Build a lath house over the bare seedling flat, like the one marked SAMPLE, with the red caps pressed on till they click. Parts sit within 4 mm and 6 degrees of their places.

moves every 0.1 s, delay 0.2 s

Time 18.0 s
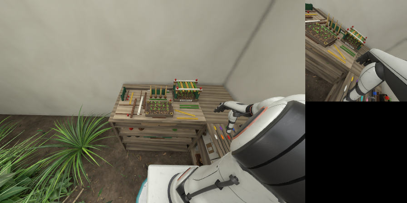C544 R613637349499600500502500600136t521485675i530648677m506649678r482650673l460647646e540530262

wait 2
Ri501500500m501500500r500485502l500497502
Ri503500500m502500500r501441491l502469509
Ri503500500m503500500r502417458l509424494
Rr503432425l510415454
Rr502470436l506448436
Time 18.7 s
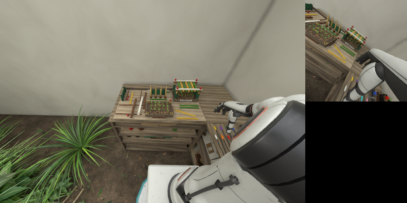C544 R613637349499600500502500600136t521485675i532648677m507649678r483605669l462624654e540530262

Rl501487452
Rr501500492l500501482
Ri501498501r501500497l501502492
R500498500t500506501i501491501m500494500
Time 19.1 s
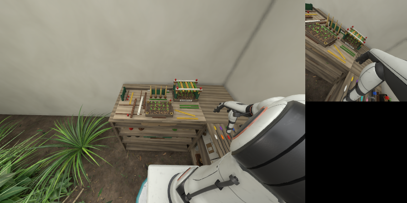C544 R613637349499600500502500600136t521484675i533648677m509649678r485557596l469554590e540530262

R500496500t500511502i500486501m500488500
Rt500512501i500489500m500488500
Rt500512500i500490500m500488500
Rt500510500i500489500m500488500
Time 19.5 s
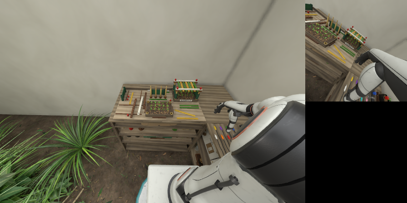C544 R613636349499600500502500600123t521493677i533636678m509640678r486557594l470556585e540530262

Rt500511500i500489500m500488500
Rt500511500i500490500m500488500
Rt500510500i500489500m500488500 B501501500
Rt500510500i500489500m500488500 B504506500
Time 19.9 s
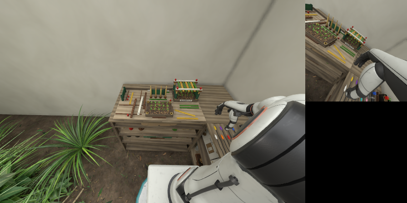C544 R613636349499600500502500600095t522507677i534622678m509625678r486557594l470556585e540530262

R499499500t500510500i500489500m500488500 B510515500
Rt500510500i500488500m500488500 B518526500
Rt500510500i500487500m500488500 B524536500
Rt500510500i500487500m500488500 B529543500
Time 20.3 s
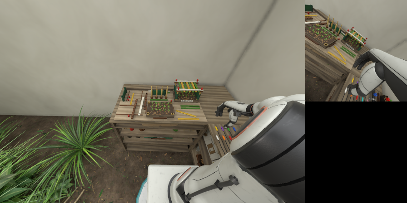C544 R612636349499600500502500600067t521520677i534608678m509609678r486557594l470556585e541530262

Rt500510500i500494500m500495500 B533549500
Rt500511500i500496500m500495500 B536552500
Rt500504499i500496499m500497499l500500499 B536553500
Rt501517495i499489497m500488496r500501497l500500497 B535552500
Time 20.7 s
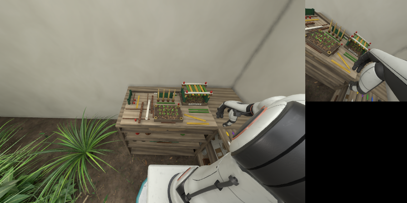C544 R612636349499600500502500600043t521531677i534595678m509597678r486557594l470556585e540530262

Rt500503500i500500499m500498500r500501500l500499500 B532549500
Rt501510498i500497499m500497499r500500499l500500499 B529543500
Rt501518495i499493498m500493498r499501496l501501497 B525536500
Rt500498501i500502501m500501501r499500501l500500501 B519528500
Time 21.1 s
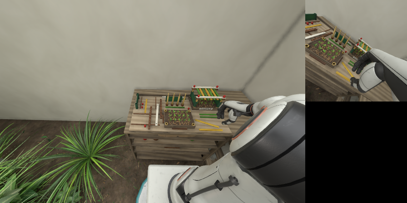C544 R613636349500600500502500600025t522543675i533590677m509590677r486557593l470555584e543530260

Rt499489503i501507502m500506502 B512519500
Rr500500503 B505508500
Rl501500501
hold
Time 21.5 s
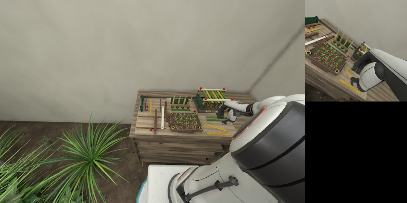C544 R613636349500600500502500600023t522546675i533590677m509590677r486557593l469555584e541530261

hold
hold
hold
hold
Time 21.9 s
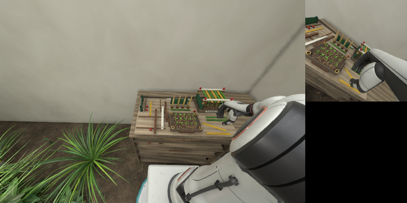C544 R613636349499600500502500600032t522540676i534593678m509593678r486557594l470555585e540530262

Re498503499
R500499500e497507498
Re496509497
Re496511497
R499499499e495513497
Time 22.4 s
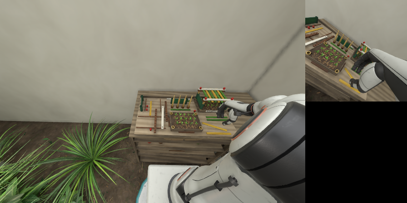C544 R613635349499600500502500600032t522540676i534593678m509593678r486557594l470555585e540530262

Re495516496
Re495518496
R500499500e495520497
Re495520497
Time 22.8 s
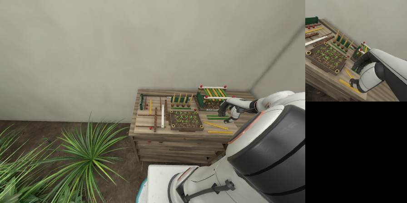C544 R613629349500600500502500600032t522540676i534593678m509593678r486557594l470555585e537530260

Re496520497
Re496521497
Re497521498
Re497521498
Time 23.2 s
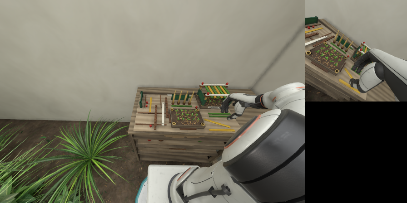C544 R613620349500600500502500600032t522540676i534593678m509593678r486557594l470555585e535530259

Re497521498
Re498521498
Re498521499
Re499520499
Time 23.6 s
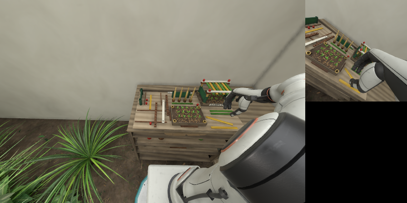C544 R613611349500600500502500600032t522540676i534593678m509593678r486557594l470555585e534530258

Re499518499
R500500500e499515500
Re500512500
R500501500e500510500
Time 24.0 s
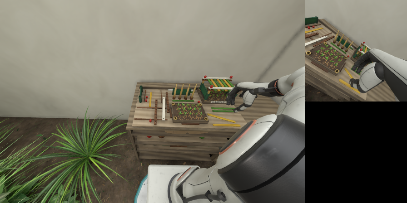C544 R613602349500600500502500600032t522540676i534593678m509593678r486557594l470555585e533530257

Re500507500
hold
hold
hold
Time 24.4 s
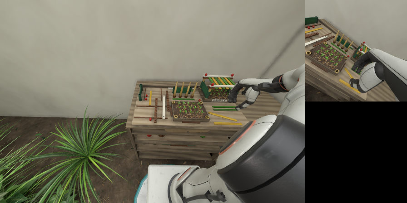C544 R613598349499600500502500600032t522540676i534593678m509593678r486557594l470555585e533530257

hold
R496496512
R492494526t500509498i499496499m500497499r500500499l500500499
R489498540t500502500i500498500m500499500r500499500l500500499
R487503548t500506499i499497499m500498499r500500499
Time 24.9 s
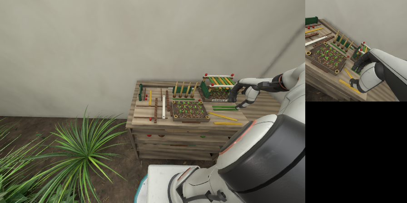C544 R612597351499600500502500600032t522540676i534593678m509593678r486557594l470555585e533530257

R485506553t501515496i499493498m500493498r500501497l501501497
R484507554t500499500i500501500m500501500r500500501l500500501
R484507554t501506499i500497500m500497500r500500499l500500499
R484507553t499490503i501503502m500502502r500500502l500500502
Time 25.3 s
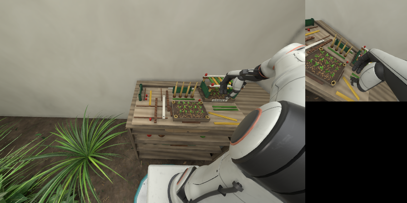C544 R607598370499600498502502600018t522549675i533588677m509590676r486557592l470556583e541530263

R484507553503501499500t500501500i500499500m500499500r500500499l501500500
R484507553t499493502i500503501m500502501r500500502l501500501
R485506553r500500501
R485507553t500495501
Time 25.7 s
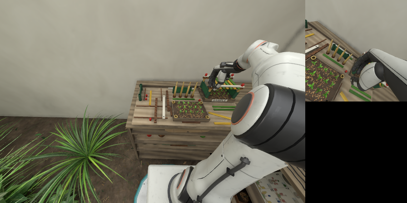C544 R600601394499600498503502600020t522547675i533588678m509589677r486557593l470556584e548532275

R485508553
R486509548
R489511536
R493511522
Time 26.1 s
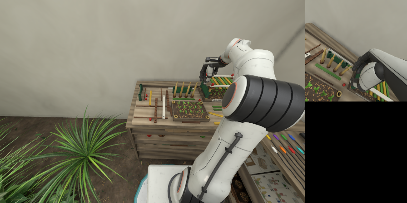C544 R594605417500600499503501600026t521543676i533590678m509590678r486557594l470556584e553537291

R498506510
hold
hold
hold
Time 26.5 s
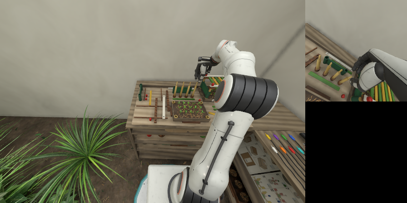C544 R591609428500600499503501600026t521543676i533590678m509590678r486557594l470556584e555541300

hold
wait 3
R500498498
hold
hold
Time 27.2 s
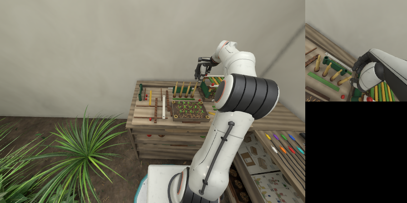C544 R591609428500600500503500600026t521543676i533590678m509590678r486557594l470556584e555541299

hold
R500516499
R500531498499500500500
R500534498
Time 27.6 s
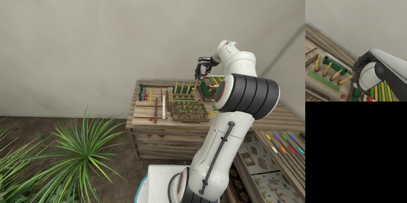C544 R591609428500600501503499600026t521543676i533590678m509590678r486557594l470556584e555541299

R500526499
R500523498
R500522498
R500513499
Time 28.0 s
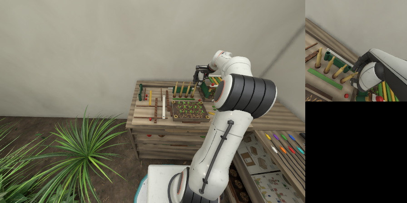C544 R591623428500600499503501600026t521543676i533590678m509590678r486557594l470556584e555542301

hold
R499499499
hold
hold
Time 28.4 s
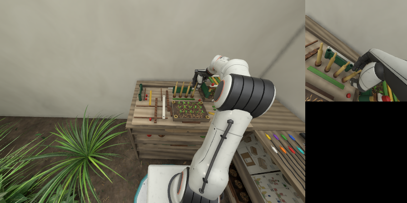C544 R591628428500600499503501600026t521543676i533590678m509590678r486557594l470556584e556542301

R500499499
Rt500505500i500494500m500495500
hold
Rt500505500i500494500m500495500
Rt500504500i500494500m500495500
Rt500504500i500494500m500495500
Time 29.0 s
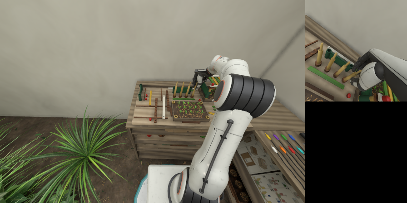C544 R591628428500600499503501600018t522546676i533586678m509587678r486557594l470556584e556542301

Rt500504500i500494499m500495500
Rt500504500i500493499m500495500
Rt500499500i500499500m500498500
Rt500505498i500498499m500499498r500500499
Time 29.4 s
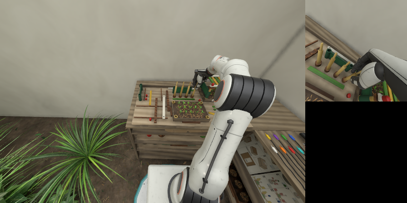C544 R591628428500600499503501600008t522550677i533579678m509581678r486557594l470556584e556542301

Rt501510497i499497499m500497498r500500496l500500497
Rt501514496i499495498m500495498l501500496
Rt501512497m500495498r500500496l501501496
Ri498493497m500493497r500500496l501501496
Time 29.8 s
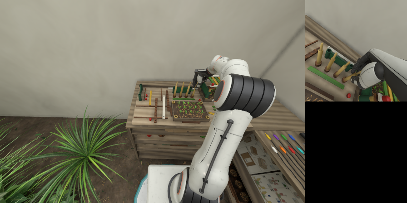C544 R591628428500600499503501600006t521551676i534578678m509580677r486557592l470556583e556542301

Ri498494498r500500496
Rr500501496l500501497
Rt501512496r500501496l500501497
hold
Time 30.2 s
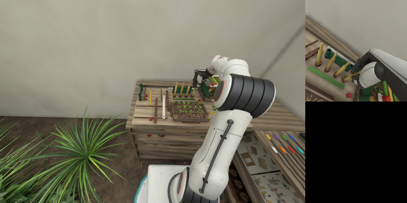C544 R591628428500600499503501600004t521552676i533577678m509580678r486557587l470557578e556542301

Ri499494498r499501496l500501497
hold
hold
R500493499r500502498l500501499
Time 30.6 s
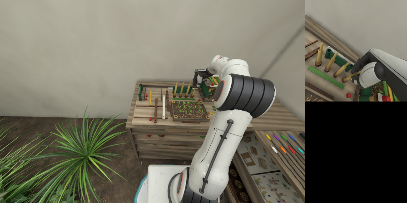C544 R591628428500600499503501600004t521552676i533577678m509580678r486558582l470558575e556542301

R500484499
R501476495
R503474488
R507477476
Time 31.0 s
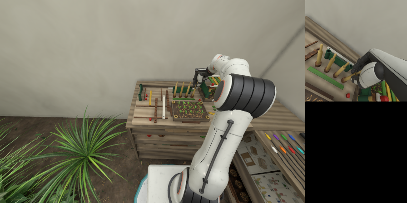C544 R591626427500600499503501600004t521552676i534577678m509580678r486559580l469559573e555542301

R512481463
R516484455
R516487453
R513494459
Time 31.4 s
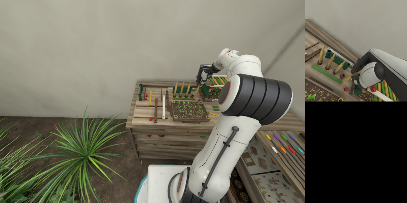C544 R594616418500600500503500600004t522552676i534577678m509580678r486560580l469560573e554538292

R509501471
R505504483
hold
R500500498
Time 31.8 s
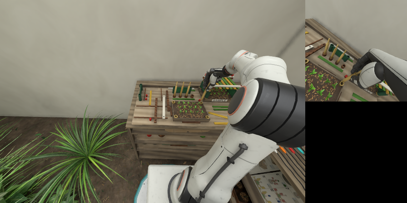C544 R600613402500600501503499600004t521552676i534577678m509580678r486560580l469560573e550533281

Rt502511497r499501499
hold
hold
hold
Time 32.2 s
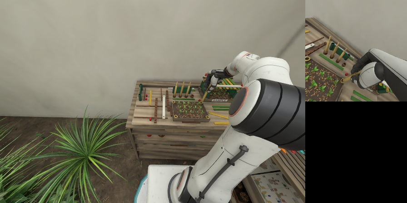C544 R600614400500600500503500600004t522552676i534577678m509580678r486560579l469560573e550533280

hold
R499500500
R499502500
R500504501
R500505501
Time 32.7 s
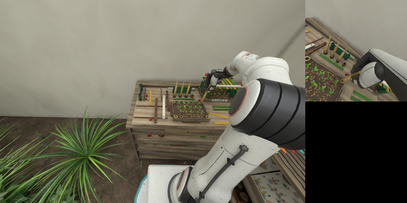C544 R600614400500600499503501600004t522552676i534577678m509580678r485561579l469560573e550533280

R499505500
R499505499
R500505499
R500505499
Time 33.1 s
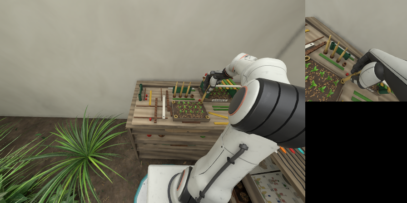C544 R600616401500600499503501600004t522552676i534577678m509580678r485561579l469560573e551533281

R500505499
R499505499
R498505498501500499500
R498505498
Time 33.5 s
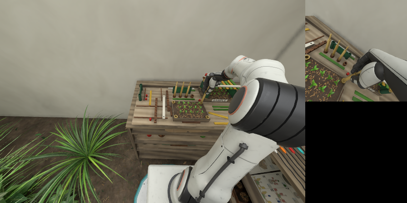C544 R600619400500600499503501600004t522552676i534577678m509580678r485561579l469560573e551533281

R499504498501500499500
R499504499
R499504499
R500505499
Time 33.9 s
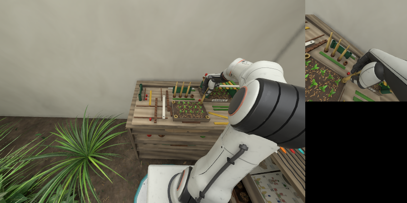C544 R600621400501600500503500600004t522552676i534577678m509580678r485561579l469560573e551533281

R500506499
R500505499
R500505499
R500504500
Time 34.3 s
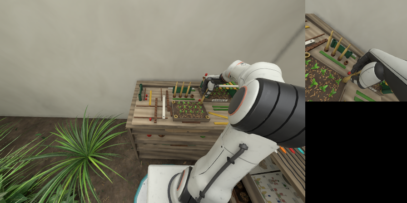C544 R599624400501600500503500600004t522552676i534577678m509580678r485561579l469560573e551533281

hold
R500499499
hold
hold
hold
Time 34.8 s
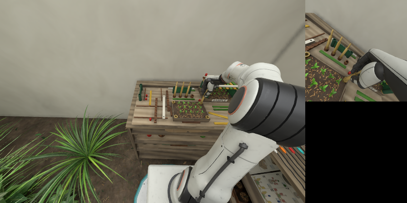C544 R600625400501600501503499600004t522552676i534577678m509580678r485561579l469560573e551533282

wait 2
Rt502509498i499496499m499495498
Rt501503499i500499499m500498499
Rt500499500i500501500m500501500
Rt500499500i500501500
Rt500498500i500502500m500502500
Rt500498500i500502500m500503500
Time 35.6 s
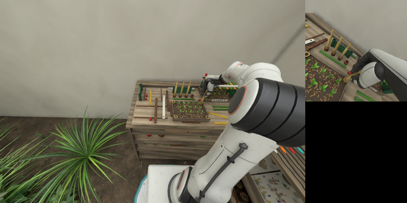C544 R600625400501600501503499600006t522552677i534578678m509580678r485561579l469560573e551533282

Rt500494500i500507500m500506500r500499502l500499502
Rt500492500i500510500m500508500r501496504l500500504
Rt499495500r500498509l501498505
Rr500499506l502497508
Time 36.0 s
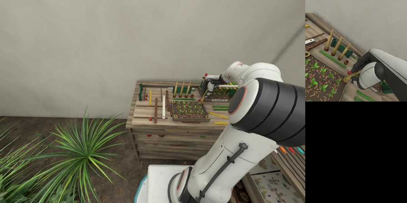C544 R600625400501600501503499600013t522548677i534582678m509584678r485560580l468559573e551534282

Rr500500504
Rr500500503l501498504
Rr500500503l500500503
Rr500500503l500500502
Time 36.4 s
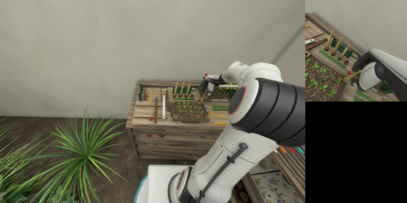C544 R600625400501600501503499600025t521543677i534590678m509590678r486558588l470556580e551534282

Rr500500503
Rr500500503
R499497499
R499489499
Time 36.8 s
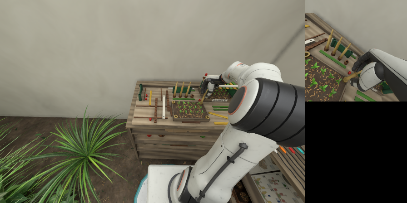C544 R600625400501600501503499600025t521543677i534590678m509590678r486557592l469556584e551534282

R500480499
R500475499
R499472500
R494467506
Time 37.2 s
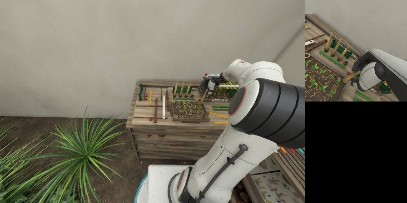C544 R600621400501600501503499600025t521543677i534590678m509590678r486557594l470556584e550533281

R489464513
R481470522
R475479530
R471492535499500501500
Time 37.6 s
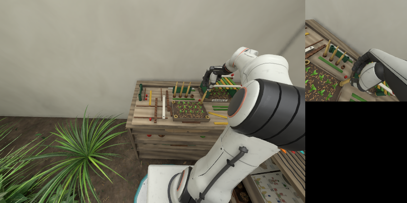C544 R597607403501600501503499600025t521543677i534590678m509590678r486557594l470556584e549533280

R470501537
R471508535
R475510531
R482512522
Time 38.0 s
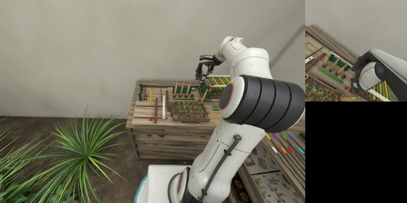C544 R586603418501600499503501600025t521543677i534590678m509590678r486557594l470556584e550536289

R489513512501500501500
R497507503
R499502500
hold
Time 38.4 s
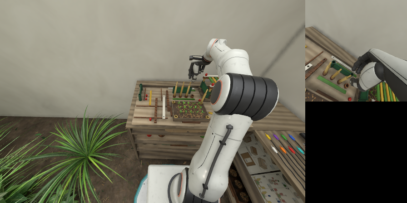C544 R578608428500600498503502600025t521543677i534590678m509590678r486557594l470556584e550539297

hold
hold
R500507499
R500516499
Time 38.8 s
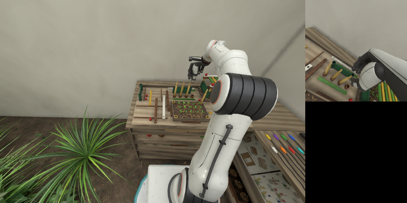C544 R577609428500600499503501600025t521543677i534590678m509590678r486557594l470556584e550539297

R500521499
R500519499501500500500
R500520499
R500523499
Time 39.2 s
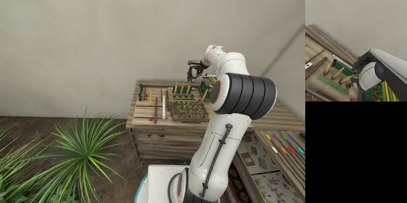C544 R577616428500600499503501600025t521543677i534590678m509590678r486557594l470556584e550539297

R499525499
R500522499
R500513499
hold
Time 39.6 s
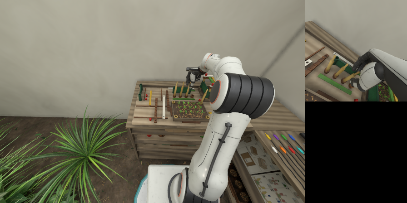C544 R577626428500600500503500600025t521543677i534590678m509590678r486557594l470556584e550540299

hold
hold
Rt500503500i500497500m500497500
Rt500505500i500495500m500495500
Rt500505500i500495500m500495500
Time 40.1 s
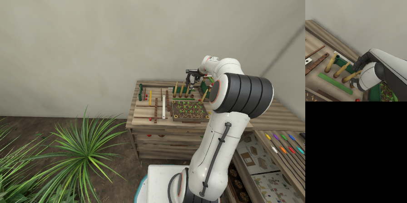C544 R577628428500600500503500600025t521543677i534590678m509590678r486557594l470556584e551540299

Rt500505500i499494500m500495500
Rt500505500i500494500m500495500
Rt500505500i500494500m500495500
Rt500505500i500494500m500495500
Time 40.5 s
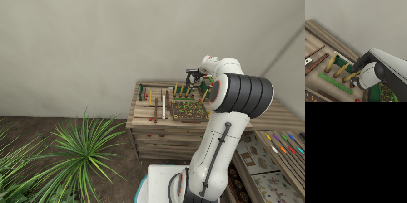C544 R577628428500600500503500600014t521548677i534584678m509584678r486557594l470556584e551540299

Rt500501500i499498500m500499500
Rt501506498i499497499m500498499r500500499l501500499
R500500499t501511496i499496497m499496497r500500496l501500496
Rt501513495i499494497m499494497
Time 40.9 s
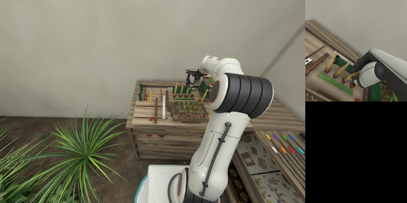C544 R577628428500600500503500600007t521551677i534579679m509580679r486557594l470556584e551540299

Rt501512496r500500496l501501496
Ri498493498m500494498r500500496l501501496
Rr500500496
Rr500501496l500501497
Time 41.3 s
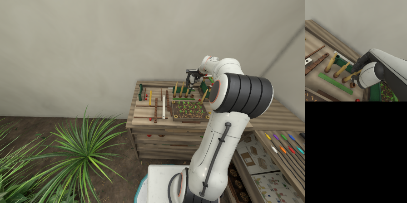C544 R577628428500600500503500600004t521553676i534579678m508580678r486557589l470556580e551540299

Rt501512497r500501496l500501497
hold
Rr499501496l500501497
R500498499
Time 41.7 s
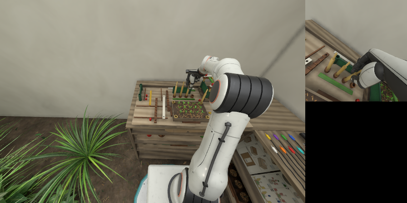C544 R577628428500600500503500600004t521553676i534578678m509580678r486558584l470558576e551540299

R500489499
R499479498m500494497r500502499l500501499
R498471497
R495469495
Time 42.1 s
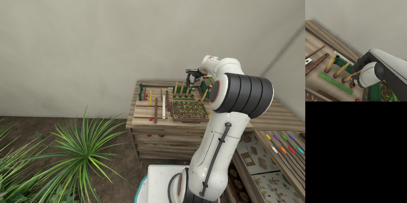C544 R577628428500600500503500600004t521553677i534578678m509580678r486558581l469559573e550540299

R485468488r499502499
R474469479
R465477472
R461485469
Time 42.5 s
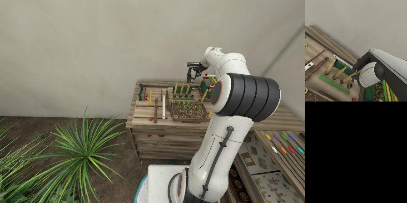C544 R574614426500600500503500600004t521553677i534578678m509580678r486560580l469560572e548537294

R460493468
R460497468
R461505469
R465511472
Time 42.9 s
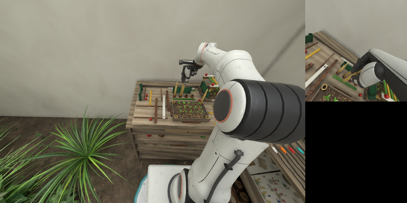C544 R558607414500600501504499600004t521553677i534578678m509580678r485561579l469560572e542532279

R476516481
R489516491
R496511496
R499504498
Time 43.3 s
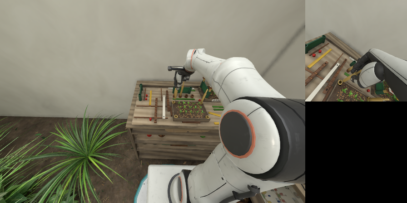C544 R544611403501600501504499600004t521553677i534578678m509580678r485561579l469560572e539530267

hold
hold
hold
hold
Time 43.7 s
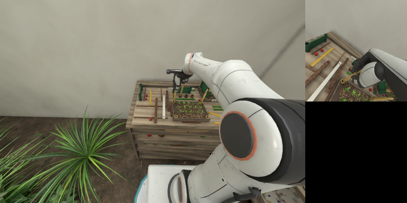C544 R543614402500600500503500600004t521553677i534578678m509580678r485561579l469560572e539530267

hold
R500500500
R500502501
R500504501
R500505500
R500505499
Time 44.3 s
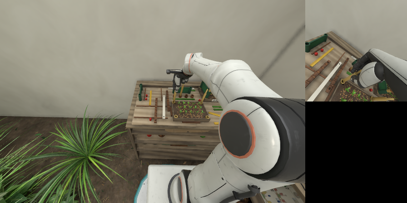C544 R543615402500600500503500600004t521553677i534578678m509580678r485561579l469560572e539530268

R500505499
R500506499
R500505499
R500505499
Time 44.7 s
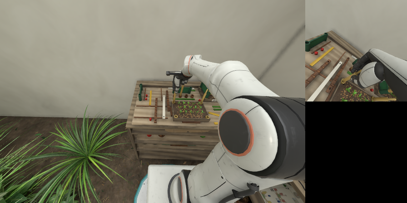C544 R543617402500600500503500600004t521553677i534578678m509580678r485561579l469560572e539530268

R501504499501500501500
R501505498
R501505498501500500500
R501505498
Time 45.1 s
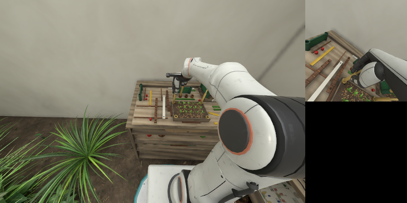C544 R543620402499600500503500600004t521553677i534578678m509580678r485561579l469560572e539530269

R500504499
R500505499
R500506499
R501505499
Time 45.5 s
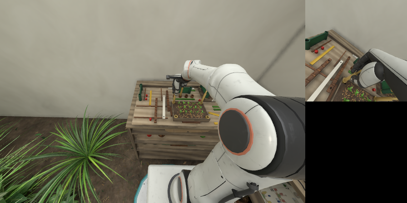C544 R543622402500600501503499600004t521553677i534578678m509580678r485561579l469560572e539530269

R501504500
R500505500t500512496
R500504499
hold
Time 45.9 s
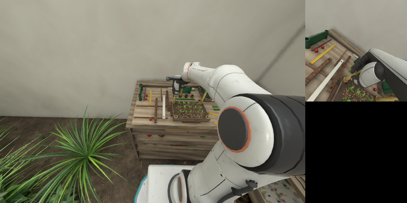C544 R543625402499600501503499600004t521553677i534578678m509580678r485561579l469560572e539530269

R501499499
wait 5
Rt500506498i499497499m500497499
Rt500501500i500499500m500499500
Rt500499500i500501500m500501500
Rt500499500i500502500m500502500
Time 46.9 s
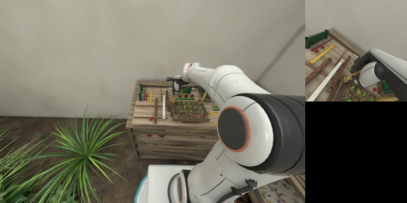C544 R543625402499600501503499600004t521553676i534578678m509580678r485561579l469560572e539530270

R500500499t500498500i500502500m500503500
Rt500498500i500503500m500503500
Rt500492500i500509500m500508500r500497504l501498504
Rr501496505l500498504
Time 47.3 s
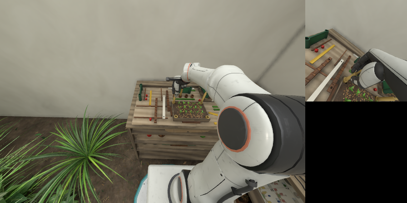C544 R543625402500600501503499600009t521551677i534581678m509582678r485561579l469560572e539530270

Rr500497509l501497508
Rr500499507l500499505
Rr500500506l500500504
Rl501500502
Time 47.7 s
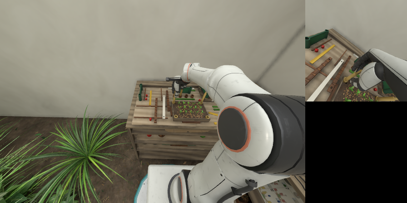C544 R543625402500600501503499600025t521543677i534589678m509590678r486557585l469557577e539530270

Rr500500503l501500502
Rr500500503l501500502
Rl500500502
Rl500499502
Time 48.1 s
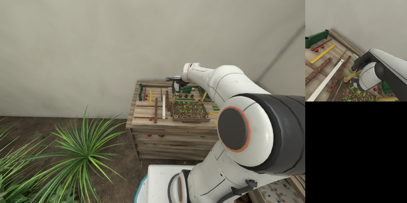C544 R543625402500600501503499600025t521543677i534590678m509590678r486557592l469556582e539530270

R500493499
R500484499l501499501
R500476500501499500500
R500474500500497500500
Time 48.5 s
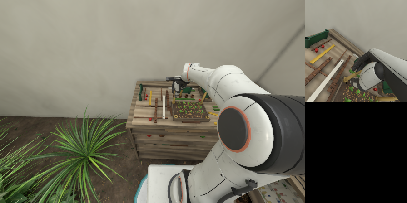C544 R543625402499600501503499600025t521543677i534590678m509590678r486557594l469556584e539530269

R502470502500494500500
R503463507499491500500
R505462515499487500500
R507469524499484500500
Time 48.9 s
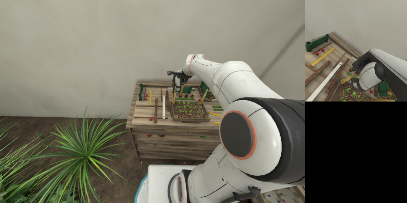C544 R543613402500600502499498600025t521543677i534590678m509590678r486557594l470555585e539530267

R509481533499484500500
R511492540499484500500
R512503541500484501500
R511514538500485501500
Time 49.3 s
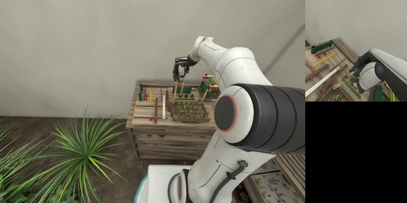C544 R545601410500600500480500598025t521543677i534590678m509590678r486557594l470555585e541532279

R508520528500488500500
R505521514501492500500
R502515504501496500500
R501507500501498500500
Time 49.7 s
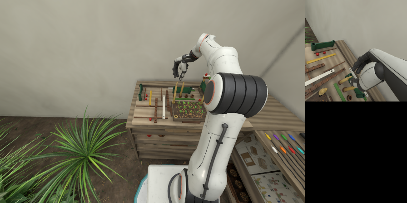C544 R550604428500600498456502590025t521543677i534590678m509590678r486557594l470555585e547540300

hold
hold
hold
hold
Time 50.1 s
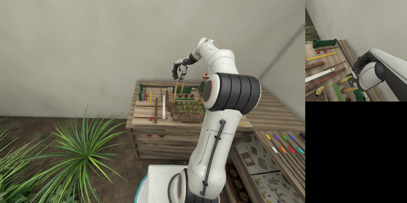C544 R550609429500600499452501588025t521543677i534590678m509590678r486557594l470555585e548541302

R500508499
R500516499
R499520499501501501500
R499519499
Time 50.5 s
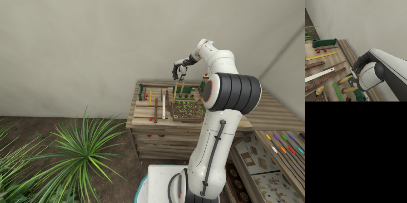C544 R550611429500600499452501588025t521543677i534590678m509590678r486557594l470555585e548541302

R500521499501500500500
R501523499
R500524499
R500521499
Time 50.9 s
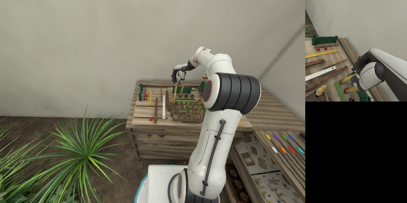C544 R550620429500600500452500588025t521543677i534590678m509590678r486557594l470555585e548541302

R500513499
hold
R500499499
hold
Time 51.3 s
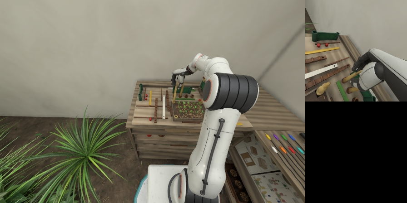C544 R550628429500600500452499588025t521543677i534590678m509590678r486557594l470555585e548542304

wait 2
Rt501506500i500494500m500494500
hold
Rt500505500i500493500m500494500
Rt500505500i500493500m500494500
Rt500505500i500493500m500494500
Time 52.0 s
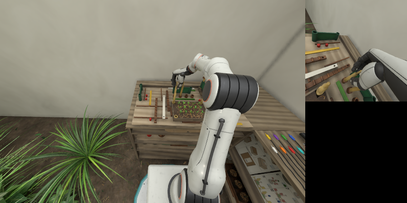C544 R550628429500600501452499588017t521547677i534585679m509586678r486557594l470555585e548542304

Rt500505500i500493500m500494500
Rt500501499i499497499m500499499
Rt500506498i499497498m500498498r500500498l500500499
Rt501512496i498496497m500496497r500500496l501500496
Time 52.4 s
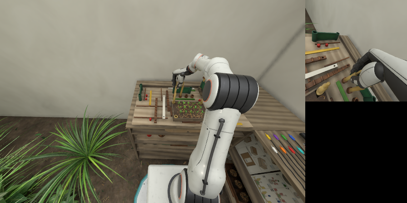C544 R550628429500600501452499588007t521551677i534579679m509580679r486557594l470555585e548542304

Rt502514496i498494498m500494498r500500496
Rm499494497r500500496l501501496
Ri499493498r500500496l501501496
Rr500500496
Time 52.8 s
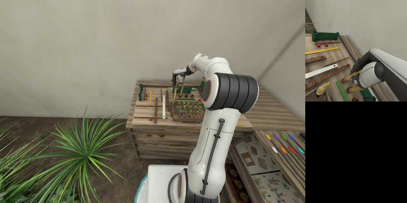C544 R550628429500600500452499588005t521552676i534578678m509580678r486557591l470555581e548542304

Rr500501496l500501497
Rm500495498r500501496l500501497
hold
R500494499r499501496l500501497
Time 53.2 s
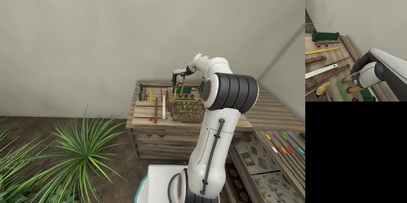C544 R550628429500600501452499588004t521553676i534578678m508579677r486557586l470556578e548542304

R500484499
R502475499
R506471498r500502498l500501499
R510467495
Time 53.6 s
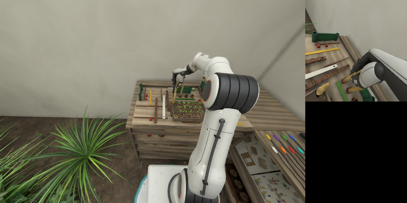C544 R550625429500600501452499588004t522553676i534578678m508579678r486558581l469558573e548542303

R513461489
R511460478
R506465466
R501475457
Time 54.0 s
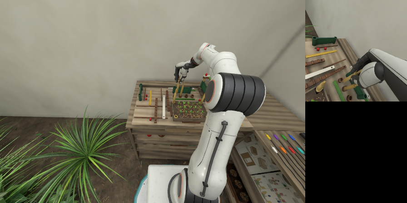C544 R554611427500600501452499588004t522553676i534578678m508579678r486560580l469559572e548540300

R496485452
R492493449
R489499449
R487504450
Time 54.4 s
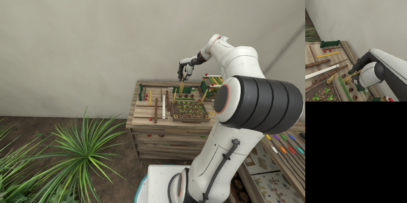C544 R554600411500600502453498588004t522553676i534578678m508579678r486560580l469559572e545533284

R487507450
R486509450
R485510451
R486515454t500511496i498493497r499502499
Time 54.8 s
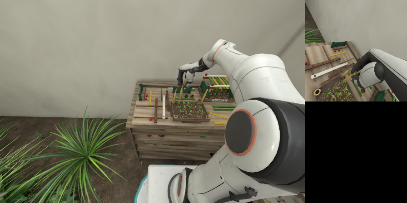C544 R549601389500600502453498588004t522553676i534578678m508579678r486560580l469559572e539530263

R487520458
R490523469
R494522481
R498516492
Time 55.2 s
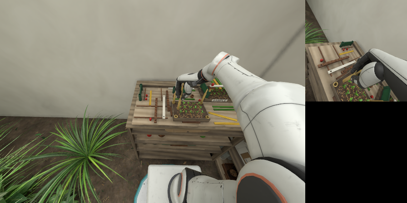C544 R543607370500600502453498588004t521553676i534577678m508579678r485561579l469559572e533531244

R499508498
R500502500
hold
hold
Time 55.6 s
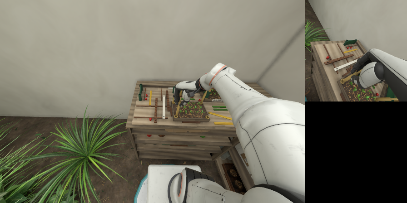C544 R542614365500600501452499588004t521553676i534577678m508579678r485561579l469559572e532532240

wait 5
R500500500
hold
R500500500
hold
hold
R500501500
R500503501
R499504502
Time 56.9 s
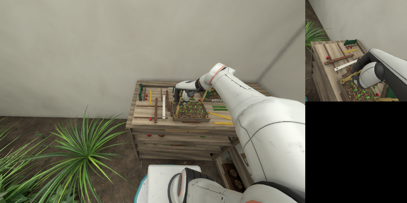C544 R542614365500600501452499588004t521553676i534577678m508579678r485561579l469559572e532532241

R499504503
R500505501
R500506500
R500505500
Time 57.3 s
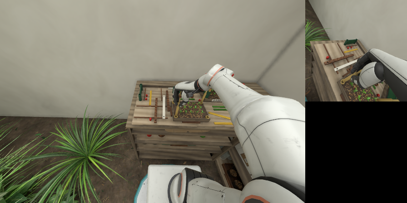C544 R541616366500600501452499588004t521553676i534577678m508579678r485561579l469559572e532532242

R501505500
R501505499
R501505498501500500500
R500505497502500500500
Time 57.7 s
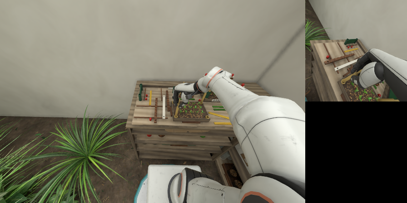C544 R541619366500600501452499588004t521553676i534577678m508579678r485561579l469559572e532532243

R500505497502500500500
R501505498502500500500
R501505499
R500505499
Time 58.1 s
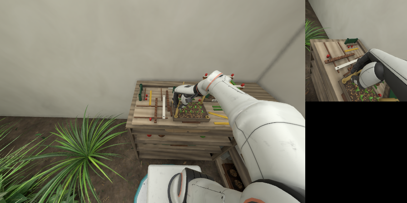C544 R541621365500600503452497588004t521553676i534577678m508579678r485561579l469559572e532532241

R500505499
R500505500
R500505500
R500506500
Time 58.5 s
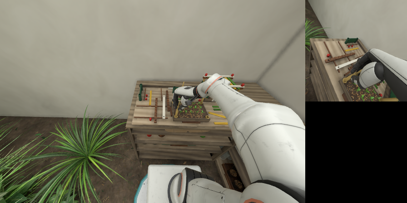C544 R541623365500600504452497588004t521553676i534577678m508579678r485561579l469559572e532532241

R500505500
R500503500
R500500500
hold
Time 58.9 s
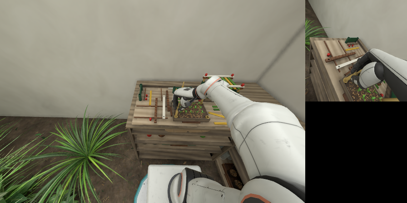C544 R541625365500600504452497588003t521553676i534577678m508579678r485561579l469559572e532532242

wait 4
R501500499t501509497i498495498m500496498
Rt500503499i499498499m500498499
Rt500499500i500501500m500501500
Rt500499500
R500500500t500498500i500502500m500502500
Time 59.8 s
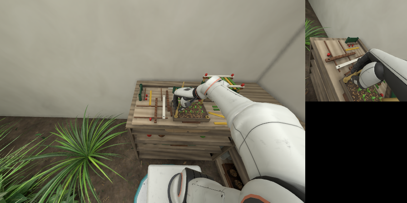C544 R541625365500600504452497588005t521552676i534578678m508580678r485561579l469559572e532532242

Rt500498500i500502500m500502500
Rt500495500i500506500m500506500r500499501l500499501
Rt500492500i500510500m500509500r500498506l501497504
Rt500494500r500498505l501496505
Rr500498508l501498507
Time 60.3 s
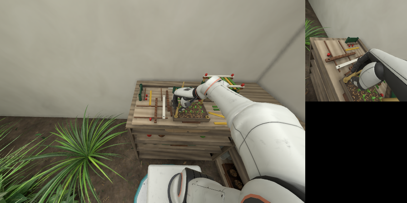C544 R541625365500600504452497588012t521549676i534581678m508583678r485561579l469559573e532532242

Rr500500506
Rr500500505l501500503
Rr500500503l501500502
R500499500r500500503l501500502
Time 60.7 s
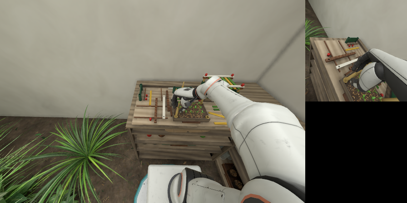C544 R541625365500600504452497588026t521543676i534590678m508590678r486559589l469556581e532532242

R500497500r500499502l501500503
R500489500r500499502
R501480499
R501474500r500499501
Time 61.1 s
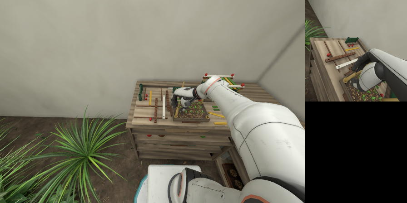C544 R541625365500600503452497588026t521543676i534590678m508590678r486558592l470555584e532532242

R499471501
R496463506500498500500
R492458511500496500500
R484462522499493500500
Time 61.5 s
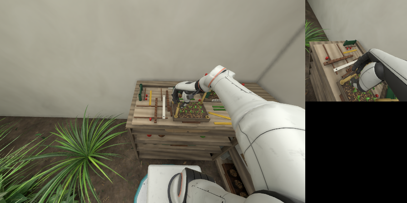C544 R541613365500600504452496588026t521543676i534590678m508590678r486557594l470555584e531533239

R477472531499490501500m501500500
R473485539499488501500
R471495541500487500500
R470505542500486500500
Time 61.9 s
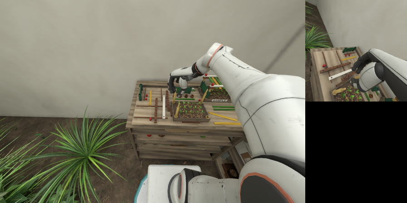C544 R535599374500600503444497583026t521543676i534590678m509590678r486557594l470555584e535531247

R470510541500486501500
R470515540500487502500
R470517539501487501500
R469519536501486501500
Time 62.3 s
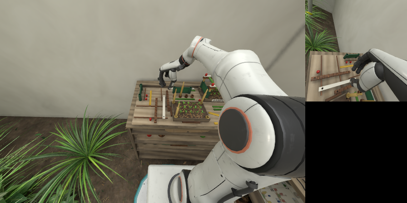C544 R520600394500600501426499568026t521543676i534590678m509590678r486557594l470555584e539530269

R467520534501485501500
R465522531501485501500
R463522529501484501500
R461523527501483501500
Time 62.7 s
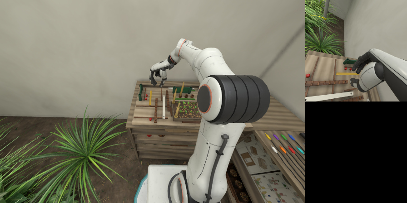C544 R506608409500600500414500550026t521543676i534590678m509590678r486557594l470555584e538535291

R461524526501483501500
R461524524501483500500
R460524522501483500500
R463523519500484501500
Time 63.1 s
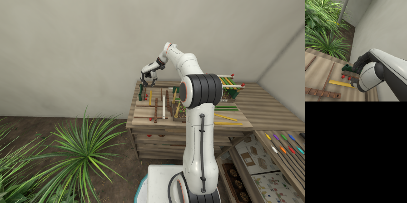C544 R490618421500600500404500527026t521543676i534590678m509590678r486557594l470555584e534547312

R467521517500486501500
R474520513501489501500
R483519508501493501500
R492512504501496501500
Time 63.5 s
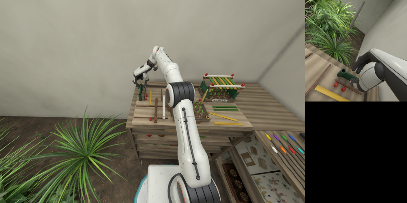C544 R474628429500600499400500504026t521543676i534590678m509590678r486557594l470555584e526566330

hold
hold
hold
hold
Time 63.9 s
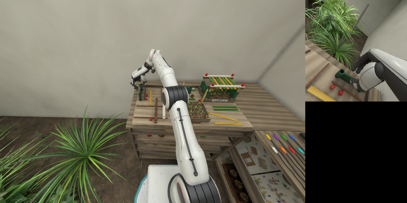C544 R471632431500600500400500499026t521543676i534590678m509590678r486557594l470555584e524574335

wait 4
R502498498
hold
R501498499
hold
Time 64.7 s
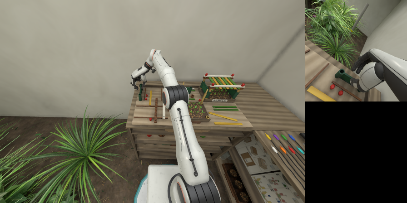C544 R471632431500600500400500499026t521543676i534590678m509590678r486557594l470555584e524574335

Rt500502500i499497500m500497500
Rt501501500i499499500m500499500
Rt501505499i499497499m499497499r500501497l500501498
Rt500499500i501500500m499500500r500501500l500500501
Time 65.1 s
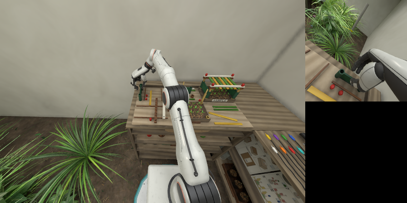C544 R471632431500600500400500499025t521543676i534589678m509590678r486557594l470555584e524574335

Rt500502500i500498500m500498500r500500499l501500500
Rt500506499i500496499m500497499r500500497l501500497
Rt501510497i499495498m500495498r500500496
Rt500497501i500501501m500501501r500500502l500500502
Rt500498501i500501501m500500501r500500503l500500502
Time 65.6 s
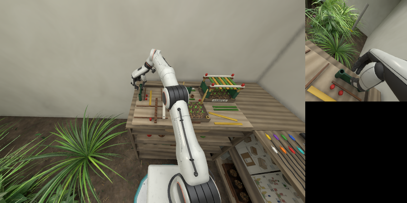C544 R471632431500600500400500499018t521547676i533586677m509587677r486557592l470556583e524574335

Rt499495502i501503501m500503501r500500503l500500503
Ri500501500r500500501
hold
hold
R502504498
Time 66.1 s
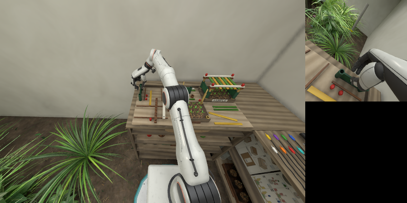C544 R471632431500600500400500499019t521546676i534587678m509587677r486557593l470556585e524574335

R502509497
R502515497
R501518498
R501520499
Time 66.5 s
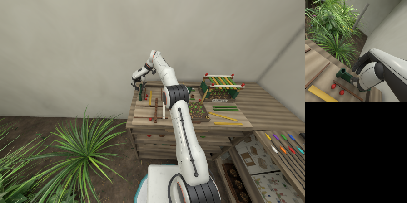C544 R471635431500600500400500499019t521546676i533587678m509588677r486557594l470556585e524573335

R501519499
R501511499500500500500
hold
hold
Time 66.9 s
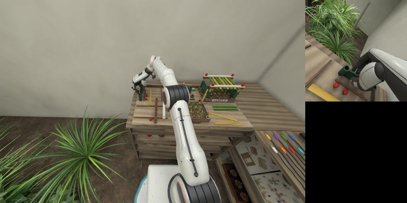C544 R471644430500600500400500499019t521546676i533587678m509588677r486557594l470556585e524573334

hold
Rt500502500i500498500m500498500
Rt500504500i500496500m500496500
R501499499t500504500i500496500
Rt500504500i500496500m500496500
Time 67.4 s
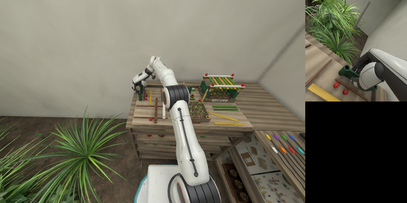C544 R471644430500600500400500499017t521547676i533586678m509587677r486557594l470556585e524573335

Rt500504500i500496500m500496500
Ri500495500m500496500
Rt500504500i500495500m500496500
Rt500504500i500495500m500496500
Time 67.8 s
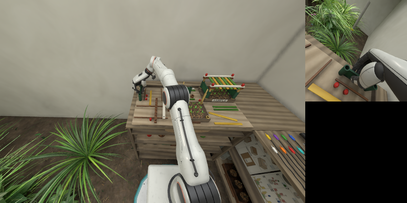C544 R471644430500600500400500499007t521552676i533580678m509581678r486557594l470556585e524573335

Rt500504500i500495500m500496500
Rt500499500i500499500m500496500
Rt500504499i499498499m500499500
Rt501512496i499495498m500497498r500500497l501500497
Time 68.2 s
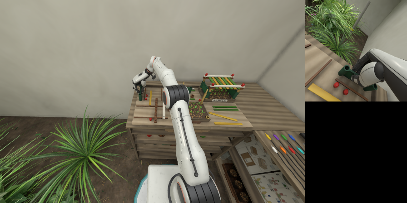C544 R471644430500600500400500499000t521555677i534576679m509577678r486557594l470556585e524573335

Rt502519494i498492497m500495497r500500496
Rt502518493i498491496m499493496r500500496l501501496
Ri498490496m499492496r500500496l501501496
Rt502517494r500500496
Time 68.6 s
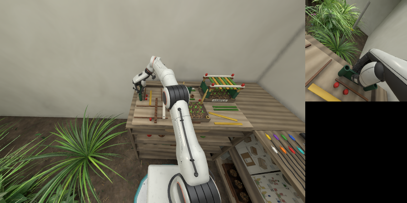C544 R471644430500600500400500499000t522557676i534575678m509576678r486557590l470556582e524573335

Rr500501496l500501497
Rr500501496l500501497
hold
Rr499501496l500501497
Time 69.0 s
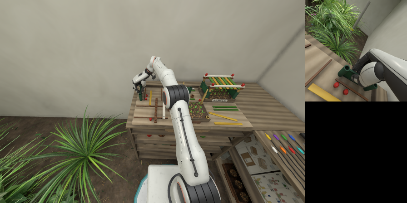C544 R471644430500600500400500499000t521557676i534574678m509576677r486558586l470557577e524573335

hold
Rr499501497l500501497
R501497499r500502498l500501498
R505488496
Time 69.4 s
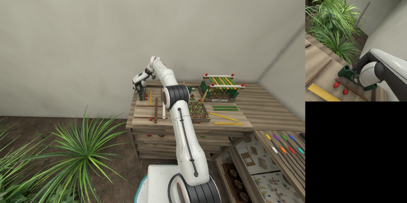C544 R471644430500600500400500499000t521557676i534574678m509576677r486559581l469559574e524573335

R512478491
R523471482500501500500
R533472475
R538472471
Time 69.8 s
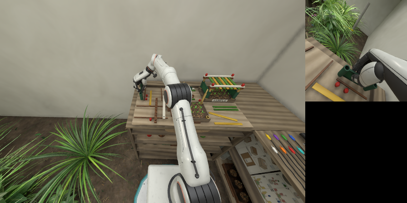C544 R474638428500600500400500499000t521557676i534574678m509576677r486560580l469560572e525570333

R538474471
R539474470499501500500
R539474470
R539474470
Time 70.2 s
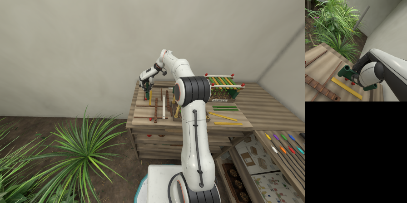C544 R488628418499600501400499500000t521557676i534574678m509576677r486560580l469560572e532554320

R539475470
R539475471498500499500
R539474470498501499500
R539475470
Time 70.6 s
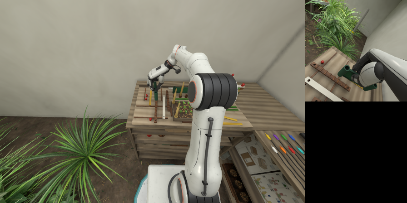C544 R507616403499600501400499501000t521557676i534574678m509576677r486560580l469560572e538543306

R539475470
R538475471
R538475472
R538476472498501499500
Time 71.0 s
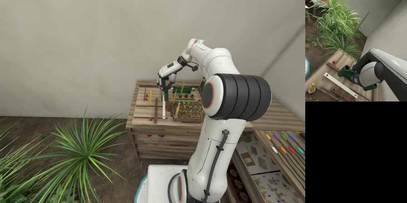C544 R523606391499600501400499502000t521557676i534574678m509576677r486560580l469560572e542537294

R536479473
R528488478
R519496485
R510500492
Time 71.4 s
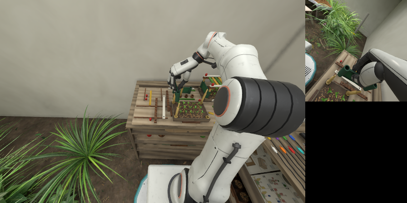C544 R537597381499600501400499503000t521557676i534574678m509576677r486560580l469560572e544533284

hold
hold
hold
hold
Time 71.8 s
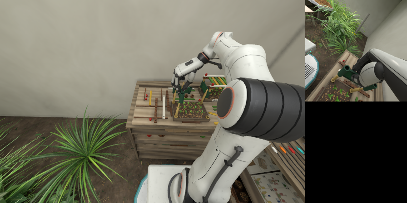C544 R542596377499600500400499503000t521557676i534574678m509576677r486560580l469560572e545533282

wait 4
R500500500
hold
hold
hold
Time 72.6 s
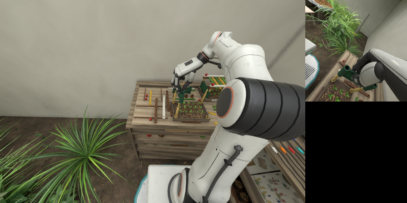C544 R542596377500600499400500503000t521557676i534574678m509576677r486560580l469560572e545533283

R500500498501502502500
R500502498502504506500
R501503498502504507500
R501505499
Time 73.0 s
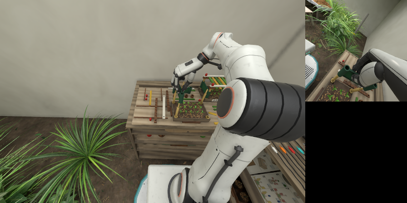C544 R542597377499600500400499504000t521557676i534574678m509576677r486560580l469560572e545533282

R500505499
R499505499
R500505499
R500505499
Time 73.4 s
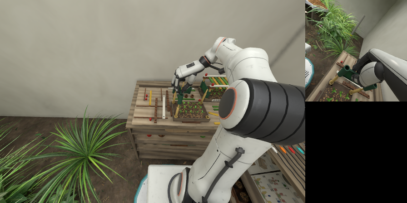C544 R541599377493600501401492508000t521557676i534574678m509576677r486560580l469560572e545533281

R500505499
R500505499
R501505500
R501504500
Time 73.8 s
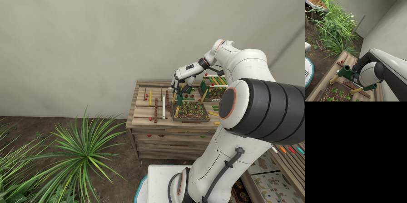C544 R541602377493600501401493508000t521557676i534574678m509576677r486560580l469560572e545533281

R500504499
R500505499
R500505499
R500505499
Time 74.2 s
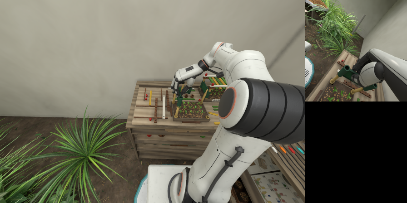C544 R541604377493600501401493508000t521557676i534574678m509576677r486560580l469560572e545533282

R500505499
R500505499
R500504499
R500504499
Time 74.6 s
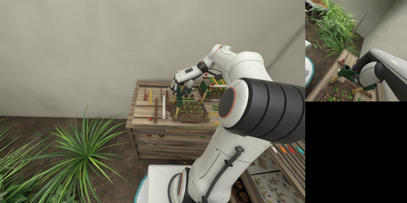C544 R541607377493600501401493508000t521557676i534574678m509576677r486560580l469560572e546533282

R500505499
R500505499
R500505499
R500505499
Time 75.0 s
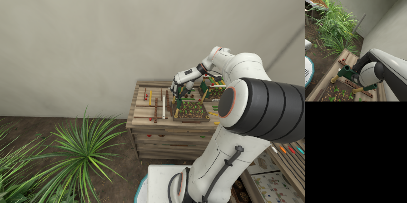C544 R541609377493600501401493508000t521557676i534574678m509576677r486560580l469560572e546533282

R501504499
hold
R500500499
hold
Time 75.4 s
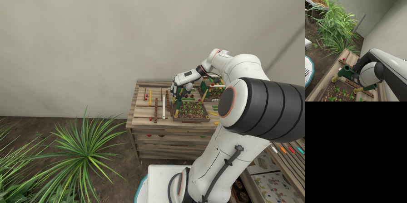C544 R541611377493600501401493508000t521557676i534574678m509576677r486560580l469560572e546533282

Rt503517494i497490496m500492496r499501499
R500502500
R500513500
R500525499
R501531499
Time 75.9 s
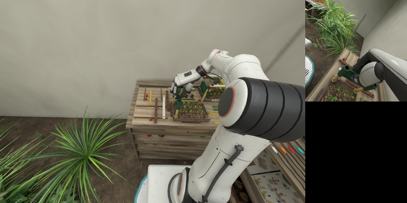C544 R541613377493600502401493508000t522557676i534574678m509576677r485561579l469560572e546533283

R500531499
R500530500
R500528499
R500520499
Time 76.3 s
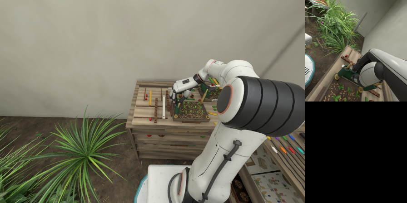C544 R541626377493600501401493508000t522557676i534574678m509576677r485561579l469560572e547534285

R500510499
R500503499501500500500
hold
hold
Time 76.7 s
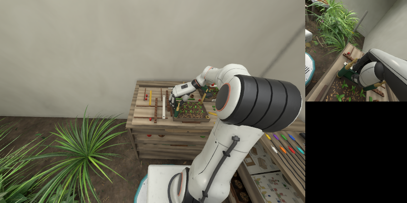C544 R541634377492600501401492508000t522557676i534574678m509576677r485561579l469560572e548535288

Rt502512496i498493498m499494497
Rt501504499i499498499m500498499
Rt500499500i500501500m500501500
Rt500499500i500501500m500501500
Rt500498500i500502500m500502500
Rt500498500i500503500m500503500
Rt500494500i500508500m500507500r500499502l500499502
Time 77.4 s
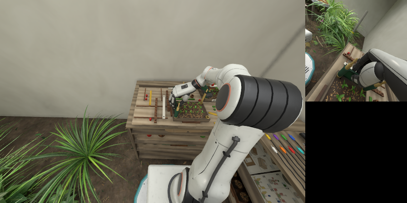C544 R541634377493600502401492508000t521555676i534576678m509577677r485561579l469560572e548535288

Rt500488500i500513500m500511500r500498506l501497504
Rt500490500r500498505l501497508
Rr500498509l501499505
Rl501500503
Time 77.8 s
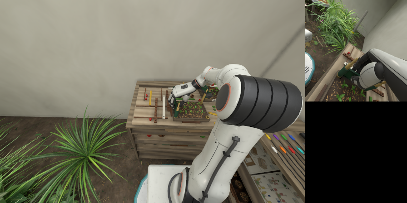C544 R541634377493600502401492508014t521549676i534584678m509585677r485559582l469558574e548535288

Rr500499506l501500502
Rl500500502
Rm499501500r500500503l500500502
R500497499l500500502
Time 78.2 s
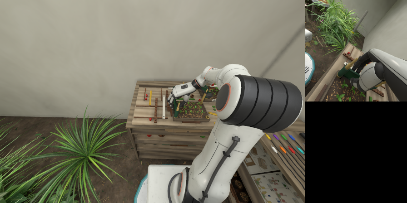C544 R541634377493600502401492508025t521543676i534590678m510589677r486557591l469557580e548535288

R500487499l501500502
R501477499
R501471499500502500500l501499501
R501469503500505500500
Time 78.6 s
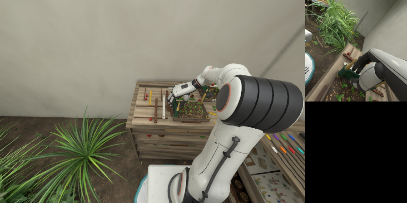C544 R541633377493600502401492508026t521543676i534590678m509590677r486557594l469556583e547535287

R505464512499510499500l501499501
R510461522499515499500
R514467533499518499500
R518475542500519498500
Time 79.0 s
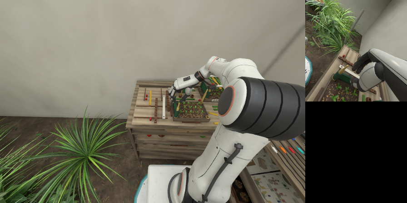C544 R542618380494600502402493516026t521543676i534590678m509590677r486557594l470556584e546533283

R520484548500518498500
R521490550500518499500
R522495551500518499500
R522497551501517498500
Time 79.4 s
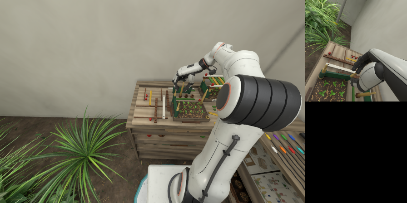C544 R550607397496600501409496541026t521543676i534590678m509590677r486557594l470555584e549536290

R521500550501516498500
R519503545501515498500
R515508534501512498500
R509509521502508499500
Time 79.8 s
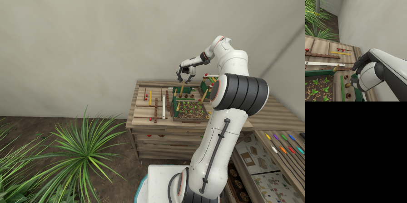C544 R559605418498600499422499563026t521543676i534590678m509590677r486557594l470555584e554544305

R504506509502505499500
R501502502
hold
hold
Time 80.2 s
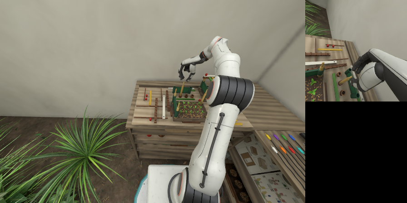C544 R564608429499600499432500573026t521543676i534590678m509590677r486557594l470555584e556549311

hold
hold
R500501499
R500508499
R500516499
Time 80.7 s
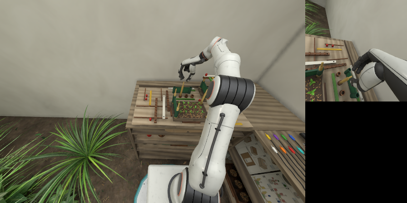C544 R564608429500600500432500573026t521543676i534590678m509590677r486557594l470555584e556548311

R500520499501499500500
R500520499
R501521499
R500522499
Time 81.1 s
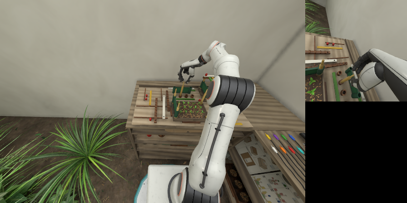C544 R563615429499600500431500573026t521543676i534590678m509590677r486557594l470555584e556548311

R500524499
R500522499
R500513499
R500503499
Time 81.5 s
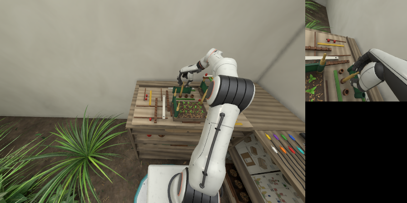C544 R564625429499600500431499572026t521543676i534590678m509590677r486557594l470555584e556549311

hold
hold
Rt500502500i500498500m500498500
Rt500504500i500495500m500496500
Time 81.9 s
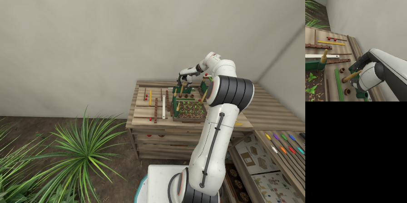C544 R564628429500600501431499572026t521543676i534590678m509590677r486557594l470555584e556549312

hold
Rt500504500i500495500m500496500
Rt500503500i500495500m500496500
Rt500503500i500495500m500496500
Rt500503500i500495500m500496500
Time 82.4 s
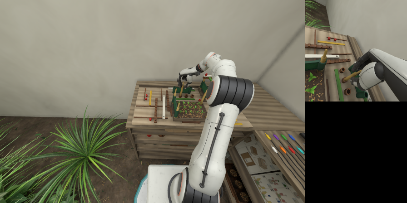C544 R564628429500600501431499572016t522547676i534584678m509585678r486557594l470555584e556549312

Rt500503500i500495500m500496500
Rt500504500i500494500m500496500
Rt500499500i500494500m500499500
Rt500504499i499498499m500499499r500500499l500500499
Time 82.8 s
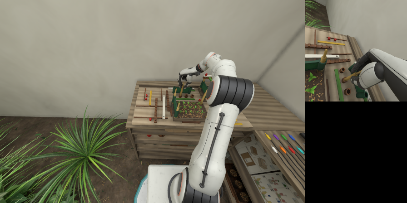C544 R564628429500600501431499572008t522550676i534579678m509581678r486557594l470555584e556549312

Rt501509497i499498498m500497498r500500496l500501497
Rt501510497l501501496
Ri499497499m500496499r500500496l501501496
Ri499496499r500500496l501501496
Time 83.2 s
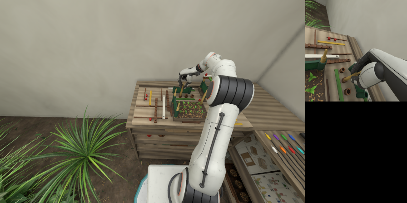C544 R564628429500600501431499572005t522552676i534577678m509580677r486557592l470556582e556549312

Rr500500496
Rm500496498r500501496l500501497
Rt500508498r500501496l500501497
Ri499496498r500501496l500501497
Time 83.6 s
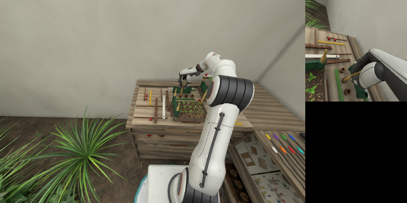C544 R564628429500600501431499572005t522552676i534577678m509580678r486557587l470557578e556549312

Rt500509498r500501496l500501497
R500497499m500495498l500501497
R500489499r499502498
R500479499500501500500
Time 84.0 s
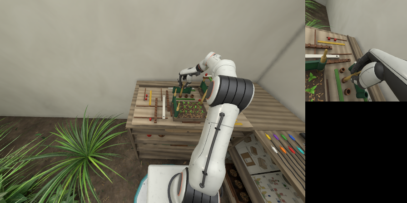C544 R564628429500600501431499572004t522552676i534576678m509580678r486558582l469559574e556549312

R501472497500503500500t501509497i499495499r499502499
R503470492500505500500t501510497r500502499
R509469481500508500500
R516470469500512500500t501511497m499494497r500501499
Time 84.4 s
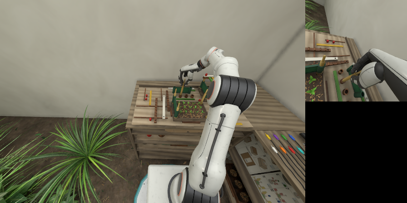C544 R564621429500600500433499574004t522552676i534576678m509580678r485560580l469559572e556548310

R521475460500514500500i498495498
R522481457500513500500
R523487456499513500500
R523490455499512500500
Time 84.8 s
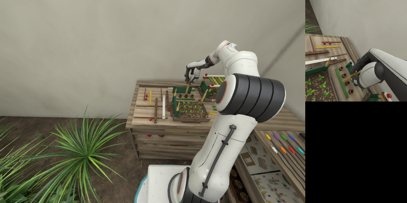C544 R571608415500600501448499585004t522553676i534576678m508580677r486561580l469559572e553539296

R524493454499512500500
R524495454499512500500
R524497454499512500500
R524498453498512500500
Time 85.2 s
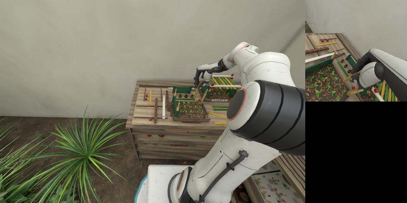C544 R581604396499600502465498594004t522553676i533576678m508580677r486561579l469559572e548532278

R524501453498513499500
R524506455498514499500
R522514459499514500500
R519520465499513500500
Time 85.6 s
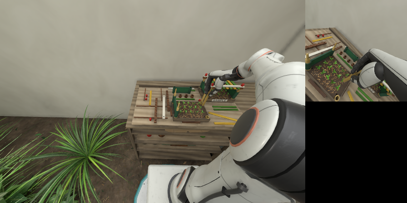C544 R592604376499600502484498599004t522553676i533576678m508580677r486561579l469559572e540530264

R512522477498510499500
R506520489498506499500
R502513497499503499500
hold
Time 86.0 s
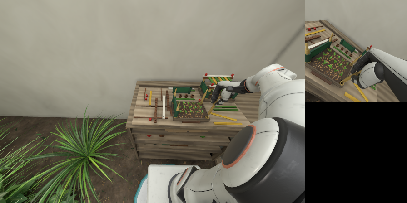C544 R598612364499600502501498600004t522553676i533576678m508580677r486561579l469559572e534530256

hold
Rt500510497
hold
hold
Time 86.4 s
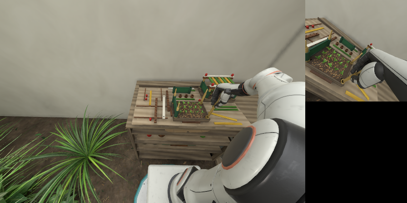C544 R599614363500600501503499600004t522553676i533576678m508580677r486561579l469559572e533530256

hold
R500501500
R499503500
R499505500
R499506500
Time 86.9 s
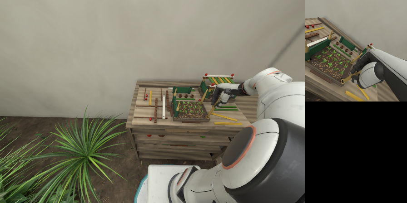C544 R599615363500600501503499600004t522553676i533576678m508580677r486561579l469559572e533530256

R499506500
R500505499
R500505499
R500505500
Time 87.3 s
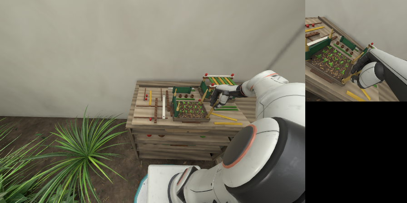C544 R598617363500600501503499600004t522553676i533576678m508580677r486561579l469559572e534530256

R500505500
R499505500
R499506499
R500505499
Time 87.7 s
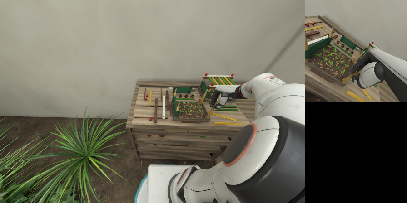C544 R598620363500600501503499600004t522553676i533576678m508580677r486561579l469559572e534530256

R500505500
R500505500
R499505500
R500505500
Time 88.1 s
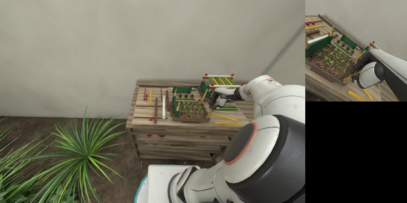C544 R598622363500600501503499600004t522553676i533576678m508580677r486561579l469559572e534530257

R500505500
R500505499
R500505499
R500503500
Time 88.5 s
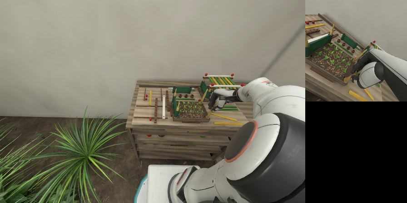C544 R598625363500600501503499600004t522553676i533576678m508580677r486561579l469559572e535530257

R500499500
hold
Rt499511496
hold
hold
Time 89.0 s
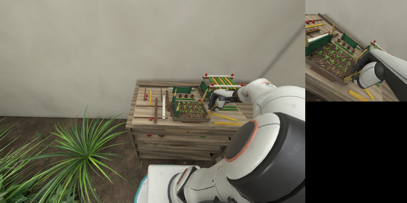C544 R598625363500600501503499600004t522553676i533576678m508580677r486561579l469559572e535530258

hold
Rt500508497i499496498m500495498
Rt500503499i500499499m500498499
Rt500499500i500501500m500501500
Rt500499500i500501500
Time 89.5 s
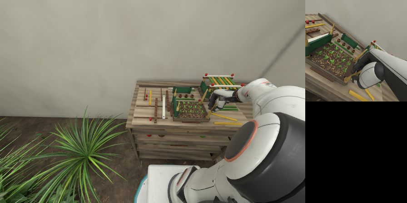C544 R598625363500600501503499600004t521552676i533576678m508580677r486561579l469559572e535530258

Rt500498500i500502500m500502500
Rt500498500i500503500m500502500
Rt500495500i500507500m500505500r500499501l500499501
Rt500493500i500511500m500508500r500498506l501498505
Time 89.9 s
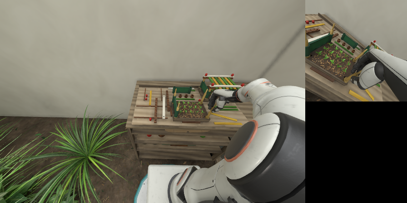C544 R598625363500600501503499600008t521550676i534578678m508582678r486561579l469559572e535530258

Rr500498505l500498505
Rm501503500r500498509l501498508
Rl500499505
Rr500499507l500500504
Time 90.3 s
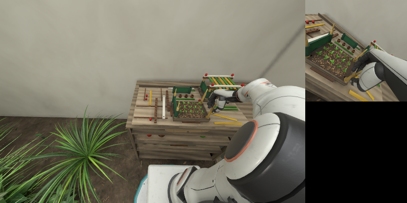C544 R598625363500600501503499600024t521544676i534588678m508589677r486559584l469557576e535530258

Rr500500503l501500502
Rr500500503l501500502
R499498500l501500502
R499490499l500500502
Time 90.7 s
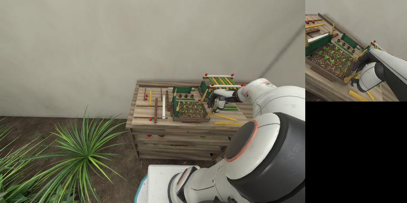C544 R598625363500600501503499600025t521543676i534590678m509590677r486557592l469556582e535530258

R500480499
R500472500
R499468501l501499500
R497461505
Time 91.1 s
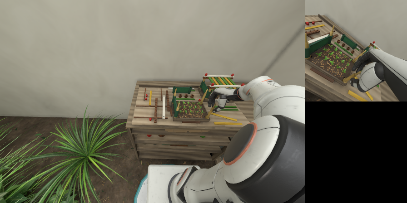C544 R598621363500600501503499600025t521543676i534590678m509590677r486557594l469556584e534530256

R495454510
R490454519
R486460528
R482470537
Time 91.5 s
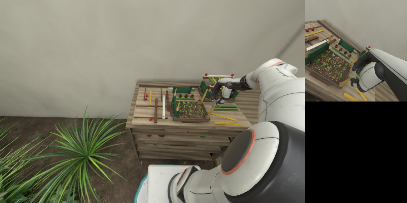C544 R597604365500600501503499600025t521543676i534590678m509590677r486557594l470555584e533530255

R479480542
R477490546
R476497547
R476503548501501500500
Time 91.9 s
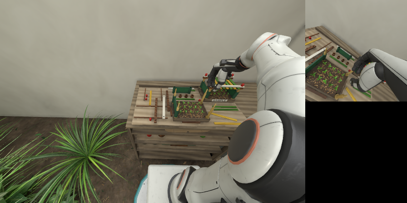C544 R590591380500600500503500600025t521543676i534590678m509590677r486557594l470555584e538530260

R477507547
R478512547501500500500
R479516546
R481521546
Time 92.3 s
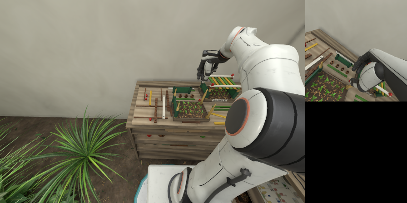C544 R580591401500600499504501600025t521543676i534590678m509590677r486557594l470555584e543531273

R483526544501500501500
R486531541
R488535538
R490538534
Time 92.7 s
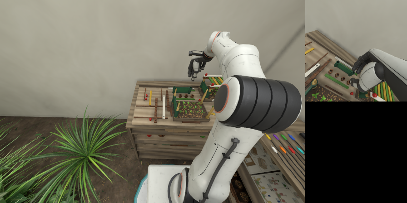C544 R571599421500600498503502600025t521543676i534590678m509590677r486557594l470555584e546535289

R493542531
R496544527
R498543522
R500536516
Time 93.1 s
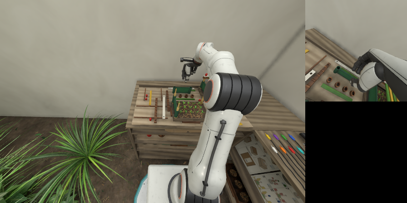C544 R567616436500600498503502600025t521543676i534590678m509590677r486557594l470555584e548542304

R501526510
R501513504
R500505501
hold
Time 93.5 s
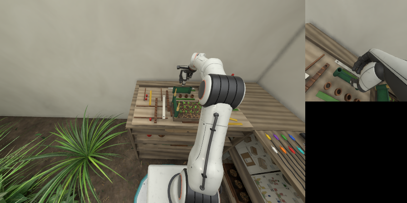C544 R566631444500600498503502600025t521543676i534590678m509590677r486557594l470555584e549548312

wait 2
Rt500501500i500499500m500499500
Ri500501500m499500500
Rt501505499i500498499m500498499r500500498l500501499
Rt500503500i500498500m500498500r499500500l500500501
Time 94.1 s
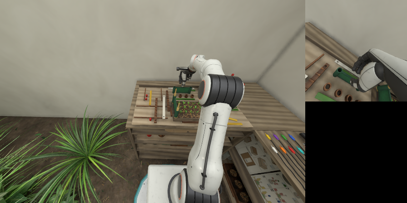C544 R566632445500600499504501600025t521543676i534589678m509589677r486557594l470555584e549548312

Ri500499500m500499500r500500499l501500500
Rt500505499i499498500m500498500r500500497l500500497
Rt500498501i500501501m500501501r500500501l501500500
Rt500502500i500499500m500499500r500500501l500500501
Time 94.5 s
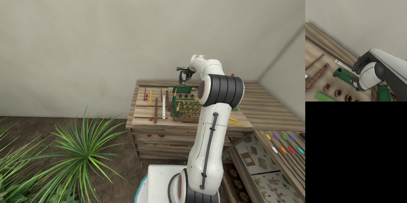C544 R566632445500600499504501600020t521546676i534588677m509588677r486557593l470555584e549548312

Rt500498501i501500500r500500502
Ri500499500
hold
Rt500499500
Rm500500501
R501500499
R501504498
R500509498
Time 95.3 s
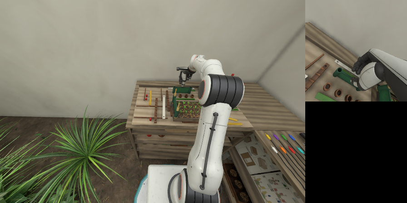C544 R566632445500600499504501600019t521546676i533587678m509587677r486557594l470555584e549548312

R500515499501500500500
R500519500
R500521499
R500520499
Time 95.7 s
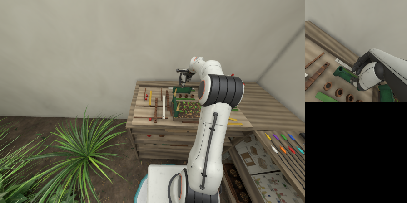C544 R566636444500600500504500600019t521546676i533587678m509587678r486557594l470555584e549548313

R500512499
hold
hold
R500499499
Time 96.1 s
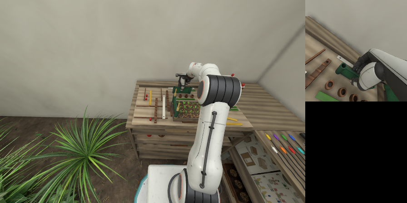C544 R566645444500600500504500600019t521546676i533587678m509587678r486557594l470555584e550550314

hold
Rt500504500i500495500m500494500
hold
Rt500504500i500495500m500494499
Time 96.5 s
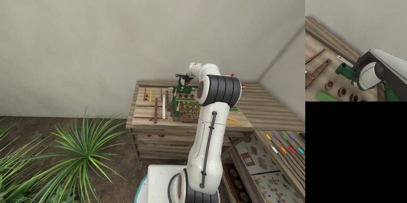C544 R566645444500600500504500600019t521546676i533587678m509587678r486557594l470555584e550549314

Rt500504500i500495500m500494499
Rt500504500i500495500m500495500
Rt500504500i500494500m500495500
Rt500504500i500494500m500496500
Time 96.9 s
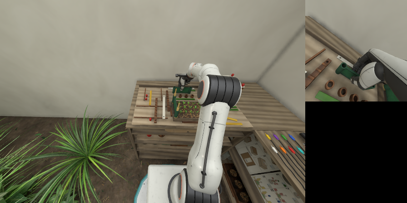C544 R566645444500600500504500600008t521551676i534581678m509579678r486557594l470555584e550549314

Rt500504500
Rt500502499i500498499
Rt501509496i499496497m499496497r500501497l501500498
Rt502516494i498493497m499493496r500500496l501501496
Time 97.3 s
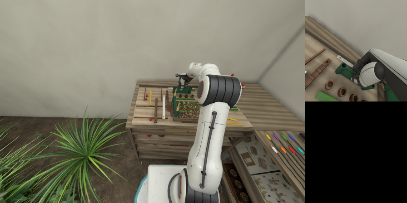C544 R566645444500600500504500600000t521554677i534575679m509575678r486557594l470555584e550549314

Rt502518494i498492497m499492496r500500496
Rr500500496l501501496
Rr500500496l501501497
Rr500501496l500501497
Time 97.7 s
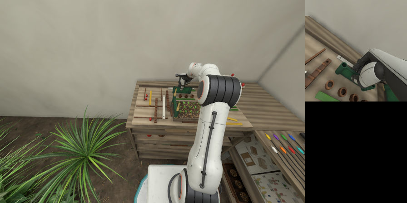C544 R566645444500600500504500600000t522556676i534574678m508574677r486557590l470556581e550549314

Rm500492496r500501496l500501497
R500492499500502500500
R500479499500505500500r499501496l500501497
R501464497500509500500
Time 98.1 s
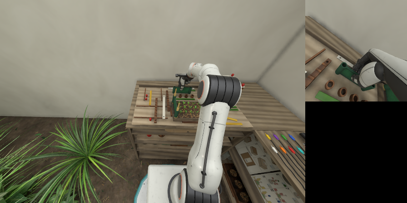C544 R566645444500600500504500600000t522556676i534574678m509574678r486558585l470558577e550549314

R503454494500514500500r499501497l500501497
R505449491500517500500
R507450487500519499500r500502498
R508455484499519499500
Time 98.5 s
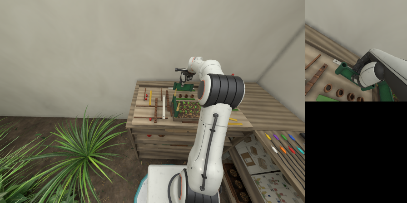C544 R567635444499600500514500599000t522556676i534574678m509574678r486559582l469559574e548546310

R510460481499519500500
R512464479499519500500
R513468476499519499500
R514472474499519499500
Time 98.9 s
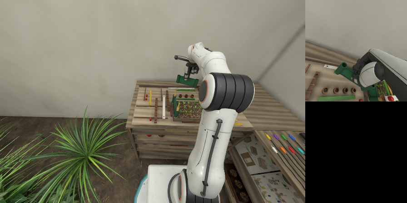C544 R570612437499600501544500590000t522556676i534574678m509574678r486560580l469559572e545541302

R515476472499519500500
R517479470499520500500
R518482468498519499500
R518485466498519499500
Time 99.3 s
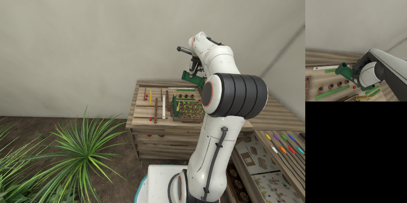C544 R576600427499600502568500573000t522556676i534574678m509574678r486560580l469559572e543537295

R519487465498519500500
R520489464498519500500
R521492462498520500500
R521493461499520500500
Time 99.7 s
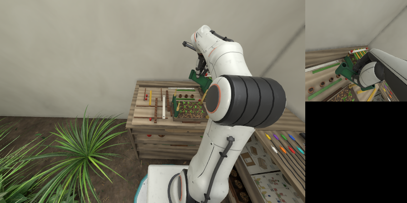C544 R584593413499600502586500551000t522556676i534574678m509574678r486560580l469559572e542535288

R522495460498519500500
R521499462498518500500
R519507466498518500500
R515513472498517500500
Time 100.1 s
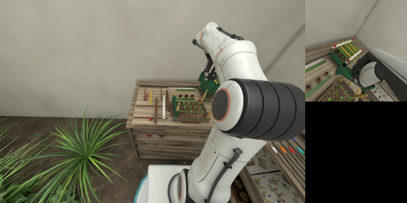C544 R593590397499600502597500523000t522556676i534574678m509574678r486560580l469559572e542532281

R509518483498513500500
R504516492498508500500
R501509497
hold
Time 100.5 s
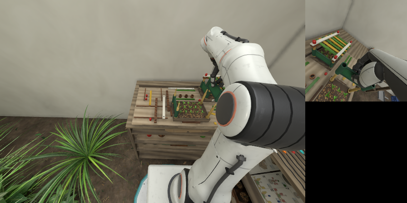C544 R599595385499600502600501500000t522556676i534574678m509574678r486560580l469559572e542532279

R500500499
hold
hold
hold
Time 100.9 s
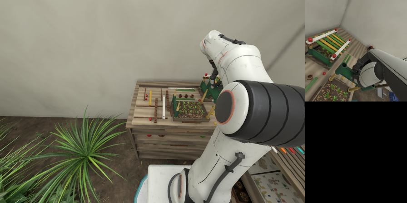C544 R600597385500600500600500497000t522556676i534574678m509574678r486560580l469559572e542532280

hold
R500500499500500498500
R499502500499499494500
R499503500499499493500
R499504500499499496500
R500505499
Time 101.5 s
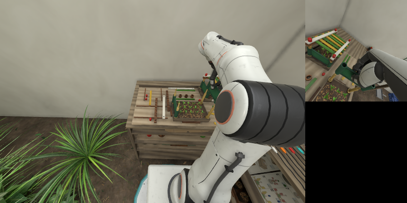C544 R600598385503600499600497498000t522556676i534574678m509574678r486560580l469559572e542532280

R500505499
R500505499
R500505499
R500505499
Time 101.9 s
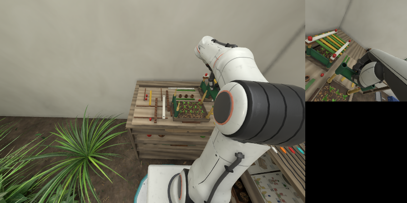C544 R600600385507600498600493498000t522556676i534574678m509574678r486560580l469559572e542532280

R500505499
R500505499
R500505499
R500504499
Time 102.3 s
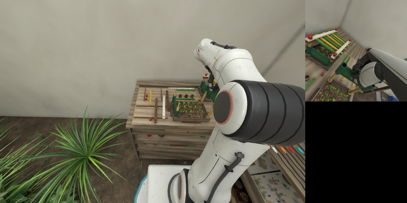C544 R600603385507600498600493498000t522556676i534574678m509574678r486560580l469559572e542532280

R500504499
R500505499
R500505499
R500505500
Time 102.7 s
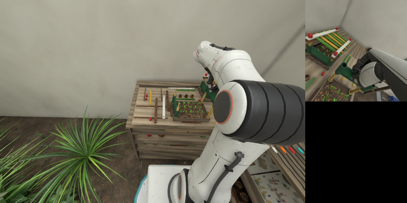C544 R600605385507600498600493498000t522556676i534574678m509574678r486560580l469559572e542532280

R500504500
R500505499
R500505499
R500505499
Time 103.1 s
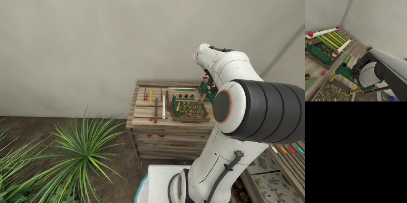C544 R600608385507600498600493498000t522556676i534574678m509574678r486560580l469559572e542532281

R500505499
R500505499
R500504499
R500504499
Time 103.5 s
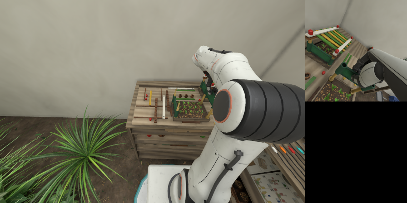C544 R600610385507600498600493498000t522556676i534574678m509574678r486560580l469559572e542532281

hold
hold
hold
R500512499
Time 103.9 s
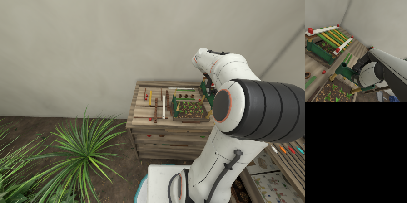C544 R600612385507600498600493498000t522556676i534574678m509574678r486560580l469559572e542532281

R500526499
R501533499
R501530500
R500530500
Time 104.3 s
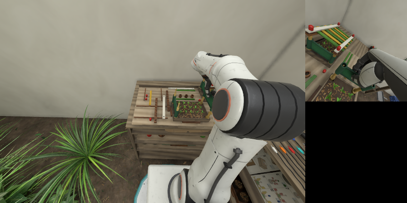C544 R600618385507600498600493498000t522556676i534574678m509574678r486560580l469559572e542533282

R500528499
R500521498
R500511499
R500504499
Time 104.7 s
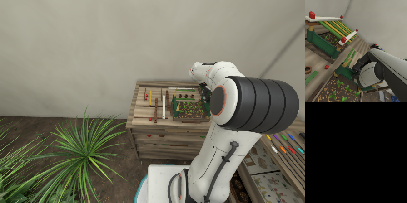C544 R600631385507600498600493498000t522556676i534574678m509574678r486560580l469559572e543534286

hold
R500500499
hold
Rt501512496i498494498m499493497
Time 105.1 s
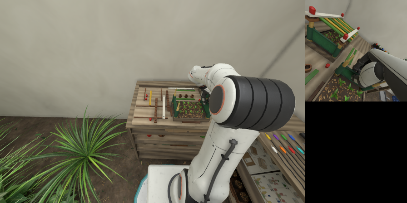C544 R600634385507600498600493498000t522556676i533575678m509574678r486560580l469559572e543534287

Rt500504499i499498499m500498499
Rt500499500i500501500m500501500
Rt500499500m500501500
Rt500498500i500502500m500502500
Rt500498500i500502500m500502500
Rt500494500i500508500m500507500r500499502l500499502
Rt500493500i500509500m500509500r500496504
Rt500495500m500508500r500498508l501497507
Rr500499506l501498505
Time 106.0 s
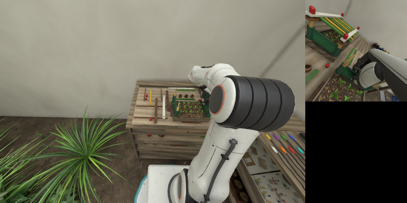C544 R600635385507600498600493498005t521552676i534579678m509578678r486560580l469559573e543534287

Rr500500504l502497505
Rr500500503l501498504
R500497499r500500503
R500491499r500500503l500500502
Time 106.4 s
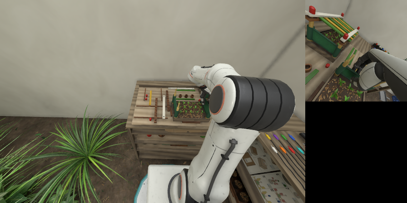C544 R600635385507600498600493498017t521547676i534586678m509586678r486557588l470556579e543534287

R500484499r500500503l500501502
R500481499r500500503
R500481499l500501502
R500482499
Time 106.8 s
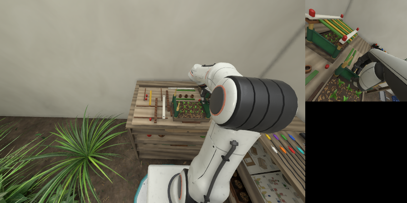C544 R600631385507600498600493498018t521547676i534586678m509586678r486557592l470555583e543534286

R500485499
R500492499
hold
R500499500
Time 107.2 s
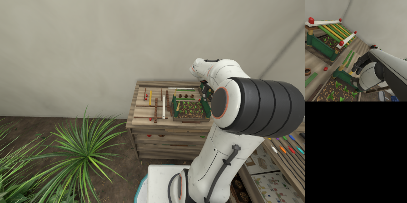C544 R600624385507600499600493498018t521547676i534586678m509586678r486557594l469556585e543533284

hold
Ri500501500
Rt520506500i502520503m500508503r500500502
Rt553530489i505561498m501540508r499500524l501499509
Rt567555468i504585482m500584499r494538568l495512543
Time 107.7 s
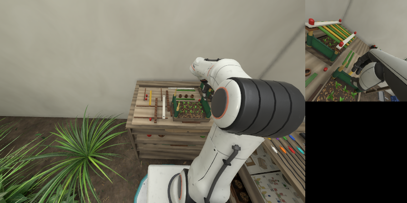C544 R600623385507600498600493498018t521547676i534586678m509586678r486557594l469556585e543533284

Rt548572447i502587461m497610470r490611564l482560561
Rt506576436i499550469m496577467r491637518l470607530
Rt489547459i499522482m497535476r495603475l479596496
Rt489517486i500508492m499512488r500533482l492544485
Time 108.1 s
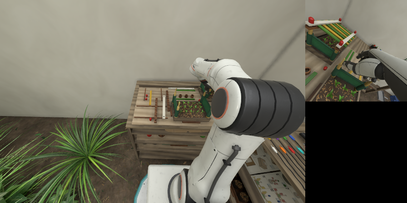C544 R600623385507600499600493499056t594597648i538676662m509675677r480601666l463571633e543533283

Rt497499503i501500501m500494505r500502498l499511491
Rt495489514i503489510m500428529r502466520l501491506
Rt483480521i503469524m501361499r506393513l511440516
Rt470474520i502466523m501368437r510364457l524394484
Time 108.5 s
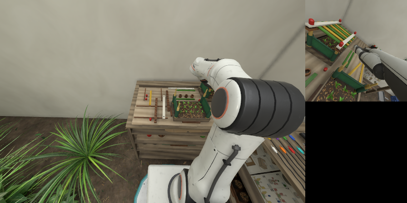C544 R600623385507600498600493498041t584643609i538700642m506711652r476696648l442663632e543533284

Rt470483512i501474516m500428418r508405420l522408442
Rt482491503i500485508r504468432l520460436
Rt492497499l506497466
Rt499496501m500501491r500501491l501500492
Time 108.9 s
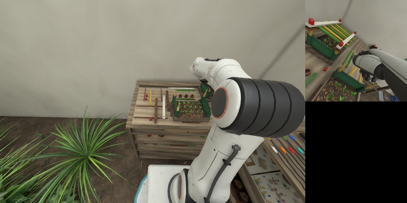C544 R600623385507600498600493498000t554617634i541663669m507557611r486554615l464557615e543533284

R500497499t500496502i500499500r500502494l500501494
R500485499500499500500t500497501l500500497
R499471501500497501500l500500497
R498458506500494501500l500500499
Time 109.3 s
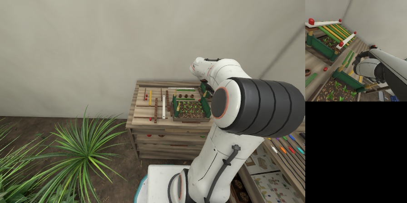C544 R600623385507600498600493498000t547613634i541656673m507557592r486553585l469553581e543533284

R496454514500492501500
R493462528500490502500
R490478541500489502500
R489498548500489501500
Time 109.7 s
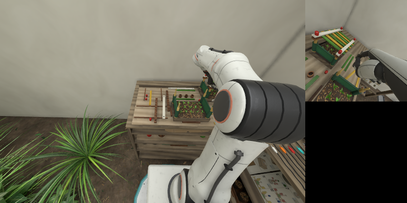C544 R599610387506600499600494505000t546611634i541656672m507557591r486554583l469553578e542532281

R489514549501489501500
R491527546501489502500
R493535541501490502500
R496541536502491502500
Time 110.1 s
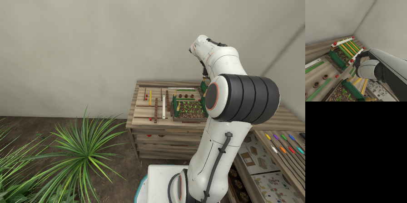C544 R595604407504600499597497523000t546611634i541656672m507557591r486554583l469553578e544537294

R497544533502492501500
R498547529502493501500
R498549527501493501500
R500549523501494501500
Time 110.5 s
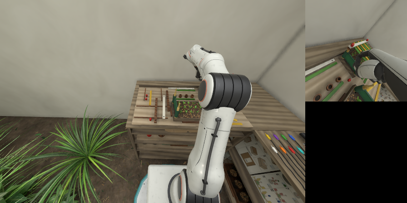C544 R592621424501600498593499536000t546611634i541656672m507557591r486554583l469553578e546544307

R500546520502494501500
R501537514502496501500
R501526509502497500500
R500514504
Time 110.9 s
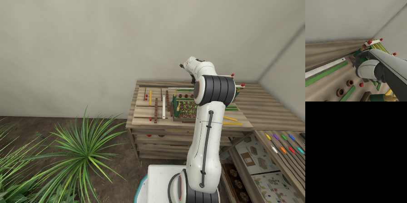C544 R592641435500600498589501545000t546611634i541656672m507557591r486554583l469553578e548551317

R499505501501500500500
hold
hold
hold
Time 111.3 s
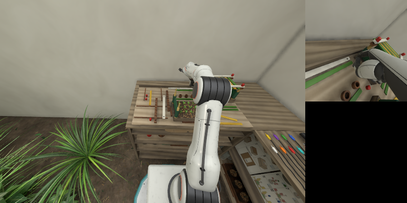C544 R592648437500600499588500547000t546611634i541656672m507557591r486554583l469553578e548554320

hold
R501507499
R500515499
R500517498
R500512499
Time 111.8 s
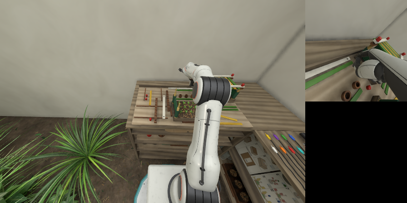C544 R592650438500600499588500547000t546611634i541656672m507557591r486554583l469553577e548554320

R500507499
R500504499
R499501499
R498500499
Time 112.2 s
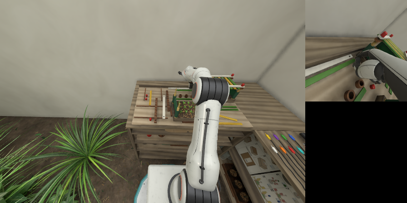C544 R592656437500600499588500547000t546611634i541656672m507557591r486554583l469553578e549556322

R498499499
R497498499
R492499497
R486499495
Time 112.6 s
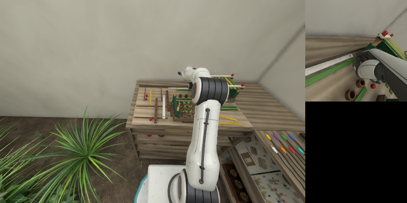C544 R592656437500600499588500547000t546611634i541656672m507557591r486554583l469553577e548556322

R483499494
R483498494
R484499494
R484500494
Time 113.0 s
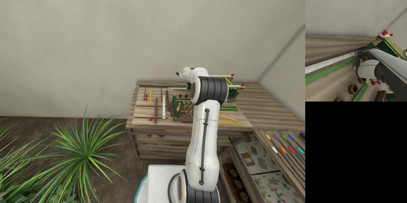C544 R586656436500600500588500547000t546611634i541656672m507557591r486554583l469553577e546554320

R484499494
R484499494
R484499494
R483500494
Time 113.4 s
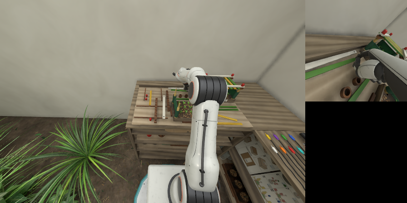C544 R580656434500600500588500547000t546611634i541656672m507557591r486554583l469553577e543552318

R484499494
R484499494
R484499494
R484499494
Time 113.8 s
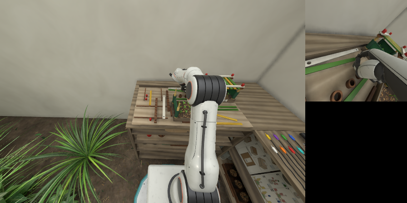C544 R572656431500600500588500547000t546611634i541656672m507557591r486554583l469553577e541550317

R484499494
R484499494
R484499494
R485499494
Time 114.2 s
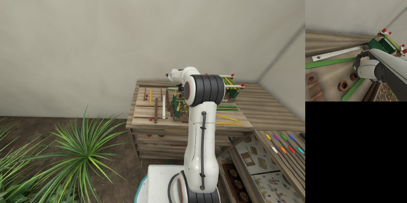C544 R566656429500600500588500547000t546611634i541656672m507557591r486554583l469553577e538549315

R493494497
R501486500
R503474500
R501468499
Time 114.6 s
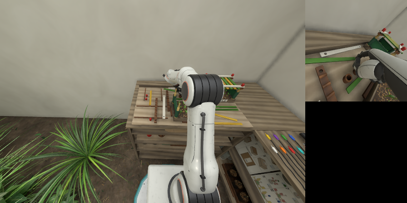C544 R560656427500600499588500547000t546611634i541656672m507557591r486554583l469553577e536548313

R500478499
R500492499
hold
hold
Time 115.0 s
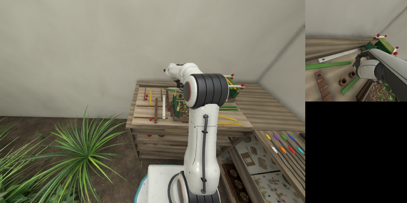C544 R560645428500600500588500547000t546611634i541656672m507557591r486554583l469553577e536545310

hold
R498493490499500504500
R495487480497500508500
R493487471494500511500
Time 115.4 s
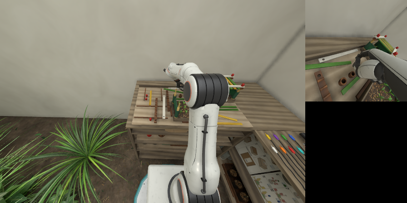C544 R560645427499600499588501547000t546611634i541656672m507557591r486554583l469553577e536545310

R491494467492499513500
R492502472494499511500
R495506480496500507500
R498505489497500504500
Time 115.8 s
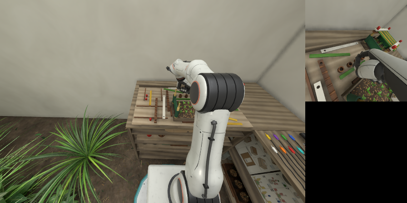C544 R556641416485599492587517547000t546611634i541656672m507557591r486554583l469553577e538541303

hold
R500499499
hold
hold
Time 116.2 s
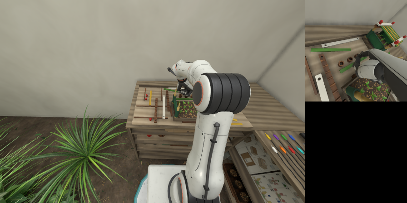C544 R554643411479597488585524546000t546611634i541656672m507557591r486554583l469553577e539540300

hold
R500507499
R500514499
R500517499
R500513499
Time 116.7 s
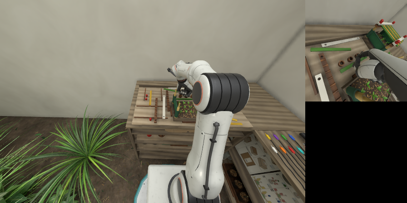C544 R554645411479597488585525546000t546611634i541656672m507557591r486554583l469553577e539540301

R500508499
R501503499
R501500497
R500499495
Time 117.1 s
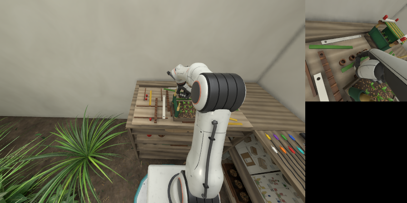C544 R554650411479597488585525546000t546611634i541656672m507557591r486554583l469553577e539541303

R500499491
R500500488
R500499487
R500498488
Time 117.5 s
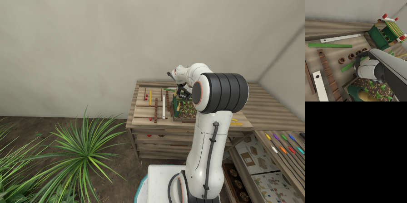C544 R554650409479597488585524546000t546611634i541656672m507557591r486554583l469553577e539540301

R500493494
R500486500
R500475502
R500469500
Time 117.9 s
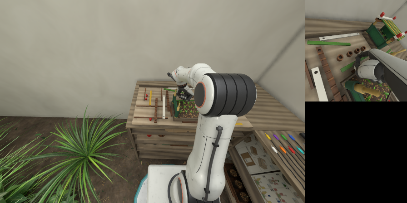C544 R554649405479597488585524546000t546611634i541656672m507557591r486554583l469553577e539538297

R501477499
R501492499
hold
hold
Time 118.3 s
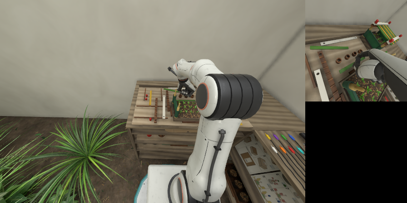C544 R554639406479597489585524546000t546611634i541656672m507557591r486554583l469553577e539537295

hold
R500487496
R500474493
R500462489
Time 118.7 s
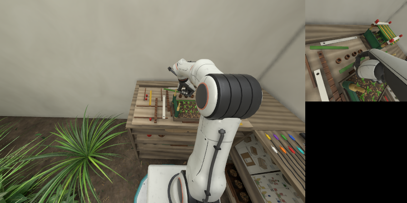C544 R554639405479597488585525546000t546611634i541656672m507557591r486554583l469553577e539537295

R500461487
R500467488
R500476491
R500488495
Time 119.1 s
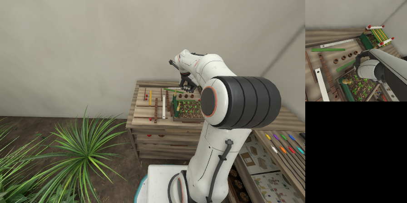C544 R554623401479597489585524546000t546611634i541656672m507557591r486554583l469553577e539534288

R500496498
hold
hold
hold
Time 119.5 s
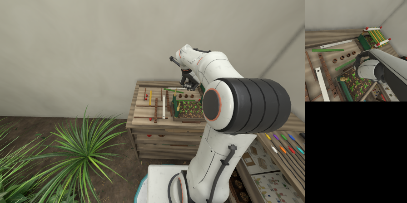C544 R554619400479597488585524546000t546611634i541656672m507557591r486554583l469553577e539533285

Rt500490511i499499501m500499506
Rt496462532i496497502m500498530r500500502
Rt487414544i494494504m500536573r500500503l501500502
Rt480401531i494494504m501582577r500502507
Rt480420508m502580548r500501505l501502506
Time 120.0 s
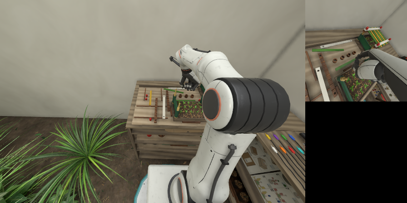C544 R554619400479597488585524546000t546605641i540656673m507556595r486554583l469553577e539533285

Rt487453495m501550511
Rm501523500r500501502
Rl500501502
Rr500501502
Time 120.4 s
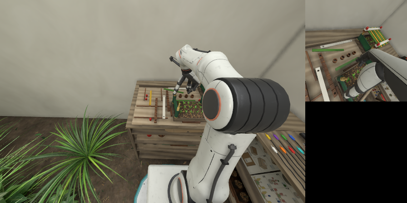C544 R554619400479597488585525546127t523493678i534648677m509637678r486555590l470555583e539533285

R500498499t500506501i500497500m500498499r500502503
R500489499500497500500t500512501i500492500m500491499l501500500
R500479500501492499500t500515501i500490500m500489500
R502472502502487498500t499512500i500493499m500487500
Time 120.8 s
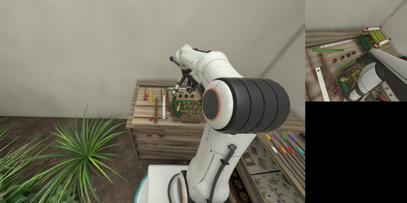C544 R554619400479597488585525546136t522485675i533647678m509649678r486556592l469556585e539533285

R503472503502484497500t499511500i500491499m500487500
R505478505502483497500t500512500i500489500m500488500
R506486507502483498500t500512500i501489500m500488500
R508494510503483498500t500511500i501488500m500488500
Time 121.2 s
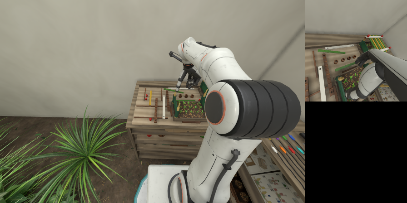C544 R555609401484598486576521561106t521504677i533633678m509631678r486557594l470556585e539533282

R509499511503483498500t500509500i500488500m500488500
R511506512504483499500t500509500i500488500m500488500
R512511514504483499500t500509500i500488500m500488500
R512517514504483499500t500509500i500488500m500488500
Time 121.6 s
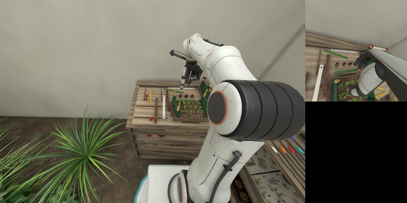C544 R558606405491599486558517580076t521518677i534617678m509616678r486557594l470556585e540532282

R512520514504483499500t500509500i500488500m500488500
R512524512504483499500t500510500i500488500m500488500
R510527511505483500500t500510500i500488500m500488500
R508530508505484500500t500511500i500487500m500488500
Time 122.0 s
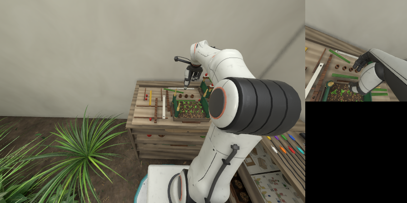C544 R563612412496599488535512593050t521529677i534601678m509600678r486557594l470556585e542533285

R506532505504485500500t500511500i500489500m500494500
R503528502504488500500t500512500i500494500m500495500
R501522500503491500500t500502499i499498499m500497499r499500499
R500512498t501507497i499495498m500493498r499500497l500500498
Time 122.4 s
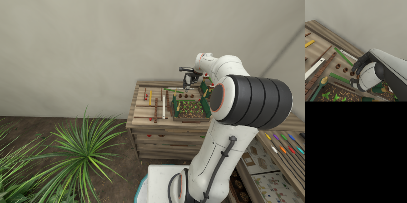C544 R567623416499600492513508599024t521541677i534587678m509587678r486557594l470556585e545535289

R500504498501499501500t500500499i500499500m500501500r499500500l500499500
Rt500507499i500498500m500499500r500500499l500500499
Rt501512498i499496499m500497499r500501496l501501497
R500499499t501516495i499493497m499493497r500500496l501501496
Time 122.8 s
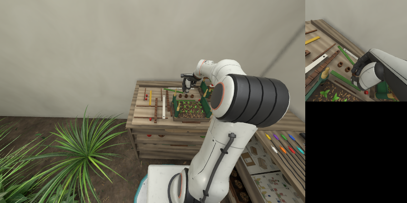C544 R567631416500600495502505600009t522550675i533581677m509581677r486557592l470555584e546536290

R500502499t499494502i501502501m500501501r500500499l501500500
R500510499t499490503i501505502r500500503l500500503
R500519499r500500503
R500526499r500500503l500500502
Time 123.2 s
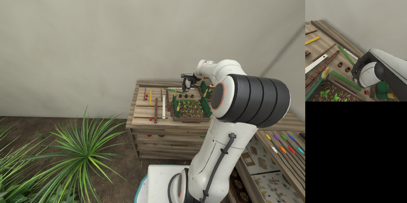C544 R567632416499600496502504600000t522560673i533578676m508578676r486557590l470556581e546536290

R499527499t500499501
R499523499
R500514499
R500507499
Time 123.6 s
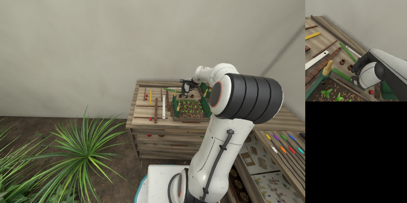C544 R567642416499600495502505600009t521551676i534582678m509582678r486557594l470556584e547537294

hold
hold
hold
hold
R500506499t500498500i500502500m500503500
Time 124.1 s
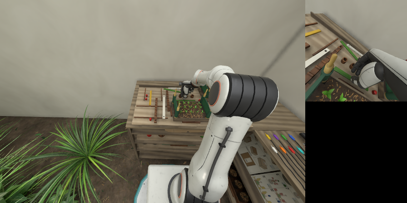C544 R567646416499600496502505600010t521550677i534582678m509582678r486557594l470556584e547538295

R500513499
R500517499m500502500
R500515499
R500509499
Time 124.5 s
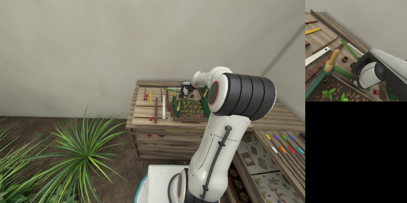C544 R567650416499600496502504600013t521549677i534584678m509584678r486557594l470556584e548538296

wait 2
Ri500502500
Rt500504500i500498500m500497500
Rt500506500i500496500m500495500
Rm500495500
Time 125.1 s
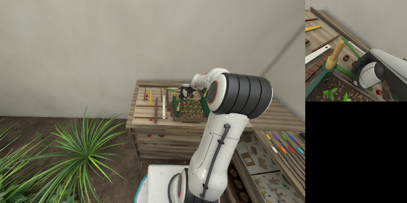C544 R567653416499600496502504600013t521549677i533583678m509584678r486557594l470556584e548539298

Ri500496500m500495500
Rt500503499i500500499m500499500
Rt501506498i500499499m500499499r500500498l501500499
Rt501506498m500499499r500500496l501500496
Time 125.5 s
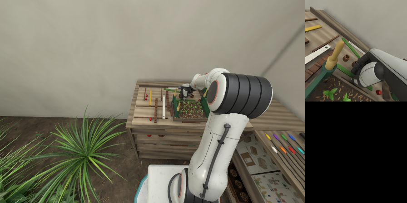C544 R567653416499600496502504600005t521553677i533580678m509580678r486557594l470556584e548539298

Rr500500496
Rm500499499r500500496l500500496
Rt500503499i499499500m500498499r500500496l500501497
Rt500504499i499498500r500501496l501501497
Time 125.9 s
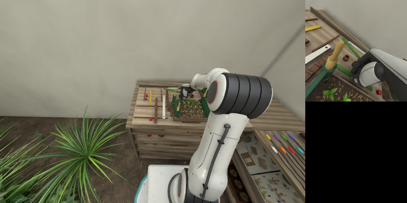C544 R567653416499600496502504600000t522558676i533578677m509579678r486557591l470556582e548539298

Rt500505498r500501496l501501497
R500500499t500506498m499497498r500501496l501501497
Rr500501496l500501497
Ri500499499l500501497
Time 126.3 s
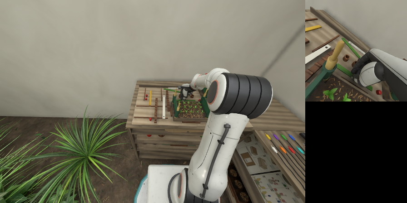C544 R567653416499600496502504600000t522558676i533577677m509579677r486558585l470557577e548539298

Rm500497499r499501497
Rr499502498l500501498
R500499499
R500494499
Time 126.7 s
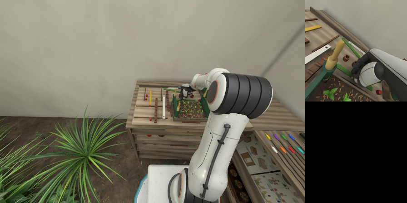C544 R567653416499600496502504600000t522558675i533577676m508579677r486558581l469559574e548539298

R499488499501498500500r500502499
R496479500501494500500
R491475501500489500500
R483475504500485500500
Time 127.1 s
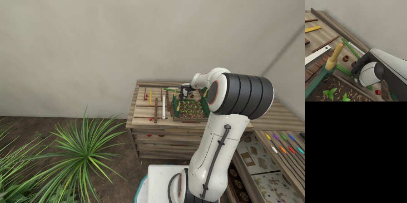C544 R567651416499600496501504600000t522559675i533577676m509580678r486560580l469559572e548538297

R474478507500482500500
R467484509500481501500
R463491510500481501500
R459496510501481501500
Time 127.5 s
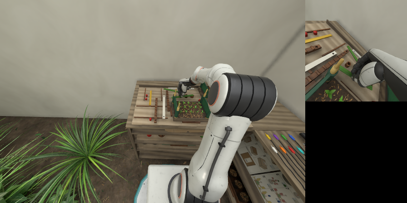C544 R560641418501600497480504598000t522559675i533576676m509580678r486561579l469559572e547538296

R457498509501481501500
R455500505500481501500
R454501501500481502500
R455501494501481502500
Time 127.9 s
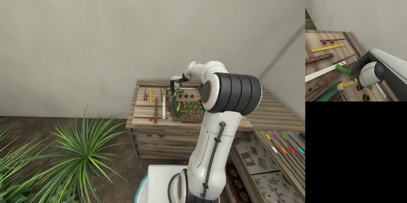C544 R545639422502600498456503590000t522559675i533576676m509580678r486561579l469559572e545540301

R455501487501481501500
R454501480500481501500
R455501475500481501500
R455501469500481502500
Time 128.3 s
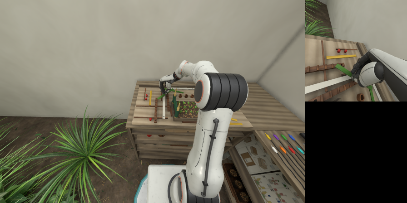C544 R523639421502600499430502571000t522559675i533576676m509580678r486561579l469559572e541542304

R457501465499482502500
R458502461499483501500
R460502460499483501500
R461502459499483501500
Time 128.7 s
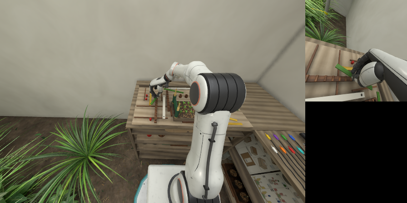C544 R506640411502600500414501552000t522559675i533576676m509580678r486561579l469559572e537540301

R462504459499483501500
R464508461499483501500
R468513465499483501500
R478516476499486501500
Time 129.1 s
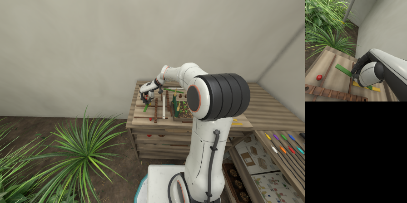C544 R489641395501600500404501528000t522559675i533576676m509580678r486561579l469559572e533537294

R488517486498490501500
R496511494499495501500
R500503498499498501500
hold
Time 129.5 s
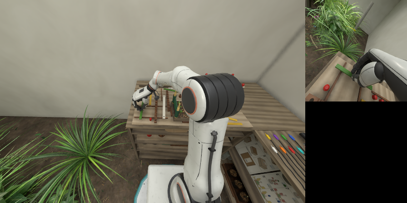C544 R477647382501600500400501505000t522559675i533577676m509580678r486561579l469559572e530537295

R501499499
hold
hold
R501499499
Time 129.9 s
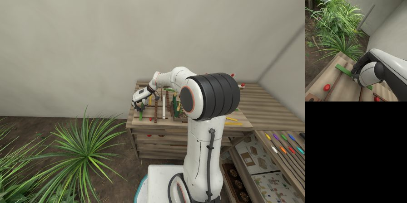C544 R477648382500600499400500503000t522559675i533577676m509580678r486561579l469559572e530538296

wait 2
R502501498501501501500
R503503498501501502500
R503504498
R502504499
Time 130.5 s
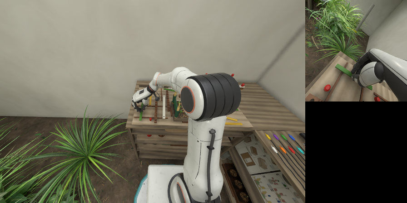C544 R477649381500600500400500503000t522559675i533577676m509580678r486561579l469559572e530538296

R501504499
hold
hold
hold
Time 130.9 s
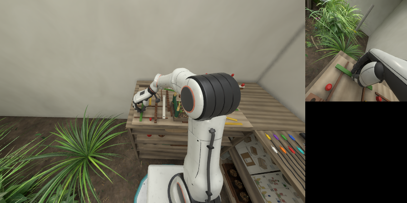C544 R477651381499600500400499504000t522559675i533576676m509579677r486561579l469559572e530538296

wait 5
Rt501503499i500501501m500497499r500500501l500500501
R501498499t500496500i501506501m500503499r500498505l501498505
R501497499t500486501i501512501m500509500r500495507l502497510
R501495500t500483502i501513501m500512501r500497511l501498506
R507488501
R515481501r500500506l500500502
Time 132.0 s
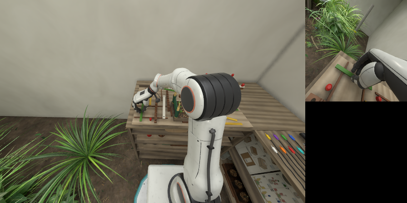C544 R477651381499600500400499504013t522551676i534585677m509585677r486557586l470557580e530538296

R530481503500501500500
R543487505l500500502
R549492507499502499500l500500502
R547495506
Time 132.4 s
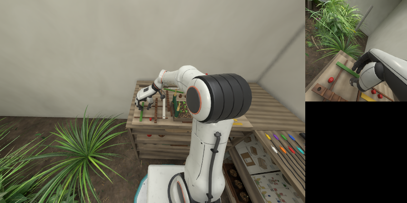C544 R484645382499600501400499504028t522542677i534591678m509592678r486557593l470556582e533536293

R537500505499501499500l501499501
R524505503499501499500l501499501
R512505501
hold
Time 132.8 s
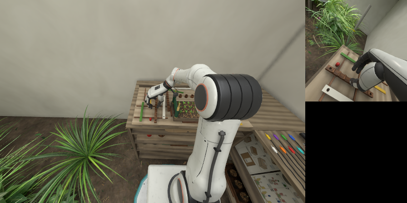C544 R503643385498600500400498506028t522542677i534591678m509592678r486557594l470556584e538536294

R501500499
hold
hold
hold
R501504499
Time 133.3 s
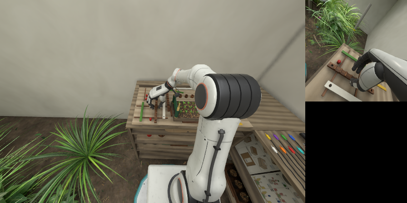C544 R505644385500600499400500507028t522542677i534591678m509592678r486557594l470555584e538537295

R501511499
R501519499
R501522499
R501515499
hold
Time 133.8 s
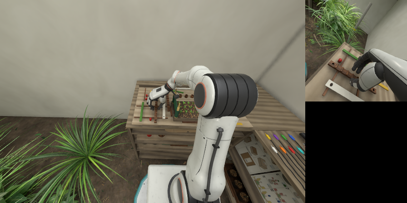C544 R506649385500600499400500507028t522542677i534591678m509592678r486557594l470555584e538538297

R500499499
hold
Rt500504500i500497500m500497500
Rt500506500i500495500m500494500
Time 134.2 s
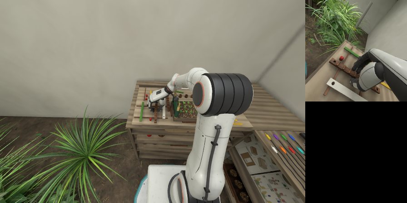C544 R506653385500600499400500507028t522542677i534591678m509592678r486557594l470555584e538539298

Rt500506500i500495500
Rt500506500i500495500m500494500
Rt499501500i500495500m500494500
Rt500505498i499498499m500497498
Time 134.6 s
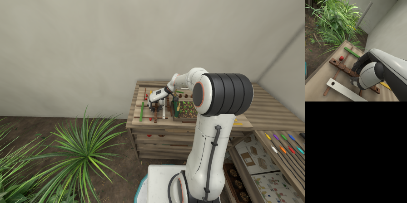C544 R506653385500600499400500507018t522547677i534587678m509586678r486557594l470555584e538538298

Rt501516495i498494498m500495497r500501497l500501497
Rt502526491i498491496m499492495r500500496l501500496
Rt502526491i498489496m499489495r500500496l501501496
Ri498488496m499488495r500500496l501501496
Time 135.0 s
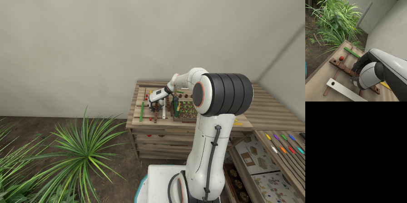C544 R506653385500600499400500507015t522548677i533585678m509585678r486557592l470556583e538538298

Rr500500496
Rr500500496l500501497
Rr500501496l500501497
hold
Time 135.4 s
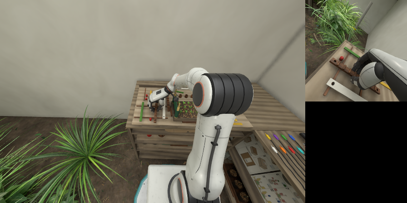C544 R506653385500600499400500507014t522549676i533585678m508585678r486557587l470557578e538539298

R501496499r499501496l500501497
R501485499500503500500
R501471500500506499500r499501497l500501497
R504458500500511499500
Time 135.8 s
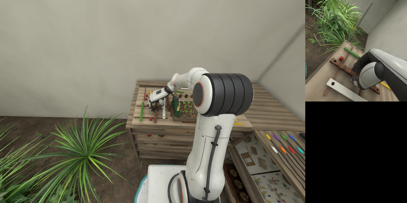C544 R506652385500600499400500507014t522549676i533585678m508585678r486558582l470559574e539538298

R507449500500515500500r500502499
R511448501500518501500
R514451503500519500500r500502499
R518456504500519500500
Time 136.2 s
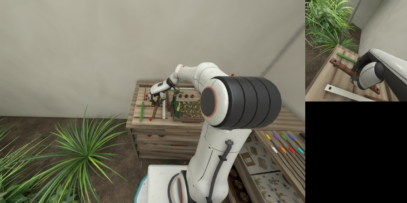C544 R508633386500600499403500526014t522549676i533585678m508585678r486559580l469559572e539534288

R521460505500519500500
R524464505500518499500
R527467506501518499500
R529472507501519500500
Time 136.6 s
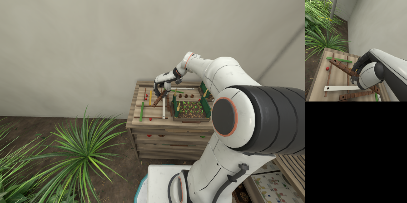C544 R514617388499600499413500549014t522549676i533585678m508585678r486560580l469559572e539531276

R532475508500519500500
R534479508500518499500
R536481509500519499500
R538484509500519499500
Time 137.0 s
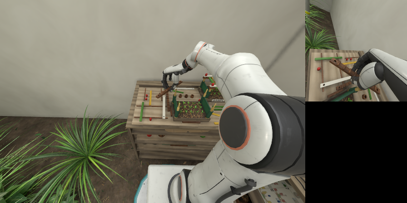C544 R529603391499600499433500574014t522549676i533585678m508585678r486560580l469559572e539530269

R539487510500519499500
R542490510501519499500
R543492511501519499500
R541498510500518499500
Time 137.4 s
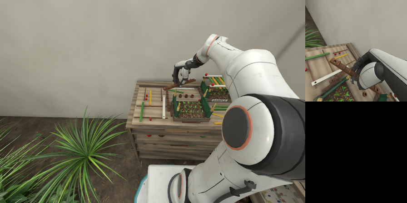C544 R545597396498600499457500590014t522549676i533585678m508585678r486560580l469559572e540530268

R538504510500518498500
R532514508500518498500
R523522506501517499500
R514527503501513499500
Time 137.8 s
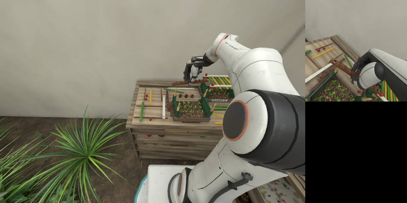C544 R563597400499600499484501599014t522549676i533585678m508585678r486560580l469559572e541530270

R506524501501509498500
R501514499500505498500
R499505499
hold
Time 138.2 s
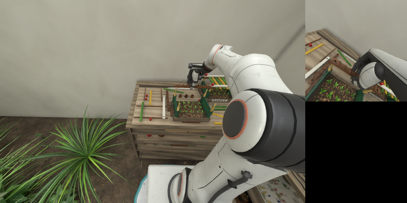C544 R568607402499600500503500600014t522549676i533585678m508585678r486560580l469559572e541531271

hold
R500499499
hold
R500499499
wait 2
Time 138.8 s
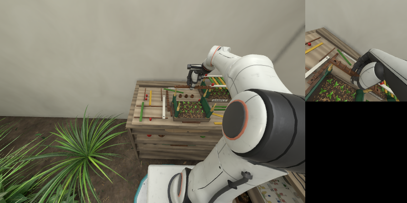C544 R568608402500600500503500600014t522549676i533585678m508585678r486560580l469559572e541531271

R500500499501499501500
R501502499501498501500
R502503499500498501500
R501504499t501524492i498487496r499501499
R500505499
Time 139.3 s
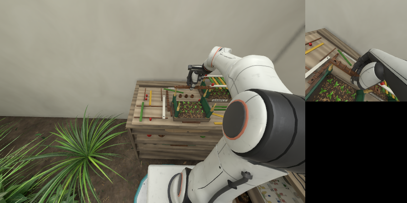C544 R568608402499600500501500600014t522549676i533585678m508585678r486560580l469559572e541531271

R500505499
R500505500
R500499499
hold
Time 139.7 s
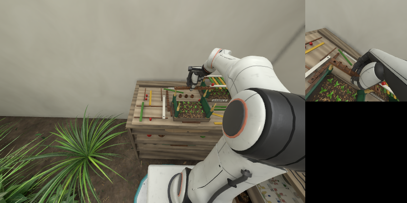C544 R568610402499600500501500600014t521549676i533585678m508585678r485561579l469559572e542531271

hold
hold
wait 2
R500495499
R500491499
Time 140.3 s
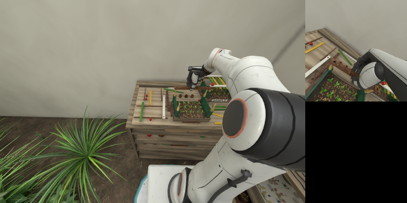C544 R568610402498600500501500600014t521549676i533585678m508585678r485561579l469559572e542531271

hold
R500497499
hold
hold
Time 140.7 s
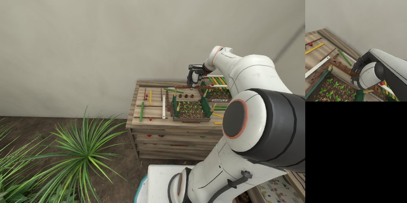C544 R568608401499600500501500600014t521549676i533585678m508585678r485561579l469559572e541531271

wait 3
R500500499
R499501499501502500500
R498503499
R499504499500501500500
R500504500
R500505500t503524492m500488494
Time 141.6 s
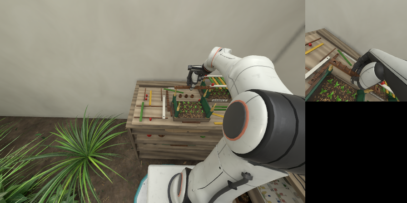C544 R568609401498600501502499600014t521549676i533585678m508585678r485561579l469559572e541530270

R500505499
R500505499
hold
hold
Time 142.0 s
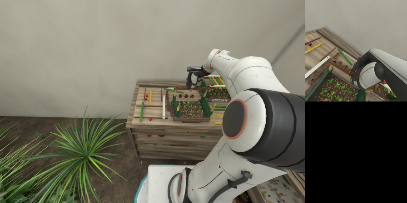C544 R568611402498600500503500600014t521549676i533585678m509585678r485561579l469559572e541531271

hold
hold
hold
R500505499
R500512499
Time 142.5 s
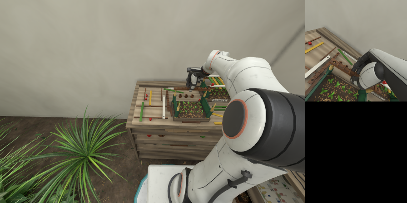C544 R568612402498600500503500600014t521549676i533585678m509585678r485561579l469559572e541531271

R500516499
R500514500
R500510499
R500506499
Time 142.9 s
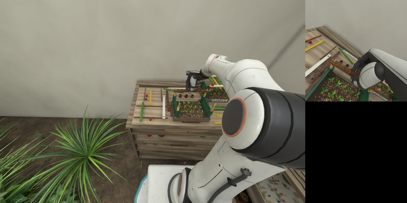C544 R568616402498600500503500600014t521549676i533585678m509585678r485561579l469559572e542531272

hold
hold
hold
Rt501512497i499494498m499494498
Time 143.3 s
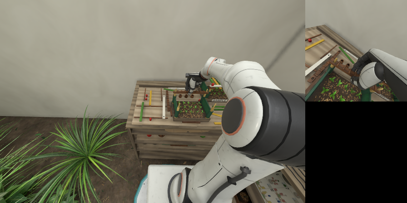C544 R568620402498600500503500600014t521549676i533585678m509585678r485561579l469559572e542531273

Rt499500500i500499500m500499500l500500501
Rt500499500i500501500m500501500l500500501
Rt500499500i500502500m500502500l501500500
Rt500499500i500503500m500502500l501500500
Rt500498500i500503500m500503500
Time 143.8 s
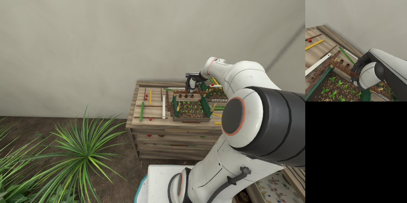C544 R568620402498600500503500600016t521547677i533585678m509585678r485561579l469559572e542531273

R500500499t500495500i500505500m500505500r500498505l501497503
Rm500504500l501496505
Ri500502500r500497510l501498508
Rr500500506l501499506
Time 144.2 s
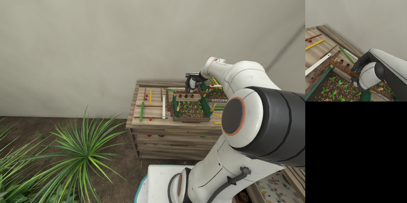C544 R568620402498600500503500600022t521545677i533589678m509588678r485561579l469559572e542531273

Rr500500505
Rr500500503l501500502
R500493499r500500503l501500503
R500483499r500500503
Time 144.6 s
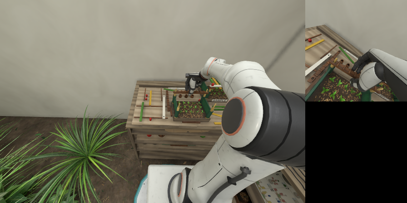C544 R568620402498600500503500600028t521542677i533592678m509592678r486558589l469556581e542531273

R500473500501504500500r500499502l500500502
R499467501501510500500
R495467503500515500500
R492472507500517499500
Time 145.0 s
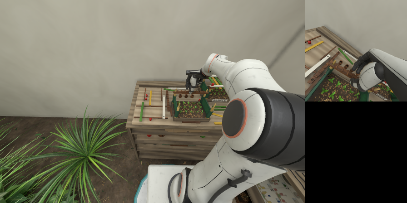C544 R568614402498600501505499600028t521541677i533592678m509592678r486558593l470555584e541531271

R489479510500518499500
R487486513500519499500
R484493516500519499500
R482499517501518499500
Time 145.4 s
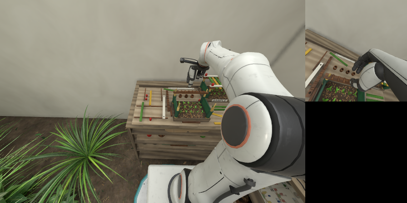C544 R565602405499600501529499596028t521541677i533591678m509592678r486557593l469555584e540530269

R480505519501518499500
R478509520500518500500
R477512521500518500500
R478515521500519499500
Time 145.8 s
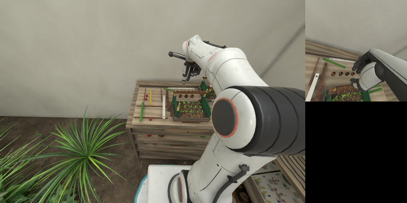C544 R558601412500600502555498583028t521541677i533591678m509592678r486557593l469555584e539531277

R479518521500519499500
R480520520500518499500
R481521518500518499500
R482523517500518500500
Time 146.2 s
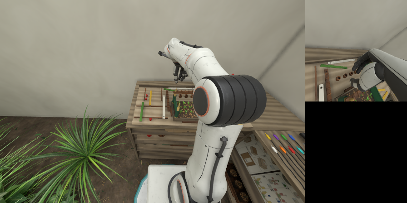C544 R548607421502600502577497564028t521541677i533591678m509592678r486557593l469555584e535536292

R484525515500518500500
R485528514500518499500
R487531512500518499500
R489534510500518500500
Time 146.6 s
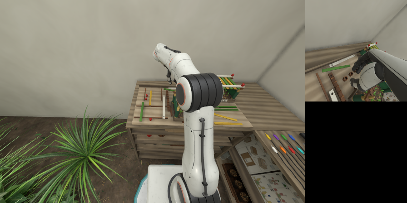C544 R540617429503600501591497540028t521541677i533591678m509592678r486557593l469555584e529545309

R492537508500518500500
R494539506500517500500
R496536504500514500500
R499529502500511500500
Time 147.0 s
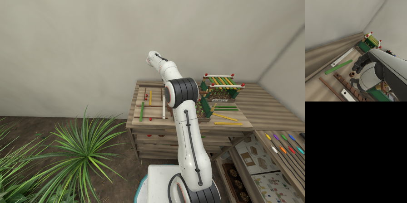C544 R535632434505600500599495513028t521541677i533591678m509592678r486557593l469555584e523559324

R500517500500507500500
R501507499
hold
hold
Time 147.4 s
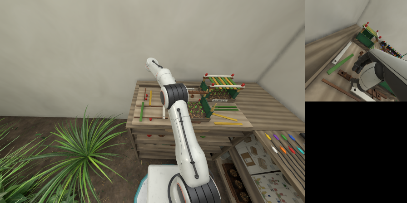C544 R534645435505600499600495495028t521541677i533591678m509592678r486557593l469555584e521570332

hold
Rt500502500i500498500m500498500
hold
hold
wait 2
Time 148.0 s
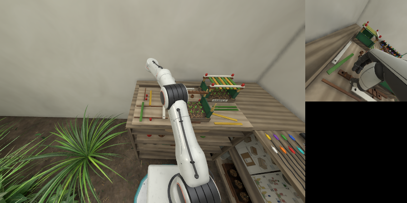C544 R534645435505600499600495495026t521542677i533590678m509591678r486557593l469555584e521570332

R500505499
R500510499500500501500
R501514499
R502513499
R501513499
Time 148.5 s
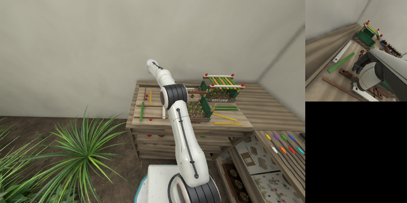C544 R534648435504600499600496495025t521543677i533590678m509590678r486557593l469555584e521570332

R500512499
R500508499
hold
hold
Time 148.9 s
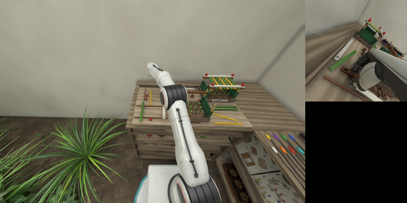C544 R534654435504600499600496495024t521544677i533590678m509590678r486557593l469555584e521571333

Rt500505500i500495500m500495500
hold
Rt500506500i500494500m500494500
Rt500503500i500494500m500494500
Rt501506498i500497499m500498499
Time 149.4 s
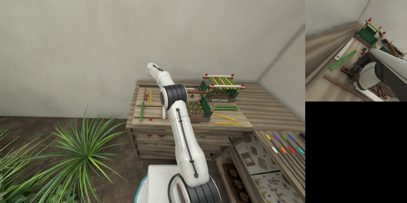C544 R534654435504600500600496495018t521546677i533586678m509586678r486557593l469555584e521571333

Rt502516495i499494498m499494497r500500497l501501497
Rt503526491i498491496m499491495r500500496l501501496
Rt503527491i498489496m499489495r500500496
Ri498488495m499488494r500500496l501501496
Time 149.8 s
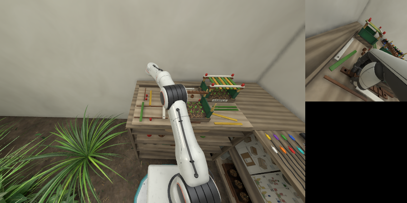C544 R534654435504600499600496495015t521547677i534584678m509584678r486557593l469556584e521571333

Rr500501496
Ri498488496r500501496l501501497
Rm500489495r500501496l500501497
R501497499
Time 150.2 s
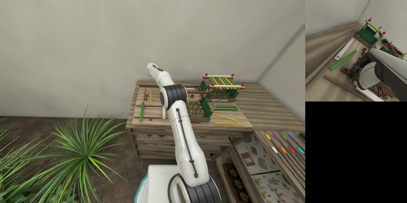C544 R534654435504600499600496495013t521548677i534583678m508584678r486558587l470557578e521571333

R501490499r500501496l500501497
R500480498
R498472495t502519493m499487494r500501497l500501497
R493461492500500501500
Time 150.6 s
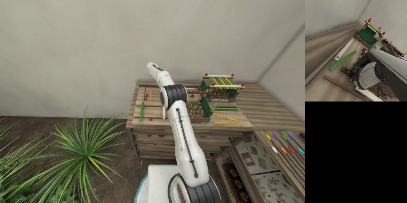C544 R534652435504600499600496495006t521554675i533580677m509583678r486559583l469558575e521571333

R488453487500500502500t503517494i498490496m499485493r499502498
R487450481500499502500
R489450475
R493452470499498501500
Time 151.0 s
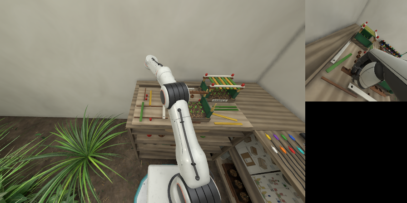C544 R531637432503600500600497495004t520556675i533580677m509584679r486560580l469559572e521565329

R498455466499496501500
R502456462499495501500
R505458461499494501500
R507463461499491501500
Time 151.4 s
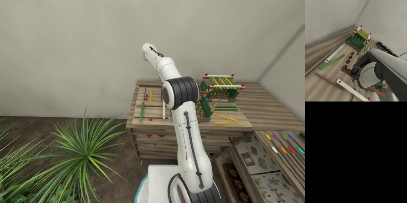C544 R527619422501600500600499498004t520556675i533580677m509584679r485561579l469559572e522551316

R510469461499486500500
R511477464499483500500
R512486470499482500500t503516495m499484492
R513495477499481500500
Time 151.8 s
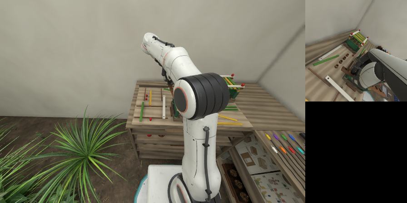C544 R529601404500600500599500514004t520556675i533580677m509584679r485561579l469559572e527538295

R513499480499481500500
R512500481500481500500
R512500482500481500500
R512500481500481500500
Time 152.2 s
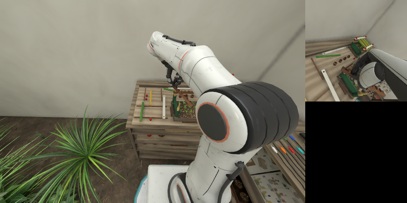C544 R534598393499600499591501541005t520555675i533580677m509584679r485561579l469559572e534531275

R512500482501482500500
R512501482501482500500
R512501482500481500500
R512500482500481500500
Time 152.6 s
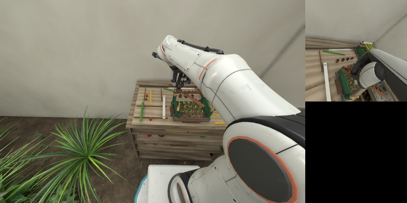C544 R539598386499600499575501566005t520555675i533580677m509584679r485561579l469559572e538530259

R513500482500481500500
R513501482501481500500t504516494i498492497m499484491
R512501483501482500500
R512501482500482500500
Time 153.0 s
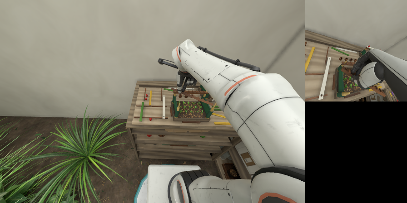C544 R544599378500600499553501585005t520555675i533580677m509584679r485561579l469559572e539531245

R512501482499481500500
R511502483500481500500
R511504484500482500500
R510508486500486500500
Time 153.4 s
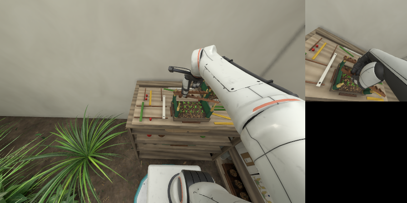C544 R549600371499600499527501596005t521555675i533580677m510584679r485561579l469559572e535533235

R507512490500490500500m498483490
R504511495500494500500
R502506498
hold
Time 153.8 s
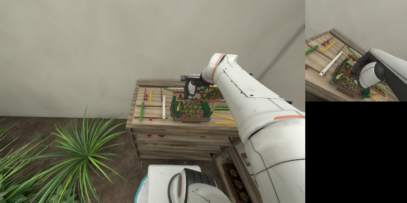C544 R553603365499600500505500600005t521555675i533580677m509583678r485561579l469559572e530535232

hold
hold
hold
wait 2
R499488500501504500500
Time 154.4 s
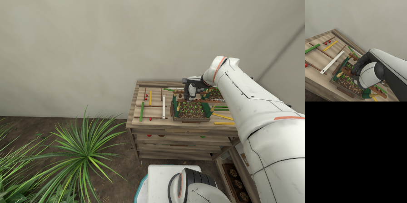C544 R553605365499600500503500600005t521555675i532580677m509583678r485561579l469559572e530535232

R496477501501509500500
R491473503502513499500
R485477506503516499500
R479484509503517499500
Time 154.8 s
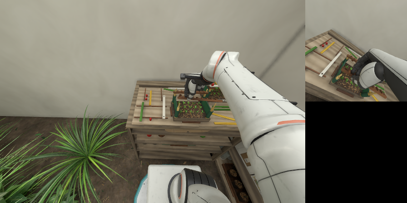C544 R552600365499600501509499600005t521555675i532580677m509583678r485561579l469559572e531535231

R475492512503517498500
R472500515503517498500t503516495m499483490
R469505516503518498500
R469508516503518498500
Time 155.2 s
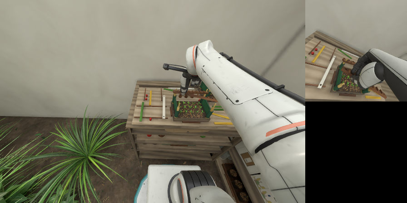C544 R544593369502600505534495594005t521555675i532580677m509583678r485561579l469559572e538535230

R470509517503517498500
R471512517503517498500
R473515517503517498500
R474518518502518498500
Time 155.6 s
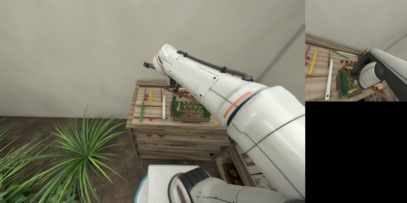C544 R530596377508599509560488579005t521554675i532579677m509583678r485561579l469559572e544532242

R476520518502518497500
R478522518502517497500
R480524518502517497500
R482527519501517497500i500493498m499483490
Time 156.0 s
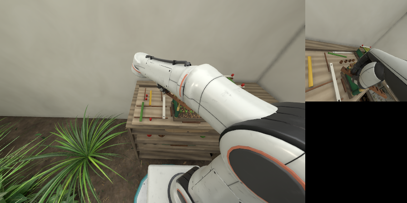C544 R519604385515598510578482560005t521554675i532579677m509583678r485561579l469559572e537530262

R483530519501517497500
R485533520501517497500
R488536520501517497500
R490540521500517497500
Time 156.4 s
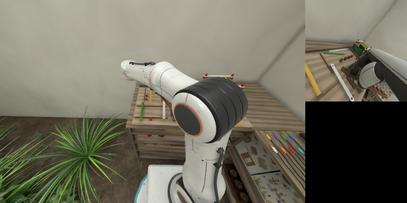C544 R511616393522597507590477536006t521553676i533579677m508583678r485561579l469559572e524534284

R492543521500517497500
R496544520501516497500
R498542518501515497500
R499535515500512498500
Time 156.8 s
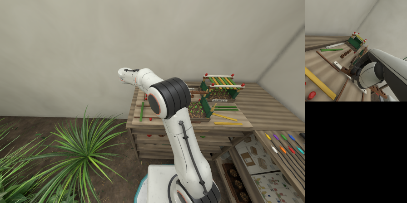C544 R507634402529596501595471511006t521553676i534579677m508583678r485561579l469559572e510548306

R500525510500507499500
R502512504500503500500
hold
R501498500
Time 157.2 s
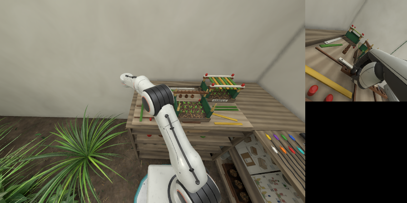C544 R507648407532595496595468496006t521553676i534579677m508583678r485561579l469559572e504563320

hold
hold
R501501499
R501503499
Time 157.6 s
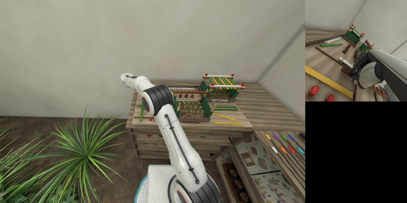C544 R507648408532595496595468496006t521553676i534579677m508583678r485561579l469559572e503564321

R501505499
R501505499501500501500
R501505499
R501502499
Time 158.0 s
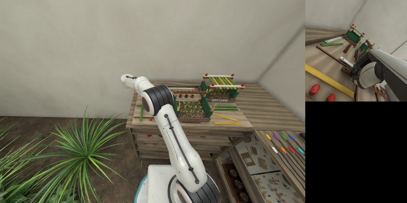C544 R507650408532595496595468496006t521553676i534579677m508583678r485561579l469559572e503565321

hold
R500500499
hold
R501499499
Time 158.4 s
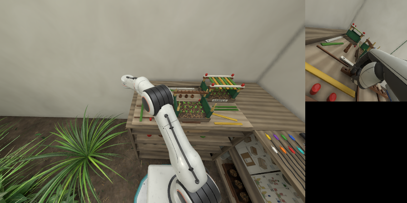C544 R507651408531595497595469496006t521553676i534579677m508583677r485561579l469559572e503565321

hold
hold
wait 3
Rt502514496i499495498m499485492
Rt501506498i499498499m500494497
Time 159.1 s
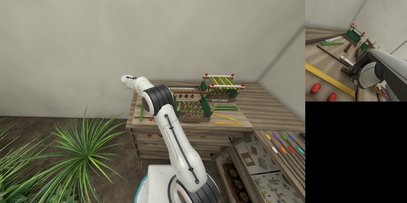C544 R507651408531595497595469496006t521553676i534579677m508583677r485561579l469559572e503565321

Rt500499500i500501500m500501500
Ri500501500
Rt500498500i500502500m500502500
Rt500498500i500502500m500503500
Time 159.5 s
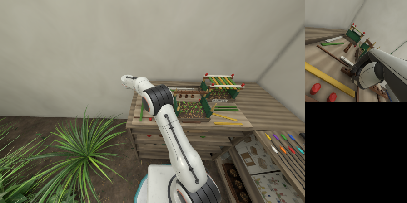C544 R507651408531595497595469496008t521552676i533580677m508583677r485561579l469559572e503565321

Rt500495500i500505500m500505500r500500501l500500501
Rt500492500i500511500m500507500r501496504l500499502
Ri500512501r500497509l501497507
Rt501495501r500499506l501498505
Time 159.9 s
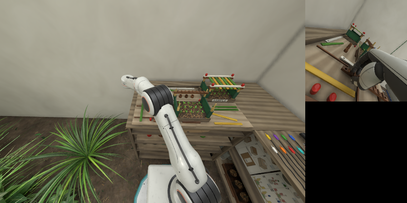C544 R507651408531595497595469496016t521548676i533584677m508588677r486560580l468559572e503565321

Ri500501501r500500504l501498507
Rr500500503l501499506
Ri500498500l501499505
Rr500500503
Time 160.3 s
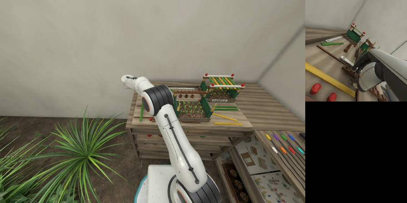C544 R507651408531595497595469496029t521542677i533594678m508592677r486558587l469556579e503565321

R501497499r500500503
R501489499r500500503l500500501
R501479498500500501500
R502473489500500506500
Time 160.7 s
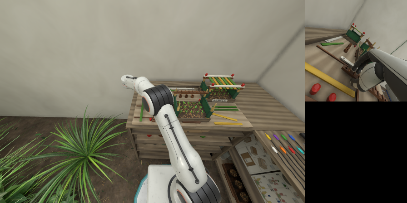C544 R507651408531595497595469496029t521541677i533592678m508592677r486557592l470555584e503565321

R504474476501499512500r500500501
R505483463501499515500
R505494455501499516500
R504504460501499514500
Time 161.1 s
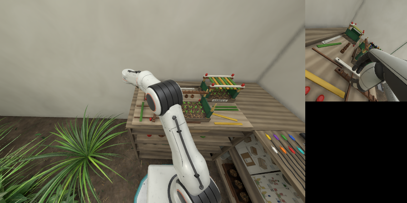C544 R507641401520598498598480497029t521541677i533592678m508592677r486557594l469555585e508555314

R503509472500500511500
R502509485499500506500
hold
hold
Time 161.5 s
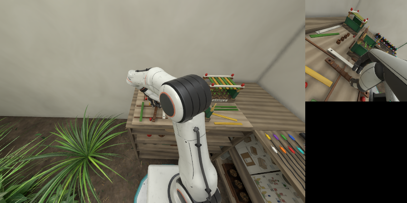C544 R507644387501600500600499498029t521541677i533592678m508592677r486557594l469555585e518541298

hold
hold
R501500499500500501500
hold
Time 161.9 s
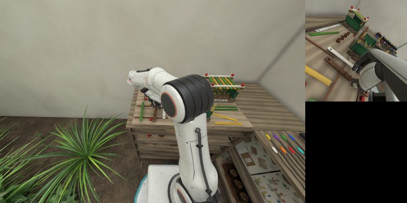C544 R507644386500600499600500498029t521541677i533592678m508592677r486557594l469555585e518540297

R500503500500506500500
R497508501500513500500
R497517501500512500500
R499523500
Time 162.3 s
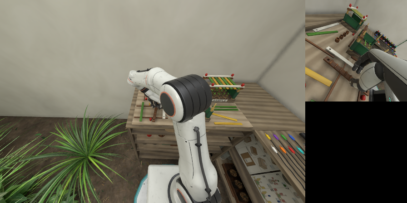C544 R507645386500600499600500492029t521541677i533592678m508592677r486557594l469555585e518541299

R501518499
hold
R501499499
hold
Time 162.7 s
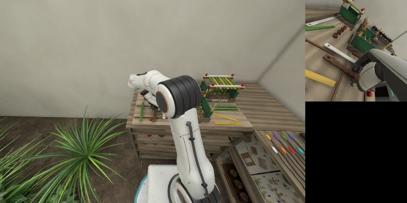C544 R506653386500600499599500484029t521541677i533592678m508592677r486557594l469555585e516545304

Rt500502500i500498500
Rt500506500i500494500m501496501
hold
Rt500506500i500494500m500495500
Rt500505500i500494500m500494500
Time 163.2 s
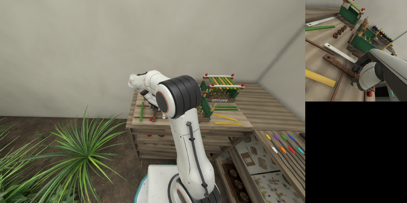C544 R506653387500600499599500484022t522545677i533588678m509590678r486557594l469555585e516545304

Rt500500499i500499500m500494500
Rt500503499i500497499m500499499
Rt501514496i499493497m499496497r500500498l501500498
Rt502524493i498489497m499493496r500500496l501501496
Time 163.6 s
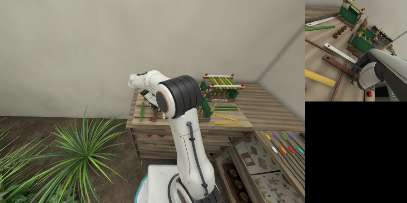C544 R506653387500600499599500484017t521546677i534585679m509584679r486557594l469555585e516545304

Rt503528491i498487496m499489495r500500496
Rt503526491r500500496l501501496
Rr500500496l501501497
Rr500500496l501501497
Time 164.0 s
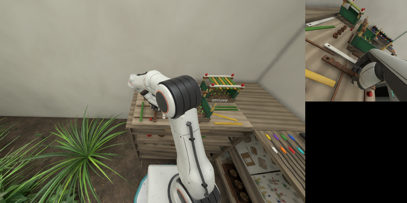C544 R506653387500600499599500484014t521549677i534584679m509585678r486557590l470556581e516545304

Rr500501496l500501497
hold
Ri497486495m500488495r499501496l500501497
hold
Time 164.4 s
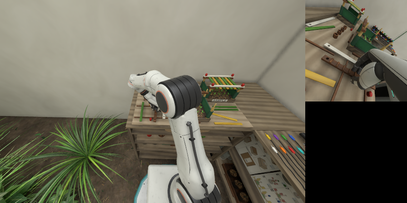C544 R506653387500600499599500484014t521549677i534584679m509585678r486558585l470558577e516545304

R501490499500499500500r500501497l500501497
R502477499500496500500
R504463499500491500500t504525491r500502498l500501498
R506454497500487500500
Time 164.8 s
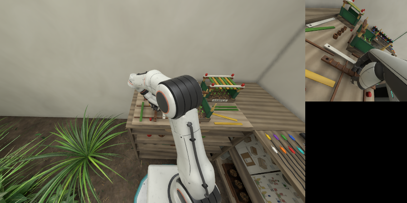C544 R506652386500600499599500485014t521549677i534584678m510585678r486558582l469559574e516544303

R510450496500484500500
R515451494500483500500
R519453493500483500500
R522456492500483500500
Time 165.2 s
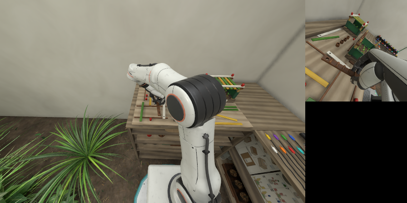C544 R509631386500600499600501506014t521549677i534584678m510585678r486560580l469560572e521538293

R525461491500483500500
R528463491500482500500
R530465490500482499500
R532468489501482499500
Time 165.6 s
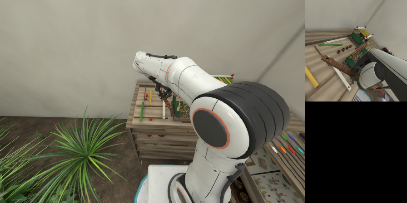C544 R519613382499600499595501532014t521549677i534584678m510585678r486560580l469560572e530532277

R534471488501483500500
R536473487500483500500
R537475487500482500500
R538478487501482499500
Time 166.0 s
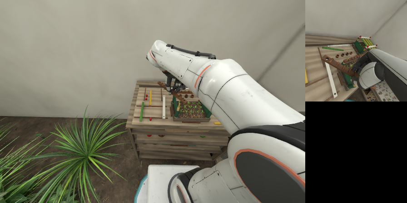C544 R533600378499600498582502557014t521549677i534584678m510585678r486560580l469560572e538530259

R539480487501483499500
R539483487501483500500
R538487487501482500500
R536492487500482499500
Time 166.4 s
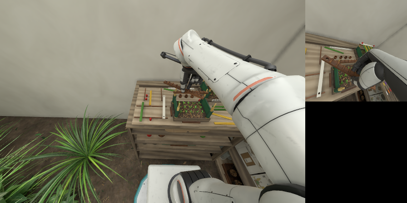C544 R549591373499600498564502577014t521549677i534584678m510585678r486560580l469560572e540531243

R533498489500482499500
R530504491501483500500
R527511491501483500500
R523518492500482499500
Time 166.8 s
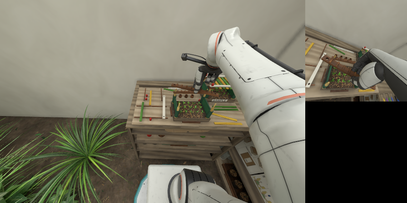C544 R564588368499600498540502592014t521549677i534584678m510585678r486560580l469560572e533533237

R518527494500483499500
R513535495501484500500
R508533497501487500500
R504527498500490500500
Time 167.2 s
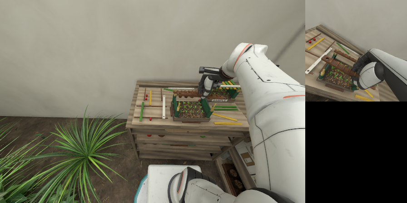C544 R573598365499600499515501599014t521549677i534584678m510585678r486560580l469560572e528533239

R501516499500495500500
R500506500
hold
hold
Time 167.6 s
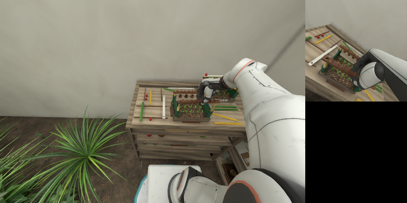C544 R574608364499600499503501600014t521549677i534584678m510585678r486560580l469560572e528532243

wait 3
R500500499
R500501499501502501500
R500503500501503502500
R500504500
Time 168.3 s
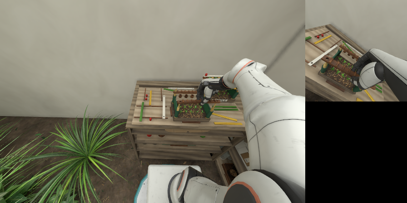C544 R574608364499600499503501600014t521549677i534584678m510585678r486560580l469560572e528532243

R500504500
R500505500
R500505500
R500505500t505525491r499501499
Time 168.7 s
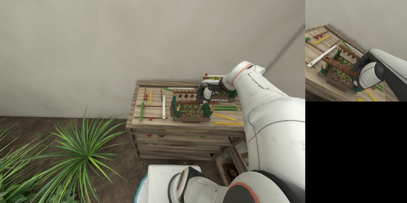C544 R574610364497600500506500600014t521549677i534584678m510585678r486560580l469560572e527532243

R500504499
hold
R501499500
hold
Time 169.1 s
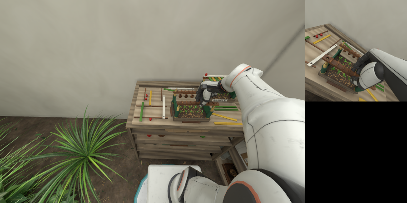C544 R574612364497600500505500600014t522549677i534584679m510585678r486561579l469560572e528532243

hold
hold
R500506500
R500512500
R500515500
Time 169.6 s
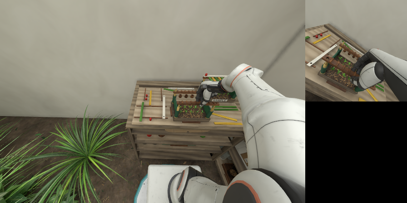C544 R574612364497600500505500600014t522549677i534584679m510585678r485561579l469560572e528532243

R501515500
R500511500
R500506500
R500503499
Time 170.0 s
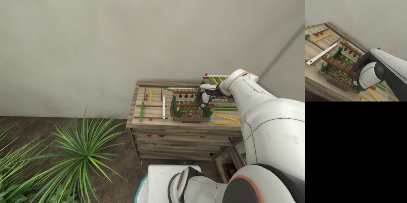C544 R574617364497600500505500600014t522549677i534584679m510585678r485561579l469560572e528532244

hold
hold
hold
Rt502514496i499492497m499494497
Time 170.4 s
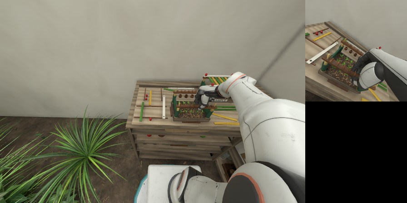C544 R574620364497600500505500600014t522549677i534584679m510585678r485561579l469560572e528532244

Rt500501500i500499500m500499500
Rt500499500i500501500m500501500
Rt500499500i500502500m500502500
Rt500499500i500502500m500502500
Rt500498500i500502500m500502500
Rt500494500i499506500m500505500r500499502l500499502
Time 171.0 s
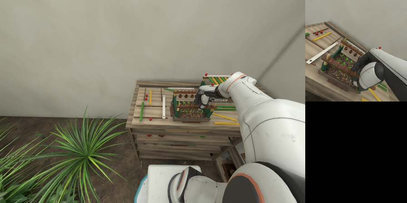C544 R574620364497600500505500600018t522546677i534586679m510587678r485561579l469560572e528532244

Rr500497509l501497507
Rt500497500i500503500m500502500r500499507l501498505
Ri500500499r500499504l501498508
Rm499500500r500500503
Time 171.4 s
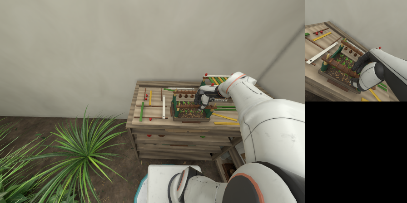C544 R574620364497600500505500600028t522542677i534591679m510591678r486559583l469558575e528532244

R500499500l501499505
R500494500r500500503
R500485499r500500503l501500502
R503476497r500500503
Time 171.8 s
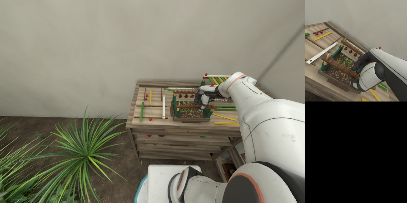C544 R574620364497600500505500600029t522541677i534591678m509591678r486558588l469556582e528532244

R509469493l500500501
R520470493r500499502
R536480499499499500500
R548492506
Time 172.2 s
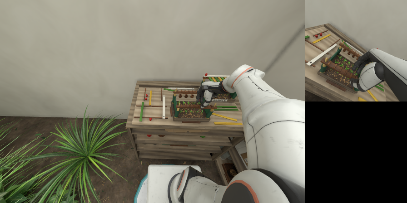C544 R576610363497600501506500600029t522541677i534591678m509592678r486558592l470556585e527532243

R552502510498499500500
R551508512
R550511514
R549513514500499499500
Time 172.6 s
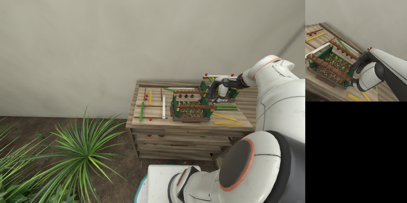C544 R594605365497600499504501600029t522541677i534591678m509592678r486557593l469556585e532530254

R549516514500499498500
R547518516500500498500
R545520517500500498500
R544524517
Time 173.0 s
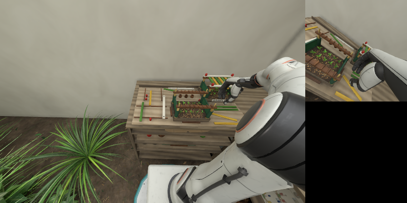C544 R615611371497600498503502600029t522541677i534591678m509592678r486557593l469556585e547531269

R541527518500500499500
R537531519500500499500
R532536520500499498500
R525539520
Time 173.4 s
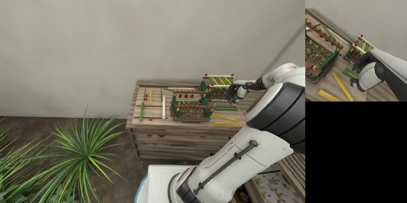C544 R634620378497600497502503600029t522541677i534591678m509592678r486557593l469556585e563536281

R517541520
R510538518
R503529513
R500518508
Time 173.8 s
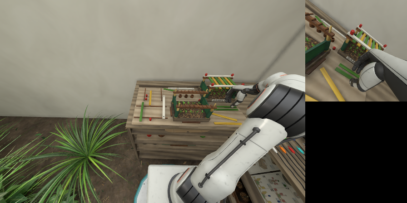C544 R646637386498600496501504600029t522541677i534591678m509592678r486557593l469556585e575545292

R498507503
hold
hold
hold
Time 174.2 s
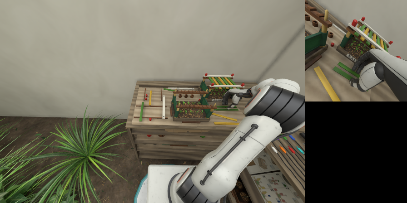C544 R647646390498600496501504600029t522541677i534591678m509592678r486557594l469556585e578548295

hold
hold
hold
R498499500
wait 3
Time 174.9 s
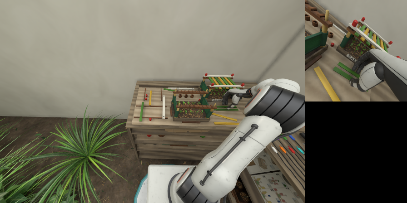C544 R647646391499600497501503600029t522541677i534591678m509592678r486557593l469556585e578548295

Rt500507499i500496500m500495500
Ri500491500
Ri500496501m500495500
Rt500504500i500496500m500495500
Ri500497500m500495500
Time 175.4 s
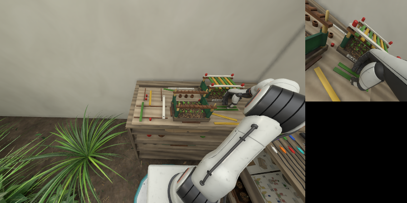C544 R647646391499600497501503600018t522547676i534585678m509587678r486557594l469556585e578548295

Rt500500501i500499500m500499500
Rt500504499i499496499m500497499r500500499l501500499
Rt499501500i500499500m500499500r500500501l501500500
Rt500505498i500497499m500497499r500500499l501500499
Rt500500501i500501500m500501500r500500501l500499500
Ri500501500
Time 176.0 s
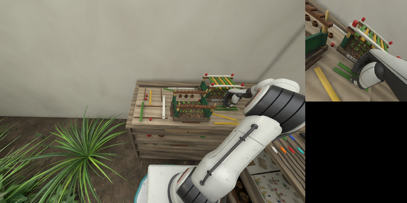C544 R647646391499600497501503600008t521552676i533581678m509581678r486557593l470556584e578548295

Rt500498501
hold
R499502498t500498499i500502500m500502500
R499509498
R500515498t500498500
R500517498
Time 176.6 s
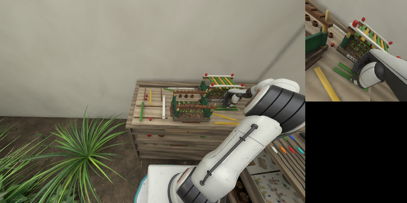C544 R647647391499600497501503600010t522551677i533582678m509583678r486557594l470555585e578548295

R499512499
R499505499
hold
R499500499
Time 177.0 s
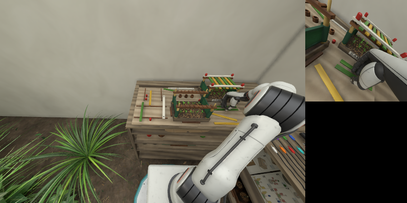C544 R647653390499600497501503600013t521549677i533583677m509584677r486557594l470555585e580549296

Ri501501501m501501501
Rt500502500i501500501m501500501
Rt500505500i500496501m500497501
Rt500505500i500495500m500496501
R499499500499500500500t500505500i500494499m500495500
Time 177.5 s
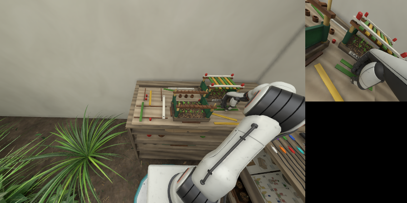C544 R647653390499600497501503600011t521550677i534583678m509583677r486557594l470555585e580549296

Rt500505500i500498499m500499500
Rt500506500
Rt500505500m500501500
Rt500503499i499498500m500497499r500500499l501501500
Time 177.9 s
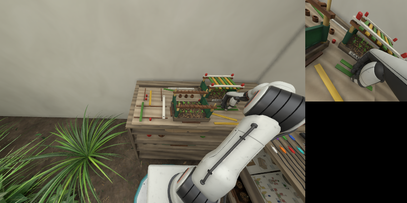C544 R647653390499600496501504600002t521554677i534578678m509579678r486557594l470555585e580549296

R499499499t501506497i499495499m500494498r500501497l501501497
Rr500500496l501500496
Rt501506498r500500496l501500496
Rt501507498i500498499m499495498r500500496l501501496
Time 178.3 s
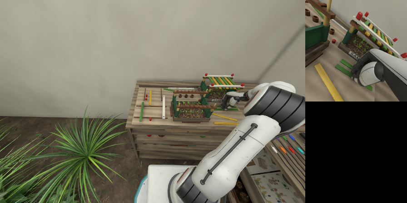C544 R647653390499600496501504600000t521558676i533575677m509578678r486557592l470556583e579549296

Rt501508498r500500496
Rt501509497i499497499m499494498r500501496l500501497
Rr500501496l500501497
hold
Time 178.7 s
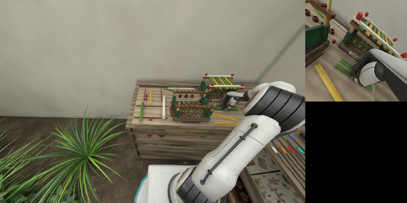C544 R647653390499600496501504600000t521558676i533575677m509578678r486557587l470557578e579549296

Rr500501496l500501497
R500499499
hold
Rr499502498l500501498
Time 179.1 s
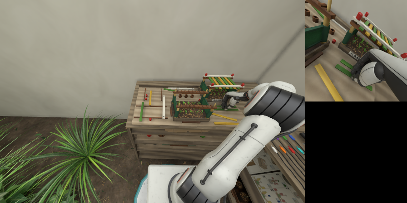C544 R647653390499600496501504600000t521558676i533574677m509578678r486558582l470558574e579549296

R499495499
R499489498500501500500
R499480494501504500500
R499473490500507500500
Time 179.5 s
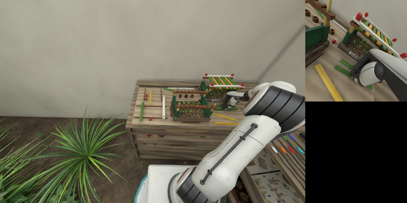C544 R647652390499600496502504600000t521559676i533574677m509578679r486560580l469559572e579549296

R497462485500511500500
R495454483500514500500
R492451481500516499500
R489452482500517500500
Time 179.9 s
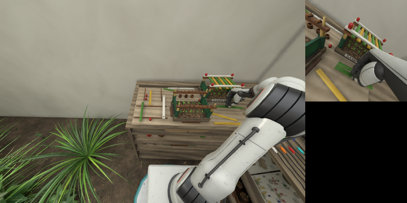C544 R646639385498600497515503599000t521559676i533574677m509578679r486560580l469559572e574544291

R486455485500517500500
R483458487499517500500
R480462489499518500500
R478466490499518500500
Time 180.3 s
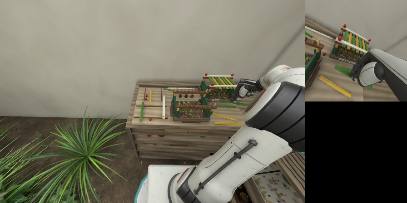C544 R641619378498600498540502592000t521559676i533574677m509578679r486560580l469559572e560535280

R475469492499518499500
R473472495499517500500
R470475497499517500500
R469479498499518500500
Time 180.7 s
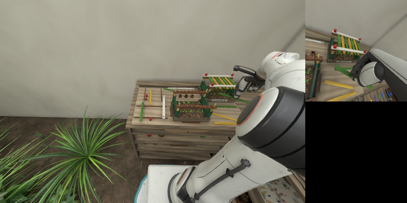C544 R632605375498600499563502578000t521559676i533574677m509578679r486560580l469559572e548531271

R467482500499518500500
R465484501499517500500
R463487503499518500500
R462490504499518500500
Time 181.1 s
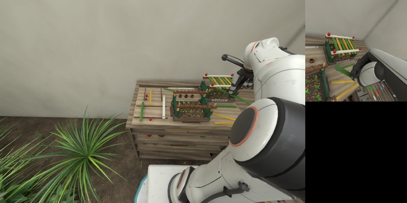C544 R619596374498600500582502558000t521559676i533574677m509578679r486560580l469559572e541530264

R463495506499518500500
R465501508499518500500
R470510511498517501500
R475519513498517501500
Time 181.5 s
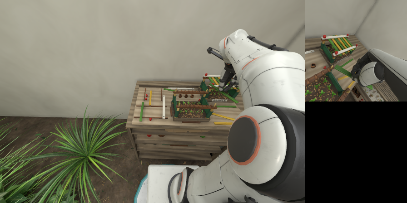C544 R603593376499600501594500533000t521559676i533574677m509578679r486560580l469559572e539530262

R481528515499517501500
R487535516499516500500
R493532514499512500500
R498524510500507501500
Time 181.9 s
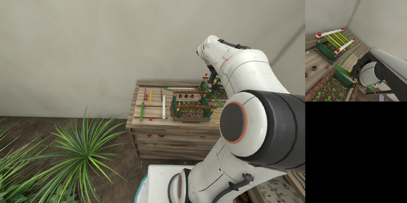C544 R594602381499600500600501507000t521559676i533574677m509578679r486560580l469559572e540531271

R500512505500503501500
hold
R500499499500500500500
hold
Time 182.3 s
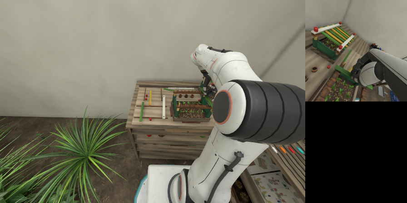C544 R593611385499600499600501497000t521559676i533574677m509578679r486560580l469559572e541532280

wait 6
R500500499500501500500
R500502499501503499500
R500503500501504498500
R499504500
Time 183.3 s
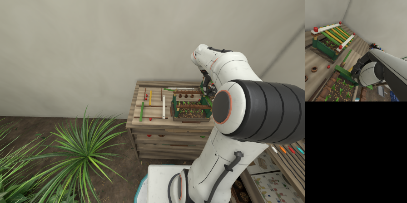C544 R593611385499600499600501497000t521559676i533574677m509578679r486560580l469559572e542532281

R500505499
R500506499
R500505499
R500503499
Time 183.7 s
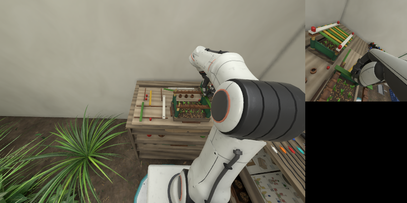C544 R593613385501600500600499493000t521559676i533574677m509578679r486560580l469559572e541533282

R500501499
hold
hold
Rt501508498i500499500r500501499
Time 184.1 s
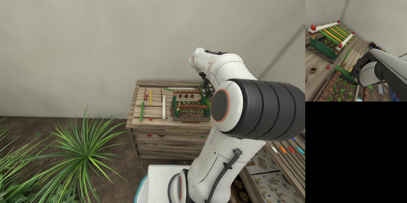C544 R593615385501600500600499493000t521559676i533574677m509578679r486560580l469559572e542533282

R500499499t501503499i500502500m500497498r500499502l501499502
R500498499t501495500i501507501m500503499r500498509l501498505
R501495499501499500500t500490500i501510501m500506499r500498512l501497510
R502486499501497500500t500490501m500506500r500498510l501498506
R503478498500494500500t500494501r500499506l500499503
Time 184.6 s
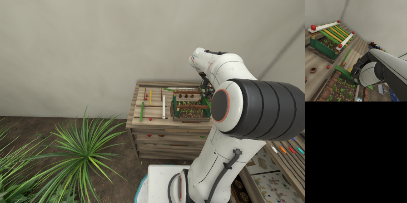C544 R593614385501600500600499493001t522557676i533578677m509579678r486558586l469557576e541533282

R507477497500488501500l500500503
R513481496500484501500
R519490493500482501500
R522499492500482500500l501500501
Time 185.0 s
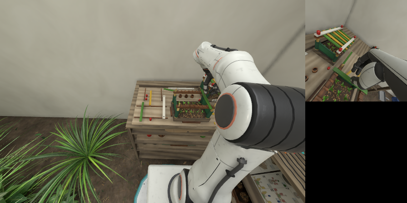C544 R595606385500600500600500507014t521548677i534584678m509584678r486557594l469556583e541532277

R526508491501482500500
R529513491501481500500
R530518490501481500500
R530520490500482500500
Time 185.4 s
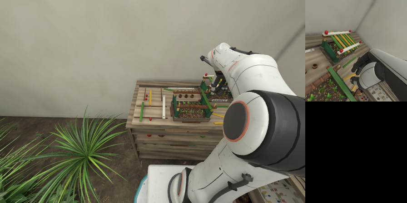C544 R605607382499600499594502534014t521548677i534584678m509584678r486557594l470556584e541530270

R529523490500482501500
R528525491501482501500
R526527491501482500500
R524529491501482499500
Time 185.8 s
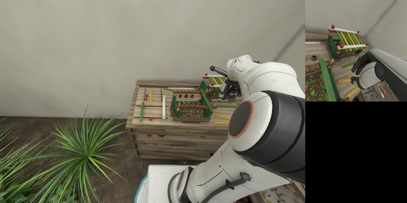C544 R617616378497600498580504559014t521548677i534584678m509584678r486557594l470556584e543530268

R522532492501482500500
R520534493500482500500
R516537495500483500500
R512539496501484500500
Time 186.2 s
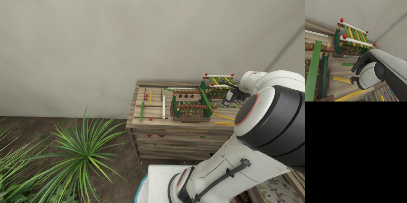C544 R627629375497600497561504579014t521548677i534584678m509584678r486557594l470556584e548531272

R506533497501487500500
R502525498500491500500
R500513499500496500500
hold
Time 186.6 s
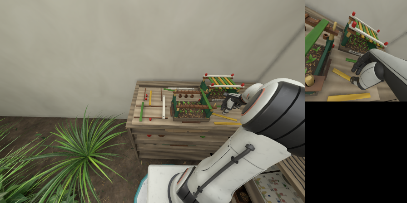C544 R632643373498600497543504590014t521548677i534584678m509584678r486557594l470556584e556534278

R499500499
hold
hold
hold
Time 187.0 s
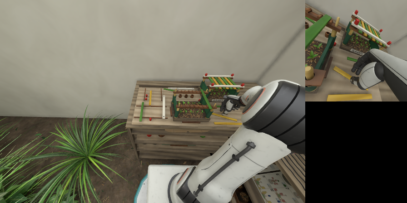C544 R632646373498600496540504592014t521548677i534584678m509584678r486557594l470556584e558534279

hold
hold
R499499500
hold
R499499500
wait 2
R499507500500499500500
R499515500
R499518500
R500515500
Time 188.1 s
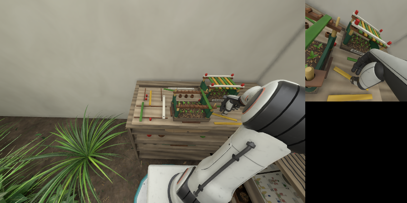C544 R632647374498600497540504592014t521548677i534584678m509584678r486557594l470556584e558535280

R500509499
hold
hold
hold
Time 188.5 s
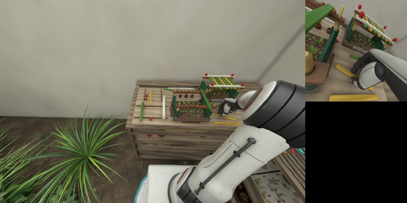C544 R631654374497600496539505592014t521548677i534584678m509584678r486557594l470556584e561536282

Rt500504500i500497500m500497500
Rt500506500i500495500m500495500
Rt500506500i500495500m500495500
Rt500502499i499499499m500499499
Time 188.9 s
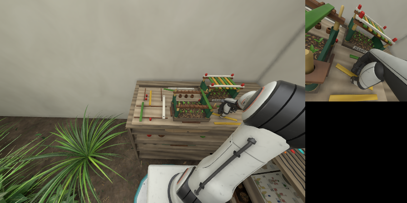C544 R632654374498600496539504592011t522550677i534583678m509583678r486557594l470556584e560536282

Rt500505498i499498499m500498499r500500498l500500499
Rt500506498m500498499r500500496l500500497
Ri500497499r500500496l500500496
Rt500504499m500498499r500500496l501501496
R499500499m500498499r500500496l501501497
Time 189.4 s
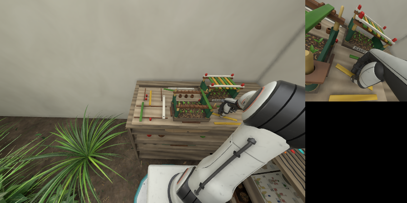C544 R632654374498600497539504592004t521555676i533580678m509581678r486557592l470556583e560536282

Rr500501497l500501497
Rt500502499r500501497
R499499500i500499500m500498499r500501497l500501498
Rt501503499i499498500r499501497l500501498
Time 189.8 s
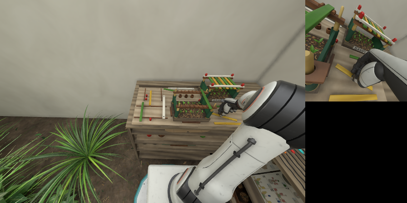C544 R631653374498600497539504592000t521558675i533578677m509579677r486557587l470557578e560536282

Rt501505499m500497499r499501497l500501497
Rr500501497
Ri500498499r500501497l500501498
Rr500502498
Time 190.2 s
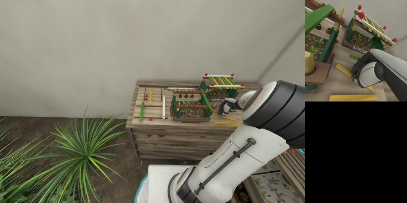C544 R631653374498600496539504592000t521558675i533577677m509579677r486558584l469558575e560536282

R500499499r500502498l500501499
R500495499
R500488499501501500500l501500499
R499478500501504499500r499501499
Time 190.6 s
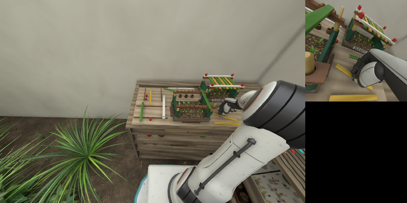C544 R631653374497600496539504592000t522558675i533576676m509579677r486560581l469559573e560536282

R498469500500507499500
R495458501500511500500
R492450501500514500500
R487447502500516500500
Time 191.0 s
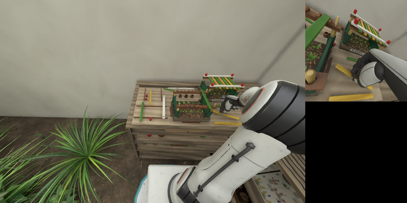C544 R631647374498600497543503590000t522559675i533576676m509579677r486561580l469560572e556534278

R483449504499517500500
R478451506499518500500
R474455506499518499500
R470459507500518499500
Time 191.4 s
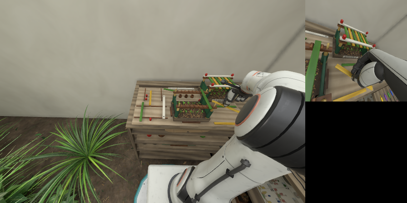C544 R626624375497600499564503577000t522559675i533576676m509579677r485561580l469560572e547531271

R467464508500518500500
R464469510499518500500
R461473510499518500500
R459479510499518501500
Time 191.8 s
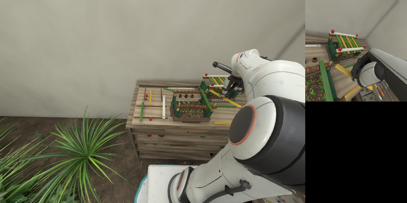C544 R614606378498600500583501556000t522559675i533576676m509579677r485561580l469560572e541530265

R459485511499518501500
R462497510498518500500
R467508509498518501500
R475523507499517501500
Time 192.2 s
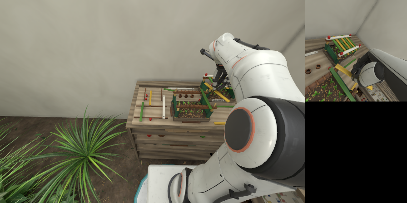C544 R598596383499600501595501531000t522559675i533576676m509579677r485561579l469560572e540530267

R483533504499516501500
R490533501499512501500
R496526500499508501500
R499513499
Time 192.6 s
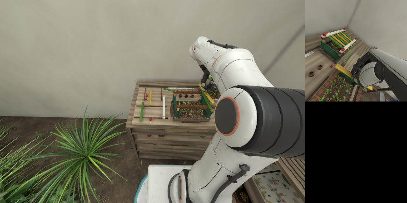C544 R587604385500600500600500505000t522559675i533576676m509579677r485561579l469560572e540531276

hold
R500499499
hold
hold
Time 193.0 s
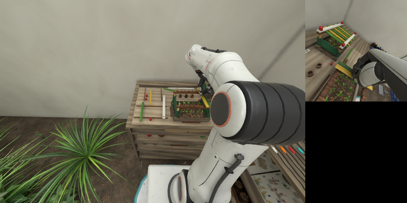C544 R586611385499600500600501498000t522559675i533576676m509579677r485561579l469560572e540532280

hold
hold
R501499499
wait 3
R500500499
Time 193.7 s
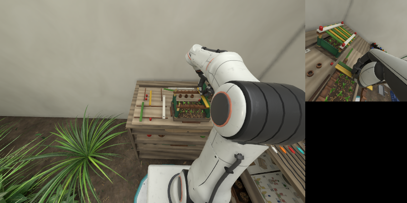C544 R586611386499600499600501498000t522559675i533576676m509579677r485561579l469560572e540532280

R499501500500500499500
R499503500
R500505499
R500505499
R500505499
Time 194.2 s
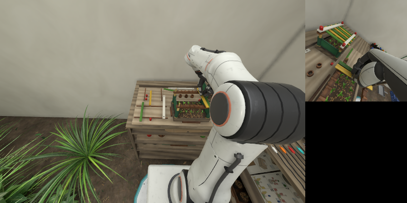C544 R586612386500600499600500498000t522559675i533576676m509579677r485561579l469560572e540532280

R500505499
R500503499
hold
R500499499
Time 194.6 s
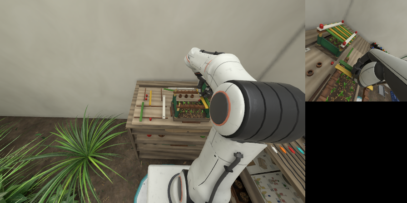C544 R586615386500600499600500498000t522559675i533576676m509579677r485561579l469560572e540532280

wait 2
Rt500502499i500501500m499498499r500499501l501499502
Rt500497500i500504501m499501500r501496504
R501498499t500492501i501507501m500504500r500497511l502496508
R500496499t500491502i501507502m500505501r500498511l501498507
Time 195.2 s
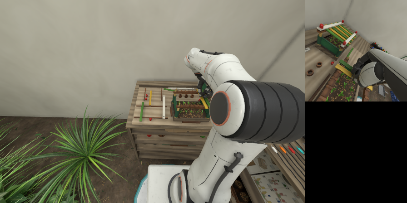C544 R585615386500600499600500498000t522559675i533576676m509579677r485561580l469559573e540532280

R494492499l500499505
R486488500i500502500l500499502
R473493500r500500502l500500502
R458503500r500500502l500500503
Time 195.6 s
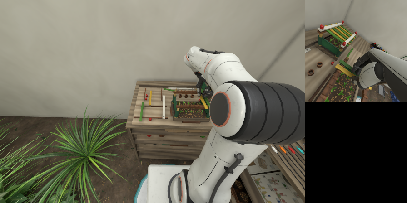C544 R584612386500600500600500498012t521550677i534584679m509584678r486557592l470556581e540532280

R449510499499501501500
R448513499l501500502
R447514500
R447514500
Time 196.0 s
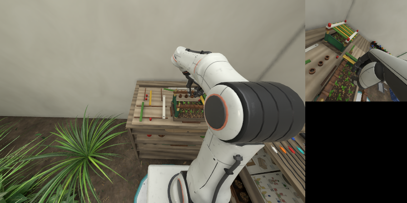C544 R566614386500600499600500497013t522549677i534584678m509584678r486557594l469556584e537532280

R448513500500500502500
R448514500
R448514500
R448514499
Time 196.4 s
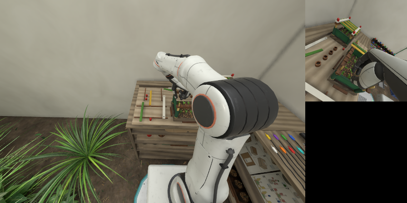C544 R546619386500600499600500497013t522549677i534584678m509584678r486557594l470556584e533533283

R447513500500500502500
R448513500
R448514500
R448514500500500502500
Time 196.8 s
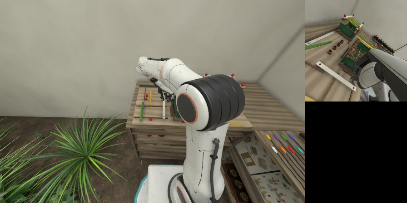C544 R520626386499600499600501496013t522549677i534584678m509584678r486557594l470556584e527536289

R448514500
R448515500
R451518500500500502500
R456522500
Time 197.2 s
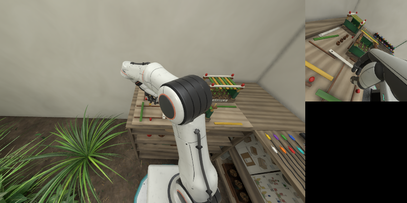C544 R497632387499600499600501496013t522549677i534584678m509584678r486557594l470556584e517540296

R467523500
R481522500
R492515500
hold
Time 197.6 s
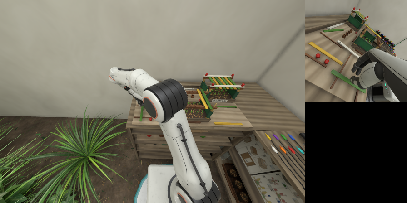C544 R480641387499600499600501496013t522549677i534584678m509584678r486557594l470556584e507547303

hold
hold
R501499499500500501500
hold
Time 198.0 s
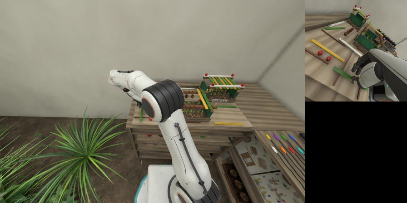C544 R479644387498600499600502496013t522549677i534584678m509584678r486557594l470556584e506549304

hold
R501507500500500501500
R501515500
R501518500
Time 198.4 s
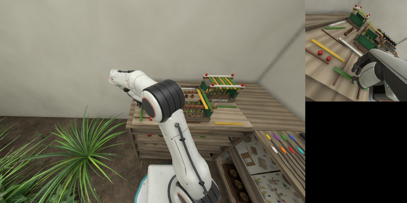C544 R479644387497600499600503496013t522549677i534584678m509584678r486557594l470556584e506548304

R501514499
R501507499
hold
R501499499
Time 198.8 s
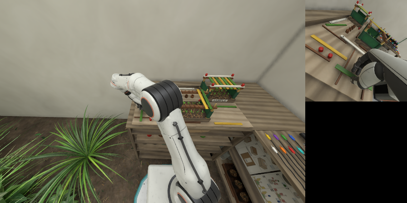C544 R479652387496600499600503496013t522549677i534584678m509584678r486557594l470556584e505550305

hold
Rt500501500i500498501m500497500
Ri500496501m500494500
Ri500495500
Ri500493499m500499499
Ri500493499
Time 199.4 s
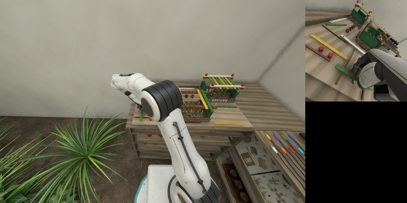C544 R479652387496600499600504496011t522549677i534583679m509581679r486557594l470556584e505550305

Rt500506498i499498499m500497498r500500499
Rt501510497i499498499m500495499r500500496l500500497
Rl500500496
Rt500505499r500500496
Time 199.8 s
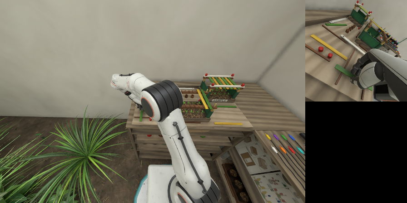C544 R479652387496600499600504496009t521549677i534578679m509580678r486557594l470556584e505550305

Rr500500496l501501496
R501499499r500501496
Rl500501497
Rt500503499i500499499r500502498
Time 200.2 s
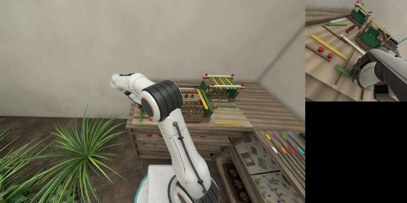C544 R479651387496600499600504496000t522556675i533577678m509577677r486557589l470556580e505550305

Rt500504499i499498499m500498499r500501497l500501498
Rt500505498r500501497l500501498
Rt500506498m500497498r499501497l500501497
Rm500497499r499501497l500501497
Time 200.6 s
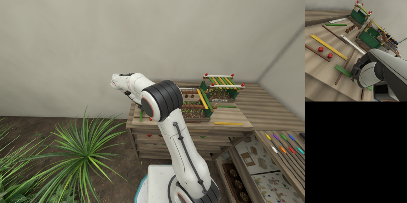C544 R479651387496600499600504496000t522556676i533575677m509577677r486559584l469558576e505550305

Rr499501497
Rr500502498
Rr500502498
R501495499
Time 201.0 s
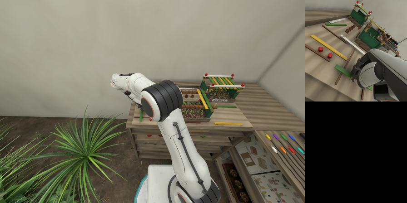C544 R479651387496600499600504496000t522556675i532575677m509577677r485559581l469559573e505550305

R502489499
R506480499
R512472499
R519463499
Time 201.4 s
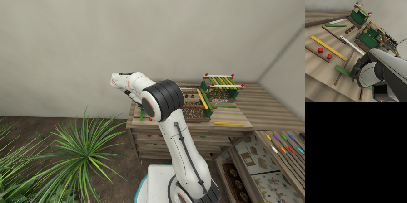C544 R479648387496600499600504496000t522557675i532575677m509577678r486561580l469559573e506549305

R524457499
R529457498
R533459498
R537462499
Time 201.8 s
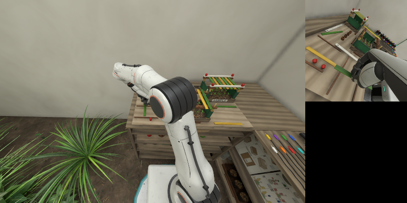C544 R486635387496600500600504496000t522557675i532575677m509577678r486561580l469559573e511544300

R540465499
R543470499
R546473498500500499500
R548477498
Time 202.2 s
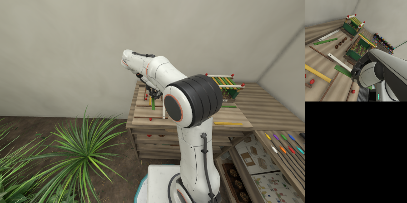C544 R503616387495600500600505496000t522557675i532575677m509577678r486561580l469559573e520538293

R549480499500500498500
R551484499
R551487498
R552490498
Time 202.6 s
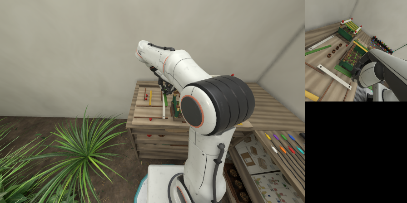C544 R524607386496600499600504497000t522557675i532575677m509577678r486561580l469559573e528534286

R553492499500500498500
R553495499
R552497499
R552499499500500498500
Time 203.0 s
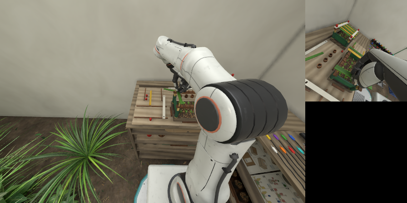C544 R546603386496600499600504497000t522557675i532575677m509577678r486561580l469559573e534532281

R551502499
R549508499501500498500
R544513499
R528517499
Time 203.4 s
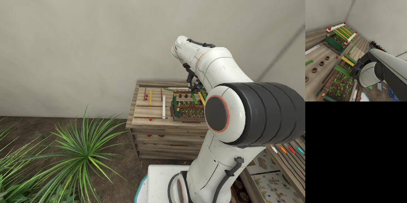C544 R568604386497600499600503497000t522557675i532575677m509577678r486561580l469559573e537532279

R514519499
R504512500
hold
R500500499
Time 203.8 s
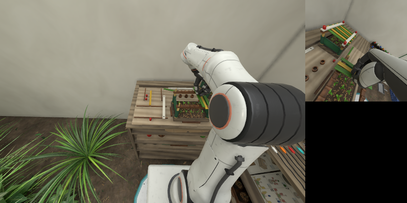C544 R579611385498600499600502497000t522557675i532575677m509577678r486561580l469559573e539532279

hold
hold
hold
R500500500499501499500
R499501500499503497500
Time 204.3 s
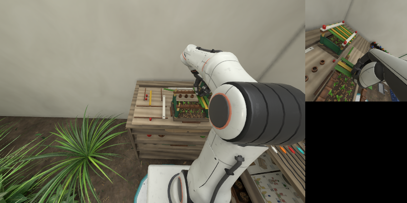C544 R579611385498600500600502497000t522557675i532575677m509577678r486561580l469559573e539532279

R499503500499504496500
R499504500
R500505499
R500505499
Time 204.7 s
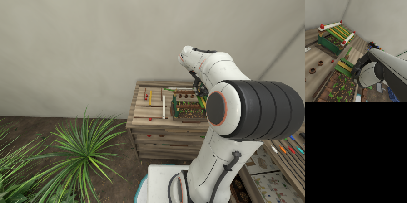C544 R579612386503600498600497493000t522557675i532575677m509577678r486561580l469559573e539532281

R500505499
R500503499
hold
hold
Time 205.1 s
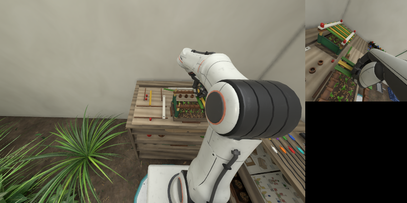C544 R579615386503600498600497493000t522557675i532575677m509577678r486561580l469559573e539533282

Rt501504499
Rt500501500i501503501m500500499r500499502l501499502
R501497499t500495501i501507501m500504500r500497509l501497508
R501495499t500492501i501508501m500507500r500495510l502496508
R501486499500497501500r500498510l501498508
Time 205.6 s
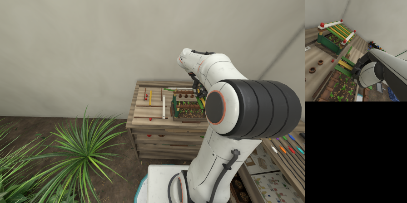C544 R579615386503600498600497493000t522557675i533575677m509577678r486561580l469559573e539533282

R502478498500494501500i500503500r500500506l500500505
R508475495500489500500i500501500r500500503l500500502
R513478492500484500500r500500501l500500501
R519484488500482501500
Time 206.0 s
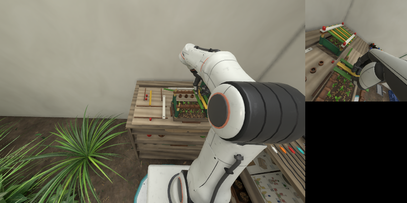C544 R579609385502600498600498498013t521549676i534583678m509584678r486557593l470555583e539532280

R523491486501482501500
R527498485501483500500
R529502484501483500500
R530506483501482500500
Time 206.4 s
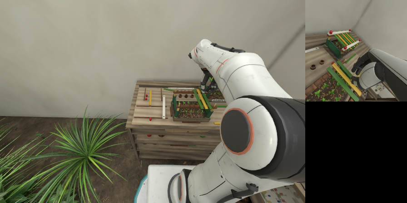C544 R587603381501600498597500523013t522549676i534584678m509584678r486557593l469555584e539530268

R531508482501482500500
R531511482500482501500
R531513483500482501500
R530514484501483500500
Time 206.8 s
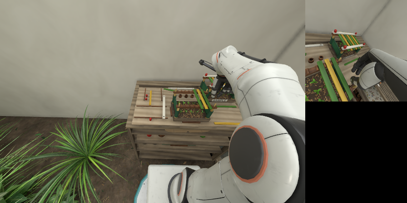C544 R601606374500600498586501552013t522549676i534584678m509584678r486557594l469555584e537530258

R529514483501483500500
R527516484500483500500
R527518485500482500500
R526520486500482500500
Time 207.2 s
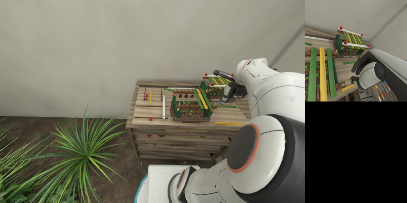C544 R614612367499600498568502573013t522549676i534584678m509584678r486557594l469555584e536530257

R525521487500483500500
R522524488500483500500
R521526488500482500500
R518529490500482500500
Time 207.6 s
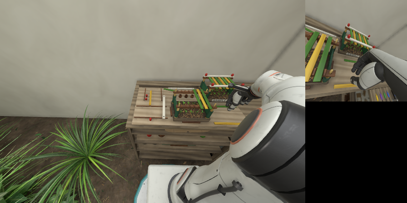C544 R624621361499600498546503588013t522549676i534584678m509584678r486557594l469555584e540530262

R516532491500482500500
R512535493500482500500
R508535495500484500500
R504530497500487500500
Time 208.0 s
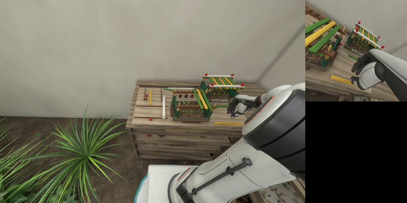C544 R632634357499600497521503598013t522549676i534584678m509584678r486557594l469555584e550531269

R502523498500491500500
R500512499500496500500
hold
hold
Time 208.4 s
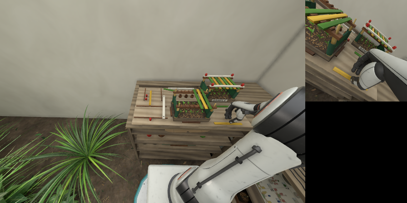C544 R634646356499600497503503600013t522549676i534584678m509584678r486557594l469555584e560534275

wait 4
R499499500
hold
hold
R499507500
R499514500499499500500
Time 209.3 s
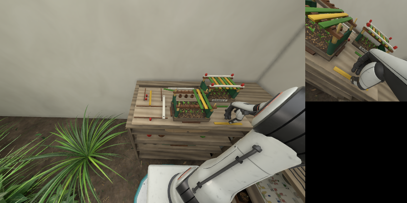C544 R634646356499600497503503600013t522549676i534584678m509584678r486557594l469555584e561534275

R499517500
R500514500
R499509500
hold
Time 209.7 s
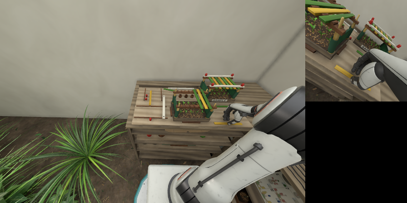C544 R633651356499600496502504600013t522549676i534584678m509584678r486557594l469555584e563535276

hold
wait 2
Rt500504500i500496500m500495500
hold
Ri500495500m500495500
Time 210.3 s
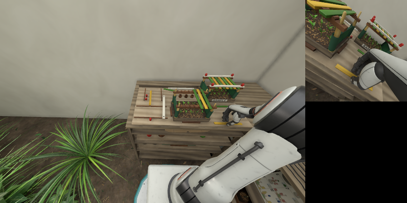C544 R633654356499600496503504600013t522549676i534584678m509584678r486557594l469555584e564536277

Rt500499500i500495500m500499500
Rt500501499i500499499m500499499
R500500499t500505499i499499499m499498499r500500498l501501498
Rt500506499r500500496l501501496
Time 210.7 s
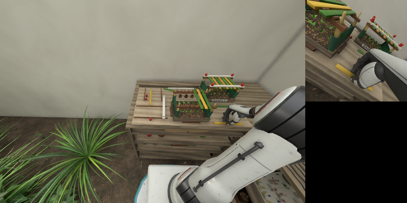C544 R633653356499600496503504600006t522552676i534579678m509580678r486557594l469555584e564535277

Rm500498499r500500496
Ri500499499m500498499r500500496l500501496
Ri500499500r500501496
Rt500502500i500499500m500498500l500501497
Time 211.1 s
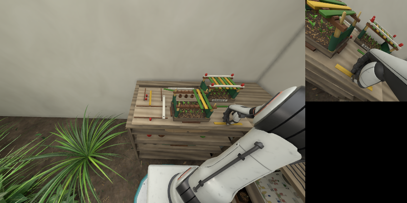C544 R633653356499600496503504600001t522556675i533578677m509578677r486557590l470556581e564535277

Rt500503499i500498500m500497499r500501497l500501497
Rt500504498r500501497
Rt500505498i500498499m500496499r500501496l500501497
Rl500501497
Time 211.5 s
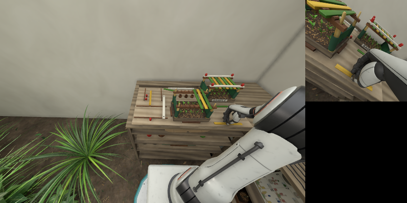C544 R633653356499600496503504600000t522557676i533577677m509578677r486558586l469558577e564535277

Rr499501497
R499500499r499502498
R499497499
R499492500500499500500r500502498l501500499
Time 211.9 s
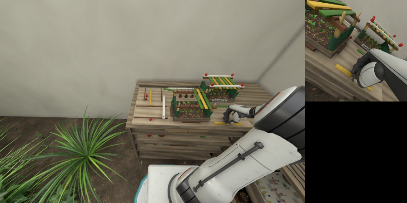C544 R634653356499600496503504600000t522557675i533575676m509577677r486559581l469559573e564535277

R499483500500497500500
R498472500500493500500
R495461501501489500500
R491452503501484500500
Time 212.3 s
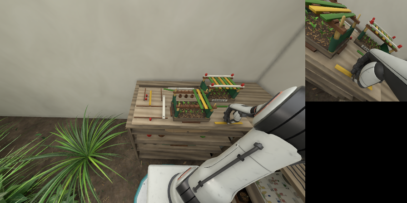C544 R633651356499600496501504600000t522557675i533575676m509578678r486561580l469559572e563535276

R486450505500482500500
R482452507499481501500
R478456508499481501500
R475461509500481502500
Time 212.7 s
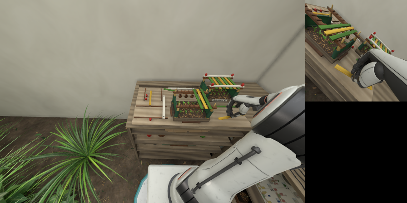C544 R630631358501600498479503598000t522557675i533575676m509578678r486561579l469559572e559534274

R471465510500480502500
R469469511500481501500
R466472512500481501500
R464474513499481502500
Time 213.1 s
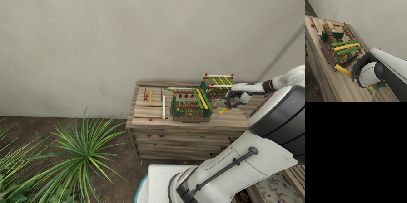C544 R620614361502600498452502588000t522557675i533575676m509578678r486561579l469559572e557533275

R463477514499481502500
R461480514500481502500
R459482515500481502500
R458484515500481501500
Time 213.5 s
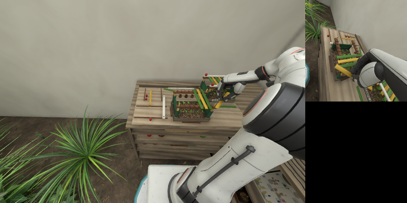C544 R605603367502600499429502571000t521557675i533575676m509578678r486561579l469559572e556533277

R458488515500480501500
R460492514500481502500
R465500513500481502500
R468507512499481502500
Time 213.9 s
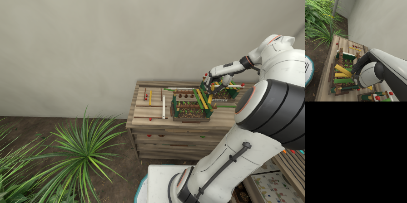C544 R587596374502600500412502547000t522557675i533575676m509578678r486561579l469559572e554534281

R473516510499482502500
R479526507500482501500
R486530504500485501500
R493527502500489501500
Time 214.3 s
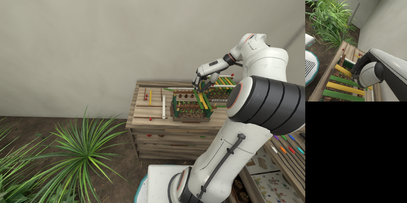C544 R575598378501600499403501524000t521557675i533575676m509578678r486561579l469559572e554536289

R498519500500493501500
hold
R500500498
hold
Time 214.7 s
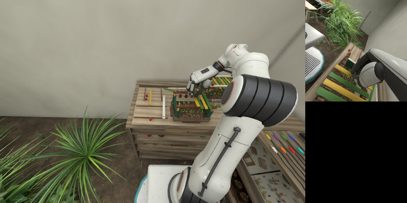C544 R570611380500600499400500503000t521557675i533575676m509578678r486561579l469559572e555538294

R500499499
hold
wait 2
R500500499501501501500
R502501498501502503500
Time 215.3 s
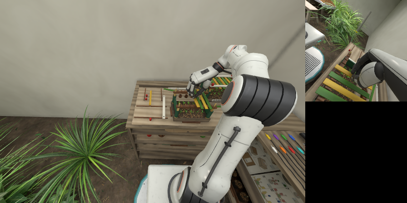C544 R570611380500600499400500502000t521557675i533575676m509578678r486561579l469559572e555538294

R502503498501502504500
R501504499
R500505499
R500505499
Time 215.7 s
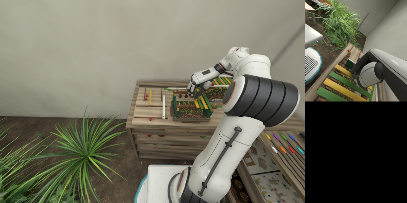C544 R570612380496600501400496505000t522557675i533575676m509578678r486561579l469559572e556538293

R500505499
R499503499
hold
hold
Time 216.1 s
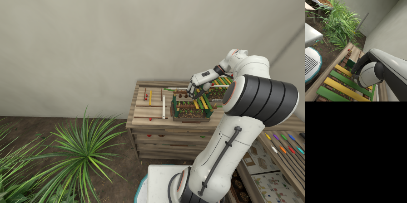C544 R570614380496600501400496505000t521557675i533575676m509578678r486561579l469559572e556539294

hold
hold
hold
R501500498
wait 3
Rm499497498
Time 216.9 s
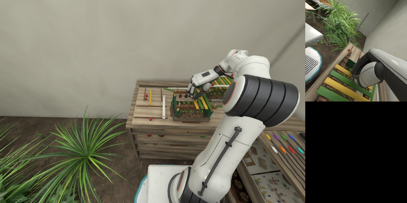C544 R570614380496600501400496505000t521557675i533575676m509578678r486561579l469559572e556539294

R500499499t500501500i500503501m500499499r500499502l501499502
R500498499t500495501i500507502m500504500r500498505l501497508
R500495500500501500500t500492501i501508501m500506500r500497512l501498507
R499485500500504500500t500492502i501506501r500497511l500499505
R498475502500507499500r500499507l500500502
R497471508500512499500t500498500r500500503l500500502
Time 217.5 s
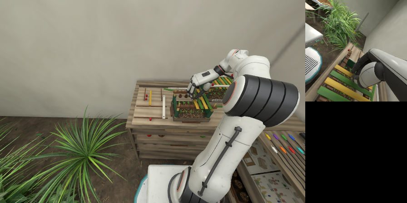C544 R570614380496600501400496505003t521555676i533580678m509580677r486559584l470557577e556539293

R496474516500516499500l500500502
R494481523500519500500l500500502
R493488528500519500500l501500502
R492495532501519499500l501500502
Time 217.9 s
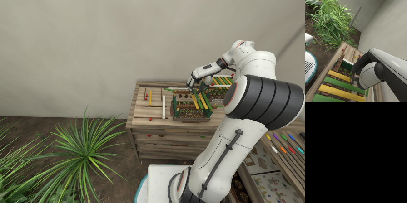C544 R569603384497600500403497522014t521549676i534584678m509584678r486557593l469556581e555537291

R491499535501519499500
R491501536502519499500l500499501
R491504537502520499500
R491506537502520499500
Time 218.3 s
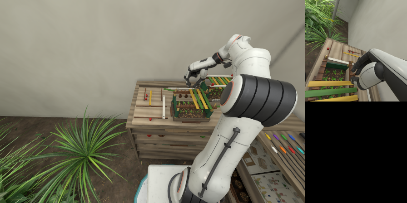C544 R566600398498600499413499549014t521549676i534584678m509584678r486557594l470556584e554538294

R491507536502519499500
R491509535502519499500
R492510534502520499500
R492511532502519499500
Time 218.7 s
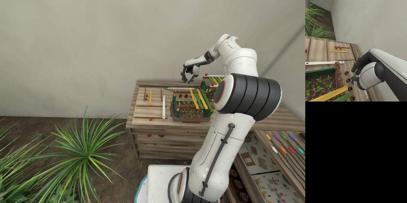C544 R563603414499600498430500572014t521549676i534584678m509584678r486557594l469555584e553540298

R492514531501519499500
R493516530501519499500
R493517529502519499500
R493520527502519499500
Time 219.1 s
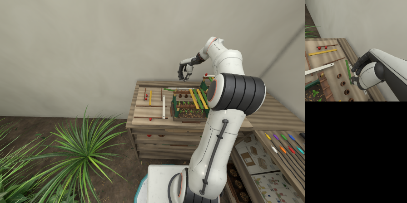C544 R559608428499600497454502589014t521549676i534584678m509584678r486557594l469555584e551542303

R493522525501519499500
R494525523501519499500
R495528521501519499500
R495532518500520499500
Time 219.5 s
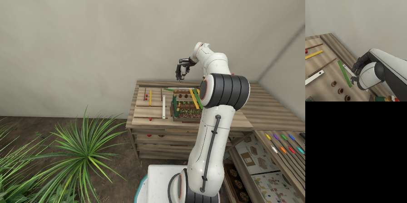C544 R557617440499600497482503598014t521549676i534584678m509584678r486557594l469555584e548545309

R496535516500519499500
R497539512501518499500
R498540508501517499500
R498535504500514499500
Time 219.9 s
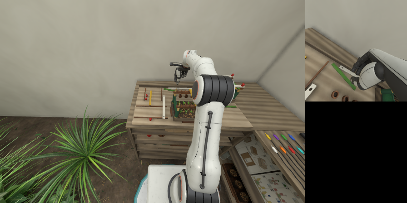C544 R555630448498600496511505599014t521549676i534584678m509584678r486557594l469555584e545550316

R499527502500510499500
R500515500501505499500
hold
R501499499500500499500
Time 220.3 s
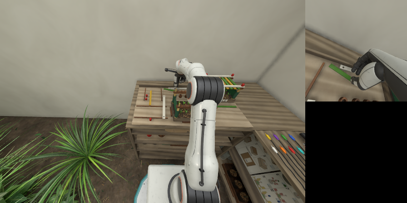C544 R554645451498600496532505595014t521548676i534584678m509584678r486557594l469555584e543554320

R500499499
hold
hold
hold
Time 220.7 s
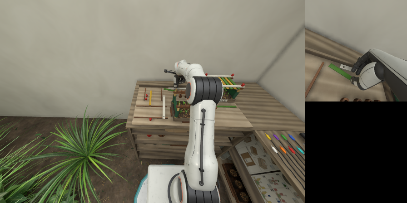C544 R554646451499600496533504594014t521548676i534584678m509584678r486557594l469555584e542554321

hold
R500507499
R500514499500501500500
R500518499
R500514499
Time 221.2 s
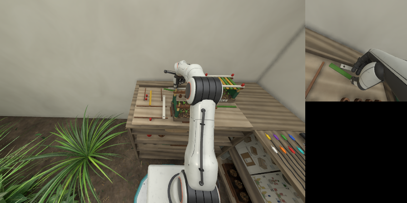C544 R554649451499600496533504594014t521548676i534584678m509584678r486557594l469555584e542554321

R501508499
hold
R500499499
hold
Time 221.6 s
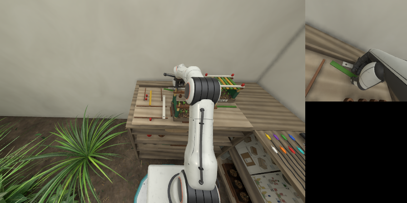C544 R554654451499600496534504594014t521548676i534584678m509584678r486557594l469555584e542556322

R500499499t500502500i500497500m500498500
Rt500504500i500495500m500496500
Ri500494500m500496500
Rt500499500i500499500m500495500
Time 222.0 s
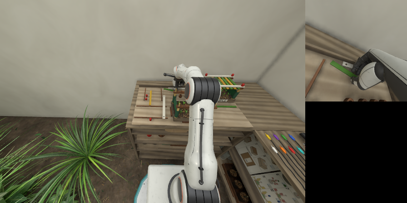C544 R554654451499600496534504594012t521549676i534583678m509583678r486557594l469555584e542556322

Rt500501500i499498499m500500499
Rt501505499i499497499m500499499r500500498l501500499
Rt501507498m500499499r500500496l501501496
Ri499497499r500500496
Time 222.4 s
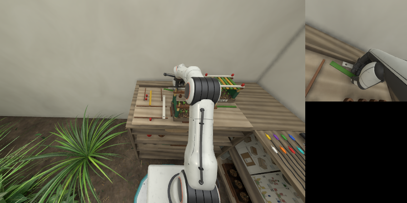C544 R554654451499600496534504594007t521550677i534580678m509580677r486557594l469555584e542556322

Rm500498500r500500496l501501496
Ri500498499r500501496l500501497
Rl500501497
Rr499501497
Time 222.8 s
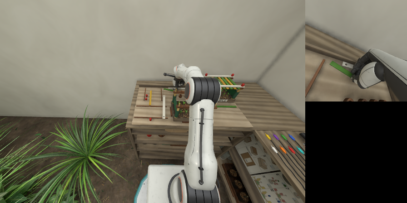C544 R554654451499600496534504594000t522556675i533577677m509578677r486557588l470557579e542556322

hold
hold
R500499499
hold
hold
R500498499
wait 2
R501498499t500502500i500499500r500501499l501500499
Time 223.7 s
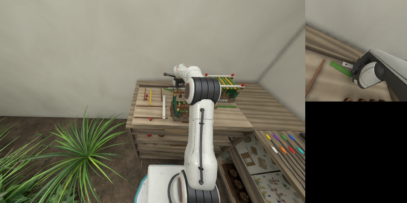C544 R554653451499600496534504594000t522556675i533576677m509578677r486558585l469557577e542556322

R501497499t500503500i499498500m500499499r500502498l501501498
R500492497500501500500t500504499r500501497l500501498
R500485495500502500500t500504499m500498499r500501497l500501497
R500473490501505500500r500501497
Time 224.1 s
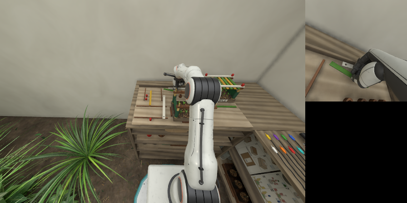C544 R554653451499600496534505594000t522557675i533575677m509578677r486559584l470558576e542556322

R500464485501508500500
R500457480500510500500r499501498
R500453478499512500500l500500499
R500451475499513499500i500499499
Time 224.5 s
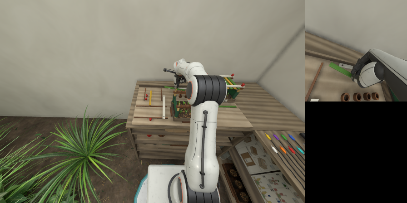C544 R554641446498600497542503591000t522558675i532575677m509579677r486560581l469559573e541550317

R501454472499514499500r500501499
R502455470499515500500
R503456468499516500500
R504460465499517499500
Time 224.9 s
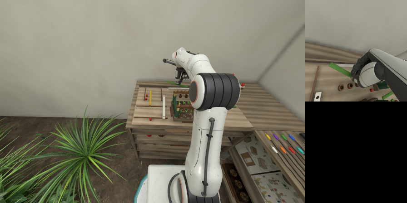C544 R555623437498600498557503582000t522558675i533574676m509579677r485561580l468559572e539543306

R505463462499517499500
R505467460499517500500
R506473458498518500500
R508479458498519499500
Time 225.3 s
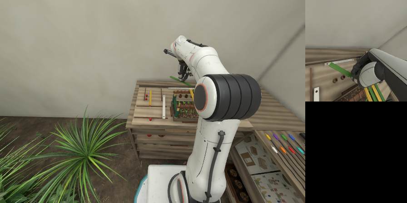C544 R556604421498600500578502563000t522558675i533574676m509579677r486561579l468559572e537536294

R508485457498518499500
R509490456498518500500
R510496455498518500500
R511503455498519499500
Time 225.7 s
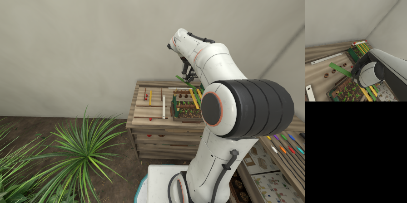C544 R559597405498600500591501542000t522558675i533575676m509579677r486561579l468559572e537533282

R510510458498518499500
R508523466498518500500
R506533476498516500500
R504533487498512499500
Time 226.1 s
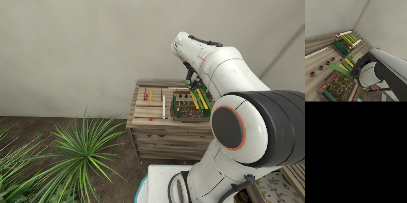C544 R563598385499600501599501513000t522558675i533574676m509579677r486561579l468559572e537531272

R502525494498508499500
R500513498
R500505499
hold
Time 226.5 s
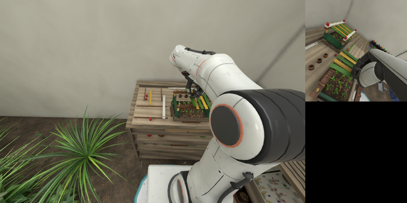C544 R565611380499600500600501497000t522558675i533574676m509579677r486561579l468559572e537531273

hold
hold
R501500499501502500500
R500501499504504499500
R500503499504504498500
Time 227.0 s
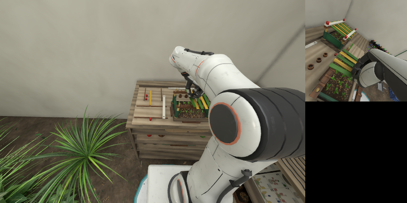C544 R565611380499600499600500497000t522558675i533574676m509579677r486561579l468559572e537531274

R500504499
R500505499
R500505499500501500500
R500505499
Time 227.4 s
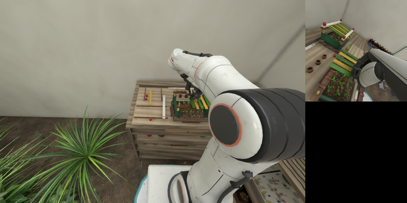C544 R565613380501600503600499492000t522558675i533574676m509579677r486561579l468559572e537531273

R500504499
hold
hold
R501499500
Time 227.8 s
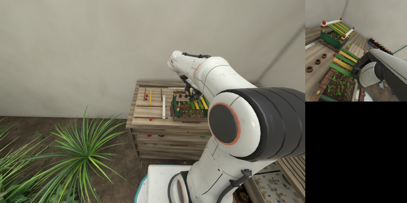C544 R565615380502600503600499492000t522558675i533574676m509578677r486561579l468559572e537531274

Rt500499500i500503501m500500499r500499502l501499502
R500498500t500494501i501507501m500504500r500498505l501497508
R500495499t500491502i501509502m500506501r500497512l501498507
R499485500r500498511l501498509
R496476503r500499507
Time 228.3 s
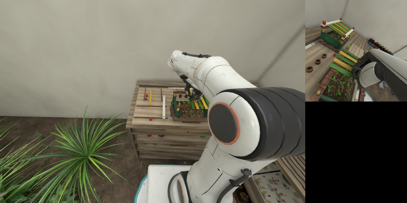C544 R565614380502600503600499492004t522554676i533579677m509581677r486559584l469556577e537531274

R484473511500499501500t500499500i500501500r500500503
R471477520
R463487526499499501500l501500501
R459498529
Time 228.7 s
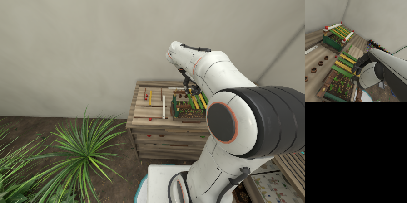C544 R560605384501600504600499492013t522549677i534584678m509584678r486557593l469555584e536531275

R458506530499499501500
R458510530
R458512530500499502500
R459513529500499502500
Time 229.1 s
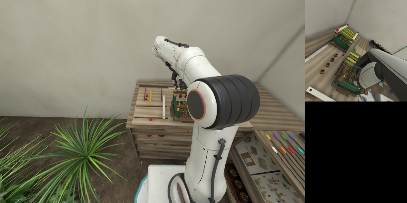C544 R542604396501600502600500493013t522549677i534584678m509584678r486558594l470555585e532535289

R459515529500499502500
R460517529500499502500
R460520528500499502500
R462522527500499502500
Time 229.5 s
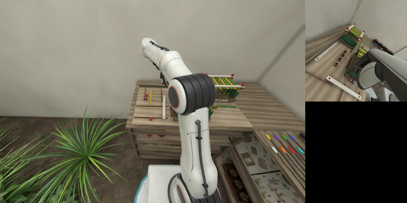C544 R524610409499600500600501494013t522549677i534584678m509584678r486558594l470555585e524543305

R463525526
R465529525500499502500
R469534523
R473538520
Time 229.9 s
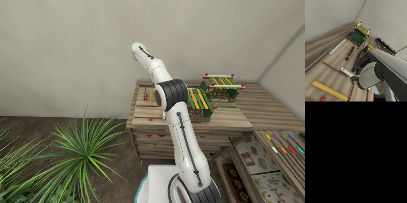C544 R508620420498600499600502495013t522549677i534584678m509584678r486558594l470555585e515557320

R479541516501499501500
R485542511
R492534506
R497525503
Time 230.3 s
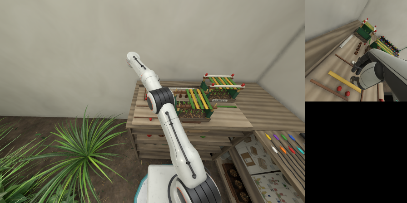C544 R497637428498600499600502496013t522549677i534584678m509584678r486558594l470555585e508574330

R500512501
hold
hold
R501498499500500501500
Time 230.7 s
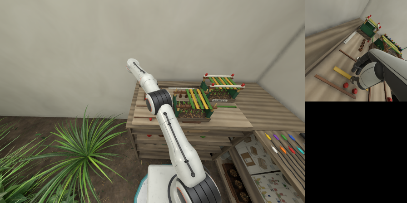C544 R495647430497600499600503496013t522549677i534584678m509584678r486558594l470555585e506578332

hold
hold
R501499499
hold
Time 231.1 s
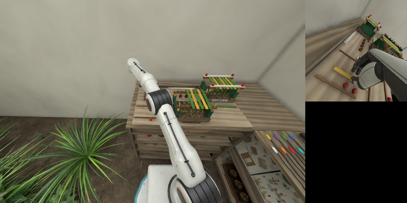C544 R495646430496600499600504496013t522549677i534584678m509584678r486558594l470555585e506578332

R502499499
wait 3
R501506499
R501513499
R502517499
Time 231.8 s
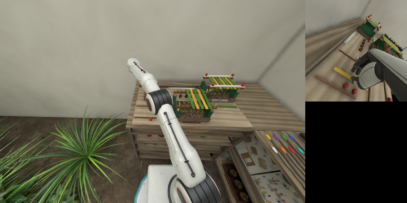C544 R495646430496600499600504496013t522549677i534584678m509584678r486558594l470555585e506577332

R502514499
R501508499
hold
hold
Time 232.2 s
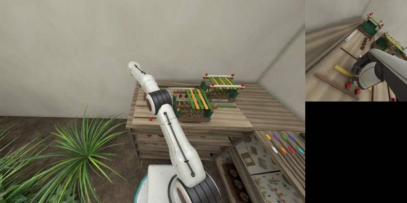C544 R496652430496600499600504496013t522549677i534584678m509584678r486558594l470555585e506578332

hold
Rt500503500i500496500m500497500
Rt500505500i500494500m500495500
Rt500505500i500494500m500495500
Rt500505500i500494500m500495500
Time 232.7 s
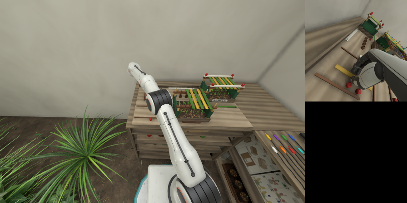C544 R496654430496600499600504496010t522550677i534582678m509583678r486558594l470555585e506578332

Rt500506500i500499500m500495500
Rt500506500i500500499m500500499
Rt500503499i499495499m500498499
Rt500505498i499493499m500496499r500500498l500501498
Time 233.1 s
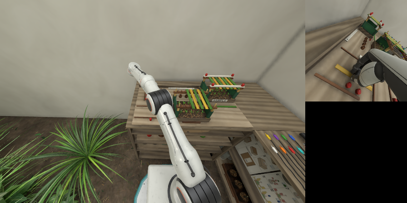C544 R496653430496600499600504496000t521556677i534578679m509577679r486558594l470555585e506578332

R501500498t501507497i499492498m500494498r500500496l501500496
R501499498t501509497r500500496l501501496
Ri499496499r500500496l501501496
Rm499495498r500500496l501501496
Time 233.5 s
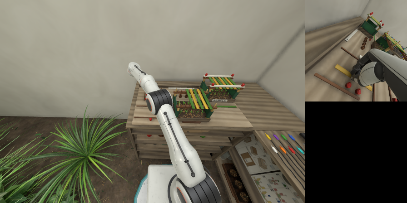C544 R496653430496600499600504496000t521557677i533572678m510577678r486558591l470556582e506578332

Rr500501496
Rr500501496l500501497
Rr500501496l500501497
hold
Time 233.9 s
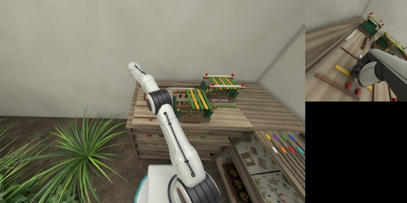C544 R496653430496600499600504496000t521557677i533572678m509577678r486558586l470557577e506578332

Rr499501496l500501497
hold
hold
R500495499r500502499l500501499
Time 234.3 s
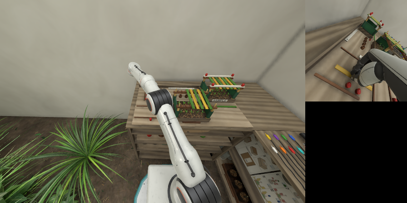C544 R496653430496600499600504496000t521557677i533572678m509577678r486559582l470558574e506578332

R501488499
R503477498
R505468496r500501499
R510460492
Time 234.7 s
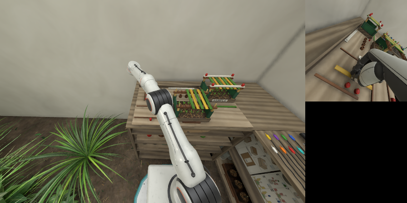C544 R496650430496600499600503496000t521557676i533571678m509577678r486560580l469560572e506577332

R517455488500499499500
R524455484
R528459480
R533464477
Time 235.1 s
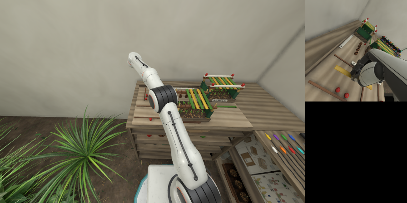C544 R501632426497600500600503497000t521557676i533571678m509577678r486561579l469560572e509569328

R536467475
R538470473
R539474473
R541477472
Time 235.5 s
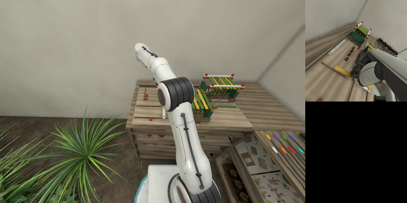C544 R513619418497600500600503497000t521557676i533571678m509577678r486561579l469560572e517553316

R542479470499500498500
R542480470
R543483470
R544486470
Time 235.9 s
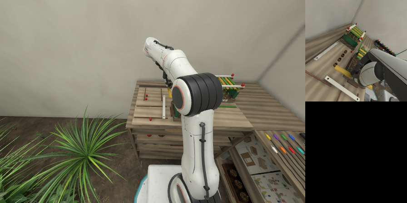C544 R532608404497600500600503498000t521557676i533571678m509577678r486561579l469560572e526541302

R543491470500501498500
R541502471
R536513474
R523519484499500499500
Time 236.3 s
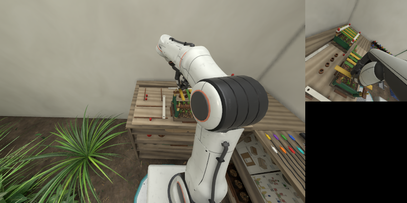C544 R548603394498600500600502497000t521557676i533571678m509577678r486561579l469560572e533534287

R511519493
R503513498
hold
hold
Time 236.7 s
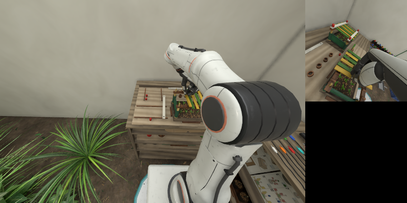C544 R558611386499600500600501497000t521558676i533571678m509577678r486561579l469560572e536532280

hold
hold
R501500498500501501500
R501501497501503502500
R501502498
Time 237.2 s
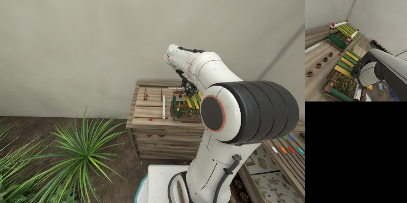C544 R558611386499600500600501497000t521558676i533571678m509577678r486561579l469560572e536532280

R500504499501501501500
R500505499
R501505499
R501505499
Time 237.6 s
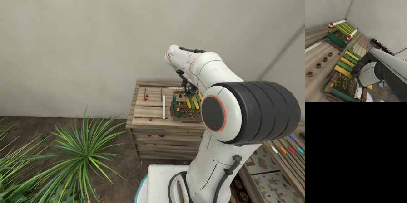C544 R558612386497600501600503494000t521558676i533571678m509577678r486561579l469560572e536532280

hold
R500501499
hold
hold
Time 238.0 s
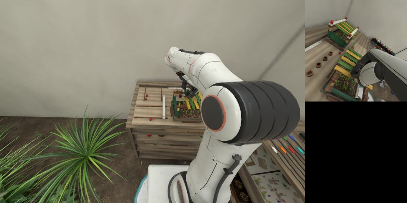C544 R558614386497600501600503494000t521557676i533571678m509577678r486561579l469560572e536532280

hold
R501499499t501507498i500499499m500496498r499500502l501499502
R501498499t501500499i501507501m500501499r500496504l501498505
R500496499t500494500i502514502m500505499r500495509l501498507
R500492499t500492500i501512501m500506500r500498507l501497509
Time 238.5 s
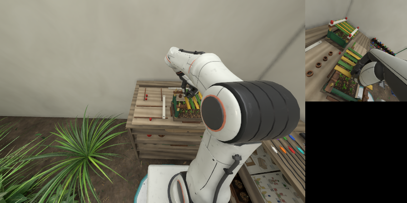C544 R558614386497600501600503494000t521557676i533572678m509577678r486561581l469559573e536532280

R500489499i500505500r500500505
R501489499i499500499r500500503l501498504
R501491499r500500503l500500503
R500495500r500500503
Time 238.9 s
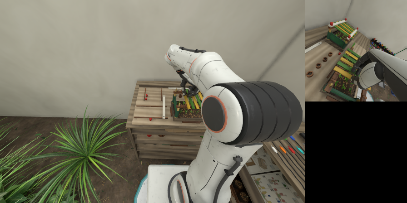C544 R558611386497600501600503494012t521550676i534584679m509583678r486557589l470555583e536532280

R500498500r500500503
Rr500500502l501500500
hold
Ri500501500
Rt520507500i502519503m500508503r500500502
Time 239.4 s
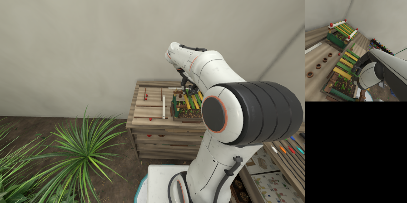C544 R558609386497600501600503494012t521550676i534583678m509583678r486557593l469555585e536532279

Rt553529488i505561498m501537507r499501524l500499506
Rt566553467i504589482m500593496r494539569l495510541
Rt547569447i502591461m497611473r489612564l483559562
Rt505570440i499553468m496579468r491637518l469607533
Rt488545462i499522482r495602474l479603492
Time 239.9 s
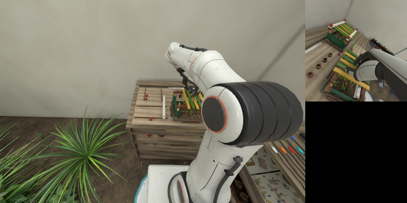C544 R558609386497600501600503494038t575577664i538644676m510630686r485560629l473555599e536532280

Rt489518484i500507492m499513488r501530484l493544485
Rt495500502i501499501m500495504r501502498l500511491
Rt494489514i502483515m500428528r502459523l501489508
Rt484480522i503472522m501361498r506390510l510443517
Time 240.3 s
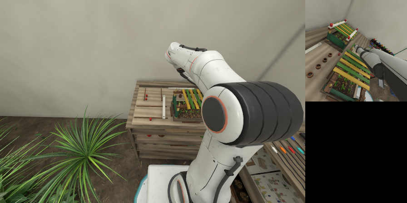C544 R558609386497600501600503494038t584645607i538699643m506710653r475698646l442666630e536532279

Rt469475521i503470521m501368437r509365452l523395487
Rt463483513i502480512m500428418r508410416l523407442
Rt470494503r503473434l522458433
Rt479495500i500494503l505495462
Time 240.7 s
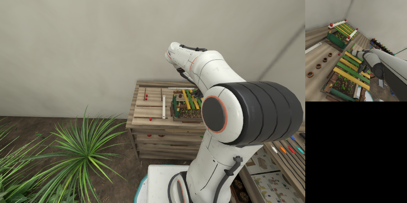C544 R558609386497600501600503494000t576619632i541672664m507571647r483579654l447595646e536532280

Rt483495499i499494502m500501491l499501489
R502499501t495490492i499494502m500502493r500501495l500501496
R507498510500497500500t500490499
R513498522500494499500t499494499l501500499
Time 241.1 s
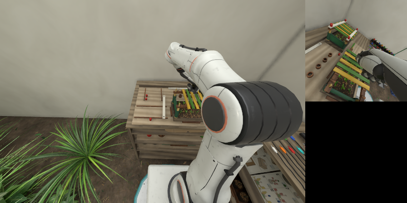C544 R558609386497600501600503494000t547628639i542661670m508555597r486552588l469553580e536532280

R519504534500491499500
R523511541500489500500
R526516545501488500500
R527518546501488499500
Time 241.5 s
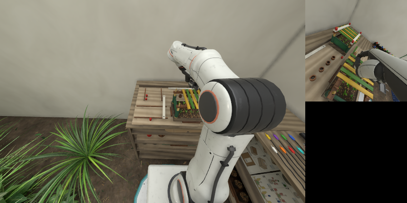C544 R563610395498600500600502502000t547612634i541656672m508557591r486553584l469553577e537534286

R526519545502488499500
R525520544502488499500
R525522543502488499500
R524525542502489499500
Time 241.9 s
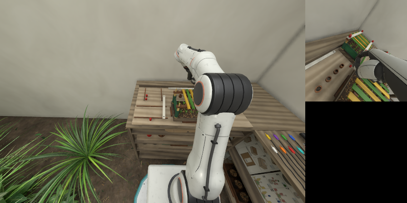C544 R574618414498600498598503520000t546611634i541656672m508557591r486553584l469553577e540540301

R524528541503489499500
R522532538503489499500
R519536532503491499500
R515539525503494499500
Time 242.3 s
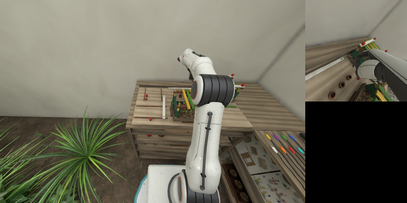C544 R585629433499600497593502537000t546611634i541656672m508557591r486553584l469553577e545550315

R509534515502496499500
R503525507
R501512502
hold
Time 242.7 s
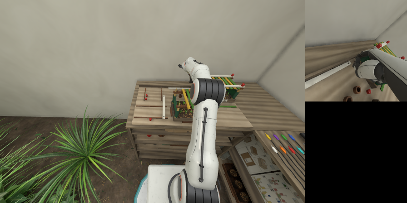C544 R591645444499600498588502547000t546611634i541656672m508557591r486553584l469553577e548559325

R500499499
hold
hold
hold
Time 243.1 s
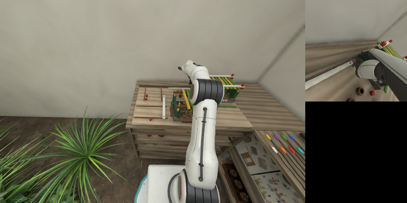C544 R592649445500600499588501547000t546611634i541656672m508557591r486553584l469553577e549560326

hold
R499499499
hold
R499499499
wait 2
R500507499
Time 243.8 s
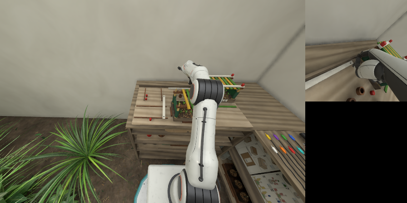C544 R591649445500600499588500547000t546611634i541656672m508557591r486553584l469553577e548560325

R499514499
R499517499
R500513500
R500507500
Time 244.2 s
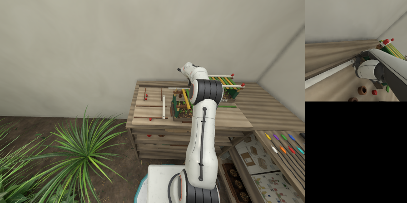C544 R591653444500600499588501547000t546611634i541656672m508557591r486553584l469553577e549560326

R500503499
R499500499
R498499499
R498499499
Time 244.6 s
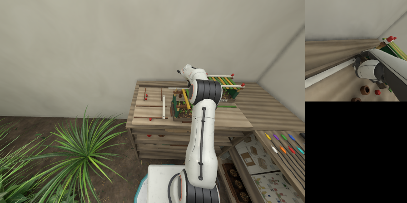C544 R591656445500600499588500547000t546611634i541656672m508557591r486553584l469553577e549562327

R497499498
R491499497
R485499495
R483499494
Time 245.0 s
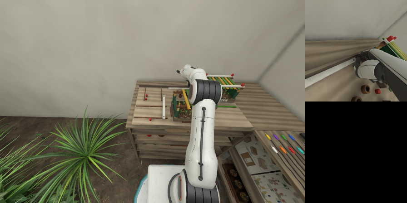C544 R590656444500600499588500547000t546611634i541656672m508557591r486553584l469553577e548561327

R484499493
R483499493
R483499494
R483499494
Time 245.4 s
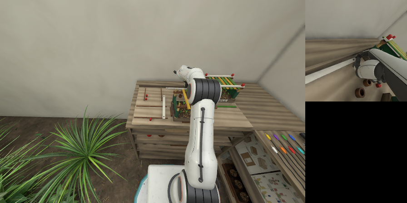C544 R584656442500600500588500547000t546611634i541656672m508557591r486553584l469553577e545559325

R483500493
R483498494
R485498494
R492494497
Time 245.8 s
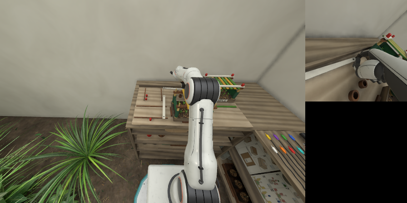C544 R575656440500600500588500547000t546611634i541656672m508557591r486553584l469553577e542556323

R500487499
R503474500
R502468499
R501477499
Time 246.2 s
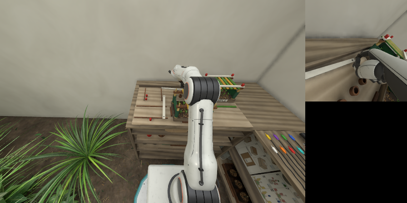C544 R573652439500600499588500547000t546611634i541656672m508557591r486553584l469553577e541555321

R500493499
hold
hold
hold
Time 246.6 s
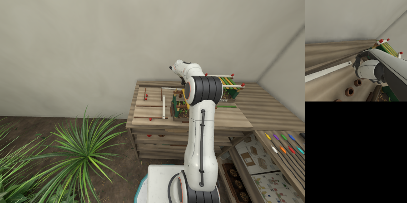C544 R573645439500600499588500547000t546611634i541656672m508557591r486553584l469553577e541553319

R501489501498500504500
R500481504496500508500
R497484511495500511500
R493496516494499512500
R494506514494499511500
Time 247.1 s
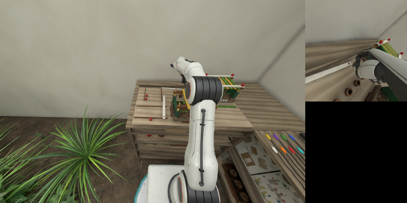C544 R572641440494600497588507546000t546611634i541656672m508557591r486553584l469553577e542554321

R496511508496500508500
R499507502
R500502500500500502500
hold
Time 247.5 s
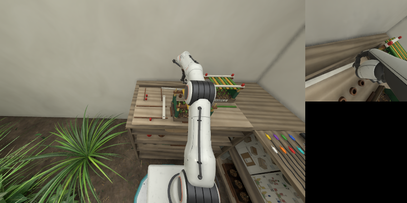C544 R569642445480597488586524546000t546611634i541656672m508557591r486553584l469553577e545565330

hold
hold
hold
R501506499
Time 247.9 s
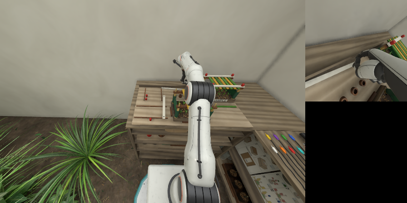C544 R569643445478597488585525546000t546611634i541656672m508557591r486553584l469553577e546565330

R501514499
R500517499
R500512499
R500507499
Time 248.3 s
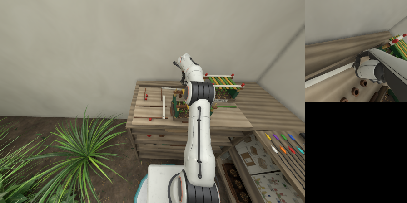C544 R569647445478597488585525546000t546611634i541656672m508557591r486553584l469553577e546566331

R500504499
R500501497
R500499494
R499498489
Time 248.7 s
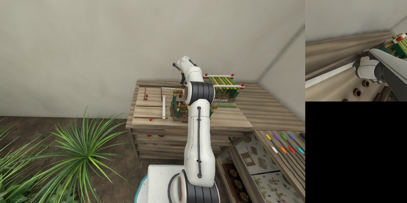C544 R569651445478597488585525546000t546611634i541656672m508557591r486553584l469553577e546566331

R498499484
R497499481
R498499481
R498499481
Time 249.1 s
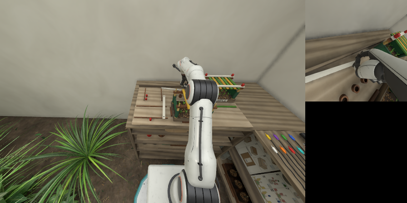C544 R568650440478597488585525546000t546611634i541656672m508557591r486553584l469553577e545562327

R498499481
R498499482
R498498484
R499493491
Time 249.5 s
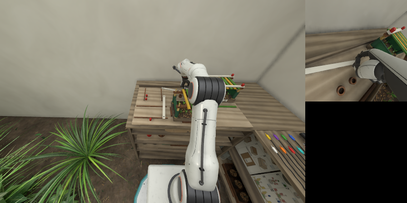C544 R567650433478597488585525546000t546611634i541656672m508557591r486553584l469553577e545554321

R500486499
R501475501
R500468500
R500476499
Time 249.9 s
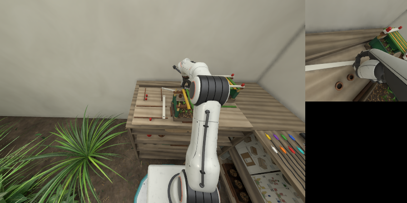C544 R567647430478597488585525546000t546611634i541656672m508557591r486553584l469553577e544551317

hold
R500501499
hold
hold
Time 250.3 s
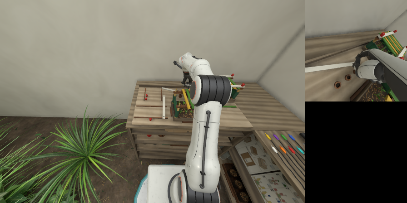C544 R567639430478597488585525546000t546611634i541656672m508557591r486553584l469553577e544550316

R500487494
R501474489
R503460483501501499500
R505456478
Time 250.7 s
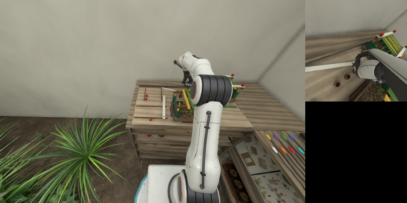C544 R567638429478597488585525546000t546611634i541656672m508557591r486553584l469553577e544550315

R509454474500502499500
R513456472500503499500
R520462470500504498500
R527467468500505497500
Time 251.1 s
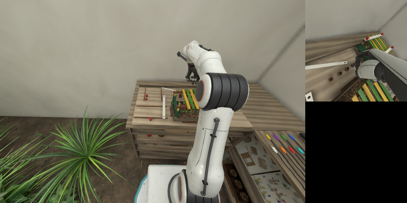C544 R570617419479597490587523544000t546611634i541656672m508557591r486553584l469553577e544542305

R533475467500507496500
R537483467501508495500
R541493468501509495500
R544499469501510495500
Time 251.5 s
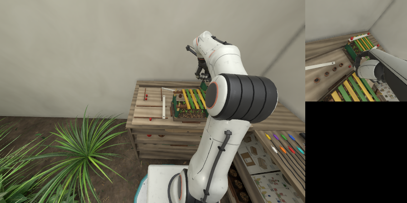C544 R582605406483598494592518536000t546611634i541656672m508557591r486553584l469553577e544536293

R544507473500510495500
R545513475500510494500
R543521479500510494500
R540527484500509494500
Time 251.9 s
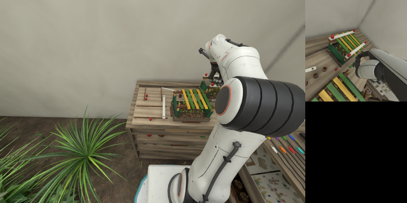C544 R599605395488599498596512524000t546611634i541656672m508557591r486553584l469553577e545534285

R534536492500507494500
R529542498500506495500
R521547504500505496500
R516549509500504497500
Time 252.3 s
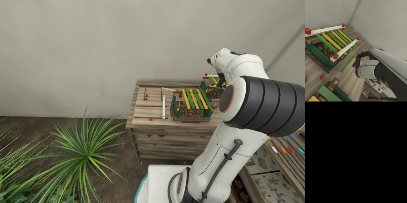C544 R616616389495600499599505512000t546611634i541656672m508557591r486553584l469553577e548534286

R509549513
R505546515501501498500
R502535513
R500524510
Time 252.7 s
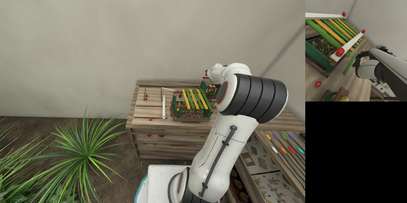C544 R624640392498600499600502506000t546611634i541656672m508557591r486553584l469553577e553539295

R499512505
R499504501
hold
hold
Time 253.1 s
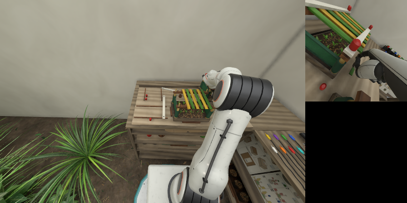C544 R624649396500600499600500505000t546611634i541656672m508557591r486553584l469553577e555542302

hold
R500506499
R500514499
R500516499
R500513499
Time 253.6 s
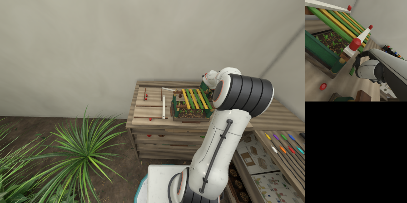C544 R624649396500600500600500505000t546611634i541656672m508557591r486553584l469553577e555543302

R500508499
R500504499
R500500497
R499499494
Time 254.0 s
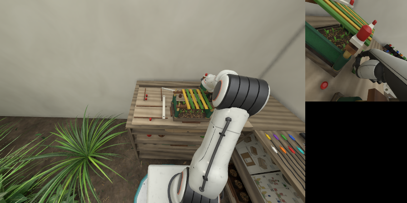C544 R625656396500600499600500506000t546611634i541656672m508557591r486553584l469553577e556544304

R499498490
R499499487
R500499485
R500499485
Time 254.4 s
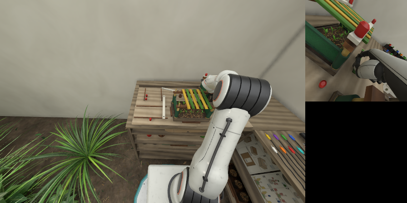C544 R625656394500600500600500505000t546611634i541656672m508557591r486553584l469553577e556543303

R499499484
R499498485
R500493492
R500486500
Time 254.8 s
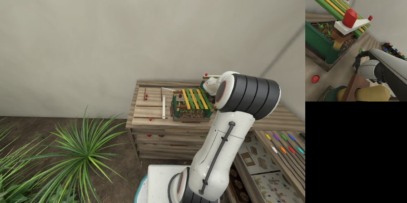C544 R624656388500600500600500505000t546611634i541656672m508557591r486553584l469553577e555541299

R500475502
R499469501
R499478499
R500492499
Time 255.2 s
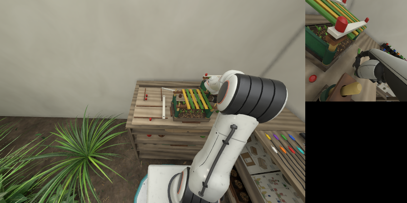C544 R624652386500600500600500506000t546611634i541656672m508557591r486553584l469553577e554539296

hold
hold
hold
R500485499
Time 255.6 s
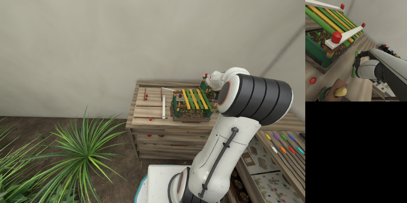C544 R624645386500600500600500505000t546611634i541656672m508557591r486553584l469553577e553538294

R500471499
R499459499
R499457499
R500461499
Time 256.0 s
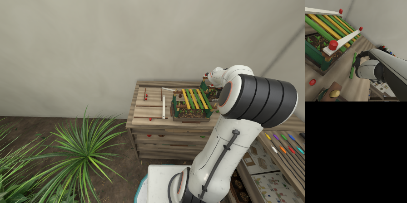C544 R624637386500600500600500505000t546611634i541656672m508557591r486553584l469553577e552537292

R500473499
R500486500
hold
hold
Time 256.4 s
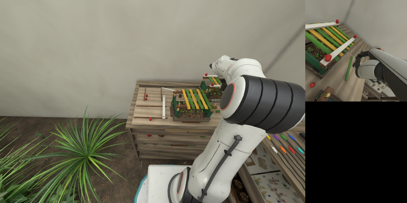C544 R624623386500600500600500506000t546611634i541656672m508557591r486553584l469553577e550535288

hold
hold
Rt500491512i499499502m500499506
Rt496462533i497497503m500498530r500501501l500500501
Rt486411545i494493505m500536574r500500502l501500502
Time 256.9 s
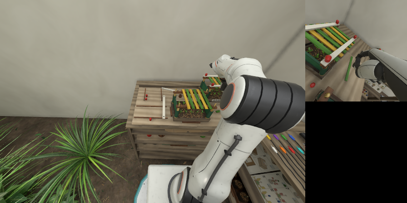C544 R624623387500600500600500506000t546610634i541656672m508557591r486553584l469553577e550535288

Rt481398529i494493503m501582576r500502506
Rt480422508m501580548l501502505
Rt487455494m501549511r500501504l501501504
Rm501523500r500501502
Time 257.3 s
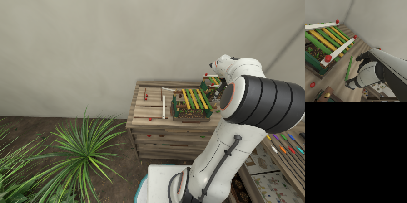C544 R624623387500600500600500506095t531514681i534649676m508612675r486554588l470553579e550535288

Rr500501502l500501502
Rr500501502
R500497499t500503501i500492502m500497500r500502503
R500492499500496500500t500509502i500487502m500490500
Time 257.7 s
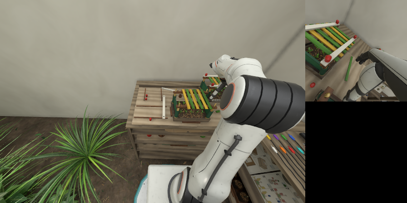C544 R624623387500600500600500506136t521484675i534649677m509647678r486556591l470554583e550535288

R500486499500491500500t500511501i500485501m500488500
R500480499501487500500t500511501i500489500m500489500
R501476498501484500500t500510500i500490500m500488500
R504479497500482501500t500511500i500489500m500488500
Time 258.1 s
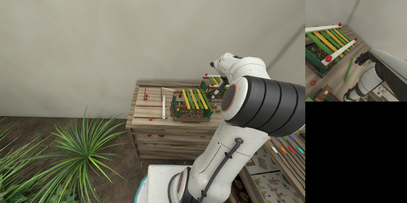C544 R624619387500600499599501515119t522495677i534633678m509637678r486557594l469555584e550535286

R507484497500482501500t500510500i500490500m500488500
R509490496500482501500t500510500i500490500m500488500
R511492495501482500500t500510500i500489500m500488500
R513495495501483500500t500509500i500489500m500488500
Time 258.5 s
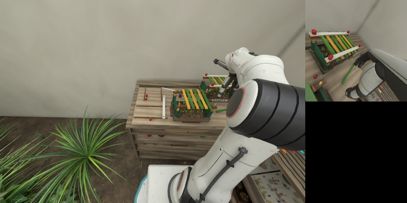C544 R626611386499600499591502541092t522507677i534620678m509622678r486557594l469555584e549533280

R514496495501483500500t500509500i500488500m500488500
R515498495500482500500t500509500i500487500m500488500
R516500494500482501500t500510500i500487500m500488500
R516501494501483501500t500510500i500486500m500487500
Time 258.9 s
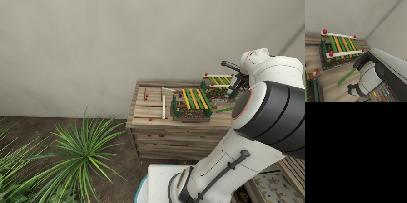C544 R632609384499600499577502564064t522519677i534605678m509606678r486557594l469555584e550532277

R515502494501483500500t500511500i500486500m500487500
R514502494500483500500t500512500i500493500m500488500
R514504494500482500500t500513499i500495499m500494499
R513506495500482501500t500513499m500497499
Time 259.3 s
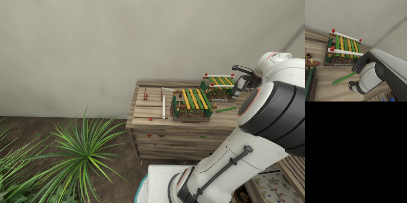C544 R639610382499600498557502582034t522532677i534587679m509589678r486557594l469555584e554533278

R512506496500482501500t500501499i500497499m500498499
R511507496501482500500t500502499i500497499m500497499r500500498l501500499
R509509496501482500500t500503500i500500501m500500501r499500500l501500500
R508512496500483500500t500503501i500501501m500501501
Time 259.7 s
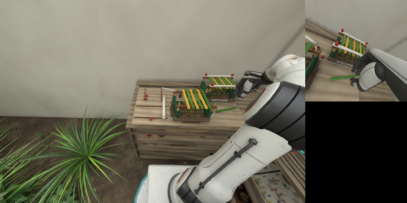C544 R644612381499600498532503595019t522543676i534584678m509584677r486557594l470555584e561536281

R506516497499483500500t500503501r500500501l500500501
R504520498499482500500t500501500m500499500
R501522499500482501500t500503500m500500499
R500524499500483501500m500500499
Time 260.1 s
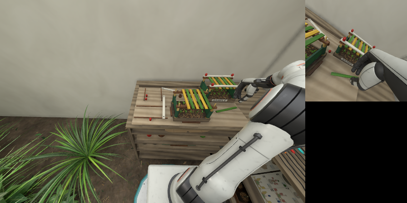C544 R648618379500600497506503600016t522546677i534584678m509584678r486557594l470555584e569539285

R500523499500485500500m500501500
R499518499500488500500
R499512500500491500500
hold
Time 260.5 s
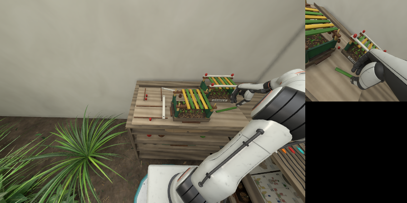C544 R648629379500600497481503598014t522549677i534584678m509584677r486557594l470555585e577544289

R499502499
R499498499500500500500
hold
hold
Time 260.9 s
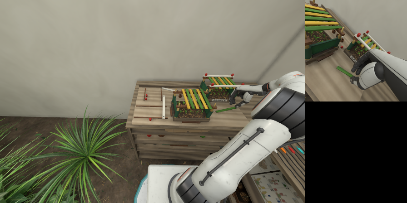C544 R648631379500600497476503597014t522549677i534584678m509585678r486557594l470555585e579546290

R499505507
R500512515
R500523519
R500529519
R499528514
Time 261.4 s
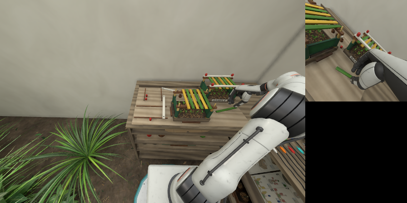C544 R648634383500600497476503597014t522549677i534584678m509585678r486557594l470555585e581548293

R499521508
R499510502
hold
hold
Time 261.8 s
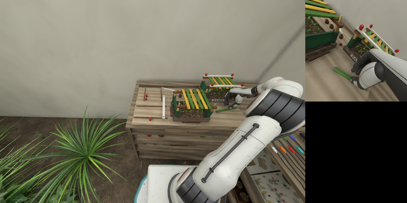C544 R648645389500600496476504597014t522549677i534584678m509585678r486557594l470555585e584553298

hold
hold
R499506499
R499514499
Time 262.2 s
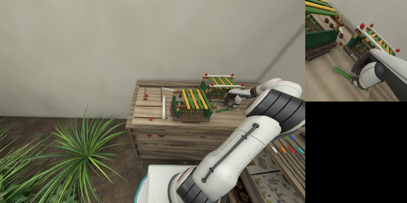C544 R648646389500600497476503597014t522549677i534584678m509585678r486557594l470555585e584553298

R499517499
R499514500
R499508499
R498502499
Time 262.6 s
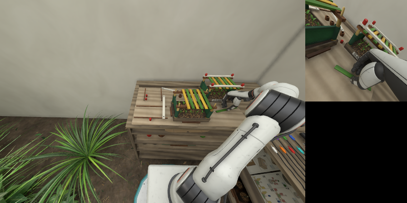C544 R648651389500600497476503597014t522549677i534584678m509585678r486557594l470555585e585554298

Rt499500500
hold
Rt500503500i500496500m500498500
Rt500505500i500494500m500495500
Rt500505500i500494500
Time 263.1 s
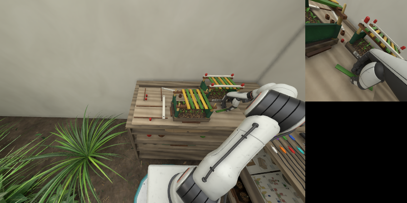C544 R648654389500600497476503597014t521549677i534584678m509585678r486557594l470555585e585555299

Rt500501500i500498499m500495500
Rt500499500m500495500
R500500499t500501499i500498499m500501500
Rt500506499i499496500m500499499r500500499l500500499
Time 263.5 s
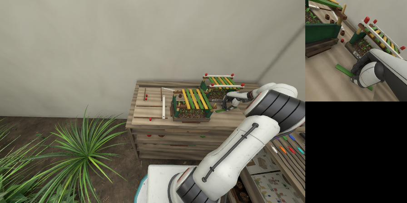C544 R648653389500600497476503597005t521552677i534579679m509579678r486557594l470555585e585554299

Rt500508498i499495499r500500496l501501497
R499499499m500498499l501501496
Rt501505498m500498499r500500496l501501496
R499499499t501505498i500498499m500498499r500500496l500501497
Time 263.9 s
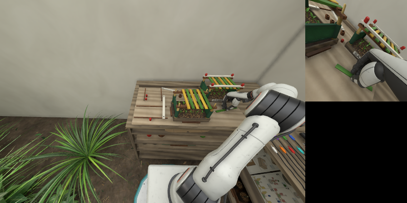C544 R648653389500600497476503597002t521554676i534577678m509578678r486557593l469555584e585555299

Rt501506499i500498500m500497499r500500496l500501497
Rt501507498i499497499r500501496l500501497
Rr500501496l501501497
Rr500501496l501501497
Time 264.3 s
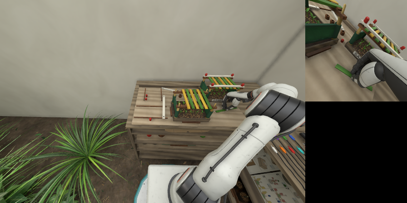C544 R648653389500600497476503597000t522557676i533574677m509578677r486557587l470557578e585554299

Rr499501496l500501497
Rl500501497
Rr499502498
hold
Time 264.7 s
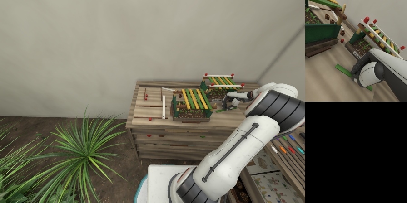C544 R648653389500600497476503597000t522557676i533574677m509578678r486558582l470558574e585554299

R499498499
R499494499r500502499
R499488500500499500500
R498478500500497499500m499496498r500501499
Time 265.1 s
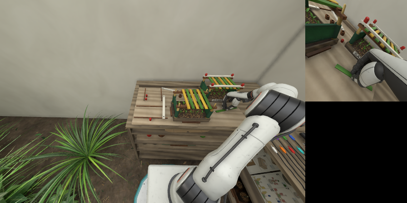C544 R648653389500600497476503597000t521558676i533574677m509578678r486560580l469559573e585554299

R495469499500494499500
R488460498500491500500
R481454497500489501500
R474453497500487501500
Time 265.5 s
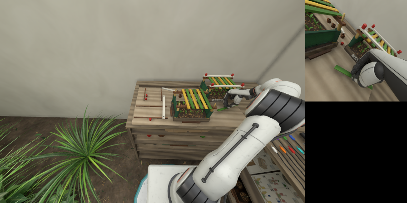C544 R647645389501600497471503596000t521558675i533573677m509578678r486561580l469559572e584553298

R468456497500486501500
R463460497500486501500
R460463496500486501500
R456466495499486501500
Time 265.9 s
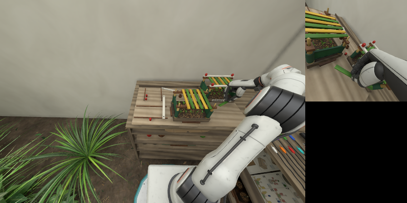C544 R639628388501600498456502590000t521558675i533573677m509578678r486561580l469559572e578548295

R454470495499486501500
R453473495499486501500
R452474495499486502500
R450475495499486502500
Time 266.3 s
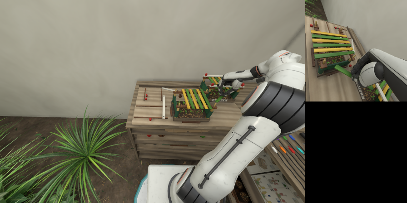C544 R620611387502600499437502577000t521558675i533573677m509578678r486561580l469559572e570542292

R449478495499487501500
R449480495500487501500
R450481495500486502500
R449484495499485502500
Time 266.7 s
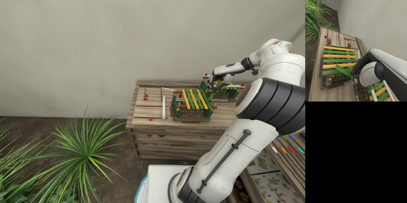C544 R599601385502600499422502563000t521558675i533573677m509578678r486561580l469559572e561538289

R448487495499485502500
R446491495499484501500
R447495495499483501500
R449505495499482502500
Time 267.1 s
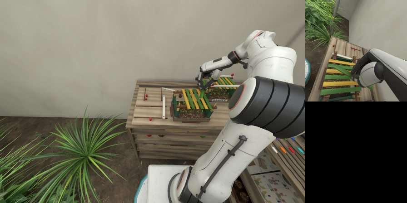C544 R580595384502600500412502547000t521558675i533573677m509578678r486561580l469559572e554535286

R455515495500482502500
R465527496500483502500
R475535497499485502500
R486534498499489501500
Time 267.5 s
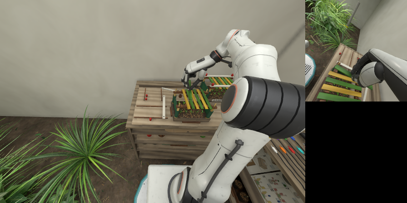C544 R556596382502600500402501520000t521558675i533573677m509578678r486561580l469559572e548534285

R494526499500494501500
R498513499500497501500
hold
hold
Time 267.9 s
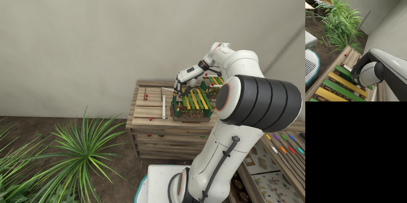C544 R549610381501600500400501503000t521558675i533573677m509578678r486561580l469559572e548535288

hold
hold
R501500499500501501500
R502501499499502502500
R502503499498502502500
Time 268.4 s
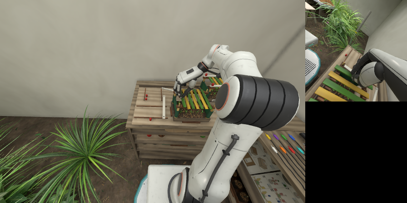C544 R549611381500600499400500502000t521558675i533573677m509578678r486561580l469559572e548535289

R501504499
R500505499
R500505499
R500505499
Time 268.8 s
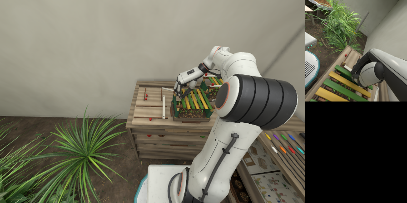C544 R549612381498600498400498505000t521558675i533573677m509578678r486561580l469559572e549536290

R500503499
hold
R500499499
hold
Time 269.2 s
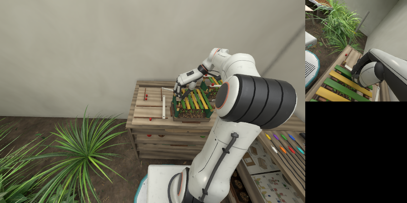C544 R549614381498600498400498505000t521558675i533573677m509578678r486561580l469559572e549536290

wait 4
Rt501505498i500499500m500497498
R500498499t501500500i501503501m500500499r500498503l501498503
R500497499t500493501i501509501m500505500r500498505l501497508
R500495499t500490501i501511501m500507500r500498508
R498486500m500506501r500499505
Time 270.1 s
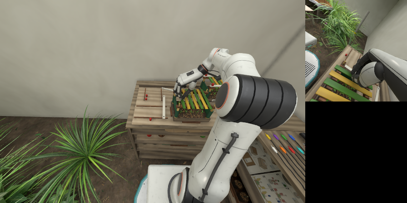C544 R549614381498600498400498505000t521558675i533574677m509578677r486560581l469559573e549536290

R492480502l500500502
R477491507501501499500r500500503l500500502
R463509512501502498500i500501500l500500502
R458524513501502498500r500500503l501500502
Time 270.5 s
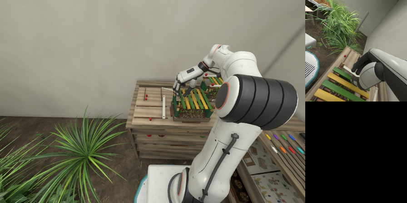C544 R548609381498600498400498505015t521548676i534584678m509585678r486558588l469556580e548536290

R461533512501502498500r500500503l501500502
R466539511l501500502
R471543510502501499500r500499502
R479545507
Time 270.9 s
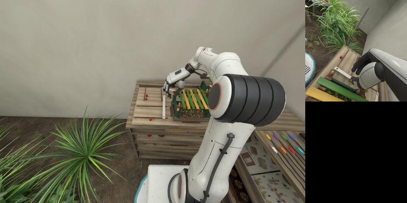C544 R532617387502600498400502507015t521548676i534585678m509585678r486558592l470556583e544536291

R485544503502501500500
R492538501
R497526500
R500513499
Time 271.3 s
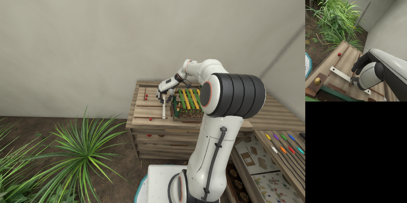C544 R522637391503600498400504509015t521548676i534585678m509585678r486557593l470556584e542538297

hold
hold
hold
hold
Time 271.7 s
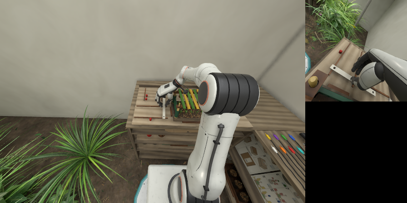C544 R521644391503600499400503509015t521548676i534585678m509585678r486557594l470556584e542539299

R501507499
R501515499501500500500
R501518499
R500514499
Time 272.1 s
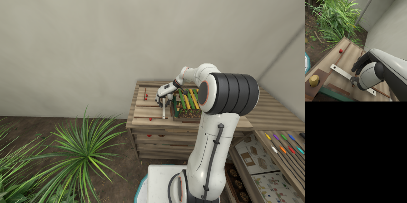C544 R521645391503600499400503509015t521548676i534585678m509585678r486557594l470556584e542539299

R500508499
hold
hold
Rt500499500i500497500m500497500
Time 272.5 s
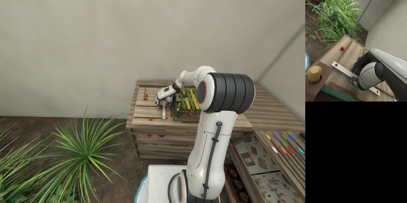C544 R521651391503600500400503509015t521548676i534585678m509585678r486557594l470556584e543540301

Ri500495500m500495500
Ri500495500m500495500
Ri500495500m500495500
Ri500495500m500495500
Ri500494500m500498500
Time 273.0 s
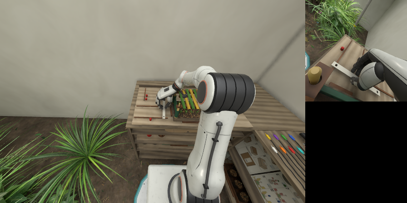C544 R521651391503600500400503509012t521547676i534581678m509581678r486557594l470556584e543540301

R501500499t500501500i499499499m500499499
Rt501505499i499499499m500498498r500500499l500500499
Rt501507499i499499499m500497499r500500496l500500496
R500499499i500498499m500497499
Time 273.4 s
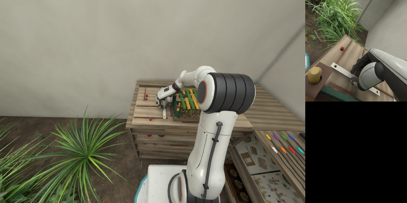C544 R521651391503600500400503509009t521546676i534576679m509578678r486557594l470556584e543540301

Ri500497499r500500496l501501496
Rt500503499m500497499r500501496l501501497
Rt500503499i499498500r500501496l501501497
Rt500504499i499498500m500497499r500501496l500501497
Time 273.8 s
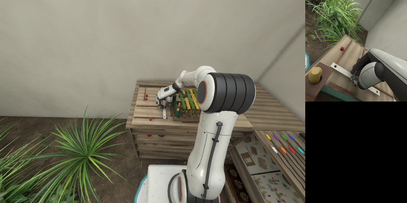C544 R521651391503600500400503509001t522552676i533575677m509575677r486557590l470556581e543540301

R501499499t500506499r499501496l500501497
Rt500506498i500498499m500496498r499501496l500501497
Rr499501497l500501497
Rr500501497
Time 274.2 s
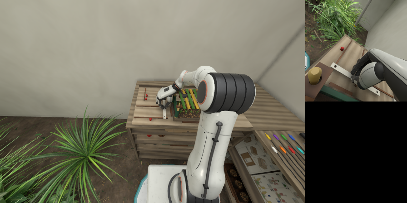C544 R521651391503600500400503509000t522553676i533573677m509575677r486558584l470558576e543540301

Rm499496498r500502498l500501498
R500499499r500502498
R500495499500501500500
R500489501500502500500
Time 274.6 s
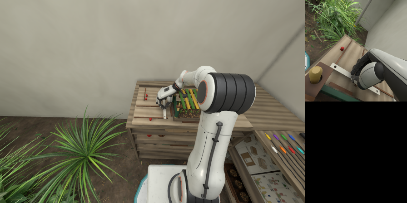C544 R521651391503600500400503509000t522553675i533571676m509575677r486560580l469559573e543540301

R500479505500505500500
R501471509500509500500
R503462513500513500500
R505457515500516501500
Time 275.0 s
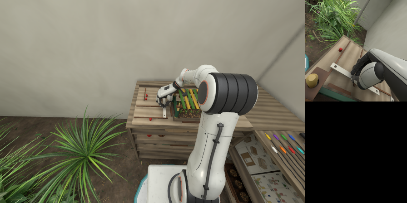C544 R521646392503600500401503513000t521553675i533571676m509575677r486561579l469560572e542539299

R507456515501518501500
R508459513501518500500
R511462512501518500500
R513466510501518500500
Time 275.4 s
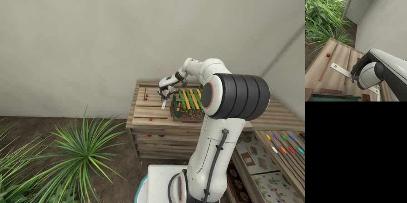C544 R523631398502600499405502532000t521553675i533571676m509576677r486561579l469560572e542536293

R515469508501517500500
R517472506501517500500
R519474505501518500500
R520477504501518500500
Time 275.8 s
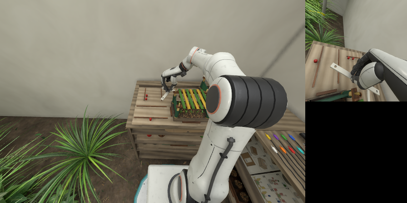C544 R528614403502600498419502559000t521553675i533571676m509576677r486561579l469560572e542534288

R522480502501518500500
R524483501501518500500
R525485499501518500500
R527488498500518500500
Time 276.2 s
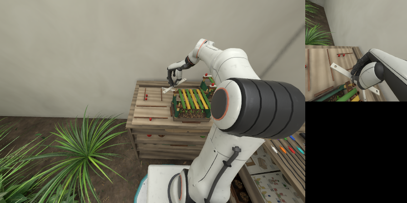C544 R537605405500600499438501579000t521553675i533571676m509576677r486561579l469560572e542533282

R528490497500518500500
R529493496500517499500
R530495494501518499500
R530498494501518499500
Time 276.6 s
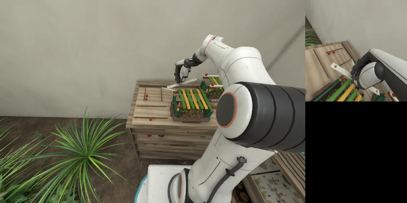C544 R548600405499600499462501593000t521553675i533571676m509576677r486561579l469560572e542532277

R527504494501517499500
R521512495500516499500
R513516496500513499500
R506516498500508499500
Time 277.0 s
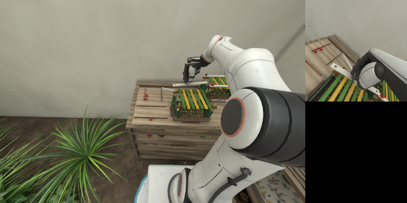C544 R561599403498600500488500599000t521553675i533571676m509576677r486561579l469560572e541531272

R502511499500504499500
hold
hold
hold
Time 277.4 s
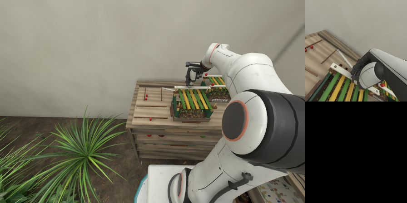C544 R564605403498600500502500600000t521553675i533571676m509576677r486561579l469560572e541531271

hold
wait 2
R499500500499501499500
R499500501499502499500
R499502502499502499500
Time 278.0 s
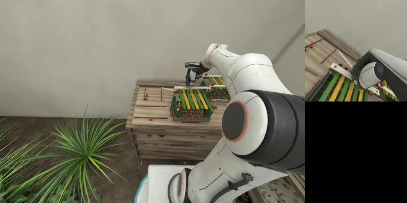C544 R565605403499600500503500600000t521553675i533571676m509576677r486561579l469560572e541530270

R499504501499502499500
R500505499
R500505499
R500504499
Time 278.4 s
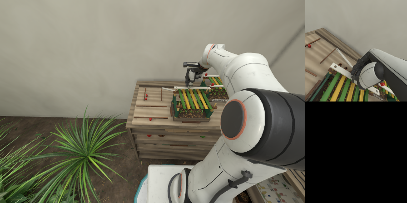C544 R564607403501600498506502600000t521553675i533571676m509576677r486561579l469560572e541531272

R500504499
hold
hold
hold
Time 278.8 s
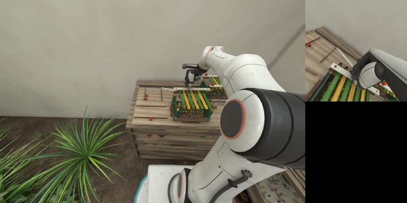C544 R564609403501600498506502600000t521553675i533571676m509576677r486561579l469560572e541531272

hold
R500500499
hold
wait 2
R500503499
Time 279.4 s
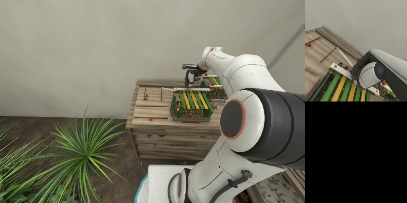C544 R564609403501600498506502600000t521553675i533571676m509576677r486561579l469560572e541531272

R500507499
R501508499
R501505499
hold
R500500499
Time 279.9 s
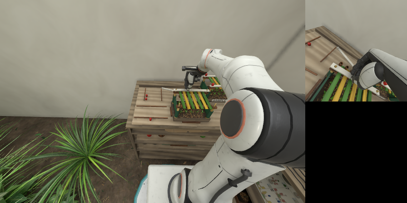C544 R564612403501600498506502600000t521553675i533571676m509576677r486561579l469560572e541531272

hold
hold
Rt501504499i500501501m500497499r500500501l501499501
R500498499t500501500i500506501m500502499r500497504l502497503
R500497499t500497501i501511501m500507500r500498507l501498506
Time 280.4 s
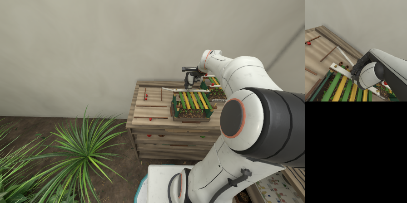C544 R564613403501600498506502600000t521553675i533571676m509576677r486561579l469560572e541531272

R500495500t500495501i501511501m500508500r500498512l501498507
R499489505500501500500m500506501r500499509l500499505
R496485513500502500500t500498501r500499506
R492496527500505500500l500500502
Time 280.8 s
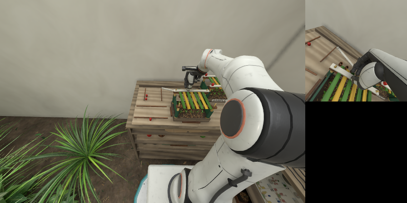C544 R564612403501600498506502600009t521551676i534581677m509582677r486558587l470557578e541531272

R489514539500507501500l500500502
R488526545500508501500l500500503
R488530544500508500500
R487531544500508500500l501500502
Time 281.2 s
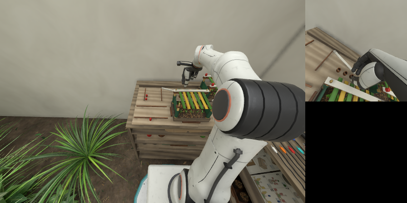C544 R561611414500600497513503599013t521549677i534584678m509584678r486557593l469556582e542533282

R488531543501508500500
R489532541502508500500
R488533540502508500500
R489535538501507500500
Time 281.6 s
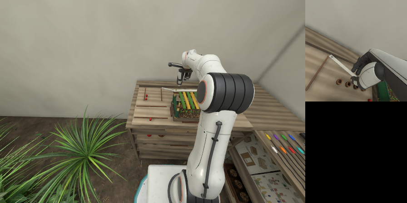C544 R556626435499600495526505596013t521549677i534584678m509584678r486557593l470556584e543540301

R491536533501506500500
R495531521502504500500
R497524511502502500500
R499511504
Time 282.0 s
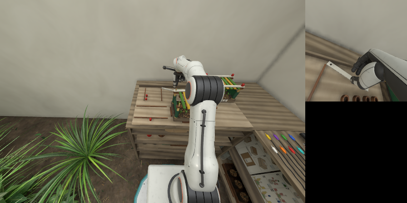C544 R551641450498600495536506593013t521549677i534584678m509584678r486557594l470556585e541552318

R500503501
hold
hold
hold
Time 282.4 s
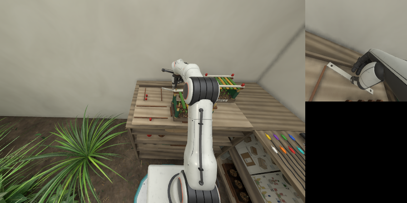C544 R551646453498600496537504593013t521549677i534584678m509584678r486557594l470556585e541555322

hold
R501507499
R501514499
R501517499
R500514499500501500500
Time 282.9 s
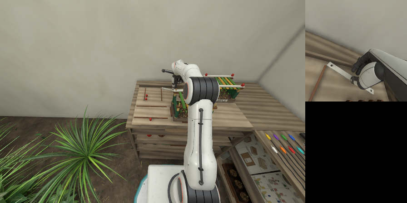C544 R551648453498600496537504593013t521549677i534584678m509584678r486557594l470556585e541555322

R500509499
hold
hold
hold
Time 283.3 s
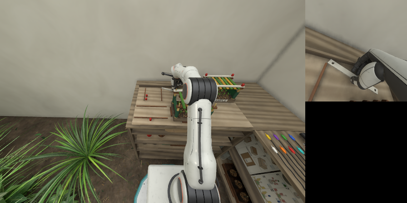C544 R551654453498600496537504593013t521549677i534584678m509584678r486557594l470556585e541557324

Rt500501499i500498500m500498500
Rt500501500i500496500m500496500
Ri500496500m500495500
Ri500495500m500499500
Ri500495500m500501500
Rt500502500i499500500m500499500
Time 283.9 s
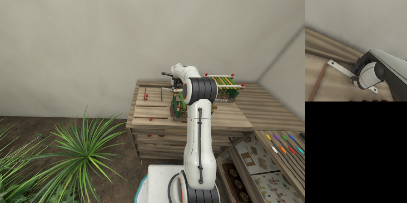C544 R551653453498600496537504593010t521549677i534580678m509581678r486557594l470556585e541557324

Rt500506498i499499499m500497499r500500499l500500499
Rt501508498i499498499m500496499r500501496l500500497
Rr500500496l500500496
Ri500498499m500497499r500500496l501501496
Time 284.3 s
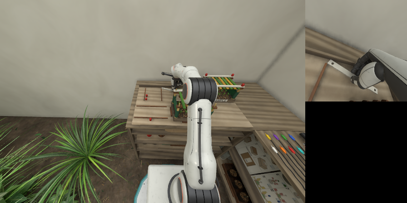C544 R551653453498600496537504593006t521552676i533579678m509580678r486557593l470556584e541557324

Rt500503499r500500496l501501497
Rt500504499i500499499r500501496l501501497
R500499499i500499500m500497499r500501496l500501497
Rt500506499i500498500r499501496l500501497
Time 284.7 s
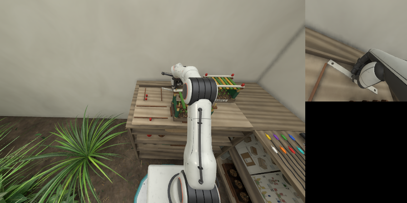C544 R551653453498600496537504593001t522555676i533577677m509578677r486557587l470557579e541557324

Rt500506498r499501496l500501497
Rl500501497
Rr500501497l500501497
Rr500502498
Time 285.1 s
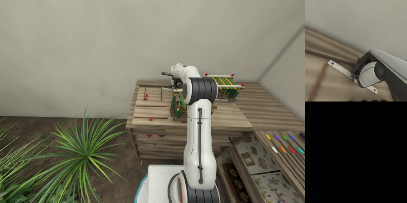C544 R551653453498600496537504593000t522556676i533575677m509578678r486558582l469559575e541557324

hold
R500499499r499502499
R500494499
R500487499
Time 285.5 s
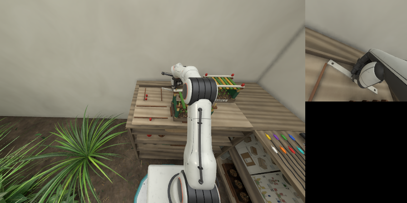C544 R551653453498600496537504593000t522556675i533575677m509578678r486560580l469559573e541557324

R501475498
R502466495500499500500
R503456489500498500500
R503450482500498500500
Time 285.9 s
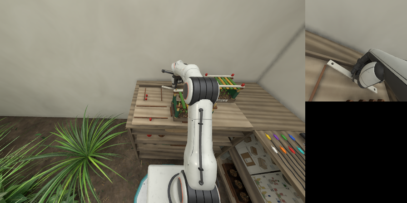C544 R551646452498600496537504593000t522557675i533575677m509579678r485561580l469559572e541555322

R504450474500497500500
R506455468500496500500
R508458463500496500500
R508462458499496500500
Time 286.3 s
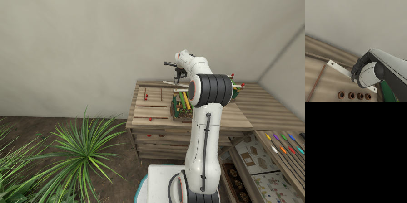C544 R553626444499600497534503594000t522557675i533575677m509579678r485561580l469559572e541547312

R509468454499495500500
R509471452499494500500
R510474450499494500500
R510478449499494500500
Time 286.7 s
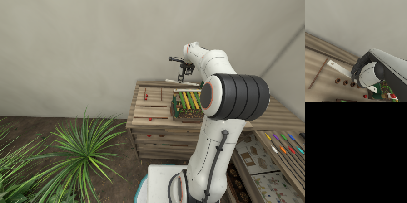C544 R556611426499600498527502596000t521557675i533575677m509579678r485561580l469559572e541537294

R510481447499494500500
R510482446499494500500
R511484446499494500500
R511487446499494501500
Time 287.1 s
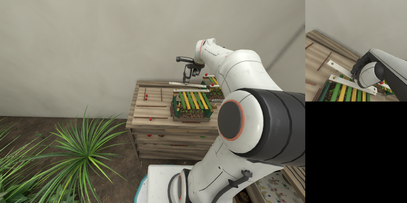C544 R560601404500600499518501598000t521557675i533575677m509579678r485561580l469559572e540531272

R510490446498494501500
R510495445498494500500
R510506449499494500500
R509517455499495500500
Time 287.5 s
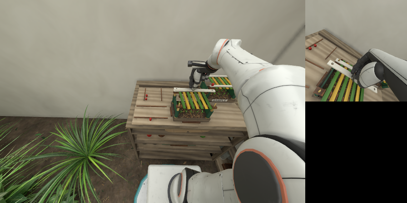C544 R564596381499600500509500600000t521557675i533575677m509579678r485561580l469559572e535530252

R506523471498497500500
R503522488
R502515497
hold
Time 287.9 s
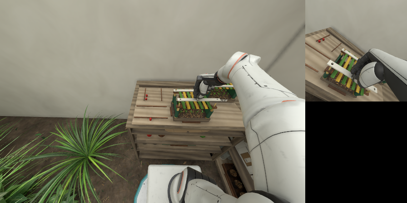C544 R567603366500600501503499600000t521557675i533575677m509579678r485561580l469559572e528533239

hold
hold
hold
hold
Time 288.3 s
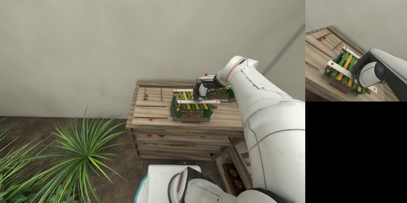C544 R567605365500600499503501600000t521557675i533575677m509579678r485561580l469559572e528533239

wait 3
R500500500
hold
hold
R500501500501500500500
R499502499504502499500
R499503498504503499500
R499504498
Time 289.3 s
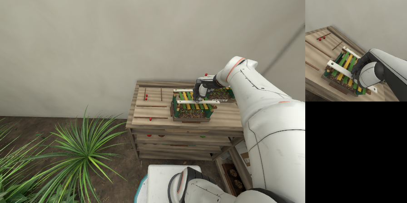C544 R567606365500600500504500600000t521557675i533575677m509579678r485561580l469559572e528533239

R500505500
R501505501
R501506500
R500505499
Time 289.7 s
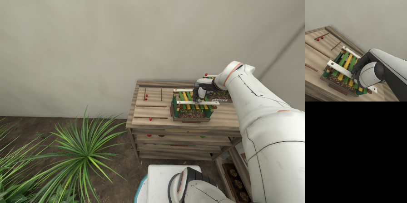C544 R567608365500600503506497600000t521557675i533575677m509579678r485561580l469559572e527534237

R500502500
R500500500
hold
hold
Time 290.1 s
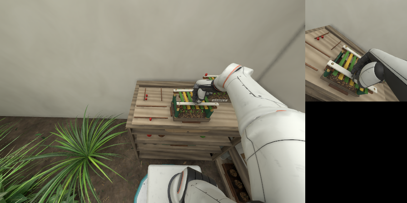C544 R567610365500600503506497600000t521557675i533575677m509579678r485561580l469559572e527534237

hold
R500503500
R500507500
R500508500
R500506500
hold
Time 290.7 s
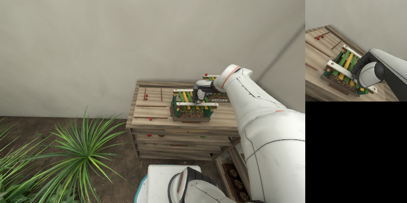C544 R567611365501600503506497600000t521557675i533575677m509579678r485561580l469559572e527534237

hold
hold
hold
R500499500t501501499i500503500m500499498r500499502l501499502
R500498500t500494501i500509501m500505500r500497509l501498504
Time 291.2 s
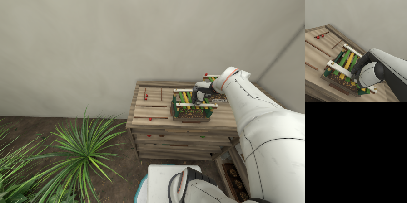C544 R567613365500600503506497600000t521557675i533575677m509579678r485561580l469559572e527534237

R500496500t500489501i501512501m500509500r500498507l501497510
R495490504t500489502i501510501r500498510
R488485509500501500500r500499507
R477489519500502500500i500502500r500499504l500500503
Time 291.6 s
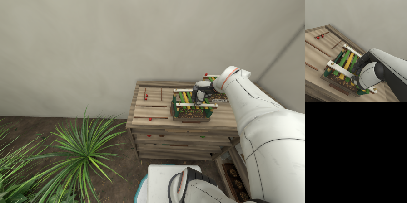C544 R567612365500600503506497600010t522551676i533583678m509584678r485558587l469557578e527534237

R466497528500503500500r500500502
R460503532499503500500l501499501
R459504533500503500500
R460504532501503501500
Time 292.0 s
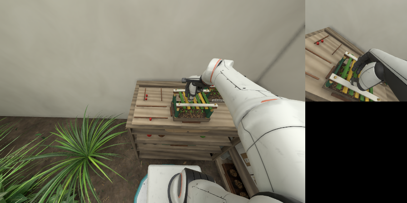C544 R558608373501600502509498600022t522545677i534588678m509588678r486557593l469556584e532533239

R459504533501503501500
R459505532500503501500
R459506532500503501500
R460507532501503501500
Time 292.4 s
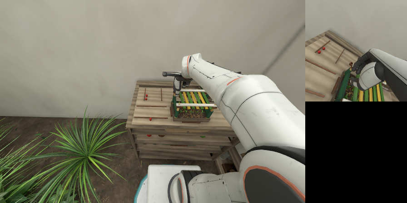C544 R540610387501600501514499599022t522545677i534588678m509588678r486557594l470555584e538530251

R460508532501503501500
R460510532501503501500
R461512531501503501500
R462513531501503501500
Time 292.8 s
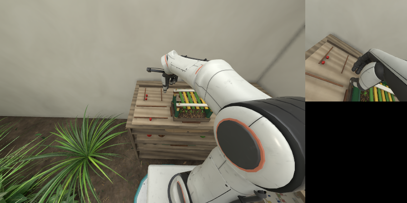C544 R522613401501600500519500598022t522545677i534588678m509588678r486557594l470555584e537530267

R462515531500503501500
R463518530500503501500
R464522529501503501500
R467526527501503501500
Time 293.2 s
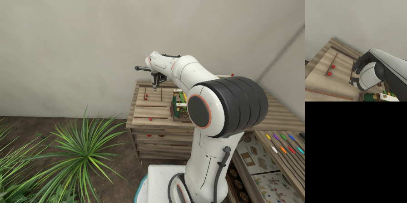C544 R505619415501600499524500597022t522545677i534588678m509588678r486557594l470555584e531534285

R470531525
R476536520501502501500
R483538514
R491532507
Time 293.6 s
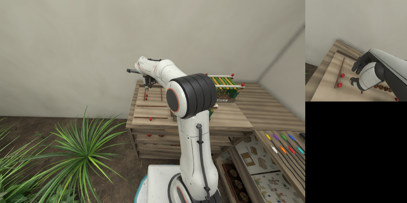C544 R489632428501600499528501596022t522545677i534588678m509588678r486557594l470555584e522541301

R498524503
R502512500
hold
hold
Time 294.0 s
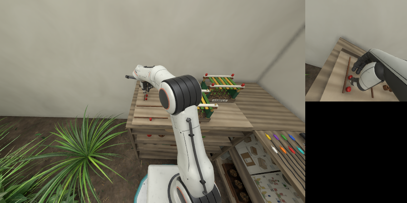C544 R485644432500600499529501596022t522545677i534588678m509588678r486557594l470555584e518547308

hold
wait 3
R502498499
hold
hold
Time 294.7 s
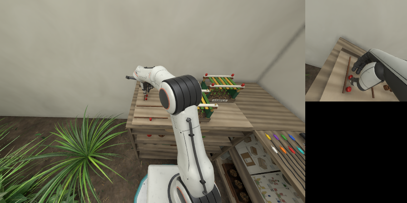C544 R485646432500600500529500596022t522545677i534588678m509588678r486557594l470555584e518547308

hold
R501502498t500498500i500502500m500502500
R502506498500501500500
R502511498
R501513499500500500500
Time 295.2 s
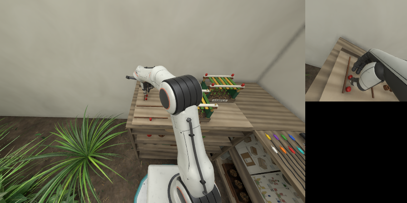C544 R485646432500600500529500596023t522544677i534589678m509589678r486557594l470555584e518547308

R501514499
R501512499
R501508499
hold
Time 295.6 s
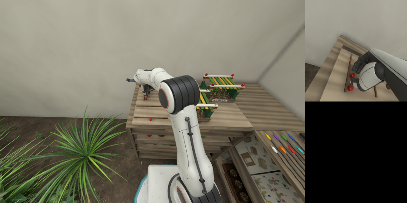C544 R486651431500600499529501596026t521543677i534590678m509590678r486557594l470555584e518548310

hold
hold
Rt500507500i500496500m500495500
hold
Rt500506499i500496500m500495500
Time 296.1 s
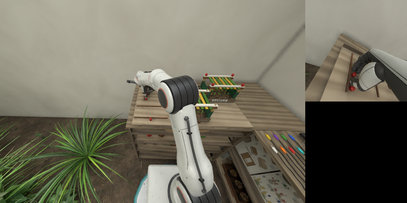C544 R486654431500600500529500596026t521543677i534590678m509590678r486557594l470555584e517548310

Rt500506499i500496500m500495500
Ri500496500m500495500
Ri500495500m500495500
Rt500500499i499499500m500499500
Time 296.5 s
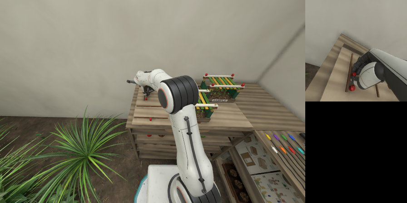C544 R486654431500600500529500596012t522551676i534585678m509584678r486557594l470555584e517548310

Rt500505498i499498499m499498498r500500498l500501498
Rt501511496i499497498m499496497r500500496l501500496
Rt501512496i499495498m500495497r500500496l501501496
Rt501510497r500500496l501501496
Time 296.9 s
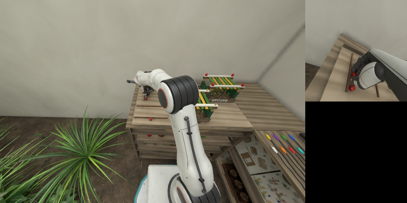C544 R486654431500600500529500596010t522551676i534583678m509581678r486557593l470555584e517548310

Rm500496499r500500496l501501496
Rt501509498i499494498r500501496
Rr500501496l500501497
Rr500501496l500501497
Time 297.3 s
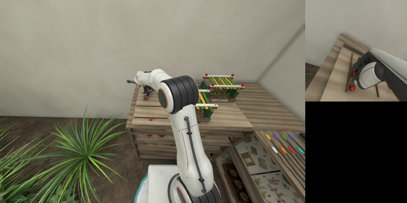C544 R486654431500600500529500596007t521553675i534584678m509580677r486557588l470557579e517548310

hold
R503492498r500501497l500501497
R508481495500499500500
R518471490500498500500r499502498l500501498
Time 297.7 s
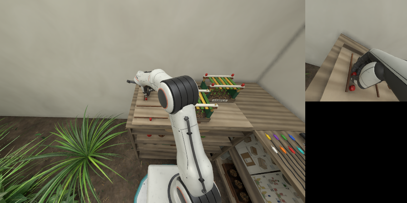C544 R486654431500600500529500596007t521553676i534583678m509580677r486558583l470558575e517548310

R530466485500496500500
R537467481500495500500
R540467479499495500500r500502499
R541468478499495500500
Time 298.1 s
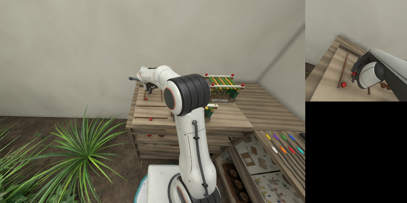C544 R493644428500600500526500597007t521553676i534583678m509580677r486559581l469559572e523543303

R542467479499495500500
R541467478499495500500
R541467479499495500500
R541467479499495500500
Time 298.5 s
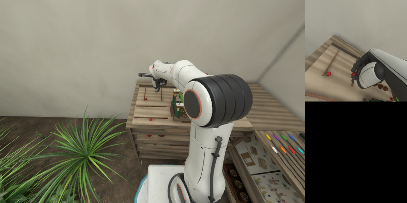C544 R510630419500600500518500598007t521553676i534583678m509580677r486561580l469559572e531535289

R541468479499495500500
R540468478499495499500
R539470479499495499500
R535476482499496500500
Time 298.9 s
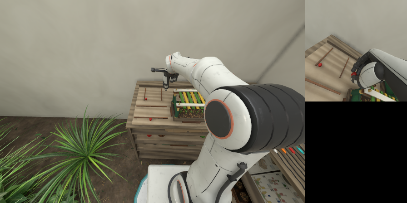C544 R527616410500600500510500599007t521553676i534583678m509580677r486561580l469559572e537531275

R527487487499497500500
R516496492
hold
hold
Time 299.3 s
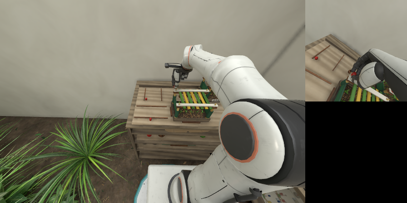C544 R541606402500600500504500600007t521553676i534583678m509580677r486561580l469559572e538530267

hold
R500499499500499500500
hold
hold
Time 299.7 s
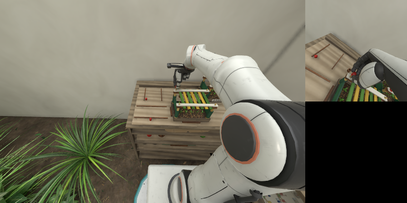C544 R543606402500600499504501600007t521553676i534583678m509580677r486561580l469559572e538530266

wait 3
R500500499
hold
R500500500
hold
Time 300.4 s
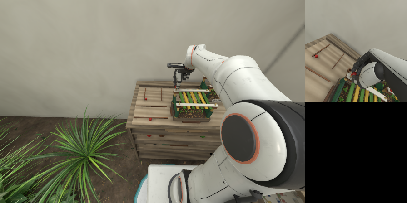C544 R543606401500600499503501600007t521553676i534583678m509580677r486561580l469559572e538530266

hold
hold
R500501498501500500500
R500503498
R500504499
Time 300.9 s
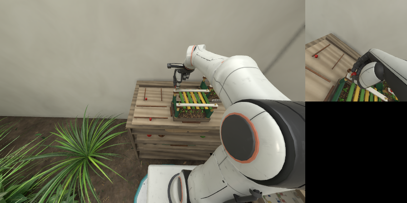C544 R543606402500600500503500600007t521553676i534583678m509580677r486561580l469559572e538530266

R501505499
R501505499
R500505499
R500505499
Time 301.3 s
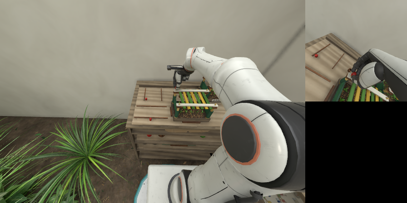C544 R543608401500600500503500600007t521553676i534583678m509580677r486561580l469559572e538530266

R500505499
R501505499
hold
R500501500
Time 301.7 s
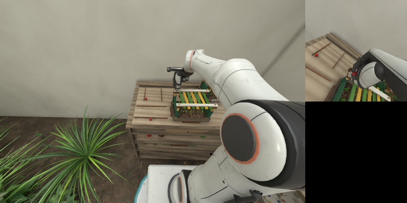C544 R543611401500600500503500600007t521553676i534583678m509580677r486561580l469559572e538530266

R500499499
R500499499
hold
hold
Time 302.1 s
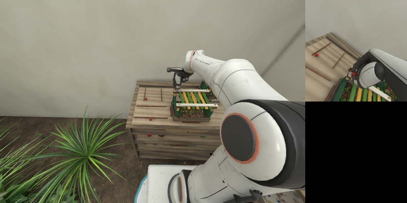C544 R543611401500600500503500600007t521553676i534583678m509580677r486561580l469559572e538530266

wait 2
Rt501505499i499497499m500499499
Rt501500500i500499500m500499500
Rt500499500i500501500m500501500
Rt500499500i500502500m500502500
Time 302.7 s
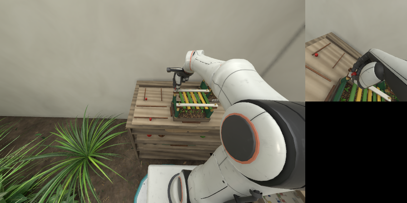C544 R543611401500600500503500600007t521553676i534583678m509580677r486561580l469559572e538530266

Rt500498500i500503500m500503500
Rt500497500i500503500m500503500
Rt500493500i500506500m500508500r500499502l501498504
Ri500504500r500497509l500498505
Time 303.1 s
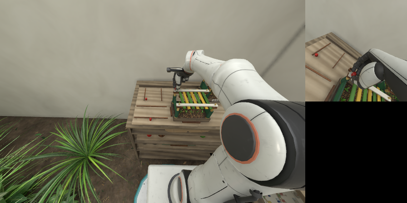C544 R543611401500600500503500600011t521551676i534586678m509582677r486561580l469559572e538530266

Rt500495500i500501500r500499507l501498508
Rr500499504l501498506
Rr500500503l500500504
Rl500500503
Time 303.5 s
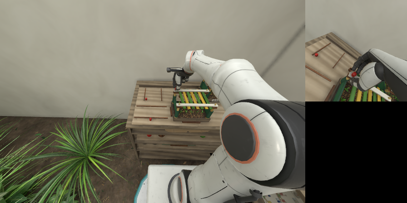C544 R543611401500600500503500600024t521544676i534590678m509590677r486558587l469557578e538530266

Ri500501500r500500503
Rr500500503l501500502
Rl501500502
Rr500499502l501499501
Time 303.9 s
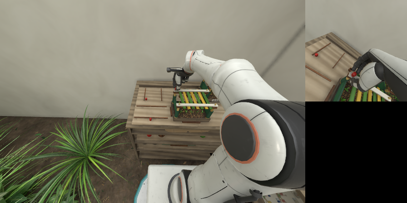C544 R543611401500600500503500600025t521543676i534590678m509590677r486558590l469556583e538530266

R500495500
R500489500r500499501
R500488499499500500500
hold
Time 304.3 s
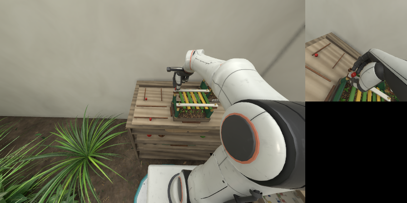C544 R543610402500600500503500600025t521543676i534590678m509590677r486557593l470555584e538530266

hold
hold
hold
R500499500t500501500i500498500m500498500
R500498500t500507500i500492500m500493500
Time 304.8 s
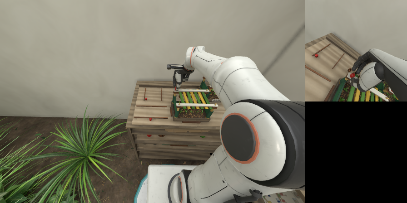C544 R543608401500600499503501600025t521543676i534590678m509590677r486557593l470555584e538530266

Rt500505500i500495500m500497500
Ri499499500r500500499l500500499
Ri500498500m500499500r500500501l500501500
Rt500503500i500496500m500496500r500500501
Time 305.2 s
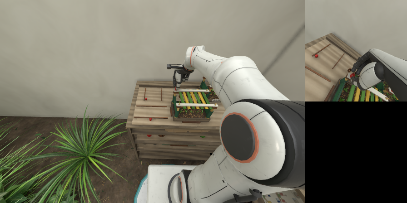C544 R543608402500600499503501600015t521548676i534585678m509586677r486557593l470555584e538530266

Rl500500501
Rt500503500i500496500m500496500
Rt500503500m500496500
R501500499t500503499i499498499m500499499r500500499l501500499
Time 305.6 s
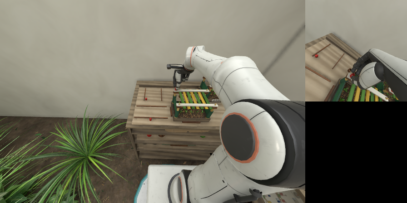C544 R543608402500600499503501600009t521551676i534581678m509582677r486557594l470556585e538530266

R501503499t500500501i500499500m500499500l501500500
R500506500t500501500i500499500
R500505500t500505499i500497500m500497500r500500498l500500498
Rt500501500i499500500m500501500r499500500l499500500
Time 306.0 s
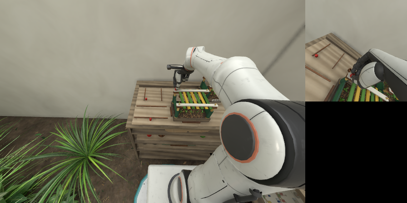C544 R543608402500600499503501600004t521553676i533579677m509580677r486557593l470555584e538530266

Rt501505498i499498499m500499499r500500499l500500499
Rt501506498r500501497l500501497
Rm500498499r500500496l501501496
R500500499t501505499r500500496
R500499499r500501497l501500498
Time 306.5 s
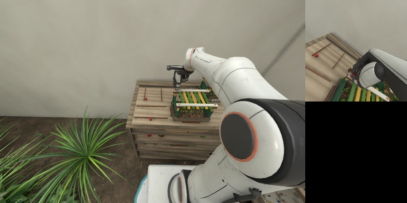C544 R543609402500600499503501600003t521554676i533579678m509580677r486557591l469556582e538530267

R501501499
R501504499
R501508499
R501511499
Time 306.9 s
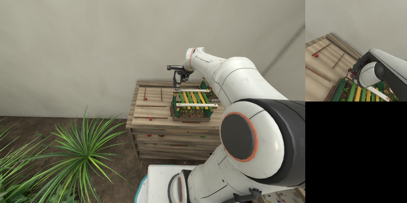C544 R543609402500600499503501600003t521554676i533579678m509580677r486558587l470556579e538530267

R501514498
R501516498
hold
hold
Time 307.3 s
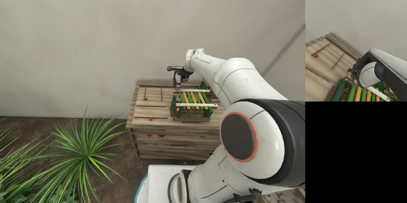C544 R543610402500600501503499600003t521554676i533579677m509580677r486558587l470556579e538530267

hold
R500507498t501504499
R500500498t500502500i500499500m500499500
R500498499t500499500i500501500m500501500
R500497500t500498500i500501500
R496491501500501500500t500498500i500502500m500502500
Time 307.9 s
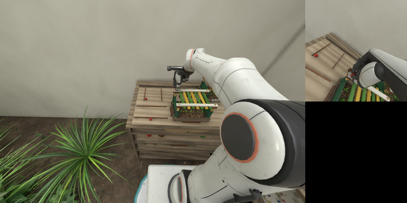C544 R543609402500600500503500600004t521554676i534579678m509580677r486558587l470556579e538530267

R489487503500502500500t500497500i500503500m500503500
R474496507500505500500t500493500i500508500m500507500r500500502l500500502
R461511511500507500500t500492500i500508500m500507500r500500503
R455520513500507500500m500506501r500498504l500499503
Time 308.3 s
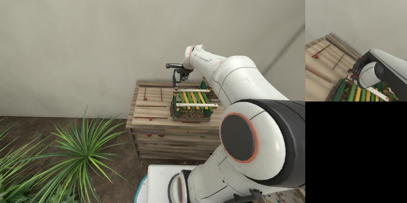C544 R542607402500600499504501600007t521552676i534581678m509581677r486558587l470556579e538530267

R454522514500507500500r500500503l500500502
R454522514501508500500t501498500i500501500r500500503l500500503
R453523514501508501500
R454524513501508501500r500500502
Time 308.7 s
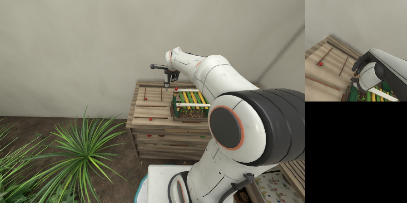C544 R523613408500600498515501599024t521544676i534589678m509590678r486557591l470556582e536531274

R455526513500508500500
R457528513500507500500
R459531512501507501500
R464534510501506501500l501499500
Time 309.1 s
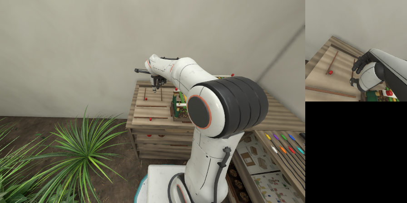C544 R503624414500600499528501596025t522543676i534590678m509590678r486557594l469556584e530534286

R471535508501505501500
R482531505
R493523502
R499511499
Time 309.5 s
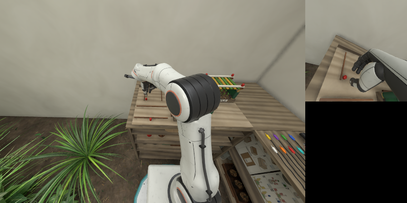C544 R487639419500600499537501593025t522543676i534590678m509590678r486557594l470555584e520540298

R500503499
hold
R501499499500501500500
hold
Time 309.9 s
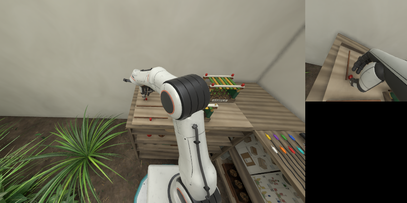C544 R484646420500600499537501593025t522543676i534590678m509590678r486557594l470555584e519542301

R501499499500500500500
hold
hold
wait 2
R502498499
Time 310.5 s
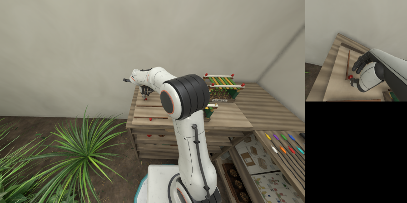C544 R484646420500600499538501593025t522543676i534590678m509590678r486557594l470555584e518542301

hold
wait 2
R501502499
R502506498
R502510498
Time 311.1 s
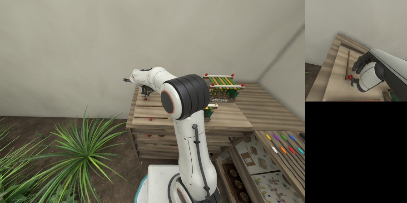C544 R485645420500600499538501593025t522543676i534590678m509590678r486557594l470555584e519542301

R501512499
R501514499
R501514499
R501508499
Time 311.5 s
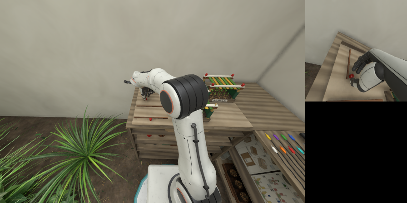C544 R485650420500600499538501593025t522543676i534590678m509590678r486557594l470555584e518543302

hold
R501498499501500500500
hold
hold
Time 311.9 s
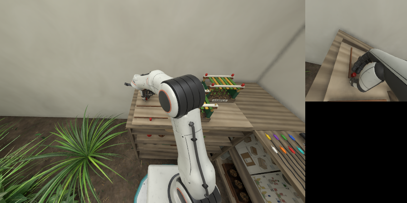C544 R485654420500600499538501593025t522543676i534590678m509590678r486557594l470555584e518544303

Rt500502500i500499500m500497500
Rt500504500i500496500m500495500
Rm500495500
Rt500503500i500496500m500495500
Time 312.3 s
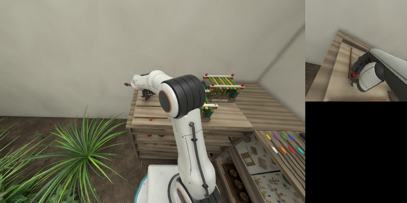C544 R485654420500600500538500593023t522544676i534589678m509588678r486557594l470555584e518544303

Rt499503500i500496500m500495500
Ri500496500m500495500
Rt500503500i500496500m500495500
Rt500503500i500496500m500495500
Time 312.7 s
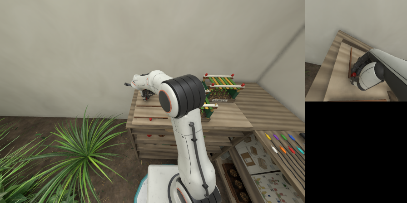C544 R485654420500600500538500593013t521548676i534584678m509582678r486557594l470555584e518544303

Rt500499500i500498500m500499499
Rt501504499m500498499r499500499
Rt501509498i499498499m500497498r499500496l500501497
Rt501513496i499496498m500495498l501500496
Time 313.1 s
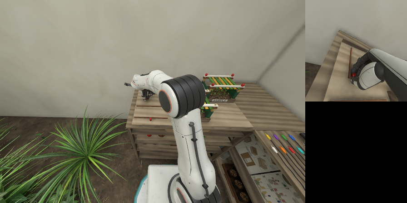C544 R485654420500600500538500593010t521548677i534581678m509578678r486557594l470555584e518544303

Ri499495498r500500496l501501496
Rt501511497i499493498m499494498r500500496l501501496
Rr500501496
Ri498493498r500501496l500501497
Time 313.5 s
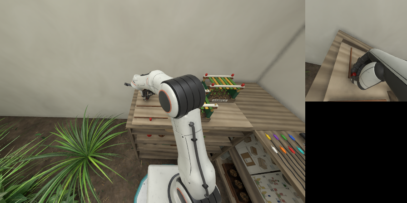C544 R485654420500600500538500593007t521551676i534581678m509578678r486557589l470556580e518544303

Rr500501496l500501497
hold
Rr500501496l500501497
hold
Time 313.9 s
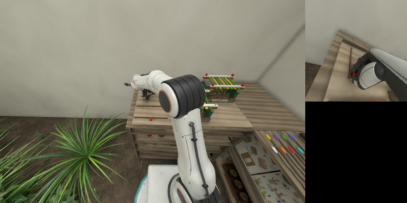C544 R485654420500600500538500593006t521551676i534581678m508577678r486558584l470558576e518544303

R501497498500499500500
R504488495500497500500r499502498l500501499
R510477491500494500500
R519471482500489500500
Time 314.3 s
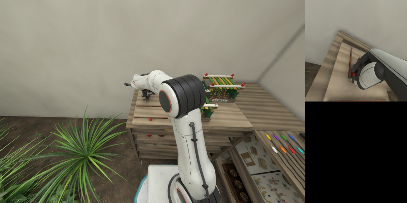C544 R485653419500600499537500593006t521551676i534581678m508577678r486559581l469559573e518544303

R528469474500485500500
R533469470500484501500
R534470469499483501500
R533472469499484500500
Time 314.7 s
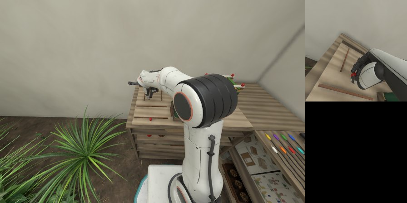C544 R494641411501600500520500598006t521551676i534581678m508577678r485560580l469560573e525537291

R531473470499485500500
R530474471499485500500
R530474473499485500500
R530474473499485500500
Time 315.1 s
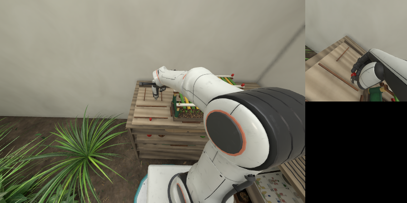C544 R507630398500600500496500600006t521551676i534581678m508577678r485560580l469560573e535531272

R530474472499485500500
R531473470499484500500
R532472470498484500500
R533472469498483500500
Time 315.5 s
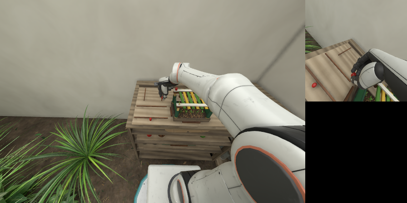C544 R519619386500600501473499596006t521551676i534581678m508577678r485560580l469560573e538530257

R534473469498482500500
R532476470498482500500
R530482473498483500500
R524492478498485500500
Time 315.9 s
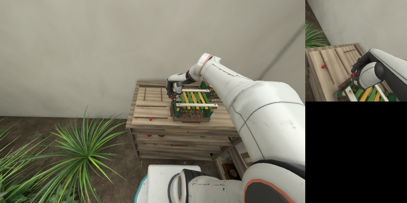C544 R533607373500600501449499586006t521551676i534581678m508577678r485560580l469560573e536531246

R516503485498488500500
R509508492498492500500
R504506497498496500500
hold
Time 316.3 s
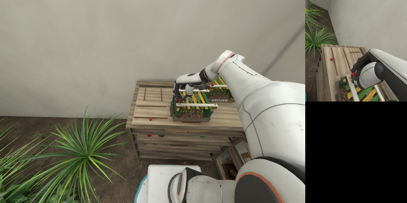C544 R542605365499600502433498574006t521551676i534581678m508577678r485560580l469560573e533531246

hold
hold
hold
Ri499492497m500497498r500501499
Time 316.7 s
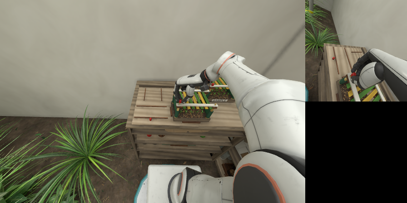C544 R542606365499600500432499573006t521551676i534581678m508577678r485560580l469560573e533531248

hold
hold
hold
hold
R500500500
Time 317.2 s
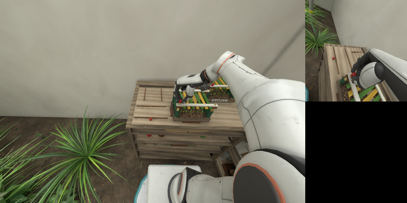C544 R542606365499600500432499573006t520551676i534580678m508577677r486561579l469560573e533531248

hold
R500500500
R500500500
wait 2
R500501501499500501500
R500503502499500502500
R500504501
R500505500
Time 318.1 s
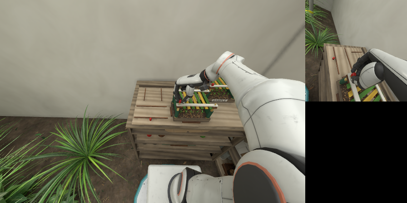C544 R542606365499600500432500573006t520551676i534580678m508577677r486561579l469560573e533531249

R500505500
R500505500
R500505499
R501506499
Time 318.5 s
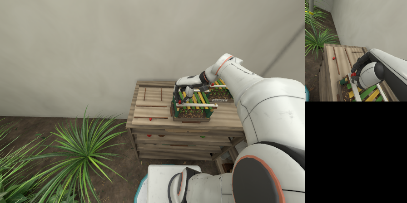C544 R542608365498600499432499573006t520551676i534580678m508577677r486561579l469560573e534531250

R501506500
R500504500
hold
R500500499
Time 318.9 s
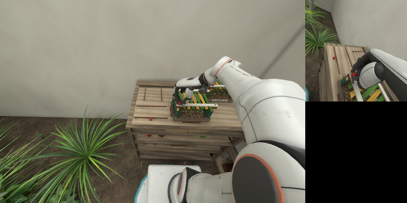C544 R542611365498600499432499573006t520551676i534580678m508577677r486561579l469560573e534530250

hold
R501500500
hold
Rt503511497i498492497m500497499
hold
Rt502506499i499496499m500498500
Rt500501500i500499500m500499500
Rt500499500i500501500m500501500
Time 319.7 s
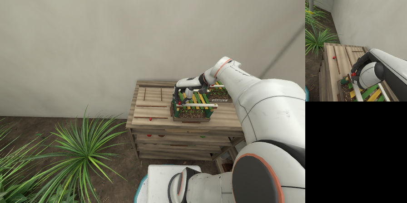C544 R542611365498600499432499573006t520551676i534580678m508577678r486561579l469560573e534530250

Rt500499499i500501499m500502499
Rt500498499i500502499m500503499
Rt500497500i500503500m500503500
Rt500493501i500508501m500512501r500499502l500499502
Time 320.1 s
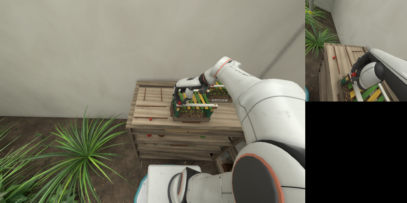C544 R542611365498600499432499573009t520549676i535582677m508578677r486561579l469560573e534530250

Rt501495501i499507501m500510501r500497509l501497507
Rr500499507l501498504
Rr500499504l501498507
Rr500500503l501499506
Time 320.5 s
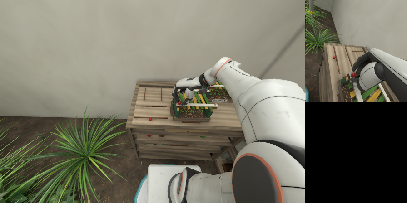C544 R542611365498600499432499573025t521543677i534590678m508590678r486558585l469557577e534530250

hold
Rr500500503
Rr500500503l501500501
R500499499r500500503
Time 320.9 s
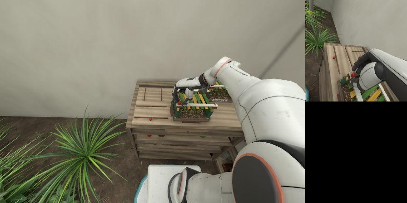C544 R542611365498600499432499573026t521543677i534590678m508590678r486558590l469556584e534530250

hold
R500496499r500499502
R500490499500500499500
R501488499500500498500
R500493499
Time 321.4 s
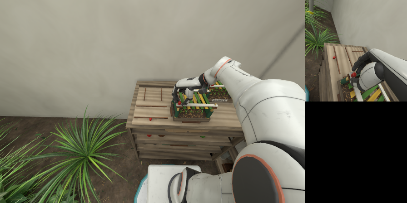C544 R542610365498600499432499573026t521543677i534590678m508590678r486558593l470556584e534531250

hold
hold
hold
Rt500506500i500494500m501495500
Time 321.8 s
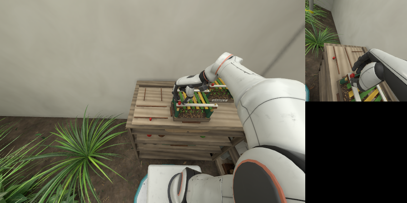C544 R542607365499600499432500573026t521543677i534590678m508590678r486557594l470556584e534531249

R500499500t500511500i500489500m501489500
Rt500504499i500498499m500498499
Rt500501500i500498500m500498500
Rt500503500i500497500m500497500
Rt501504499i500496499m500496499r500500499
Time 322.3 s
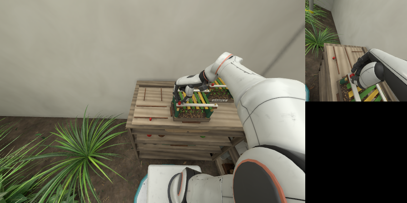C544 R542607365499600499432500573012t521550676i534584678m509584678r486557594l470556584e534531249

Rt500501500i500497500m500498500r500500501
Rt500501500i500499500m500499500r500500501
R500503499t500505499i499497499m500497499r500500498l500500499
R500506499t500499500i500499500m500499500r500500499l500500501
Rt500503499i500498499m500498499r500500499l500500499
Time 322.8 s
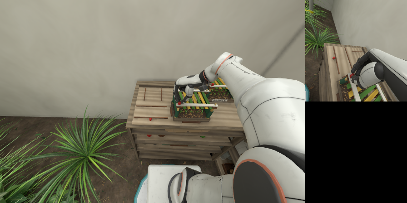C544 R542607365499600499432500573007t521552676i534580678m509581678r486557594l470556584e534531249

R501502500t500503499i500498500r500501497l500500497
Rr500500496
Rr500500496l501501496
R500501499r500501497
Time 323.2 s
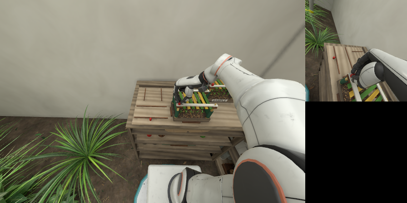C544 R542609365499600499432500573002t521554676i533578677m509579677r486557593l470556584e534531249

Rm500498499
R500500499
R500502499
R501505499
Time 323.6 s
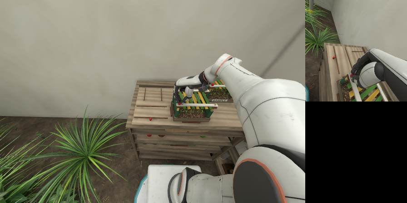C544 R542609365499600499432500573002t521555676i533577678m509579677r486558588l470557579e534531249

R501509499t501504499i500498499r499500499l500500499
R501512499
R501514499m500499500
R502515499i499499500
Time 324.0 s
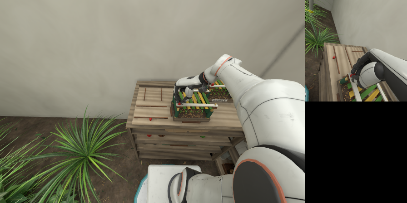C544 R542609365499600500432500573001t521555676i534577677m509578677r486558587l470557579e534531249

R502515499
hold
R501515499
R501515499499500499500
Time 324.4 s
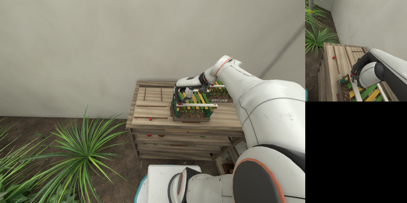C544 R542609365499600500432499573001t521555675i533577677m509578677r486558587l469557578e534531249

hold
hold
R501507499t500503500
R501501499t500501500i500499500
R501499499t500499500i500501500m500500499
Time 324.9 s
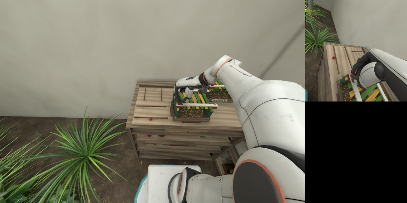C544 R542609365499600501432499573001t521555675i533577677m509579677r486558587l469557578e534531249

R501498499t500498500m500501500
R501491499t500498500i500502500m500502500
R500483500t500497500i500503500m500503500
R500481500t500494500i500508500m500507500r500500502l500500501
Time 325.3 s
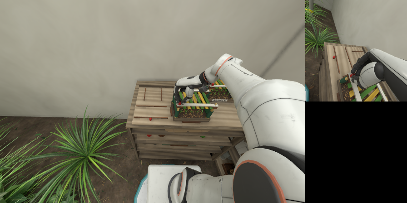C544 R542608365500600499432500573004t521553676i534579677m509580677r486558587l469557578e533531249

R500484500t500492500i500509500m500509500r500500503l500500502
R500491500i500508501m500507501r500499504l500500502
R500497499t501496501r500500503l500500502
Rr500500503l501500502
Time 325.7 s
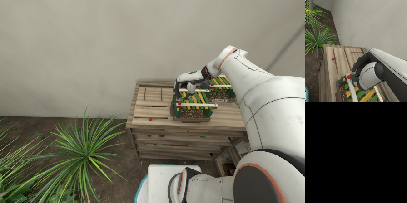C544 R542601365500600500432500573020t521546676i534587677m509588677r486558589l469557580e533531248

R501500500t500499501r500500503l501500502
Rt500499500l501500502
Rl500499502
Rt500498500i500503501
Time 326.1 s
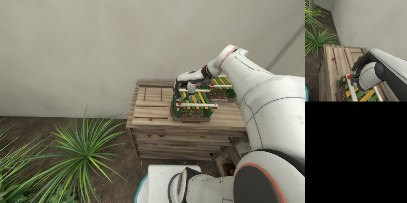C544 R542601365500600500432500573025t521543677i534590678m509590678r486557593l469557582e533531248

Rt500486502i499518503m499490492
Rt500466503i495538503m498474467
Rt500454500i490547498m499475446l501500500
Rt500458496i491538494m501488446l501500501
Rt500474496i493520495m501496468
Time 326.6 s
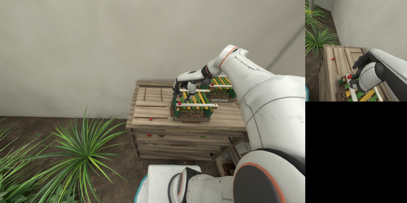C544 R543601365500600499432500573036t521534678i533602681m508582672r486557594l469556584e533531248

hold
Rm500500493
hold
R499500500t500507502i500492502
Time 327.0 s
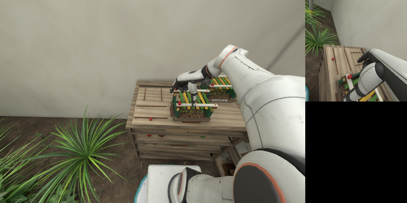C544 R543601365500600500432500573097t521486676i522648676m508561611r486557594l470556585e533531248

R491500499500496500500t500513502i500489502
R481502499500491500500t500516501i500486501
R469511500500488500500t500511500i500488500
R460520500500486501500t500509500i500489500
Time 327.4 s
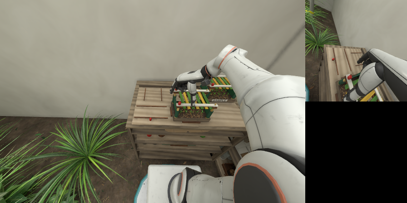C544 R541601365500600499430500572088t521491677i522641678m508562606r486557594l470556585e533531248

R456526499500485501500t500511500i500488500
R456528499500485501500t500511500i500488500
R458529499501485501500t500510500i500489500
R458531499501485501500t500509500i500488500
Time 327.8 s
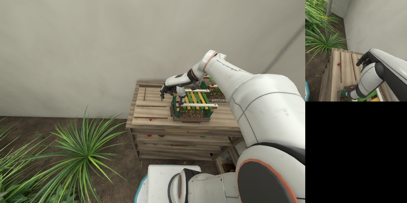C544 R525609365500600499417501556065t521507677i522624678m508562606r486557594l470556585e536530251

R460532499500485501500t500509500i500488500
R462535499500485501500t500509500i500488500
R467537500501486502500t500509500i500488500
R472538499501487502500t500510500i500487500
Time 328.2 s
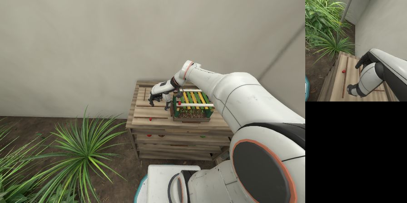C544 R507622365501600499407501536044t521519677i522609678m508562606r486557594l470556585e538530259

R483533499500490501500t500511500i500487500
R492524500500493501500t500511500i499494500
R498513500t500512500i500495500
R500504499501499501500t500502499i500495499
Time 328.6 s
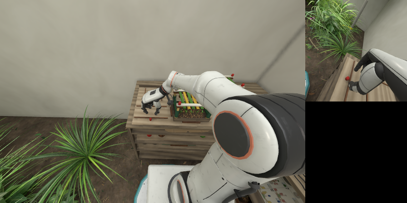C544 R495638364501600499401502517024t521531677i522593679m508562605r486557594l470556585e537530271

Rt500505498i501491498m500500497r500500498l500500498
Rt500504500i499500500m501500500r500500501l501500500
Rt500505499i500498499m500499500r500500499l501500500
Rt501508498i502494498m500500497r500501497l501500497
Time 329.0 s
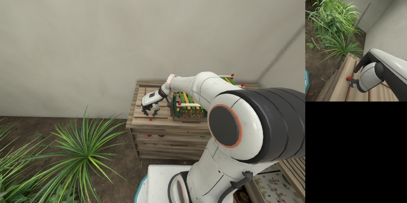C544 R494641364500600499401501514013t521540677i522587678m508562605r486557594l470556585e537531273

Rt500499500i500502500m499500501r500500501l500500501
Rt500502500i500500501m499500500r500500501l500499500
R501501500t500506499i500496499m500500497r500501497l500500498
R502510500t501511498i502490497r500500496l501501496
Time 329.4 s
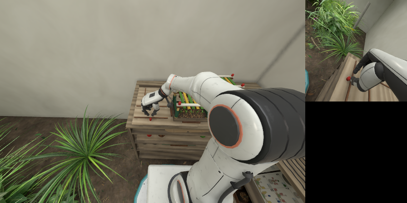C544 R494641364500600499401500514003t522547675i524582676m509562603r486557592l470556583e537531273

R502520499500500501500t499496502i499506501m500500503r500500502l500500502
R501522499m500500503r500500503l500500503
R501518500t499492502m500500503r500500503
R501515499m500500501l501500501
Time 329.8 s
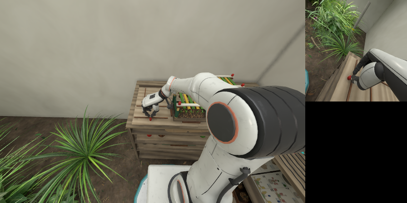C544 R494645364500600499401500514000t522552675i524579676m509562602r486557591l470556581e537531276

R501514499i499501500
R501508499
hold
Ri500501500
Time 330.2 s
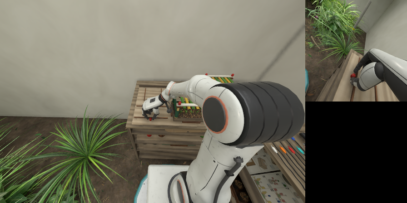C544 R495653364499600499401500514008t521545677i522588678m509562605r486557594l470556584e536532280

hold
R500500500t500503500i500499500
Rt500505500i501496500m499500500
Rt500505500
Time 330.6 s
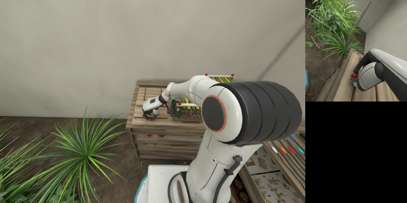C544 R495654364499600499401499514009t521545677i522588678m509562605r486557594l470556585e536532280

R501499499t500505500i501496500
Rt500502500i500499500
Rt501506498i500495498m500500498r500500498l500500498
Rt501510496i500490496m501500495r500500496l500500496
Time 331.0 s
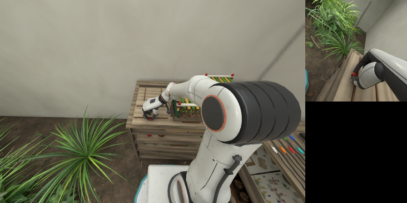C544 R495654364499600499401499514003t521549677i523585678m508562605r486557594l470556585e536532280

Rt501512496i501489496r500500496l501500496
Rm501500495r500500496l501501496
Rm500500496r500500496l501501496
Rm500500496r500500496
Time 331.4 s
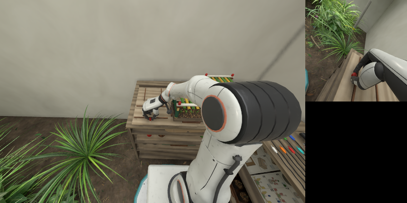C544 R495654364499600499401499514001t521550676i523584677m509562601r486557590l470556581e536532280

Ri501490497m500500496r500501496l500501497
Rm500500496r500501496l500501497
Rm500500496r499501496l500501497
R501498499t502511497m500500496r499501497l500501497
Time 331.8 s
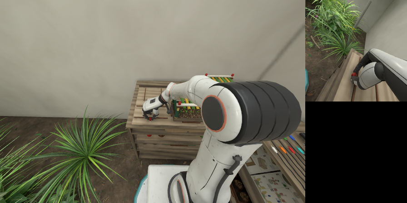C544 R495654364499600499401499514001t521550676i523584677m509563596r486557585l470557577e536532280

R504488499500502500500m500500496r499502498l500501498
R507476499500504500500
R513464499500507500500m500501498r500502498l500501499
R520457499500510500500
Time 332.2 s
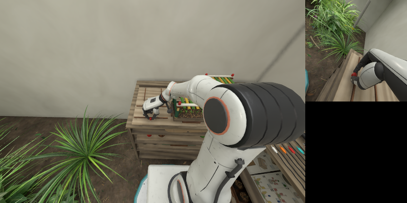C544 R495652364499600499401500515001t521550676i522584677m509563591r486559581l469558573e537532278

R525453499500512500500
R527454499499513500500
R530456500499514499500
R533459500499515499500
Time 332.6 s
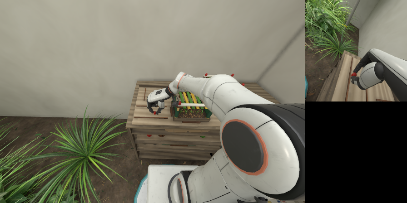C544 R504632364499600500405499531002t521550676i522584677m509564589r486560579l469560572e538530265

R537461499499515499500
R540464499499516499500
R543467500499517500500
R546471500500518499500
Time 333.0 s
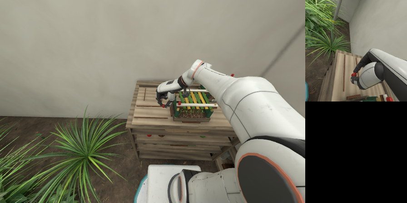C544 R519615364499600500414499551002t521550676i522584677m509564589r486560579l469560572e537530253

R547475500500518499500
R549478499499518499500
R550483500499518499500
R551487500499518499500
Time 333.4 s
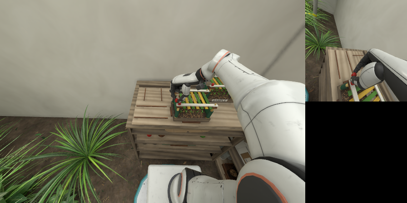C544 R538603364498600500431498572002t521550676i522584677m509564589r486560579l469560572e533531246

R552490500499518499500
R553493500500518498500
R553496500500518498500
R553499500499519499500
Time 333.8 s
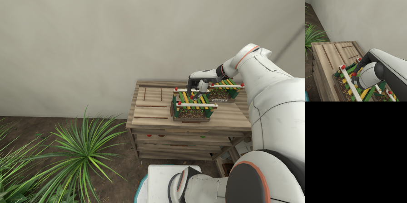C544 R560597364497600500453499588002t521550676i522584677m509564589r486560579l469560572e531531247

R554502500499518499500
R554504501500518498500
R549510500500518498500
R542515500500517498500
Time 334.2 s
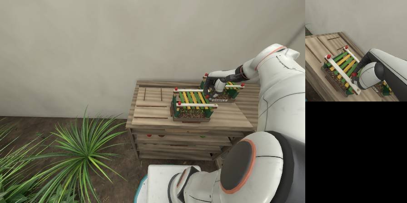C544 R583597364497600500479499598002t521550676i522584677m509564589r486560579l469560572e531530252

R529519500500513499500
R515520500500509499500
R505514500500505498500
R501506500
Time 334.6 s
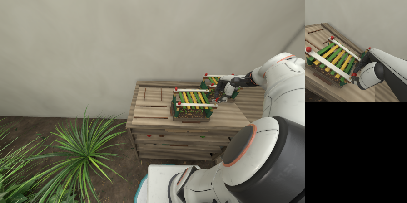C544 R598604364497600500501500600002t521550676i522584677m509564589r486560579l469560572e534530256

hold
hold
hold
hold
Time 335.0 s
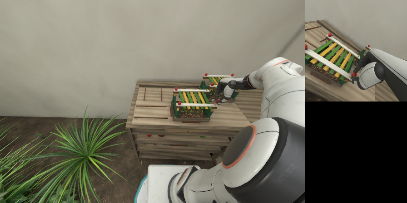C544 R599606364499600500503500600002t521550676i522584677m509564589r486560579l469560572e534530256

hold
R500501500
R499503499501500501500
R499504498502500501500
R500505499
R500505499
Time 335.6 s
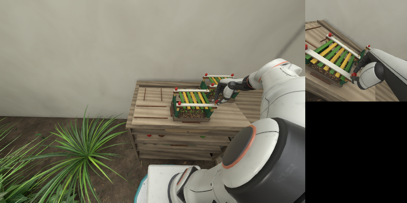C544 R599607364498600501503499600002t521550676i522584677m509564589r486560579l469560572e533530256

R500506500
R500505500
R500505500
R499505499
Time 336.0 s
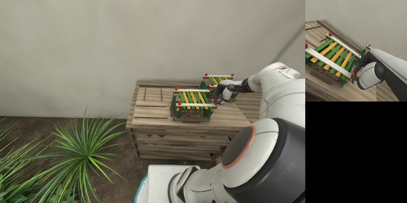C544 R599610364498600502503498600002t521550676i522584677m509564589r486560579l469560572e533530256

R499505499
R500503500
R500500500
hold
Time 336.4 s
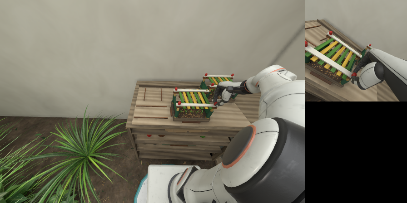C544 R599612364498600502503498600002t521550676i522584677m509564589r486560579l469560572e533530256

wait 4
Rt501509498i501492498
Rt500503499i500497499
Rt500499500i500501500
Rt500499500
Rt500498500i500502500
hold
hold
Rt501497500m500499502r500499502l500499502
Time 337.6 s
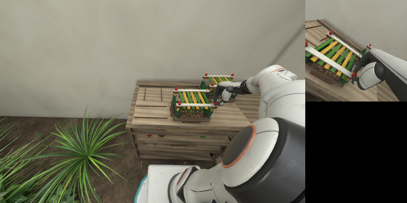C544 R599612364498600502503498600005t520549676i522586678m509564589r486560579l469560572e533530256

Rm500501505r500496504
Ri500501500m500500507r500498508l501497507
Rt500499500m500496508r500499506l501499504
Ri499501500m499498509r500500504l501498507
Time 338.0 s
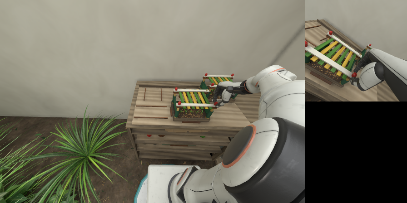C544 R599612364498600502503498600008t521546676i522587678m509563592r486559582l468559574e534530256

Rm499500507r500500503l501499506
R500499500m500502505r500500503
R500497500r500500503
R500491499m500500502r500500503l500500501
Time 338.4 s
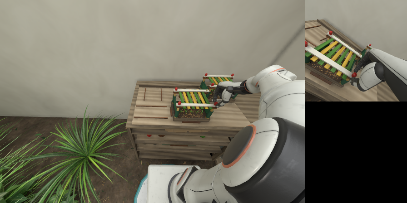C544 R599612364498600502503498600008t521545676i522589678m509561602r486557589l469556582e534530256

R500485499r500500503
R500480500
R500479501
R500487501
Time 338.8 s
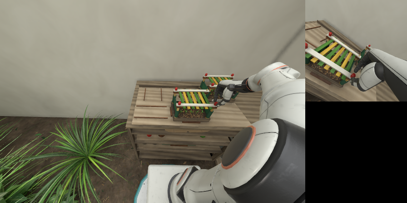C544 R599608363498600502503498600009t521545676i522589678m509562605r486557593l469556584e533530255

R500497502
R500502502i501500500m499500500
hold
hold
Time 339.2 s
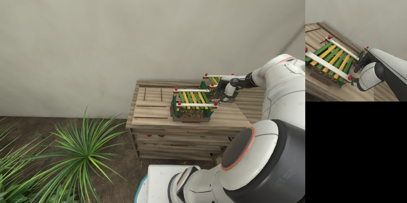C544 R599603364498600502503498600009t521545676i522589678m509562605r486557593l469556584e533530255

hold
Rt500494501i500508502m499500504
Rt500477504i501522504m498504527
Rt500459502i505543502m498533558
Rt501453498i509541499m500568563
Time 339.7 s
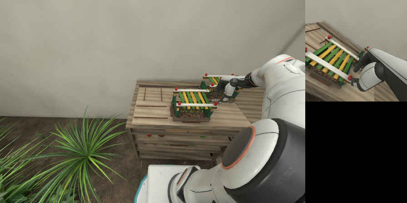C544 R599603364498600502503498600015t521541677i523593679m508562609r486557593l469556584e533530256

Rt500463495i506530496m501579539
Rt500479496i506518496m501548511
Rm501523500
hold
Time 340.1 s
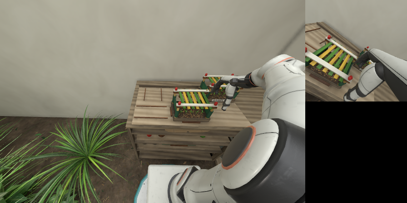C544 R599603364498600502503498600118t521493677i531638679m507626678r486557593l469556584e533530256

Rm501505500
Ri499501500m501501500
Ri496501500m500483501
Ri492500500m498440483
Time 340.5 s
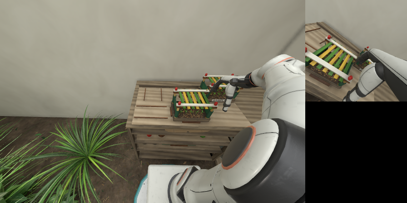C544 R599603364498600502503498600136t521484675i534648677m508649678r486557593l469556584e533530256

Ri490499499m499420448
Ri492499499m501440437
Rm502476454
Rm501496482
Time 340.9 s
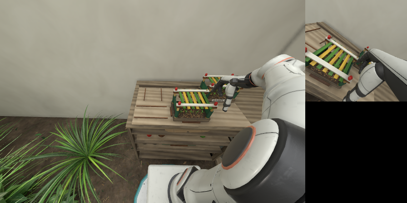C544 R599603364498600502503498600103t521484675i524645678m507573641r486557593l469556584e533530256

Rm500499491
Ri500506498m500500494
hold
hold
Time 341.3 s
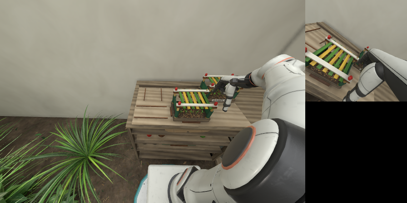C544 R599603364498600502503498600096t521484675i522642678m508562608r486557593l469556584e533530256

R499492503499503497500t500507502i500499500
R499484508499507494500t500513502i500494501
R499481518499510491500t500516501i500490500
R499484526498512489500t500512500i500494499
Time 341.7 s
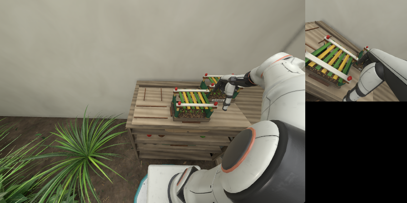C544 R599602365499600501505499600095t521485675i522643678m509562606r486557593l469556584e533530255

R500488534498512488500t500509500
R500491537498513488500t500511500i500494499
R500494540497513488500t500511500i500490500
R500496541497512487500t500510500i499490500
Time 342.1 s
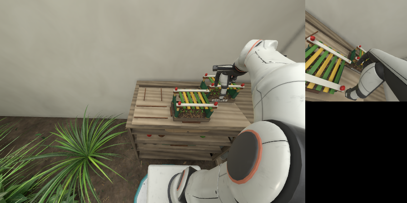C544 R600595377516599496524500597070t521504677i522631679m509562606r486557593l469556584e535530255

R501498541496512487500t500510500i500489500
R501499540496513488500t500509500i500490500
R501502539495513489500t500509500i500489500
R501504537494513489500t500509500i500488500
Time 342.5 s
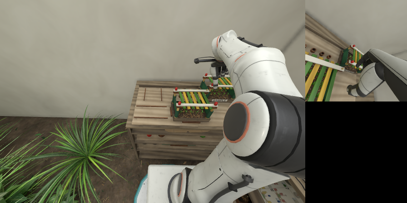C544 R601593394531594485543500590049t521518677i522617678m509562606r486557593l469556584e541530270

R501508535493513489500t500509500i500488500
R501511532493512489500t500510500i500486500
R502516528492512490500t500510500i500486500
R502520522492512491500t500511500i500493500
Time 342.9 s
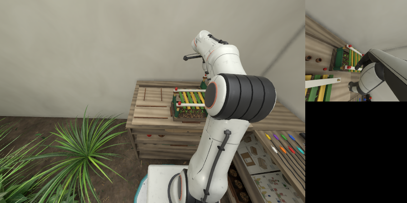C544 R603595408540586469560501580031t521529677i522602679m509562605r486557594l469556584e544537293

R501522513494509493500t500506500i500496499
R500519506496506495500t500503499i500493498m500500499r500500499l501500500
R500510501497503497500t500502500i500496500m500501500r500500501
Rt500501500i499500500r500500501
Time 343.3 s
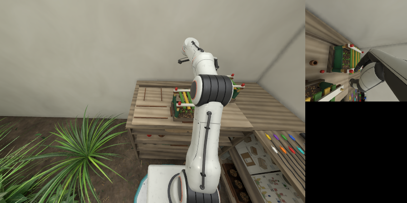C544 R603603416543578455572500570015t522540677i522592678m509562605r486557593l469556584e544549314

Rt500507499i500497499m500500499r500500498l500500499
Rt500501500i500499500m500500501r499500500l500500501
R500499500t500504499i500496499m500500499r500500499l500500499
R501494505t499500500i500501500m499500501r500500501l500500501
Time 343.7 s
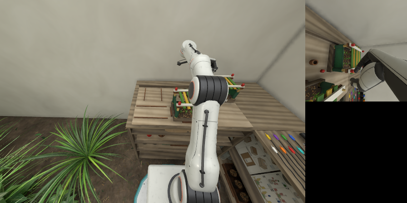C544 R603604416544576453573500568008t522544676i522587677m509562605r486557593l470556584e544552318

R501492509i500502500
R500510507t500499501i500503501
R500533502
R500547497
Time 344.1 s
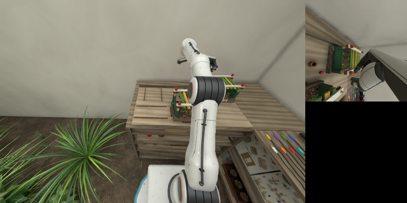C544 R603603419544576453573500568008t521545676i523587677m508562606r486557594l469556585e544554320

R500548495501500500500
R500547494
R500547494i501500500
R500544495m499500500
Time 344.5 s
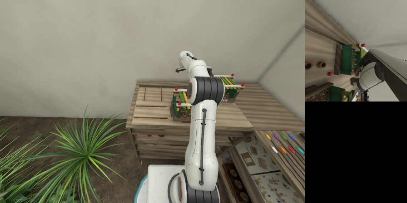C544 R603623418544576452573500568009t521544677i523588678m508562606r486557594l469556585e544555321

R500540495
R500532496
R500522498i500501500
R500510499m499499500
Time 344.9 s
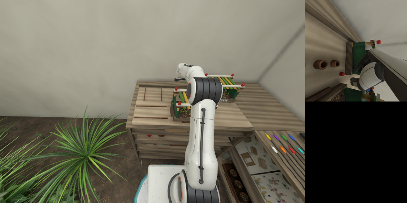C544 R603641416544576452573500568009t521544677i524588678m507562606r486557594l469556585e544556323

hold
Ri501501500
Rm500500499
Ri500501500
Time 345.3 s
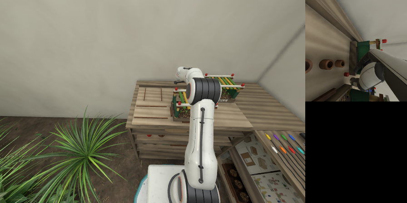C544 R603646416544576453573500568009t521544677i524588678m507562606r486557594l469556585e544557324

hold
Rm499500500
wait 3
Ri500501500
R499498499m499500500
Ri501501501
R500499499m499500500
Ri501500500m499499500
Rm499499500
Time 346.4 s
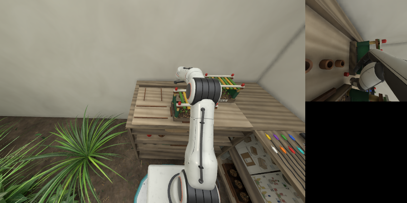C544 R603645416544577453573500568009t521544677i525588678m506562606r486557594l469556585e544557324

R500493499m499500499
R500481500i500501500m499500499
R500467503m499500499
R500458506i501501500m498500500
R500454509
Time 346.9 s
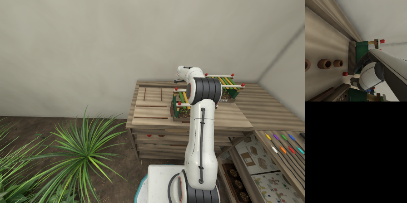C544 R603642416544577453573500568009t521544677i527587678m505562606r486557594l469556585e544556323

R500453511
R501453514i501502501m498499500
R501457515
R501466514
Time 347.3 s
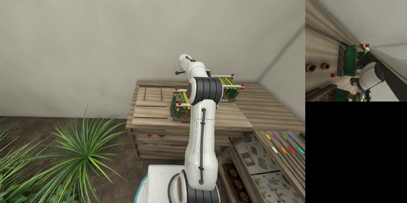C544 R603626420544577453573500568009t521544677i528587678m503562606r486557594l469556585e544556323

R500480511i500501500
R500491506m499500500
R500497502
hold
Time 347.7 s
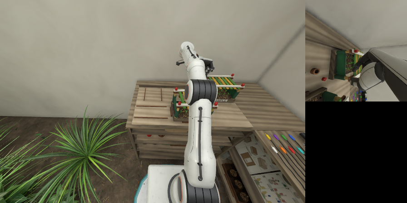C544 R603609427543577453573500568009t521544677i530588678m502562606r486557594l469556585e544562328

hold
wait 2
Rt500498500i502503501m498500500
Rt499486502i504515503m497500511
Rt499466503i506533504m498514541
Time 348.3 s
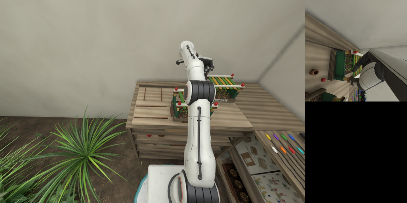C544 R603608427544577453573500568009t521544677i530587678m502562606r486557594l469556585e544563329

Rt501456501i510548500m501549564
Rt501458496i505538497m497576554
Rt501473495i501525495m495562527
Ri497511496m504537505
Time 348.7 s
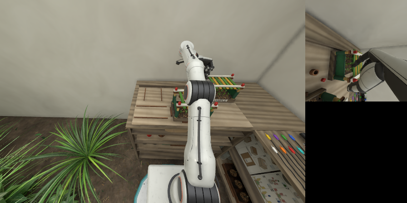C544 R603608427544577453573500568067t521511680i538623682m504578652r486557594l469556585e544563329

Ri498508498m504517500
Ri498504499m506509500
Ri498503499m504504500
Ri496501500m502489500
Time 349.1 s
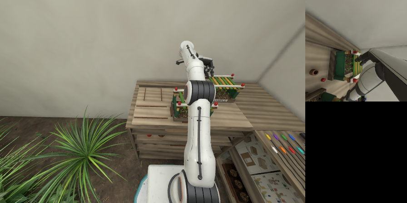C544 R603608427544577453573500568136t522485675i537645678m503645678r486557594l469556585e544563329

Ri493500500m499450489
Ri492500500m499422457
Ri492501499m502434434
Rm499468446
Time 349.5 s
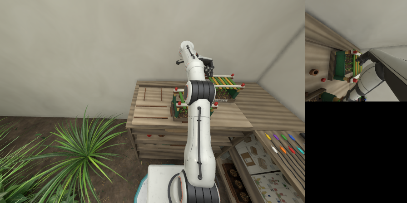C544 R603608427544577453573500568132t522485675i533648677m506628677r486557594l469556585e544563329

Rm501492473
Ri497500500m501498491
Rm500500496
Ri498500500m501500498
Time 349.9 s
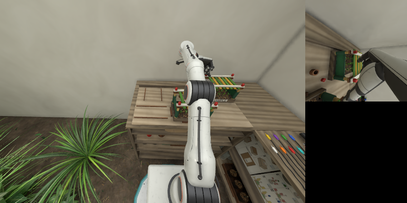C544 R603608427544577453573500568099t522485675i525649676m508562610r486557594l469556585e544563329

hold
R500496496t500504501i499495501
R500489491t500510501i499490502
R500484484t499511501i499489501
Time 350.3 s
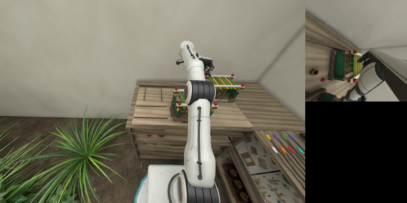C544 R603608427544577453573500568099t522485675i522649676m509562606r486557594l469556585e544563329

R500486477t500513500i500488500
R500493476t500511500i500488500
R500501481t500512500i500488500
R500505489t500513500i500487500
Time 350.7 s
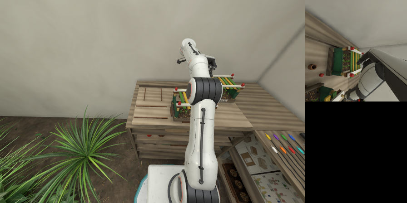C544 R603603420544577453573500568075t521500677i521632678m509562606r486557594l469556585e544556323

R500503495t500512500i500488500
Rt500510500i500488500
Rt500510500i500488500
Rt500510500i500488500
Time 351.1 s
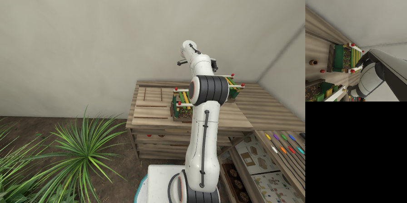C544 R603604416544577453573500568052t521515677i521616678m509562606r486557594l469556585e544551317

Rt500509500i500488500
Rt500509500i500488500
Rt500510500i500488500
Rt500511500i500490500
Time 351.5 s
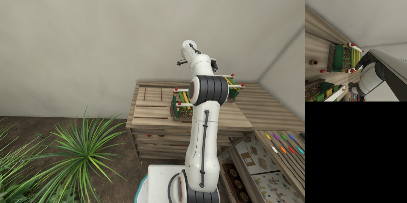C544 R603604416544577453573500568033t521527677i522601678m509562606r486557594l469556585e544551318

Rt500511500i500495500
Rt500501500
Rt500503499i500493499m500500498r500500498l501500498
Rt500503500i500498500m500501500r499500500l501500500
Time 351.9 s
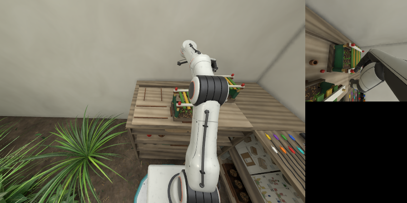C544 R603604416544577453573500568014t522540677i522590678m509562606r486557594l469556585e544551318

R501494503t500504499i500498499m499500500r499500500
R501489508t499500500i500502500m500500501r500500501
R500506508t499500500i500501500
R500531503t500504499i500497499m500500499r500500499l500500499
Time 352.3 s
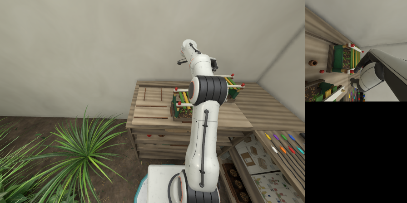C544 R604603417544577453573500568010t522542676i522586677m509562605r485557594l470556584e544552318

R500545498t501510498i501492498m500499495r500500496l500500496
R500547495t501511497i501490497r500500496l501501496
R500546495t501508498m500500495r500500496l501501496
R500547495t499494502i498509502m500500503r500500503l500500503
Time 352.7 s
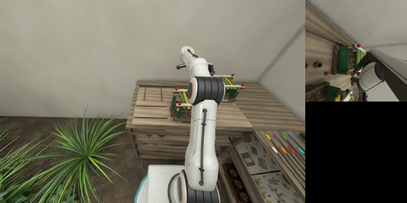C544 R604616419544576452573500568001t522548675i523581676m509562602r486557591l469556582e544554321

R500546494500500500500m500500503r500500503l500500502
R500541494m500500503r500500503l500500502
R500533496m500500502r500500502l501499502
R500524497
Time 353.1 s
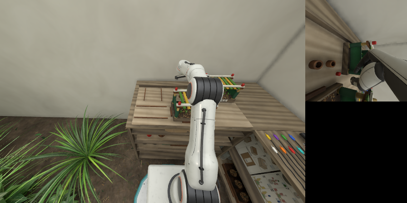C544 R604634417544576452573501568005t521547676i522585677m509561603r486557592l469556583e544556322

R500512498i500501501
hold
hold
hold
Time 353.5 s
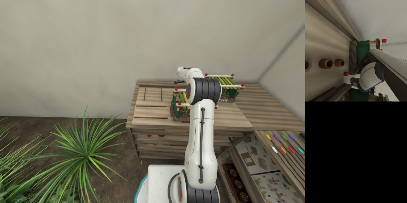C544 R604646416544576452573500568009t521544676i522589678m509561605r486557594l470555585e544557324

hold
R500503500
R500507500501500500500
R500511499
R500513499
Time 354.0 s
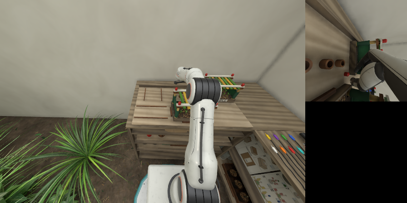C544 R604646416544576453573500568009t521544676i522589678m509561605r486557594l470555585e544557324

R500515499
R500514499
R500508499
hold
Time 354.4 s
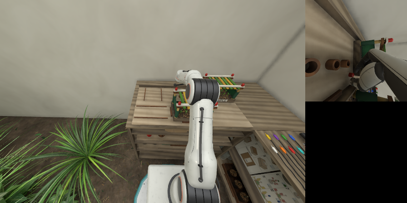C544 R604653416544576453573500568009t521544676i522589678m509561605r486557594l470555585e544559325

hold
Rt500502500i500496499
Rt500504500i500494500
Rt500504500
Rt500504500i500495500
Rt501500500i500498499
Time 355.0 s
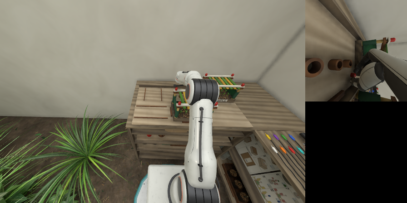C544 R604654416544577453573500568007t521545676i522587678m509561605r486557594l470555585e544560326

Rt501504499i501494498m500500499r500500498l500500499
Rt501510497i502490497m500500495r500500496l501500496
Rt501513496i502488496r500500496
Rm500500495r500500496l501501496
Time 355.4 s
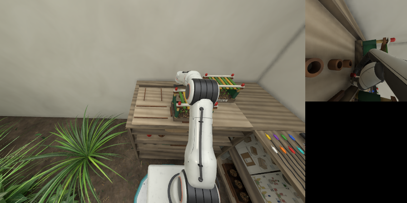C544 R604654416544577453573500568003t521547677i522582678m509562605r486557594l470555584e544560326

Rm500500495r500500496l501501496
Rr500500496
Rm500500496r500501496l500501497
Rm500500496r500501496l500501497
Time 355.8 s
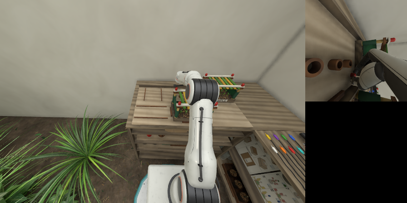C544 R604654416544577453573500568002t521548676i523582678m509562599r486557588l470556579e544560326

hold
R500497500m500500496r499501496l500501497
R500487502500498500500
R500475505500497500500m500501497r499502498l500501498
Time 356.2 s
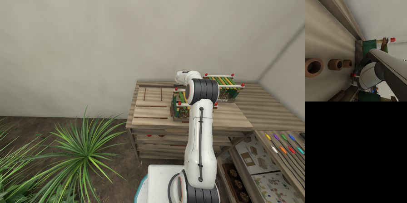C544 R604654416544577453573500568002t521548676i523582678m509562594r486557583l470557575e544560326

R499463508500495501500
R498455509500492501500m500502498r500502499l500501499
R498449505500490500500
R497448499500489500500t502512497r500502499
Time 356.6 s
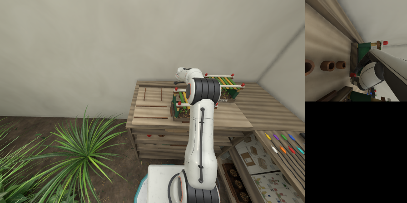C544 R603645418546577455570500571002t521548676i523582678m510563590r486559581l469559573e544557324

R496449491501488500500
R496451483501488500500
R495454474500487500500
R494459469500487500500
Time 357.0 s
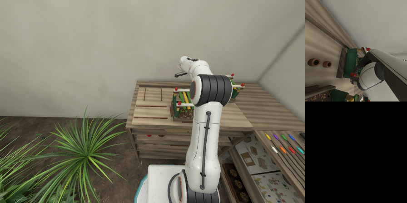C544 R602623419553577463557500582003t521548676i523582678m510565589r486561580l469559572e543547313

R494467465500487500500
R494477464500488500500
R496496474500491501500
R498510488499494501500
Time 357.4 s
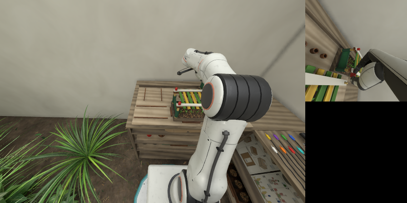C544 R601607409559576474542499591003t521548676i523582678m510565589r486561580l469559572e541535290

R500511496
R500504499
R500500499500500500500
hold
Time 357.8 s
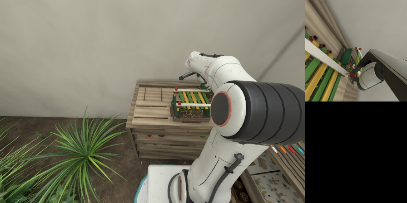C544 R599606401562576481529500596003t521548676i523582678m510565589r486561580l469559572e540532280

hold
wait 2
R500500500
R500501501498500499500
R500503502497500498500
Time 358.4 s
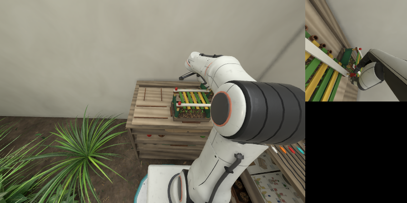C544 R599607401562576481529500596003t521548676i523582678m510565589r486561580l469559572e540532280

R500504501
R500505499
R500505499
R500505499
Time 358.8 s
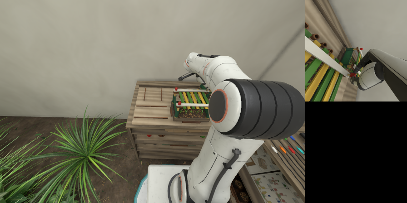C544 R599608402563575479529502596003t521548676i523582678m510565589r486561580l469559572e541533282

R500505499
R500505499
R500504499
R500502499
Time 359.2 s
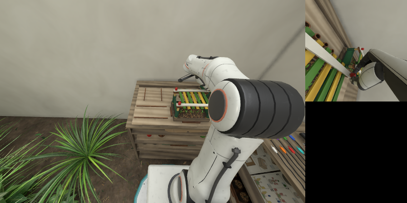C544 R599611402563575479529502596003t521548676i523582678m510565589r486561580l469559572e541533283

hold
hold
R500499499
hold
hold
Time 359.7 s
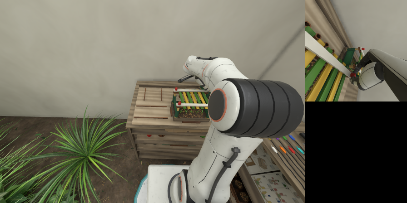C544 R599612402563575479529502596003t521548676i523582678m510565589r486561580l469559572e541533283

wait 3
Rt501506498i501495498
Rt499500500i500499500
Rt500499500i500501500
Rt500498500i500501500
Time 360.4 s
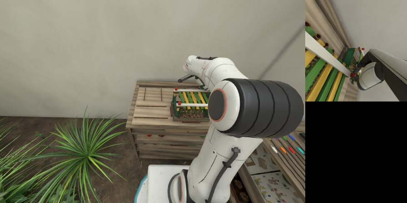C544 R599612402563575479529502596003t521548676i523582678m510565589r486561580l469559572e541533283

Rt501498500i500502500
Rt500498500i499503500
Rt500498500
Rt500499500i499503500m500497504r500499502l501498504
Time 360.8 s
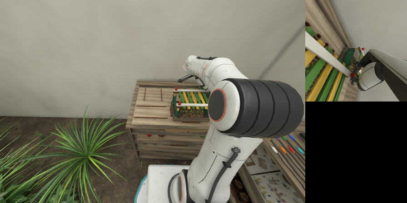C544 R599612402563575479529502596007t521545676i523584678m510565589r486561580l469559572e541533283

Rm500499505r500497509l500498504
Ri500502500m499498511r500499507l501497508
Rm499501507r500499504l500499505
Rm499500504r500500503l501500504
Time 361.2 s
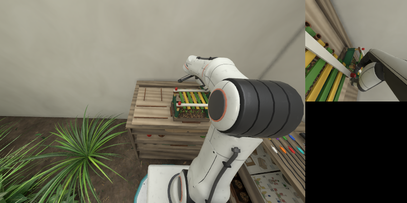C544 R599612402563575479529502596009t521544676i522587678m510562592r486559583l469558575e541533283

Rm500500503l501500502
Rm500500503r500500503l501500502
Rm500500503r500500503l500500502
Rm500500503r500500503l500500502
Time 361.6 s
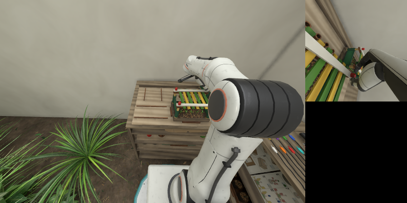C544 R599612402563575479529502596010t521544676i522589678m509562601r486558589l470556581e541533283

R500494499m500500503r500499502
R500485499m500500503r500499502l501499501
R500480499l501499501
R500481499
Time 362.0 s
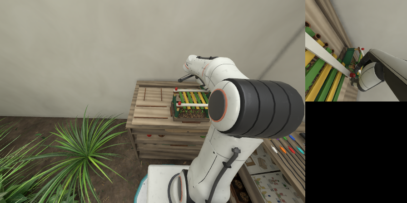C544 R599610402563575479529502596010t521544676i522589678m509562604r486558593l469556584e541533283

R501487499
R500494499
R500498499
hold
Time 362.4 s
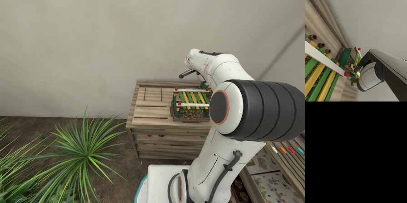C544 R599604402563575479529502596010t521544676i522589678m509562605r486557594l470555585e540532281

hold
Rt500499501i499503501m500500501
Rt500486503i500518503m499501513
Rt500465503i503537503m497520548
Rt501454500i508547499m496550565
Rt501457496i509538496m500578552
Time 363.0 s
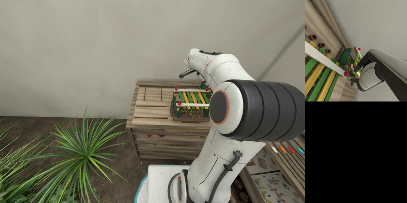C544 R599603402563575479529502596016t521540678i522595680m509562610r486557594l470555585e540532281

Rt500474495i508522496m503556523
Ri505509498m503534502
Rm502515499
hold
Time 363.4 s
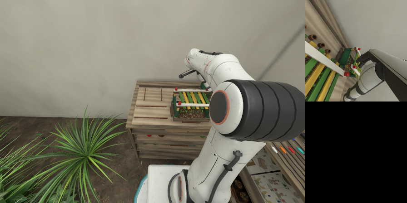C544 R599603402563575479529502596130t522488676i531646678m507634679r486557594l470555585e540532281

Rt500499500
Rm500501500
R501496499501500502500t500511502i500493501m500495500
R502490498502500507500t500517502i500487501m500489500
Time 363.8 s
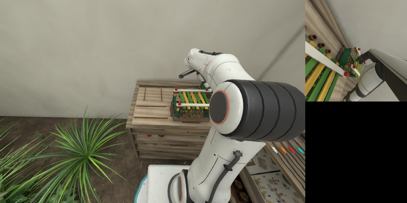C544 R599603402563575479529502596136t521484675i534649677m509649678r486557594l470555585e540532281

R503484497504500511500t500512501i500487501m500488500
R505483496505500515500t500509500i500489500m500488500
R505485495506500518500t500509500i500489500m500488500
R506490495506500519500t500510500i500490500m500488500
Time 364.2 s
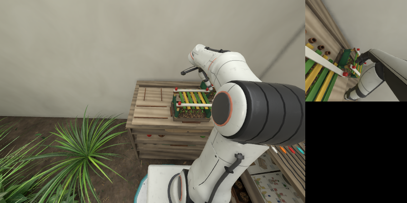C544 R599600401556581481529502596116t521499677i534636678m509639678r486557594l470555585e541532279

R505496496506500519500t500510500i500490500m500488500
R505504497506500519500t500509500i500489500m500488500
R505512497507500518500t500509500i500489500m500488500
R505519497506501518500t500508500i500489500m500488500
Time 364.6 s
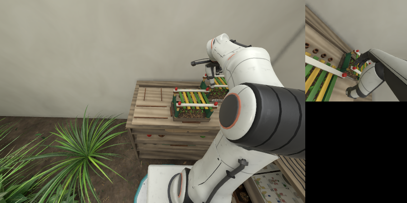C544 R600597400532594489528502596091t521510677i534622678m509623678r486557594l470555585e543531276

R504521498505501516500t500509500i500488500m500488500
R503517498504500512500t500509500i500487500m500488500
R501511498503500508500t500510500i500487500m500488500
Rt500511500i500486500m500488500
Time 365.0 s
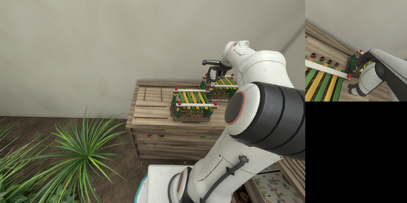C544 R600604400507600497528501596065t521521677i534607678m509607678r486557594l470555585e546532276

Rt500511500i500486500m500487500
Rt500512500i500486500m500487500
R500500499t500513499i500493499m500488499
Rt500513499i500494499m500494499
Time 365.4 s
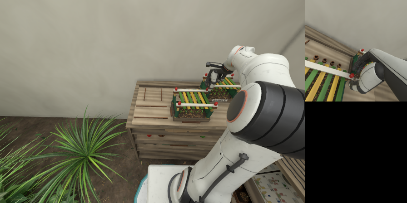C544 R600607400500600500528500596034t521534677i534589679m509591678r486557594l470555585e547532277

Rt500512500m500496500
Rt500501499i499496499m500499499r500500499l500500499
Rt500499500i500499500m500499500r499500500l500501500
Rt500501500i500501500
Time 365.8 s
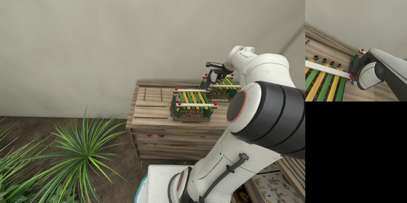C544 R600607400500600500528500596008t521550677i534580678m509580678r486557594l470555585e547532277

R499500499t500507499i500499500m500498500r500500499l500500499
R499502499t500501500i500500501m500500501r501500500l501500500
R499505499t500501500i500501500m499500500
R499506500t500505499i499498499m500498499r500500499l501500499
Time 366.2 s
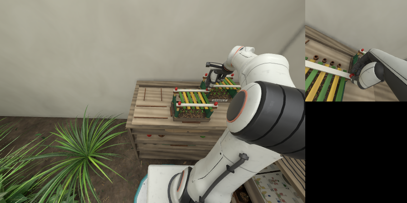C544 R600607400500600500528500596005t521552676i534579678m509579677r485557593l469556584e547532277

Rt500501500i500501500m500501500r500500501l500500501
R500501499t500502500i500499500m500499500r499500500
Rt500504498i500498499m500498499r500500498l500500498
Rr500500496l500500496
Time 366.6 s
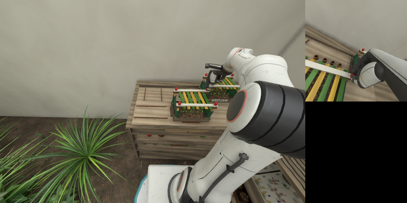C544 R600609400500600500528500596004t521553676i533579678m509579678r486557593l470556584e547532277

Rt501505498i500497499m500497499r500500496
R500500499r500501496l501501497
R500499499
R500501498i499498500
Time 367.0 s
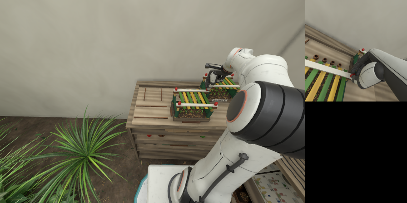C544 R600609400500600500528500596002t521554676i534578677m509578677r486557590l470556581e547532277

R500504498t500504499l500500499
R499508498
R499511498
R499514498
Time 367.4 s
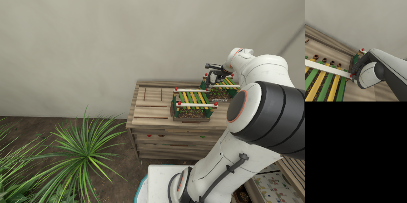C544 R600609400500600500528500596001t522554675i534577678m509577677r486558587l470557579e547532277

R500516498
R500516497
hold
R499516498
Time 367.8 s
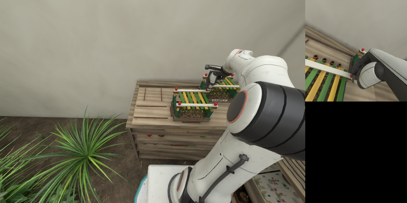C544 R600610400501600501528499596001t521554676i533577678m509577676r486558587l470557579e547532277

hold
R499514498
R499508498t500501500i500501500m500502501r500500501l501500501
R499500498t500494501i500508500m500508501r500500503l500500502
R500498499t500489501i501512500m500512501r499501505l500499506
R500496499t500489501i500511501m500512501r499500503l500498504
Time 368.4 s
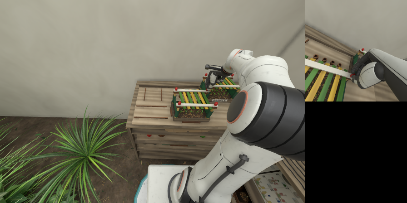C544 R600609400500600501528499596001t521554675i534578678m509577677r486558587l470557579e547532276

R500487497i500508501m500509501r500500503l500500502
R499477492i500502500m500503500r500499502l501500501
R499475476m500499500
R499481459i500499500
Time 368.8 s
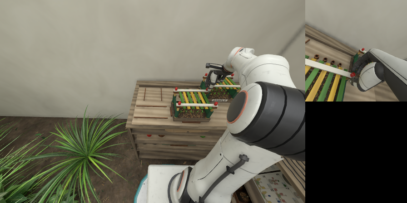C544 R600607399500600500528501596026t521543677i534590678m509591678r486558592l469555584e546532276

R499490448
R499498445
R499506447
R498512452499500501500
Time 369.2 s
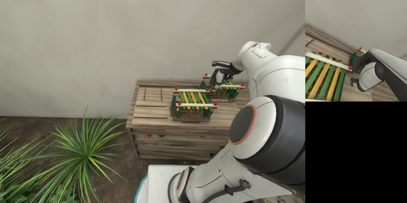C544 R599599384500600501528499596026t521542677i534590678m509590678r486557594l470555585e540530263

R498517465
R499519480
R500514492
hold
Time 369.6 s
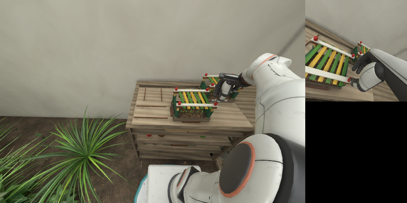C544 R599604365500600502528498596026t521542677i534590678m509590678r486557594l470555585e530531251

hold
R500500500
hold
hold
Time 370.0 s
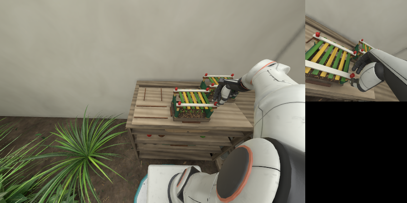C544 R599607363499600500528500596026t521542677i534590678m509590678r486557594l470555585e529531250

hold
hold
R500500500
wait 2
R500500500t500505500i500494500m500495500
R500501501t500511500i500489500m500489500
Rt500503499i500498499m500498499
Rt501508498i499496498m500496498r500500497l500501498
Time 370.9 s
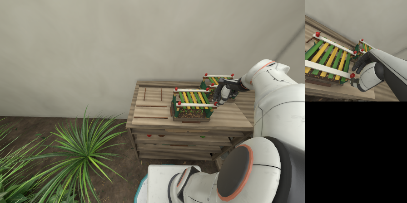C544 R599607363499600500528500596024t521543677i534589678m509589678r486557594l470555585e530531250

Rt500503500i500497500m500497500r500500501l501500500
Rt500501501i500498501m500497501r500500501l500500501
Rt499501501i500498501m500498501
Rt500503499i499498499m500498499r500500499l500500499
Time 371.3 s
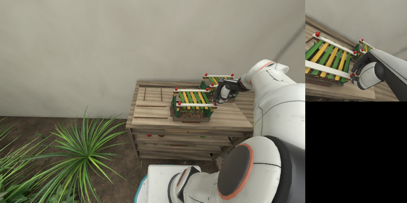C544 R599608363499600500528500596007t522553676i534581677m509581677r486557592l470556583e530531251

R500503500t501509497i499495498m500495498r500500496l501500496
R500506500t500501500i500499500m500499500r500499500l501500500
R500505499t500504499i500498500m500498499r500500499l500500499
Rt500501500i500499500r500501497l500501498
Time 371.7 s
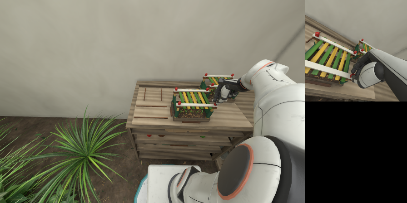C544 R599608363499600500528500596003t522555676i533579677m509579677r486557593l470556584e530531251

Rt500502500r500501496
R500503500m500499500r500501497l501501497
Rr500501498
R500501500t500502499r500501498
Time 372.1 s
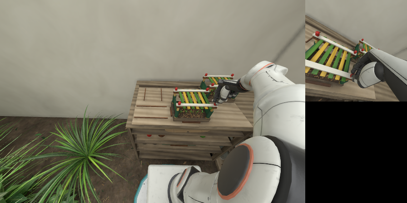C544 R599609363499600500528500596000t522557675i533577677m509578677r486558590l469556581e530531251

R500500499l500500499
R500502499t500503499i500498500m500498499
R500505499
R499508499
R499512498
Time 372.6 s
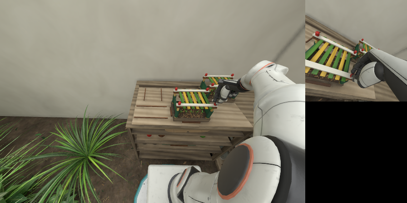C544 R599608363499600500528500596000t522557675i533577677m509578677r486558587l469557579e530531251

R499514498
R500516498
R500516499
hold
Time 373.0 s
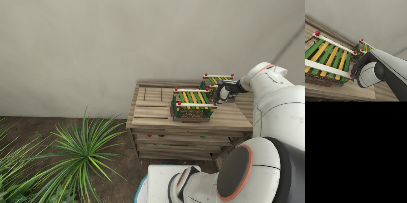C544 R599609363500600501528499596000t522557675i534577678m509578677r486558587l469557579e530531251

hold
R499508499t500501500i500499500m500499500
R499501499t500500501i500499500m500499500
R500499499t500499500i500501500m500501500
R500497499t500498500i500502500m500502500
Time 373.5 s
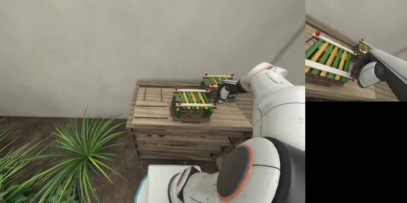C544 R599609363500600501528499596000t522557675i534577678m509578677r486558587l469557579e530531251

R500489500t500497500i500503500m500503500
R501477501t500497500i500503500m500503500
R504466503t500490500i500510500m500509500r500500503l500500502
R506461505i500510500m500509500
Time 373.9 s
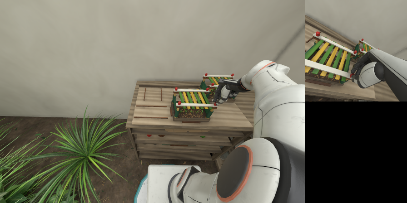C544 R599607363499600500528500596003t521555676i534579678m509580677r486558587l469557579e529531250

R505467505t500492501r500500503l500500502
R504476503r500500503l500500502
R502488501l500500502
Rt500499500r500499502l501500502
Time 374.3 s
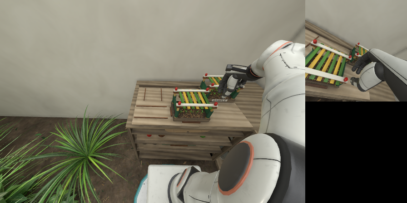C544 R601592364499600500528500596022t521545676i534589678m509589677r486558590l469557581e530531252

Rr500499502
R500500500l501499501
Rl500499501
Rl500499501
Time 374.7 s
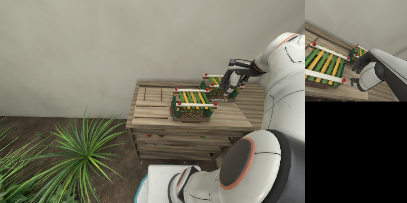C544 R601589365499600500528500596025t521543677i534590678m509590677r486557593l470557583e531530252

hold
hold
hold
hold
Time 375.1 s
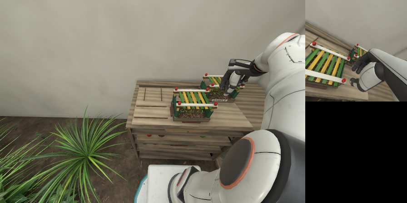C544 R601589365499600500528500596025t521543677i534590678m509590677r486557593l469556584e531530252

hold
hold
hold
hold
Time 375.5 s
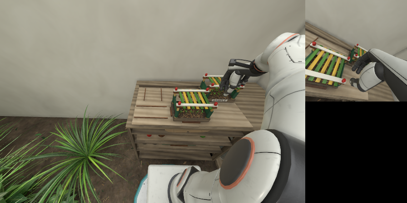C544 R601589365499600500528500596025t521543677i534590678m509590677r486557594l469556584e531530252

done
